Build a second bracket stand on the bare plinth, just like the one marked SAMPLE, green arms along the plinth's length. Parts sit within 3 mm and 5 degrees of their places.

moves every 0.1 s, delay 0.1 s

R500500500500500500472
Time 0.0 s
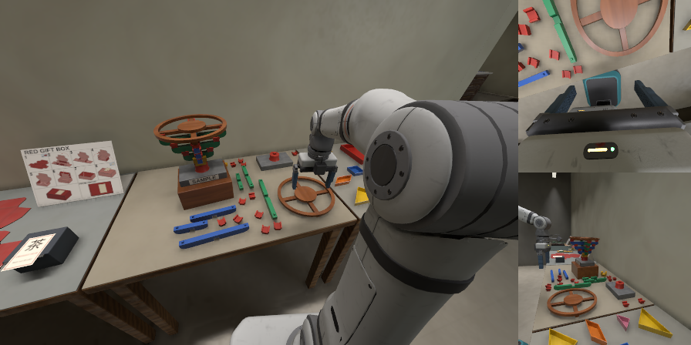C536 R546604366499600499600501505110e536520277

R499498504
R498496510
R495496523
R491500537
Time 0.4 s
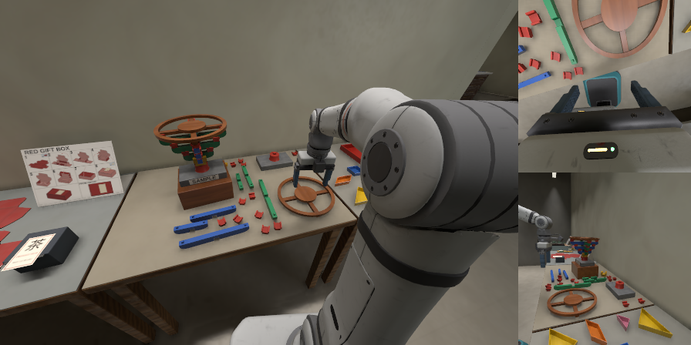C536 R545603368499600499600501505092e536520278

R488504550500501500500
R486508557
R486510560501502500500
R486512561
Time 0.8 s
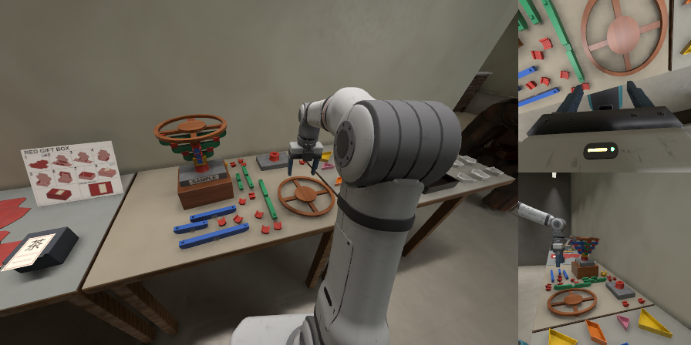C536 R541605388500600499600500504082e536525295

R486515561501502500500
R485519559
R485522558501501500500
R485525557501501500500
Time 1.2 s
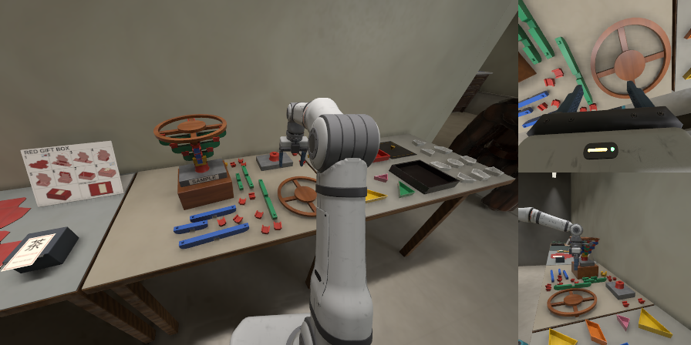C536 R535612412500600499600500502082e535536318

R485527556
R485529555501501500500
R487529551
R488530545
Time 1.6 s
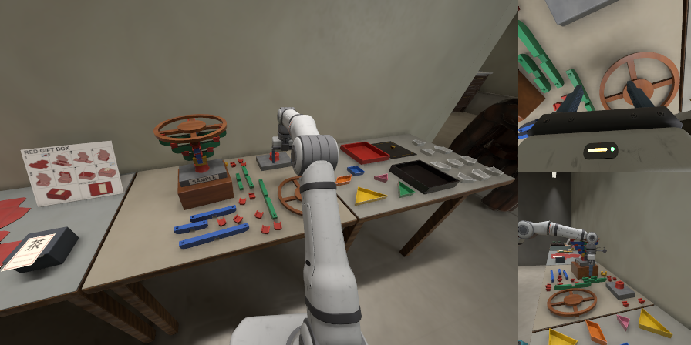C536 R529622435500600499600500500082e532555340

R491526534
R494522521
R498514510
hold
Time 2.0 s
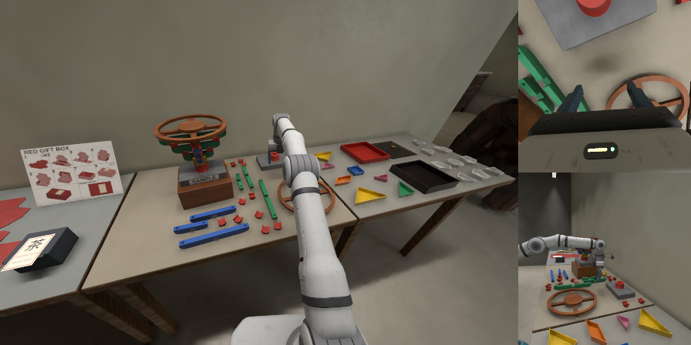C536 R526633447500600499600500500082e530576353

hold
hold
hold
B501500500
B506500500
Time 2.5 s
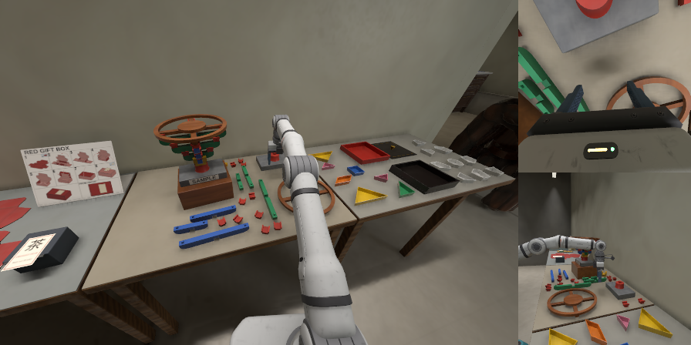C536 R526633447500600500600500500082e530578354

B514500500
B523500500
B531500500
B538500500
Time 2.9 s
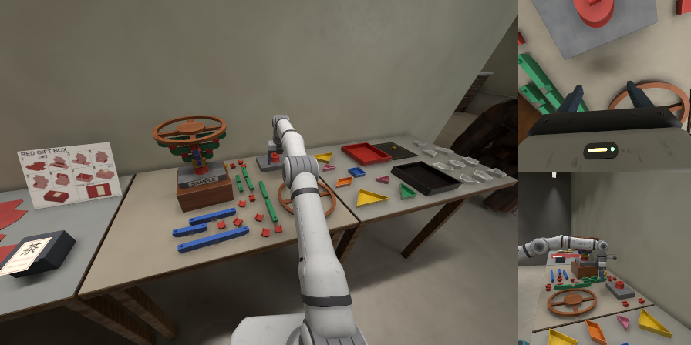C536 R526633447500600500600500500082e530577354

B543500500
B545500500
B544500500
B540500500
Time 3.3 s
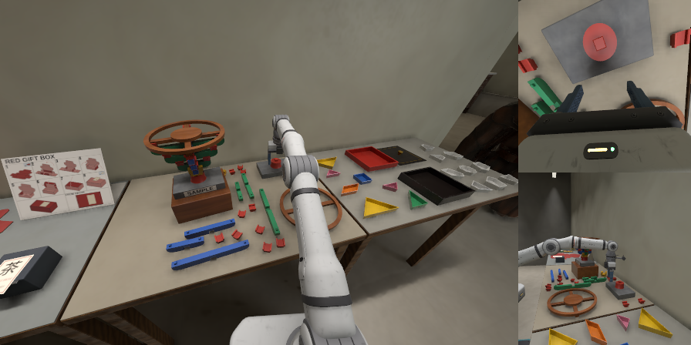C536 R526633447500600500600500500082e530577354

B534500501
B527500501
B518500501
hold
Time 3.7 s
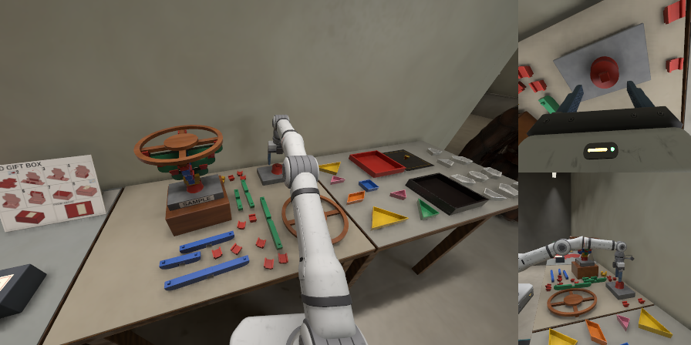C536 R526634447500600500600500500082e530578354

hold
hold
hold
hold
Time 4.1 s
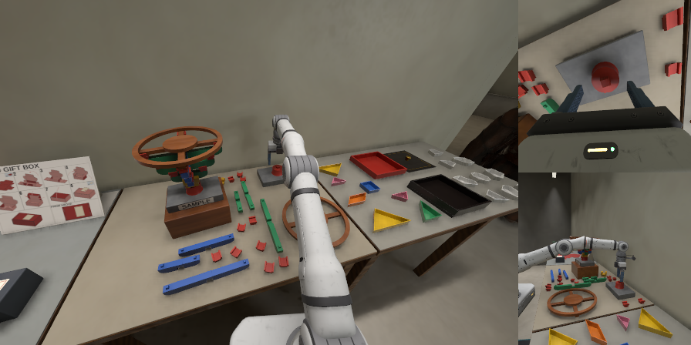C536 R526633447500600500600500500082e530577354

hold
R501510500 B500500500
R502521501
R501526501
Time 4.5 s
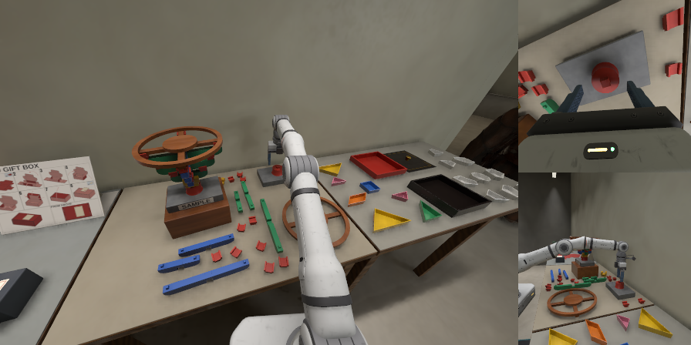C536 R526634447500600500600500500082e530577354

R500522500
R500515499
R500511500
hold
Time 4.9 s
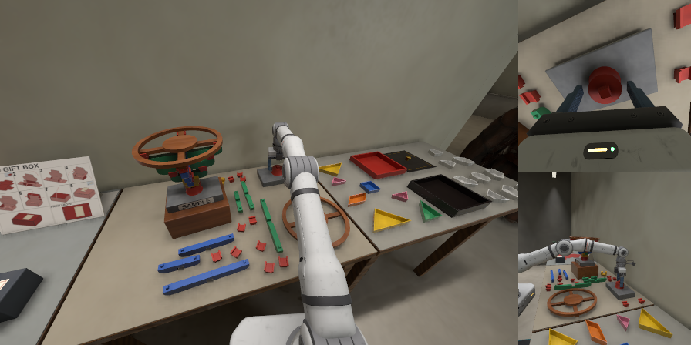C536 R526644447500600500600500500082e530578355

R500502500
hold
R500499500500500500460
R500500500500500500460
R500500500500500500460
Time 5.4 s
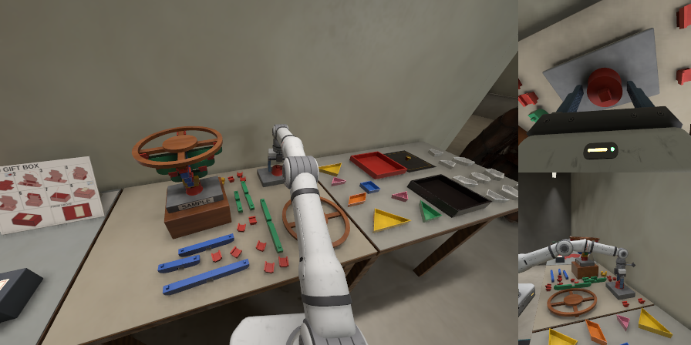C536 R526645447500600500600500500082e530579355

R500500500500500500460
R500499500500500500460
R500500500500500500460
R500500500500500500490
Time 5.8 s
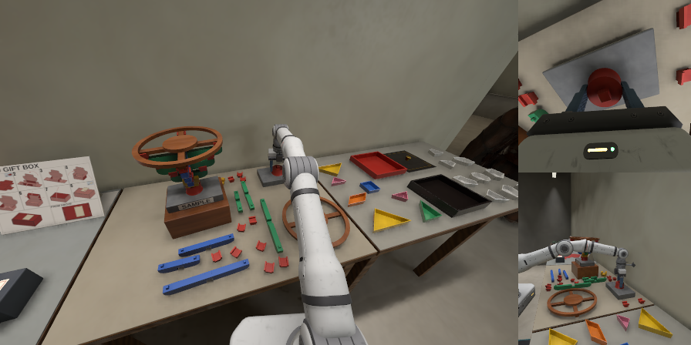C536 R526645448500600500600500500060e530579355

R500500500500500500490
R500500498500500500490
R502500495
R503500491
R505500486
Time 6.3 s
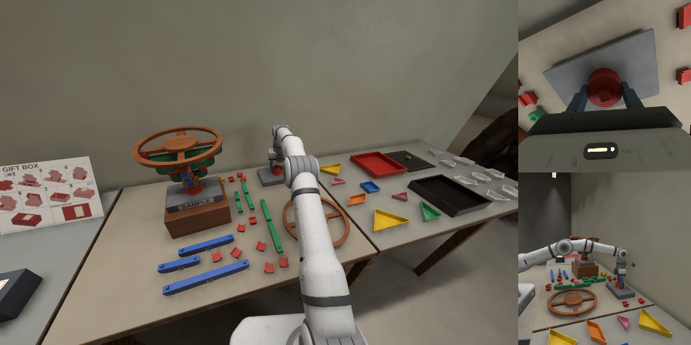C536 R527645447500600501600500500060e530578354

R506500485
R506500486
R505500490
R503500494
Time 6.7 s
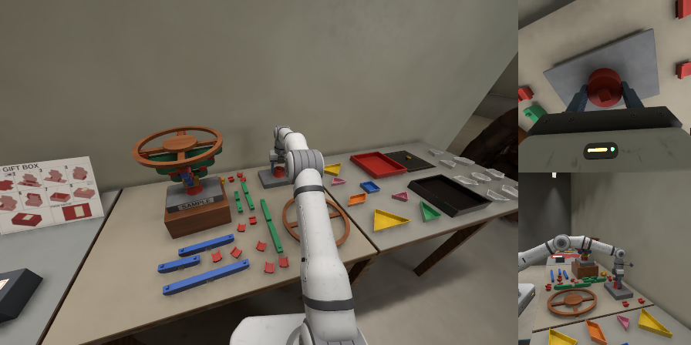C536 R528645443500600501600500500060e531571351

R501500498
hold
hold
R501500498499500500516
hold
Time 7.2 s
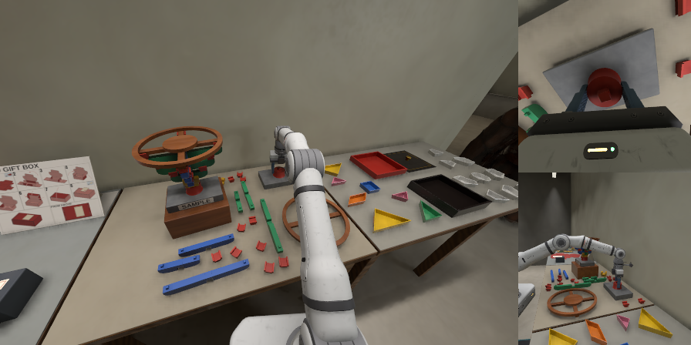C536 R528645443500600501600500500060e531570350

hold
hold
hold
R500499500
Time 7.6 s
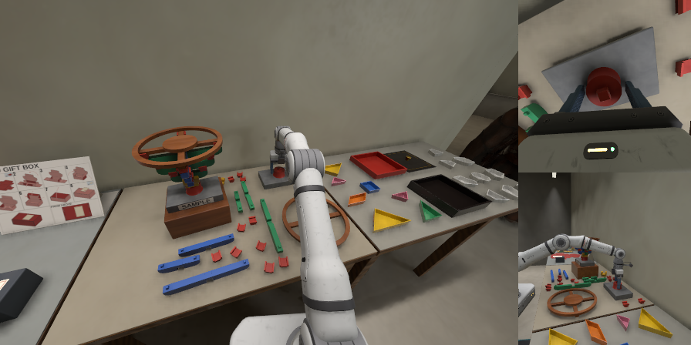C536 R529645442500600500600500500076e531570351

R500497500
R500488500
R500477499
R500466495499501500500
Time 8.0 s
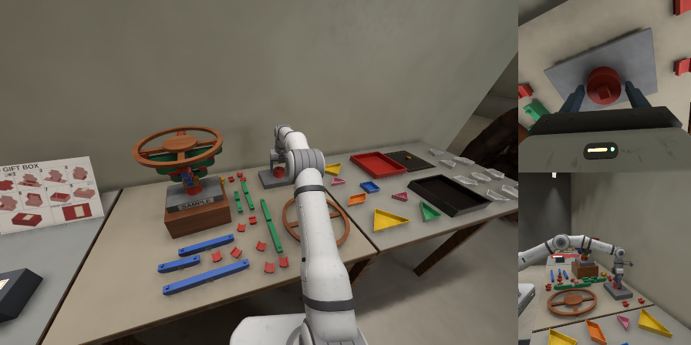C536 R529642442500600500600500500076e531570350

R499461488498502500500
R498455476497503500500
R496453462496504500500
R495457449495505500500
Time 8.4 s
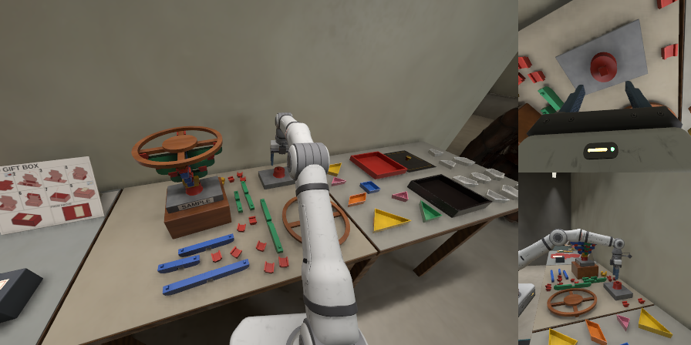C536 R528626436500600497600500497076e531563346

R494465442494506500500
R493471438494505500500
R493474439495504501500
R494480445496503501500
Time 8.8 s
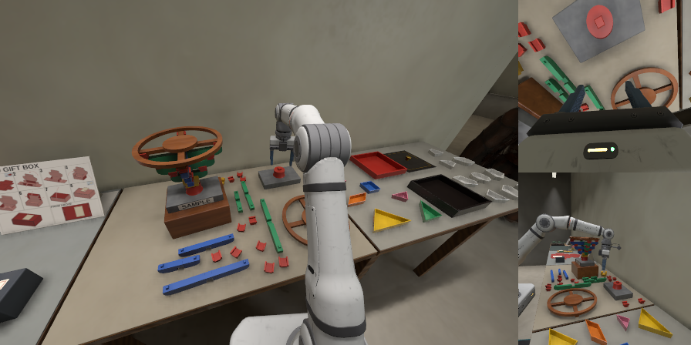C536 R525612413499600490599500490076e531544329

R496487456
R497497471
R498504484
R499505494
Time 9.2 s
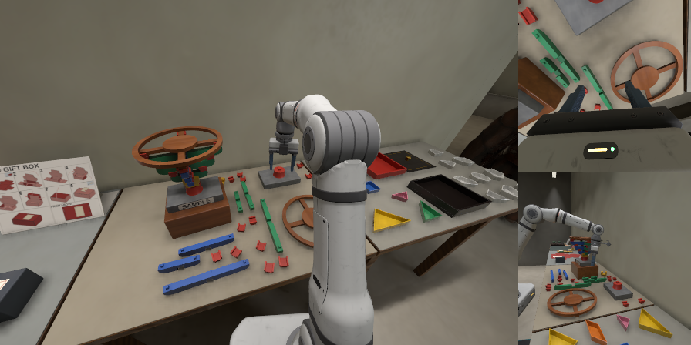C536 R523608397498599488599500488076e531533314

hold
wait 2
R500498500
R500493500e500492500
R500486500e500485500
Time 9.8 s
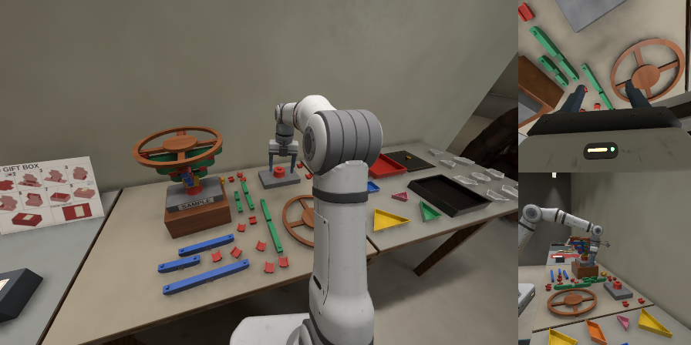C536 R523609396498599488599500488076e531532312

R500480500e500479500
R500476499e500478499
R500471500e500477499
R501473500e500477499
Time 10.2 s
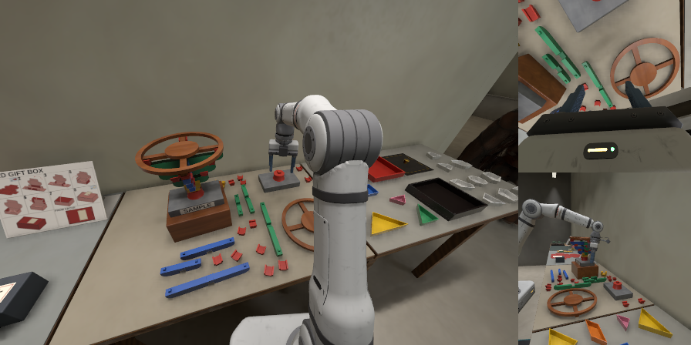C536 R523609396498599488599500488076e531532312

R501477500e500477500
R500477500e500477500
R500476500e500477500
R500477500e500477500
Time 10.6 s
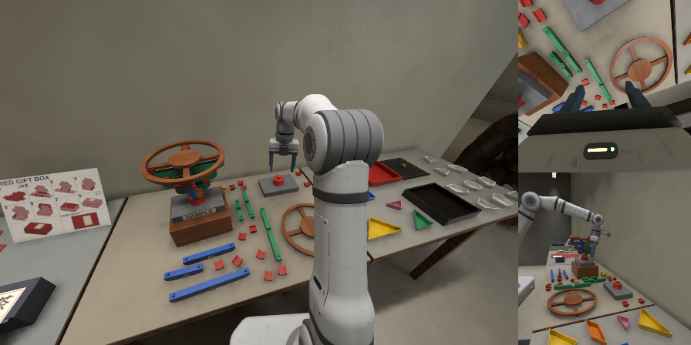C536 R523608396498599488599500488076e531532312

R500478499e500477500
R500478499e500477500
R500477500e500477500
R500477500e500477500
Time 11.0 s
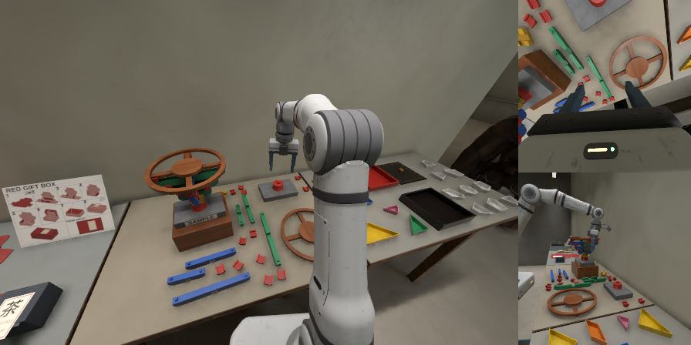C536 R523607396498599488599500488076e531532312

R500477500e500477500
R500476500e500477500
R500476500e500477500
R500477500e500477500
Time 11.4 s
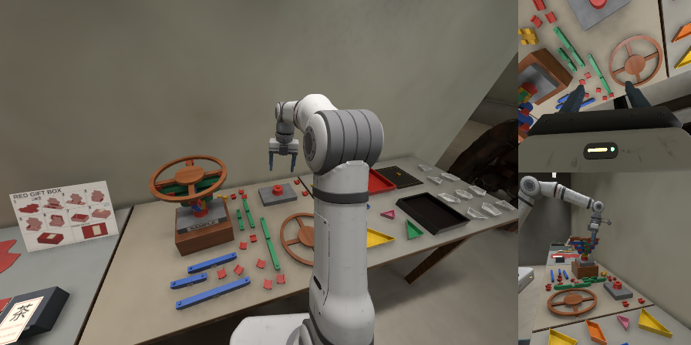C536 R523607396498599488599500488076e531532312

R500479500e500477500
R500478500e500477500
R500480500e500477500
R500483500e500479501
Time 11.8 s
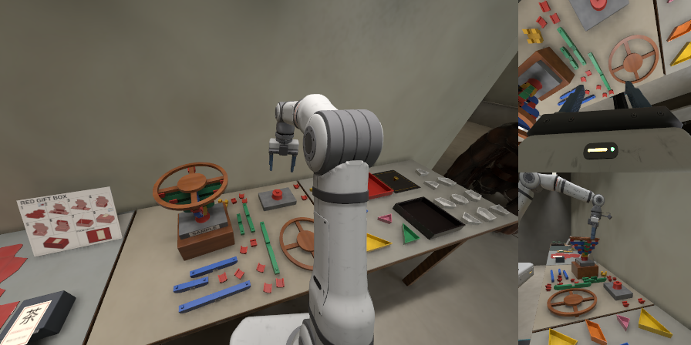C536 R523608396498599488599500488076e531532312

R500490499e500486501
R500496500
hold
hold
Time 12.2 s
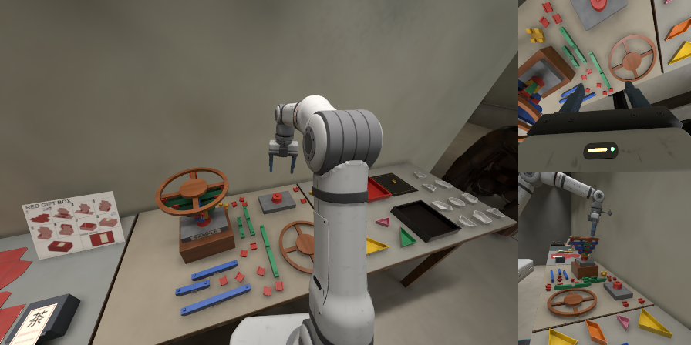C536 R523609396498599488599500488076e531532313

hold
B499500500
B492500500
R500499499 B480500500
B467500500
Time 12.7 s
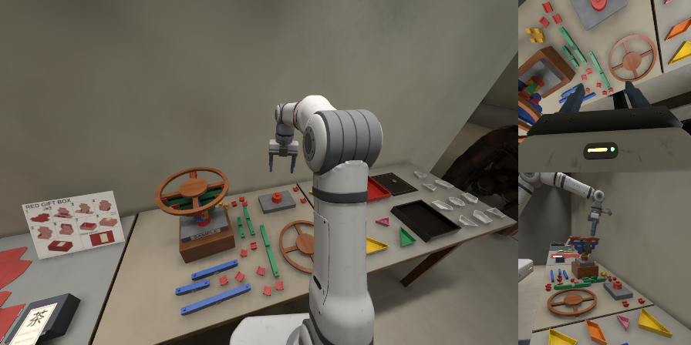C536 R523609396498599487599500488076e531532312

B457500500
B450500500
B448500500
B450500500
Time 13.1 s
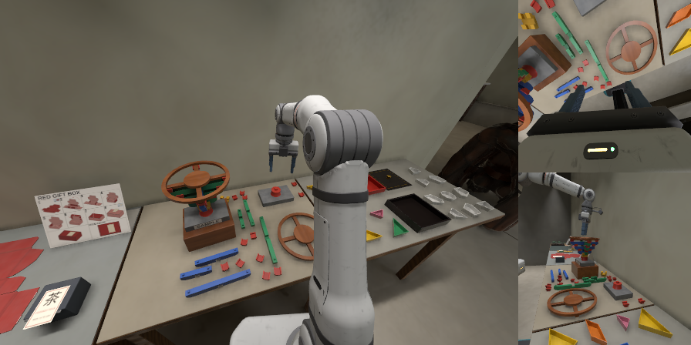C536 R523609396498599487599500488076e531532312

B456500500
B465500500
B478500500
B491500504
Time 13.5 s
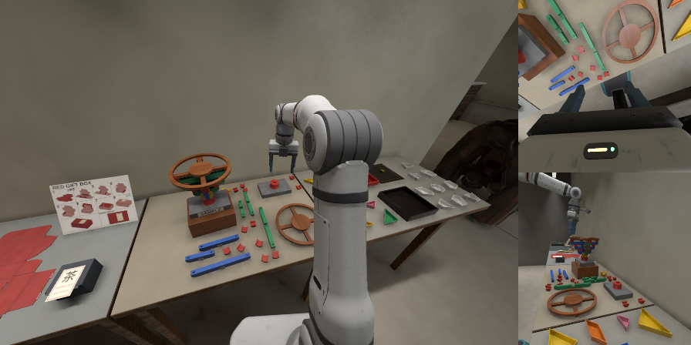C536 R523609396498599488599500488076e531532313

B498500516
B500500536
R498499499 B500500558
B501502572
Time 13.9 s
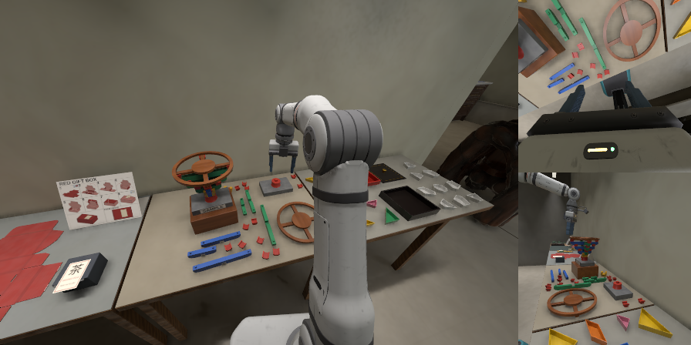C536 R523609396498599487599500488076e531532312

B501502579
R499500500 B502503577
B502504566
B502506545
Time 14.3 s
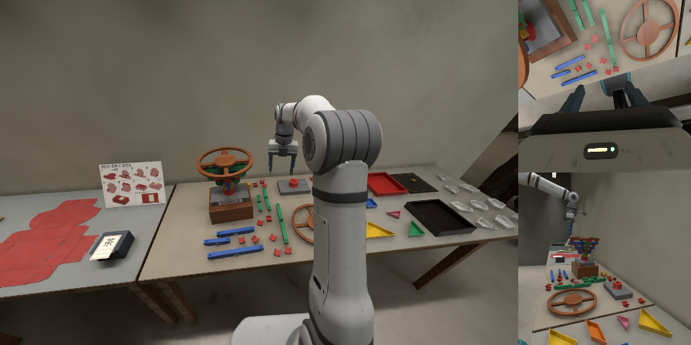C536 R523609396498599487599500488076e531532313

R501501501 B503506524
B507507512
R502500500 B513507505
R500501502 B518507498
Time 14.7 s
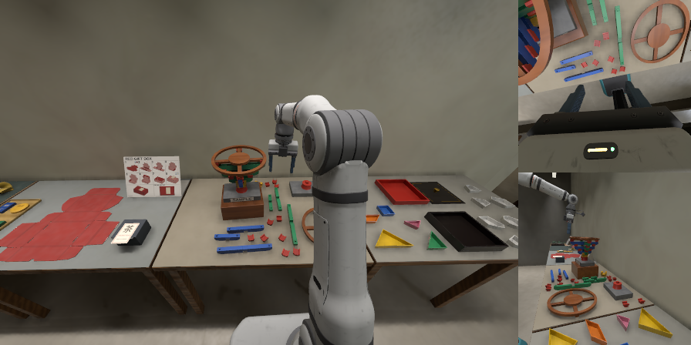C536 R523609396498599488599500488076e530532313

B523507494
B529507489
B534506485
B539506483
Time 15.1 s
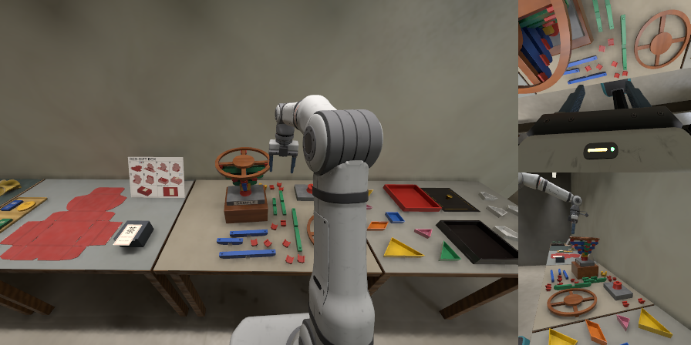C536 R523609396498599488599500488076e531532313

B543505482
B547504482
B550504481
B552503481
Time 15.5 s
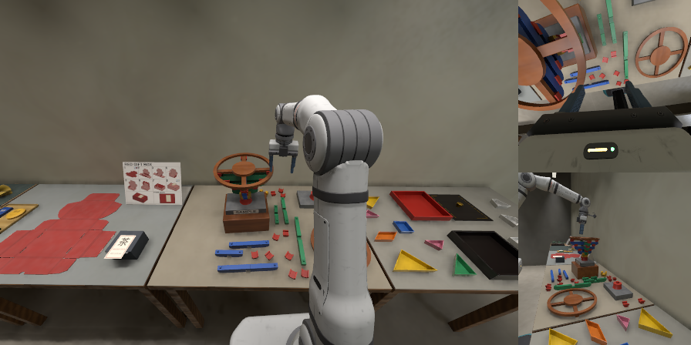C536 R523609396498599488599500488076e531532313

B553502481
B553502480
B553501480
B552500480
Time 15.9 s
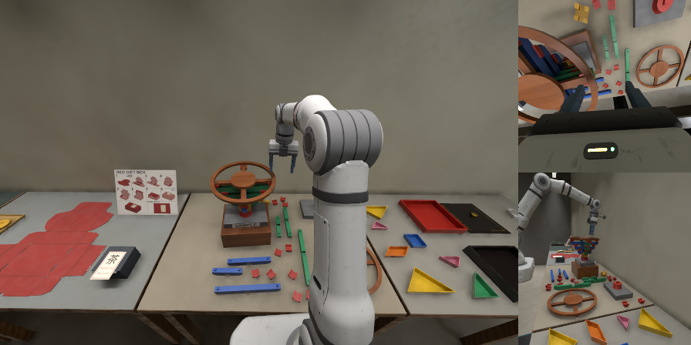C536 R523609396498599488599500488076e531532312

R501500500 B551499480
B548499481
R500499499 B545498483
B541497485
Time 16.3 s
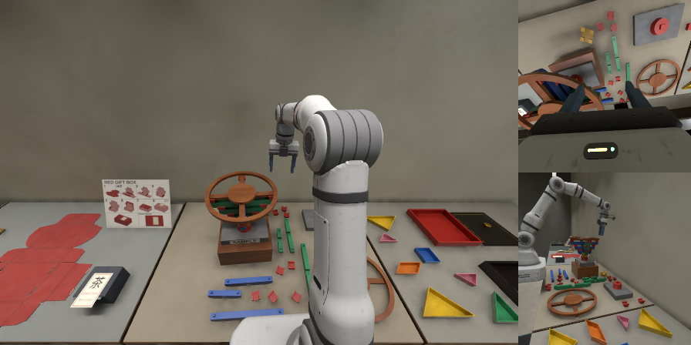C536 R524609396498599487599500488076e531532314

B537497487
B532496491
B526496494
R500499498 B520495498
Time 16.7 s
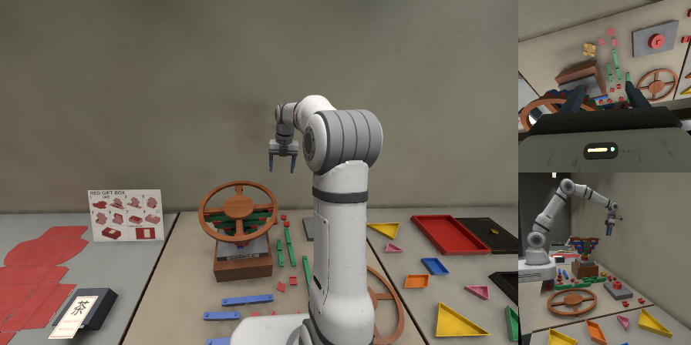C536 R523609396498599487599500488076e531532312

B514495502
B509495503
hold
hold
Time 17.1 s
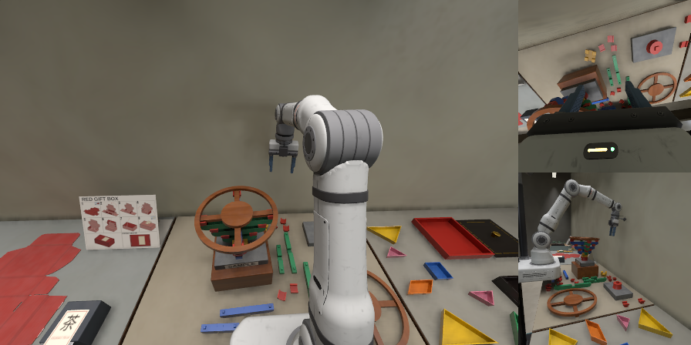C536 R523609396498599487599500488076e531532312

hold
R500509499 B500500500
R499521499
R499538499
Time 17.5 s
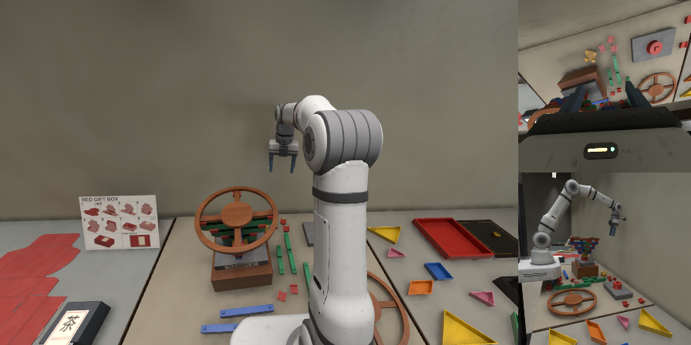C536 R523610396498599488599500488076e531532313

R498550499
R498559498
R498563498
R498564497
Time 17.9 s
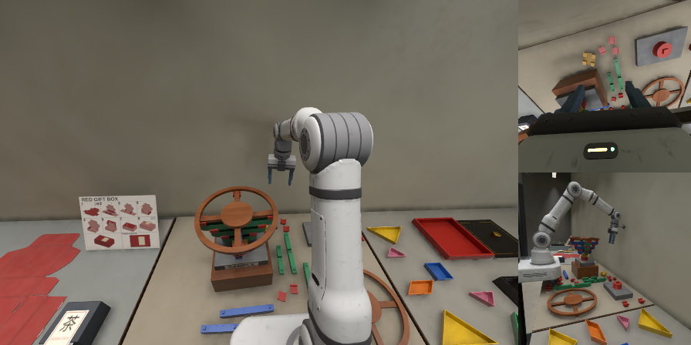C536 R523629396498599487599500488076e530535317

R497565497
R496564497
R494562496499502500500
R491555493495505501500
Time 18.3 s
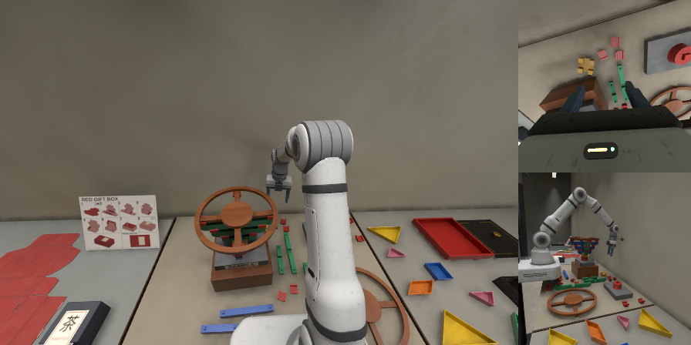C536 R521655395498599487599500488076e529542327

R487546490492508502500
R478539486489511503500
R469536483487513503500
R464536486487513504500
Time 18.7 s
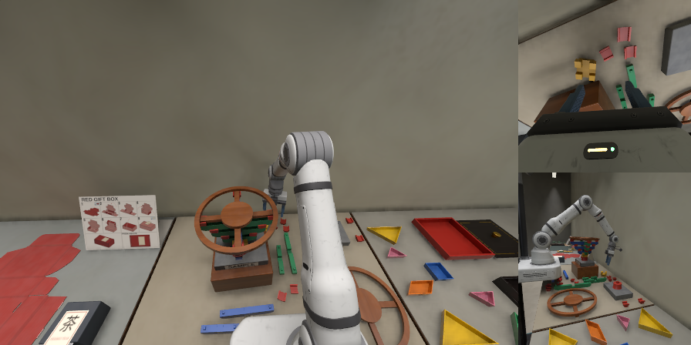C536 R516675391494597477597500478076e526552337

R464535493488512504500
R474529498492509503500
R486522500495505502500
R495512500
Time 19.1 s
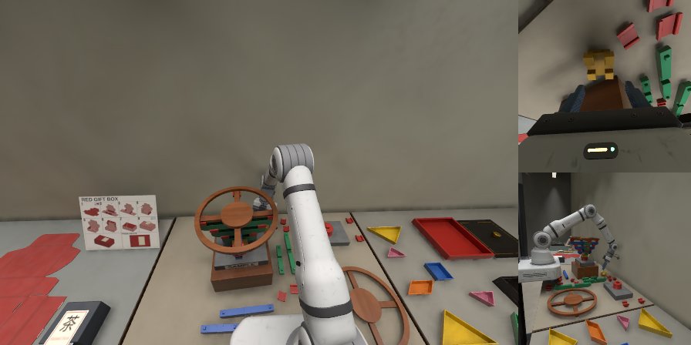C536 R503688387486592464593499462076e521565346

R499504500500501501500
hold
hold
hold
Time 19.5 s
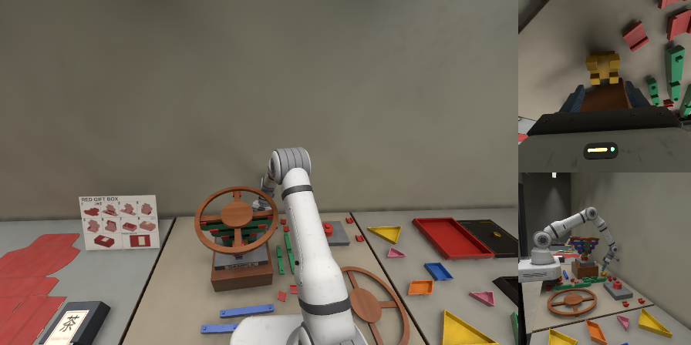C536 R501691387484591463592500460076e521568348

R501509500500501500500
R501519500
R501524501
R500521501
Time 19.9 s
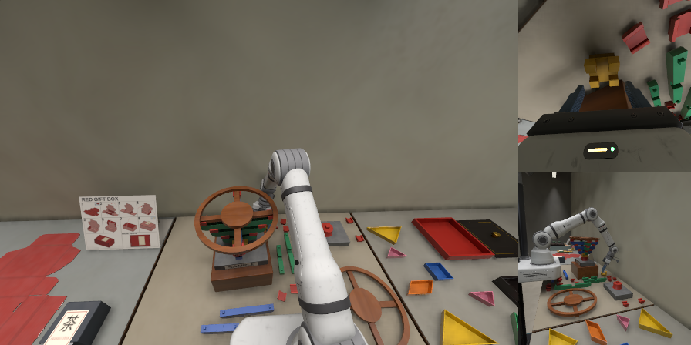C536 R502695387483591463591500459076e521570350

R500515500
R500511499500500500460
R500505500500500500460
R500502500500500500460
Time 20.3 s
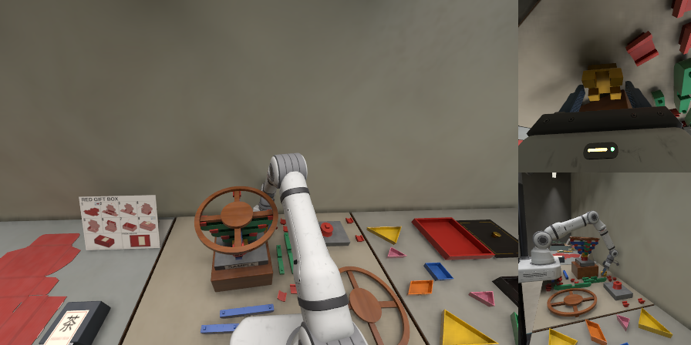C536 R502702387483591463591500459076e520575352

R500500500501500500460
R500500500500500500460
R500500500500500500490
R501499500500500500490
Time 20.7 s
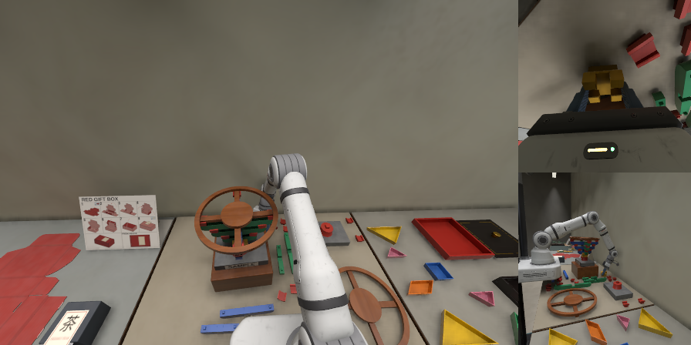C536 R502702387483591463591500459058e520575352

R503493499500500500490
R509486497
R521478494500495500500
R533474491500488500500
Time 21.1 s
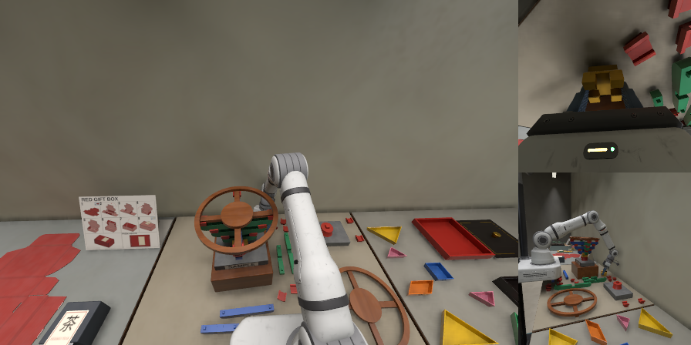C536 R502701387483591463591500459057e521573351

R543473488500476499500
R549473487500466499500
R550474487500460499500
R550476487499459499500
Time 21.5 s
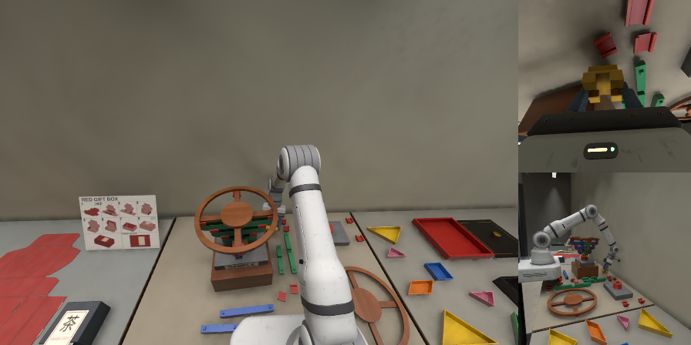C536 R519690383495592460599500488057e527564346

R547483485499462499500
R542490485500467499500
R533496487500476499500
R523501491500483499500
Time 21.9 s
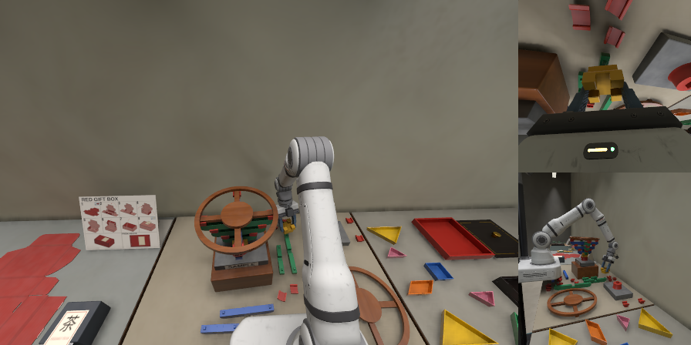C536 R538683377515592463592501538057e531556341

R512507496500489499500
R505511498500492499500
R501508500
R500503500
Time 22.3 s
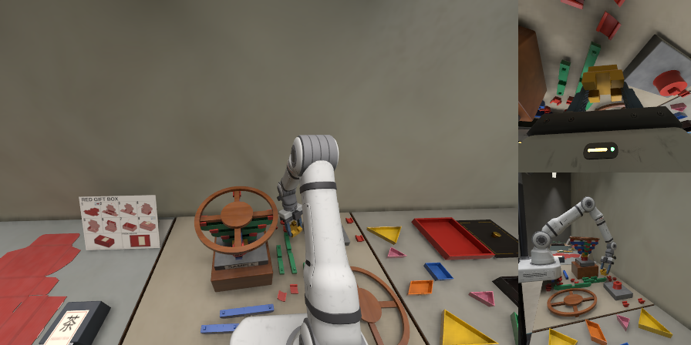C536 R544685374522591466584500554057e532555340

hold
hold
B497500500
B488500500
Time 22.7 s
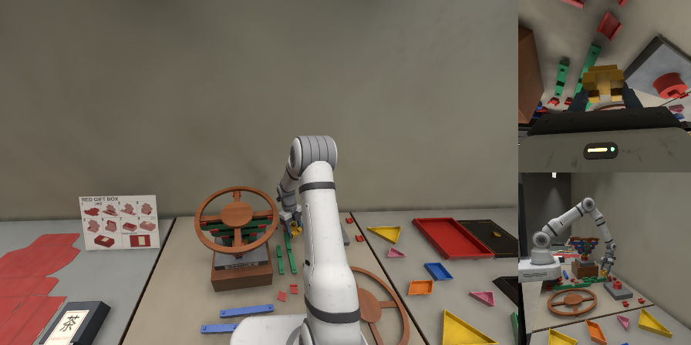C536 R544686374523591466583500555057e532556340

B475500500
B462500500
B452500500
B446500500
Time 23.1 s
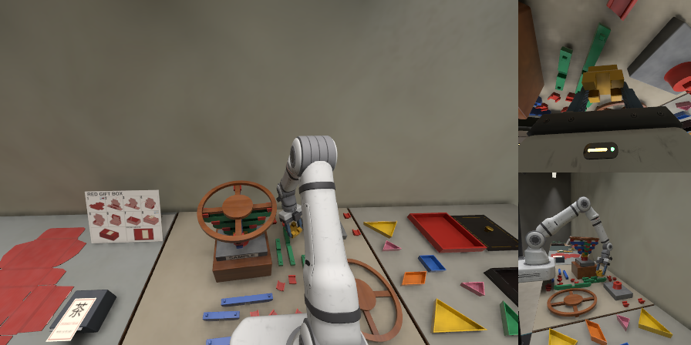C536 R544686374523591466583500555057e532556343

B445500500
B448500500
B454500500
B464500500
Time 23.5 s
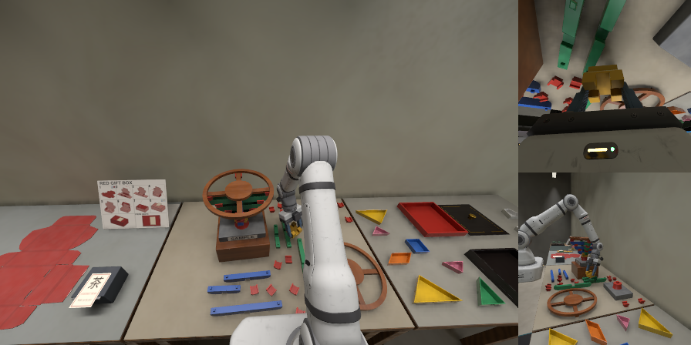C536 R544685375523591466583499555057e532556343

B477500500
hold
hold
hold
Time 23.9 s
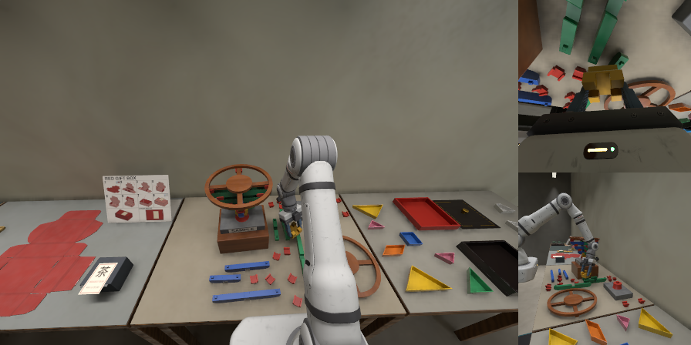C536 R544685375523591466583499555057e532555341

hold
hold
hold
R504495504500499500500 B500500500
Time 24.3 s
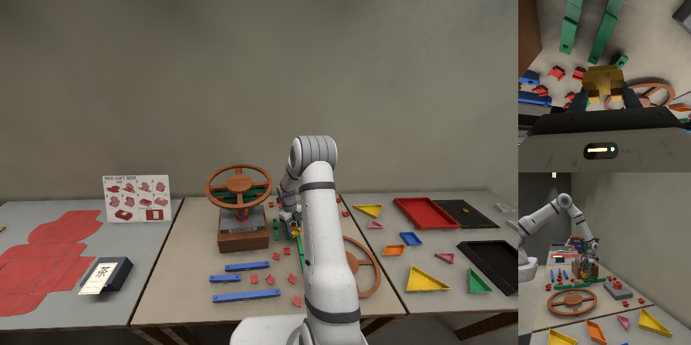C536 R544686374523591466583499555057e532556340

R509489509500497500500
R519486519500491500500
R528487528500486500500
R536488538500479499500
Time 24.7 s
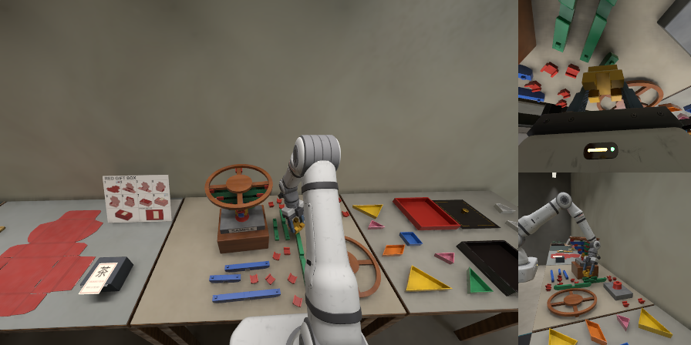C536 R549682380525591468579500562057e534555340

R540488543500474499500
R541490547500470499500
R541492548500469499500
R541494549500468499500
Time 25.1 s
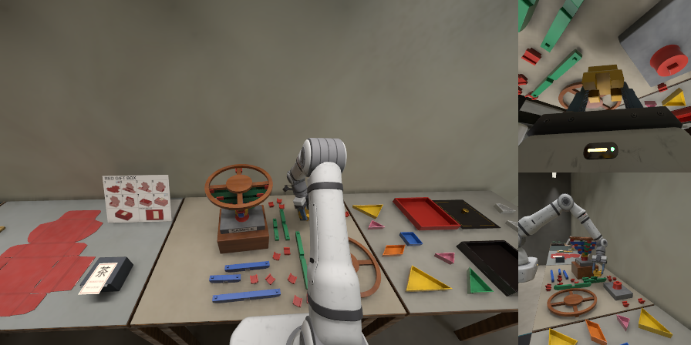C536 R565678397535591479552500586057e539558342

R541494549500469499500
R539496547501472500500
R535498543501476500500
R528500534501482499500
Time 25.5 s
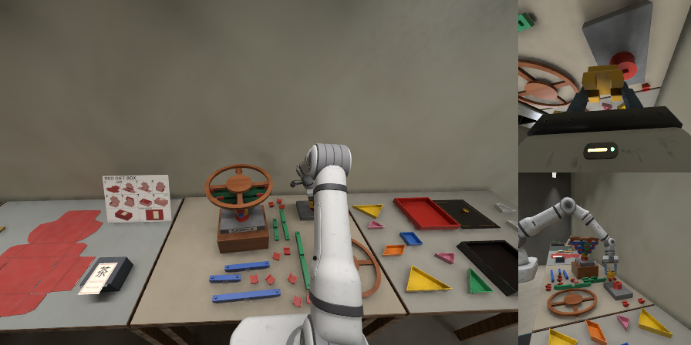C536 R581676416540591494514500599057e545564346

R520502525501488499500
R512506515500493500500
R506509508500496500500
R502507503
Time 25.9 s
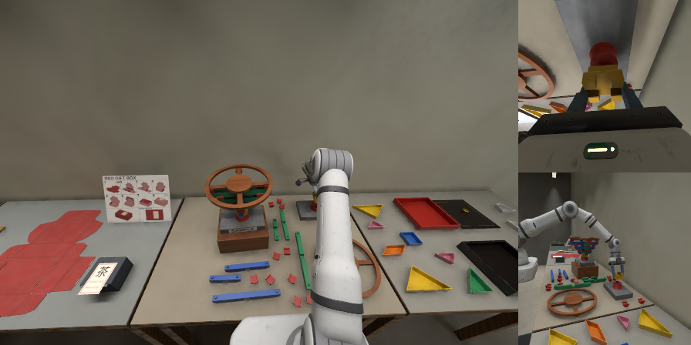C536 R588677425541591500498501600057e550570349

hold
R500499500
hold
hold
R500503499
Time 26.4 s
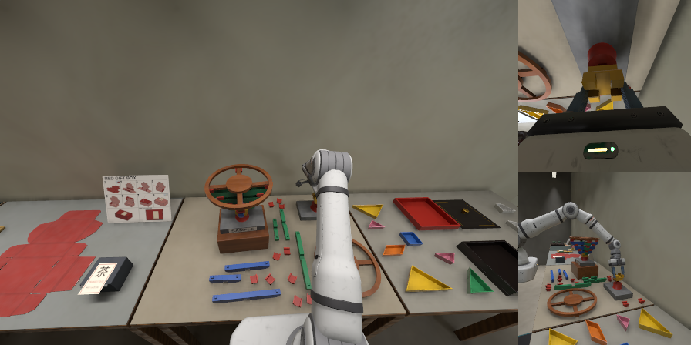C536 R589679426541591501497500600057e550571350

R500506498499500501500
R500508498
R500507500
R500508500
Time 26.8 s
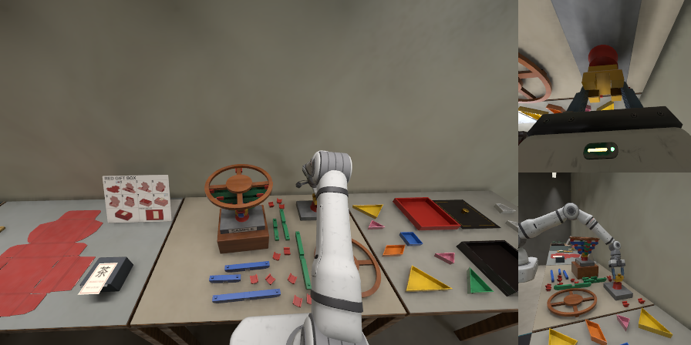C536 R589681425540592500498501600057e551573350

R500508500
R500507499
R500504500
R500503500
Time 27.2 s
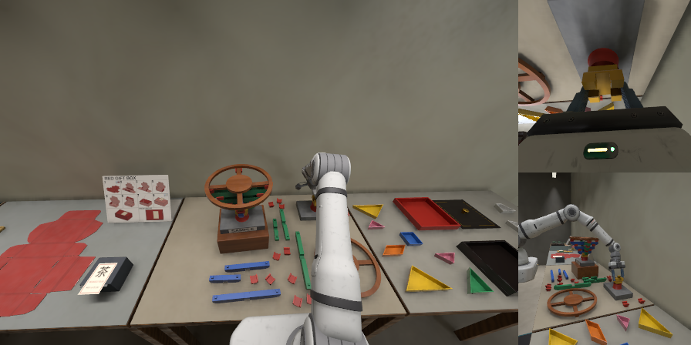C536 R589684425540592500497501600057e551574351

R500503500
hold
hold
hold
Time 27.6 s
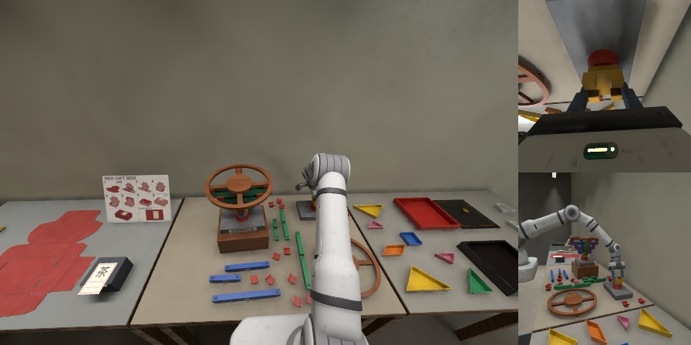C536 R589685425540592500498501600057e551575352

R500500500500500500512
hold
hold
hold
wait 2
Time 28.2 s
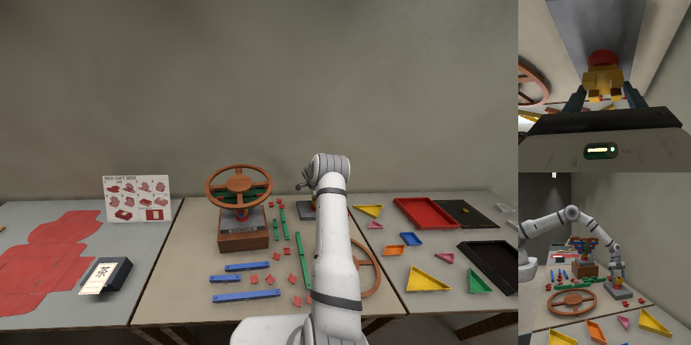C536 R589685425540592500498501600069e551575352

R500494499
R499484499
R495476497
R489474493500500502500
R477478485500500505500
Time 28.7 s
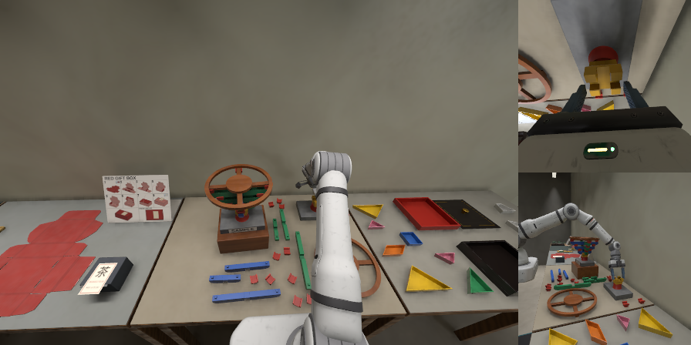C536 R588680425540592500498501600069e550572350

R464481476500500509500
R453487468500500512460
R448494463499500515460
R446502461499500517460
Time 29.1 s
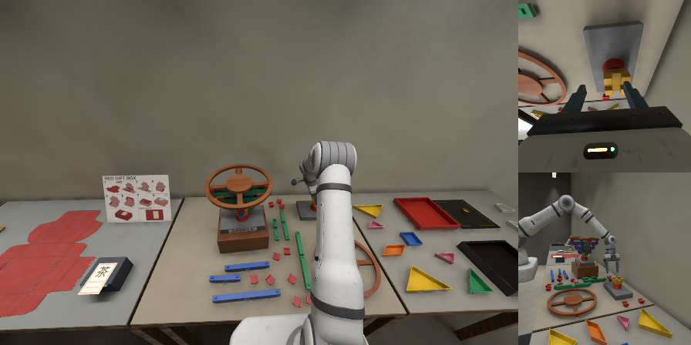C536 R575672416530595501497500600068e546560343

R446507460499500519465
R447510459499500520500
R447512459499500520500
R448514459499500519500
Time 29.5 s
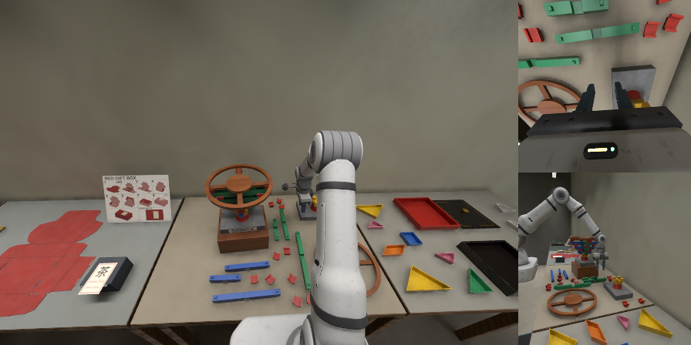C536 R554674401507600500497500600032e542550335

R448515460499500518500
R452516463499500516500
R457517468500500513500
R468517475500500509500
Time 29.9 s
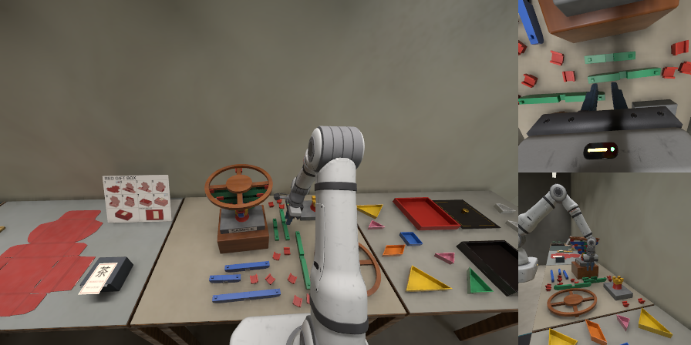C536 R533680385483599499497500600024e539546332

R480517484500500505500
R491513493
hold
R499501499
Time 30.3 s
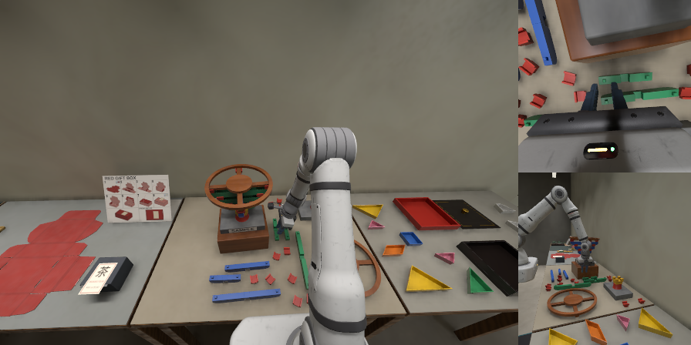C536 R524686378475597500498500600024e537548333

hold
hold
R497509500
R495518500
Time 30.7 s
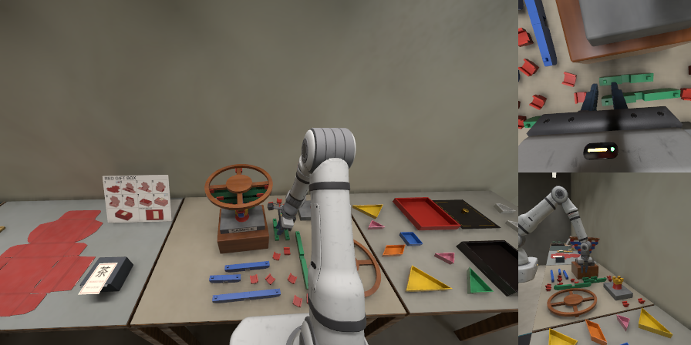C536 R523687378475597500498500600024e537548333

R493524500
R493523500
R495519499
R497514499
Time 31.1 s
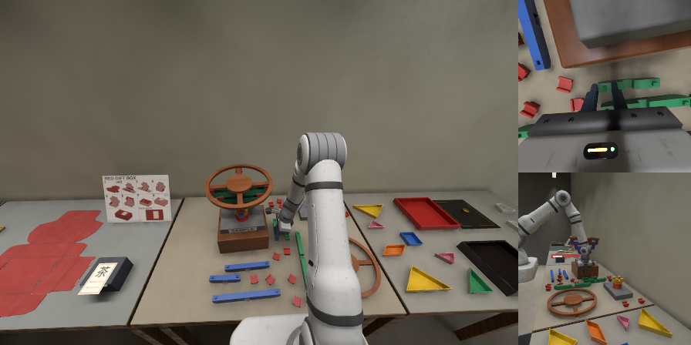C536 R521695378475597500498500600024e535553339

R498507500
R499502500
hold
R500500500500500501476
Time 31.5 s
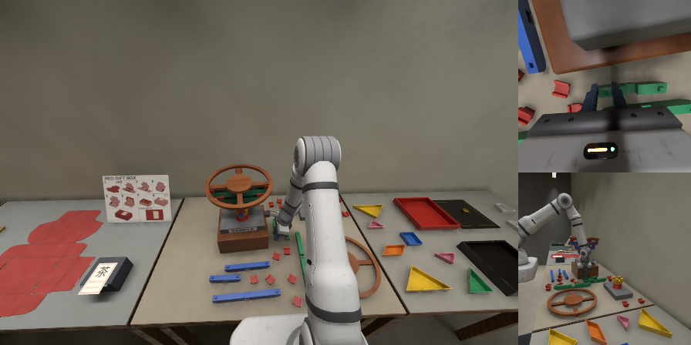C536 R520699378475597500498500600024e534556341

hold
hold
hold
hold
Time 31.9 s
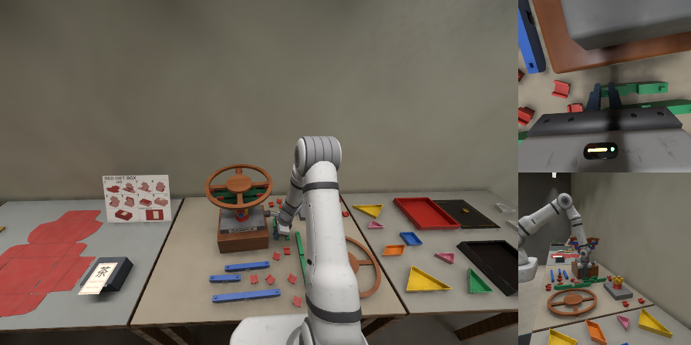C536 R520699378474597500498500600009e535556341

hold
hold
R500499504500496500500
R500499509500493500500
R501500514500490499500
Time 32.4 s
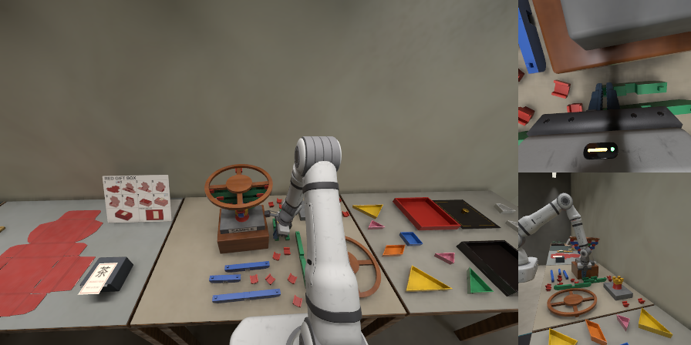C536 R520699378474597499496500600007e535556341

R501500516500488499500
R500499518500486500500
R500499519500485500500
R501500521500485500500
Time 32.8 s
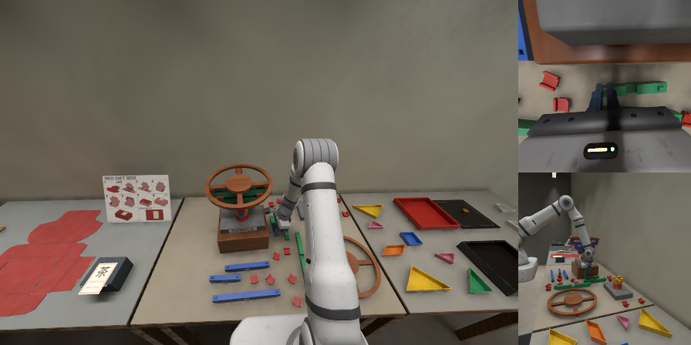C536 R520698384475597495480500598007e535559343

R501500522500484500500
R501500523500483500500
R500500522500483500500
R500499522500483500500
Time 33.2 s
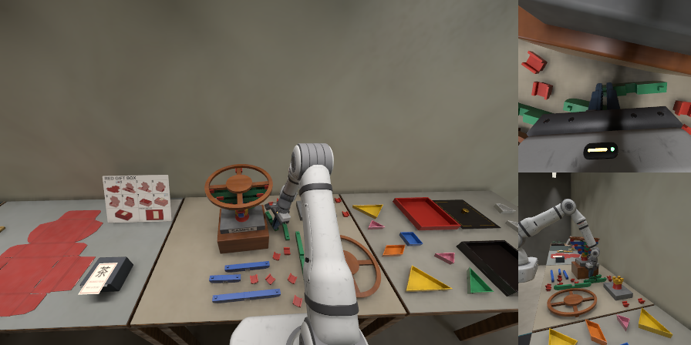C536 R521699393477597489458500591007e534564347

R501499523501484500500
R501500522501484500500
R501500521500485500500
R500500519500486500500
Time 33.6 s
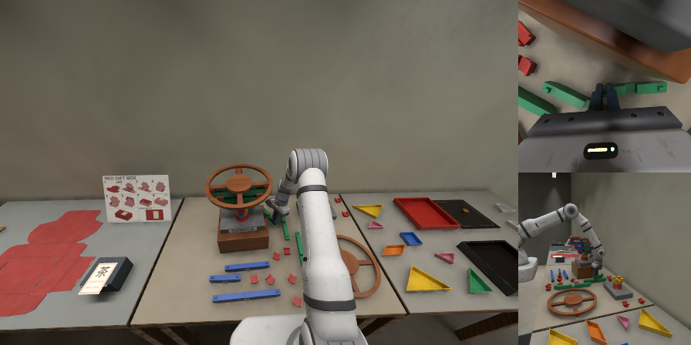C536 R521699402480597484439500579007e533571351

R501499518500487500500
R501499515500489500500
R501499512500491500517
R500500507
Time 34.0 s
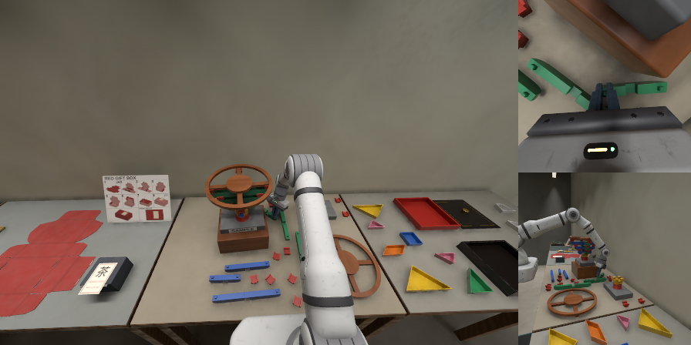C536 R521698409483597480425500566007e532577354

R500500503501498500500
hold
hold
hold
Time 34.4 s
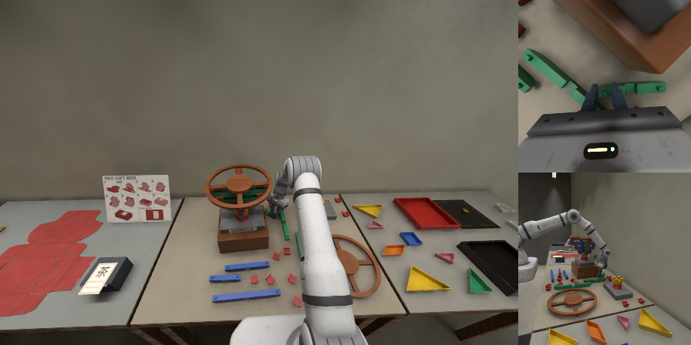C536 R521699411484597480422500562024e532578355

R500499500
R501494501
R502488502
R503482503
R503481504
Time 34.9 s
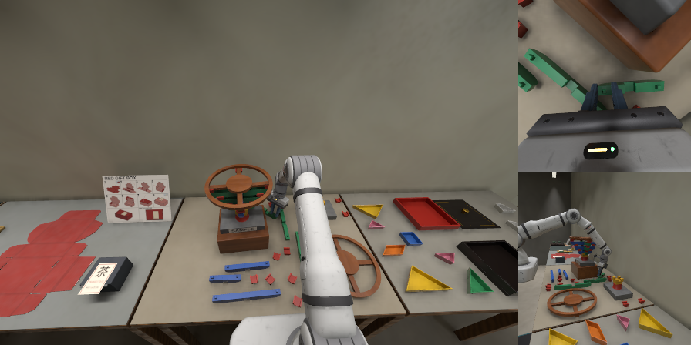C536 R522696412484597480422500563024e532577354

R502487503
R501495501
hold
hold
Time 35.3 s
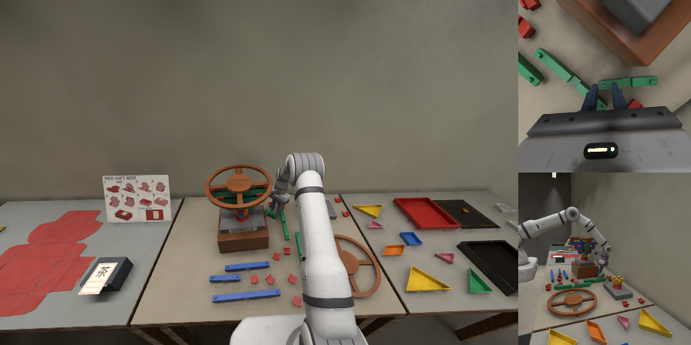C536 R523691413484597480422500563024e533575353

R499495500499513501514
R497491501498527502500
R496490502498537503500
R495491502498540504500
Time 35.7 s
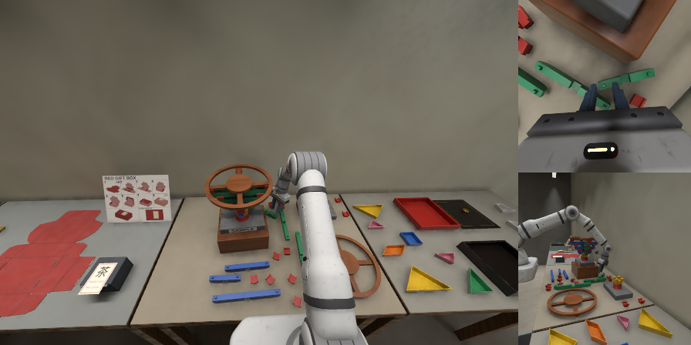C536 R522689413478596483439500579032e534573352

R494493504498542504500
R493494505499542505500
R492497505500542505500
R493498505501542505500
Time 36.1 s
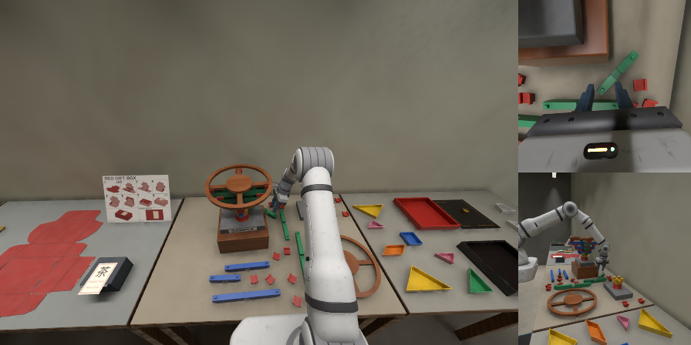C536 R519687415466594498493500600038e537568349

R494502506501542504500
R495505506501540504500
R497509504501534504500
R500509502502525503500
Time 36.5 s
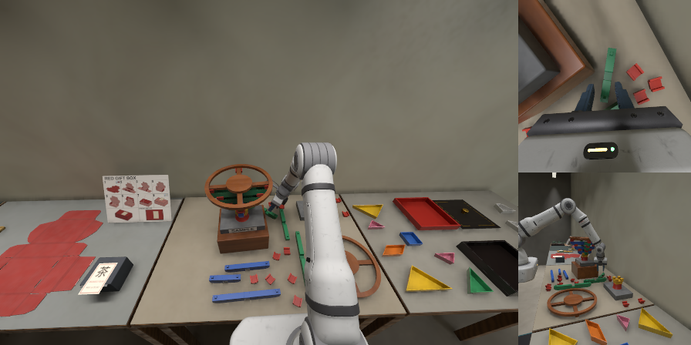C536 R517688417466592518548500588038e536563346

R501507501501514501500
hold
hold
hold
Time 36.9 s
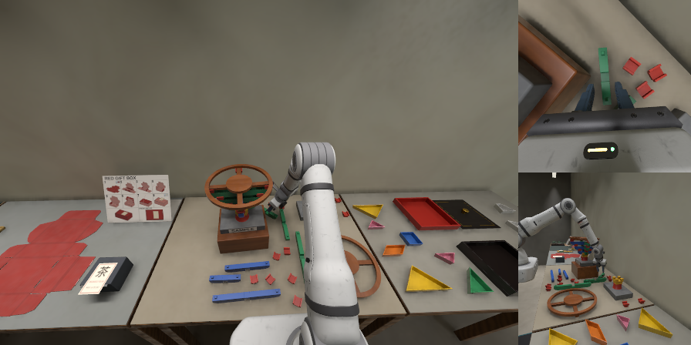C536 R517690418469591525563500578038e535563346

R501509500
R501519500
R500525500
R500522500
R500515500
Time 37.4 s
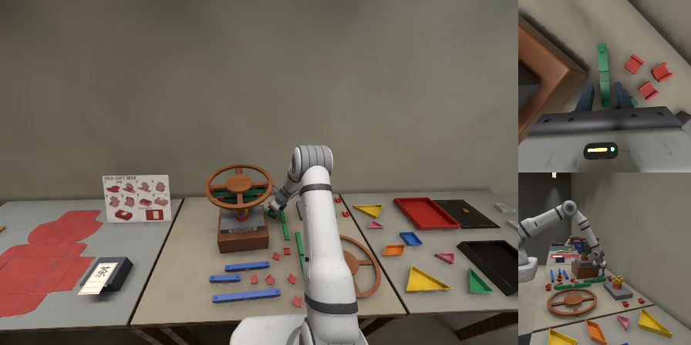C536 R517697418469592525562500578038e535567348

R500510500501500500462
R500505500
hold
hold
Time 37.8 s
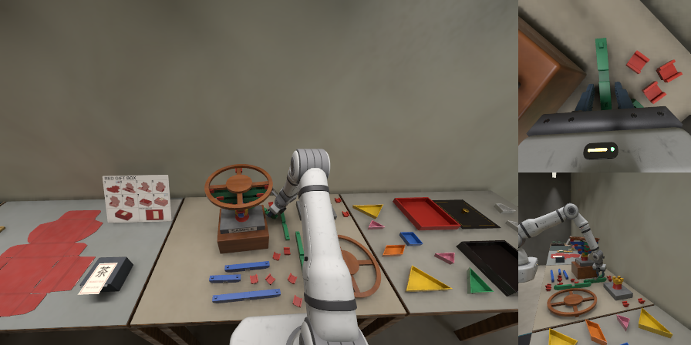C536 R517701418468591526563500578034e535570351

hold
hold
R500498500
R501490500
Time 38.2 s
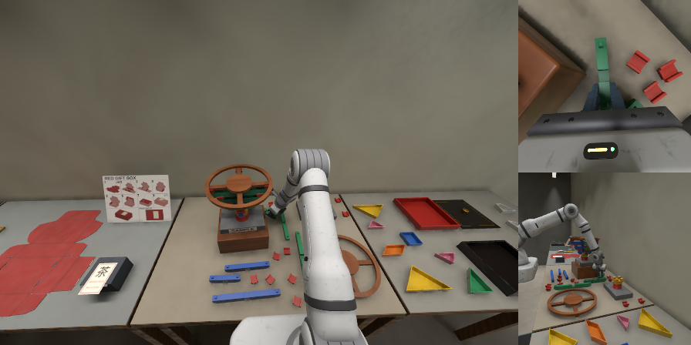C536 R517701418468591526562499578019e535570351

R503480501
R510466501
R519457501500499500500
R533453502499492500500
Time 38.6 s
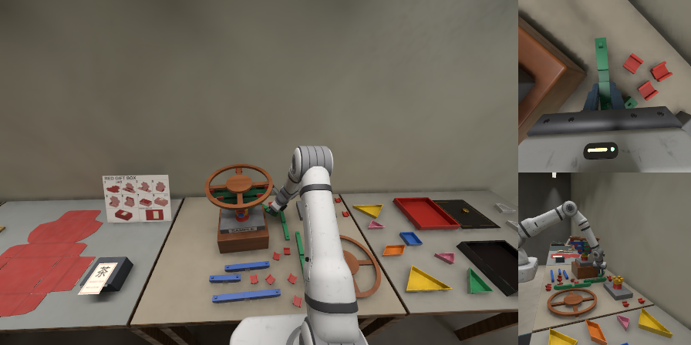C536 R519694418469591526563499578019e536565348

R544456503499484500500
R555464504499477500500
R560472503500473500500
R564479504500471500500
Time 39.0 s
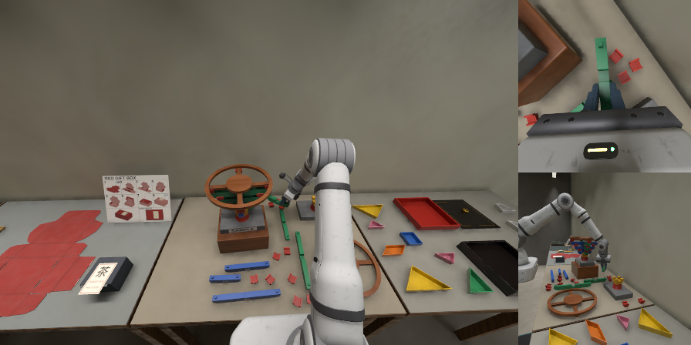C536 R535677419464591519547500588019e546558342

R565485506500471499500
R566490507499474499500
R566491508500479500500
R564493508500488500500
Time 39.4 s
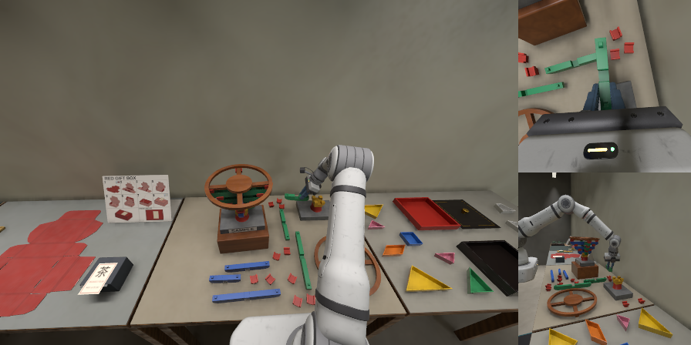C536 R561670421460591504509500600019e560566344

R560494508500495500500
R548498506
R535501505
R520506503
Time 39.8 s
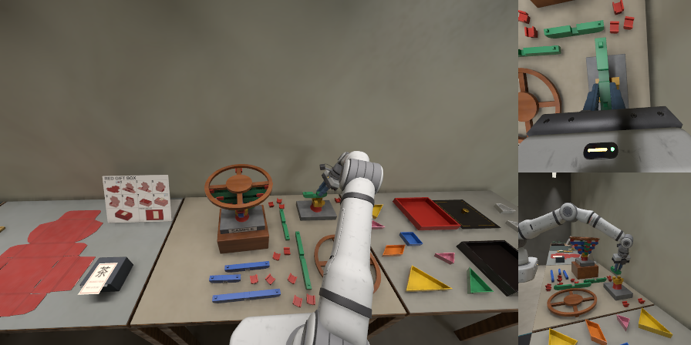C536 R585668424459591499497500600019e572578347

R511508502
R504507500
hold
R499500500
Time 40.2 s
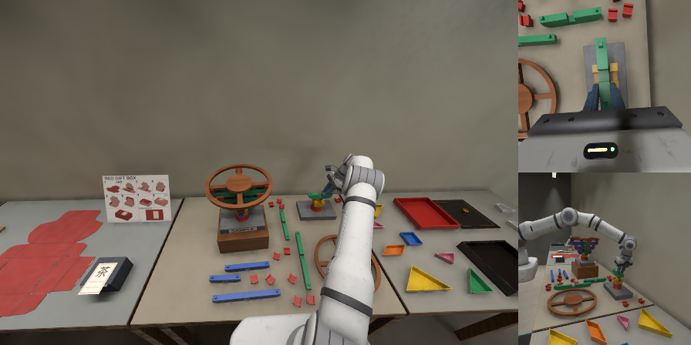C536 R591670425459591499497500600019e576584347

hold
R500500500
R500502500
R500504502500500501500
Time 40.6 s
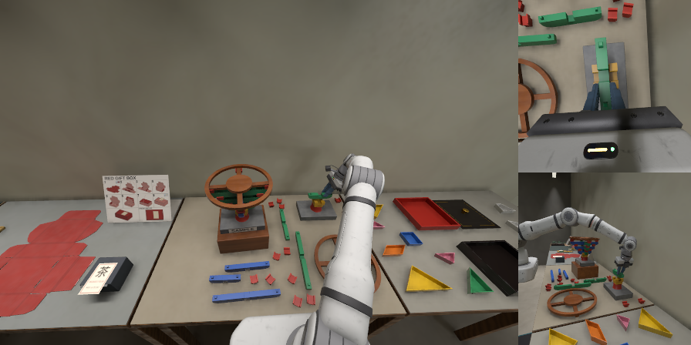C536 R591671425459591499498500600019e576584348

R500507503
R500507502
R500506500
R500507499
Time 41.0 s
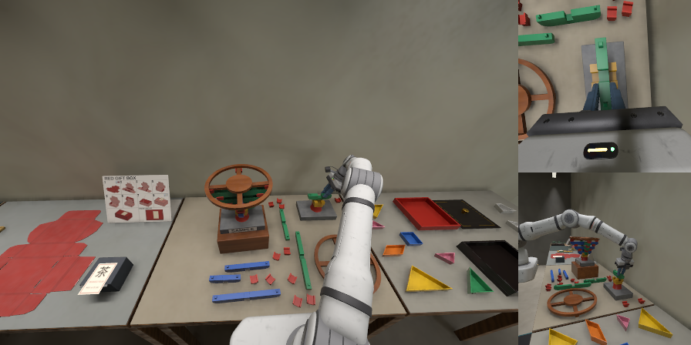C536 R591673426458591499498500600019e576586348

R500509500
R500509500
R500508500
R500505499
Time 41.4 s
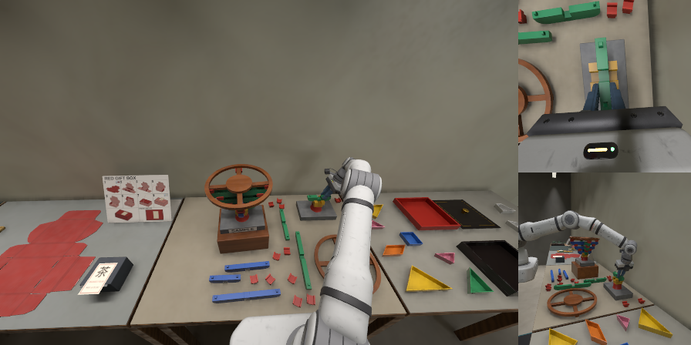C536 R591676426459591499498500600019e576588349

R500503500
hold
hold
hold
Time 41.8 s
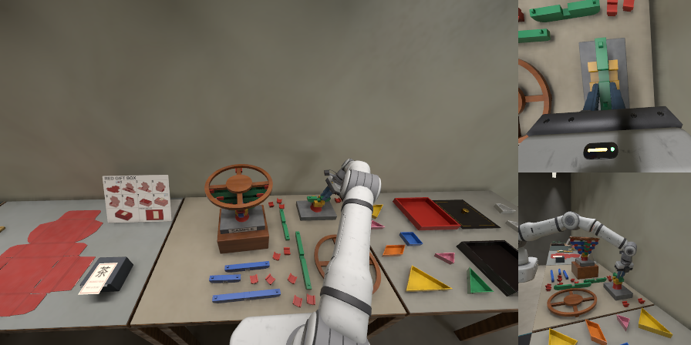C536 R591678426458591499498500600019e577589349

R500500500500500500512
hold
hold
hold
hold
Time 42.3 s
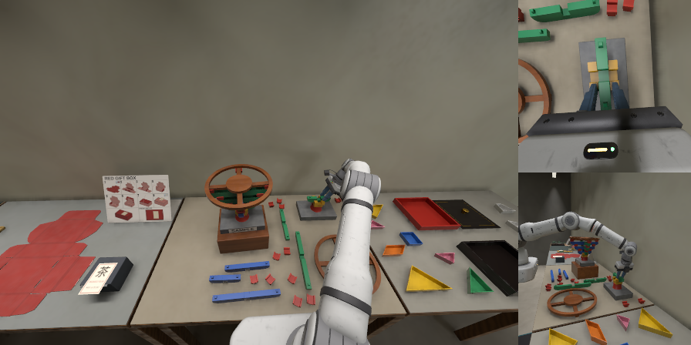C536 R591678426458591499498500600031e577589349

hold
R500494499
R500484499
R495477497500502500500
R487477493500506499500
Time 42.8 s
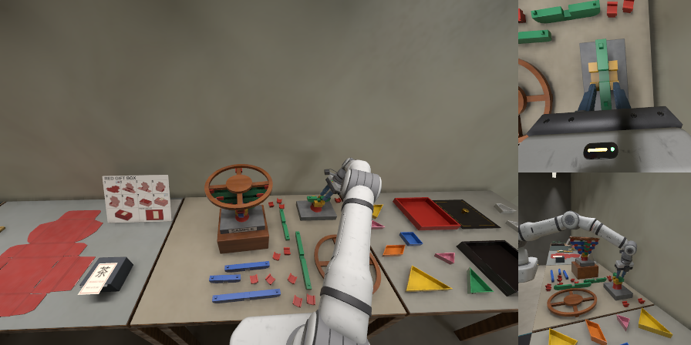C536 R591676426458591499498500600031e576588349

R474477486500511498500
R463473478500517498500
R454470471500522497507
R450470467499526497500
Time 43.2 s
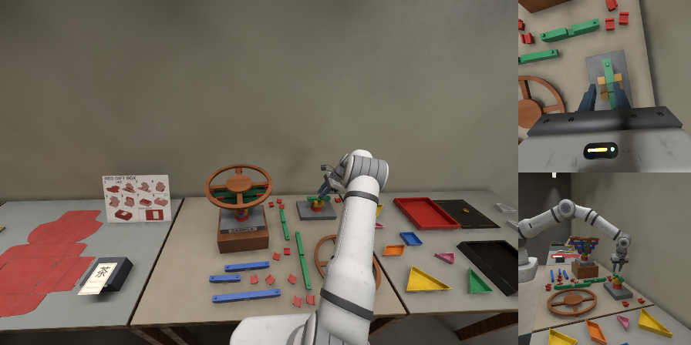C536 R581666421461592505512500599031e570569342

R449472465499528497500
R451474462498530497500
R452475459497531497500
R453478456497533497500
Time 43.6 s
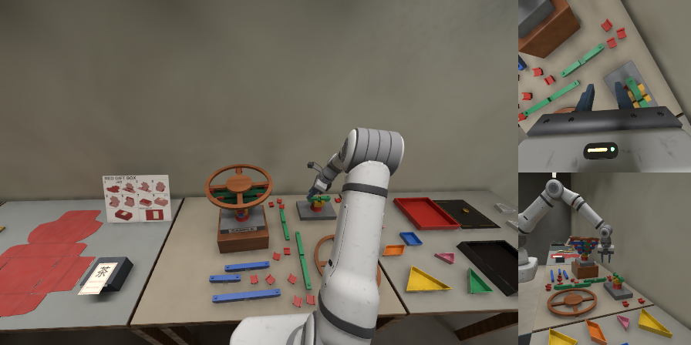C536 R562655407470594517549500587038e555544326

R456481453497534497500
R459485450496535498500
R464489448495535499500
R468493447495534499500
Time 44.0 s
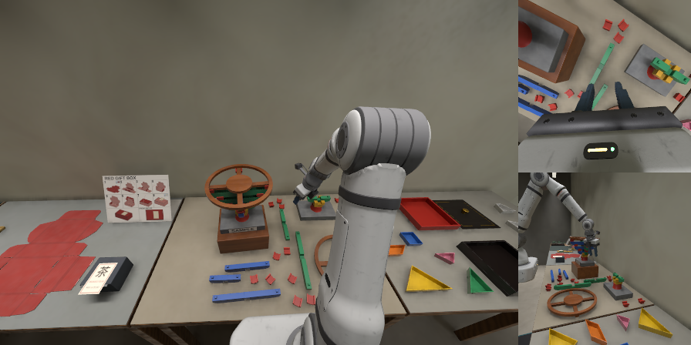C536 R544647389484596525583499555038e542529306

R472498447495533499500
R474501447495533500500
R475505447495533501500
R473508447495533501500
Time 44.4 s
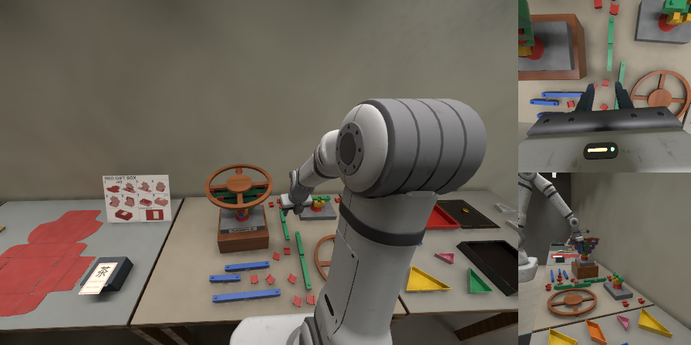C536 R532645367497597523599500512038e534522288

R469512448495534501500
R464515450495535502500
R457519454495535503500
R451522458495536504500
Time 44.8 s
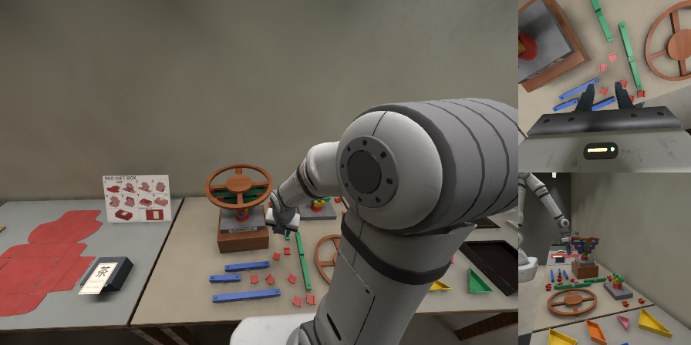C536 R519650347506598516594500466038e531521279

R445527465495536504500
R442531473495535505500
R440534482495534505500
R439536489496533505500
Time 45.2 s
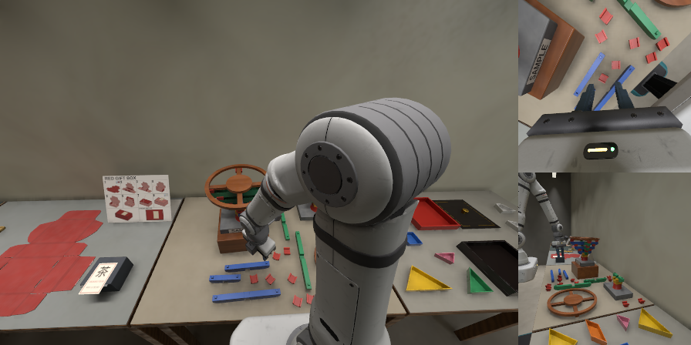C536 R499660332508599508567500426038e521523285

R439539493497531505500
R440541497498529505500
R444542500498526505500
R448541503499523505500
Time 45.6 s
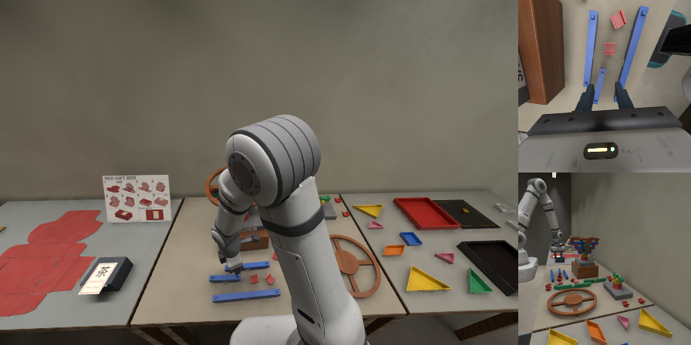C536 R475674329505600502530500405038e501532298

R459536504499518504500
R473529503500512503500
R486520502500507502500
R494510501
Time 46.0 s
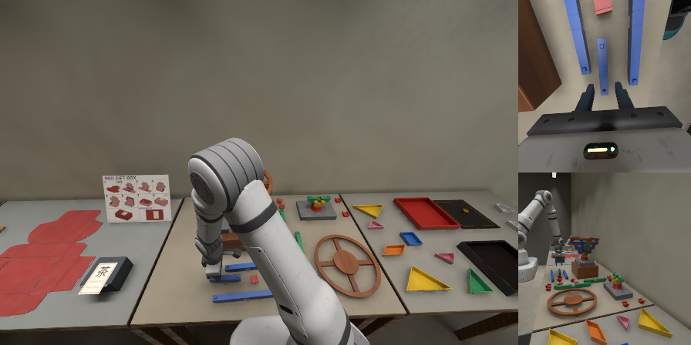C536 R459689330501600500505500400038e485544306

hold
hold
hold
R502509501
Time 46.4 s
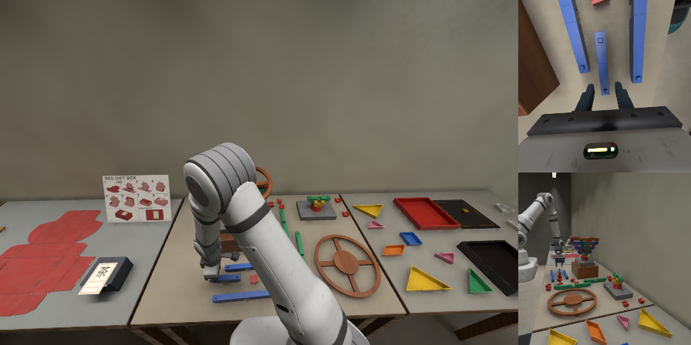C536 R457691330500600500503500400038e483546307

R503519501
R502524500
R501521500
R501515499
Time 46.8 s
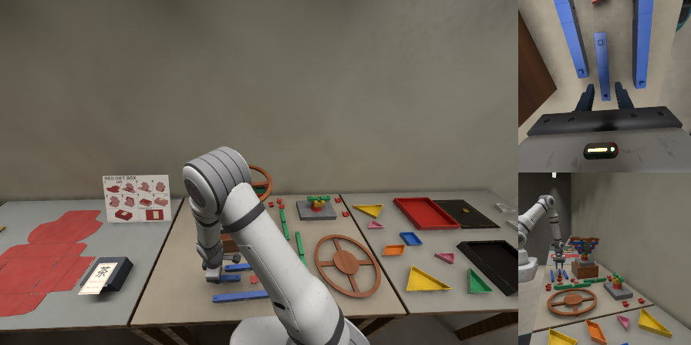C536 R458697330500600500503500400038e480550310

R500510500500500500462
R500506500
hold
hold
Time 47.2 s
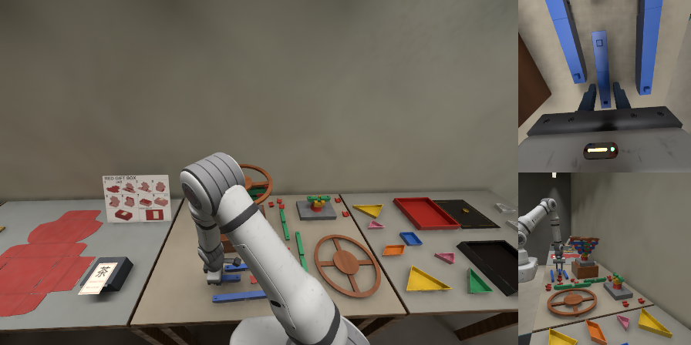C536 R458702330500600500503500400027e478554313

hold
hold
R500498500
R501490500
R502481500
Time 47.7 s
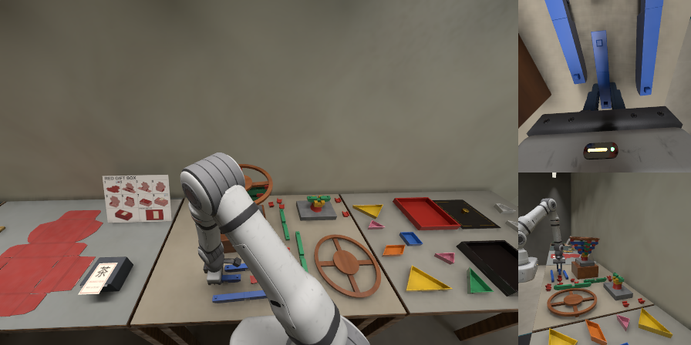C536 R458702330500600500503500400019e478554313

R506472500
R512467501
R525464504
R539465506
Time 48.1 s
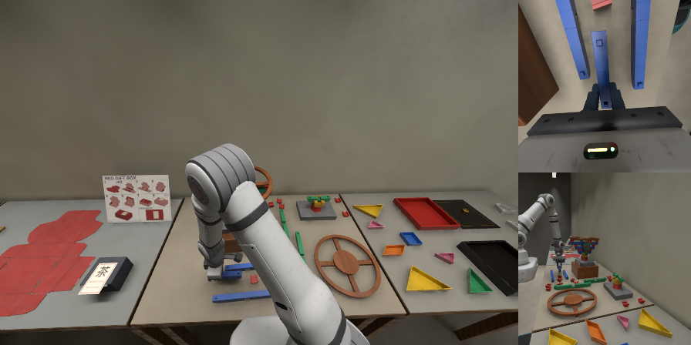C536 R461692330500600500503500400019e484546309

R554473508
R563482510
R567490514
R567494518
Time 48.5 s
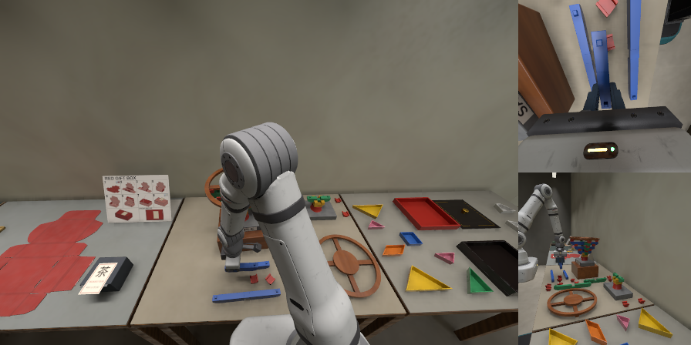C536 R480681333499600500503500400019e501535306

R566494524
R564492529501497498500
R560489536501490498500
R557487540500483498500
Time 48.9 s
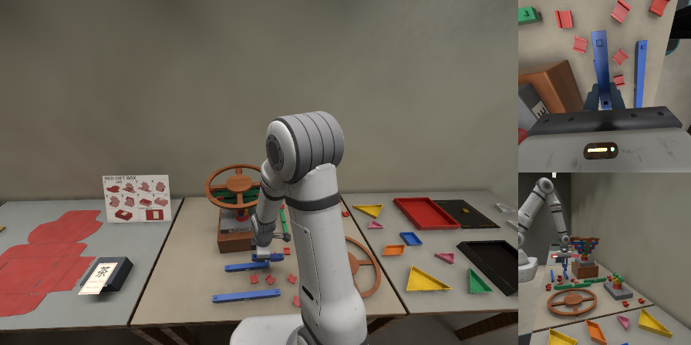C536 R506678342499600500504500400019e518532310

R555486543500477499500
R555486544500473499500
R553486546501470499500
R552487547500468498500
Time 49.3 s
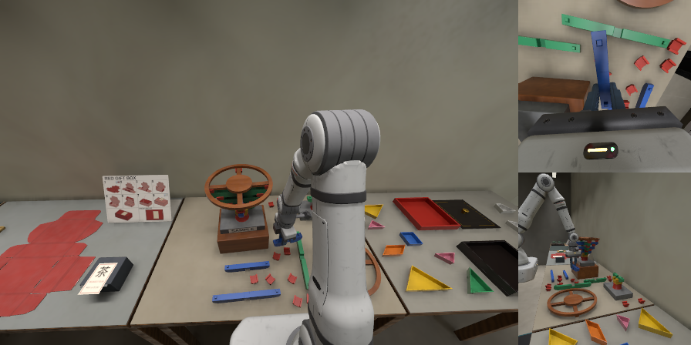C536 R528673358499600500532500405019e531532313

R551488549500467498500
R550490550500466499500
R549491551500466499500
R547492552501466499500
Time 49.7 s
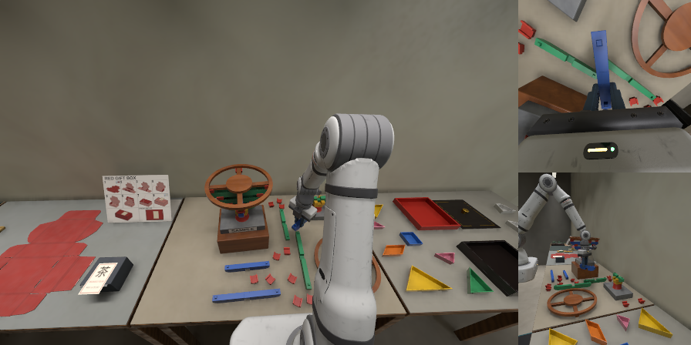C536 R548668377499600499570500429019e541536319

R546494553501467499500
R545495553500469499500
R544497554500471499500
R542499553500474499500
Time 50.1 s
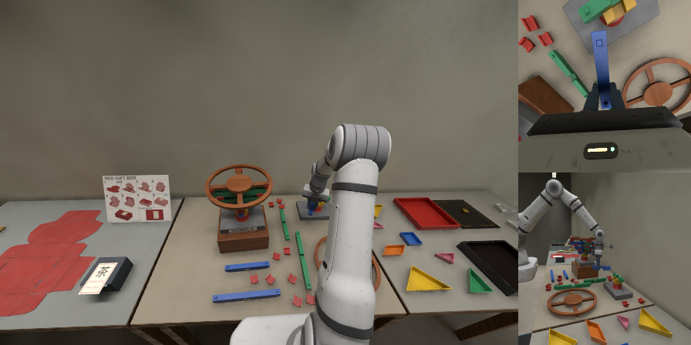C536 R567665397500600499595500467019e550545329

R537502546501479499500
R530505538501484499500
R519508525501490500500
R509510514500495500500
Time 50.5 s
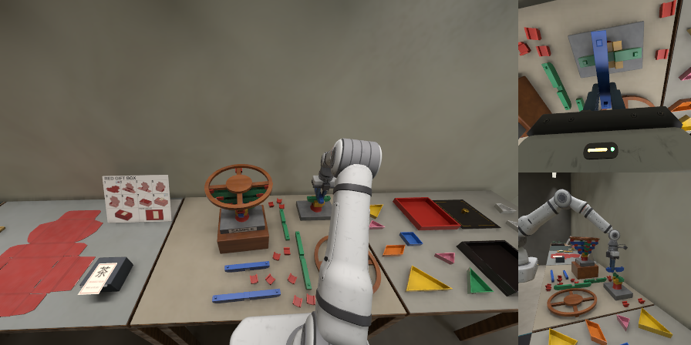C536 R582666416500600500600500498019e558559340

R503507505
hold
R500500500501500500500
hold
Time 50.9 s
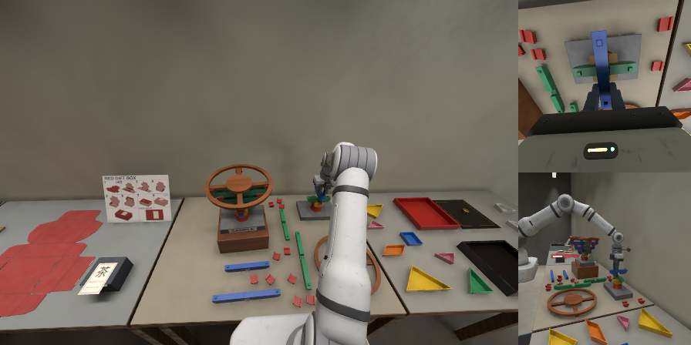C536 R585669420500600499600500502019e560564343

hold
R500501499
R501504499
R501506499499500501500
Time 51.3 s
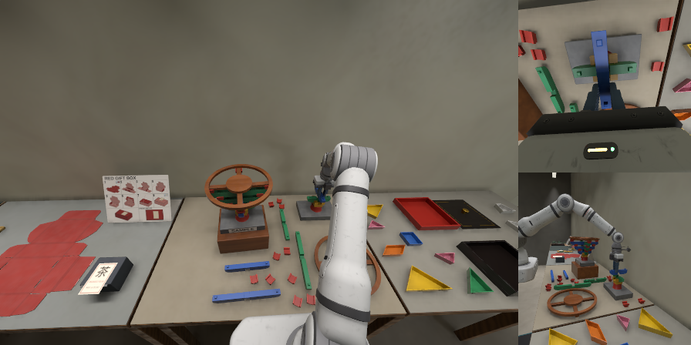C536 R585669420500600500600500502019e560564343

R501507500
R501507500
R500508500
R500509500
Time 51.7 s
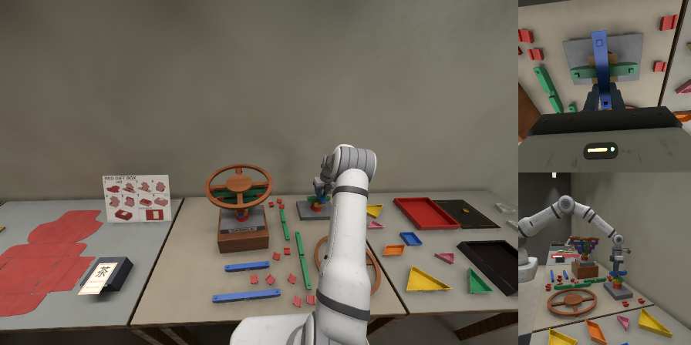C536 R585672419499600499600501502019e561565344

R500511500
R500510500
R500509499
R500508499
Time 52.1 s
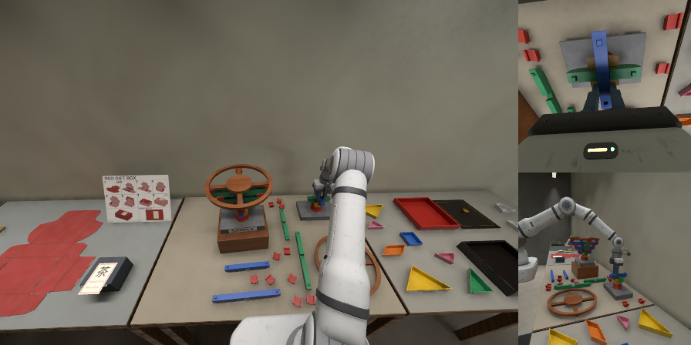C536 R585676420499600499600501502019e561568345

R500507500
R500505500
R500503500
hold
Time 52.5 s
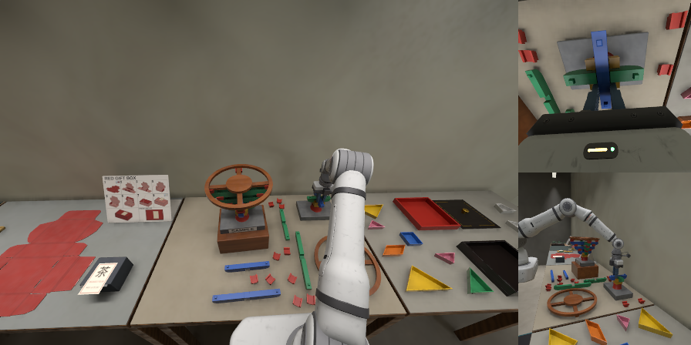C536 R585679419499600499600501502019e561569346

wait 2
R500499500501499500512
hold
R500499499500500500500
R500500500
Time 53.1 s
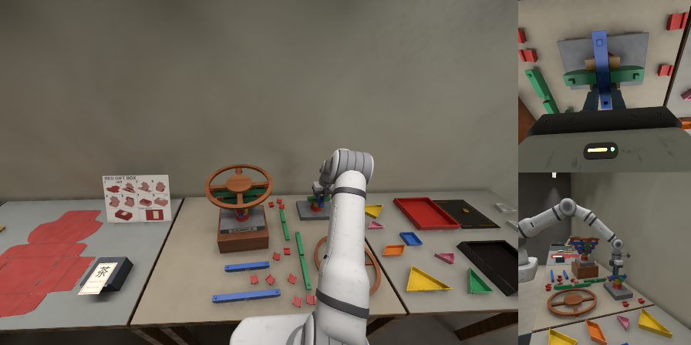C536 R585679419499600500600501503025e561569346

hold
R500500500
R500493499500499500500
R500482499500498500500
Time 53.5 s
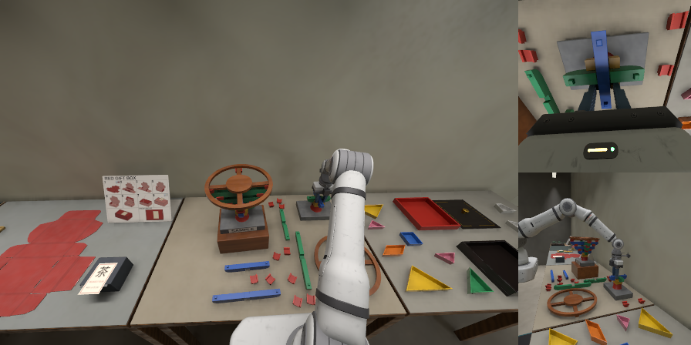C536 R585679420499600499600501503031e561569346

R504469503498490499500
R511461508496477499500
R520464515493466498530
R530474519492460497500
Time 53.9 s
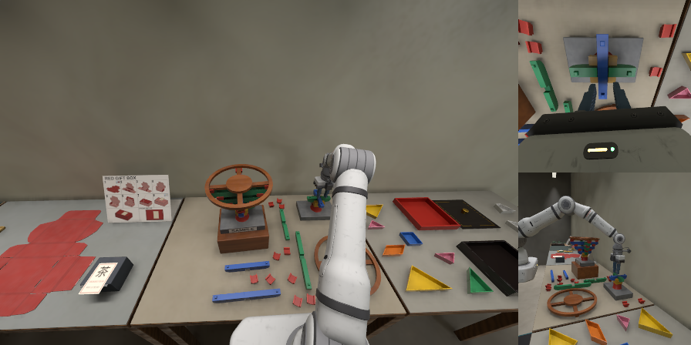C536 R587669421500600497598501518031e561566344

R535489521492457495500
R537503521493455494500
R536515520494454493500
R534523519495454492500
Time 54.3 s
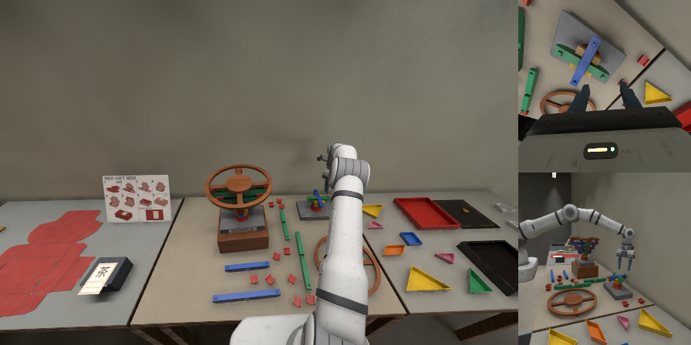C536 R600662429509599489572501569060e564579350

R532526518497454491500
R529528518498454491500
R529530519499454491500
R529533520501455491500
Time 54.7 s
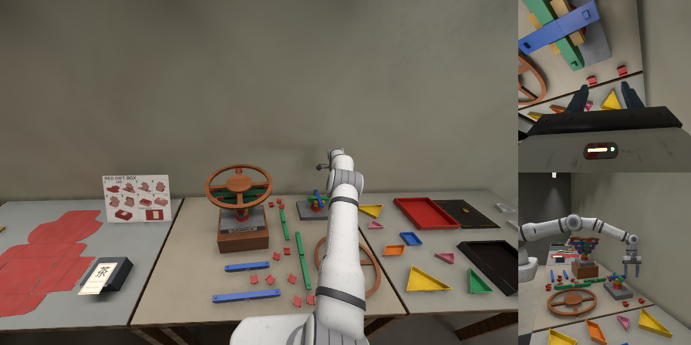C536 R613672436525597495517500599061e567592354

R529534521502456491500
R528536521504458492500
R523535518504465493500
R516530512503476495500
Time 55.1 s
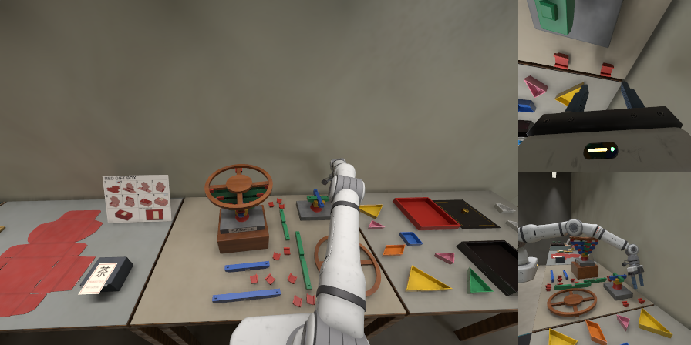C536 R624685444533593515457500590061e572599355

R507519507502487497500
R502509503
R501502501501498500500
hold
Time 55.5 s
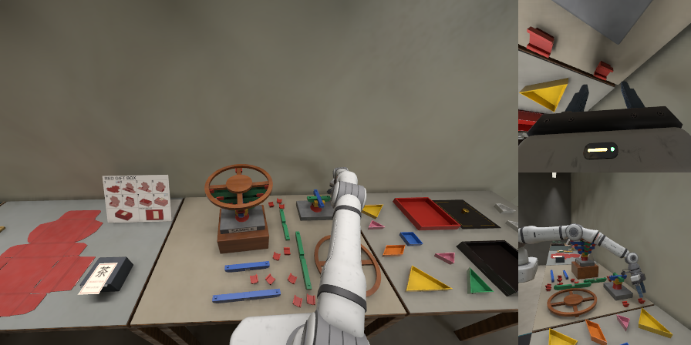C536 R628694448532591525438501578061e574605354

hold
R499511499
R499521498
R499527498500499500500
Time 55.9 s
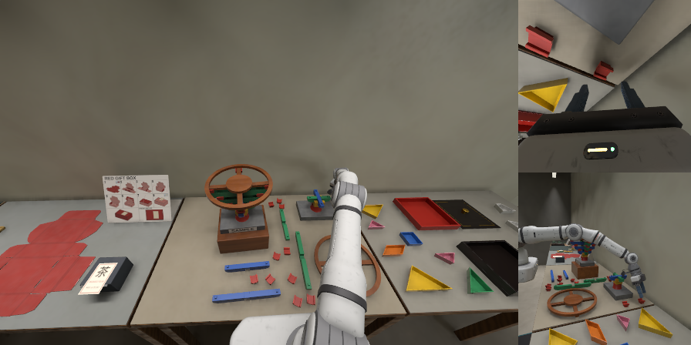C536 R629695448532591526437500578061e575605354

R500522499
R500516499
R500511500500500500460
R501505501500500500460
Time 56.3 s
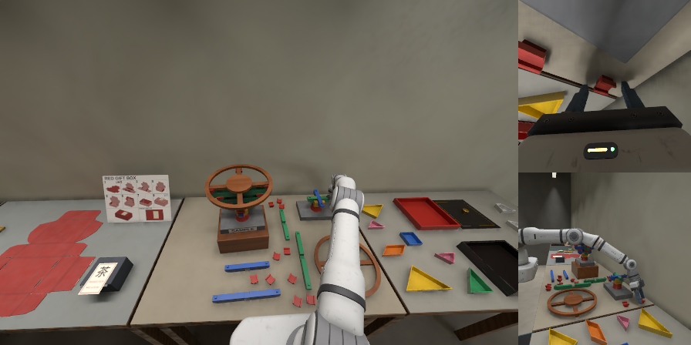C536 R628704447531591526436500577061e575611355

R500502500500500500460
R500499499500500500460
R500499500500500500460
R500499500500500500460
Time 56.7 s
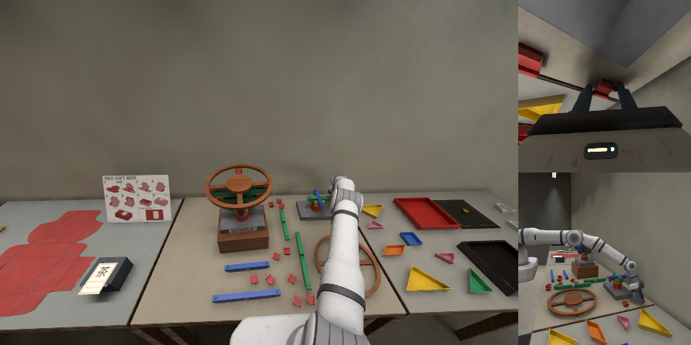C536 R628706447531591526436500577043e575612355

R500499500500500500490
R499490499500500500490
R497479499500500500490
R490464497
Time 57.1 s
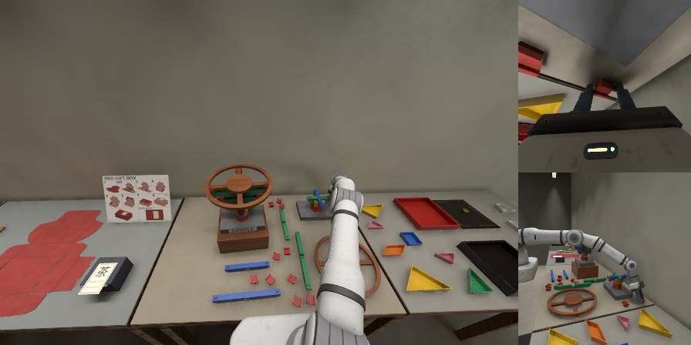C536 R628705447531591526436500577042e575611355

R481454494
R469448490500501500500
R459449487
R451452486500502501500
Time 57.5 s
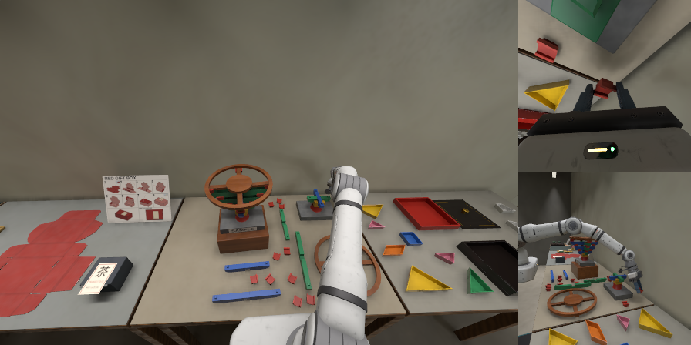C536 R623691446532591526436500577042e571592353

R446458486
R441467486499502501500
R440476487
R447485489499501500500
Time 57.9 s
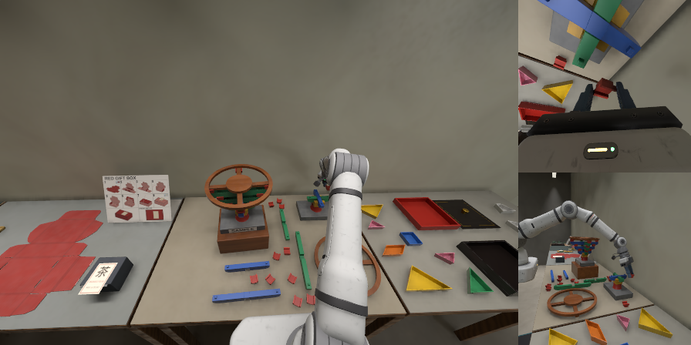C536 R601671440532591526438499578042e559570347

R458493491500501500500
R474502495
R486508498
hold
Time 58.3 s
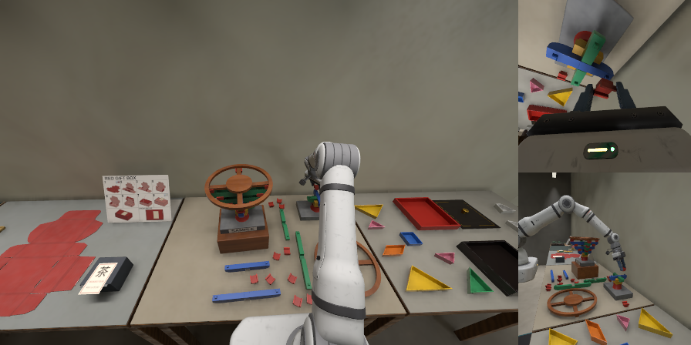C536 R583667436533591525439500579042e550563345

R499503500
hold
hold
hold
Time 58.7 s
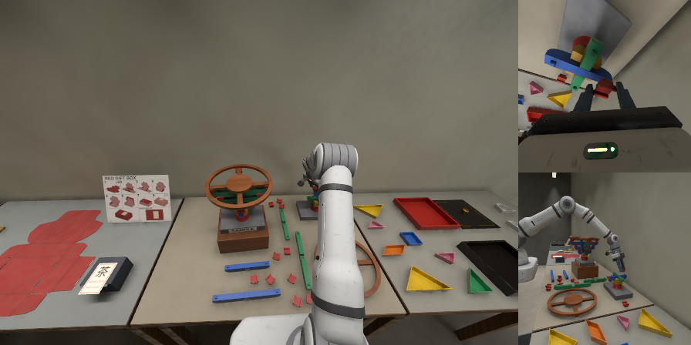C536 R582669436532591525439500579042e549563345

R503502502
R507503505499500500500
R510504507
R509505507
R505505505
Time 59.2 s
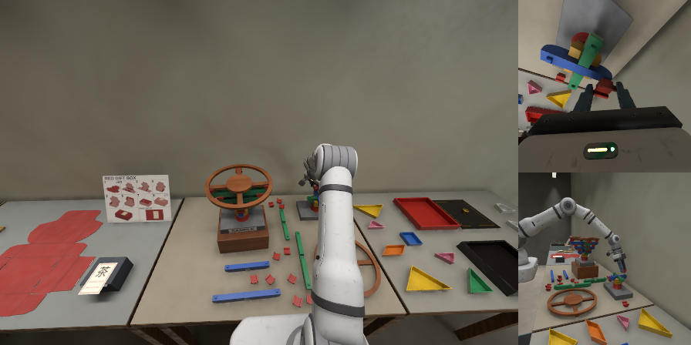C536 R584670438532592524439501579042e550566346

R502506502
R501507500
R500507499
R500506499
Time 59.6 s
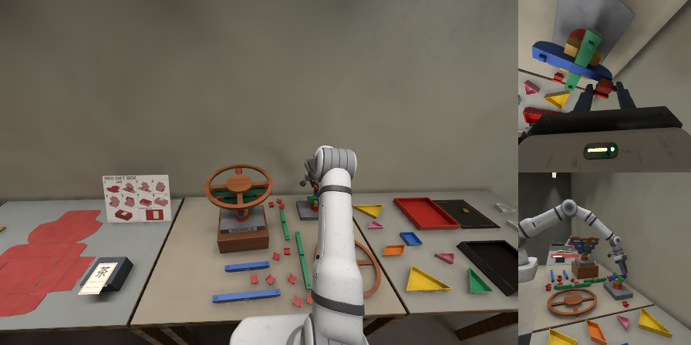C536 R586673439532592524439501579042e551568348

R500504499
hold
hold
R500500500
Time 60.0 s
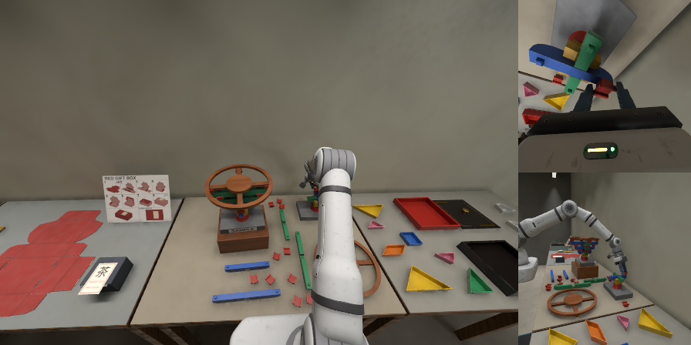C536 R586675439532591524439501579042e551569348

hold
hold
R500500500499500500512
hold
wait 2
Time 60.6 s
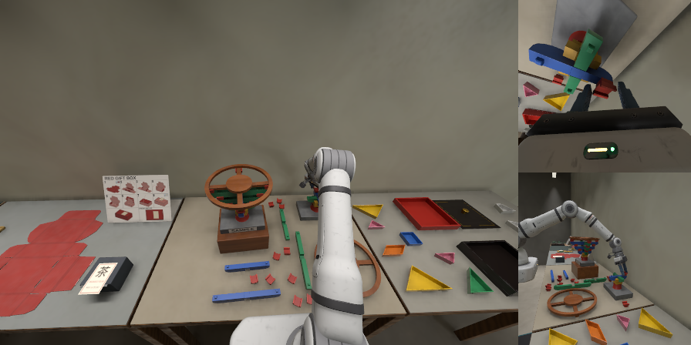C536 R586675439532592523439501579053e551570349

R500493499500501501500
R499482499500503501500
R492471498500512502500
R480466496498525504500
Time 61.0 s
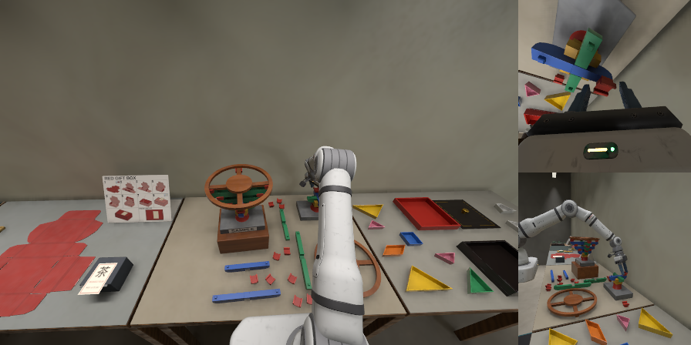C536 R586673439532592523440501580054e551568348

R467471495497536506496
R458483494498543508500
R455497493499546508500
R457509493500547509500
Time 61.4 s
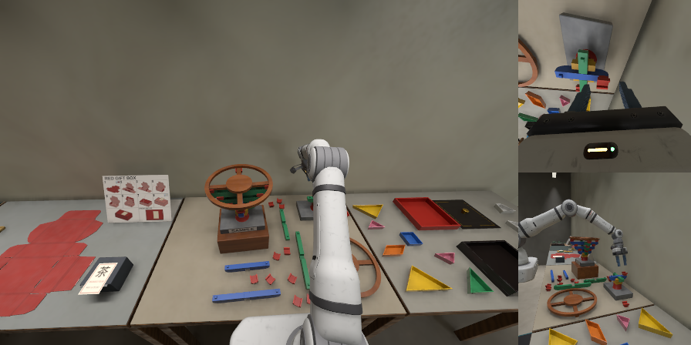C536 R574661437532595506480500598054e545568349

R459517495501547509500
R461521495503547509500
R462522496504546508500
R463523496505546507500
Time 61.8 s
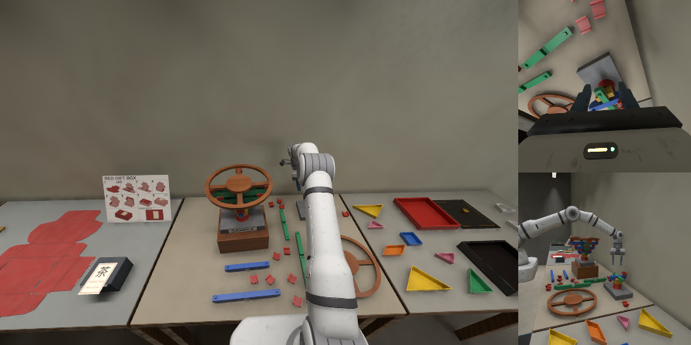C536 R557666435519598491544500590050e540576353

R464526497506546507500
R466530498507546506500
R470535498508546504500
R475540498508544503500
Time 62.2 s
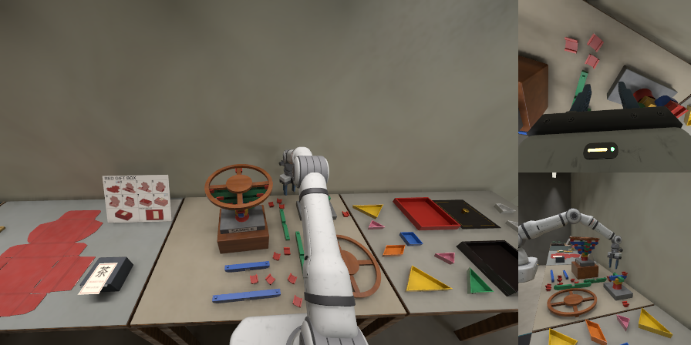C536 R543677434505600491589500545050e537578355

R482540499507537502500
R491533500505525501500
R497521500503514500500
R499509500
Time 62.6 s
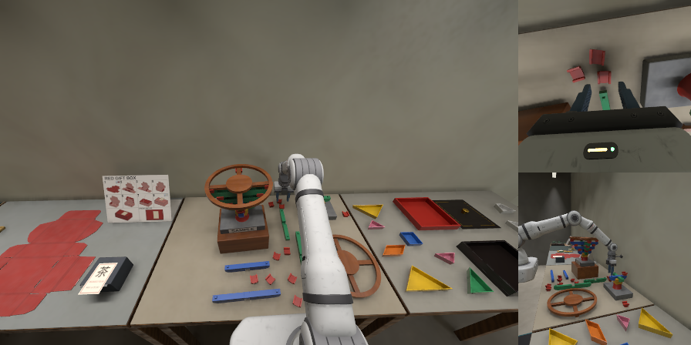C536 R535692433500600499600500495050e535582356

hold
hold
hold
hold
R501510500
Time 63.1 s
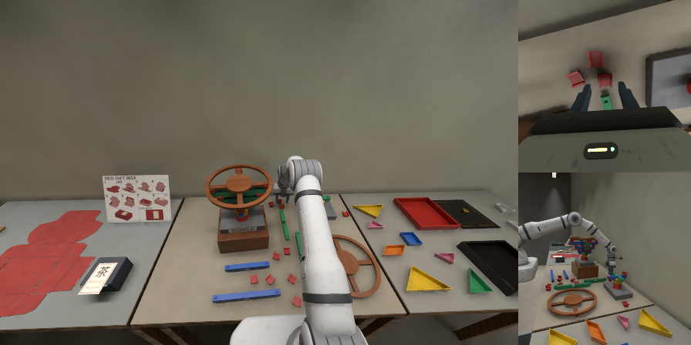C536 R535694434500600500600500491050e534583357

R501521499
R501526499
R500522500
R500515500
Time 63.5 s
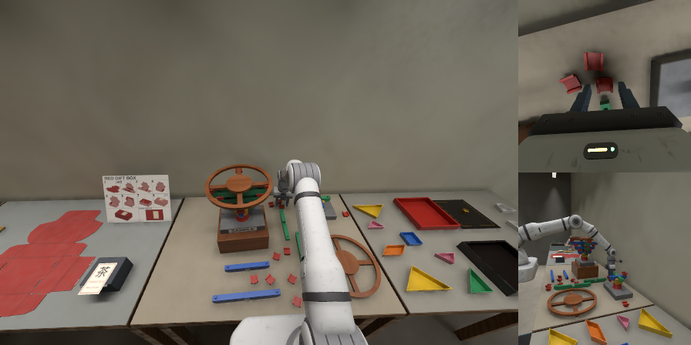C536 R535702433500600500600500491050e535587358

R500511500500501500460
R500505500500501500460
R500502499500500500460
R500500499500500500460
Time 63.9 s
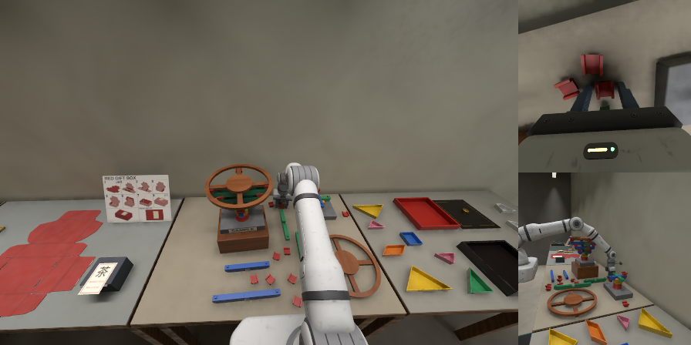C536 R535706433500600500599500490044e534590359

R500500500500500500460
hold
R500498500500499500500
R501491499500497500500
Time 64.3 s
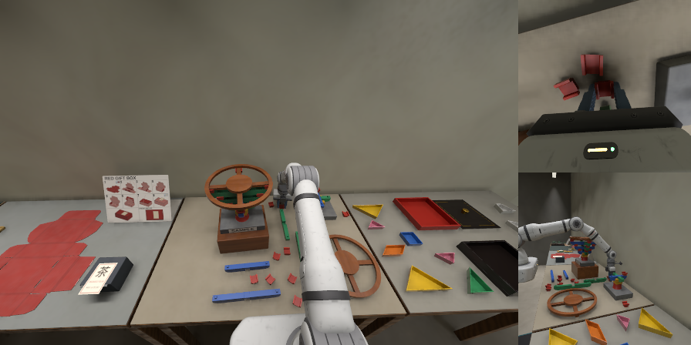C536 R535706434500600500599500490031e534590359

R501482499500494500500
R503471499500489500500
R506463499500484500500
R516453496500475500500
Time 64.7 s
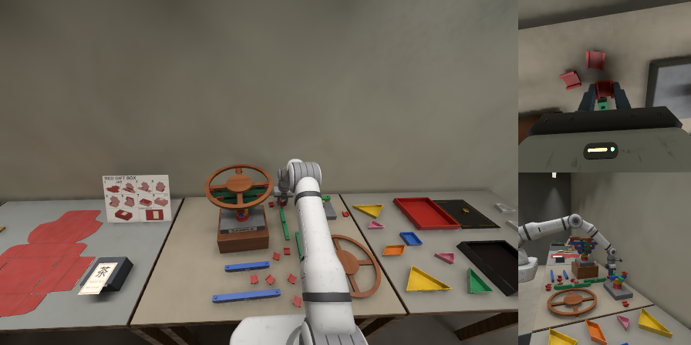C536 R536698433500600500600500501031e535586358

R526447493499467500500
R537448491499461500500
R544456490499458499500
R549465491500457499500
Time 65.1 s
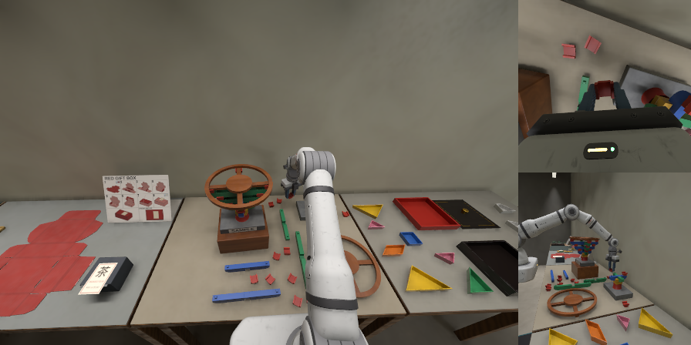C536 R547678431500600500589500546031e540572352

R553470492500458499500
R557479493499458499500
R561487494499458499500
R563493495500461499500
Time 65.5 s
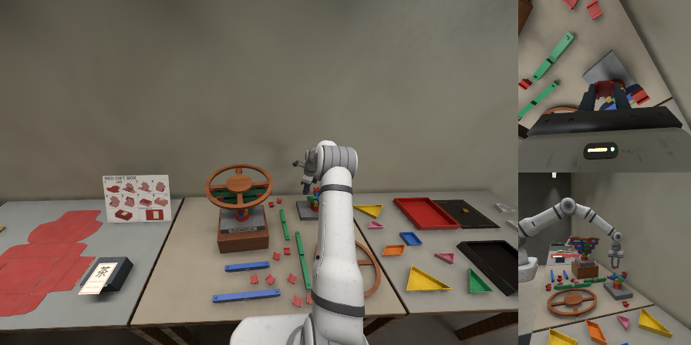C536 R569667427500600500548500588031e550566347

R561496495500465500500
R551500496500473500500
R538504497500481499500
R523508498500489499500
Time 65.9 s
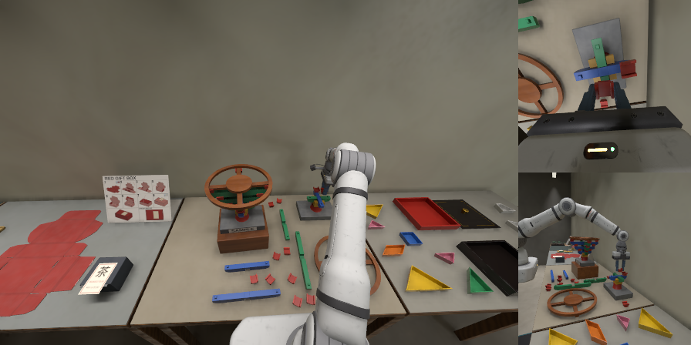C536 R591666425499600500506500600031e562569345

R512510499500494499500
R505508500
hold
hold
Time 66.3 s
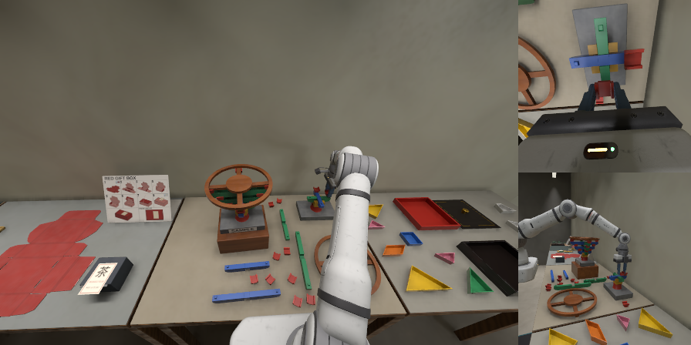C536 R596669425500600500498500600031e566572346

R499499499
hold
R502501501500500501500
R506504502500499501500
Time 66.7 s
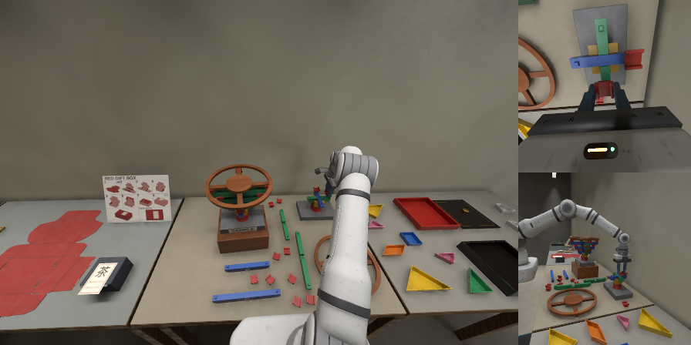C536 R596669425500600500498500600031e566572346

R508508502499499501500
R504509501
R501507501
R500506500
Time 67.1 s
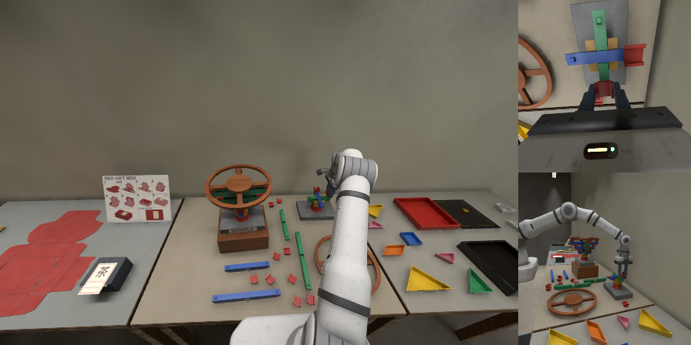C536 R598672426499600499497501600031e567575347

R500507500
R500506500
hold
R500500499
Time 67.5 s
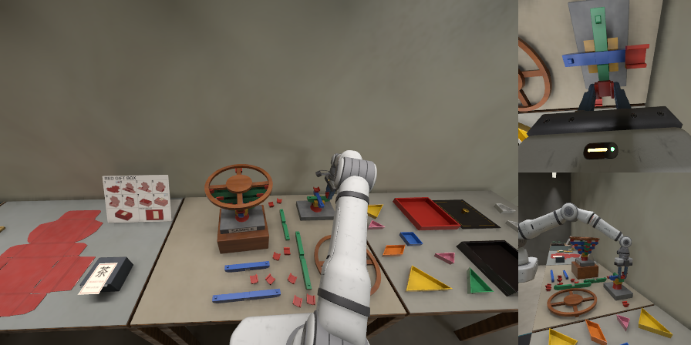C536 R598675426499600499497501600031e568576348

R500500499
hold
hold
R500500500500500501512
hold
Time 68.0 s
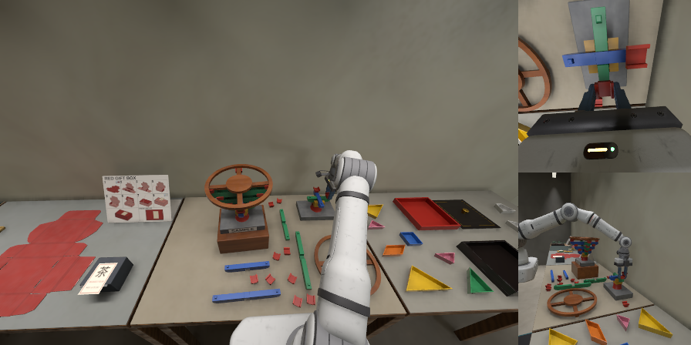C536 R598675426499600499497501600031e568576348

R500499500500500500500
hold
hold
hold
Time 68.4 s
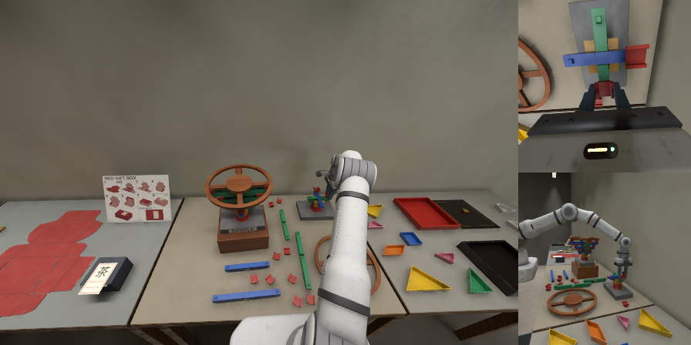C536 R598675426499600499497501600035e568576348

hold
hold
R500494500
R501483499
R507476499
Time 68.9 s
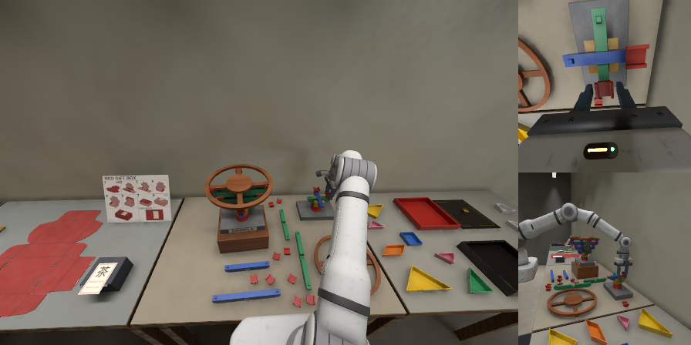C536 R598674426499600499497501600043e568576348

R516479497
R531491495500501500500
R546506491500502500500
R553522488500503499505
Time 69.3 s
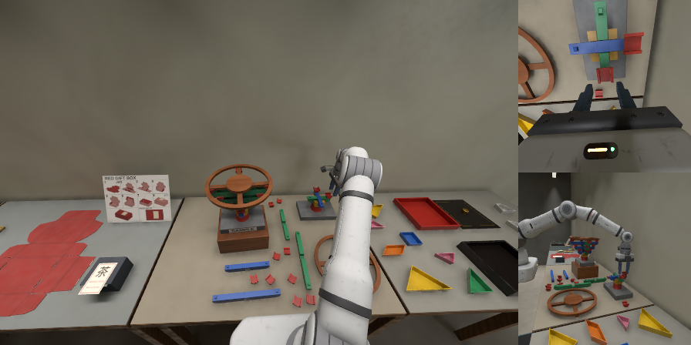C536 R604667425499600499497501600043e570574346

R553537487500503499500
R544546488501503499500
R534551491
R521546494500502499500
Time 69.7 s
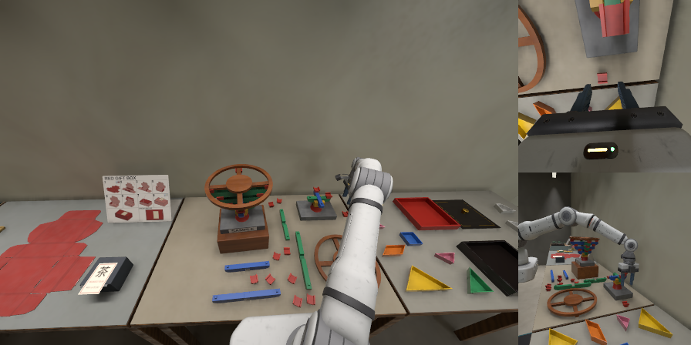C536 R625679420499600500501500600048e581586345

R510536497
R503521499
R501509500
R500502500
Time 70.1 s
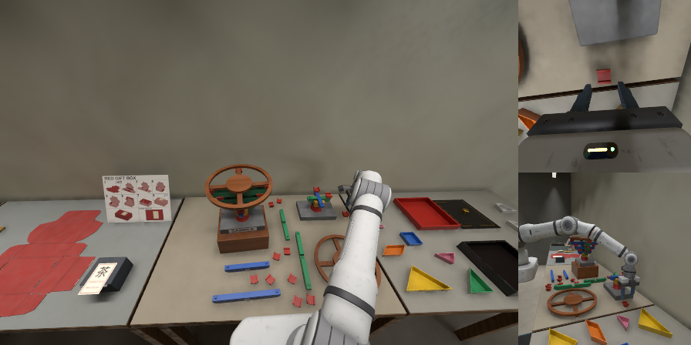C536 R630694418500600499503501600048e586596347

hold
hold
hold
hold
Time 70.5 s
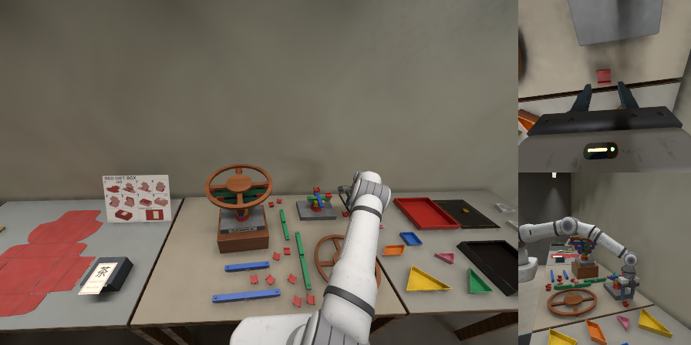C536 R630695418500600500503500600048e586597347

R498510499
R497520499
R498525499
R500521500501501500500
R500516499
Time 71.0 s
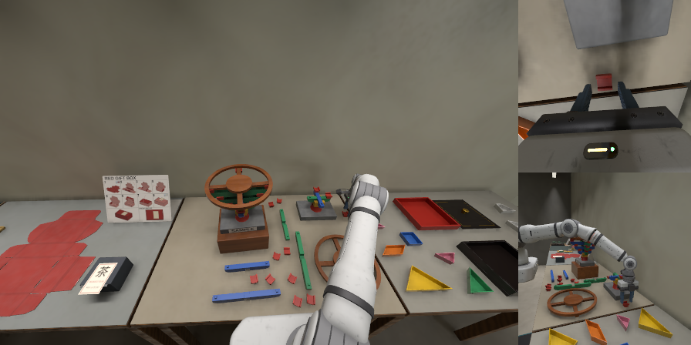C536 R629701418500600499503501600048e586600348

R500510500500500500460
R500505500500500500460
R500502500500500500460
R500499500500500500464
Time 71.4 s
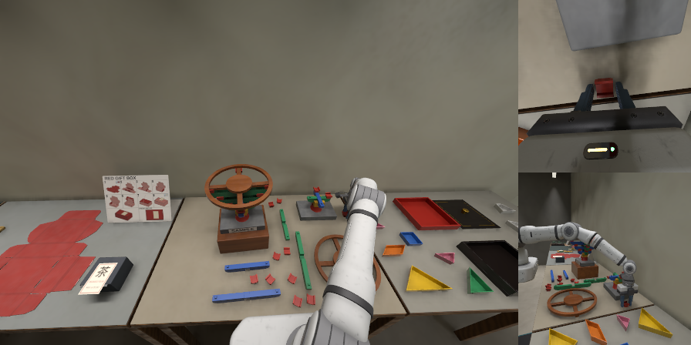C536 R629706418500600500503500600036e586604348

R500499500
hold
R500498500
R499490499
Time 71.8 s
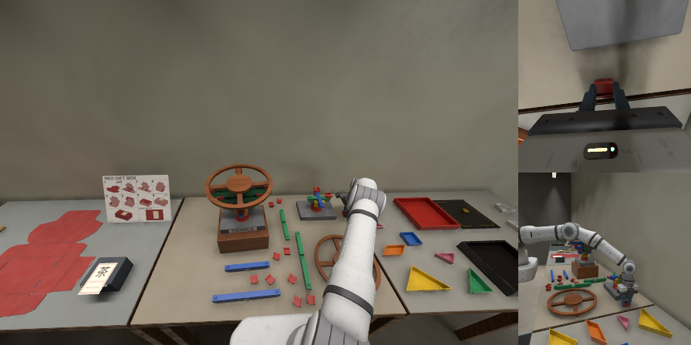C536 R629706418500600500503500600029e586604348

R497479499
R489465496501499500500
R479456492500498500500
R467450487500498500500
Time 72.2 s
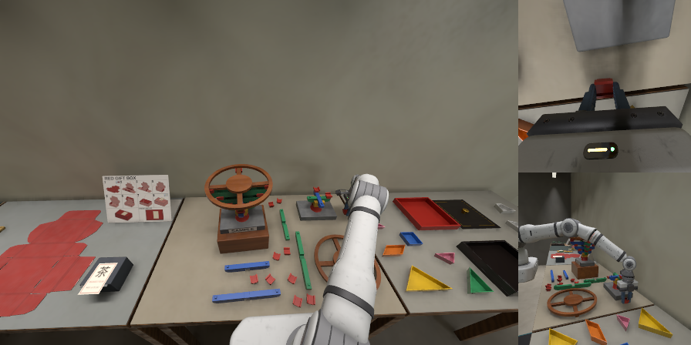C536 R628699417500600500503500600029e585596347

R459450484499498500500
R453453484499498501500
R450458486499498501500
R445466492499498501500
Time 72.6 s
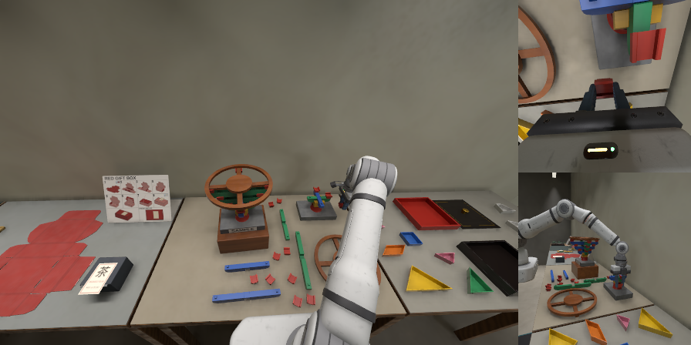C536 R613679412501600500500500600029e575572342

R442474499500498500500
R448483504
R459491505
R476502504
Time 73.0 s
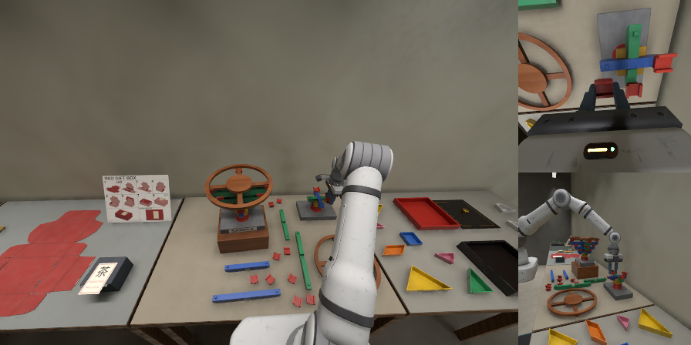C536 R591668411501600501498499600029e563558338

R489508502
R497508501
hold
R500500500
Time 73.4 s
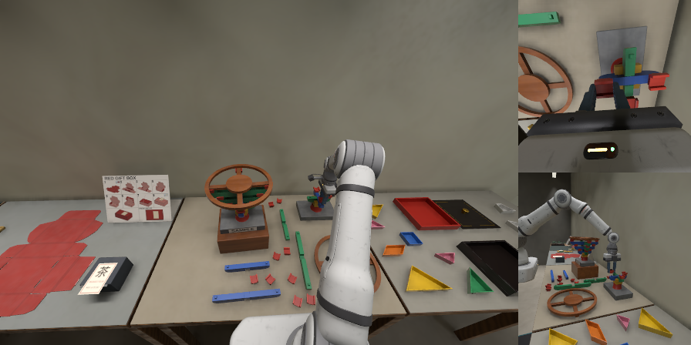C536 R585670412500600500498500600029e560558339

hold
hold
R504503500499499501500
R508506501
R507508501
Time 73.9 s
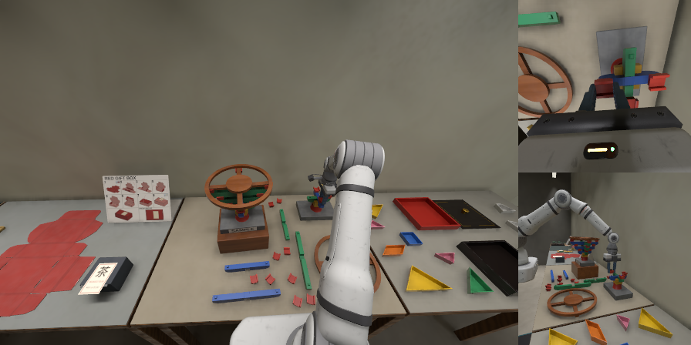C536 R585670412500600500497500600029e560559339

R502508500
R499507499
R500507500
R501506500
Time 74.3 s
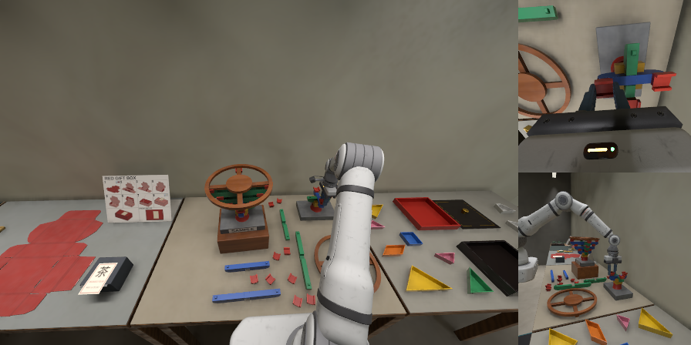C536 R587673412499600499497501600029e562561341

R500505500
hold
hold
hold
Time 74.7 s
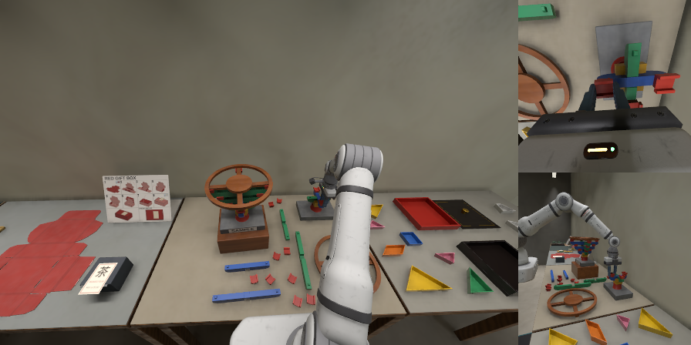C536 R587675412500600499497501600029e562562341

R500500500500500500512
hold
hold
hold
hold
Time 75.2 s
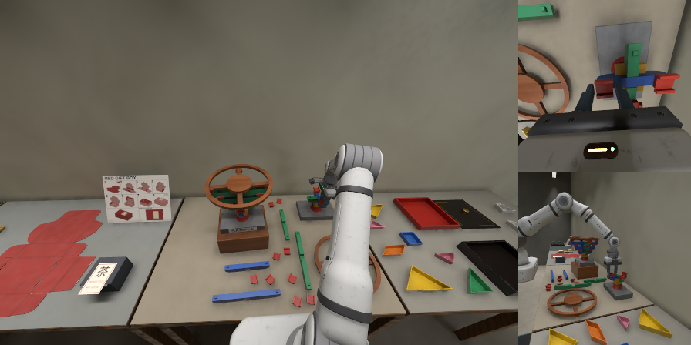C536 R587675412500600499497501600041e562562341

hold
R500494499
R500483499500502500500
R497474495500506499500
R491471486500511498500
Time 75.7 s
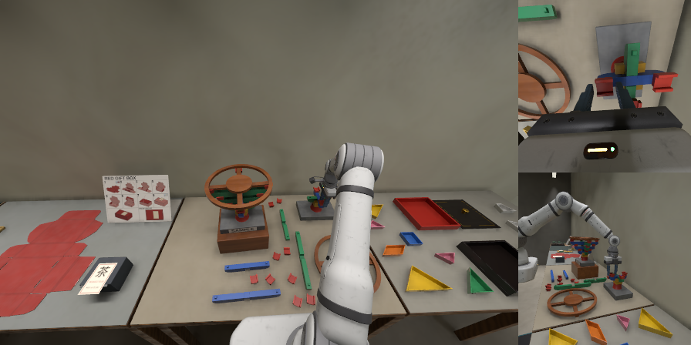C536 R587673412499600499498501600041e561561340

R482475473500518497509
R473481460499527495500
R467491449498535494500
R464501444497540493500
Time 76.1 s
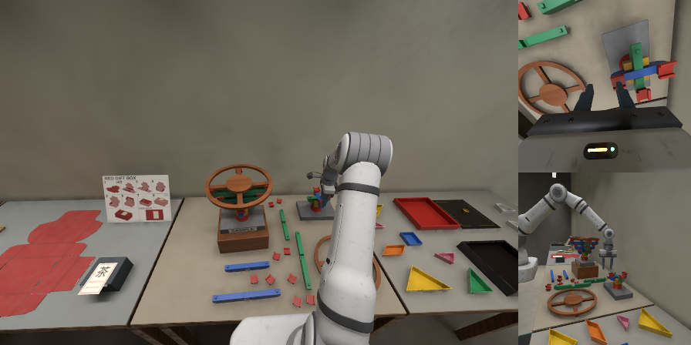C536 R580663403504600499522500597042e555549332

R465511442496543493500
R466517442494545494500
R467522443493546495500
R468525445492546496500
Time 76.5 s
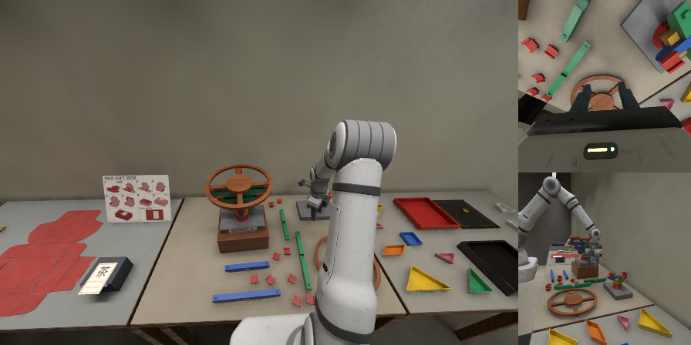C536 R566666380511599489572500569050e547540323

R468527445491546497500
R466528445490546499500
R465528444491545500500
R465528444491543501500
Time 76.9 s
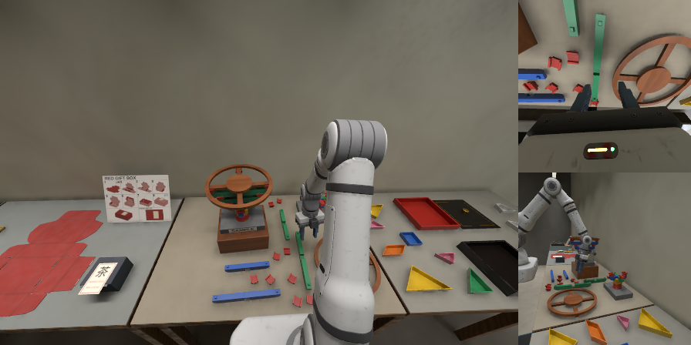C536 R553676358503596473599500513050e543541325

R466528446492539502500
R469528451494533503500
R475526461496526503500
R484523474497517502500
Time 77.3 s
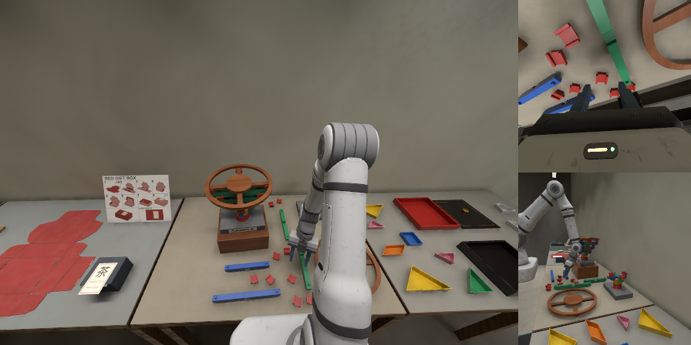C536 R539687336485593466592500460050e544544328

R492517487498509501500
hold
R499502499500501501500
hold
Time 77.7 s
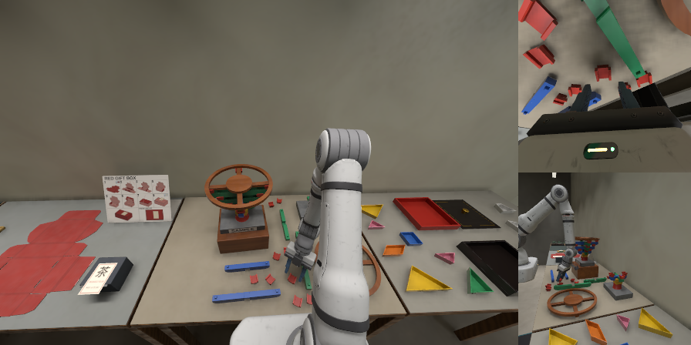C536 R535694329478591466584499445050e545549333

hold
R499509500
R499517500
R499522500
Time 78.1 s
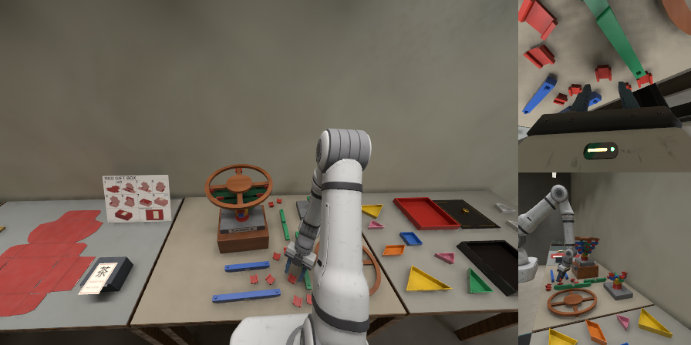C536 R535695329478591466584500445050e545549334

R500520500
R500516499
R500511500500500500460
R500506500500501500460
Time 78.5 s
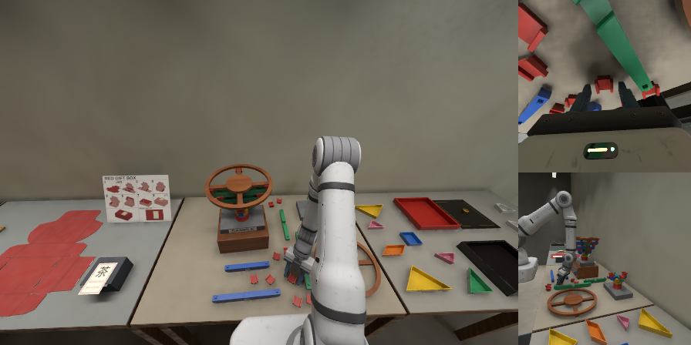C536 R534703329478591466584500445050e546557341

R500502500500500500460
R500500500501500500460
R500499500501500500462
hold
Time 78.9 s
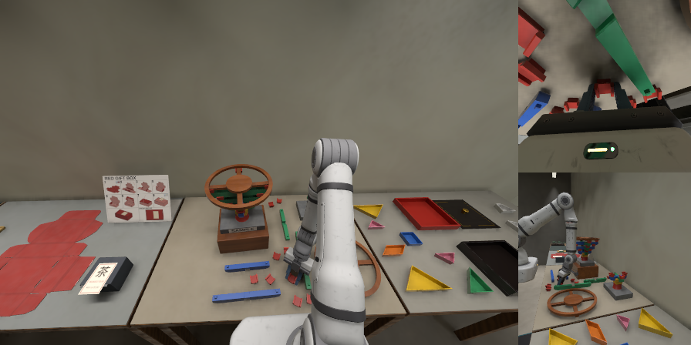C536 R534705329477591466583500445032e546558342

R500498501
R501493504500501500500
R502486509500502500500
R506479520500505500500
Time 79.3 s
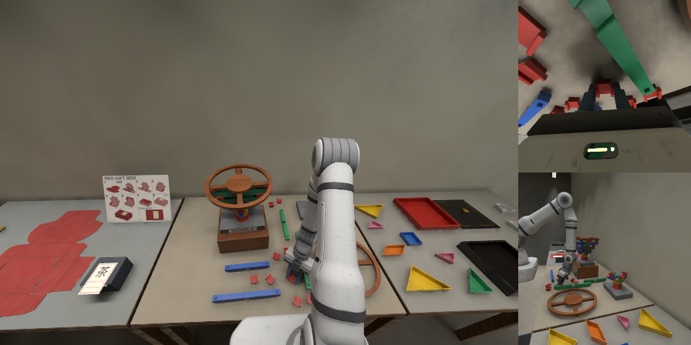C536 R534704329477591467583500444031e546557341

R509475532500508500500
R512471545499511500500
R514468553499514500500
R515466558500517500500
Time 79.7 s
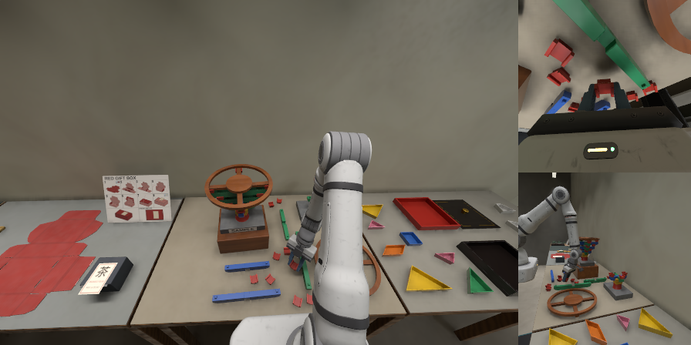C536 R538694341474591469577500436031e548551335

R516468557500518500500
R517472556500518500500
R519476555500518500500
R524480556501519500500
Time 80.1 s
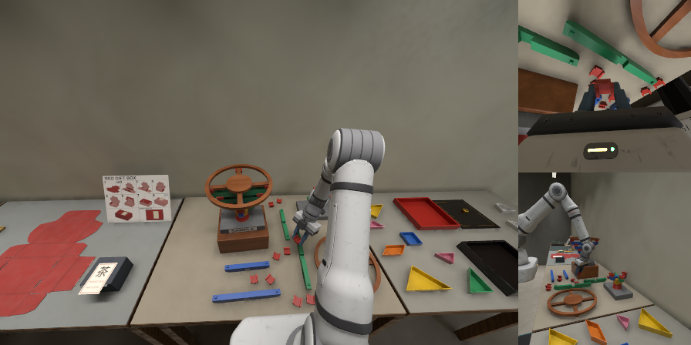C536 R544681364468591475560499420031e551548332

R528481558501520500500
R530483560501520500500
R531485560500519500500
R531486559500518500500
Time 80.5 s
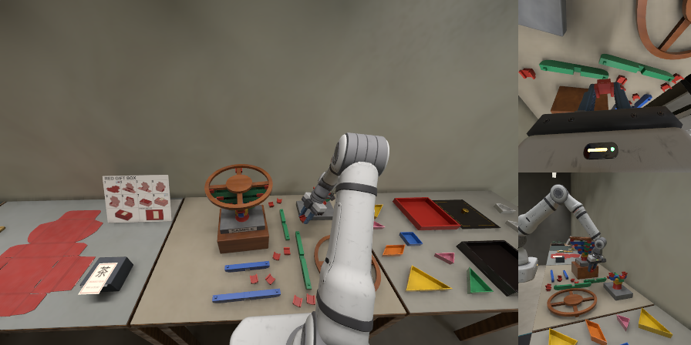C536 R555674388462591485536500407031e557553335

R532487558501517500500
R531488556501515500500
R528491550501513500500
R522495540501510500500
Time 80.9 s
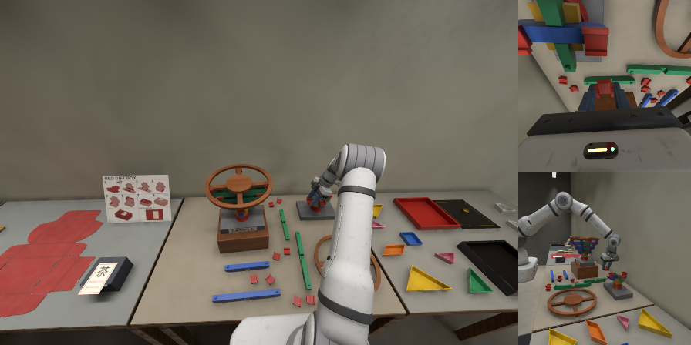C536 R568668411460591494513499401031e564564342

R516499529501507500500
R509504518
R505507510
R502506504
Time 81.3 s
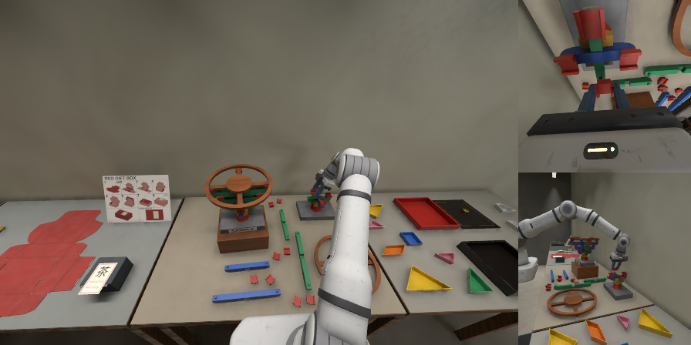C536 R575667424459591498503500400031e567574347

R501502501
hold
R500500499500501500500
hold
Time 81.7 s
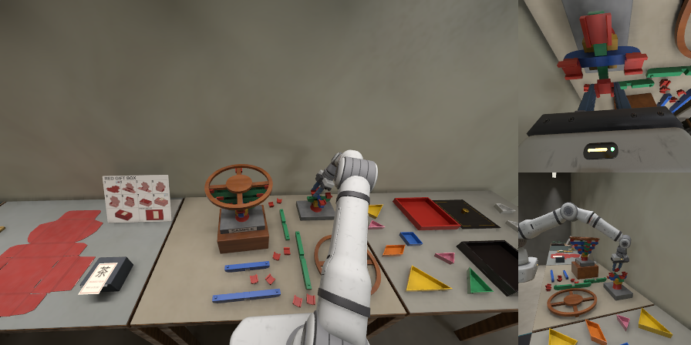C536 R576669425459591499503500400031e568576347

hold
R496501500
R491503500
R488503500500499501500
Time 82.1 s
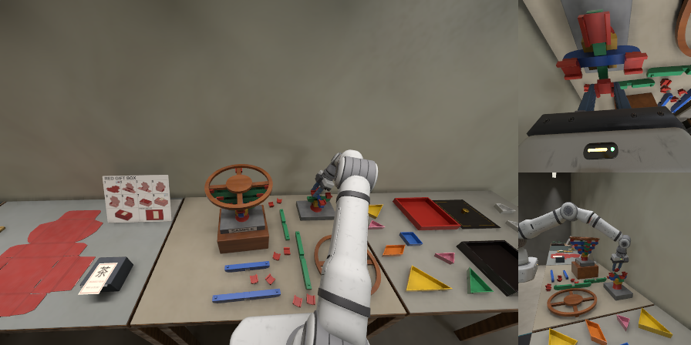C536 R575669425459591499502500400031e568576347

R489503500
R493504500
R497506500
R500507500
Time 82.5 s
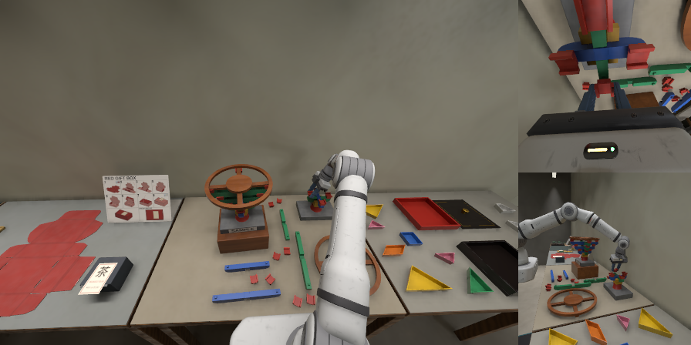C536 R571671425459591499503500400031e566575348

R501508500
R501506500
R501504499
hold
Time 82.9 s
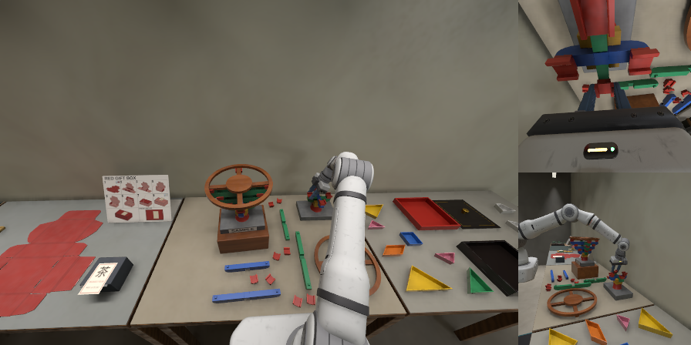C536 R571674425459591499503500400031e566577349

hold
hold
R500500500499500500512
hold
hold
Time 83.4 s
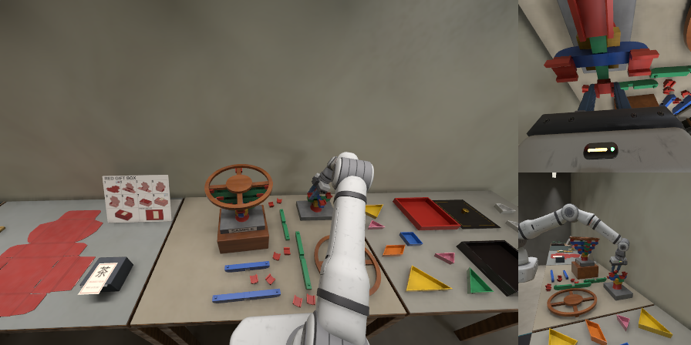C536 R571674425459591498503499400032e566577349

hold
R500498500
R499490500
R498480498501498499500
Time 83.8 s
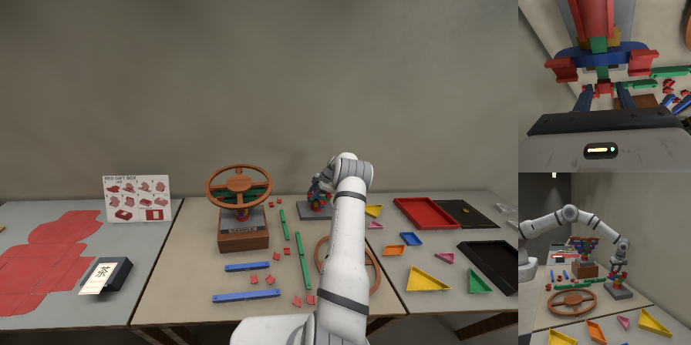C536 R571674425459591498503499400043e566578349

R491476491501491497500
R482477483501483496500
R470482474501473493500
R463486466502465491495
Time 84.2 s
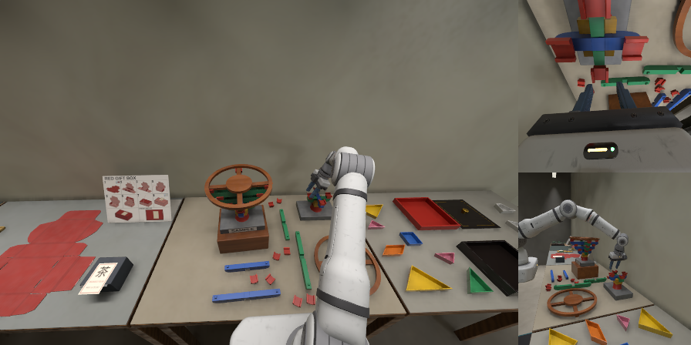C536 R568666422462592495514500401043e563570346

R461496463504459490500
R463507465506457490500
R467519468507457491500
R469526471508457492500
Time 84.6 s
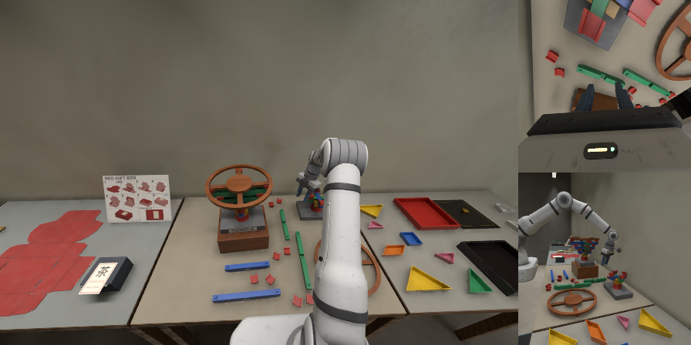C536 R553664408480597485562500422038e549557340

R470532473509457494500
R471536476510458496500
R475541481510462497500
R481543486509467498500
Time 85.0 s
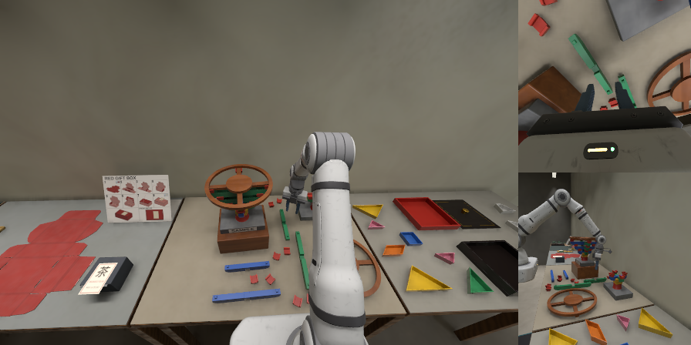C536 R541677397497600491596500471038e539552337

R488537492506477500500
R494526496503487500500
R499513499501495500500
hold
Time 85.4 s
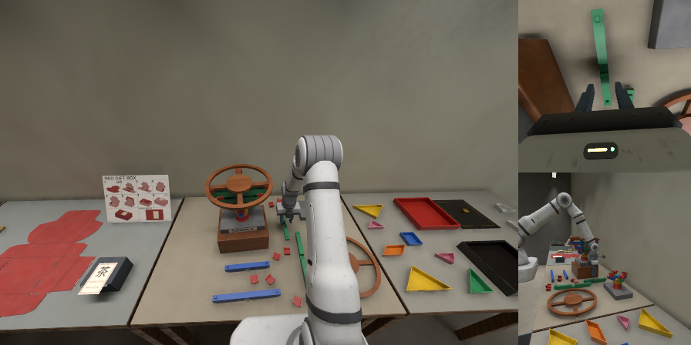C536 R535691393500600499600500505038e535556341

hold
hold
hold
R500510500
R501521500
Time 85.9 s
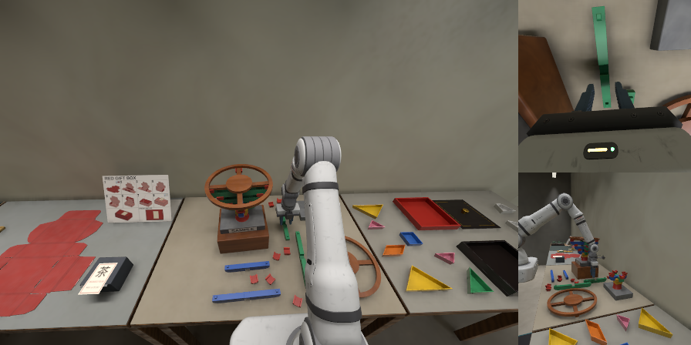C536 R535693393500600500600500507038e535556341

R501526500
R500522500
R500515500
R500510499501500500462
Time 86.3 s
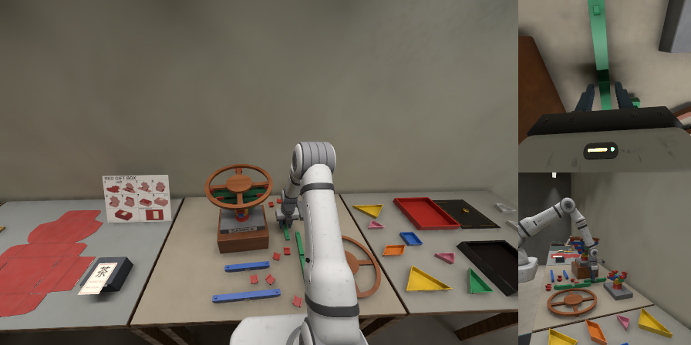C536 R535702393500600500600500507038e535562346

R500505500
hold
R500500500
hold
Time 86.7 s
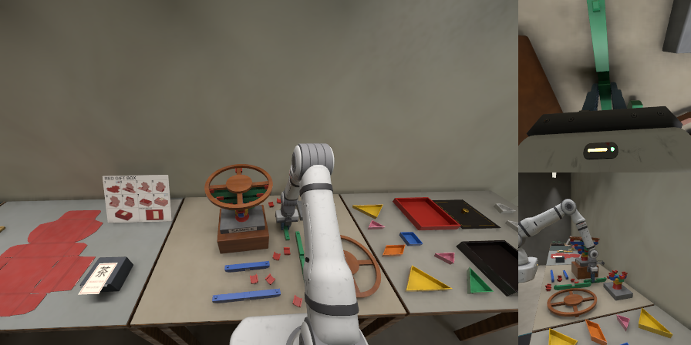C536 R535704393500600500600500506020e535564347

hold
R500498500
R501491500500498500500
R502480501500494500500
R507465504500487500500
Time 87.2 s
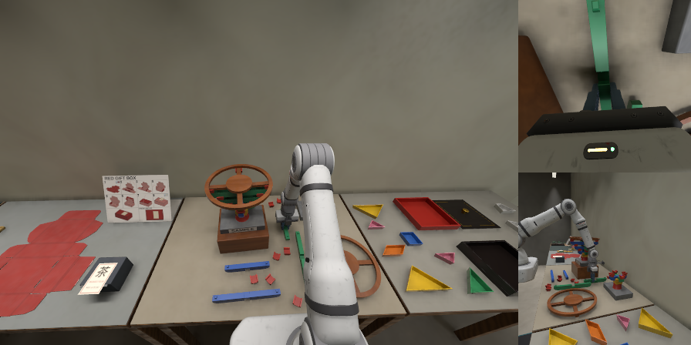C536 R536703393500600500600500507019e535563346

R514454508500480500500
R524448514500473500500
R532449518499468499500
R538453520499465499500
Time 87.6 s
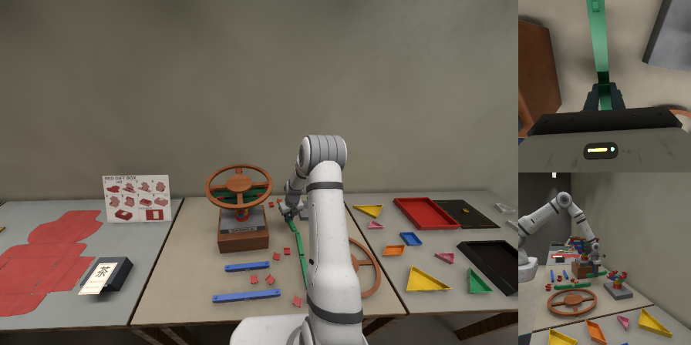C536 R541686396500600501594500533019e538554339

R542458521500463499500
R545463522500463500500
R547468524500463499500
R549475528500463499500
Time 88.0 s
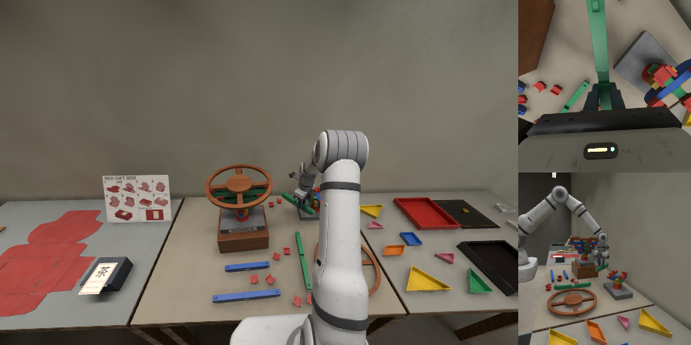C536 R557669405500600500567500574019e546550335

R551480531500463499500
R551484531500466500500
R549487530500471500500
R540492525500479499500
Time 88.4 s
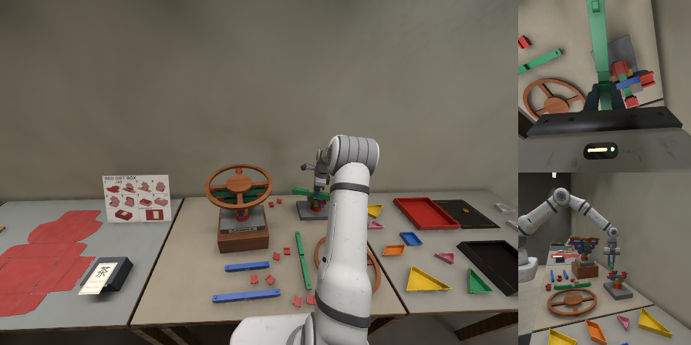C536 R577660416500600499523501597019e555556338

R531497519501485499500
R518503511501491499500
R510507506
R503507502500498500500
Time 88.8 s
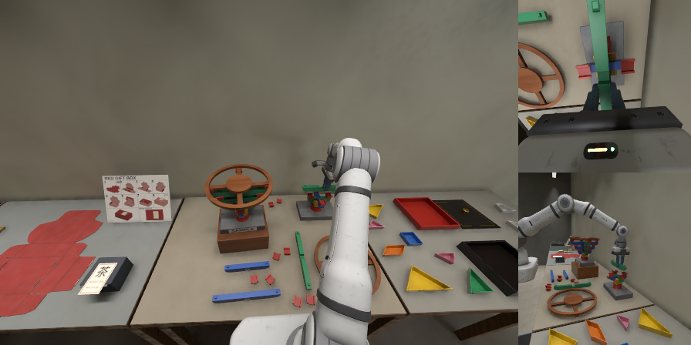C536 R591659424500600500499500600019e562565343

hold
hold
hold
hold
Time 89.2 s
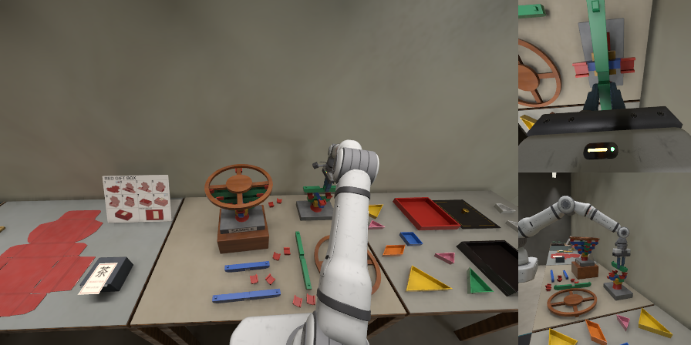C536 R591661425500600500497500600019e563566344

R500510501500500501500
R500518501499499501500
R500519501
R500511501
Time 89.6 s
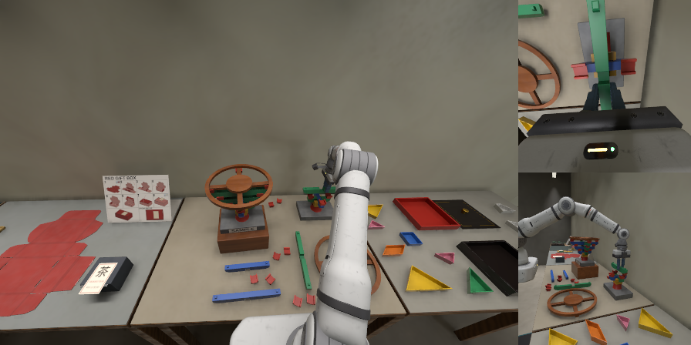C536 R591664425499600499497501600019e563569345

R500507500
R500507499
R501506500
R500503500500501501500
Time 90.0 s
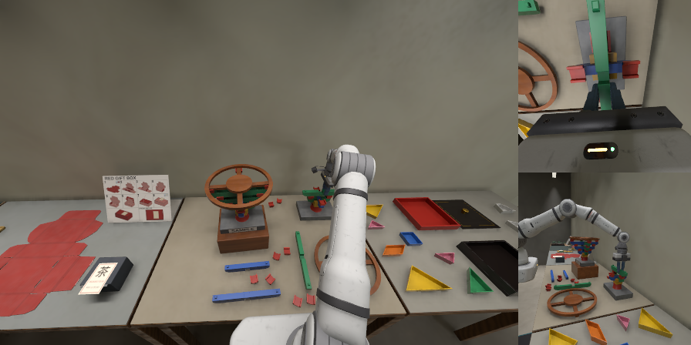C536 R591668425499600499497501600019e563571346

R500501500
hold
hold
hold
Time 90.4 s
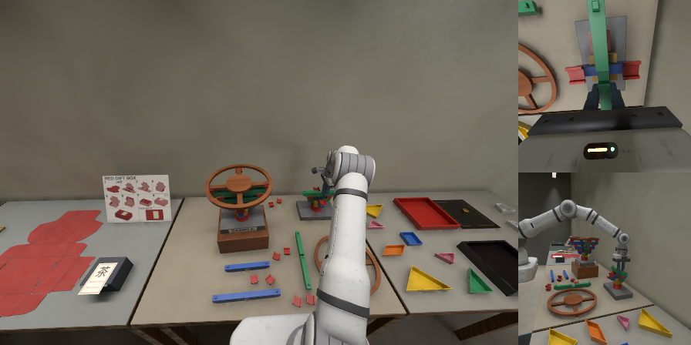C536 R591670426498600499497501600019e564572346

R500499500500500500512
hold
hold
R500500499
R500496499
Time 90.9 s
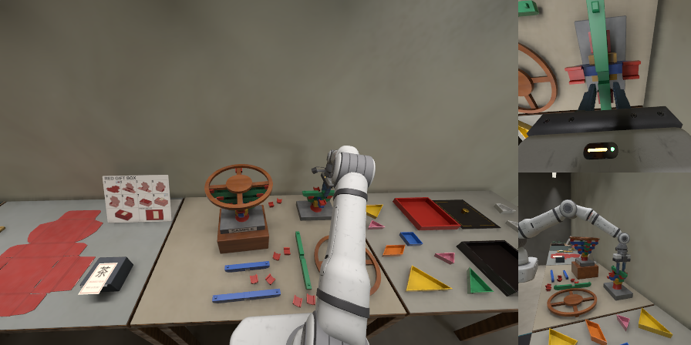C536 R592669426498600499497501600031e564572347

R500486499
R497478497500502500500
R490477490500507500500
R480481480500514500500
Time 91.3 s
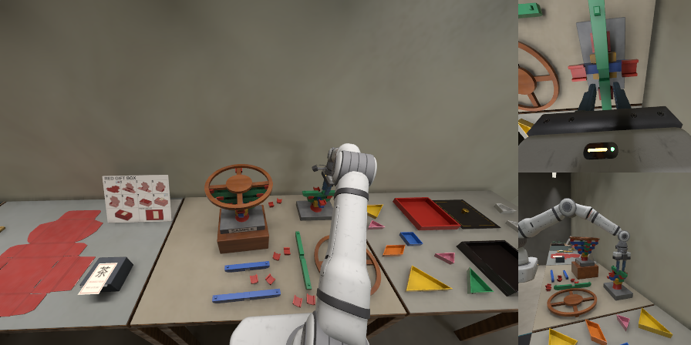C536 R591665425498600499498501600031e563569345

R467482468500524500500
R458483458500533500493
R453488453500540500500
R452497452500543500500
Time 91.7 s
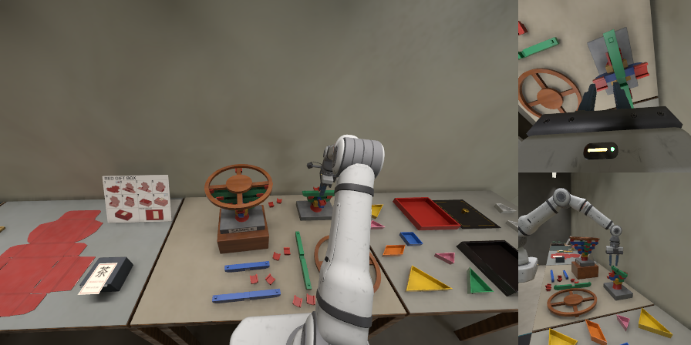C536 R579657414499600500529501596031e556554336

R453509452500545500500
R454516451500545500500
R455520451499544500500
R455520451499541501500
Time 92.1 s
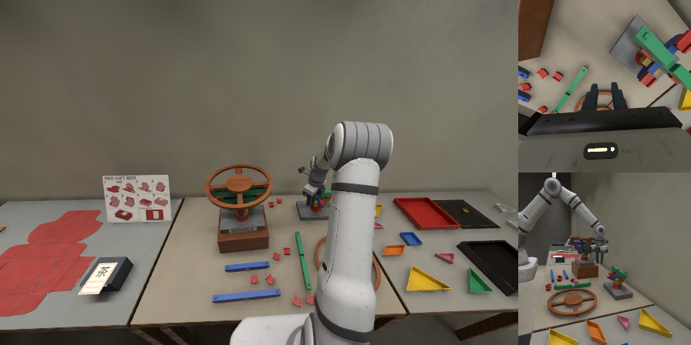C536 R561659395500600501578499562024e547541324

R455519451499537501500
R455518451500529501500
R454518451500517501500
R454518451500507501500
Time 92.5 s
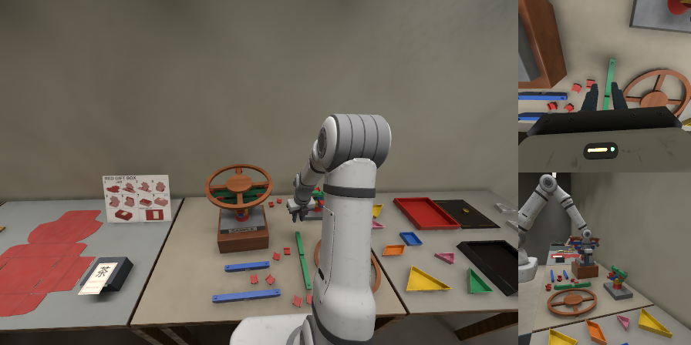C536 R542667375500600500599500516024e538535317

R453518453
R451517453
R450517455
R448517456
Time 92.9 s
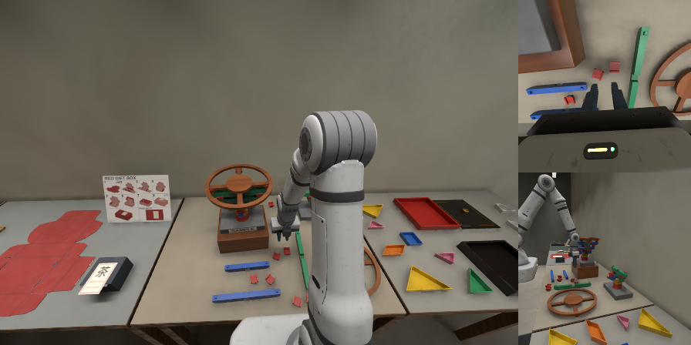C536 R523674356500600501600500509024e528533313

R447516458
R444515461499500501500
R440513467
R436512476
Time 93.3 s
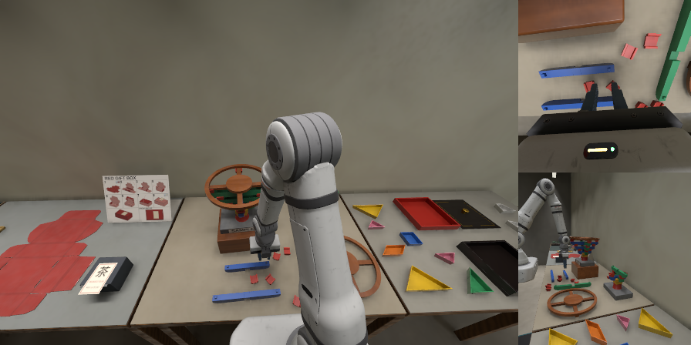C536 R502681339501600501600499509024e514534311

R433508489
R436505502
R444501516
R458502522
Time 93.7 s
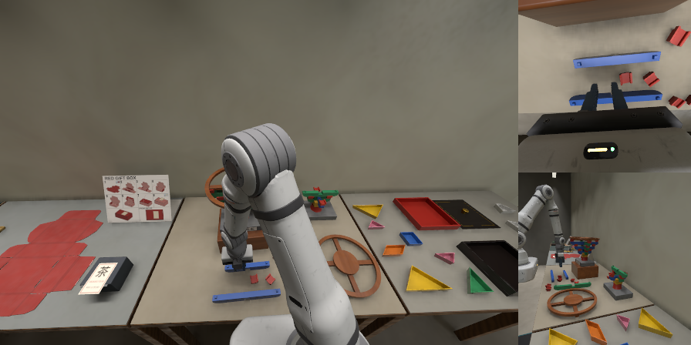C536 R477684333501600500600499509024e497538308

R474505519
R487507511
R495505505
hold
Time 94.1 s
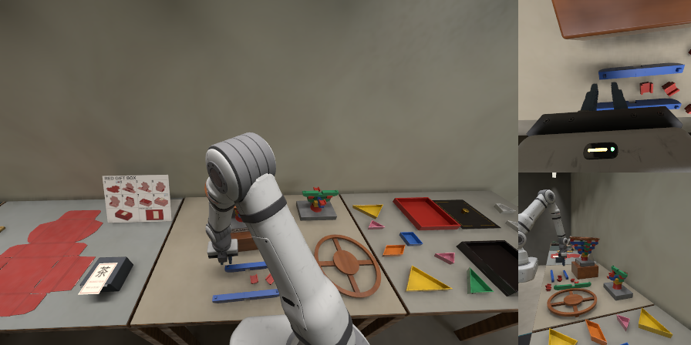C536 R465686340501600500600499509024e491543311

hold
hold
R502509500
R503518501
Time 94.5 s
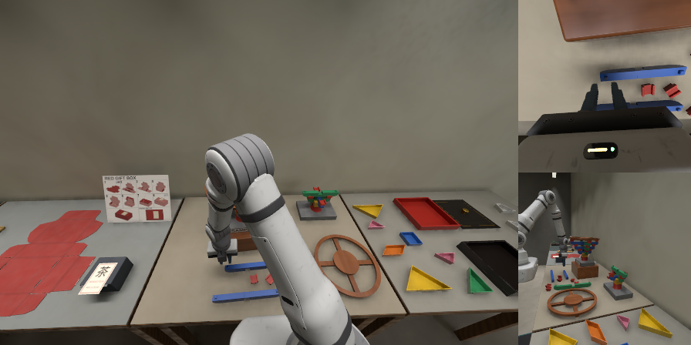C536 R465687341500600500600500509024e491543311

R502525501
R500524501
R500519499
R500514499
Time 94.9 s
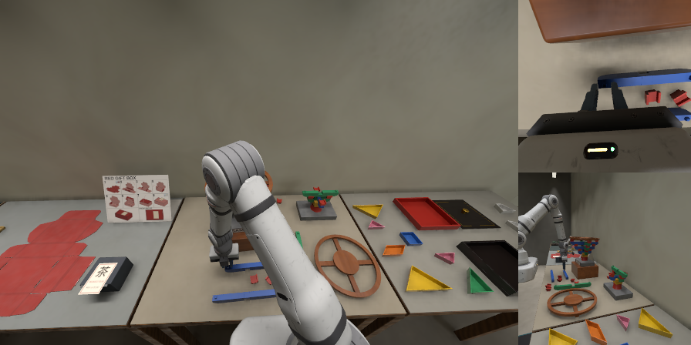C536 R466696341500600500600500509024e487549316

hold
R500503500
R500500500
R500500500500500500476
hold
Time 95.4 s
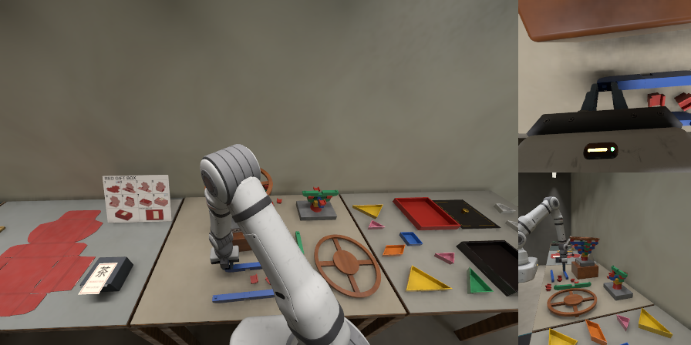C536 R466699341500600500600500509024e485552318

hold
hold
hold
hold
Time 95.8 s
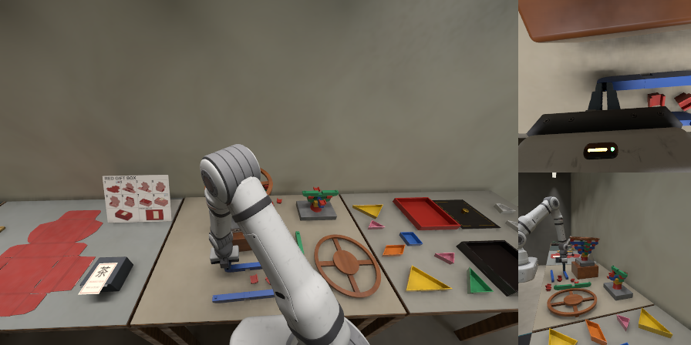C536 R466699341500600500600500509007e485552318

R498500498500499500500
R494499495500496500500
R489499492500493500500
R486499490500490500500
R484500488500489500500
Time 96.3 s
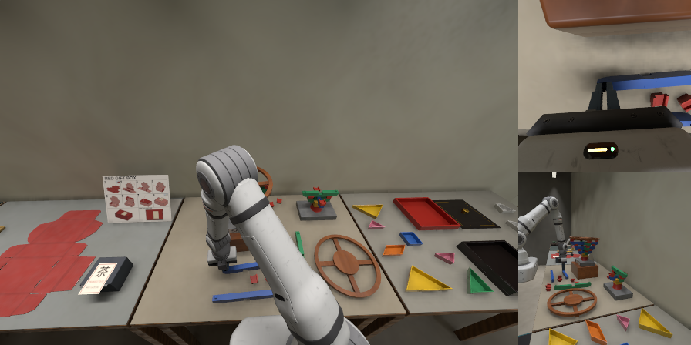C536 R463699339500600500599500516007e484552317

R483500486500488500500
R482500486500488500500
R482499486500487500500
R482499486500488500500
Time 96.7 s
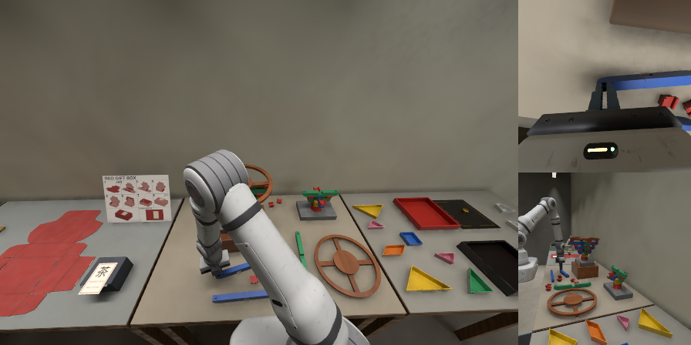C536 R457699334500600500595500530007e479552313

R483500487500488500500
R485500488500489500500
R487500490500491500500
R491499493500494500517
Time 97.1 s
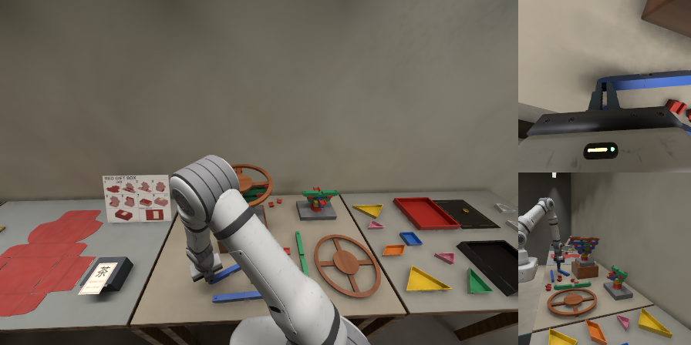C536 R449699328500600500588500547007e475553309

hold
hold
R500500500
hold
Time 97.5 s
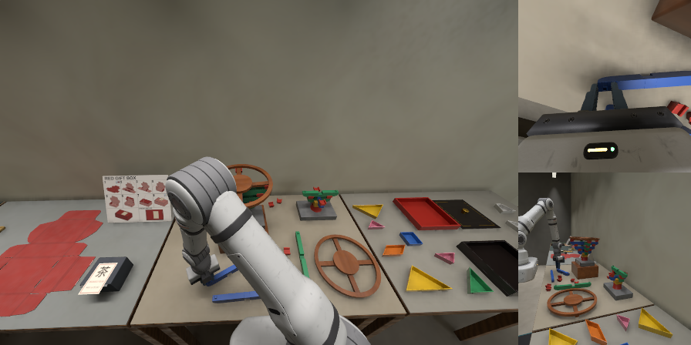C536 R448699327500600500586499550024e474553307

hold
R500497500
R500491500
R500485500
R500480500
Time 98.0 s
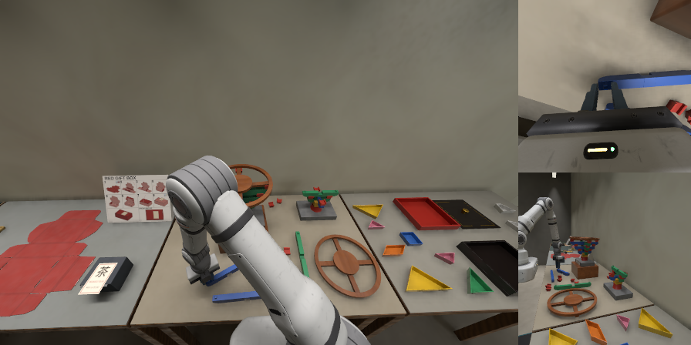C536 R448697327500600500587500550024e475552306

R500483500
R500491500
hold
R500500500
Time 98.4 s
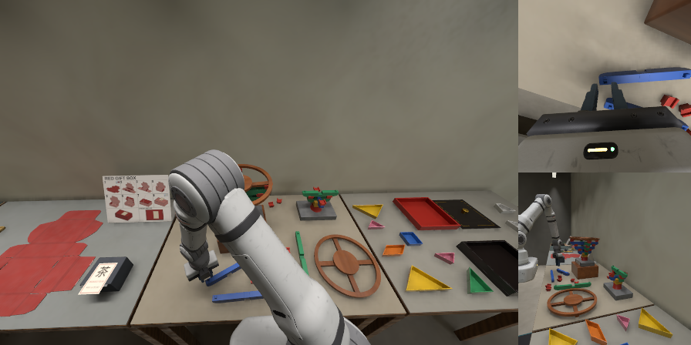C536 R447691327500600500586500550024e478548304

hold
R501498500500502500514
R502492501500514501500
R505485503500527501500
R509484506499536500500
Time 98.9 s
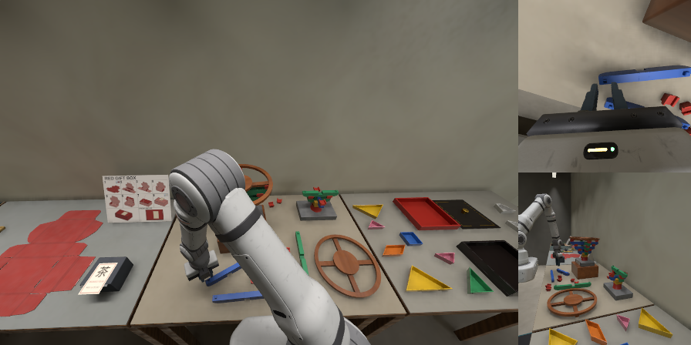C536 R448690327500600500590500544024e479547304

R513488508499540500500
R515494509500542500500
R516498509500543500500
R516501508500543500500
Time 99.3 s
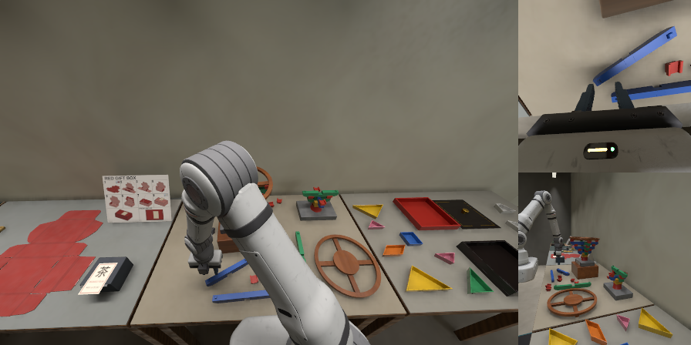C536 R452685330500600500600500492038e484543304

R515503509500543500500
R515507508500542500500
R514511507500541500500
R509515505500534501500
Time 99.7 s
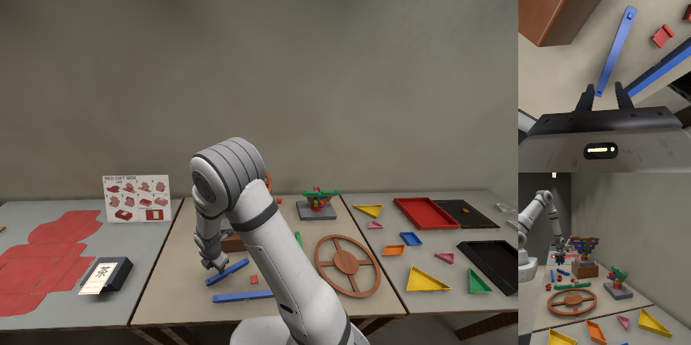C536 R458687333500600500578500437038e487543307

R505516503500525500500
R502511501500513500500
hold
hold
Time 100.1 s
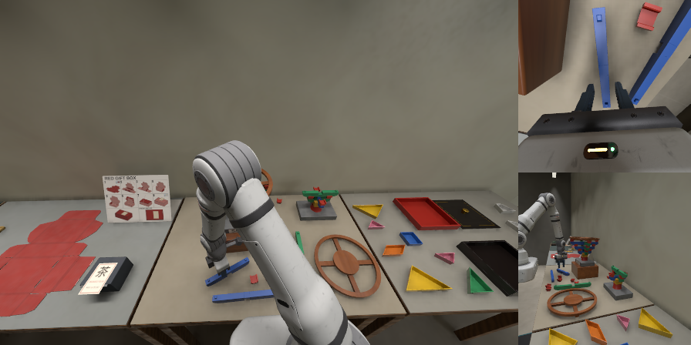C536 R461692335500600500550500413038e485547311

hold
R499500500500500500500
R499506500
R499515499
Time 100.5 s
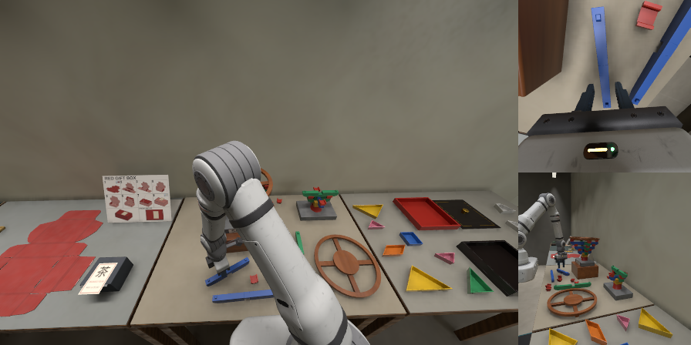C536 R461693335500600500549500413038e485547311

R500522499
R500523500
R500519500
R500513500
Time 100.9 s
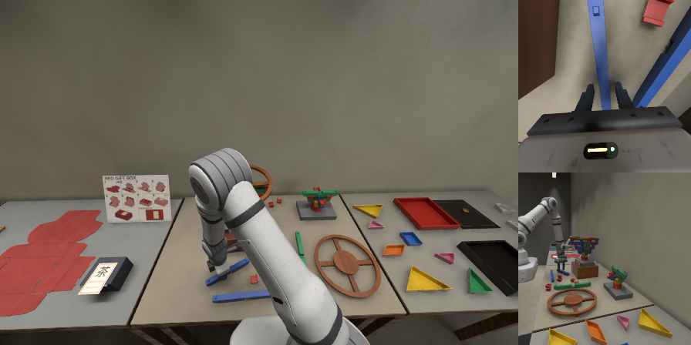C536 R461701334500600500549500413038e481552315

R499507500500500500462
R500503500
hold
hold
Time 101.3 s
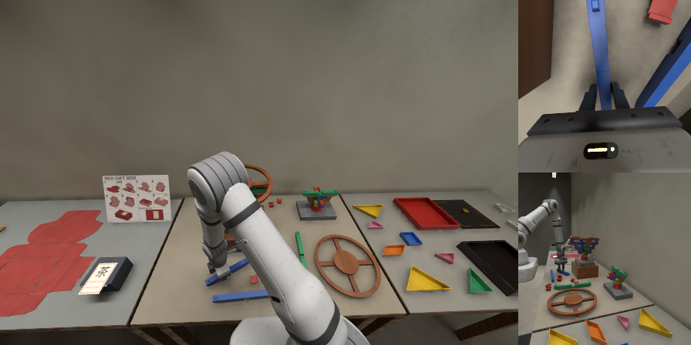C536 R461704335500600500549500413024e479555316

hold
hold
R502497500
R506491500
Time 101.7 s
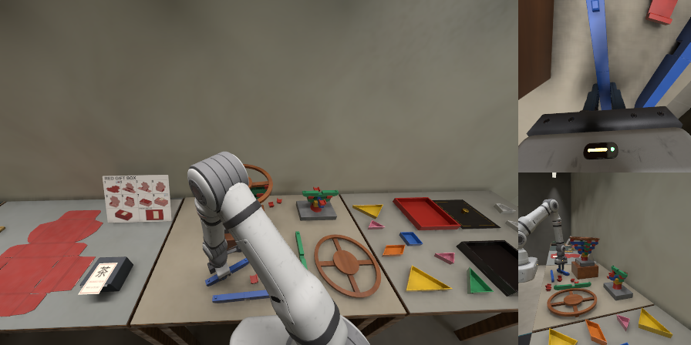C536 R461704334500600500549500413019e479555316

R514485500
R525481500
R539478501
R551475503
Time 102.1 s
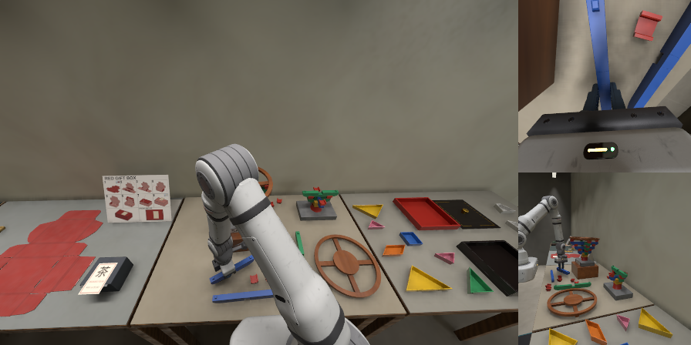C536 R468698335500600500549500413019e484550315

R559473504
R561473506
R561474510
R561475515
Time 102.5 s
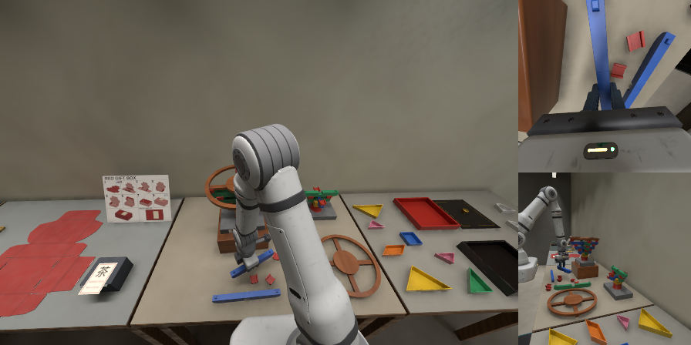C536 R491687336499600500549500413019e502540314

R559476521
R556476529
R552476536501495499500
R548476542501487498500
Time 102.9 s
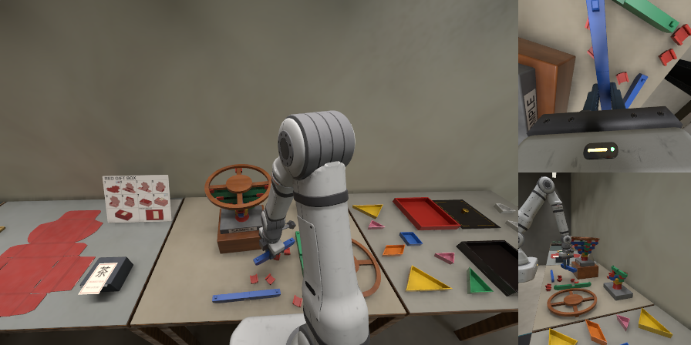C536 R514677345499600499550500413019e521533312

R546475543501479498500
R545473543500474498500
R545472543500471499500
R546472542500469499500
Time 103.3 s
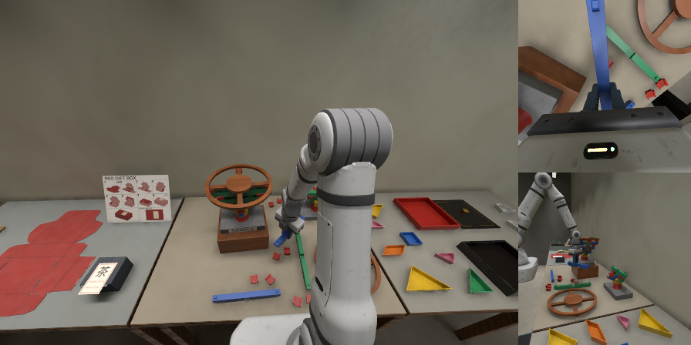C536 R532667362500600500573500432019e532531310

R546475543500468499500
R547478544500468499500
R546482546500470499500
R545486547500472499500
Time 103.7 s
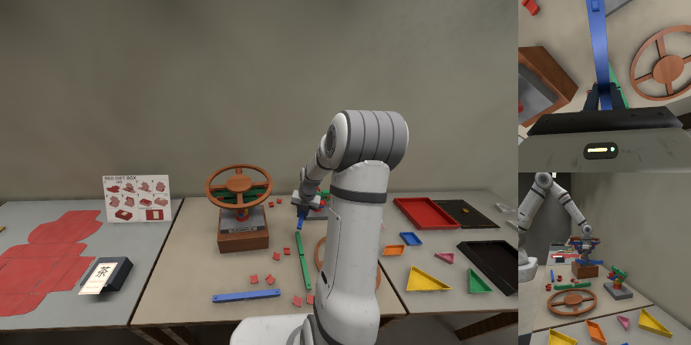C536 R551658379499600499595501469019e541533313

R544490548501476499500
R544494550501481499500
R543498551501488499500
R542501551
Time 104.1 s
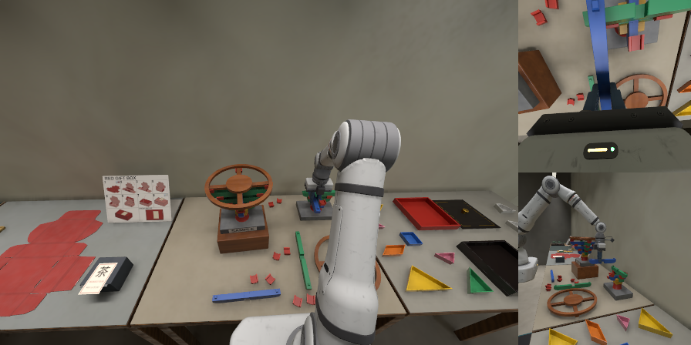C536 R568654399500600500600500500019e549540323

R537504546
R531506538
R521508528
R512510516
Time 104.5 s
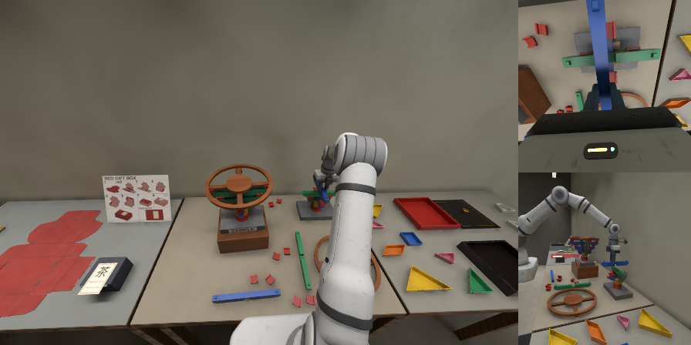C536 R583656416500600500600500502019e557553335

R505509507500500500500
R501505502
R500501501
hold
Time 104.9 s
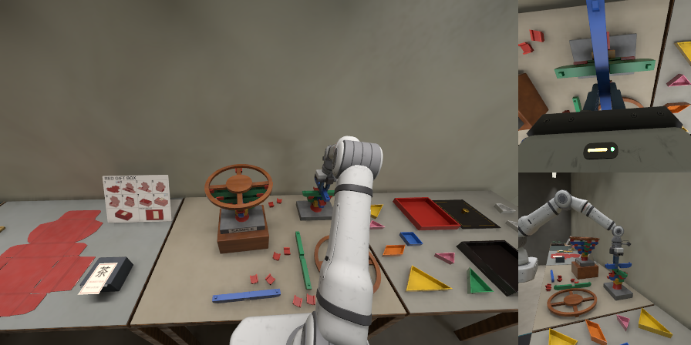C536 R585659419500600500600500502019e559559339

hold
R501501500
R501503500500499500500
R501505500
R501507500
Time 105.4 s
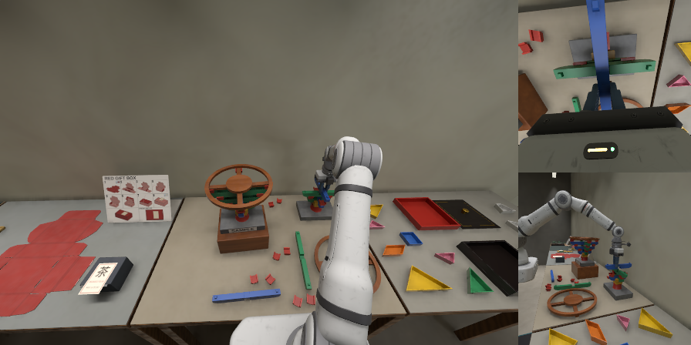C536 R585660419500600500600500503019e559559340

R500507499
R500508499
R500509500
R500510500
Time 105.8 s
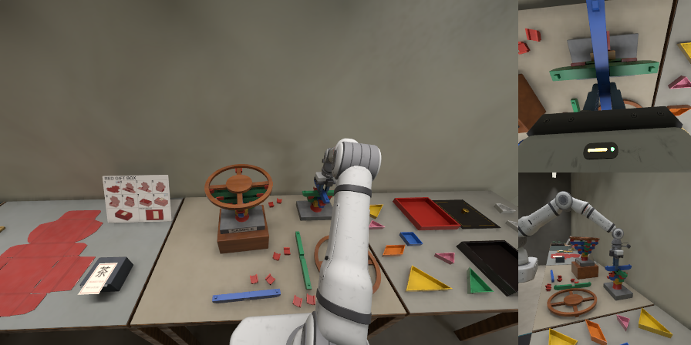C536 R585663419500600500600500503019e559560341

R500510500
R500509500
R500508500
R500507500
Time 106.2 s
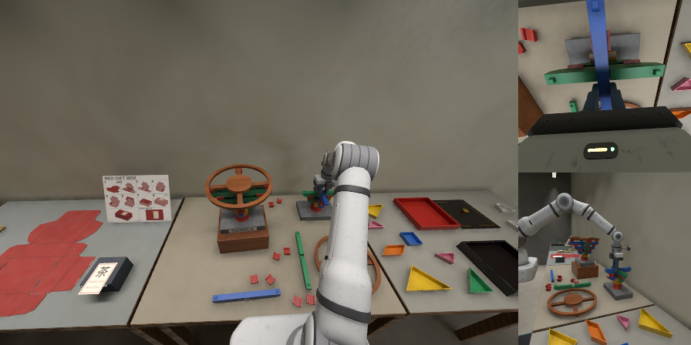C536 R585667419500600500600500503019e560562342

R500505500
hold
hold
R500500499
hold
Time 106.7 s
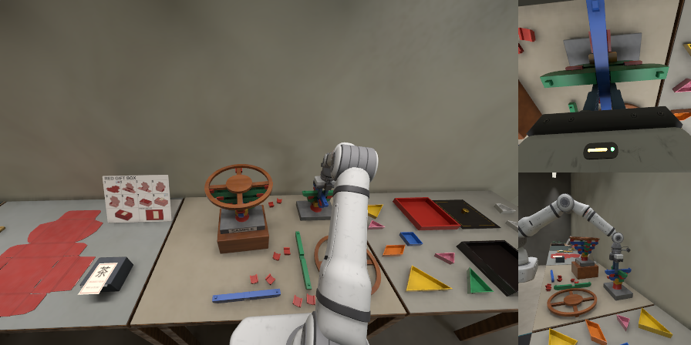C536 R585669419500600500600500503019e560563342

hold
hold
R500499500499500500512
hold
hold
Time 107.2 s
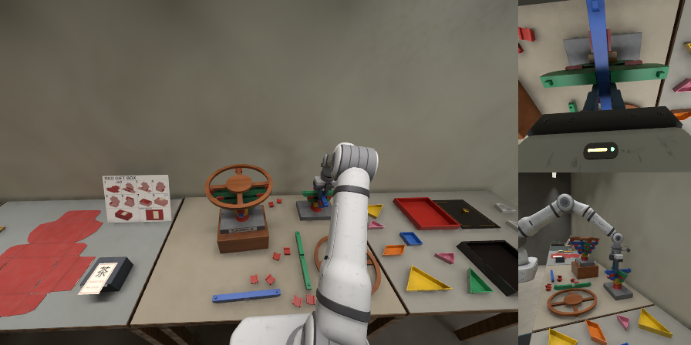C536 R585669419500600499600500503021e560564343

hold
R500494500
R500484500500501500500
R495475501500504500500
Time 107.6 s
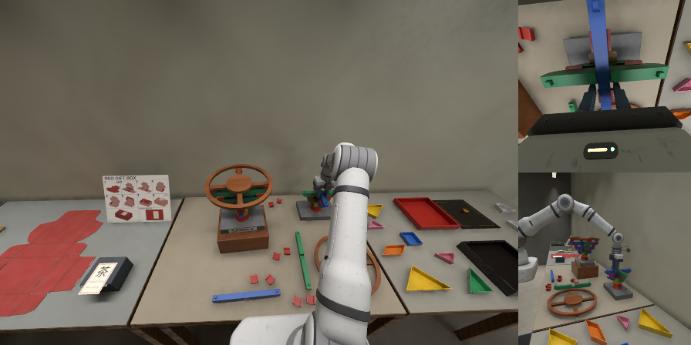C536 R585669419500600499600500503031e560564343

R487473503498509500500
R473476507495516501500
R457481511493524502500
R445489512491531503519
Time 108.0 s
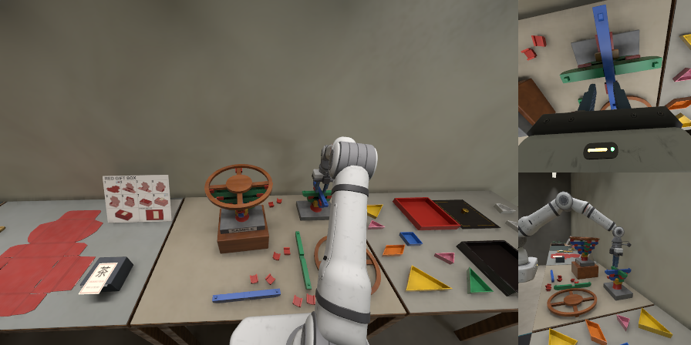C536 R580659420499600496600500491031e557561342

R438499511490536504500
R437511511490539505500
R439523512490540507500
R443532513491540509500
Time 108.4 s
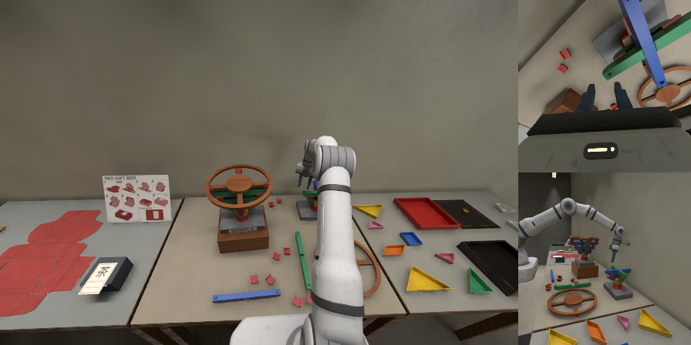C536 R557658425490598485584500446040e548567348

R448539515493540510500
R451543516495538510500
R453545516496534510500
R458546515498526508500
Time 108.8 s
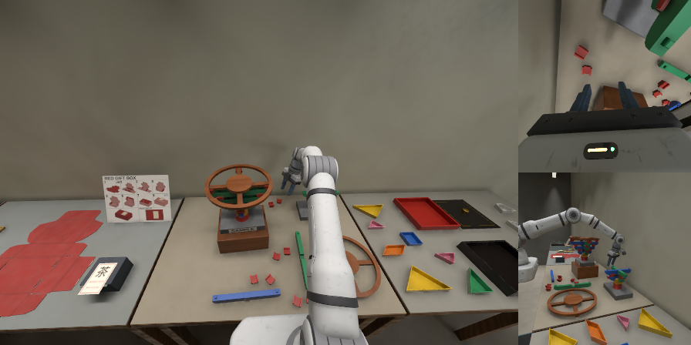C536 R535672431470594485544500410050e543579355

R464544513499516505500
R473538510500508502500
R484529506501503501500
R493519503
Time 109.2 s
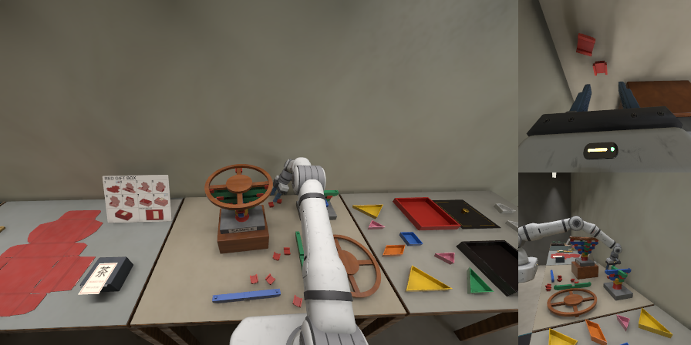C536 R520689436461592491520499402050e539591359

hold
R500502500
hold
hold
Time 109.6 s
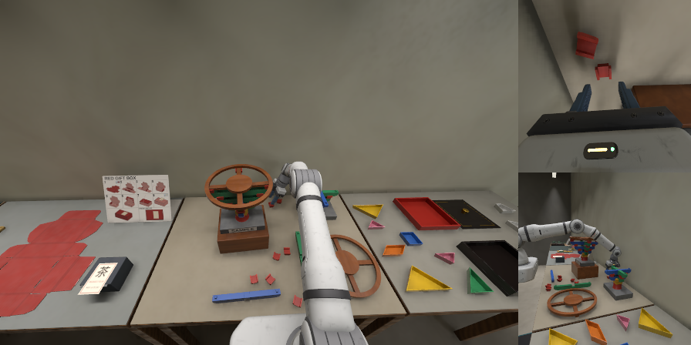C536 R518694437460591492519500402050e538595360

hold
hold
R500510500
R500519500
R500525500
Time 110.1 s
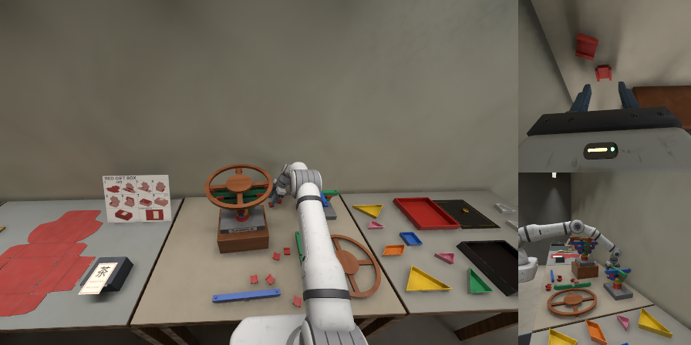C536 R518696437460591492519500402050e538595361

R500522500
R500516500
R500510500500500500460
R500505500500500500460
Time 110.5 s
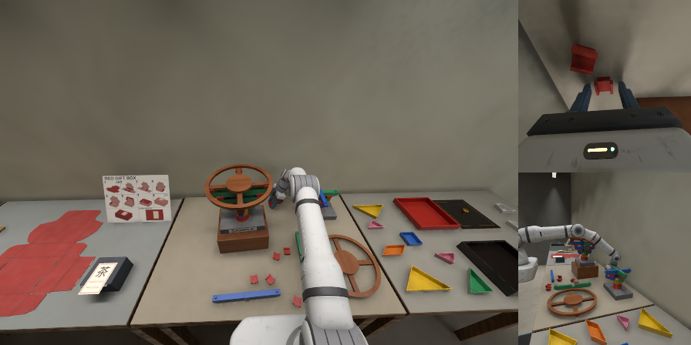C536 R518704437460591492519500402050e538602362

R500502500500500500460
R500500500500500500460
R500499500500500500461
hold
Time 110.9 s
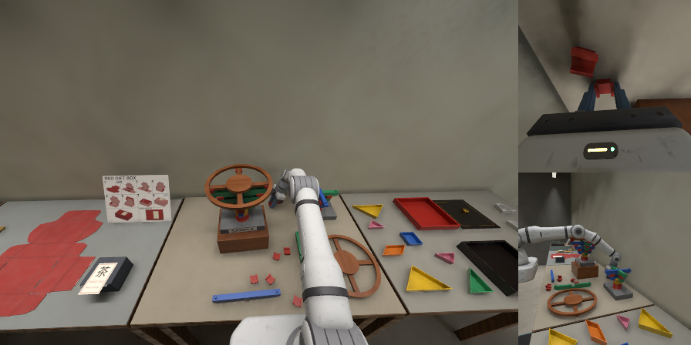C536 R518705437460591492519500402032e538603362

R500498500
R501490499
R502480499
R509465497500502500500
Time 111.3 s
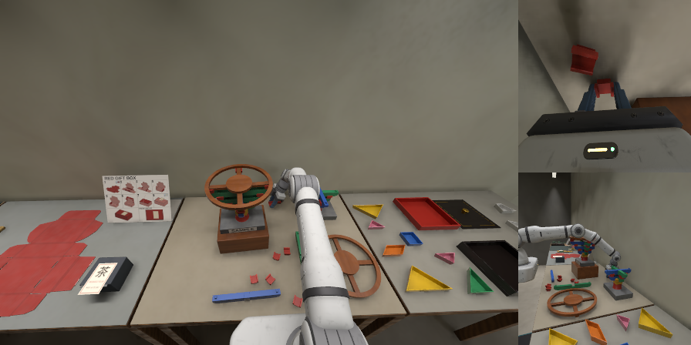C536 R518703437460591492519500402031e538602362

R516455494500503500500
R527448491500504500500
R534447489500504500500
R540448490499505500500
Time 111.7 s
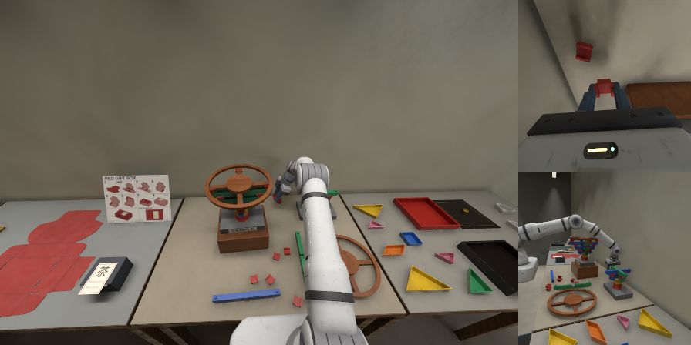C536 R526685435460591495515501401031e541587358

R542449490499505500500
R544451490499505500500
R547455489500505500500
R551464487500505500500
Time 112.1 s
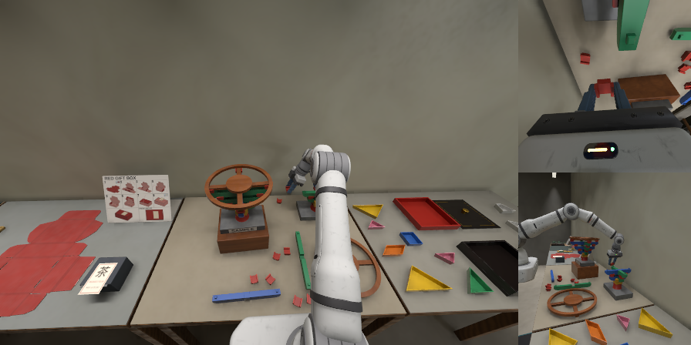C536 R543665431459591497508500400031e550572351

R553474487500504500500
R547485489
R538494491
R523504495
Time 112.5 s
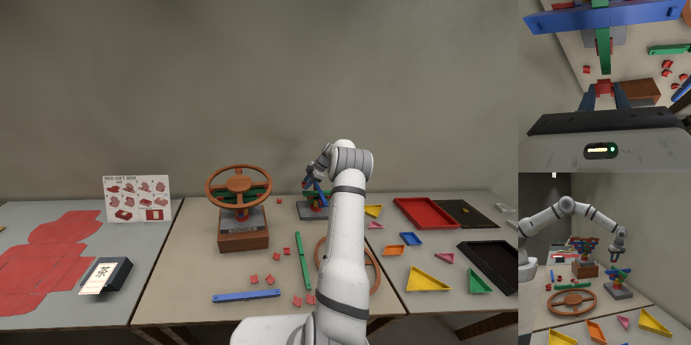C536 R563656426459591499503500400031e559566345

R511509498
R503508499
hold
R500500499500501500500
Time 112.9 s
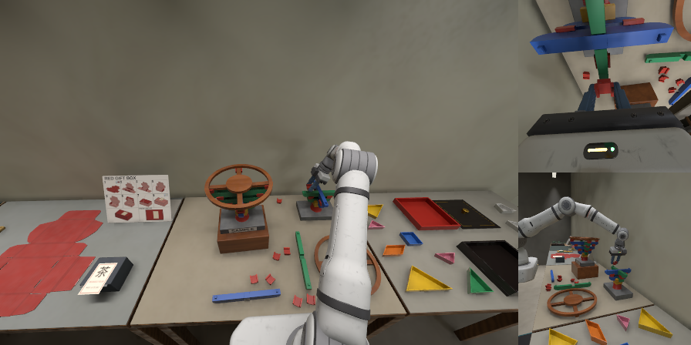C536 R567658425459591499503500400031e563568344

hold
hold
R495501501
R490502500
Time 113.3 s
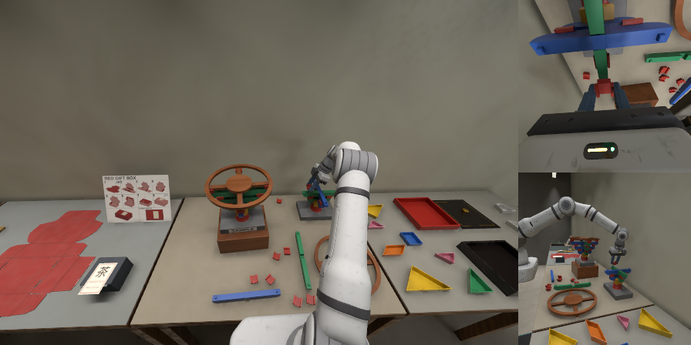C536 R567658425459591499502500400031e563567344

R487502500499500500500
R489502500
R494504500
R497506500
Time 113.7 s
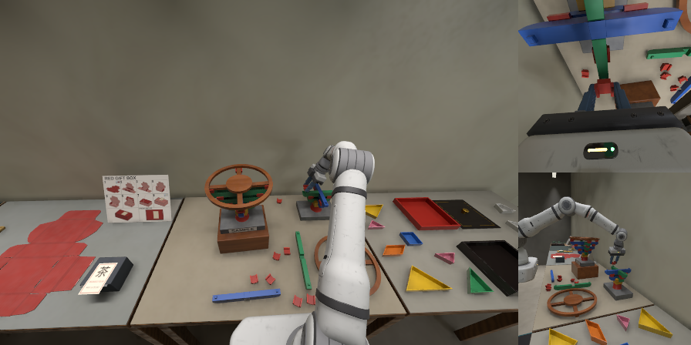C536 R563659425459591498502499400031e561567345

R499507500
R500507500
R501506500
R501504500
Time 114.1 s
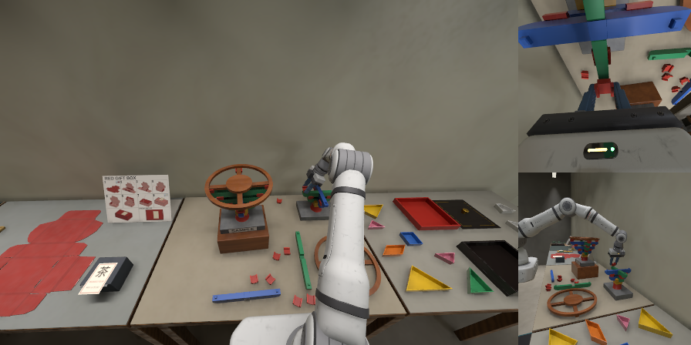C536 R562662425459591498502499400031e561568346

hold
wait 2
R500500500500500500512
hold
hold
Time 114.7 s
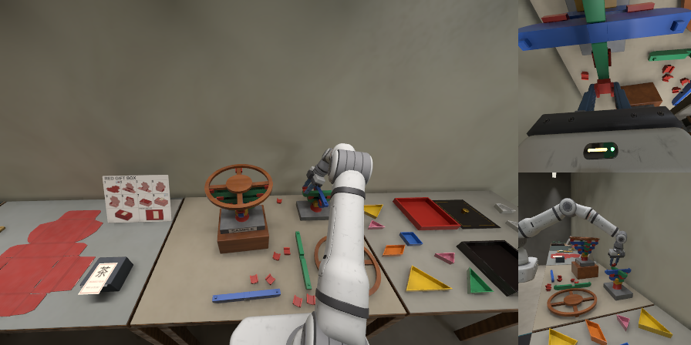C536 R563663425459591498502499400031e561569346

hold
hold
hold
R500494499
R500483499500498500500
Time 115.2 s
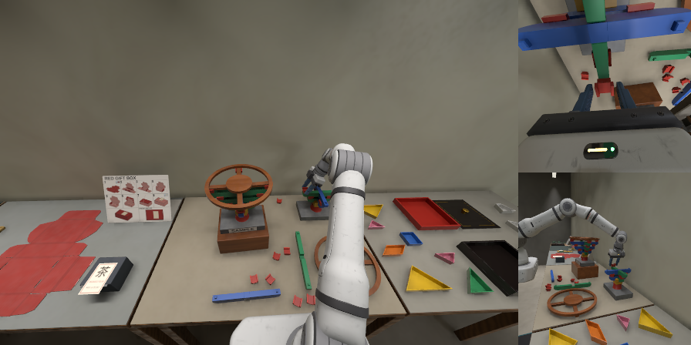C536 R563663425459591498502499400043e561569346

R499476500500496499500
R496476501500493498500
R488485504501489496500
R477494509501483495500
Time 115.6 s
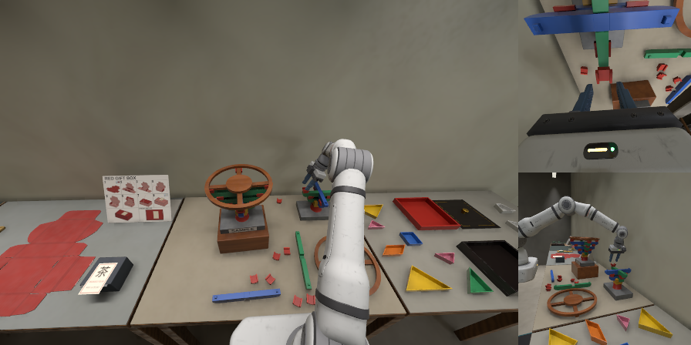C536 R562654425461592496509499400043e559566345

R466506515502476493507
R460520520503468490500
R460531522506462488500
R465539523507459489500
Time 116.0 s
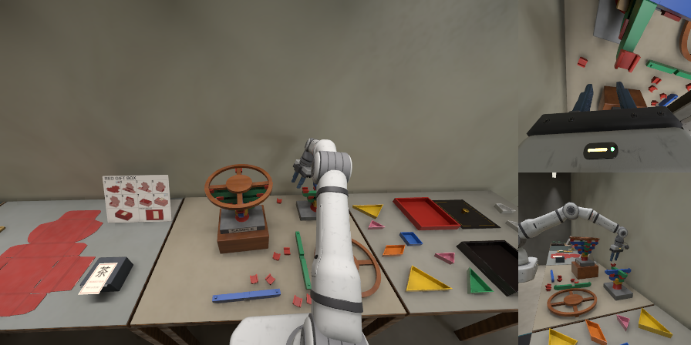C536 R548659432475596487545500410047e550572350

R470545523509458490500
R474550523510459491500
R477551521511462493500
R483549518510467495500
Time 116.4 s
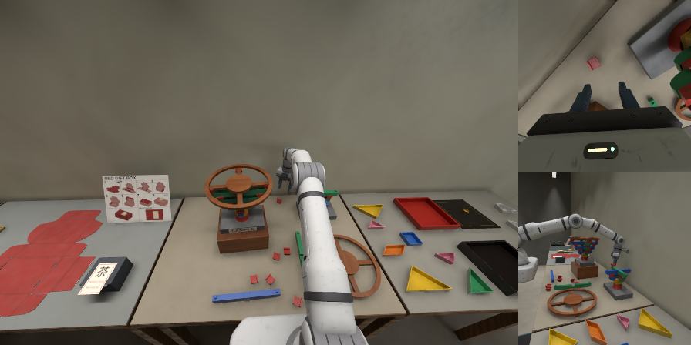C536 R536677441495599491586500449050e538586358

R489543513508476497500
R495533507505485499500
R498520502503493500500
R501508500
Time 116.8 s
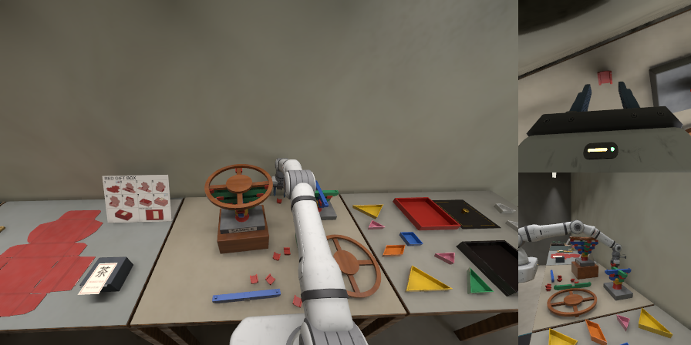C536 R532693445500600499598500478050e533596361

hold
hold
hold
R500510500
R501521501
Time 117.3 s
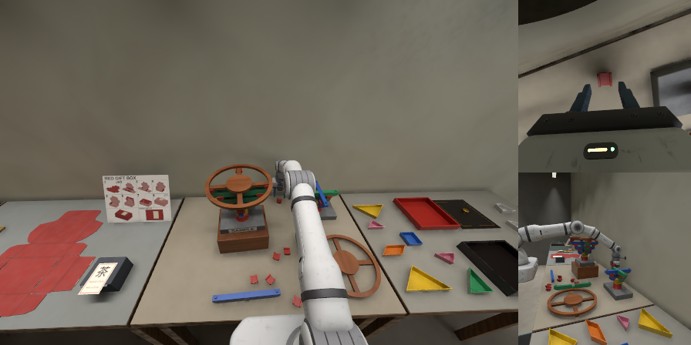C536 R533694445500600500598500479050e533596361

R501526501
R500522501
R500515500
R500511499500500500460
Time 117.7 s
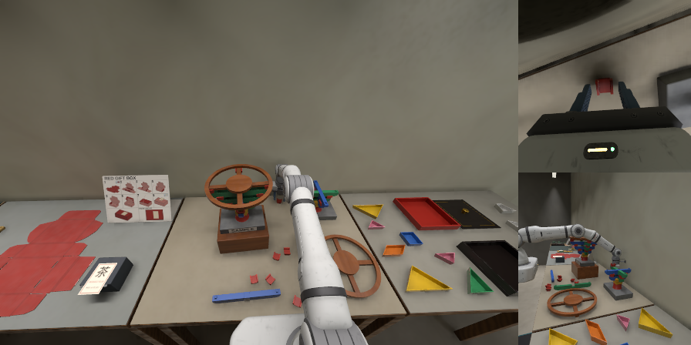C536 R533703446500600500598500478050e533603362

R500505500500500500460
R500501500500500500460
R500499500501500500460
R500500500501500500464
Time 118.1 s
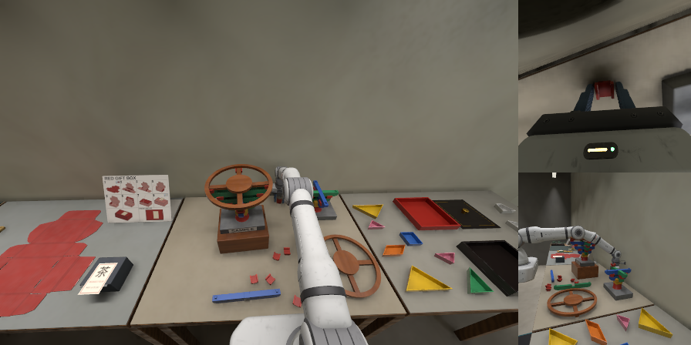C536 R533706446500600500598500478036e533605363

R500500500500500500500
R500499500
R500491500
R501481499
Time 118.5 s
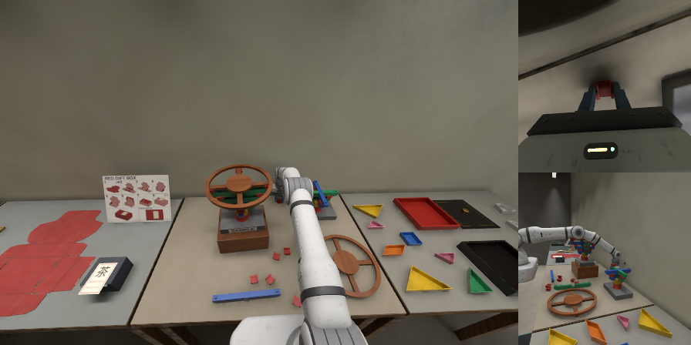C536 R533706446500600500598500478031e533605363

R505469499
R510462498500501500500
R520452499500505500500
R530446497500511500500
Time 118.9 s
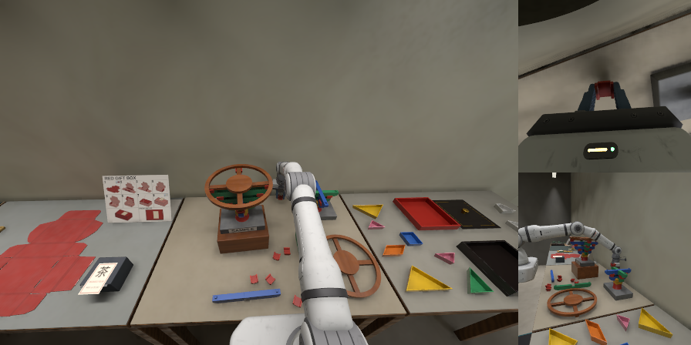C536 R535695445500600500598500478031e534596361

R541446497500521500500
R547450496499530500500
R552454496499536500500
R554457495500539500500
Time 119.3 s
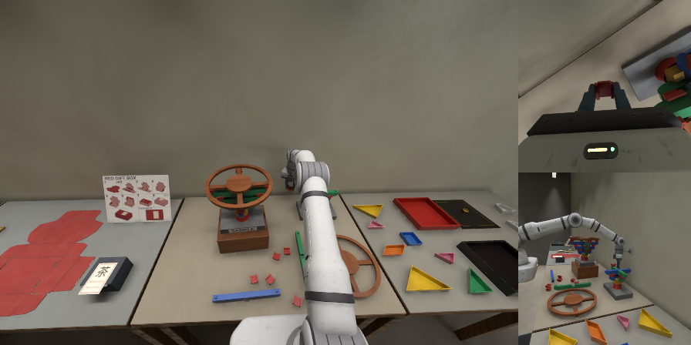C536 R549674444500600500588500453031e542584357

R557463491500539500500
R559469486500538500500
R561475483500535500500
R559479482500530500500
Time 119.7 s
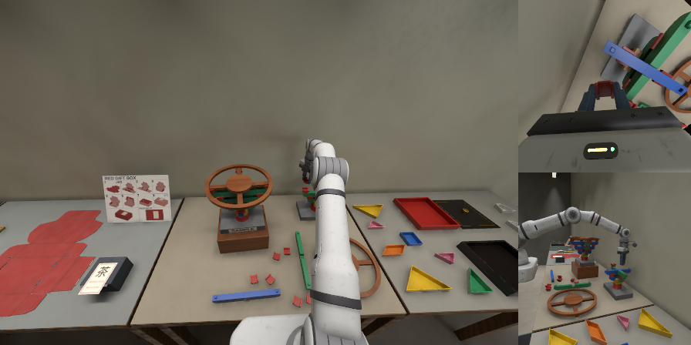C536 R572659441500600500552500415031e553577352

R550484485500520500500
R539490489500511500500
R526496493
R518501495
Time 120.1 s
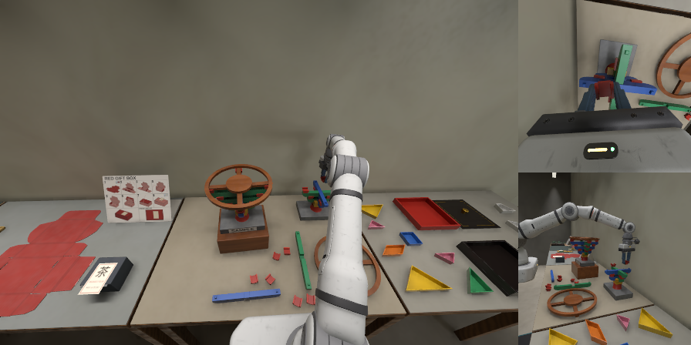C536 R592652435500600500523500403031e563574348

hold
R503501499
R500500500
hold
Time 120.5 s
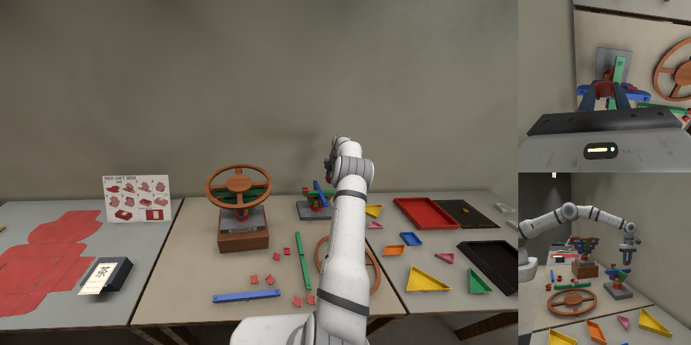C536 R597653433500600500523500403031e565575348

R500500500500501500500
hold
hold
hold
B497500500
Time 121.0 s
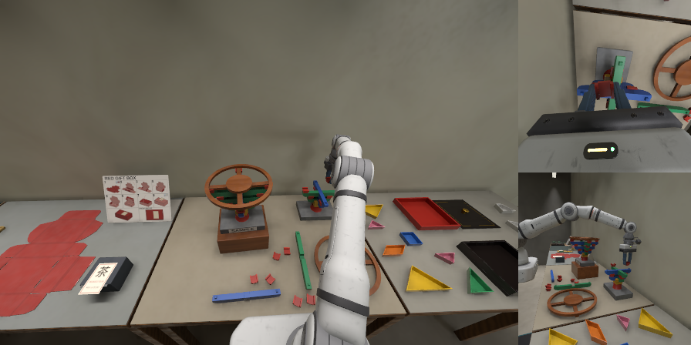C536 R597653434500600500522500402031e565575348

B489500500
B483500500
B484500500
hold
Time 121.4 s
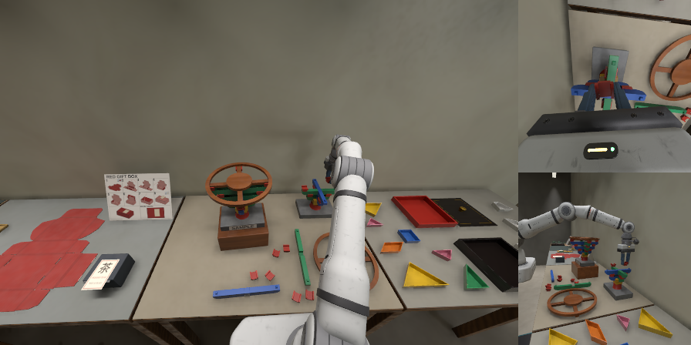C536 R597652434500600500522500402031e565575349

hold
hold
hold
hold
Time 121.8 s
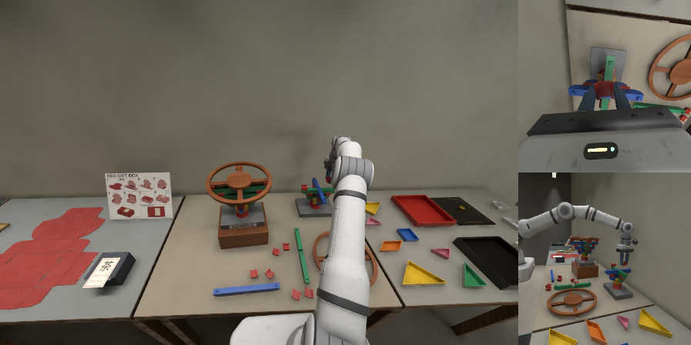C536 R597653433500600500522500402031e565575348

hold
R501495500500501500500
R504490499500503500500
R515494497500507500500
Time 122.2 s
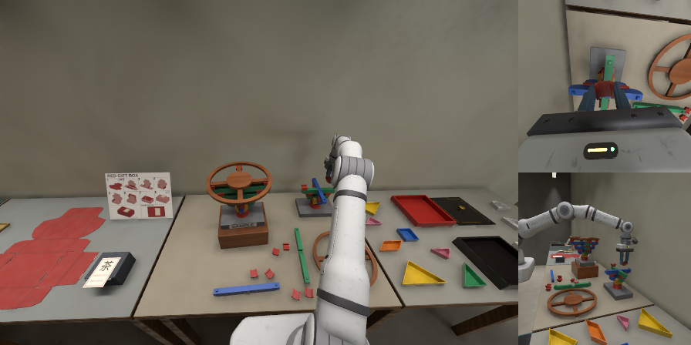C536 R597652433500600500521500402031e565575348

R525504496500511500500
R528511495500512500500
R523513496500510500500
R513514498500507500500
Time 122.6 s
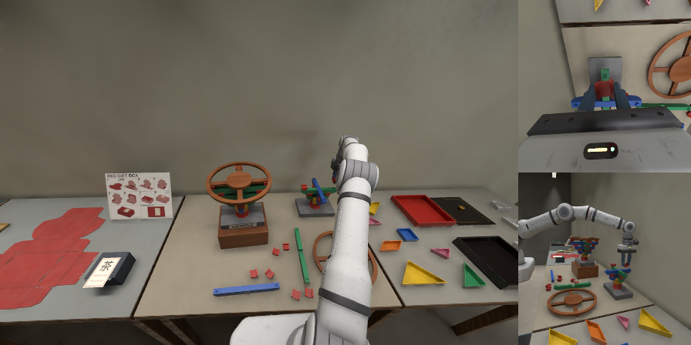C536 R606653432500600500507500400031e569578348

R505516499500504500500
R500510500
hold
hold
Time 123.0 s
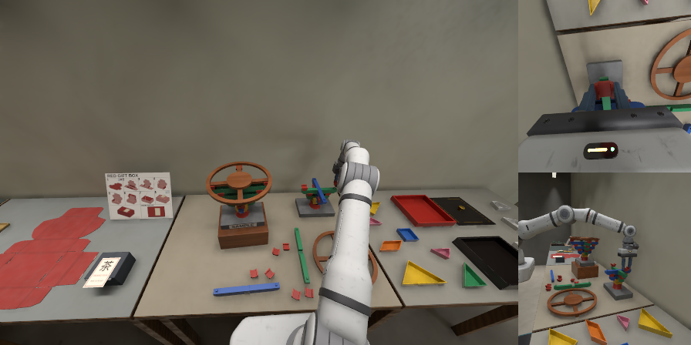C536 R608658431500600500502500400031e572581348

R500500500
hold
R499502500
R496505500
R494508501
R496508501
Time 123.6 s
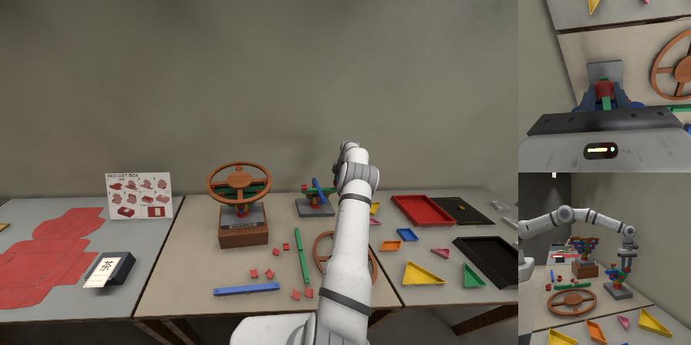C536 R608659432500600500502500400031e571581348

R499507500
R500507499
R500507500
R500505500
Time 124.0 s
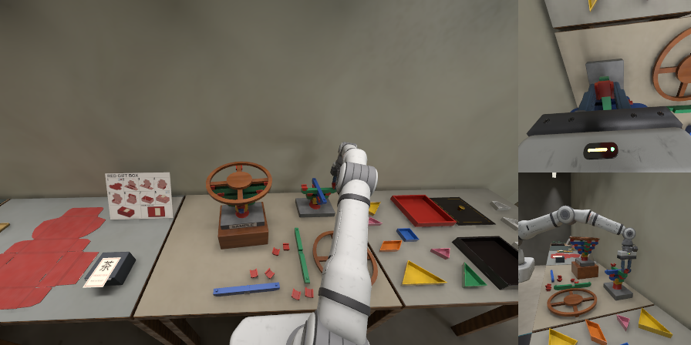C536 R607662432500600500502500400031e571581349

R500503500
hold
hold
R500500500499500500512
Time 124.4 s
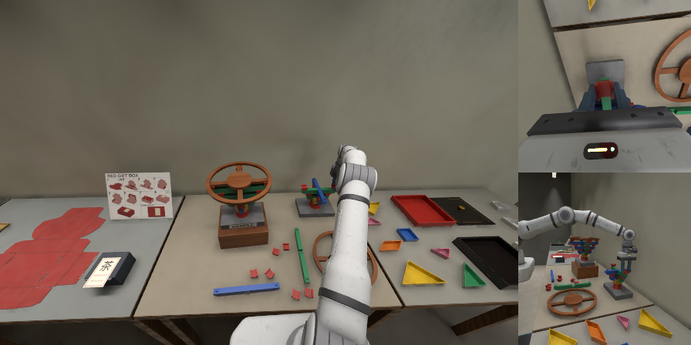C536 R607664432500600500502500400031e571582349

hold
hold
hold
R500498499
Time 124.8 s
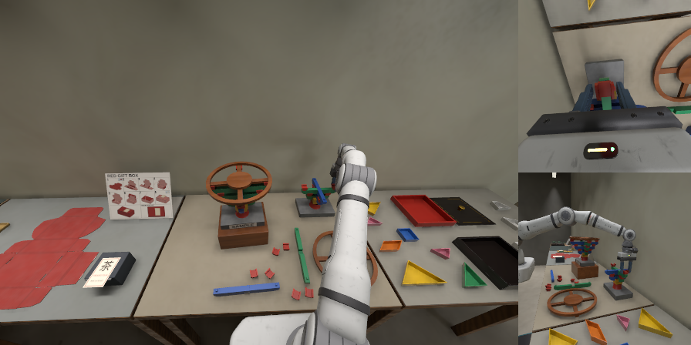C536 R607664432500600499502499400043e571583349

R500490499
R498480498
R492474491
R484474481500499500500
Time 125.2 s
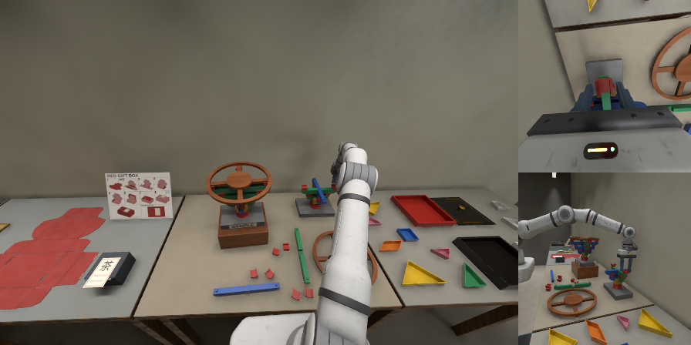C536 R606659431500600499502499400043e571581349

R474473469500494500500
R466472460500488500507
R461475454500483500500
R458479453500480500500
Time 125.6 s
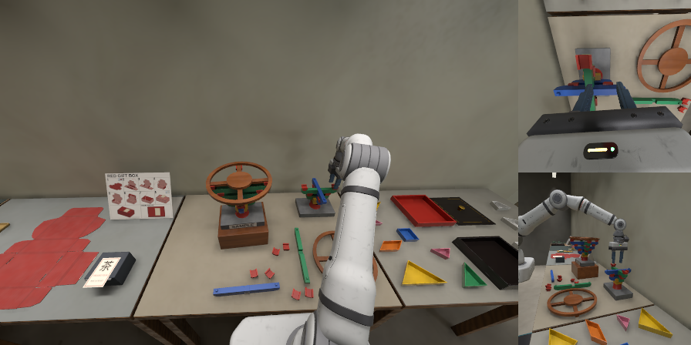C536 R595648419500600500513500401045e564561339

R456486453500477500500
R454491453499475500500
R453495453499474501500
R452496454499473501500
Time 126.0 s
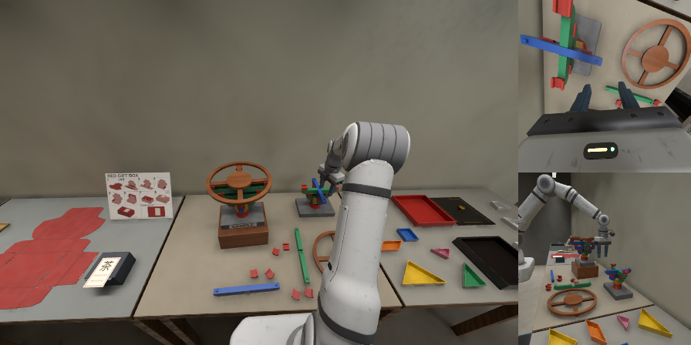C536 R577643400501600500543500410050e554541323

R451497455499473500500
R450497456499472500500
R450498456499471500500
R450497457500471501500
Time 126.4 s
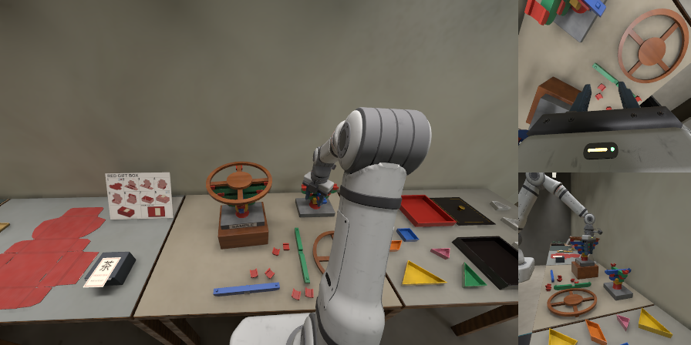C536 R557642382500600500574500433050e544531309

R449497457500471501500
R449497458500472500500
R448497459499473500500
R447497460499474500500
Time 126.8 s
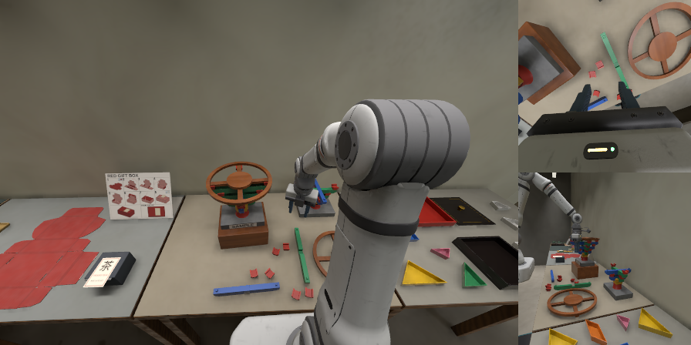C536 R537641365501600501594500466050e536524294

R446497461499474501500
R445498463499476501500
R444499464500478501500
R444501466500480501500
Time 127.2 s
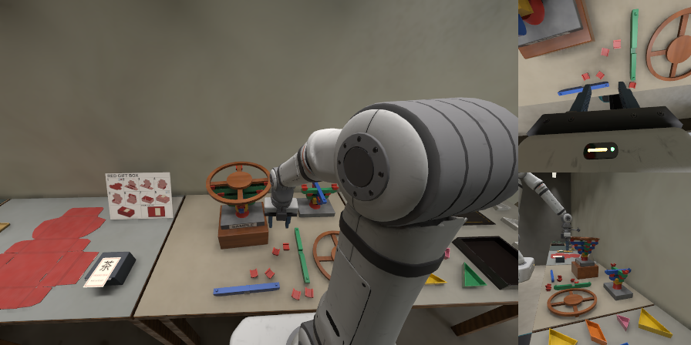C536 R516640349501600500600499500050e531521281

R449503470499484501500
R456505475499490501500
R469508484499495501500
R482510491
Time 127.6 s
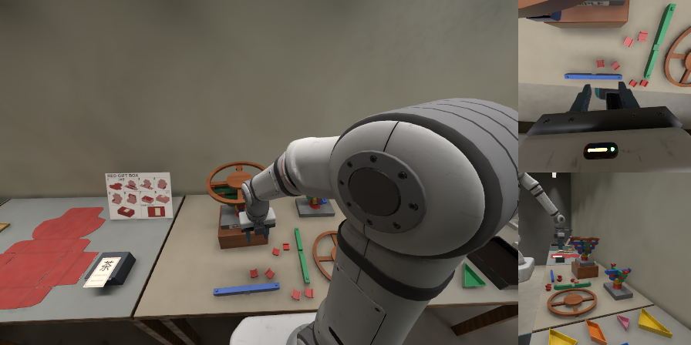C536 R497642337500600500598500520050e529520276

R493507497
R497503500
hold
hold
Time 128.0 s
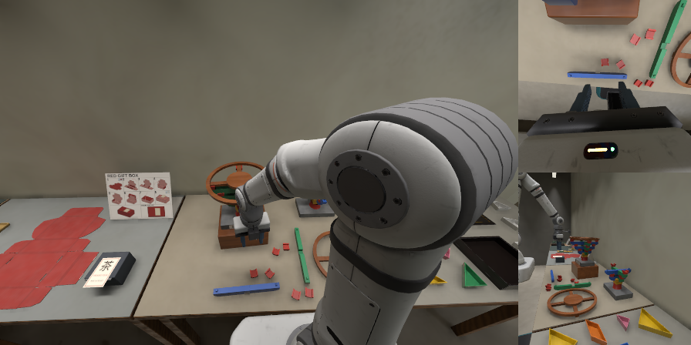C536 R494644336500600500598500520050e527521277

hold
R500501500
R500505500e500505500
R500511500e500511499
R500517500e501518499
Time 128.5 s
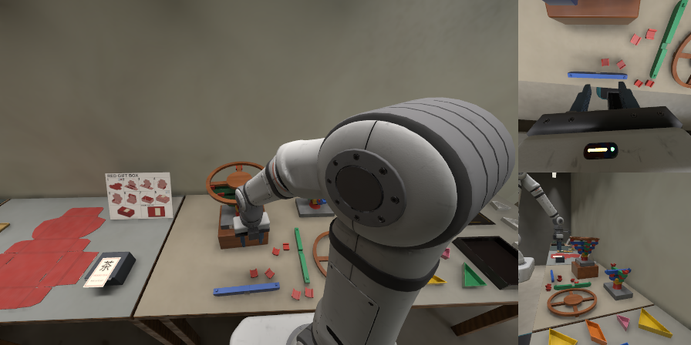C536 R494644336500600500598500520050e527521278

R500521500e500521499
R500526500e499523502
R500529500e498524504
R500526500e499524502
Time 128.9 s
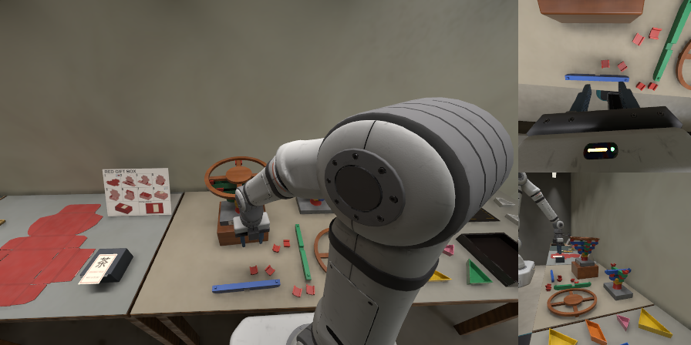C536 R494645336500600500598500520050e526521278

R500523500e500523500
R500521500e500522499
R500523500e500522500
R500523500e500523500
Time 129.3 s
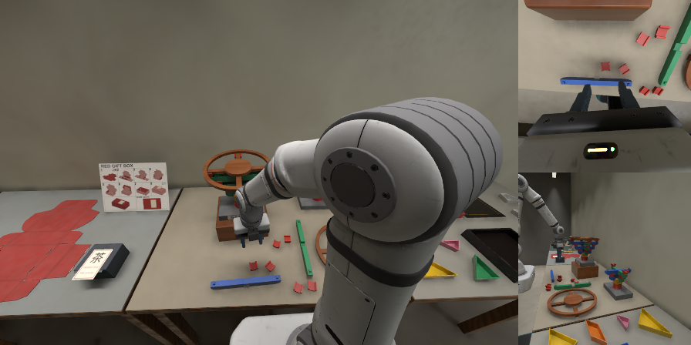C536 R494646336500600500598500520050e526521279

R500523500e500523500
R500521500e501522499
R500522500e500522499
R500522500e500522499
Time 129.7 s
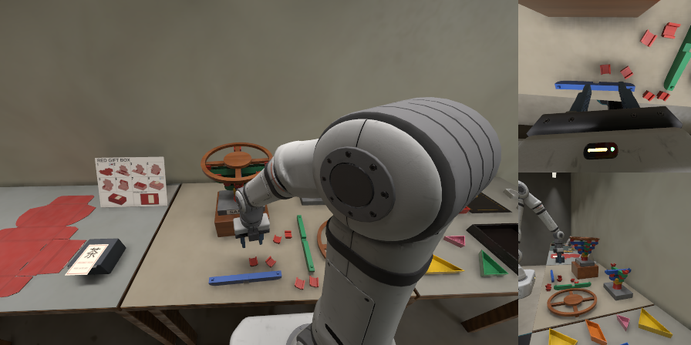C536 R494646336500600500598500520050e526521279

R500522500e500522499
R500522500e500522500
R500521500e500522499
R500522500e500522499
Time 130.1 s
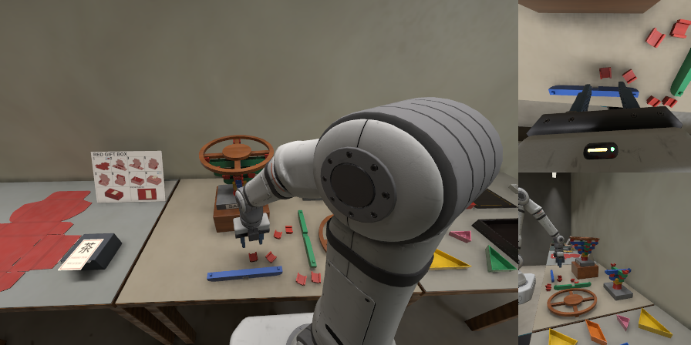C536 R494646336500600500598500520050e526521279

R500522500e500523499
R500522500e501523499
R500518500e502522496
R500513500e503518495
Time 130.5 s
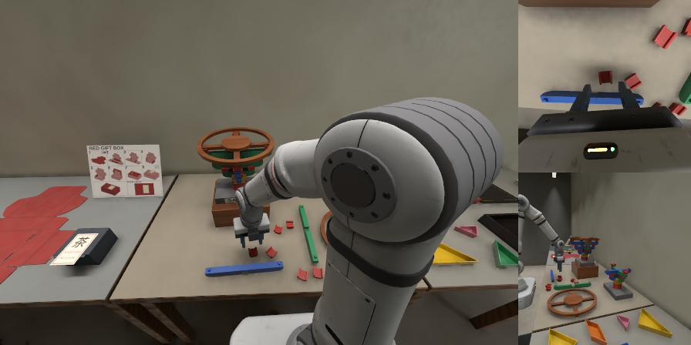C536 R494645336500600500598500520050e526521279

hold
R500502500
hold
hold
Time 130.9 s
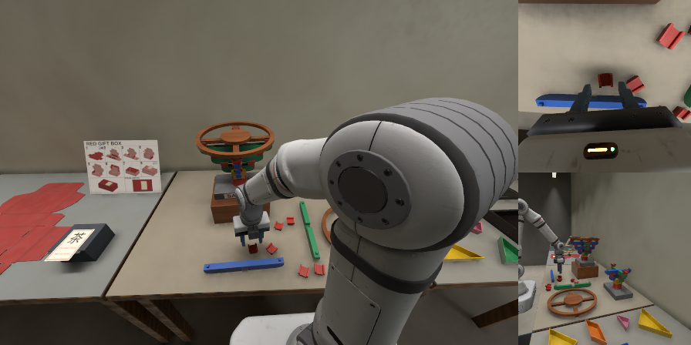C536 R494643336500600500598500520050e527521277

hold
R501502500
R501512500
R502521499
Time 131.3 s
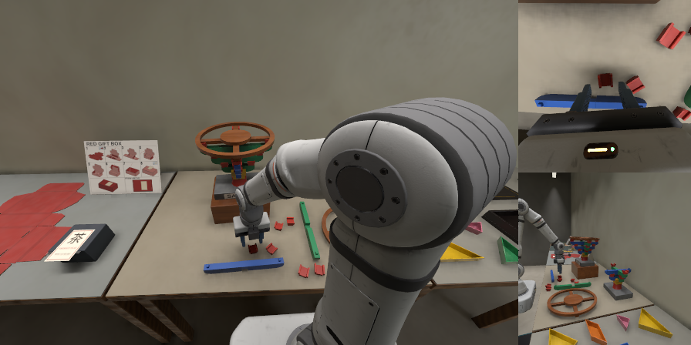C536 R494644336500600500598500520050e527521278

R501525499500499500500
R501522500
R500517500
R500511500500500500460
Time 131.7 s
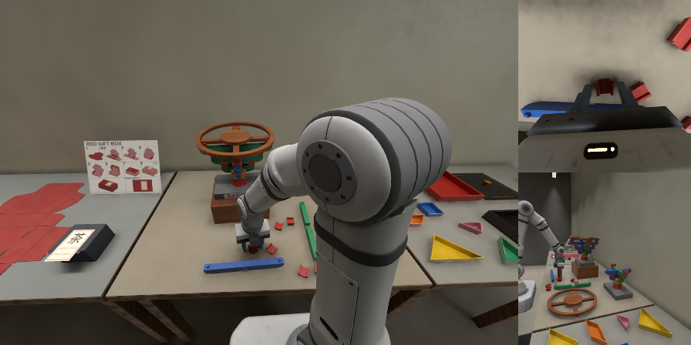C536 R494654336500600500598500521050e523522284

R500505500501500500460
R500502500500500500460
R500500500500500500462
hold
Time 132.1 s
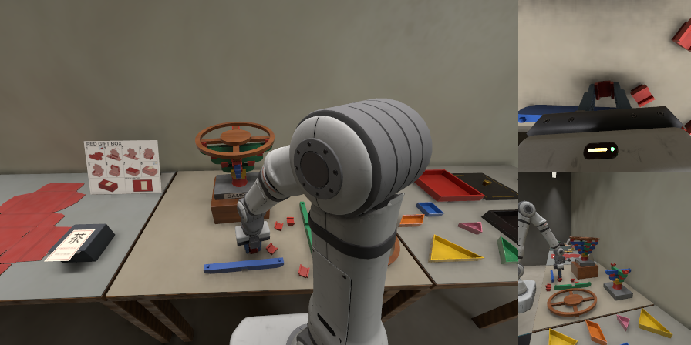C536 R494656336500600500598500521032e522523286

hold
R500498500
R502490502
R507479505500501500500
R518468512500502500500
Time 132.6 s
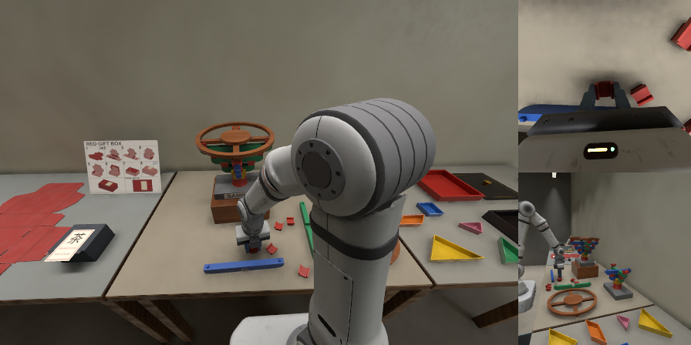C536 R494654336500600500598500521031e523522285

R530461520500502499500
R539458528500503499500
R544459532500503499500
R547463536500503499500
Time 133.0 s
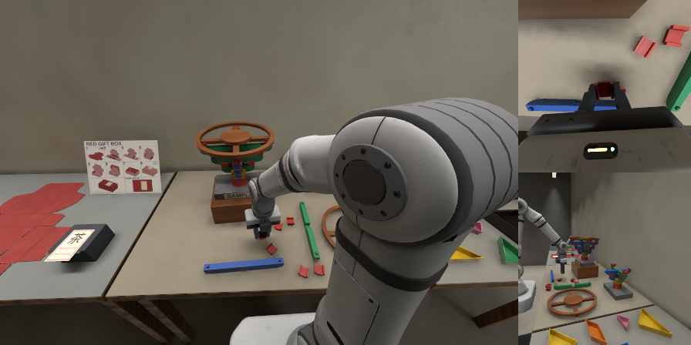C536 R505640343499600500598501518031e530520277

R549467538500503499500
R550472540500504499500
R551476541500504499500
R552479542500504499500
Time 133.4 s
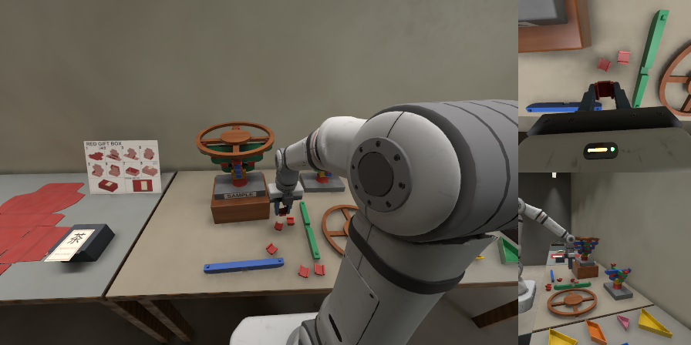C536 R524626358499600500599501514031e533520278

R552480543500504499500
R552482544500504499500
R551483545500503499500
R551483546500503499500
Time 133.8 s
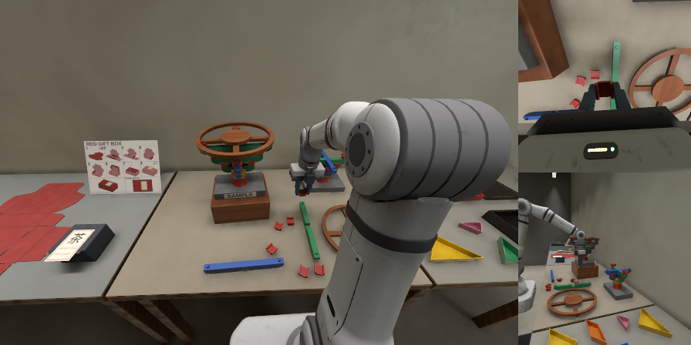C536 R544618375499600500600501508031e537523289

R551483546501503499500
R551484546501503499500
R550485545500503499500
R546488542
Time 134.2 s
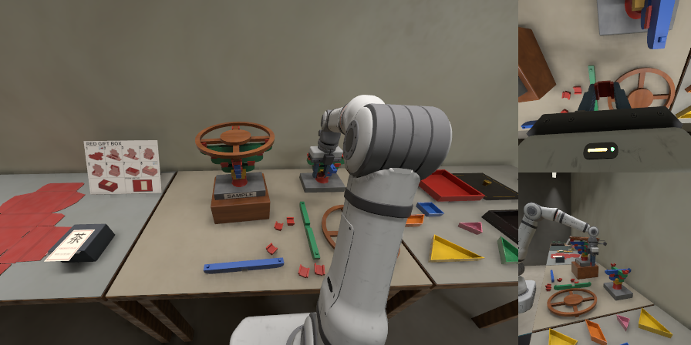C536 R565611393500600500600500504031e544529305

R540490537
R531494528
R523497520
R514503512
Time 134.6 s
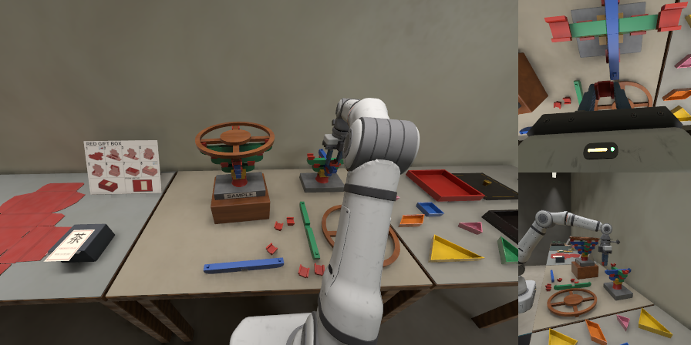C536 R581606408500600499600500503031e553539320

R507507507
R503506503
hold
hold
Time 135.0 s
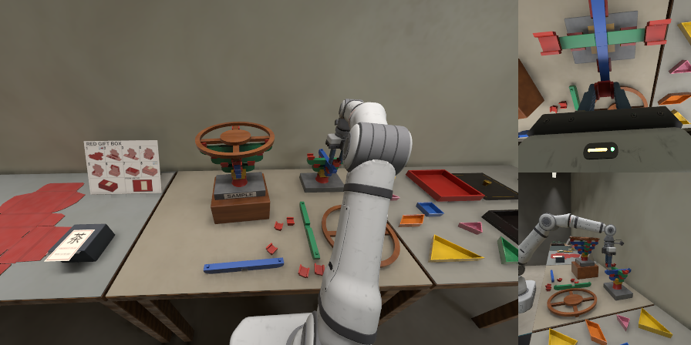C536 R585608411500600500600500503031e555542324

hold
R500504497501500501500
R501507494
R501508494
R500507498
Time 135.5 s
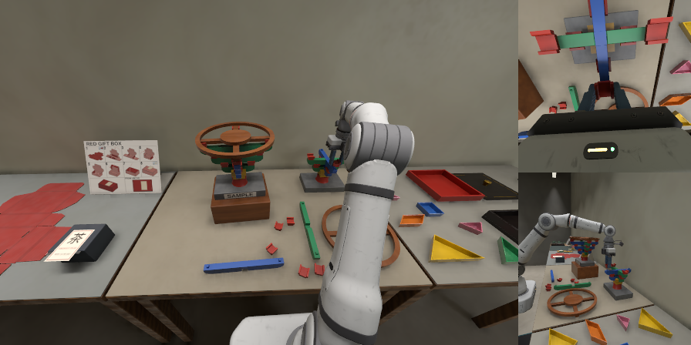C536 R585610410499600500600501503031e555541322

R500508500
R500507500
R500506500
R500505500
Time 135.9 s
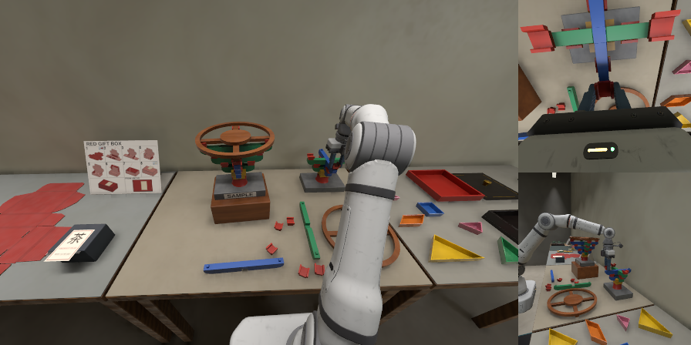C536 R586613410499600501600501503031e555541322

hold
hold
hold
R500499500500500500512
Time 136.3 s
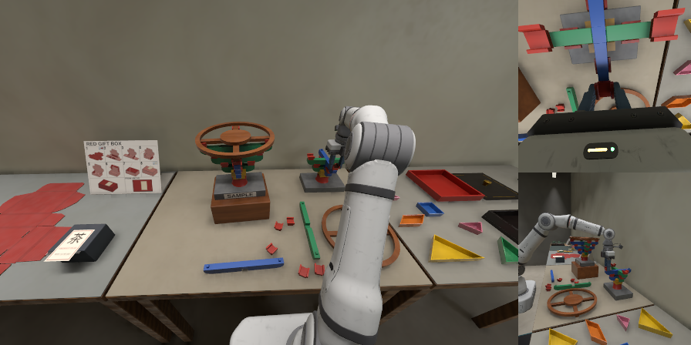C536 R586614410499600501600501503031e555541322

hold
hold
hold
R500499500
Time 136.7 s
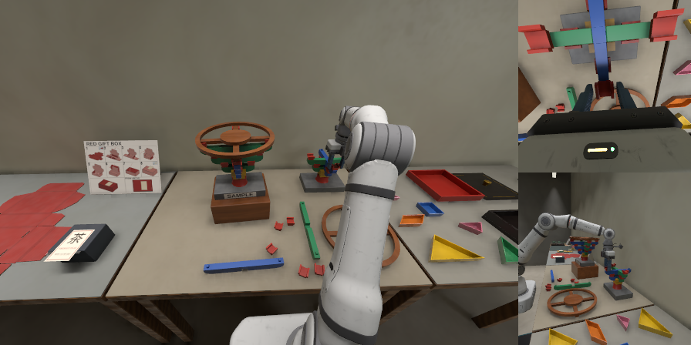C536 R586614410499600501600501503043e555541322

R500490499
R498480498
R491475491
R483477482
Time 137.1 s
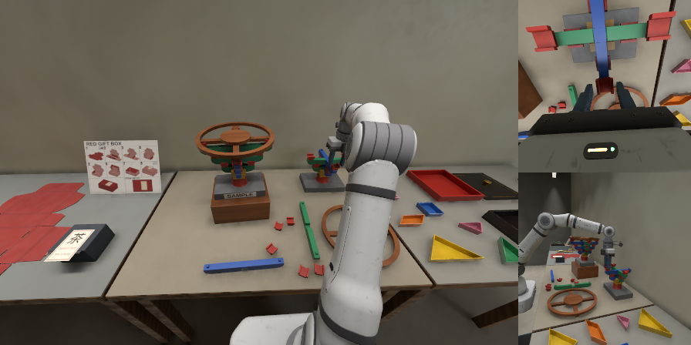C536 R585609409499600501600501503043e555541322

R471485471502501500500
R462494463504504500507
R458506458508507500500
R458516458512511500500
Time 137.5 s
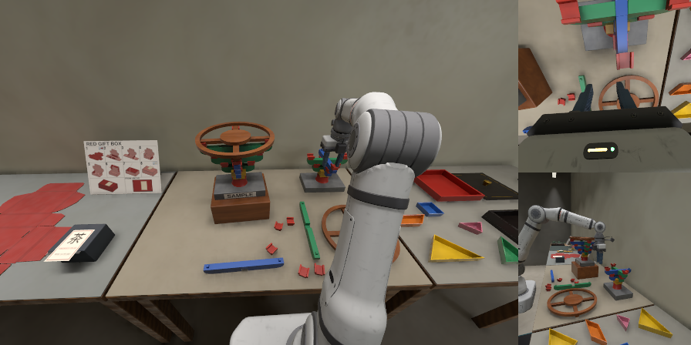C536 R573604397500600505600500499044e548531309

R461524459515513499500
R462527460515514499500
R463529461515514498500
R462530462514513497500
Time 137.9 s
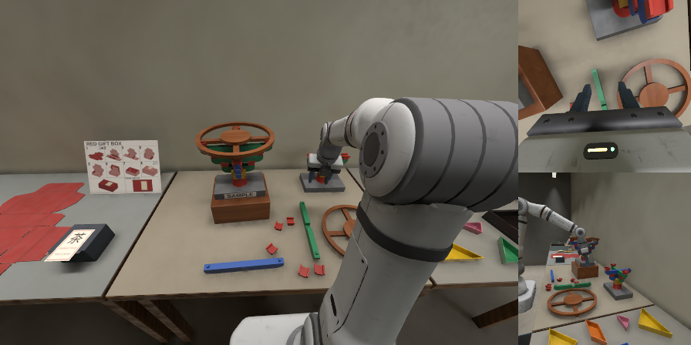C536 R557614381505597524598500481050e539522285

R461531463512511497500
R459532465509508498500
R456534469505505499500
R452534475502502500500
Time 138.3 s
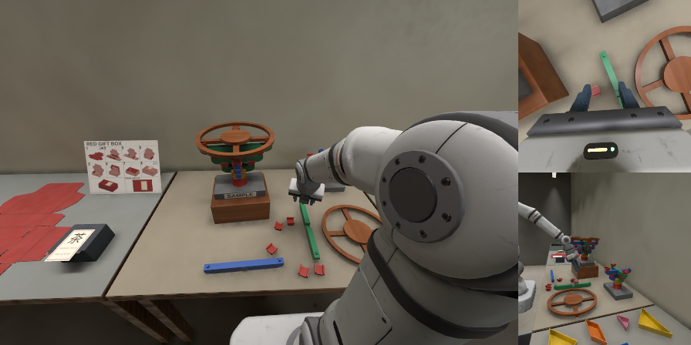C536 R541627367514592538595499468050e535519269

R453534485
R458532494
R470527500
R483521501
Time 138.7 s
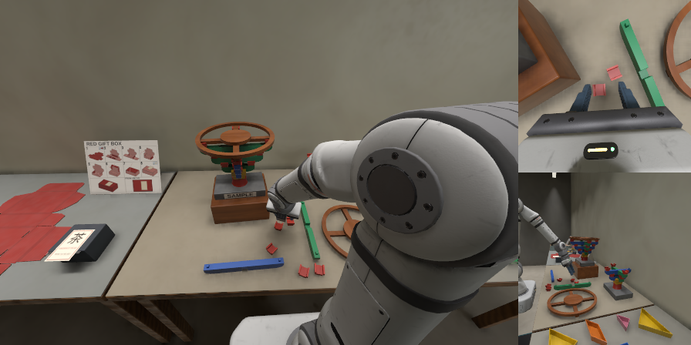C536 R523640361514591539594499467050e532520273

R494512501500500501500
hold
R500500500500500501500
R500500500
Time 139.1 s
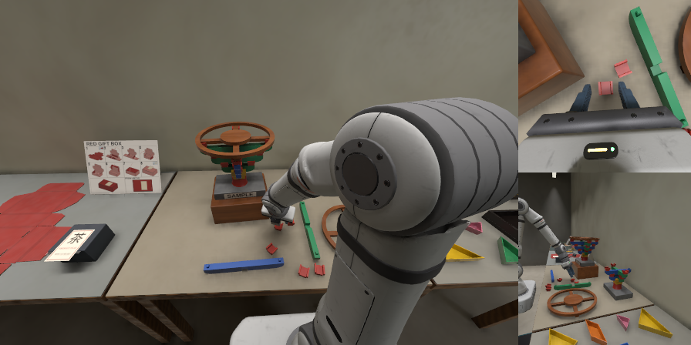C536 R521644361514591539594500467050e530521279

hold
R501506501
R501515501500501500500
R501522501
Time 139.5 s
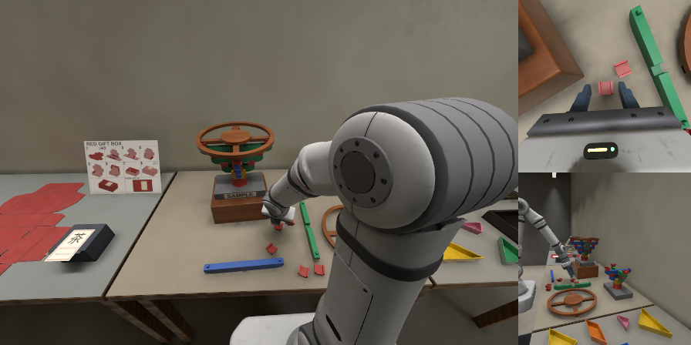C536 R521645362513591539594500467050e530521280

R500523500
R500519499
R500514499
R500508500500500500460
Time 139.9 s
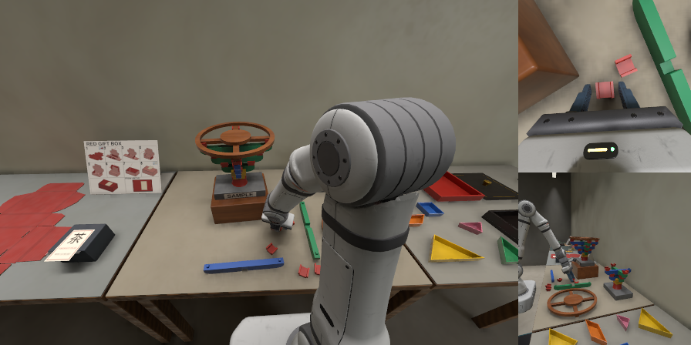C536 R521654362514591538594500466050e527523288

R500503500500500500460
R500500500500500500460
R500500500500500500461
hold
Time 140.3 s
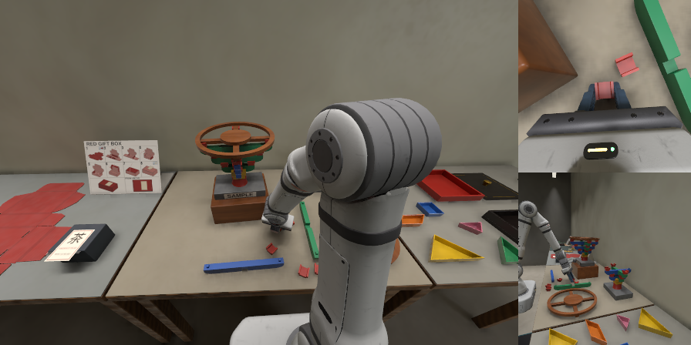C536 R521655362514591538594500466032e527523290

hold
R500495501
R501487501
R502477501
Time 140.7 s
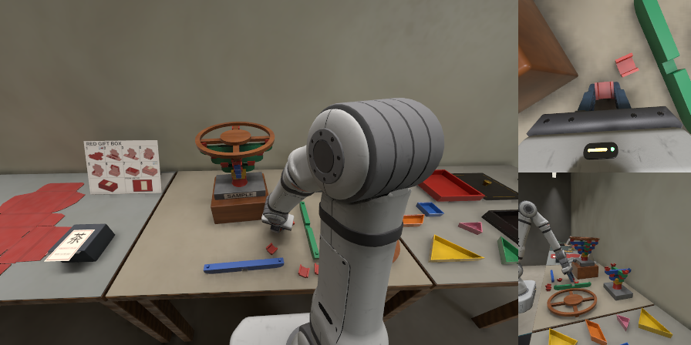C536 R521654362514591538594500466031e527523290

R502472502
R505465506500499500500
R510456512500498500500
R517450521500496500500
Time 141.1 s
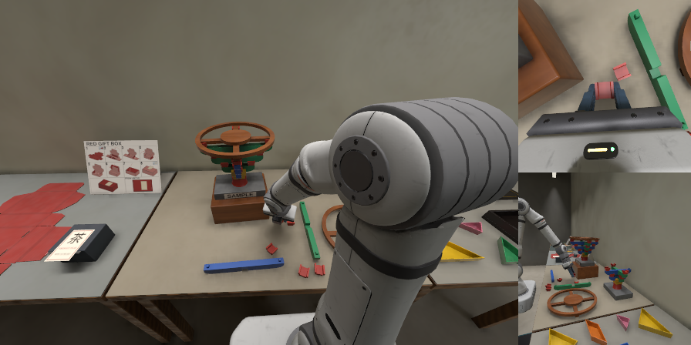C536 R523642363513591538594500467031e530521280

R523451532500495499500
R529459541500493499500
R534466547500492499500
R536472550500492499500
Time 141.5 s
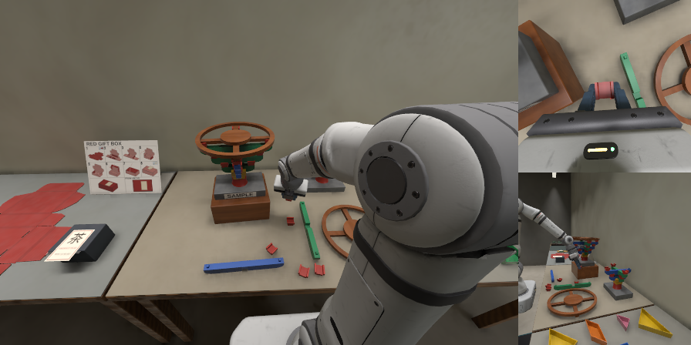C536 R532624377510592539597500474031e533520275

R537475552500492499500
R536477553501491499500
R535476553501491499500
R533475554501491499500
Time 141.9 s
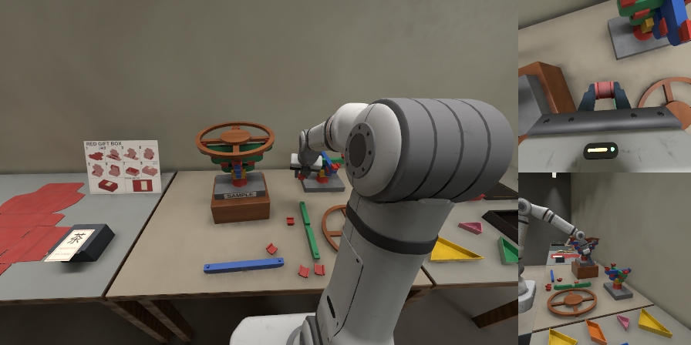C536 R545615395506592540599500484031e536522287

R531475554500492500500
R532477555500492500500
R533479555501493500500
R534485556501494499500
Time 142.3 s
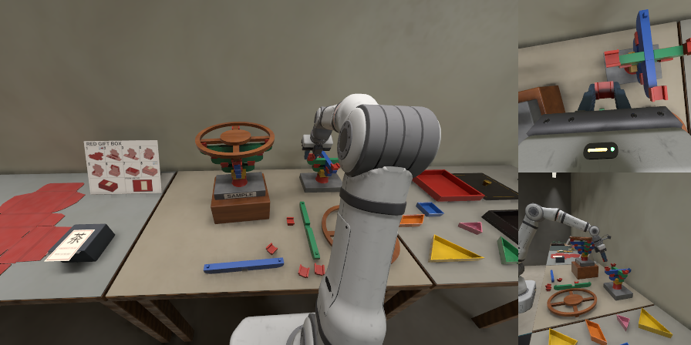C536 R560604420501592540600500498031e542528304

R535492556501496499500
R536500555
R537505554
R532508547501500500500
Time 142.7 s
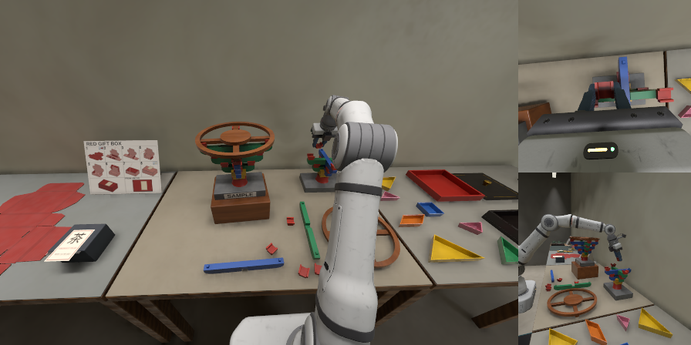C536 R574602442499592540600500503031e550542325

R525510536
R516510524
R509511514
R504510507
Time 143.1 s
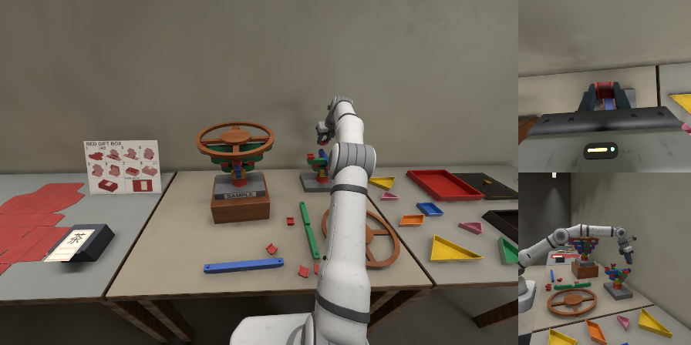C536 R583606455499591540600500503031e557561342

R502506502
hold
hold
hold
R500503496
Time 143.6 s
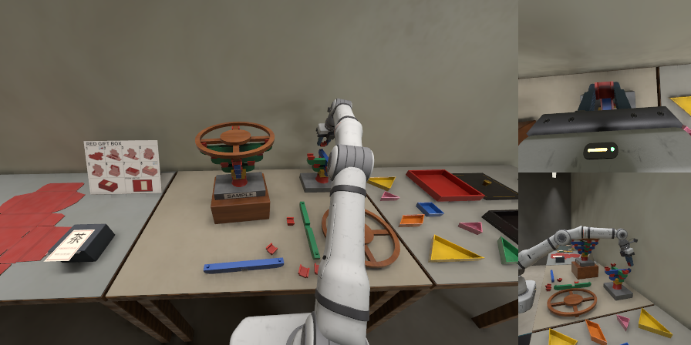C536 R584608456499591541600500503031e558564343

R501506493500499501500
R501508493
R501508497
R499508499
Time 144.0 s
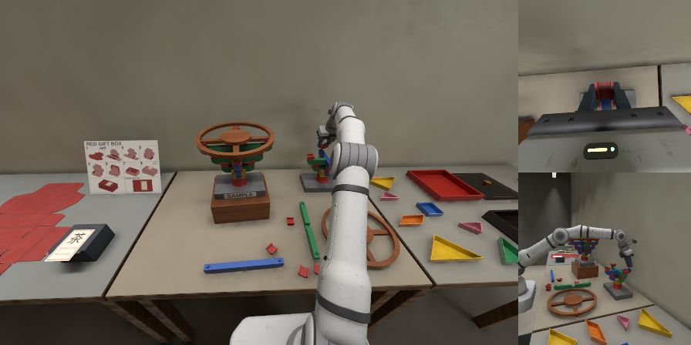C536 R584611454498591541600501504031e558561341

R500506500
R500505500
R500504500
hold
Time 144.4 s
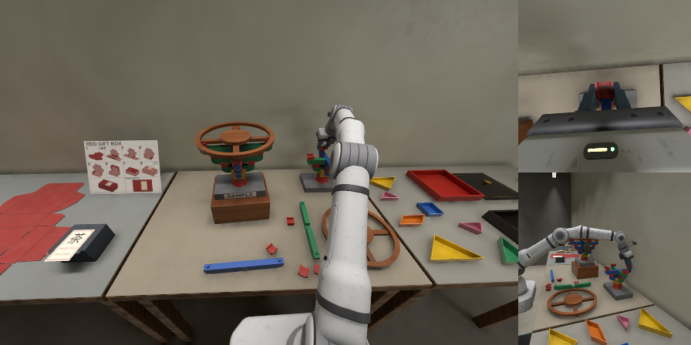C536 R584613454498591541600501503031e558561341

R500500499
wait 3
R500500500500500500512
hold
hold
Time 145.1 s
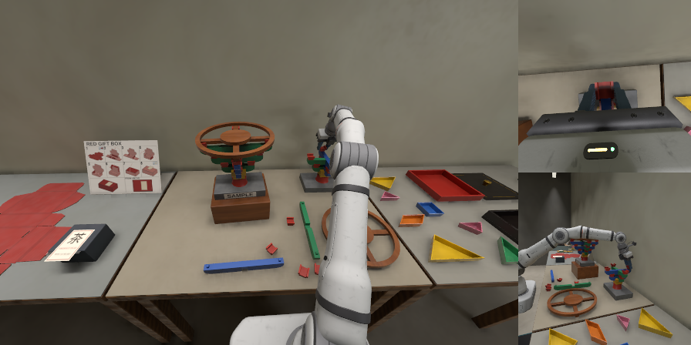C536 R584614454498591541600501504031e558560341

hold
hold
hold
R500494500
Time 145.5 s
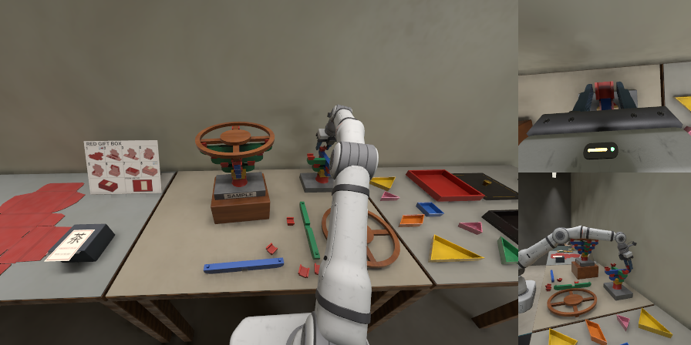C536 R584614454498591541600501504043e558560341

R500484499
R497477492
R492477482
R485480467498500500500
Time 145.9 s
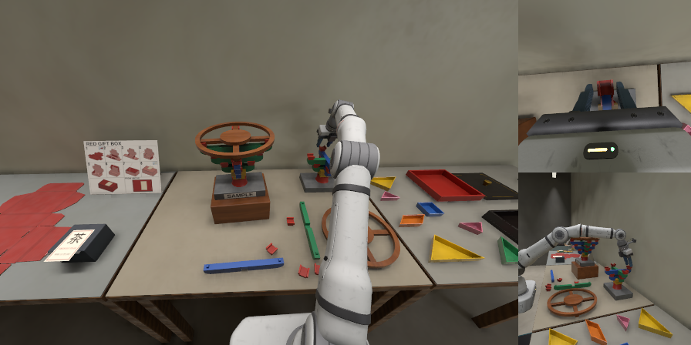C536 R584608452498591541600501504043e558559340

R479484452496501500500
R475491441494501500495
R473500436492501499500
R474509437490500499500
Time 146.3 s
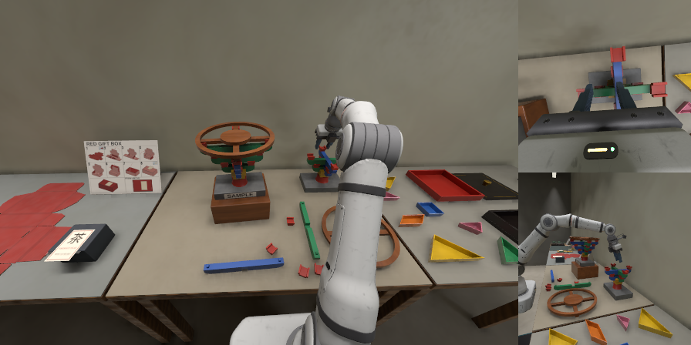C536 R575602433498593536600501502043e552542325

R475515438489500500500
R477519438489501500500
R479524438489501500500
R481528438489501500500
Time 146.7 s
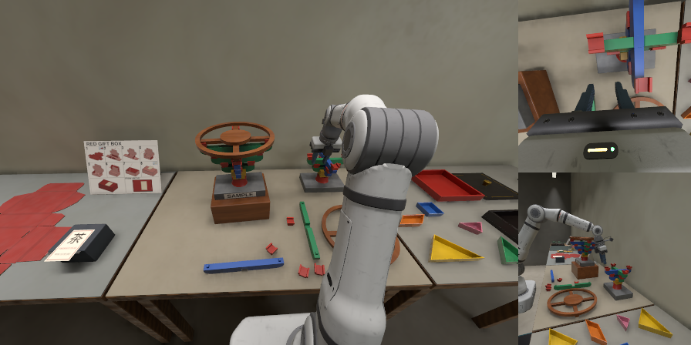C536 R565608408500597523600500501038e545530308

R484530439489501500500
R485531440489500500500
R486533441490500500500
R486534441491501500500
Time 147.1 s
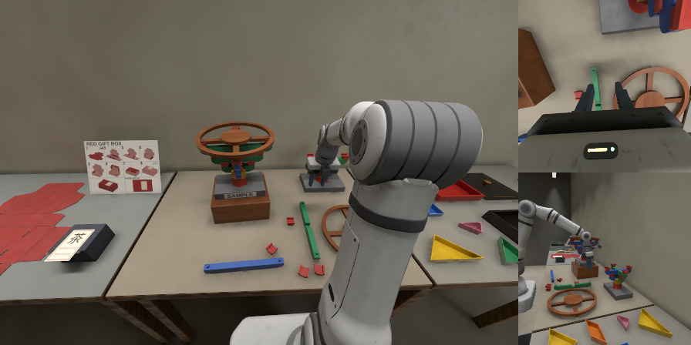C536 R558620383500600509600500501038e541525295

R486533442493501500500
R486532445495500500500
R488532450497500500500
R490529461
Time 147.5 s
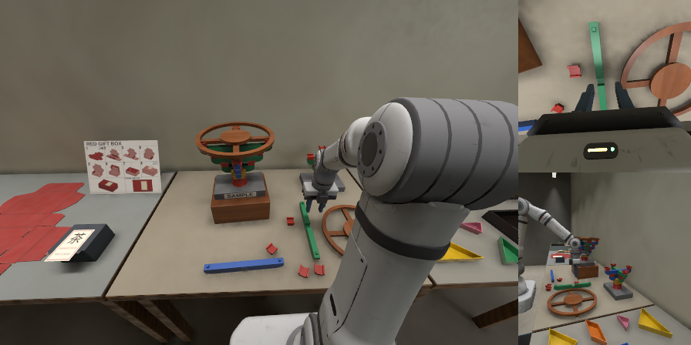C536 R553634360500600501600500500038e539522286

R494523476
R497516488
hold
hold
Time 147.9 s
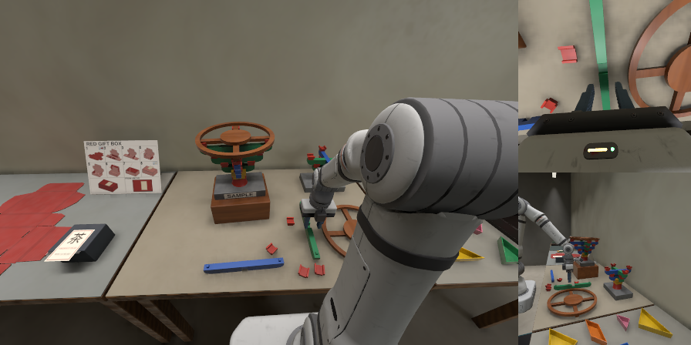C536 R550642351500600501600500500038e538521282

hold
R500500500
R500502500
R499510500
R499519500
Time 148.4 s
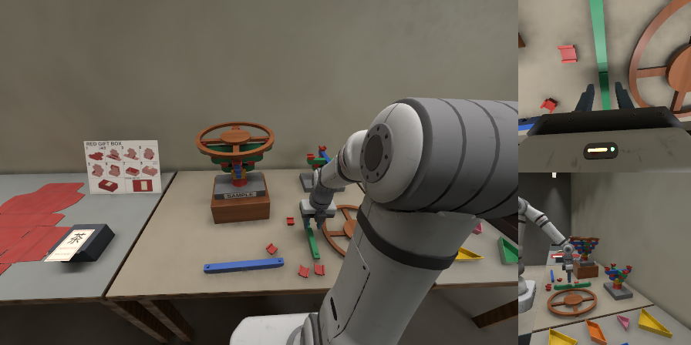C536 R550643351500600500600500500038e538521283

R499524500
R500522500
R500516500
R500510500500500500462
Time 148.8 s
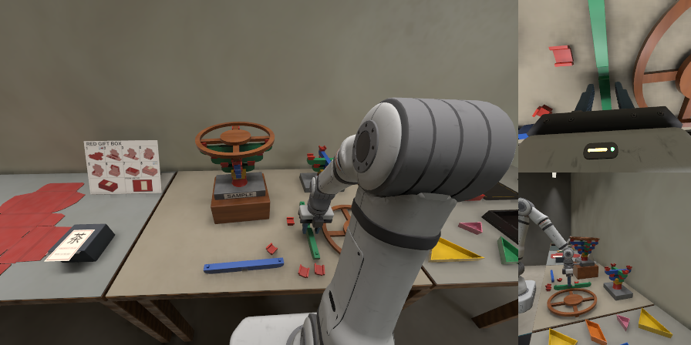C536 R550651351500600500600500500038e539523289

R500505500
hold
hold
hold
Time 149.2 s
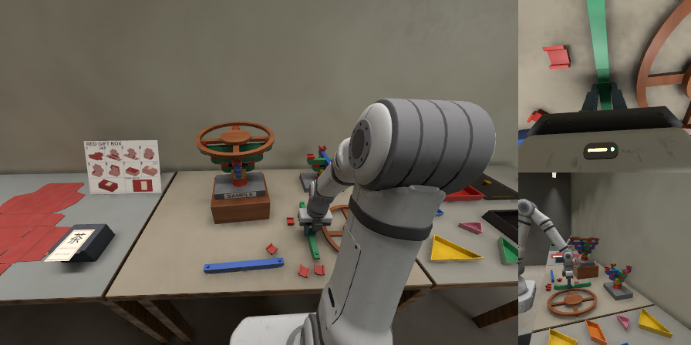C536 R550654351500600500600500500020e540524292

hold
R500498500
R500490500500502500500
R501481501500505500500
R502471503500509500500
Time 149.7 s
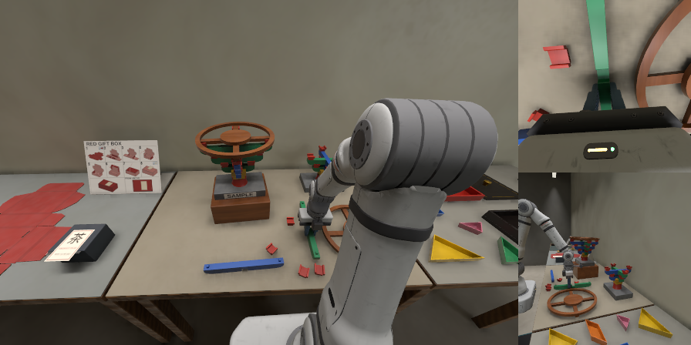C536 R550654351500600500600500499019e539523291

R504464505500514500500
R509452512500522500500
R516445519500529500500
R523445530500534500500
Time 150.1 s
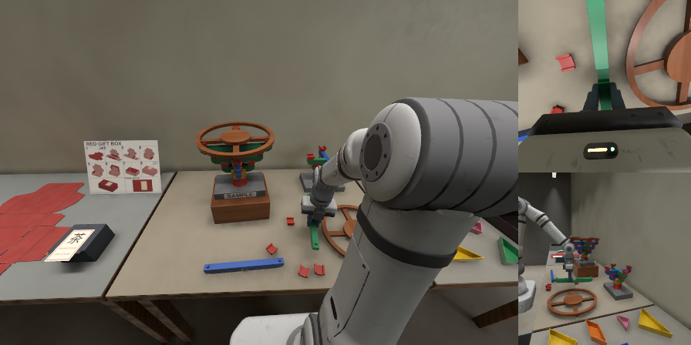C536 R552638353500600500598500479019e538521282

R528450537500537500500
R529454542500539500500
R528456545501540500500
R524462551501539500500
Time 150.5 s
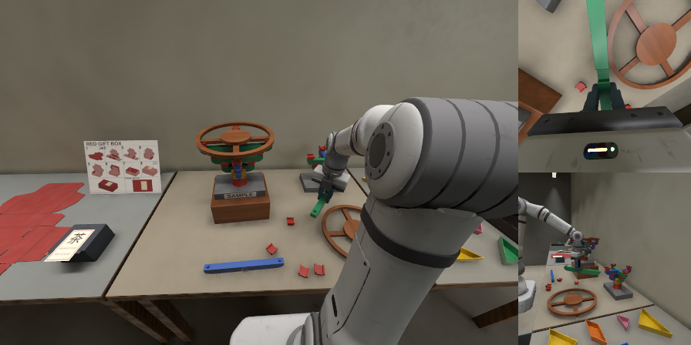C536 R562617367500600499576500434019e540522285

R520469557501538500500
R515477562501536500500
R513481565501533500500
R511485567501526500500
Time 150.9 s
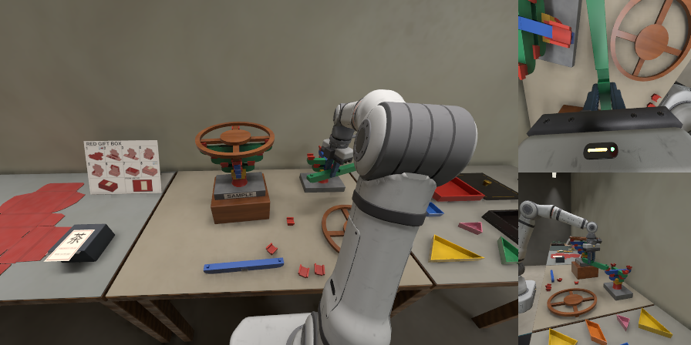C536 R571604389500600500531500405019e545527301

R511487567501519500500
R509489562501511500500
R508491556
R507495545
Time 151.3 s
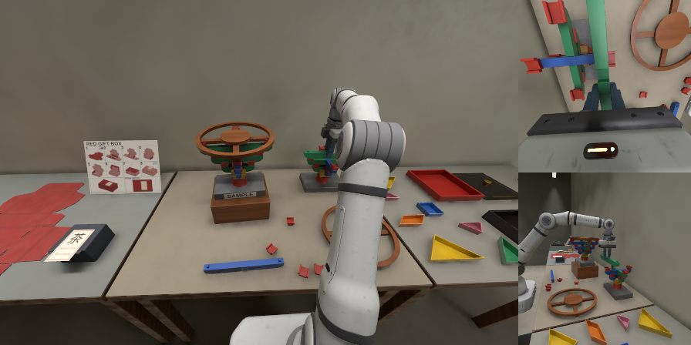C536 R575598415500600500503500400019e551542325

R505500535
R503505521
R501508512
R501506505
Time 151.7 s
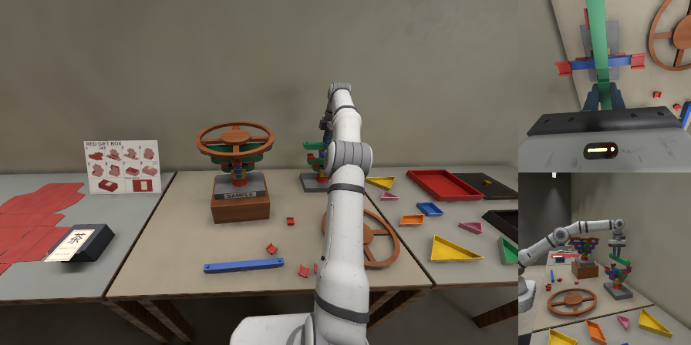C536 R578598430500600500502500400019e555561342

hold
R500500500
hold
hold
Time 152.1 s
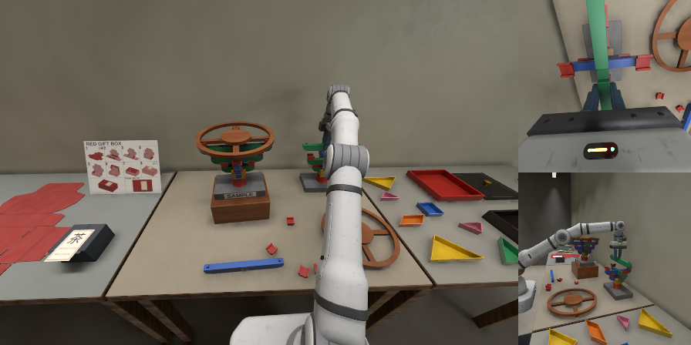C536 R578600431500600500503500400019e555563343

R500510500
R500519500499499499500
R500519499
R500511500
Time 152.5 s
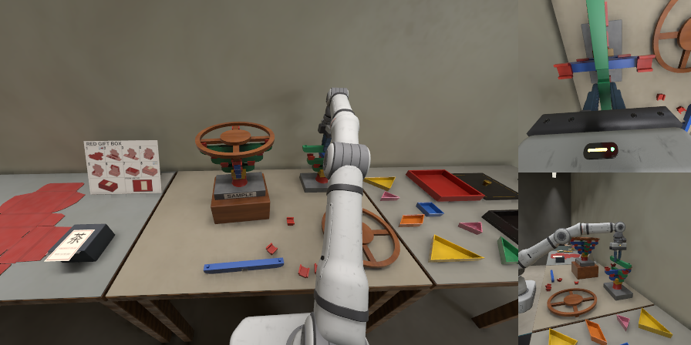C536 R578603431500600500503500400019e555561343

R500506500
R500506500
R500506500
R500504499
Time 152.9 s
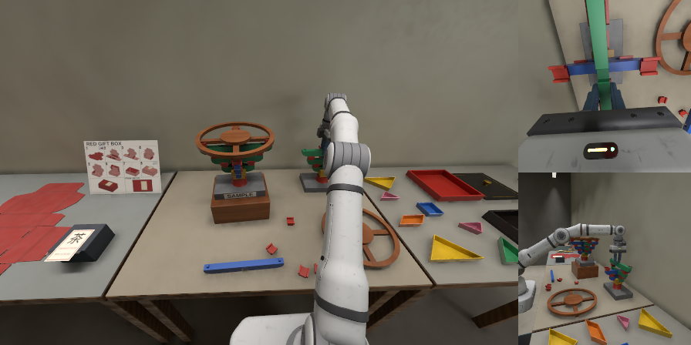C536 R578608431501600499503499400019e554561342

hold
hold
hold
R500500500500500500512
hold
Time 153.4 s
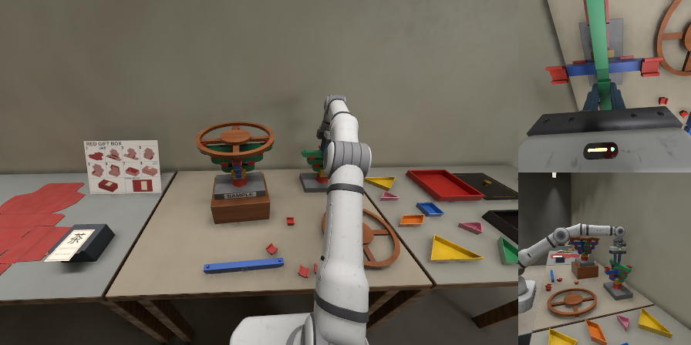C536 R578609431501600499503499400019e554560342

hold
hold
R500493499
R500482499
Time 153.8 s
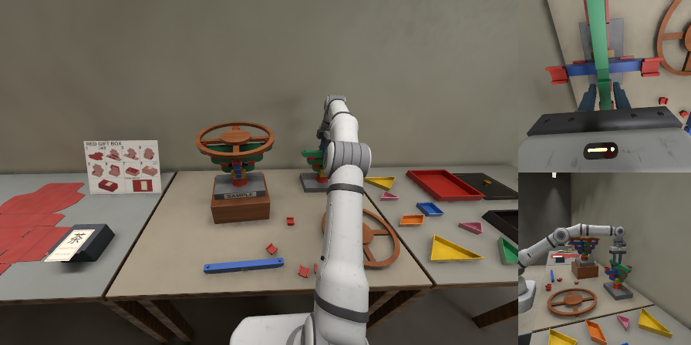C536 R578609431501600499503499400031e554560342

R497475494
R492477487
R484484476
R477492465
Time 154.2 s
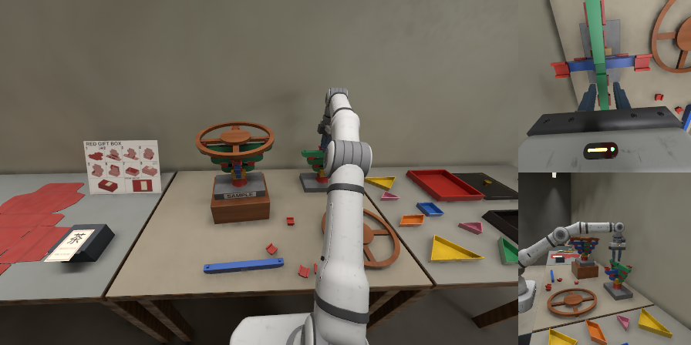C536 R576601429501600499503499400031e553558340

R471501455500500500507
R467508447
R464513444500499501500
R463516443500498501500
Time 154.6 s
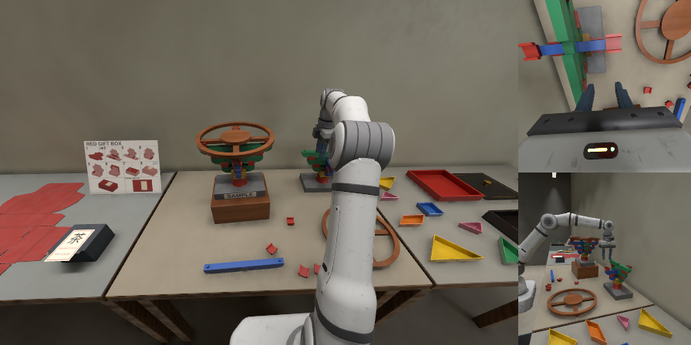C536 R565601413501600500503500400038e546538321

R464519444
R464521444499498500500
R464523445499497501500
R464524446500497501500
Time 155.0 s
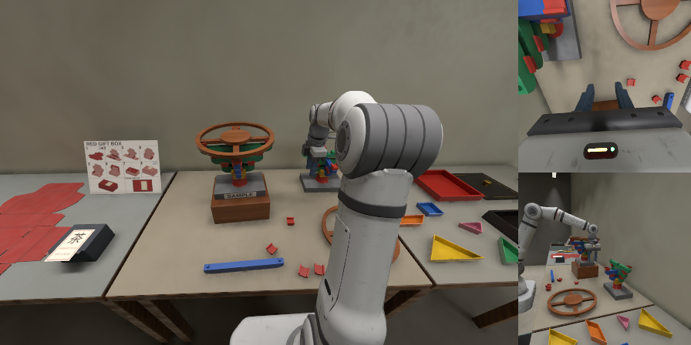C536 R551608390501600500506500400038e539526300

R462524448
R457522450
R453520453
R452519454
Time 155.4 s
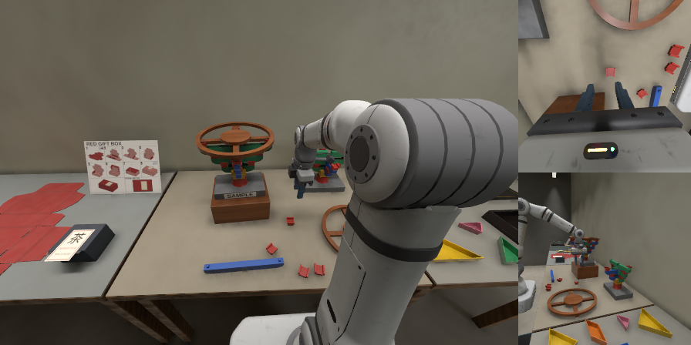C536 R535618369500600501508501400038e535521283

R451519455
R450518456
R450518456
R450519456
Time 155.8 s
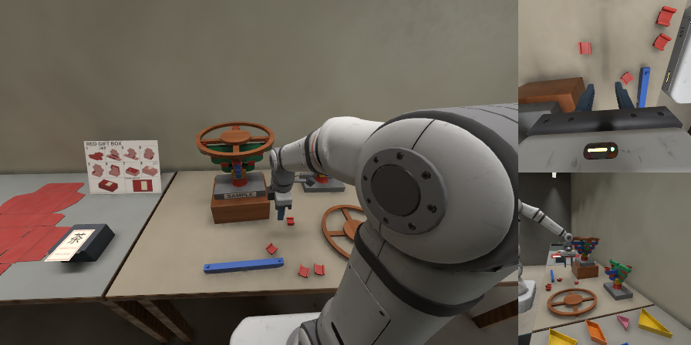C536 R515625351501600501508501400038e533520272

R449520456
R449520456
R451520458499500502500
R456520462
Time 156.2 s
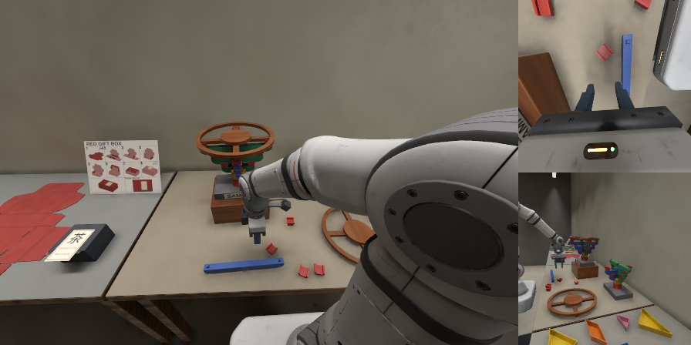C536 R495633333501600501508501400038e533519267

R465519471
R476517481
R487512490
hold
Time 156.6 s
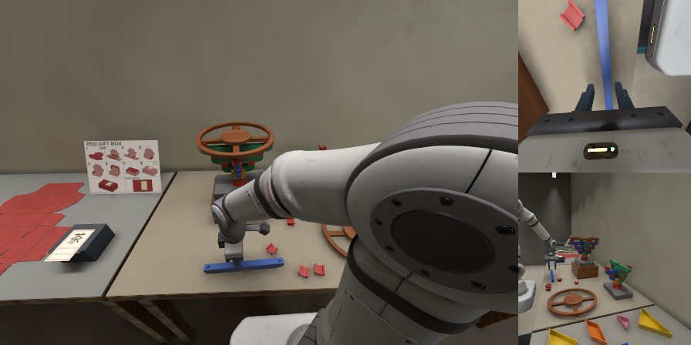C536 R482641320501600501508501400038e529520270

hold
hold
R499500500
R499502500
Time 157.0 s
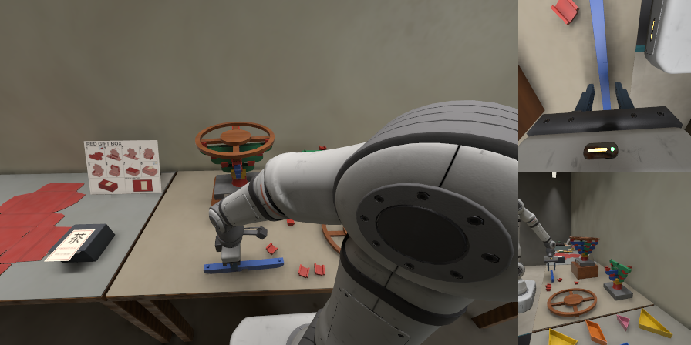C536 R480642319500600500508500400038e528520271

R500510500
R501519501
R501523501
R500521501
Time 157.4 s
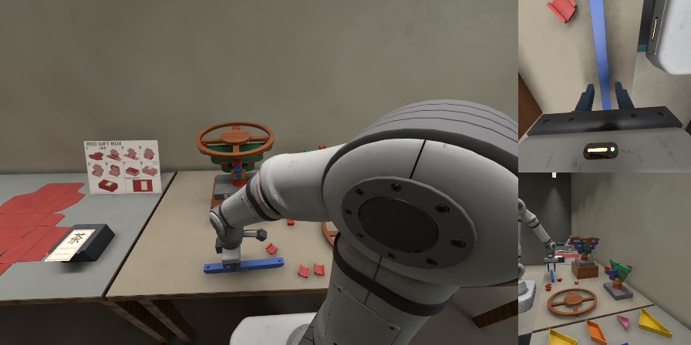C536 R480646320500600500508500400038e525520273

R500515500
R500511500500500500462
hold
R500502500
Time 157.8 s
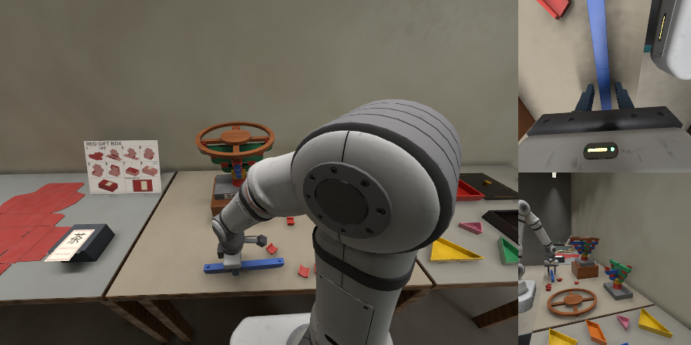C536 R480653320500600500508500400038e521521278

hold
hold
hold
R500498500
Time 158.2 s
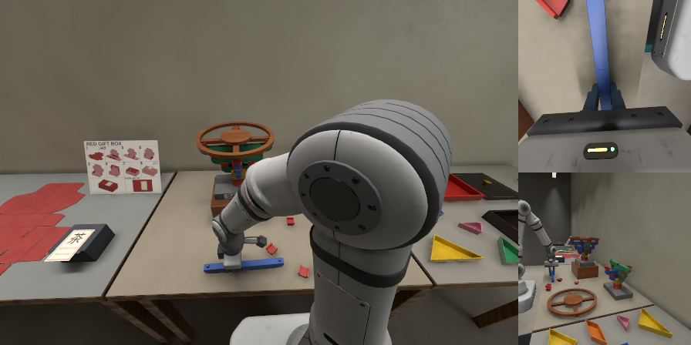C536 R480654320500600500508500400020e520521278

R502491502
R506481505
R515469513
R524460521
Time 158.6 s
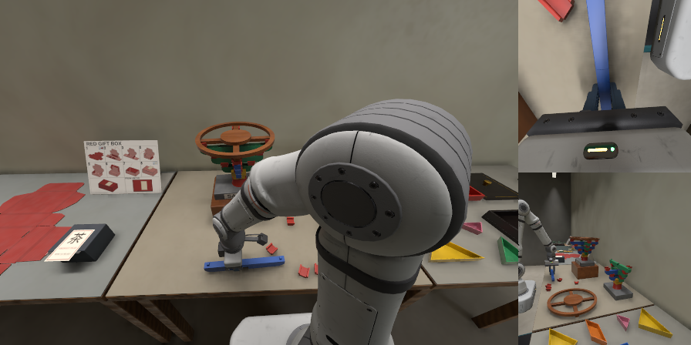C536 R481650321500600500508500400019e523521276

R533456529500497500500
R539457533500494499500
R544461537501489498500
R547465539501484498500
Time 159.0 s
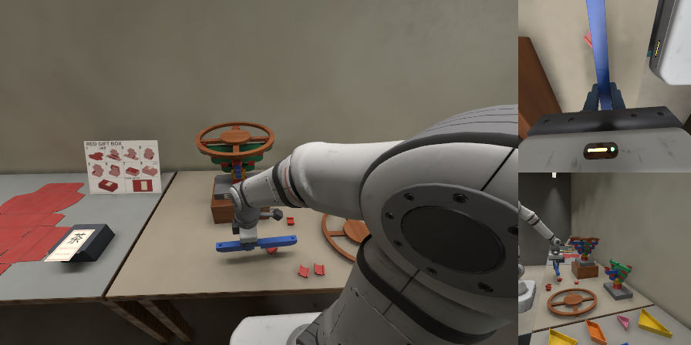C536 R493634331499600500512500401019e532519267

R549468540500481499500
R550470541500479499500
R550471542500477498500
R549470542501476498500
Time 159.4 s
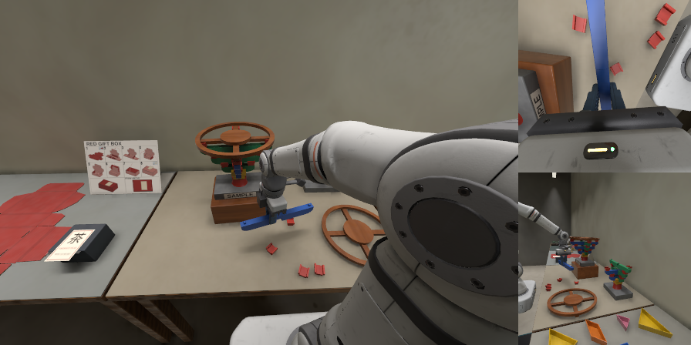C536 R512621346499600500536500407019e534519266

R548469541500475498500
R547468541500474499500
R546469544500474499500
R546471546501474499500
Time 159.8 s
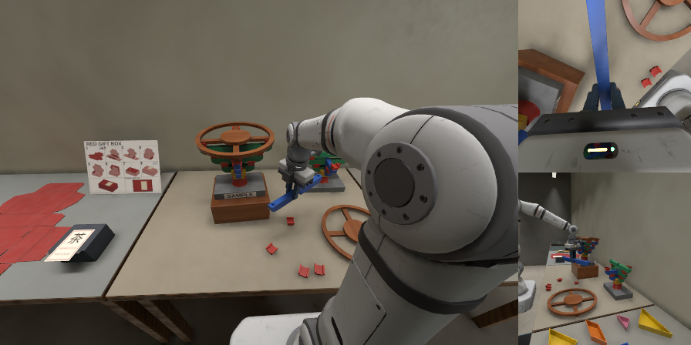C536 R531608363499600500565500424019e534520274

R545476548500474499500
R545480549500474499500
R545485552500475499500
R546489553501476499500
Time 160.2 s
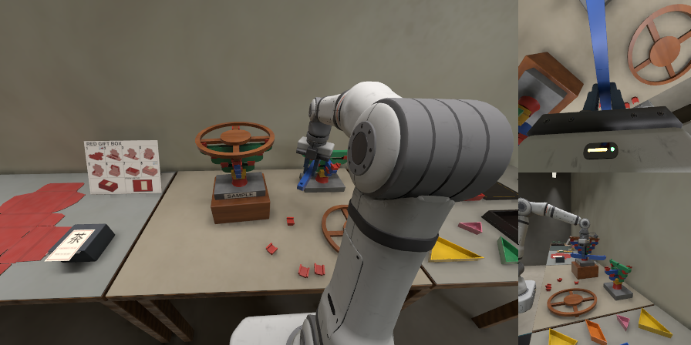C536 R549598381499600499588500453019e538523290

R545493553501477499500
R545496553501479499500
R544498553500481499500
R543500552500483499500
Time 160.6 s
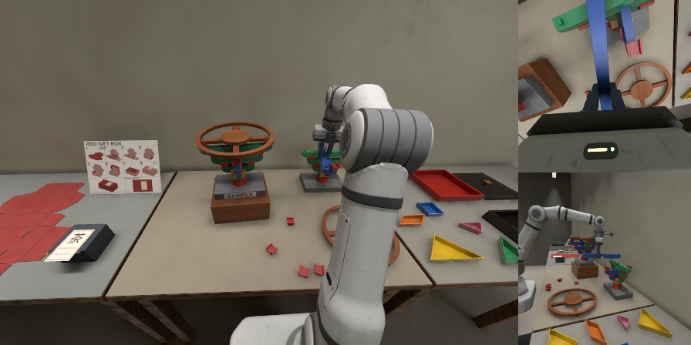C536 R567594402499600500599501483019e546532312

R537503545501487499500
R529505536501492500500
R518508523
R510511513
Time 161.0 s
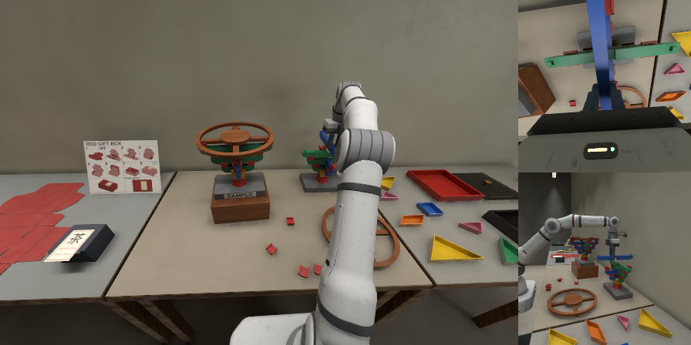C536 R582595420500600500600500502019e555549332

R503507504
hold
hold
hold
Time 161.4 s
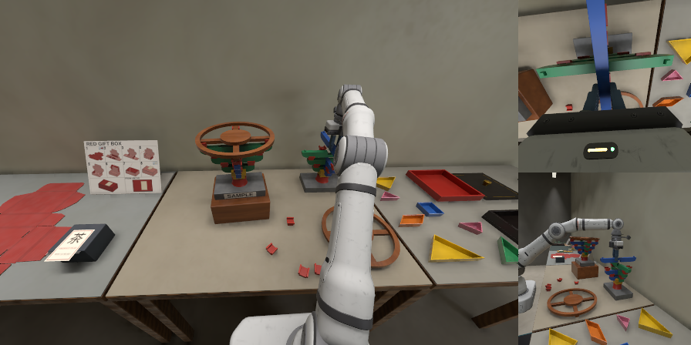C536 R585598423500600500600500502019e557554336

R500502501500499500500
R500503502
R500505502499499500500
R500506501
R500507500
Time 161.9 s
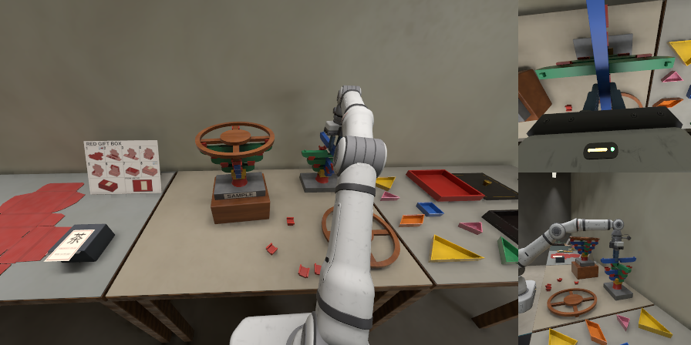C536 R585599424500600500600500503019e557555336

R500507499
R500508499
R500511500
R500511500
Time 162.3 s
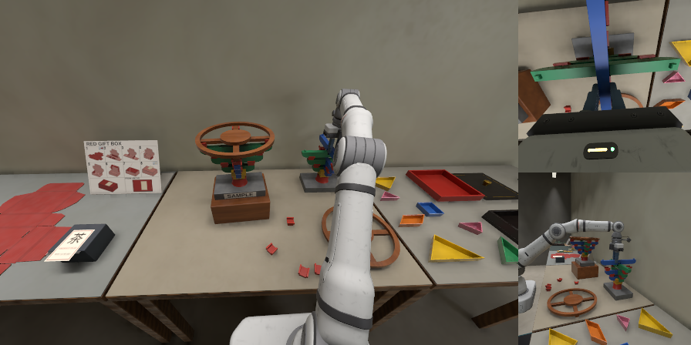C536 R585603424500600499600500504019e557554336

R500510500
R500507500
R500506500
R500504500
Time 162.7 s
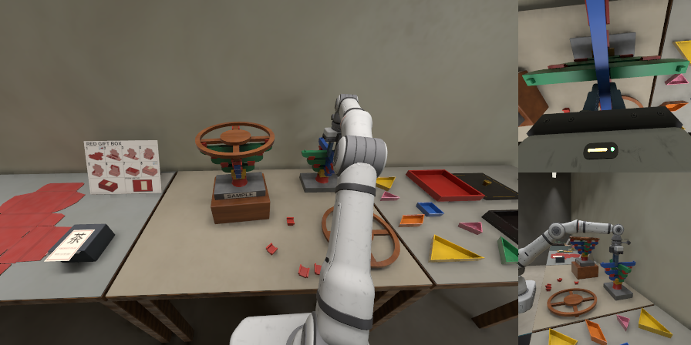C536 R585607424500600499600500504019e557554336

R500503500
hold
hold
hold
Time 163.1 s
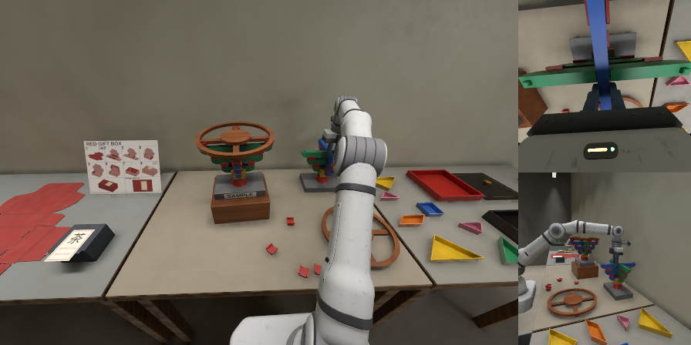C536 R585608424500600499600500504019e557554336

R500499500500500500512
hold
hold
hold
R500500499
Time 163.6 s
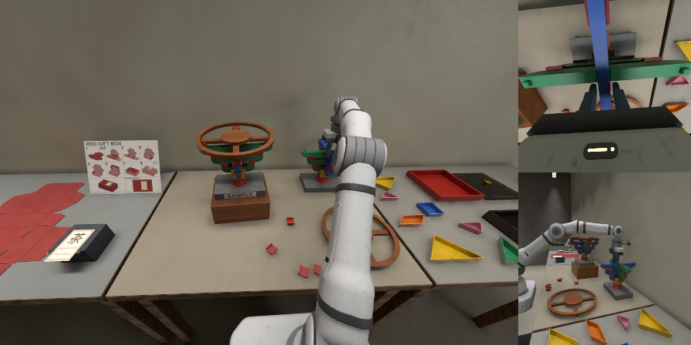C536 R585608424500600499600500504031e557554336

hold
R500498500
R500490500
R499481498
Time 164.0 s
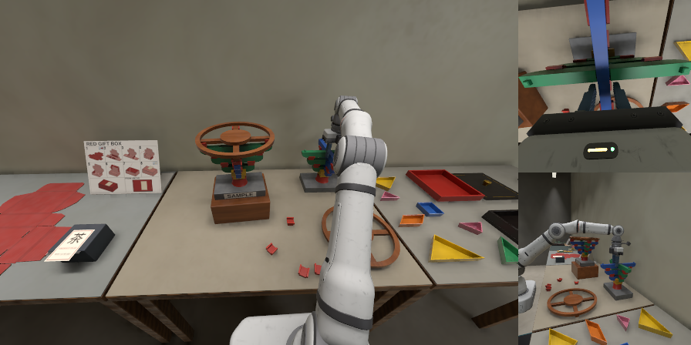C536 R585608424500600499600500504031e557554336

R498477490
R496478479
R492480463
R489483449500500500509
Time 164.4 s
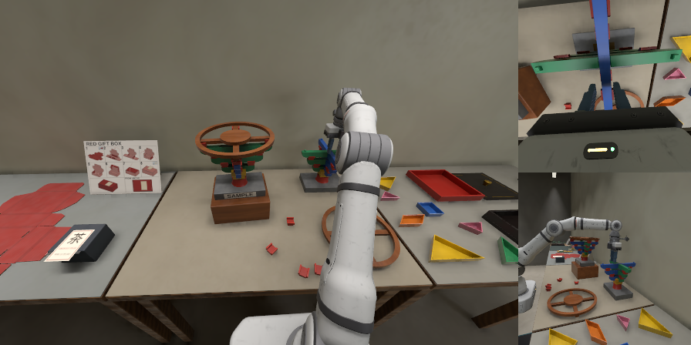C536 R584600419500600499600500504031e556550332

R487491439498502500500
R487501436496503500500
R486512436493504500500
R486520437492504500500
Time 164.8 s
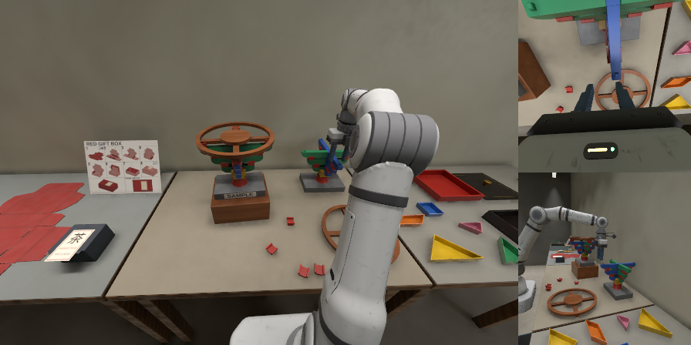C536 R579597395500600496600500501040e550533311

R487527440491505500500
R487532443491505501500
R485533444490506501500
R483533444490506501500
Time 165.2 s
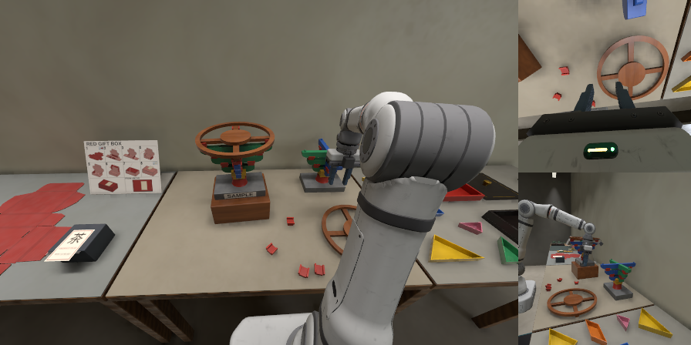C536 R573609371498599485600501494040e545525296

R480531444490506501500
R477530444490505501500
R476529445491505501500
R476530445491505501500
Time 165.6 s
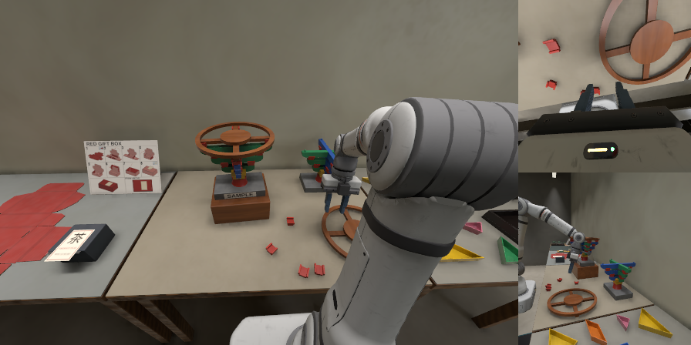C536 R564621348496596472599500486040e542522287

R476531446492505501500
R477532448492504501500
R479532452494503501500
R482530459496502501500
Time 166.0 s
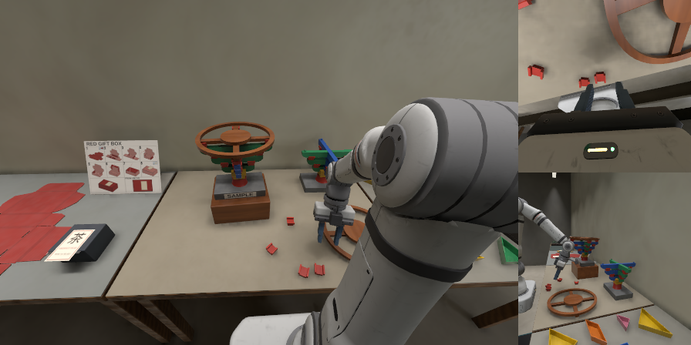C536 R555634327493592462598499480040e539521280

R487525472
R493520484
R498512493
hold
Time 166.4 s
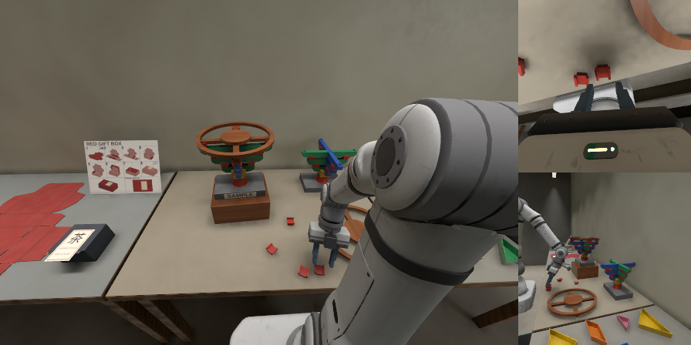C536 R550644316492591460598500479040e539521279

hold
hold
hold
R498509500
R498519500
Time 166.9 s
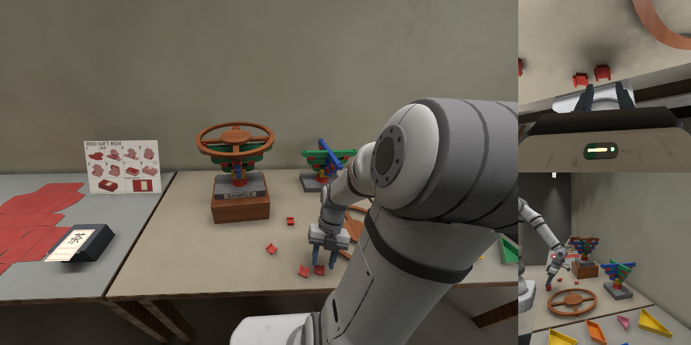C536 R550644316492591460598500479040e539521279

R498524500
R499521500
R500515500
R500510501500500500460
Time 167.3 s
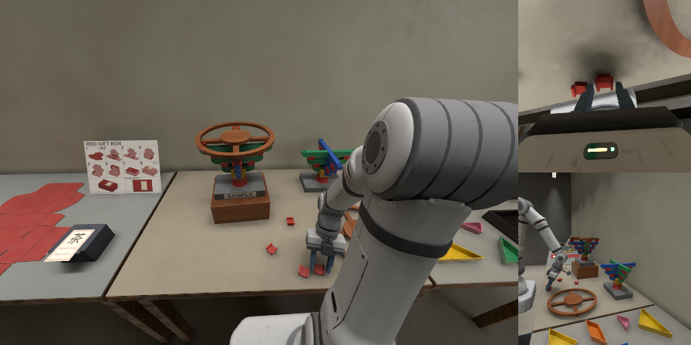C536 R549652316492591460598500479040e541522287

R500505500
R500502500
hold
hold
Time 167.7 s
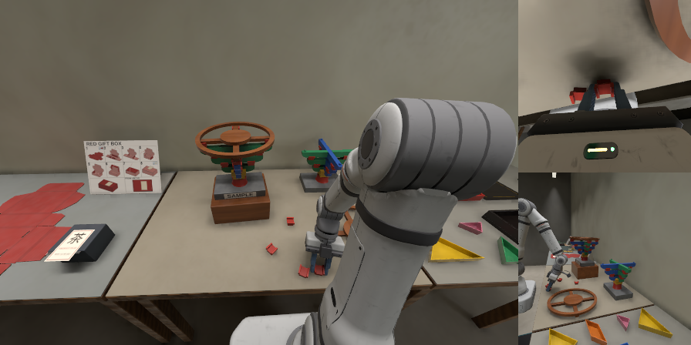C536 R549655316492591460598500479032e542523290

R500500500
R500499500501501500500
R500491500501504500500
R500482501500507500500
R500474502500512500500
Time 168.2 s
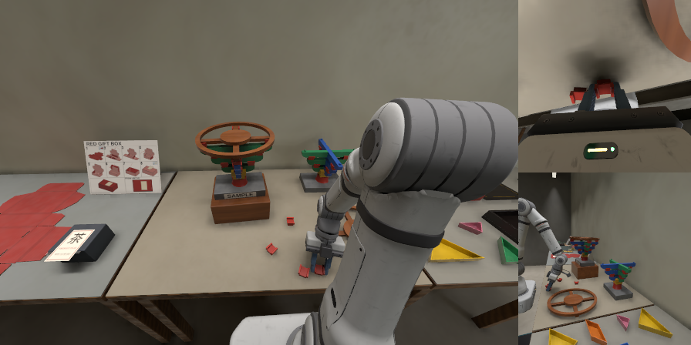C536 R549654316491592461597500477031e541523288

R500469504500517501500
R502459510500526501500
R504451518500534500500
R508451526499540500500
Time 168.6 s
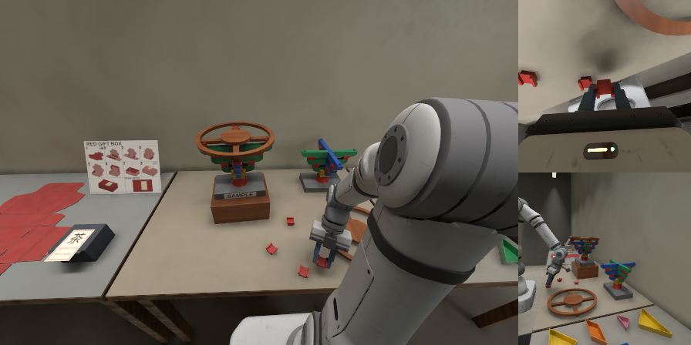C536 R550641318481592465589500454031e540520278

R510457532499542501500
R514464537500543501500
R515469540500543500500
R517473541501543500500
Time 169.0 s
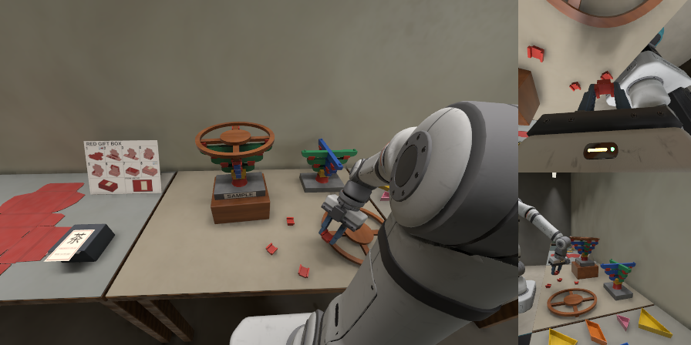C536 R554623330465591479550500414031e539520272

R518476542501543501500
R519478542501543501500
R519481544501543500500
R520482545500543500500
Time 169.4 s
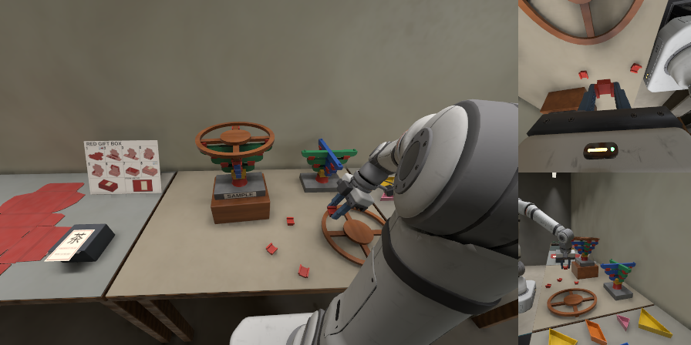C536 R561613347459591503493500400031e541520273

R520482545501543500500
R521482546501542500500
R522482547501542500500
R523481548501542500500
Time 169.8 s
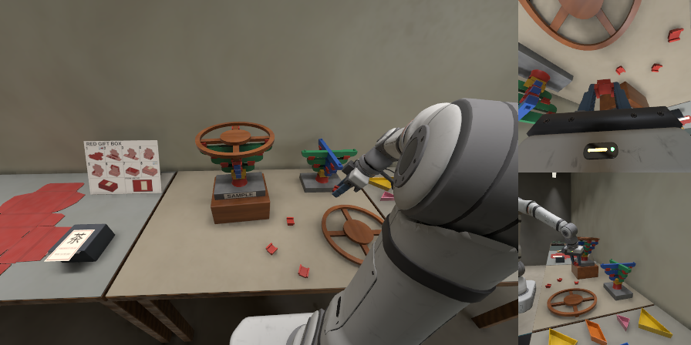C536 R569606365468591525438500422031e542520276

R524480549501542499500
R524481549501539499500
R524483547501534500500
R519488539501526500500
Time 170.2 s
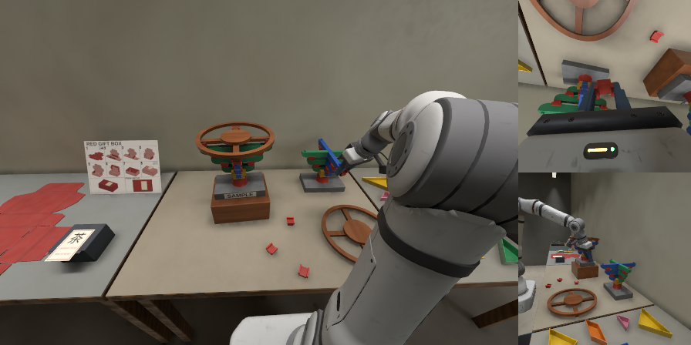C536 R579598384487592538405500468031e545522282

R514493529501518499500
R508500518501510499500
R505505509500505500500
R502506503500502500500
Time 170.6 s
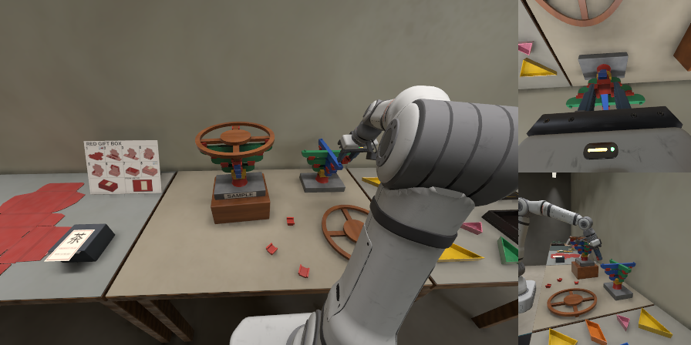C536 R585595397498591541400500495031e547524290

hold
hold
hold
hold
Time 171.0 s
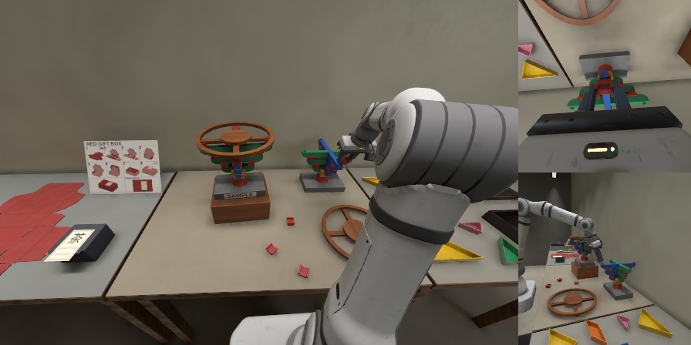C536 R586597398499591541400500497031e548524291

R500501504
R500503509499500500500
R500504513
R499504512499500501500
R499504507
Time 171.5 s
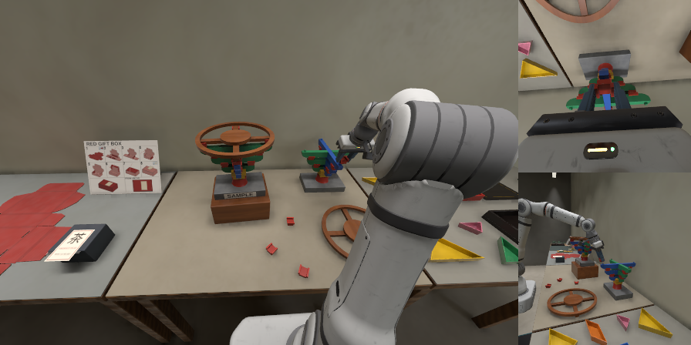C536 R586598401499592540400500497031e549525294

R500506502
R500508500
R500508500
R500506500
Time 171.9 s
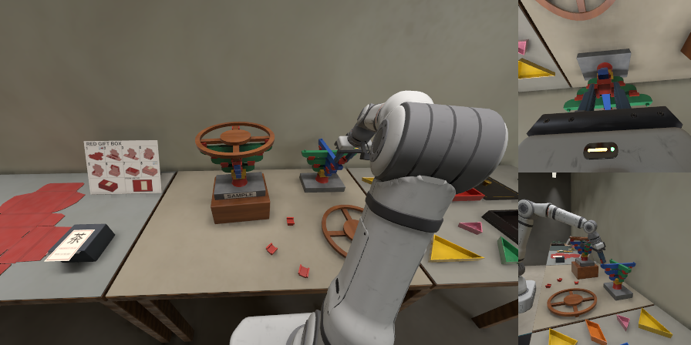C536 R586600402498592540400499497031e549526296

R500504500
hold
hold
hold
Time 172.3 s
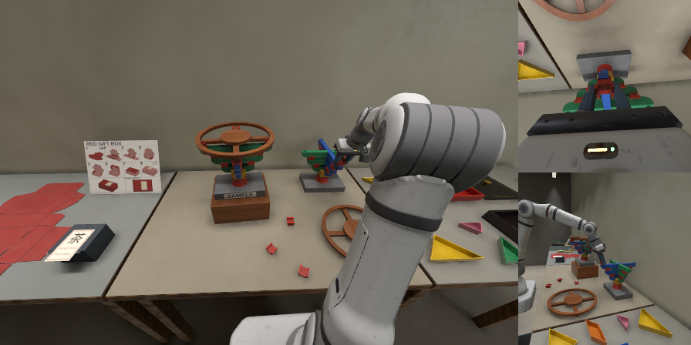C536 R586602403498592540400499497031e550526297

R500500500500500500512
hold
hold
hold
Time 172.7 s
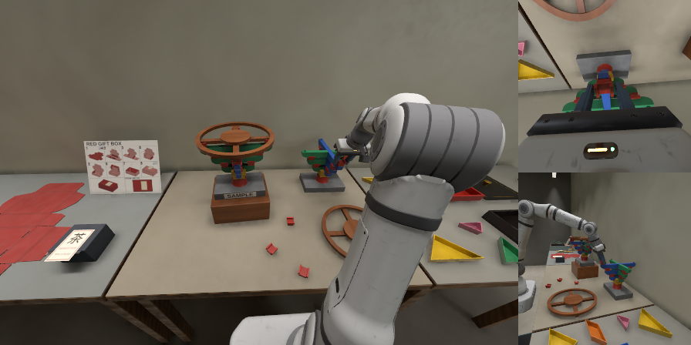C536 R586602403498592540400499497043e550526297

R500497500
R500488500499499500500
R498479498499497500500
R491476493498493499500
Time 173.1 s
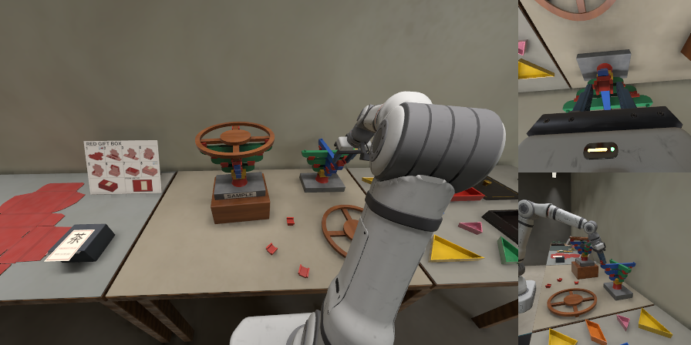C536 R586599403498592539400499496043e549526297

R481480487497489499500
R467490479495482499500
R456502472493475499507
R452518468492469497500
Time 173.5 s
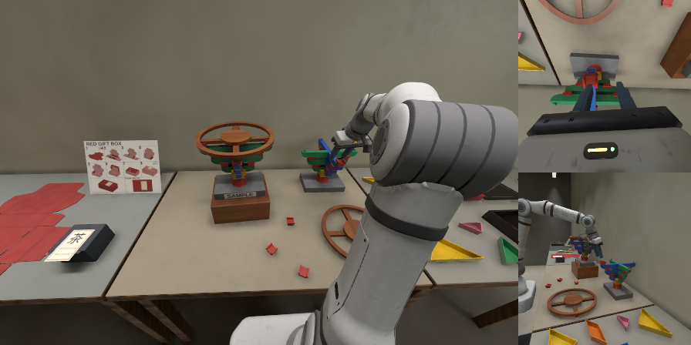C536 R576593396492594533403500477043e547524292

R454531468491464496500
R458542469491461494500
R460547472491460493500
R462549473492460492500
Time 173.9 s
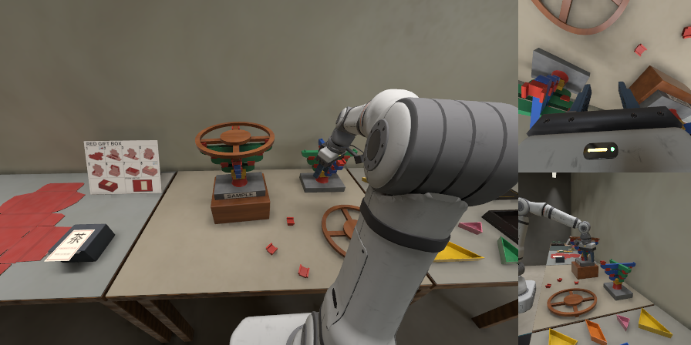C536 R558606384486598516426501433050e542523288

R464549474494461491500
R466550475496463491500
R466549476497465492500
R469547479497471493500
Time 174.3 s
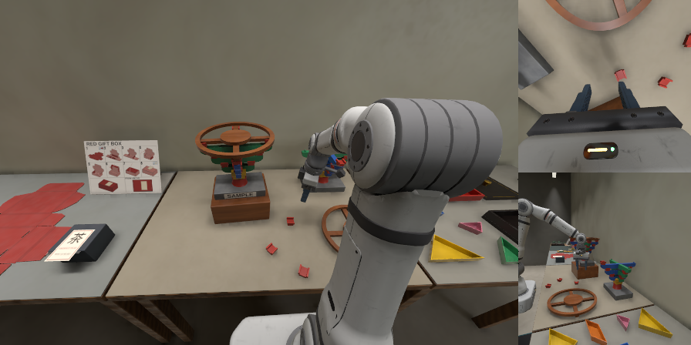C536 R544626374493600503471501404050e538523290

R474542482499478494500
R482533487500487497500
R490524492500494499500
R496513497
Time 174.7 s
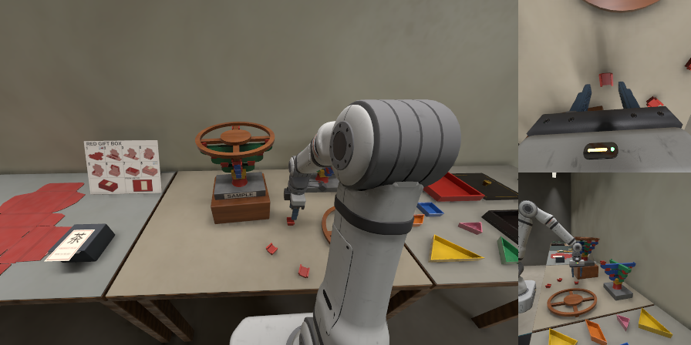C536 R534642367500600500498500400050e535524294

hold
hold
hold
hold
R500510500
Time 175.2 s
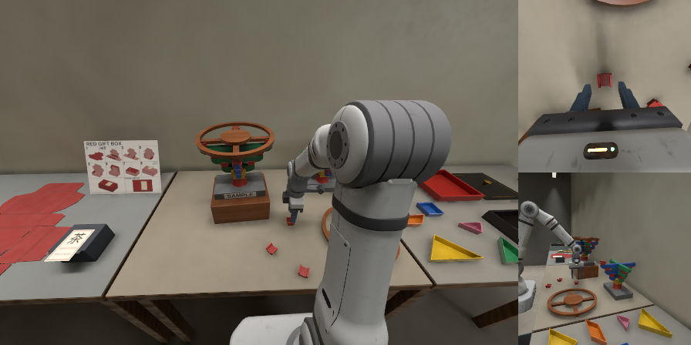C536 R534644367500600500498500400050e534525296

R500520500
R499525500
R499521500
R500515500
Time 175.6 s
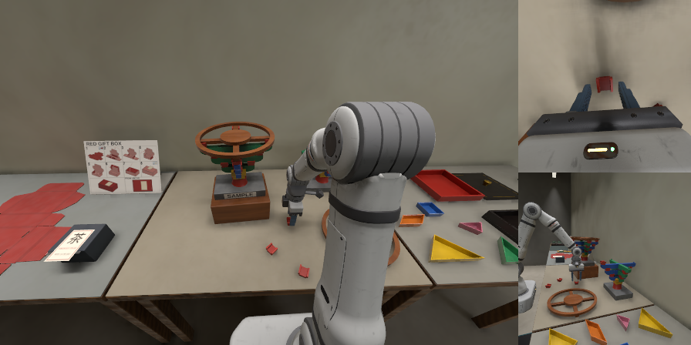C536 R533651366500600500498500400050e534526300

R501511500500500500460
R500505500500500500460
R500502500500500500460
R500500500500500500460
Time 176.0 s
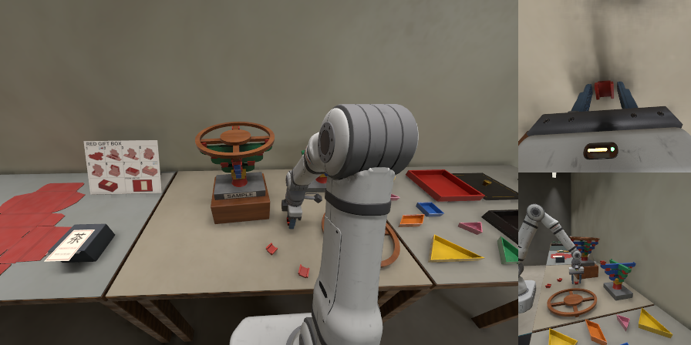C536 R533655366500600500498500400042e534528304

R500500500500500500467
hold
R500498500
R501489501
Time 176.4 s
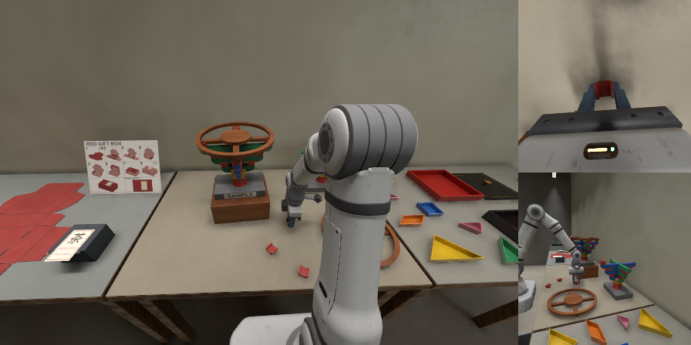C536 R533655367500600500498500400031e534528304

R502477503
R506461511
R511450520
R517445530500499500500
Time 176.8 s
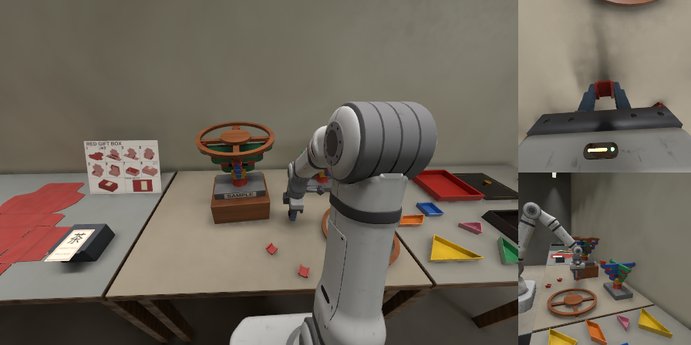C536 R535644370500600500498500400031e535526299

R520446537
R522449542500499500500
R523451544500499499500
R522453547
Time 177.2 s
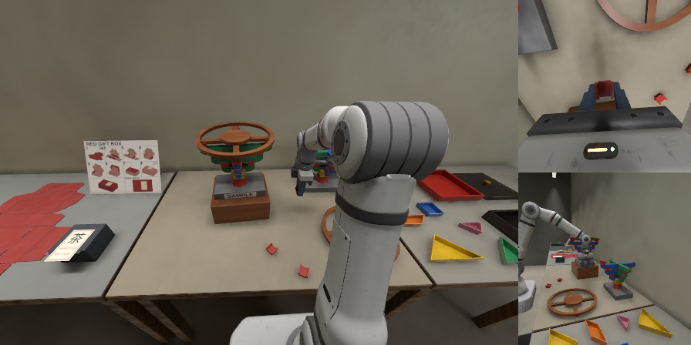C536 R543623384500600500500500400031e537526298

R520455550500499500500
R518460554500498500500
R517464557
R515469558
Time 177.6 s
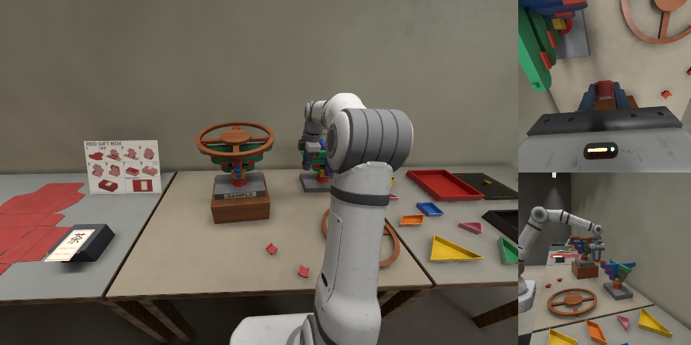C536 R551605405500600500502500400031e540531311

R513475556
R510483549
R507491539
R504500525
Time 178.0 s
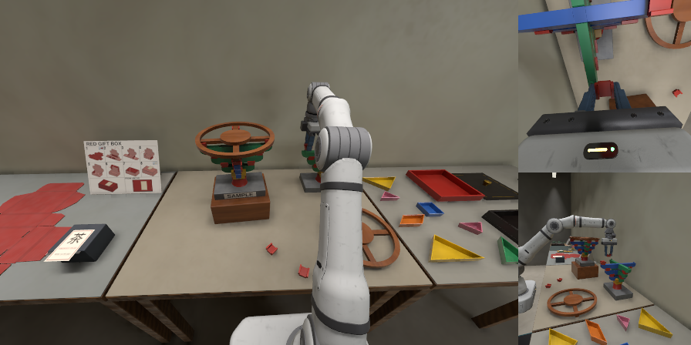C536 R556596425500600500502500400031e543546331

R502507513
R501507505
hold
R500501500
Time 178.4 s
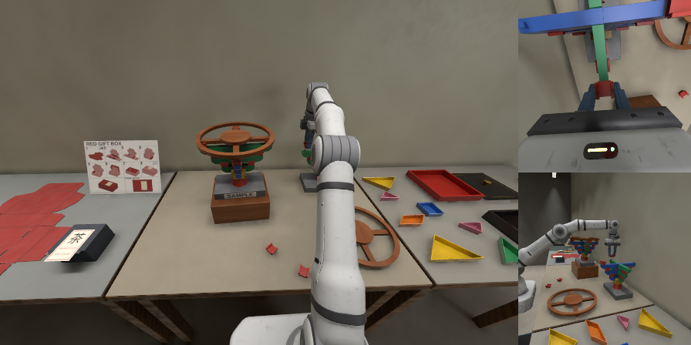C536 R557597430500600500502500400031e544555339

hold
hold
R497503500499499500500
R494506501
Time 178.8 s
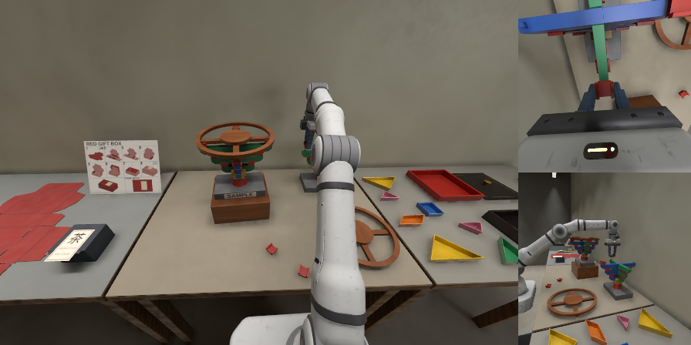C536 R557597430500600500502500400031e544554339

R495508501
R498507500499500500500
R500506499
R500507500
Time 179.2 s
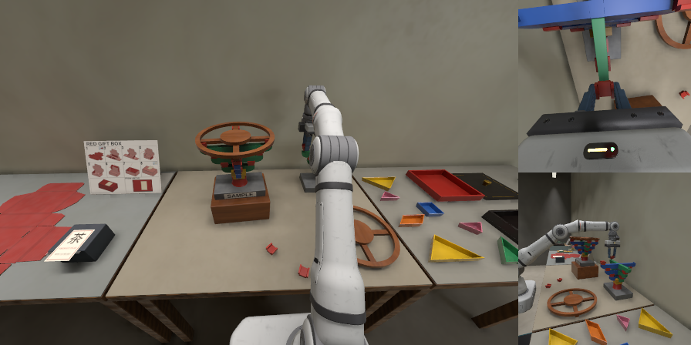C536 R555600431500600499503499400031e544555340

R500506500
R500504500
hold
hold
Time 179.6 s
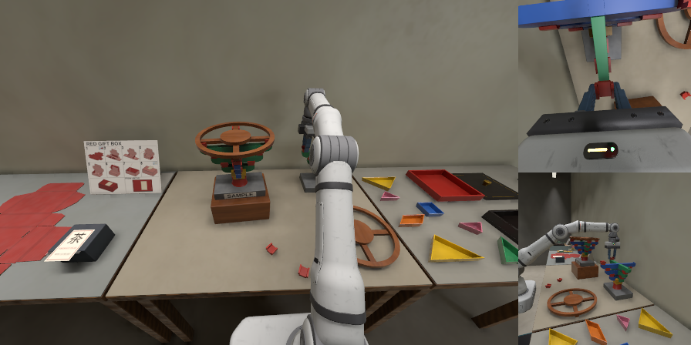C536 R555603431500600499503499400031e544555340

hold
hold
R500500500500500500512
hold
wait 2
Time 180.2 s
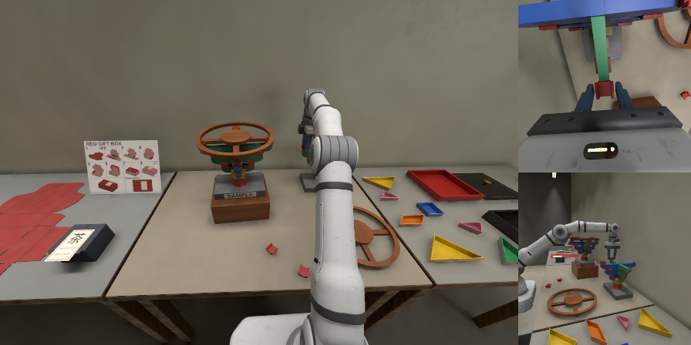C536 R555603431500600499503499400043e544555340

R500498500
R500488499500498500500
R500477496500494499500
R497467484501484498500
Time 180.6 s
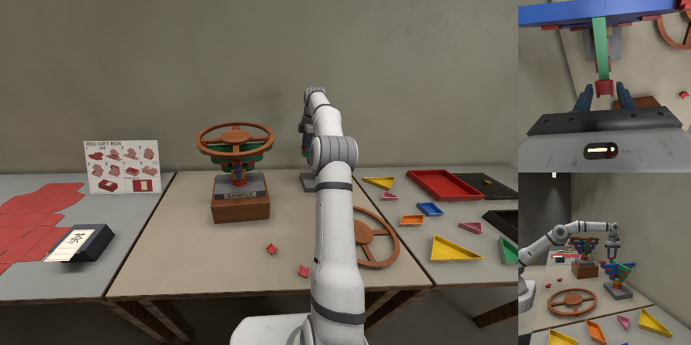C536 R555600430500600499505499400043e544555340

R493464471501472497507
R489469457501462496500
R487482451502456495500
R486499451503454495500
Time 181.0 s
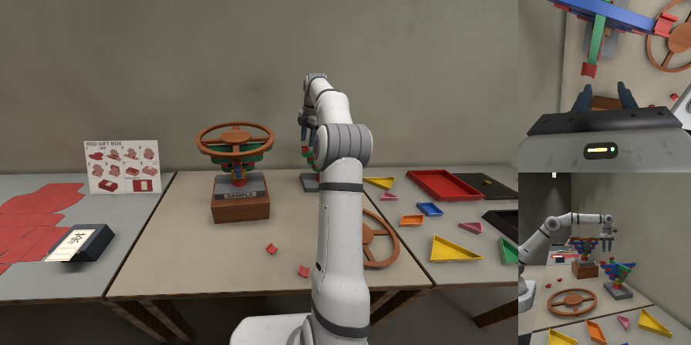C536 R552588418504600501545499410050e541544328

R485510454503453496500
R484520460503453497500
R483524464503453497500
R482526466504453498500
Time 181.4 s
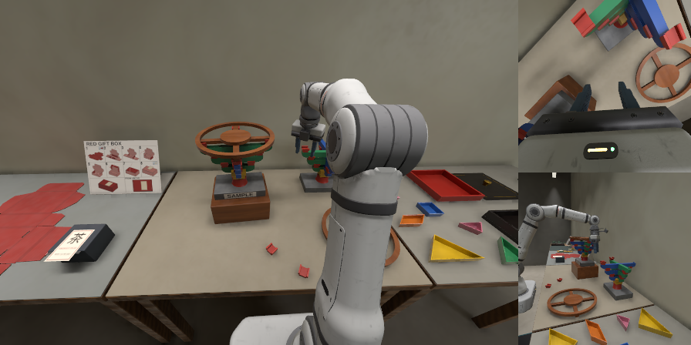C536 R546593400506599511590500456050e537528304

R481526467504453499500
R481526468505453500500
R481525468505453501500
R480525467504452501500
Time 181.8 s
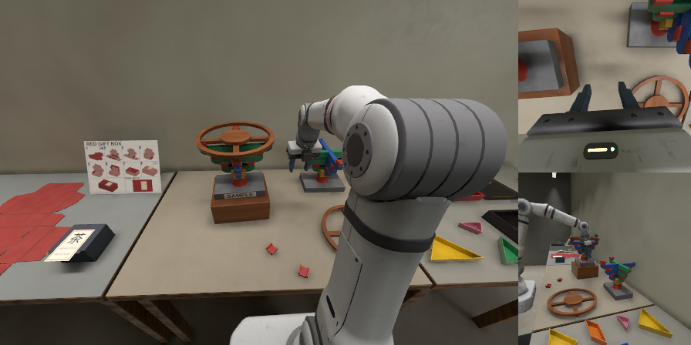C536 R538603387497598519598499520050e536522288

R480524467504452502500
R480524466503452503500
R481525465503453504500
R480526464502453504500
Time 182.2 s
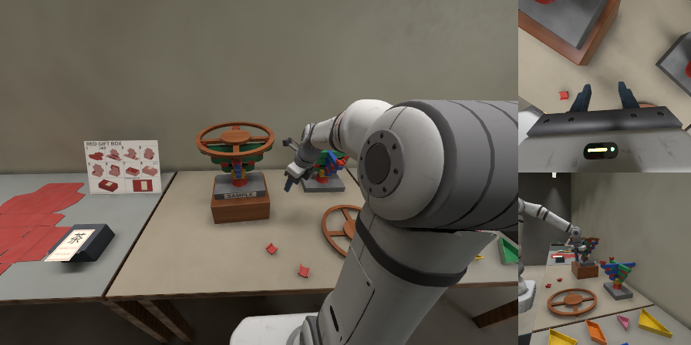C536 R530613374481597517565500576050e536520279

R480526463501453504500
R480527462501453504500
R480528460500453505500
R480529458499454505500
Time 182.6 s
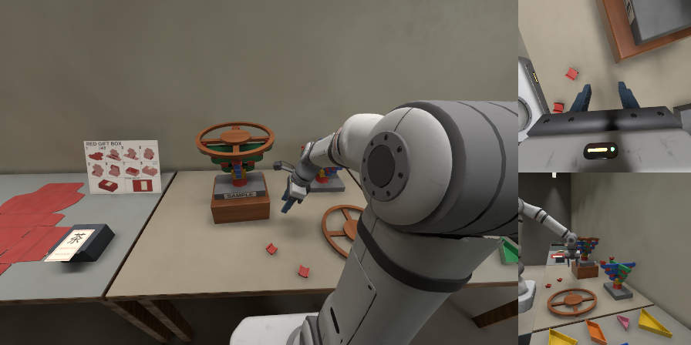C536 R522624359468595502506499600050e536520277

R480531457498455504500
R481532457498458504500
R482532458498462504500
R487528469498472503500
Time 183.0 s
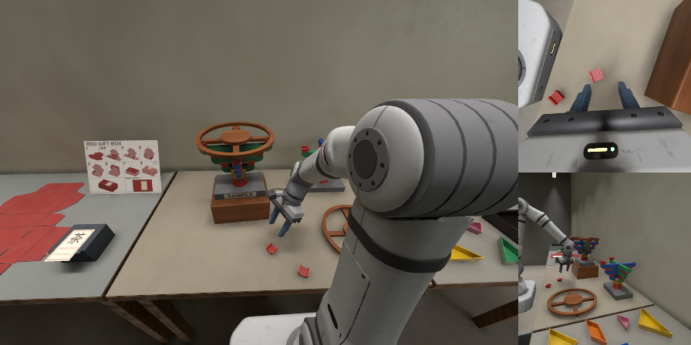C536 R514636341467592480448500585050e535521282

R492522481499482501500
R497512492499492500500
hold
hold
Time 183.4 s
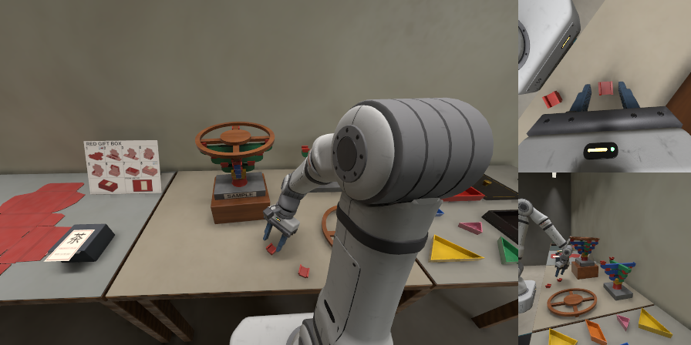C536 R511644334471591471430500571050e533522287

hold
R500510501
R499519501
R499524501
R499521500
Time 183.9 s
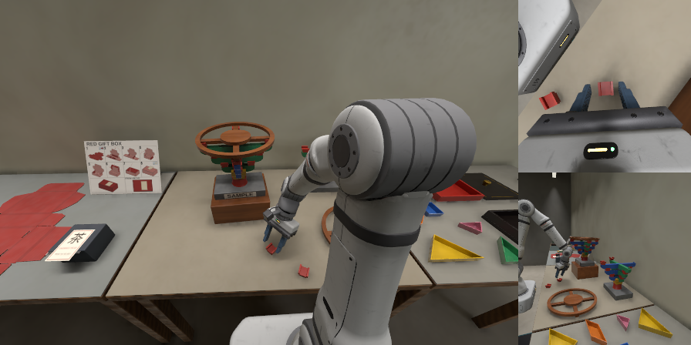C536 R510648334471591471430500571050e532523291

R500516499
R500511500500501500460
R501505500501501500460
R500501500501500500460
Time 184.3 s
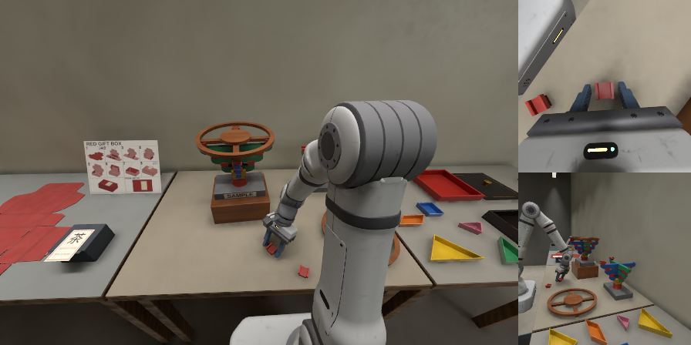C536 R510654334471591471430500572050e532525297

R500499500500500500460
R500500500500500500462
hold
R500499500
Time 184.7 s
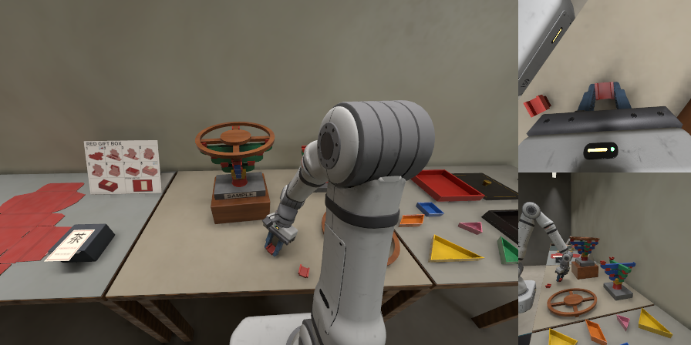C536 R510655334471591472431500572032e532525297

R502492503500503500500
R505483507500507500500
R514476517500516500500
R522475529500524500500
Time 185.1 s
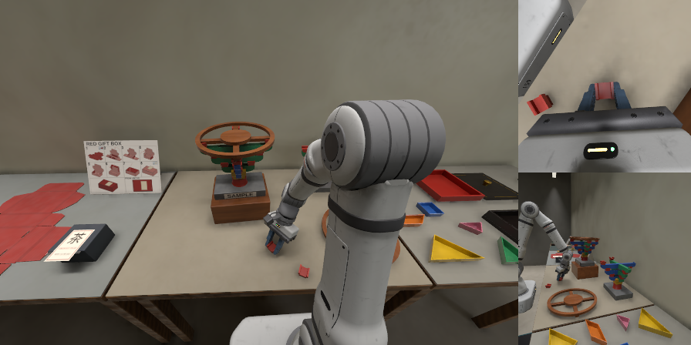C536 R511652336470591473434500575031e533524294

R531478541500532501500
R534483545500535500500
R533490542500531500500
R526496534500523500500
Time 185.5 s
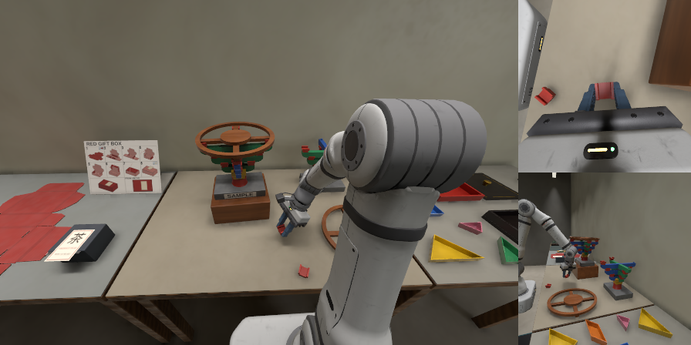C536 R522643350461591487469500595031e538523292

R518502524500514500500
R511506515500508499500
R505505507
hold
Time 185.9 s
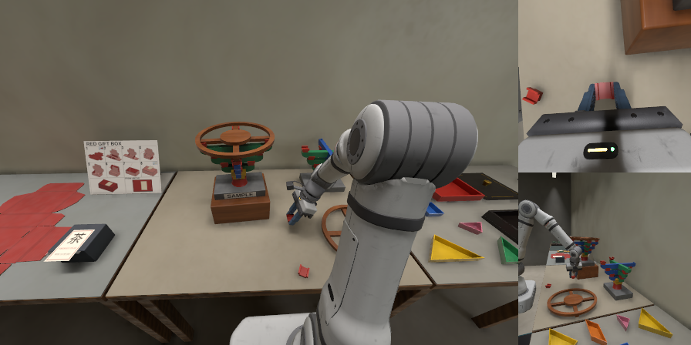C536 R530643361459591496492500600031e541525296

hold
R500500499
hold
R500499500
R500495500e500496500
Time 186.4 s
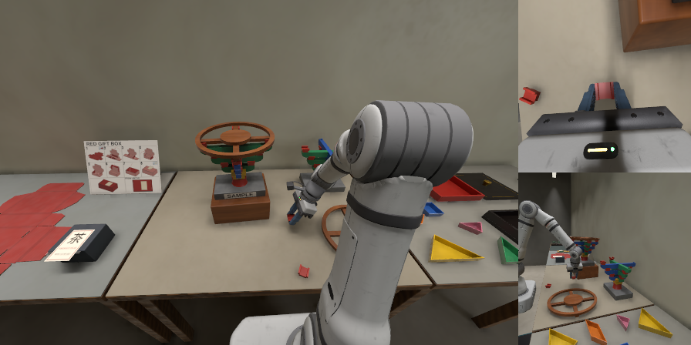C536 R531644361460592497492500600031e541525297

R500490500e500490500
R500485500e500485500
R500481500e500481500
R500477500e500478499
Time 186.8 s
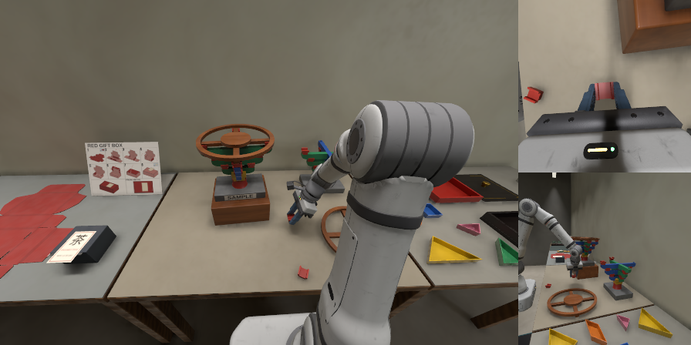C536 R531643361460592497492500600031e541525297

R500472500e500476497
R500473499e500476497
R500475499e500477498
R500479500e501478501
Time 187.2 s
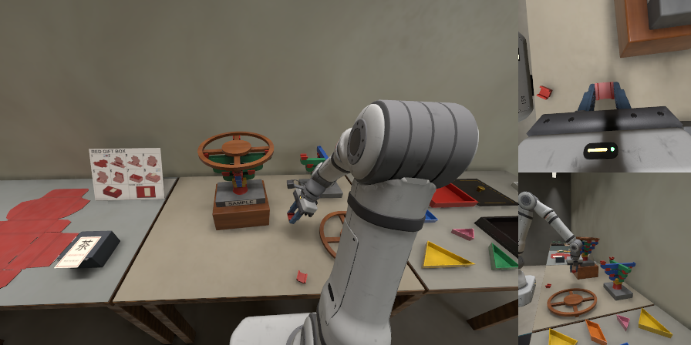C536 R531642361460592497492500600031e541525296

R500479500e501478501
R500478500e500478500
R500478500e500478500
R500477500e500478500
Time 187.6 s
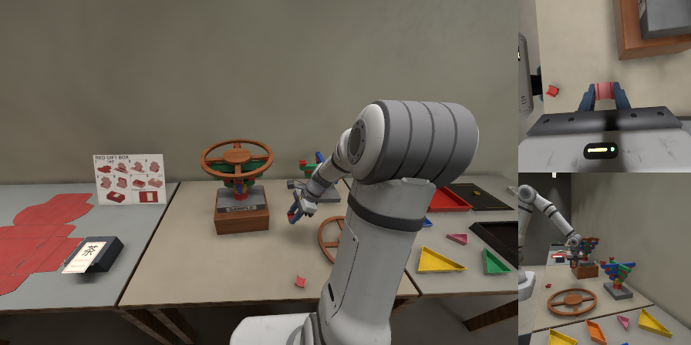C536 R531642361460592497492500600031e541525296

R500477500e500477499
R500477500e500478500
R500479500e501478501
R500479500e500478501
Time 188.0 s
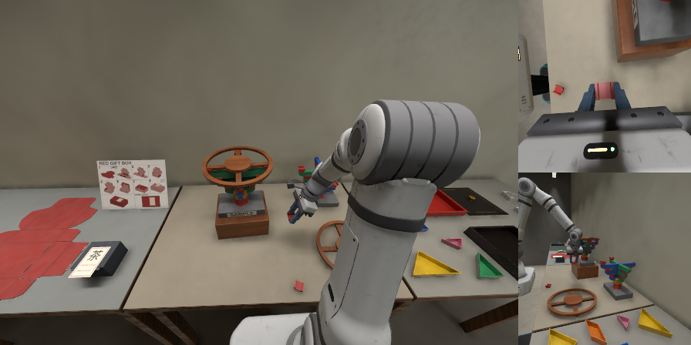C536 R531641361460592497492500600031e541525296

R500477500e500478499
R500478500e500478499
R500478500e500478500
R500479500e500478501
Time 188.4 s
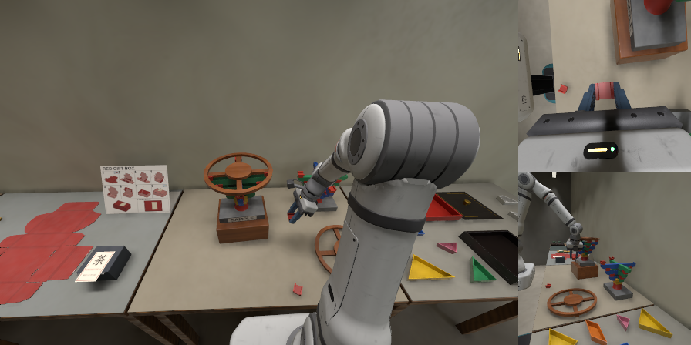C536 R531641361460592497492500600031e541525296

R500479500e500478500
R500478499e500478500
R500478500e500478500
R500478500e500478500
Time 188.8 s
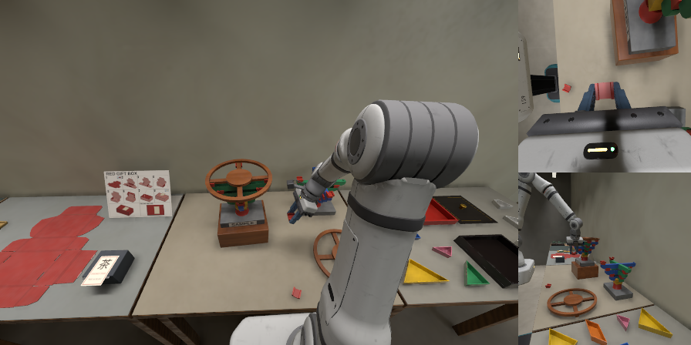C536 R531642361460592497492500600031e541525296

R500479500e500479500
R500480500e500479500
R500482500e501480502
R500487500e501482504
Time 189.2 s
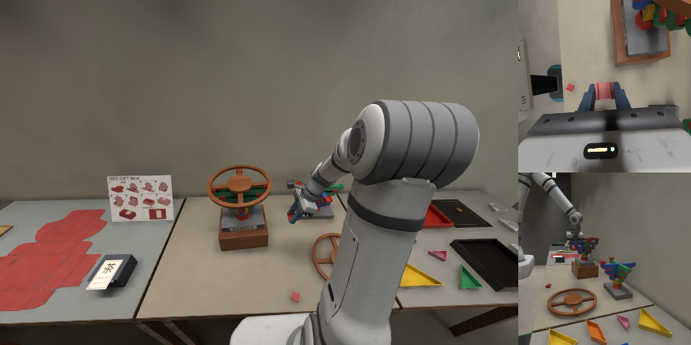C536 R531642361460592497492500600031e541525296

R500492500e501488503
hold
hold
hold
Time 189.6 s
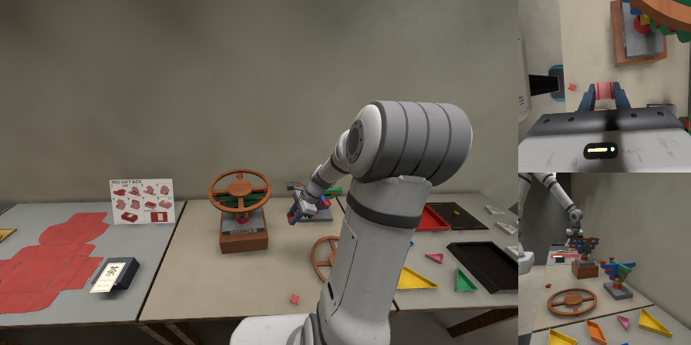C536 R531644361460591497492500600031e541525297

hold
R505496509500503500500
R510494520500507500500
R518494535500512501500
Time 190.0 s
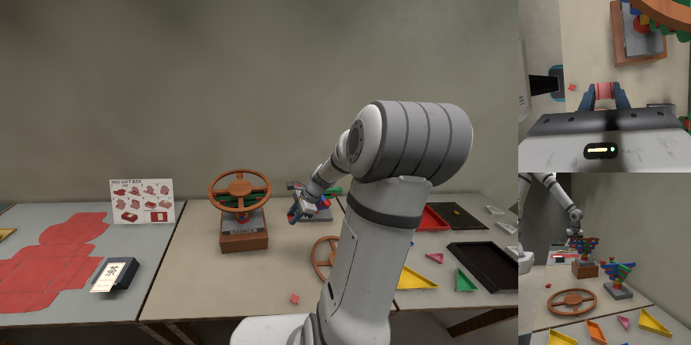C536 R531643362460592497494500600031e542525297

R524497548500517501500
R529499558501523500500
R532500564501527500500
R533501565501530500500
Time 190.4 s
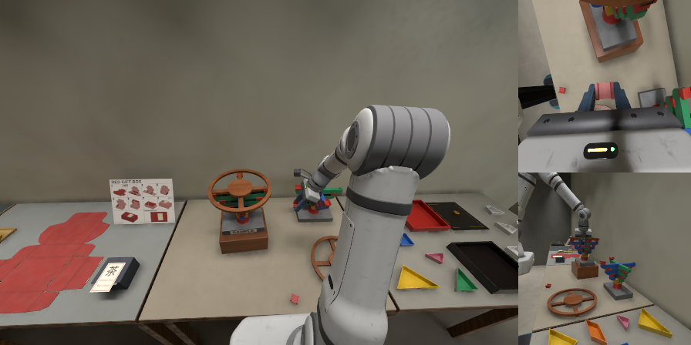C536 R540642380460591506516501599031e546530306

R534502566501532500500
R534503566501534500500
R534503566501535500500
R534504566501535500500
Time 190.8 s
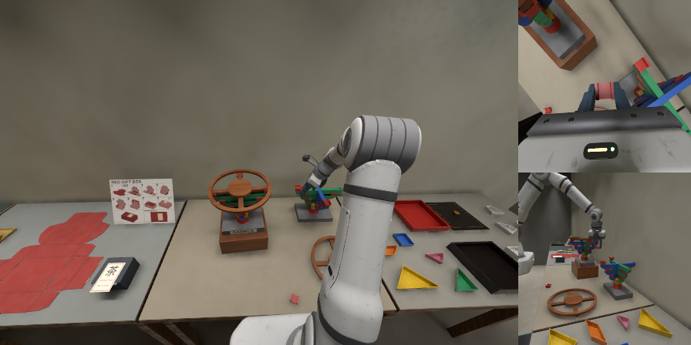C536 R554643406466591522556501583031e551537318

R533506567501534499500
R532510566501533499500
R531513565501532500500
R532515564501531500500
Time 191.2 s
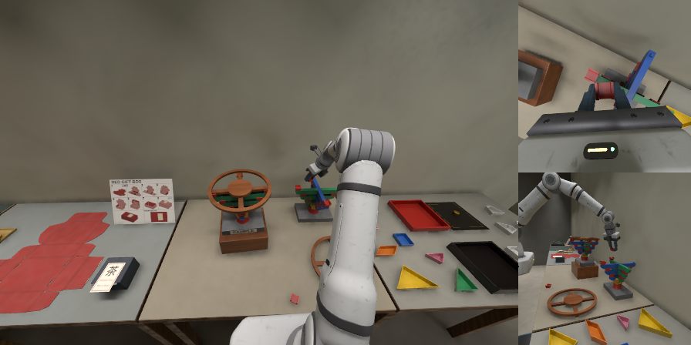C536 R568646432480592535587500549031e555549332

R531516562501528500500
R526517554501522499500
R521517544502517499500
R514516528502511500500
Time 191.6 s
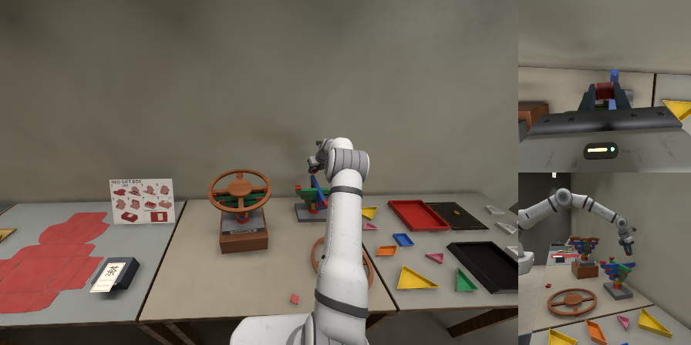C536 R580652456494592539599501513031e558570347

R507515515501506500500
R502509505
hold
hold
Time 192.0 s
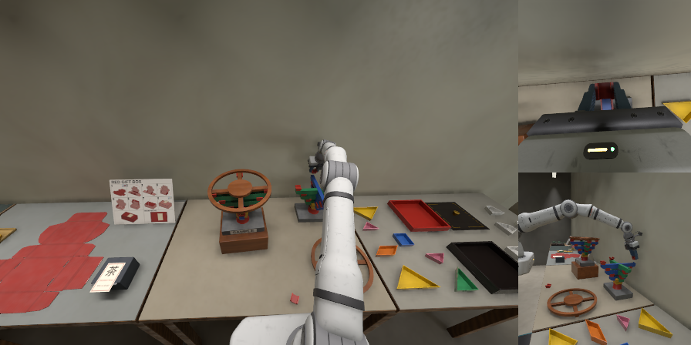C536 R584658464499591540600500503031e560582353

R500499500
hold
hold
R500504498499500500500
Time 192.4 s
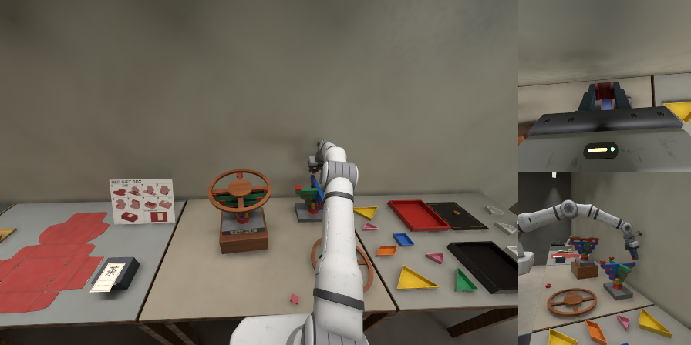C536 R584658464499591541600500503031e560582353

R501508496498499500500
R501510497
R501508499
R500507499
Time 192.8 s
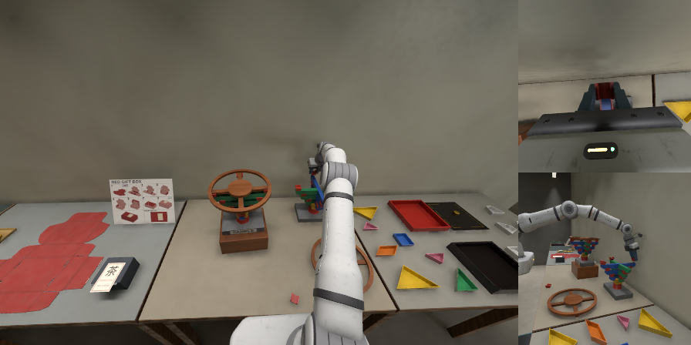C536 R584661463499592539600500504031e560583353

R500507499
R500507500
R500505500
R500502500
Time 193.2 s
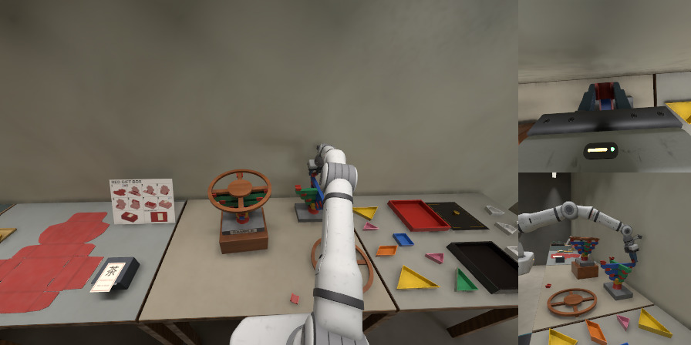C536 R584664463498592539600500504031e560585354

R500500500
hold
hold
R500500500500500500512
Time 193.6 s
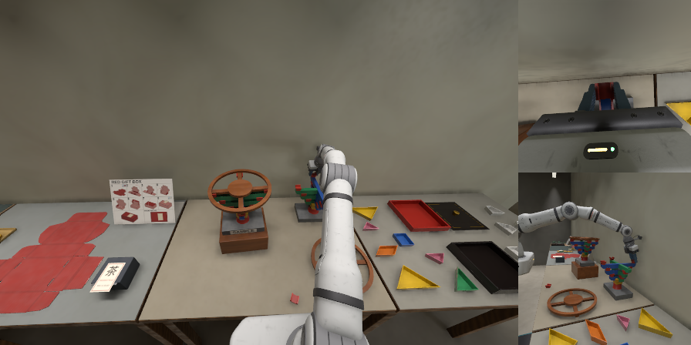C536 R584664463498592539600500504031e560585354

hold
hold
hold
R500494499
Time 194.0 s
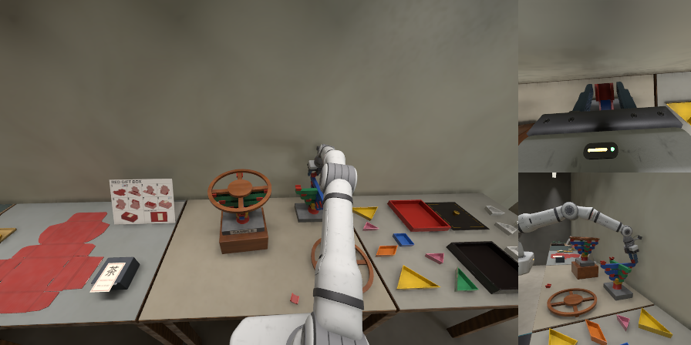C536 R584665463498592539600500504043e560585354

R500483498
R498476491499501500500
R494477479
R489482463497502500500
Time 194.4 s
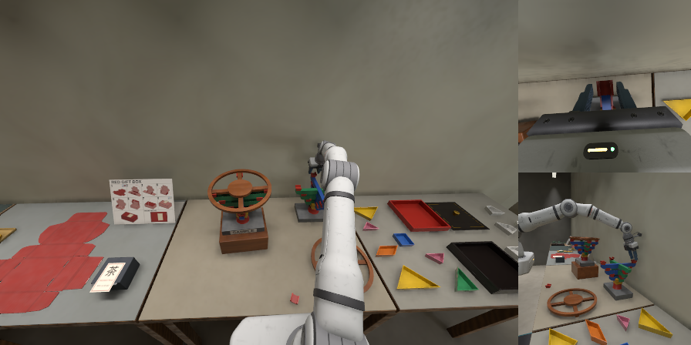C536 R584658461499592538600500503043e560581352

R485487447494503500500
R481494436492504500507
R479502433491505500500
R478508432490505501500
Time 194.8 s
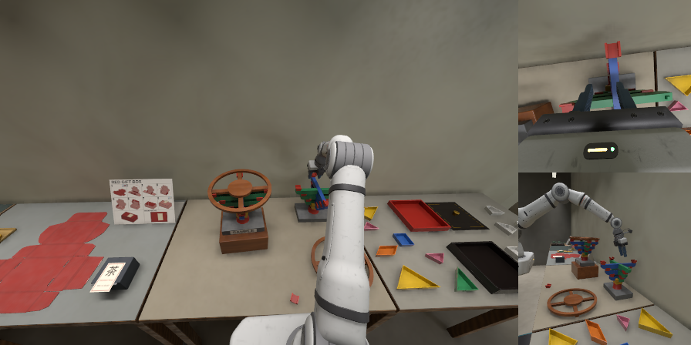C536 R577654440500595532600500499043e556560342

R479513433489505501500
R479517433488506501500
R478519434488506501500
R478521434487506501500
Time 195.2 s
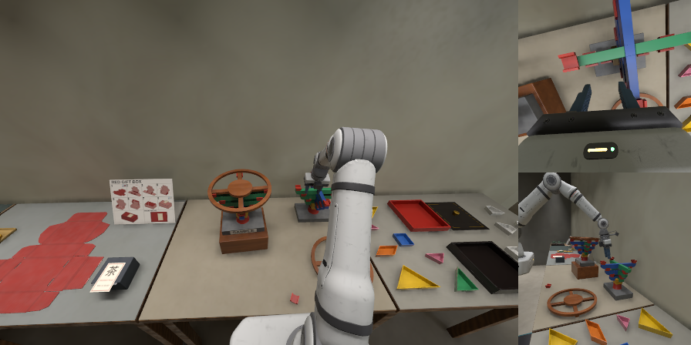C536 R568659413501598518600500490050e551547331

R480523434487506502500
R481525434487507502500
R482527435487507502500
R482529436487507502500
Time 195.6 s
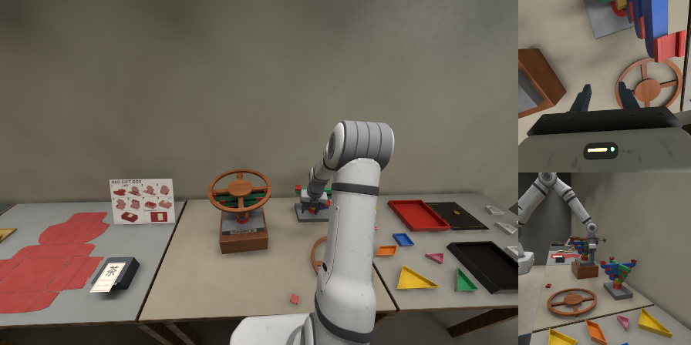C536 R560668387500600501598500482050e547541325

R483531437487507503500
R483531437488507503500
R482530437488506504500
R480529438489506504500
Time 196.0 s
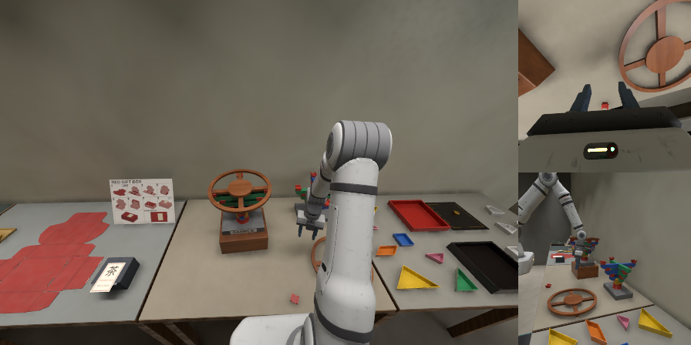C536 R553681361496599485596500472050e546541325

R479529438489506504500
R479529439490506503500
R479529439491505503500
R479528442492504503500
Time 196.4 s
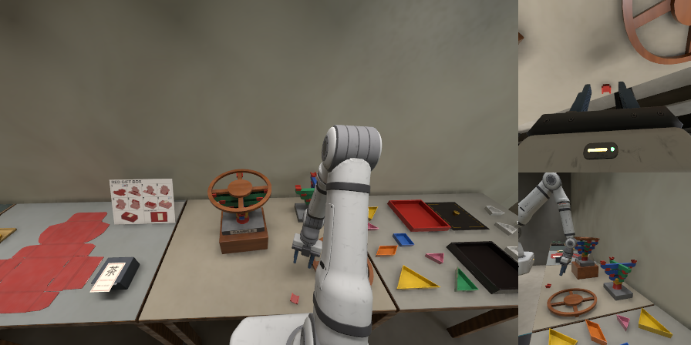C536 R544692336489595472593500464050e547545330

R481527447493504503500
R485524458494503502500
R490521473496502502500
R495515486
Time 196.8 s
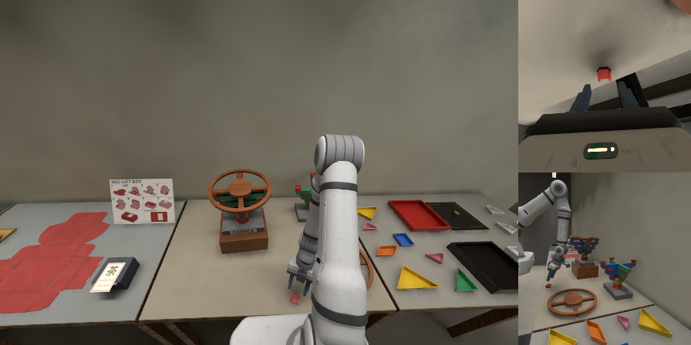C536 R537703317484592463592500460050e546554339

R498507495
hold
hold
hold
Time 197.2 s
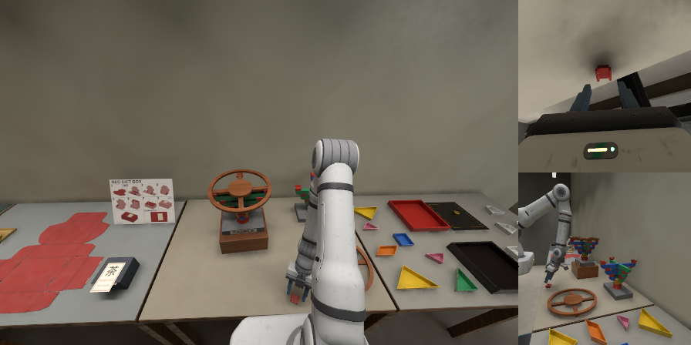C536 R536705315483591463591500460050e547559342

R500509499
R499518499
R499523499
R500521500
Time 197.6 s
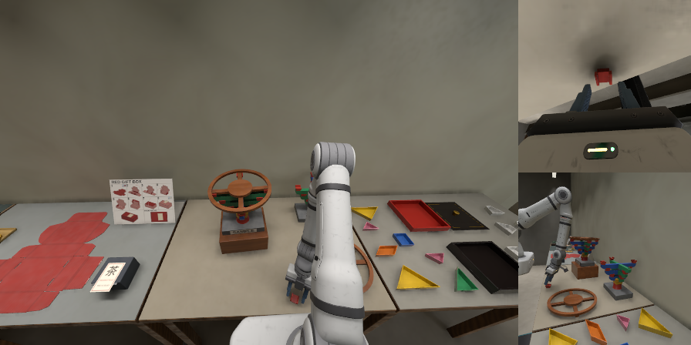C536 R536710314483591463591500460050e547562345

R500516499500501500500
R500510500500501500460
R500505501500500500460
R500502500500500500460
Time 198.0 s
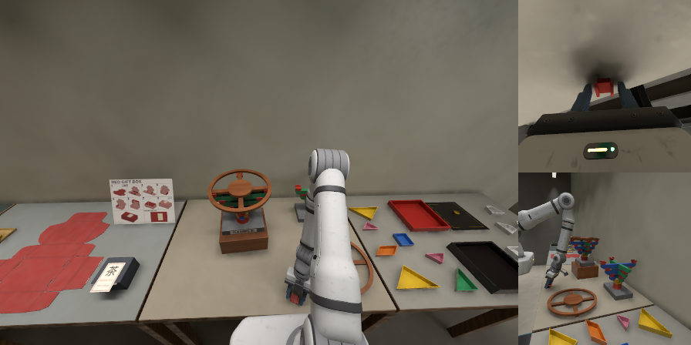C536 R536716314483591463591500459044e548570349

R500500500500500500461
hold
hold
R500498500
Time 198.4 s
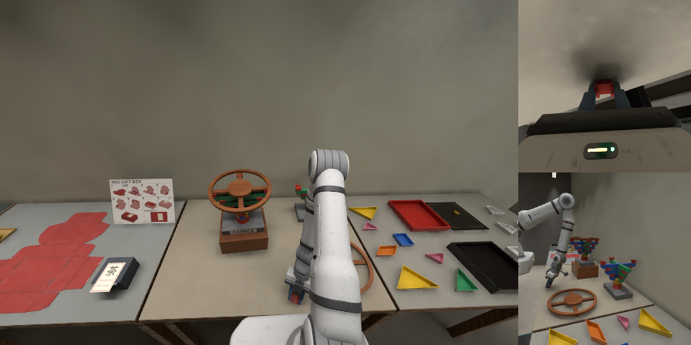C536 R536716314483591463591500459031e548570350

R501491500
R501482502
R504471506
R508464512
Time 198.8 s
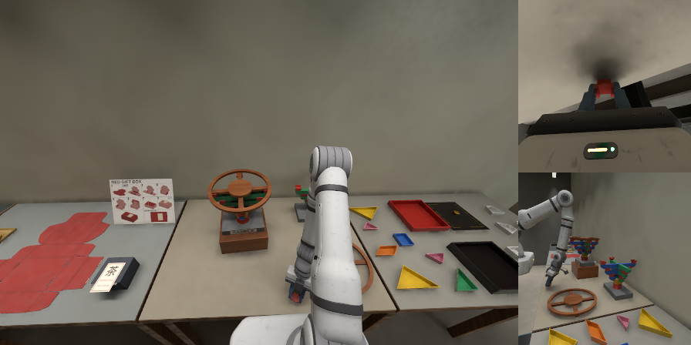C536 R536711315483591463591500459031e548567348

R517458521500499500500
R524454531500496500500
R530455539500488499500
R534459543499481499500
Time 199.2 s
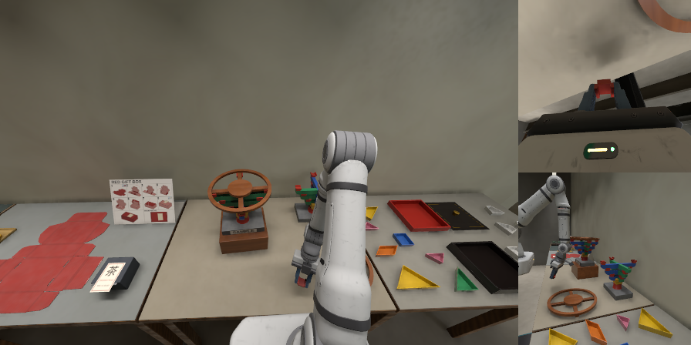C536 R544694325484591463593501462031e549550334

R536463546499474499500
R538465548500470499500
R539467549500467499500
R539468550500465499500
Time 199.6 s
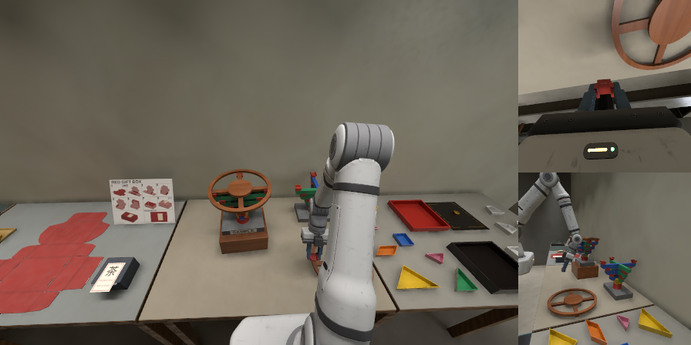C536 R558679343499592460600500498031e549543326

R540469551499464499500
R540468551500462499500
R540468550500461500500
R539467551500461500500
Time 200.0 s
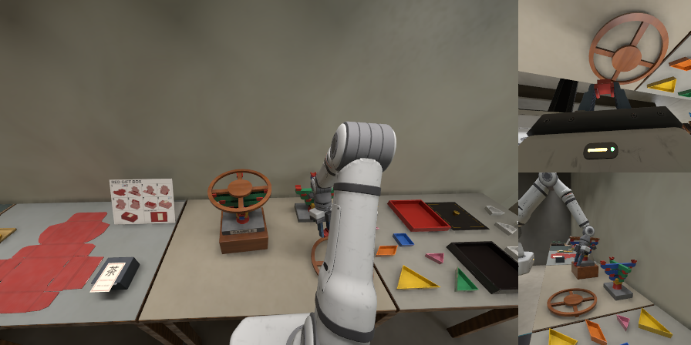C536 R574667363519591464589500546031e549542325

R538469552500462499500
R537471554500462499500
R535479558500463499500
R533488563500464499500
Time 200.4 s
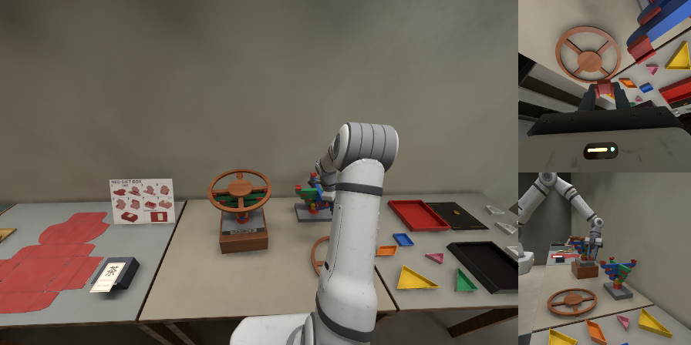C536 R590655383534591478553501585031e551542325

R531497566500467499500
R529501566501470500500
R527503565501474500500
R526505563501479500500
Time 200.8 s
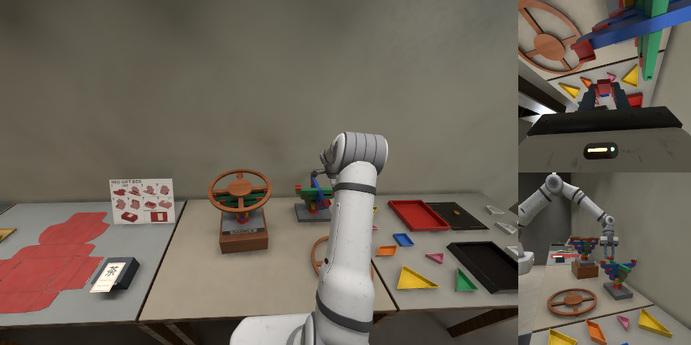C536 R602653409540592494513501599031e555551334

R522508555501488499500
R518510544501495500500
R511512528
R506513515
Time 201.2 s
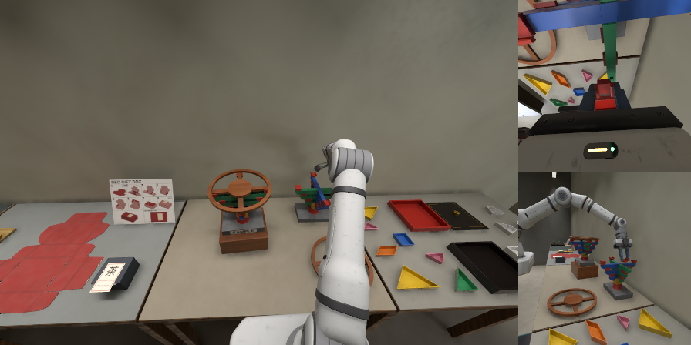C536 R611656429540591500498500600031e560567345

hold
R500503501
hold
hold
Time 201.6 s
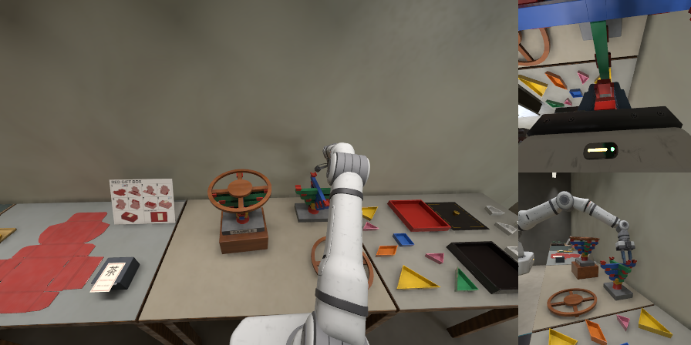C536 R612658431540591501498500600031e561572348

hold
R504502501499499500500
R509503501
R512504501
R511504501499500500500
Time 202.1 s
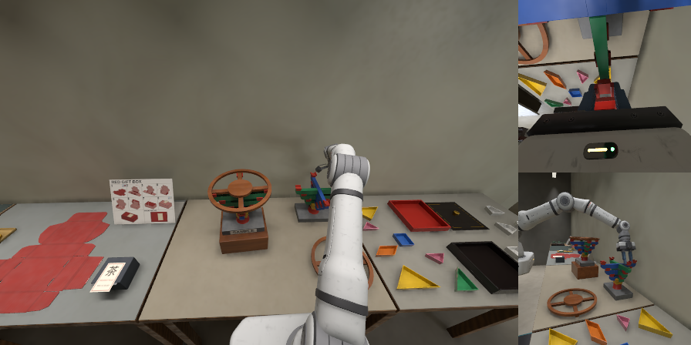C536 R614660432540592501497501600031e562574348

R507504501
R503506501
R500507500
R500507499
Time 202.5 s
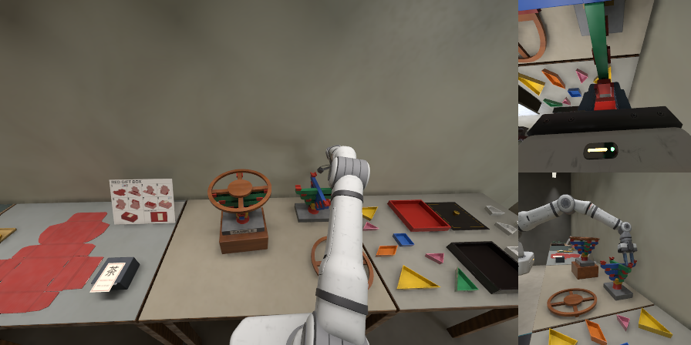C536 R616662432540592500497502600031e564577349

R500506499
R500505500
hold
hold
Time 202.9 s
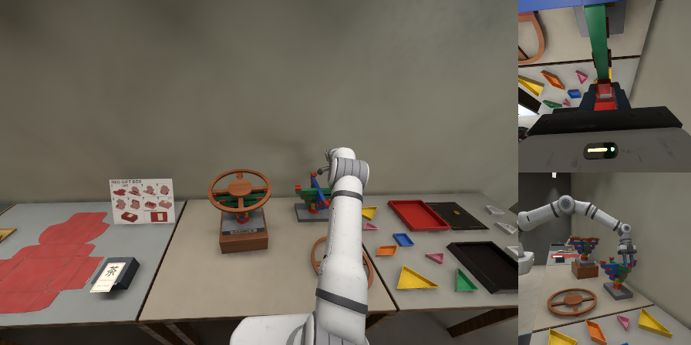C536 R616664432540591500497502600031e564577350

hold
R500500500500500500512
hold
hold
hold
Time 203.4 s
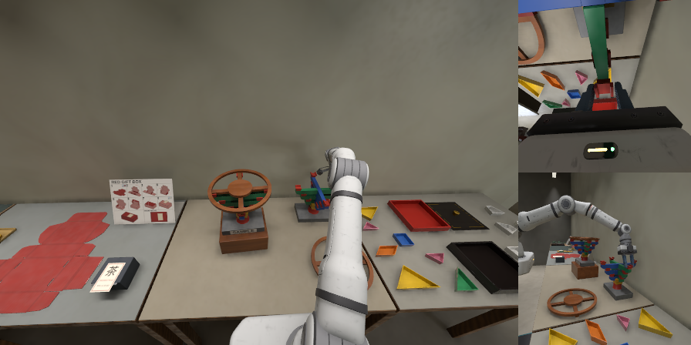C536 R616664432540591500497502600042e564578350

R500498499
R500490499
R499481497
R496477489
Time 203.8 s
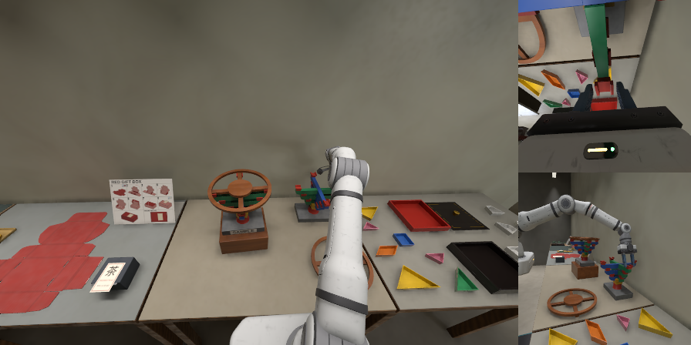C536 R616662432540591500497502600043e564577349

R491479478
R486483462500503501500
R482489450500508503540
R481502442501517505540
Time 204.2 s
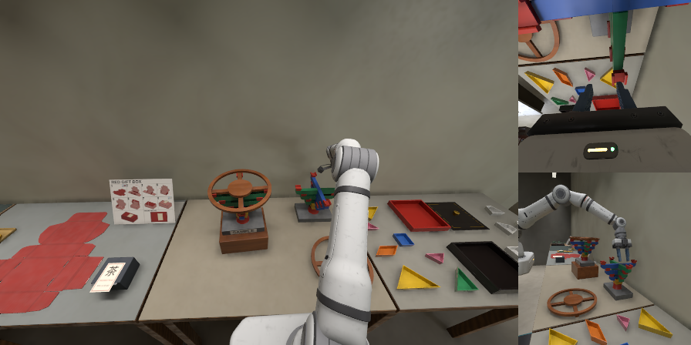C536 R612654421540592499500501600043e561565343

R482516441501526507540
R485530444502533509540
R488539449503537510540
R491544451505540510537
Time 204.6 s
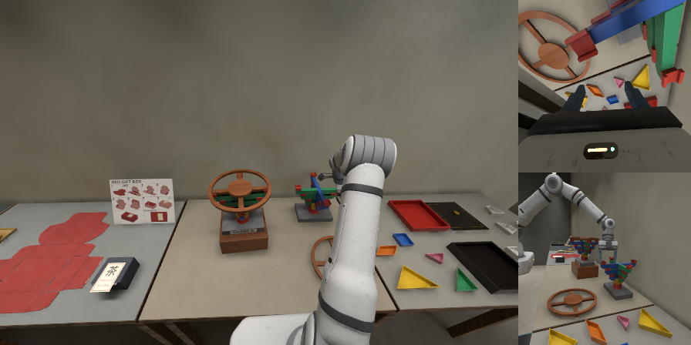C536 R605662399529595489535500593078e560553334

R492545453506541510500
R492544453507541509500
R493544454508541507500
R494544455509539506500
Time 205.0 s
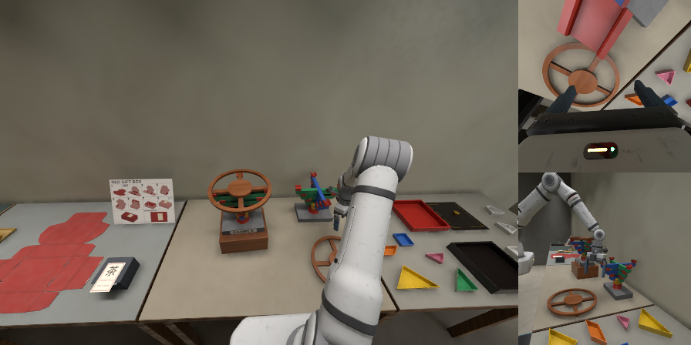C536 R601679380509599487580500559110e567553331

R495544457509536504500
R496542462508531503500
R497539468506525502500
R498532479504516501500
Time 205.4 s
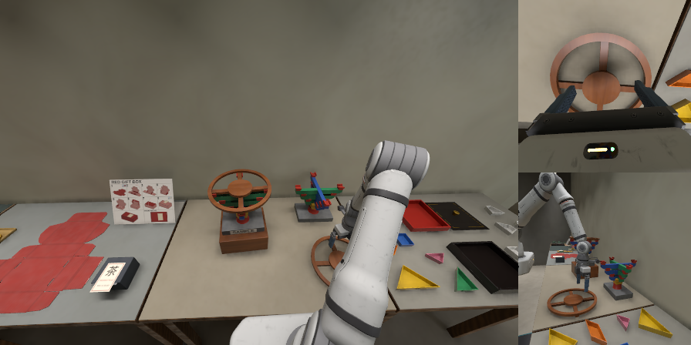C536 R599697363500600497599500515110e575555329

R499524489503509500500
R499513497
R500505499500501500500
R500500500
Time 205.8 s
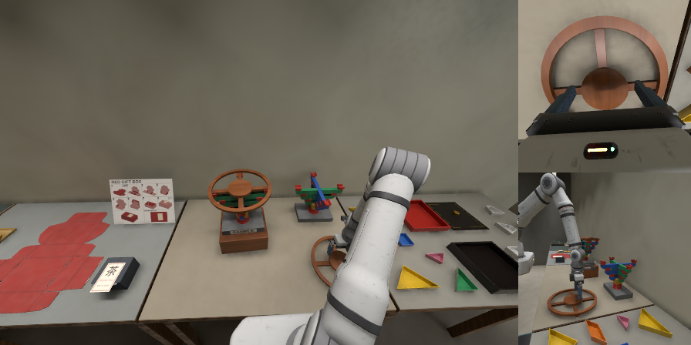C536 R599705359500600500600500503110e579560330

hold
hold
R499509499
R498519499
R498524499
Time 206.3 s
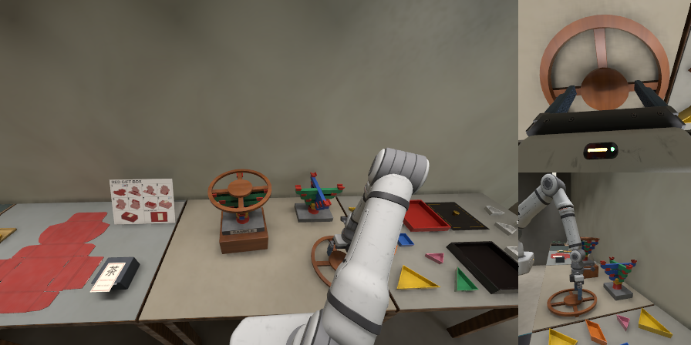C536 R599708359500600500600500503110e580561331

R499522500
R500516500
R501511500
R500505500
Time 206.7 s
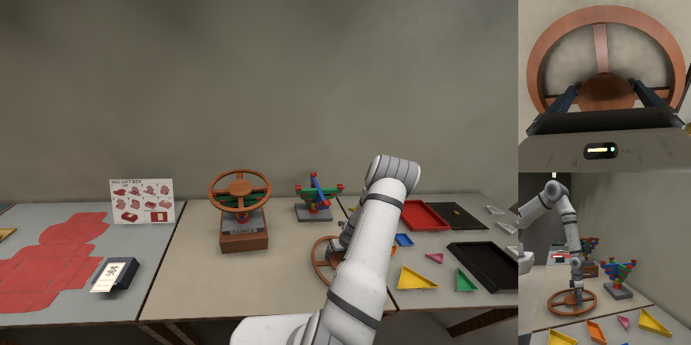C536 R598716359500600500600500503110e582568335

hold
hold
R500500500500501500460
R500500500500501500460
R500500500500500500460
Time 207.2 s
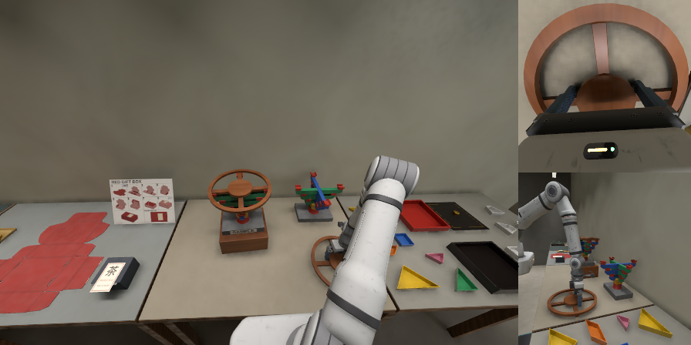C536 R598716359500600500600500502110e582569336

R500499500500500500460
R500499500500500500490
R500499500500500500490
R500499500500499500490
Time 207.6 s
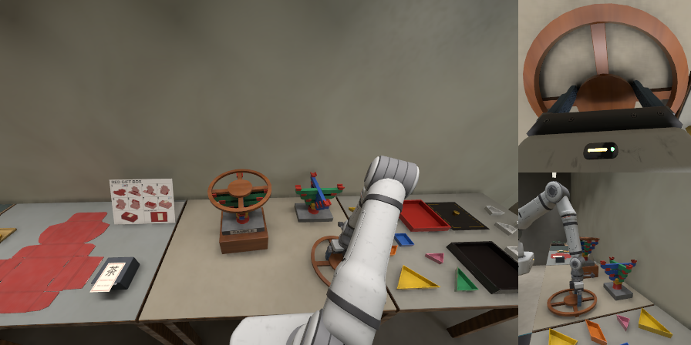C536 R598716359500600500600500502103e582569336

hold
hold
hold
hold
hold
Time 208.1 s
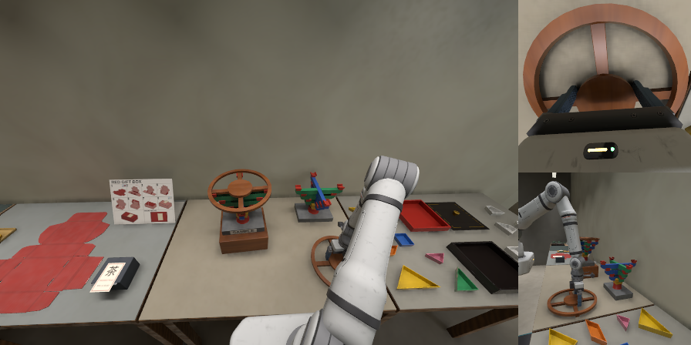C536 R598716359500600500600500503103e582569336

hold
R500499499
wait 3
R500489500
R500480500
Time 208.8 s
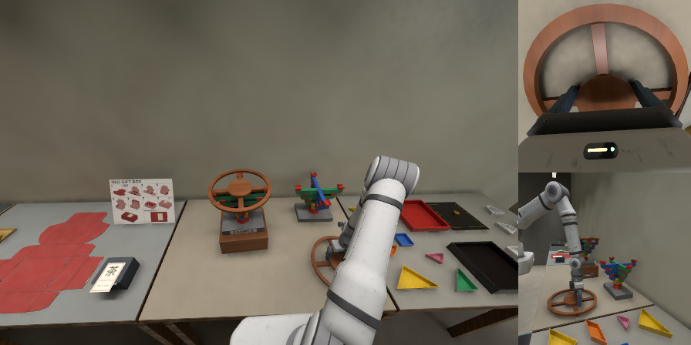C536 R598716359500600500600500503103e582569335

R500474500
R500474499
R500474500
R499472500
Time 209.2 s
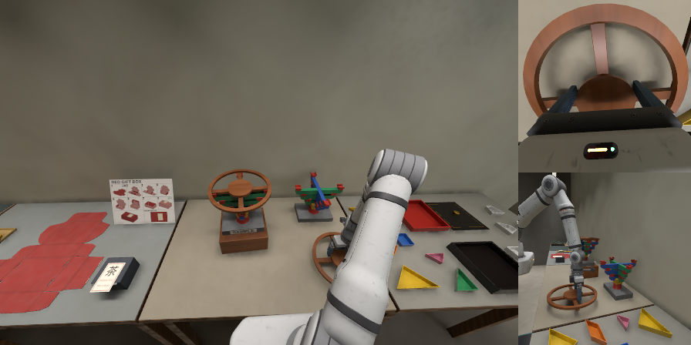C536 R598707359500600500600500503103e580562332

R499468500
R499462501
R499456501
R499451502
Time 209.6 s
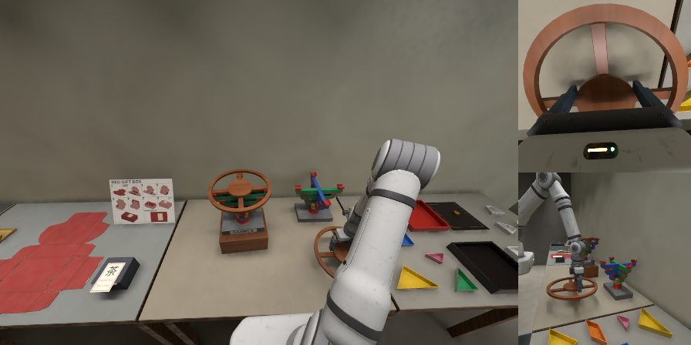C536 R598693359500600500600500503103e576552326

R499448502
R498446504
R496446506
R495446509
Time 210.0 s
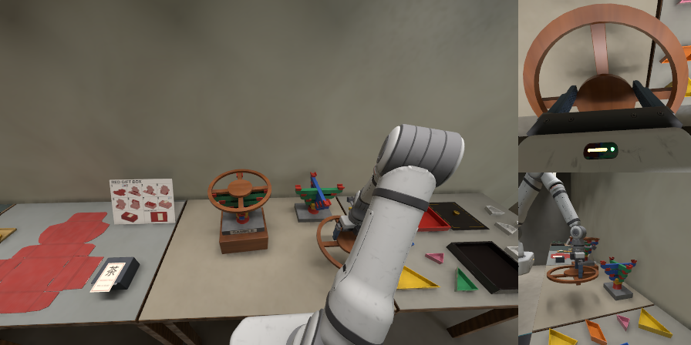C536 R597672360500600500600500503103e568540315

R492450515
R490455523
R488467535
R489478545
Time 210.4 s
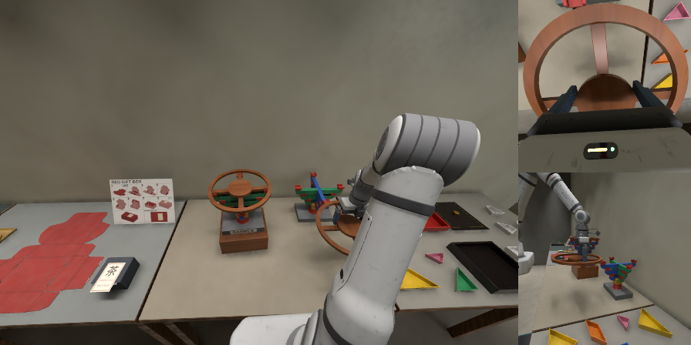C536 R594653368500600500600500503103e560533307

R491489551500500500500
R493495553
R493498553
R493499554
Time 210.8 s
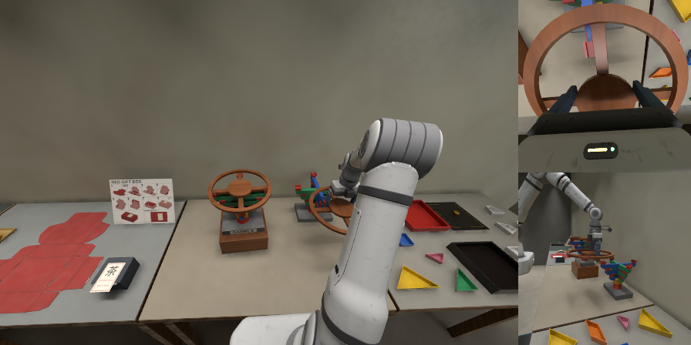C536 R590649388500600499600500503103e559537316

R493498554
R492498554
R491499553
R491500552
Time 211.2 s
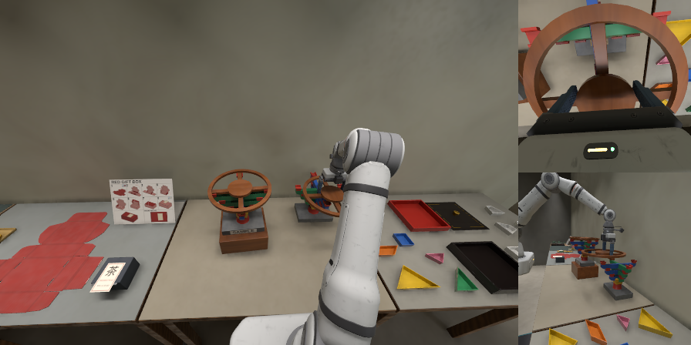C536 R587649410500600499600500503103e559548329

R492502546
R494504538
R496507524
R498509513
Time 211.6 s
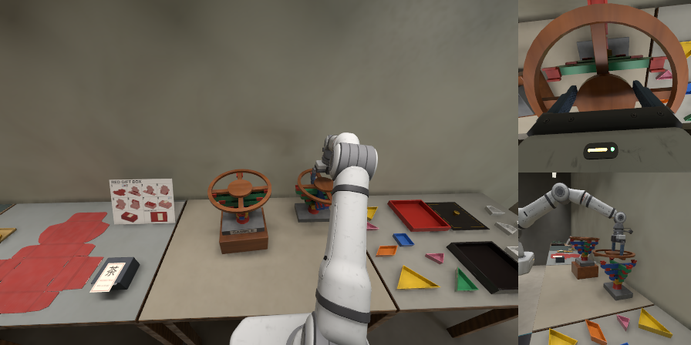C536 R585650427500600499600500503103e559562342

R500507504
hold
hold
hold
hold
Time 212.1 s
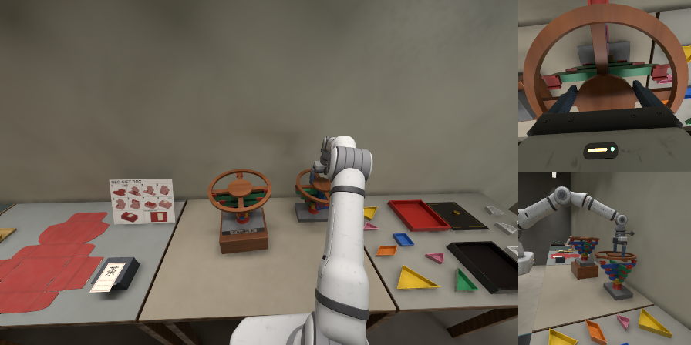C536 R584653429500600500600500503103e559566344

R500501504
R500503510
R500505513
R500506514
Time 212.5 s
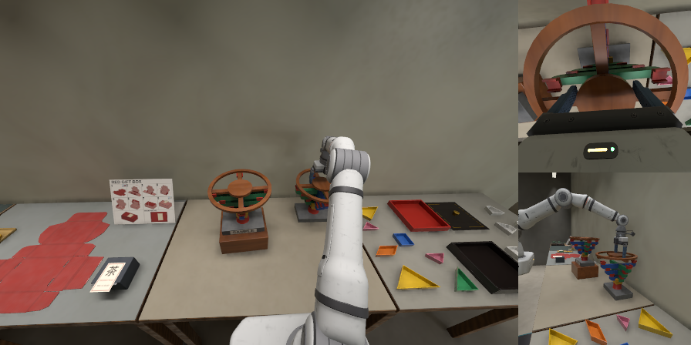C536 R585654432500600500600500503103e559568346

R500505513499500500500
R500505512
R500506508
R500506503
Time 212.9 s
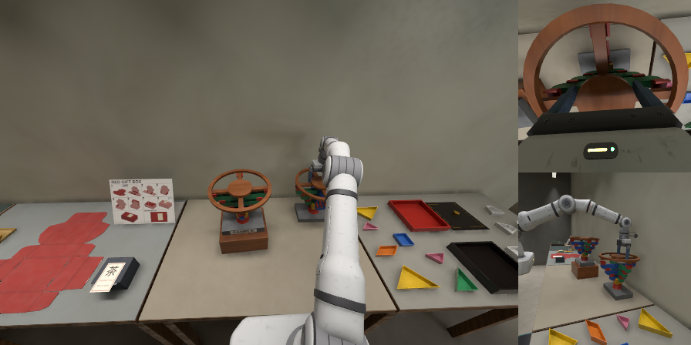C536 R585657437500600499600500503103e559576350

R500506499
R500506499
R500505499
R500503500500501500500
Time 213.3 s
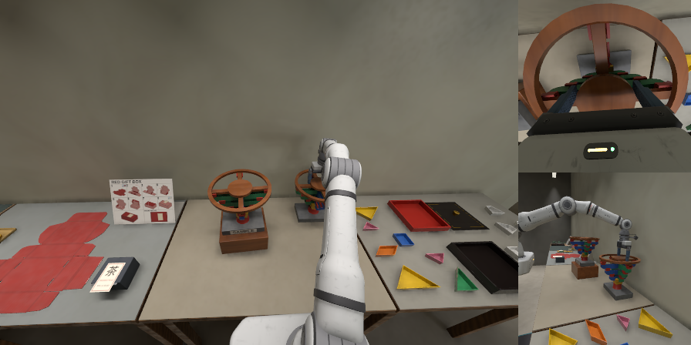C536 R585660437500600499600500503103e559578351

R500501499
hold
hold
hold
R500500499500500500510
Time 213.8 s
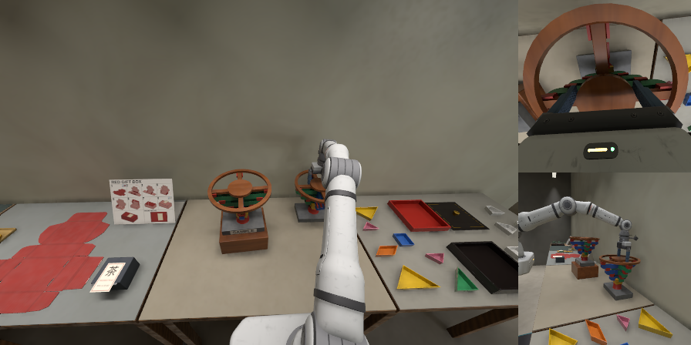C536 R585660437500600499600500502103e560578351

hold
hold
R500499500
R500494500
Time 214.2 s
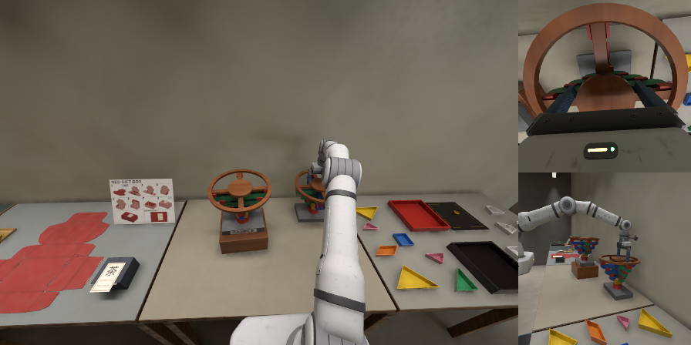C536 R585660437500600499600500502110e560578351

R500484500
R498471495
R496461487
R492458474500500500460
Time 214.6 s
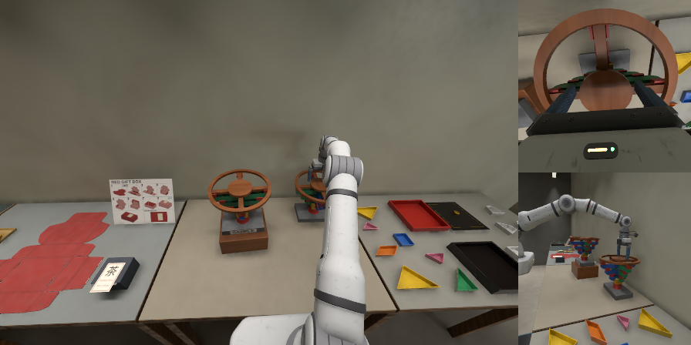C536 R584653436500600499600500502110e559575350

R490460461
R488467452
R486476447
R486486449
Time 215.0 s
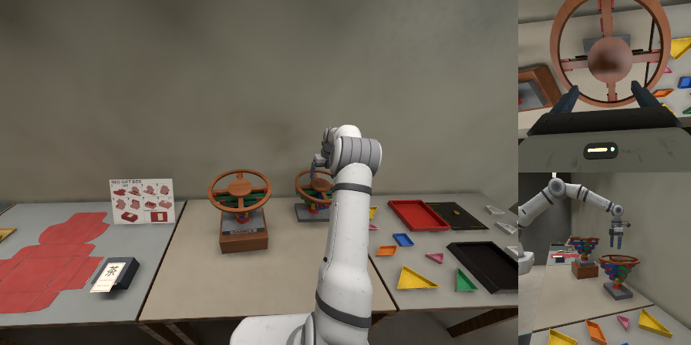C536 R580638421500600500600500502093e556555337

R488493456
R491500468
R495507482
R498509493
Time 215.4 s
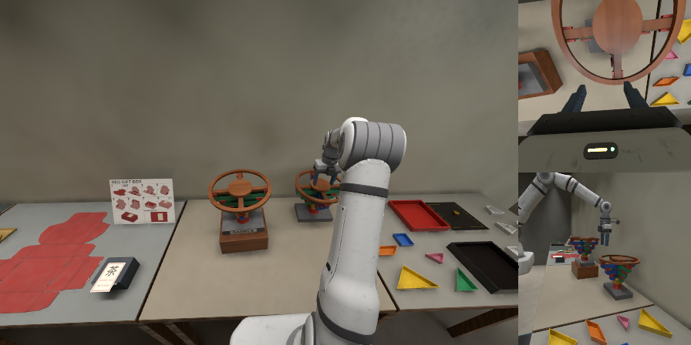C536 R576636405500600500600500502070e552541323

R499505498
hold
hold
hold
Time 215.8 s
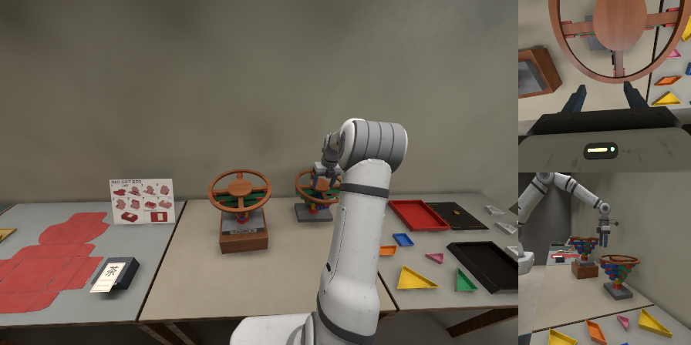C536 R575638404500600499600500502070e551540323

hold
hold
R500500500
R501501500
hold
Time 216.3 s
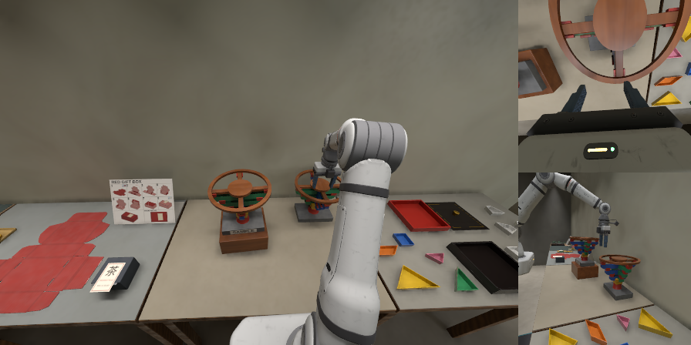C536 R575638404500600499600500502070e552540323

R500500500
hold
hold
hold
hold
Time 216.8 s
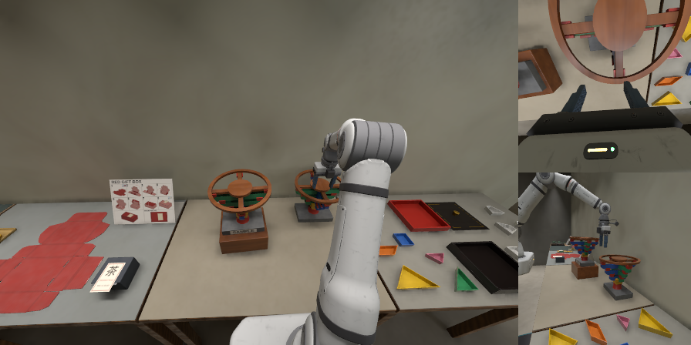C536 R575638404500600499600500502070e552541323

hold
hold
hold
hold
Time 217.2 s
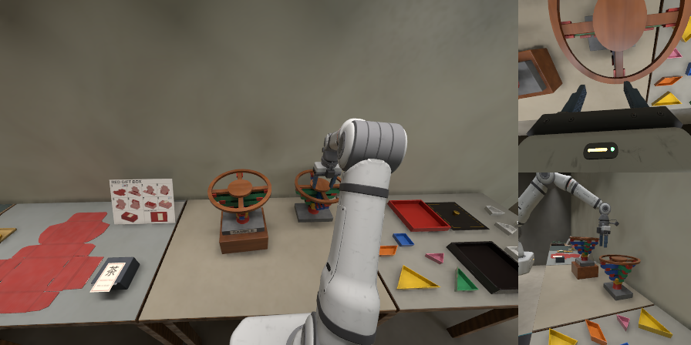C536 R575638404500600499600500502070e552541323

hold
hold
hold
hold
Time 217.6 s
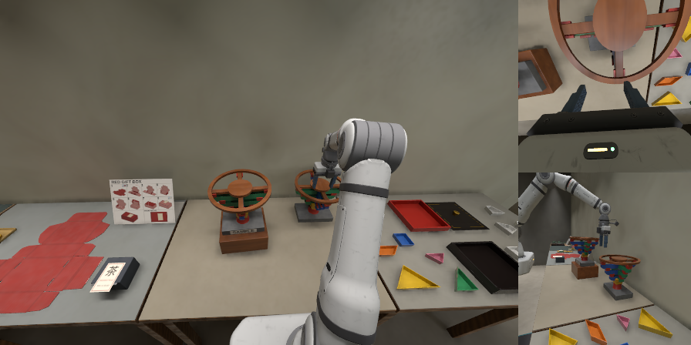C536 R575638404500600499600500502070e552541323

done
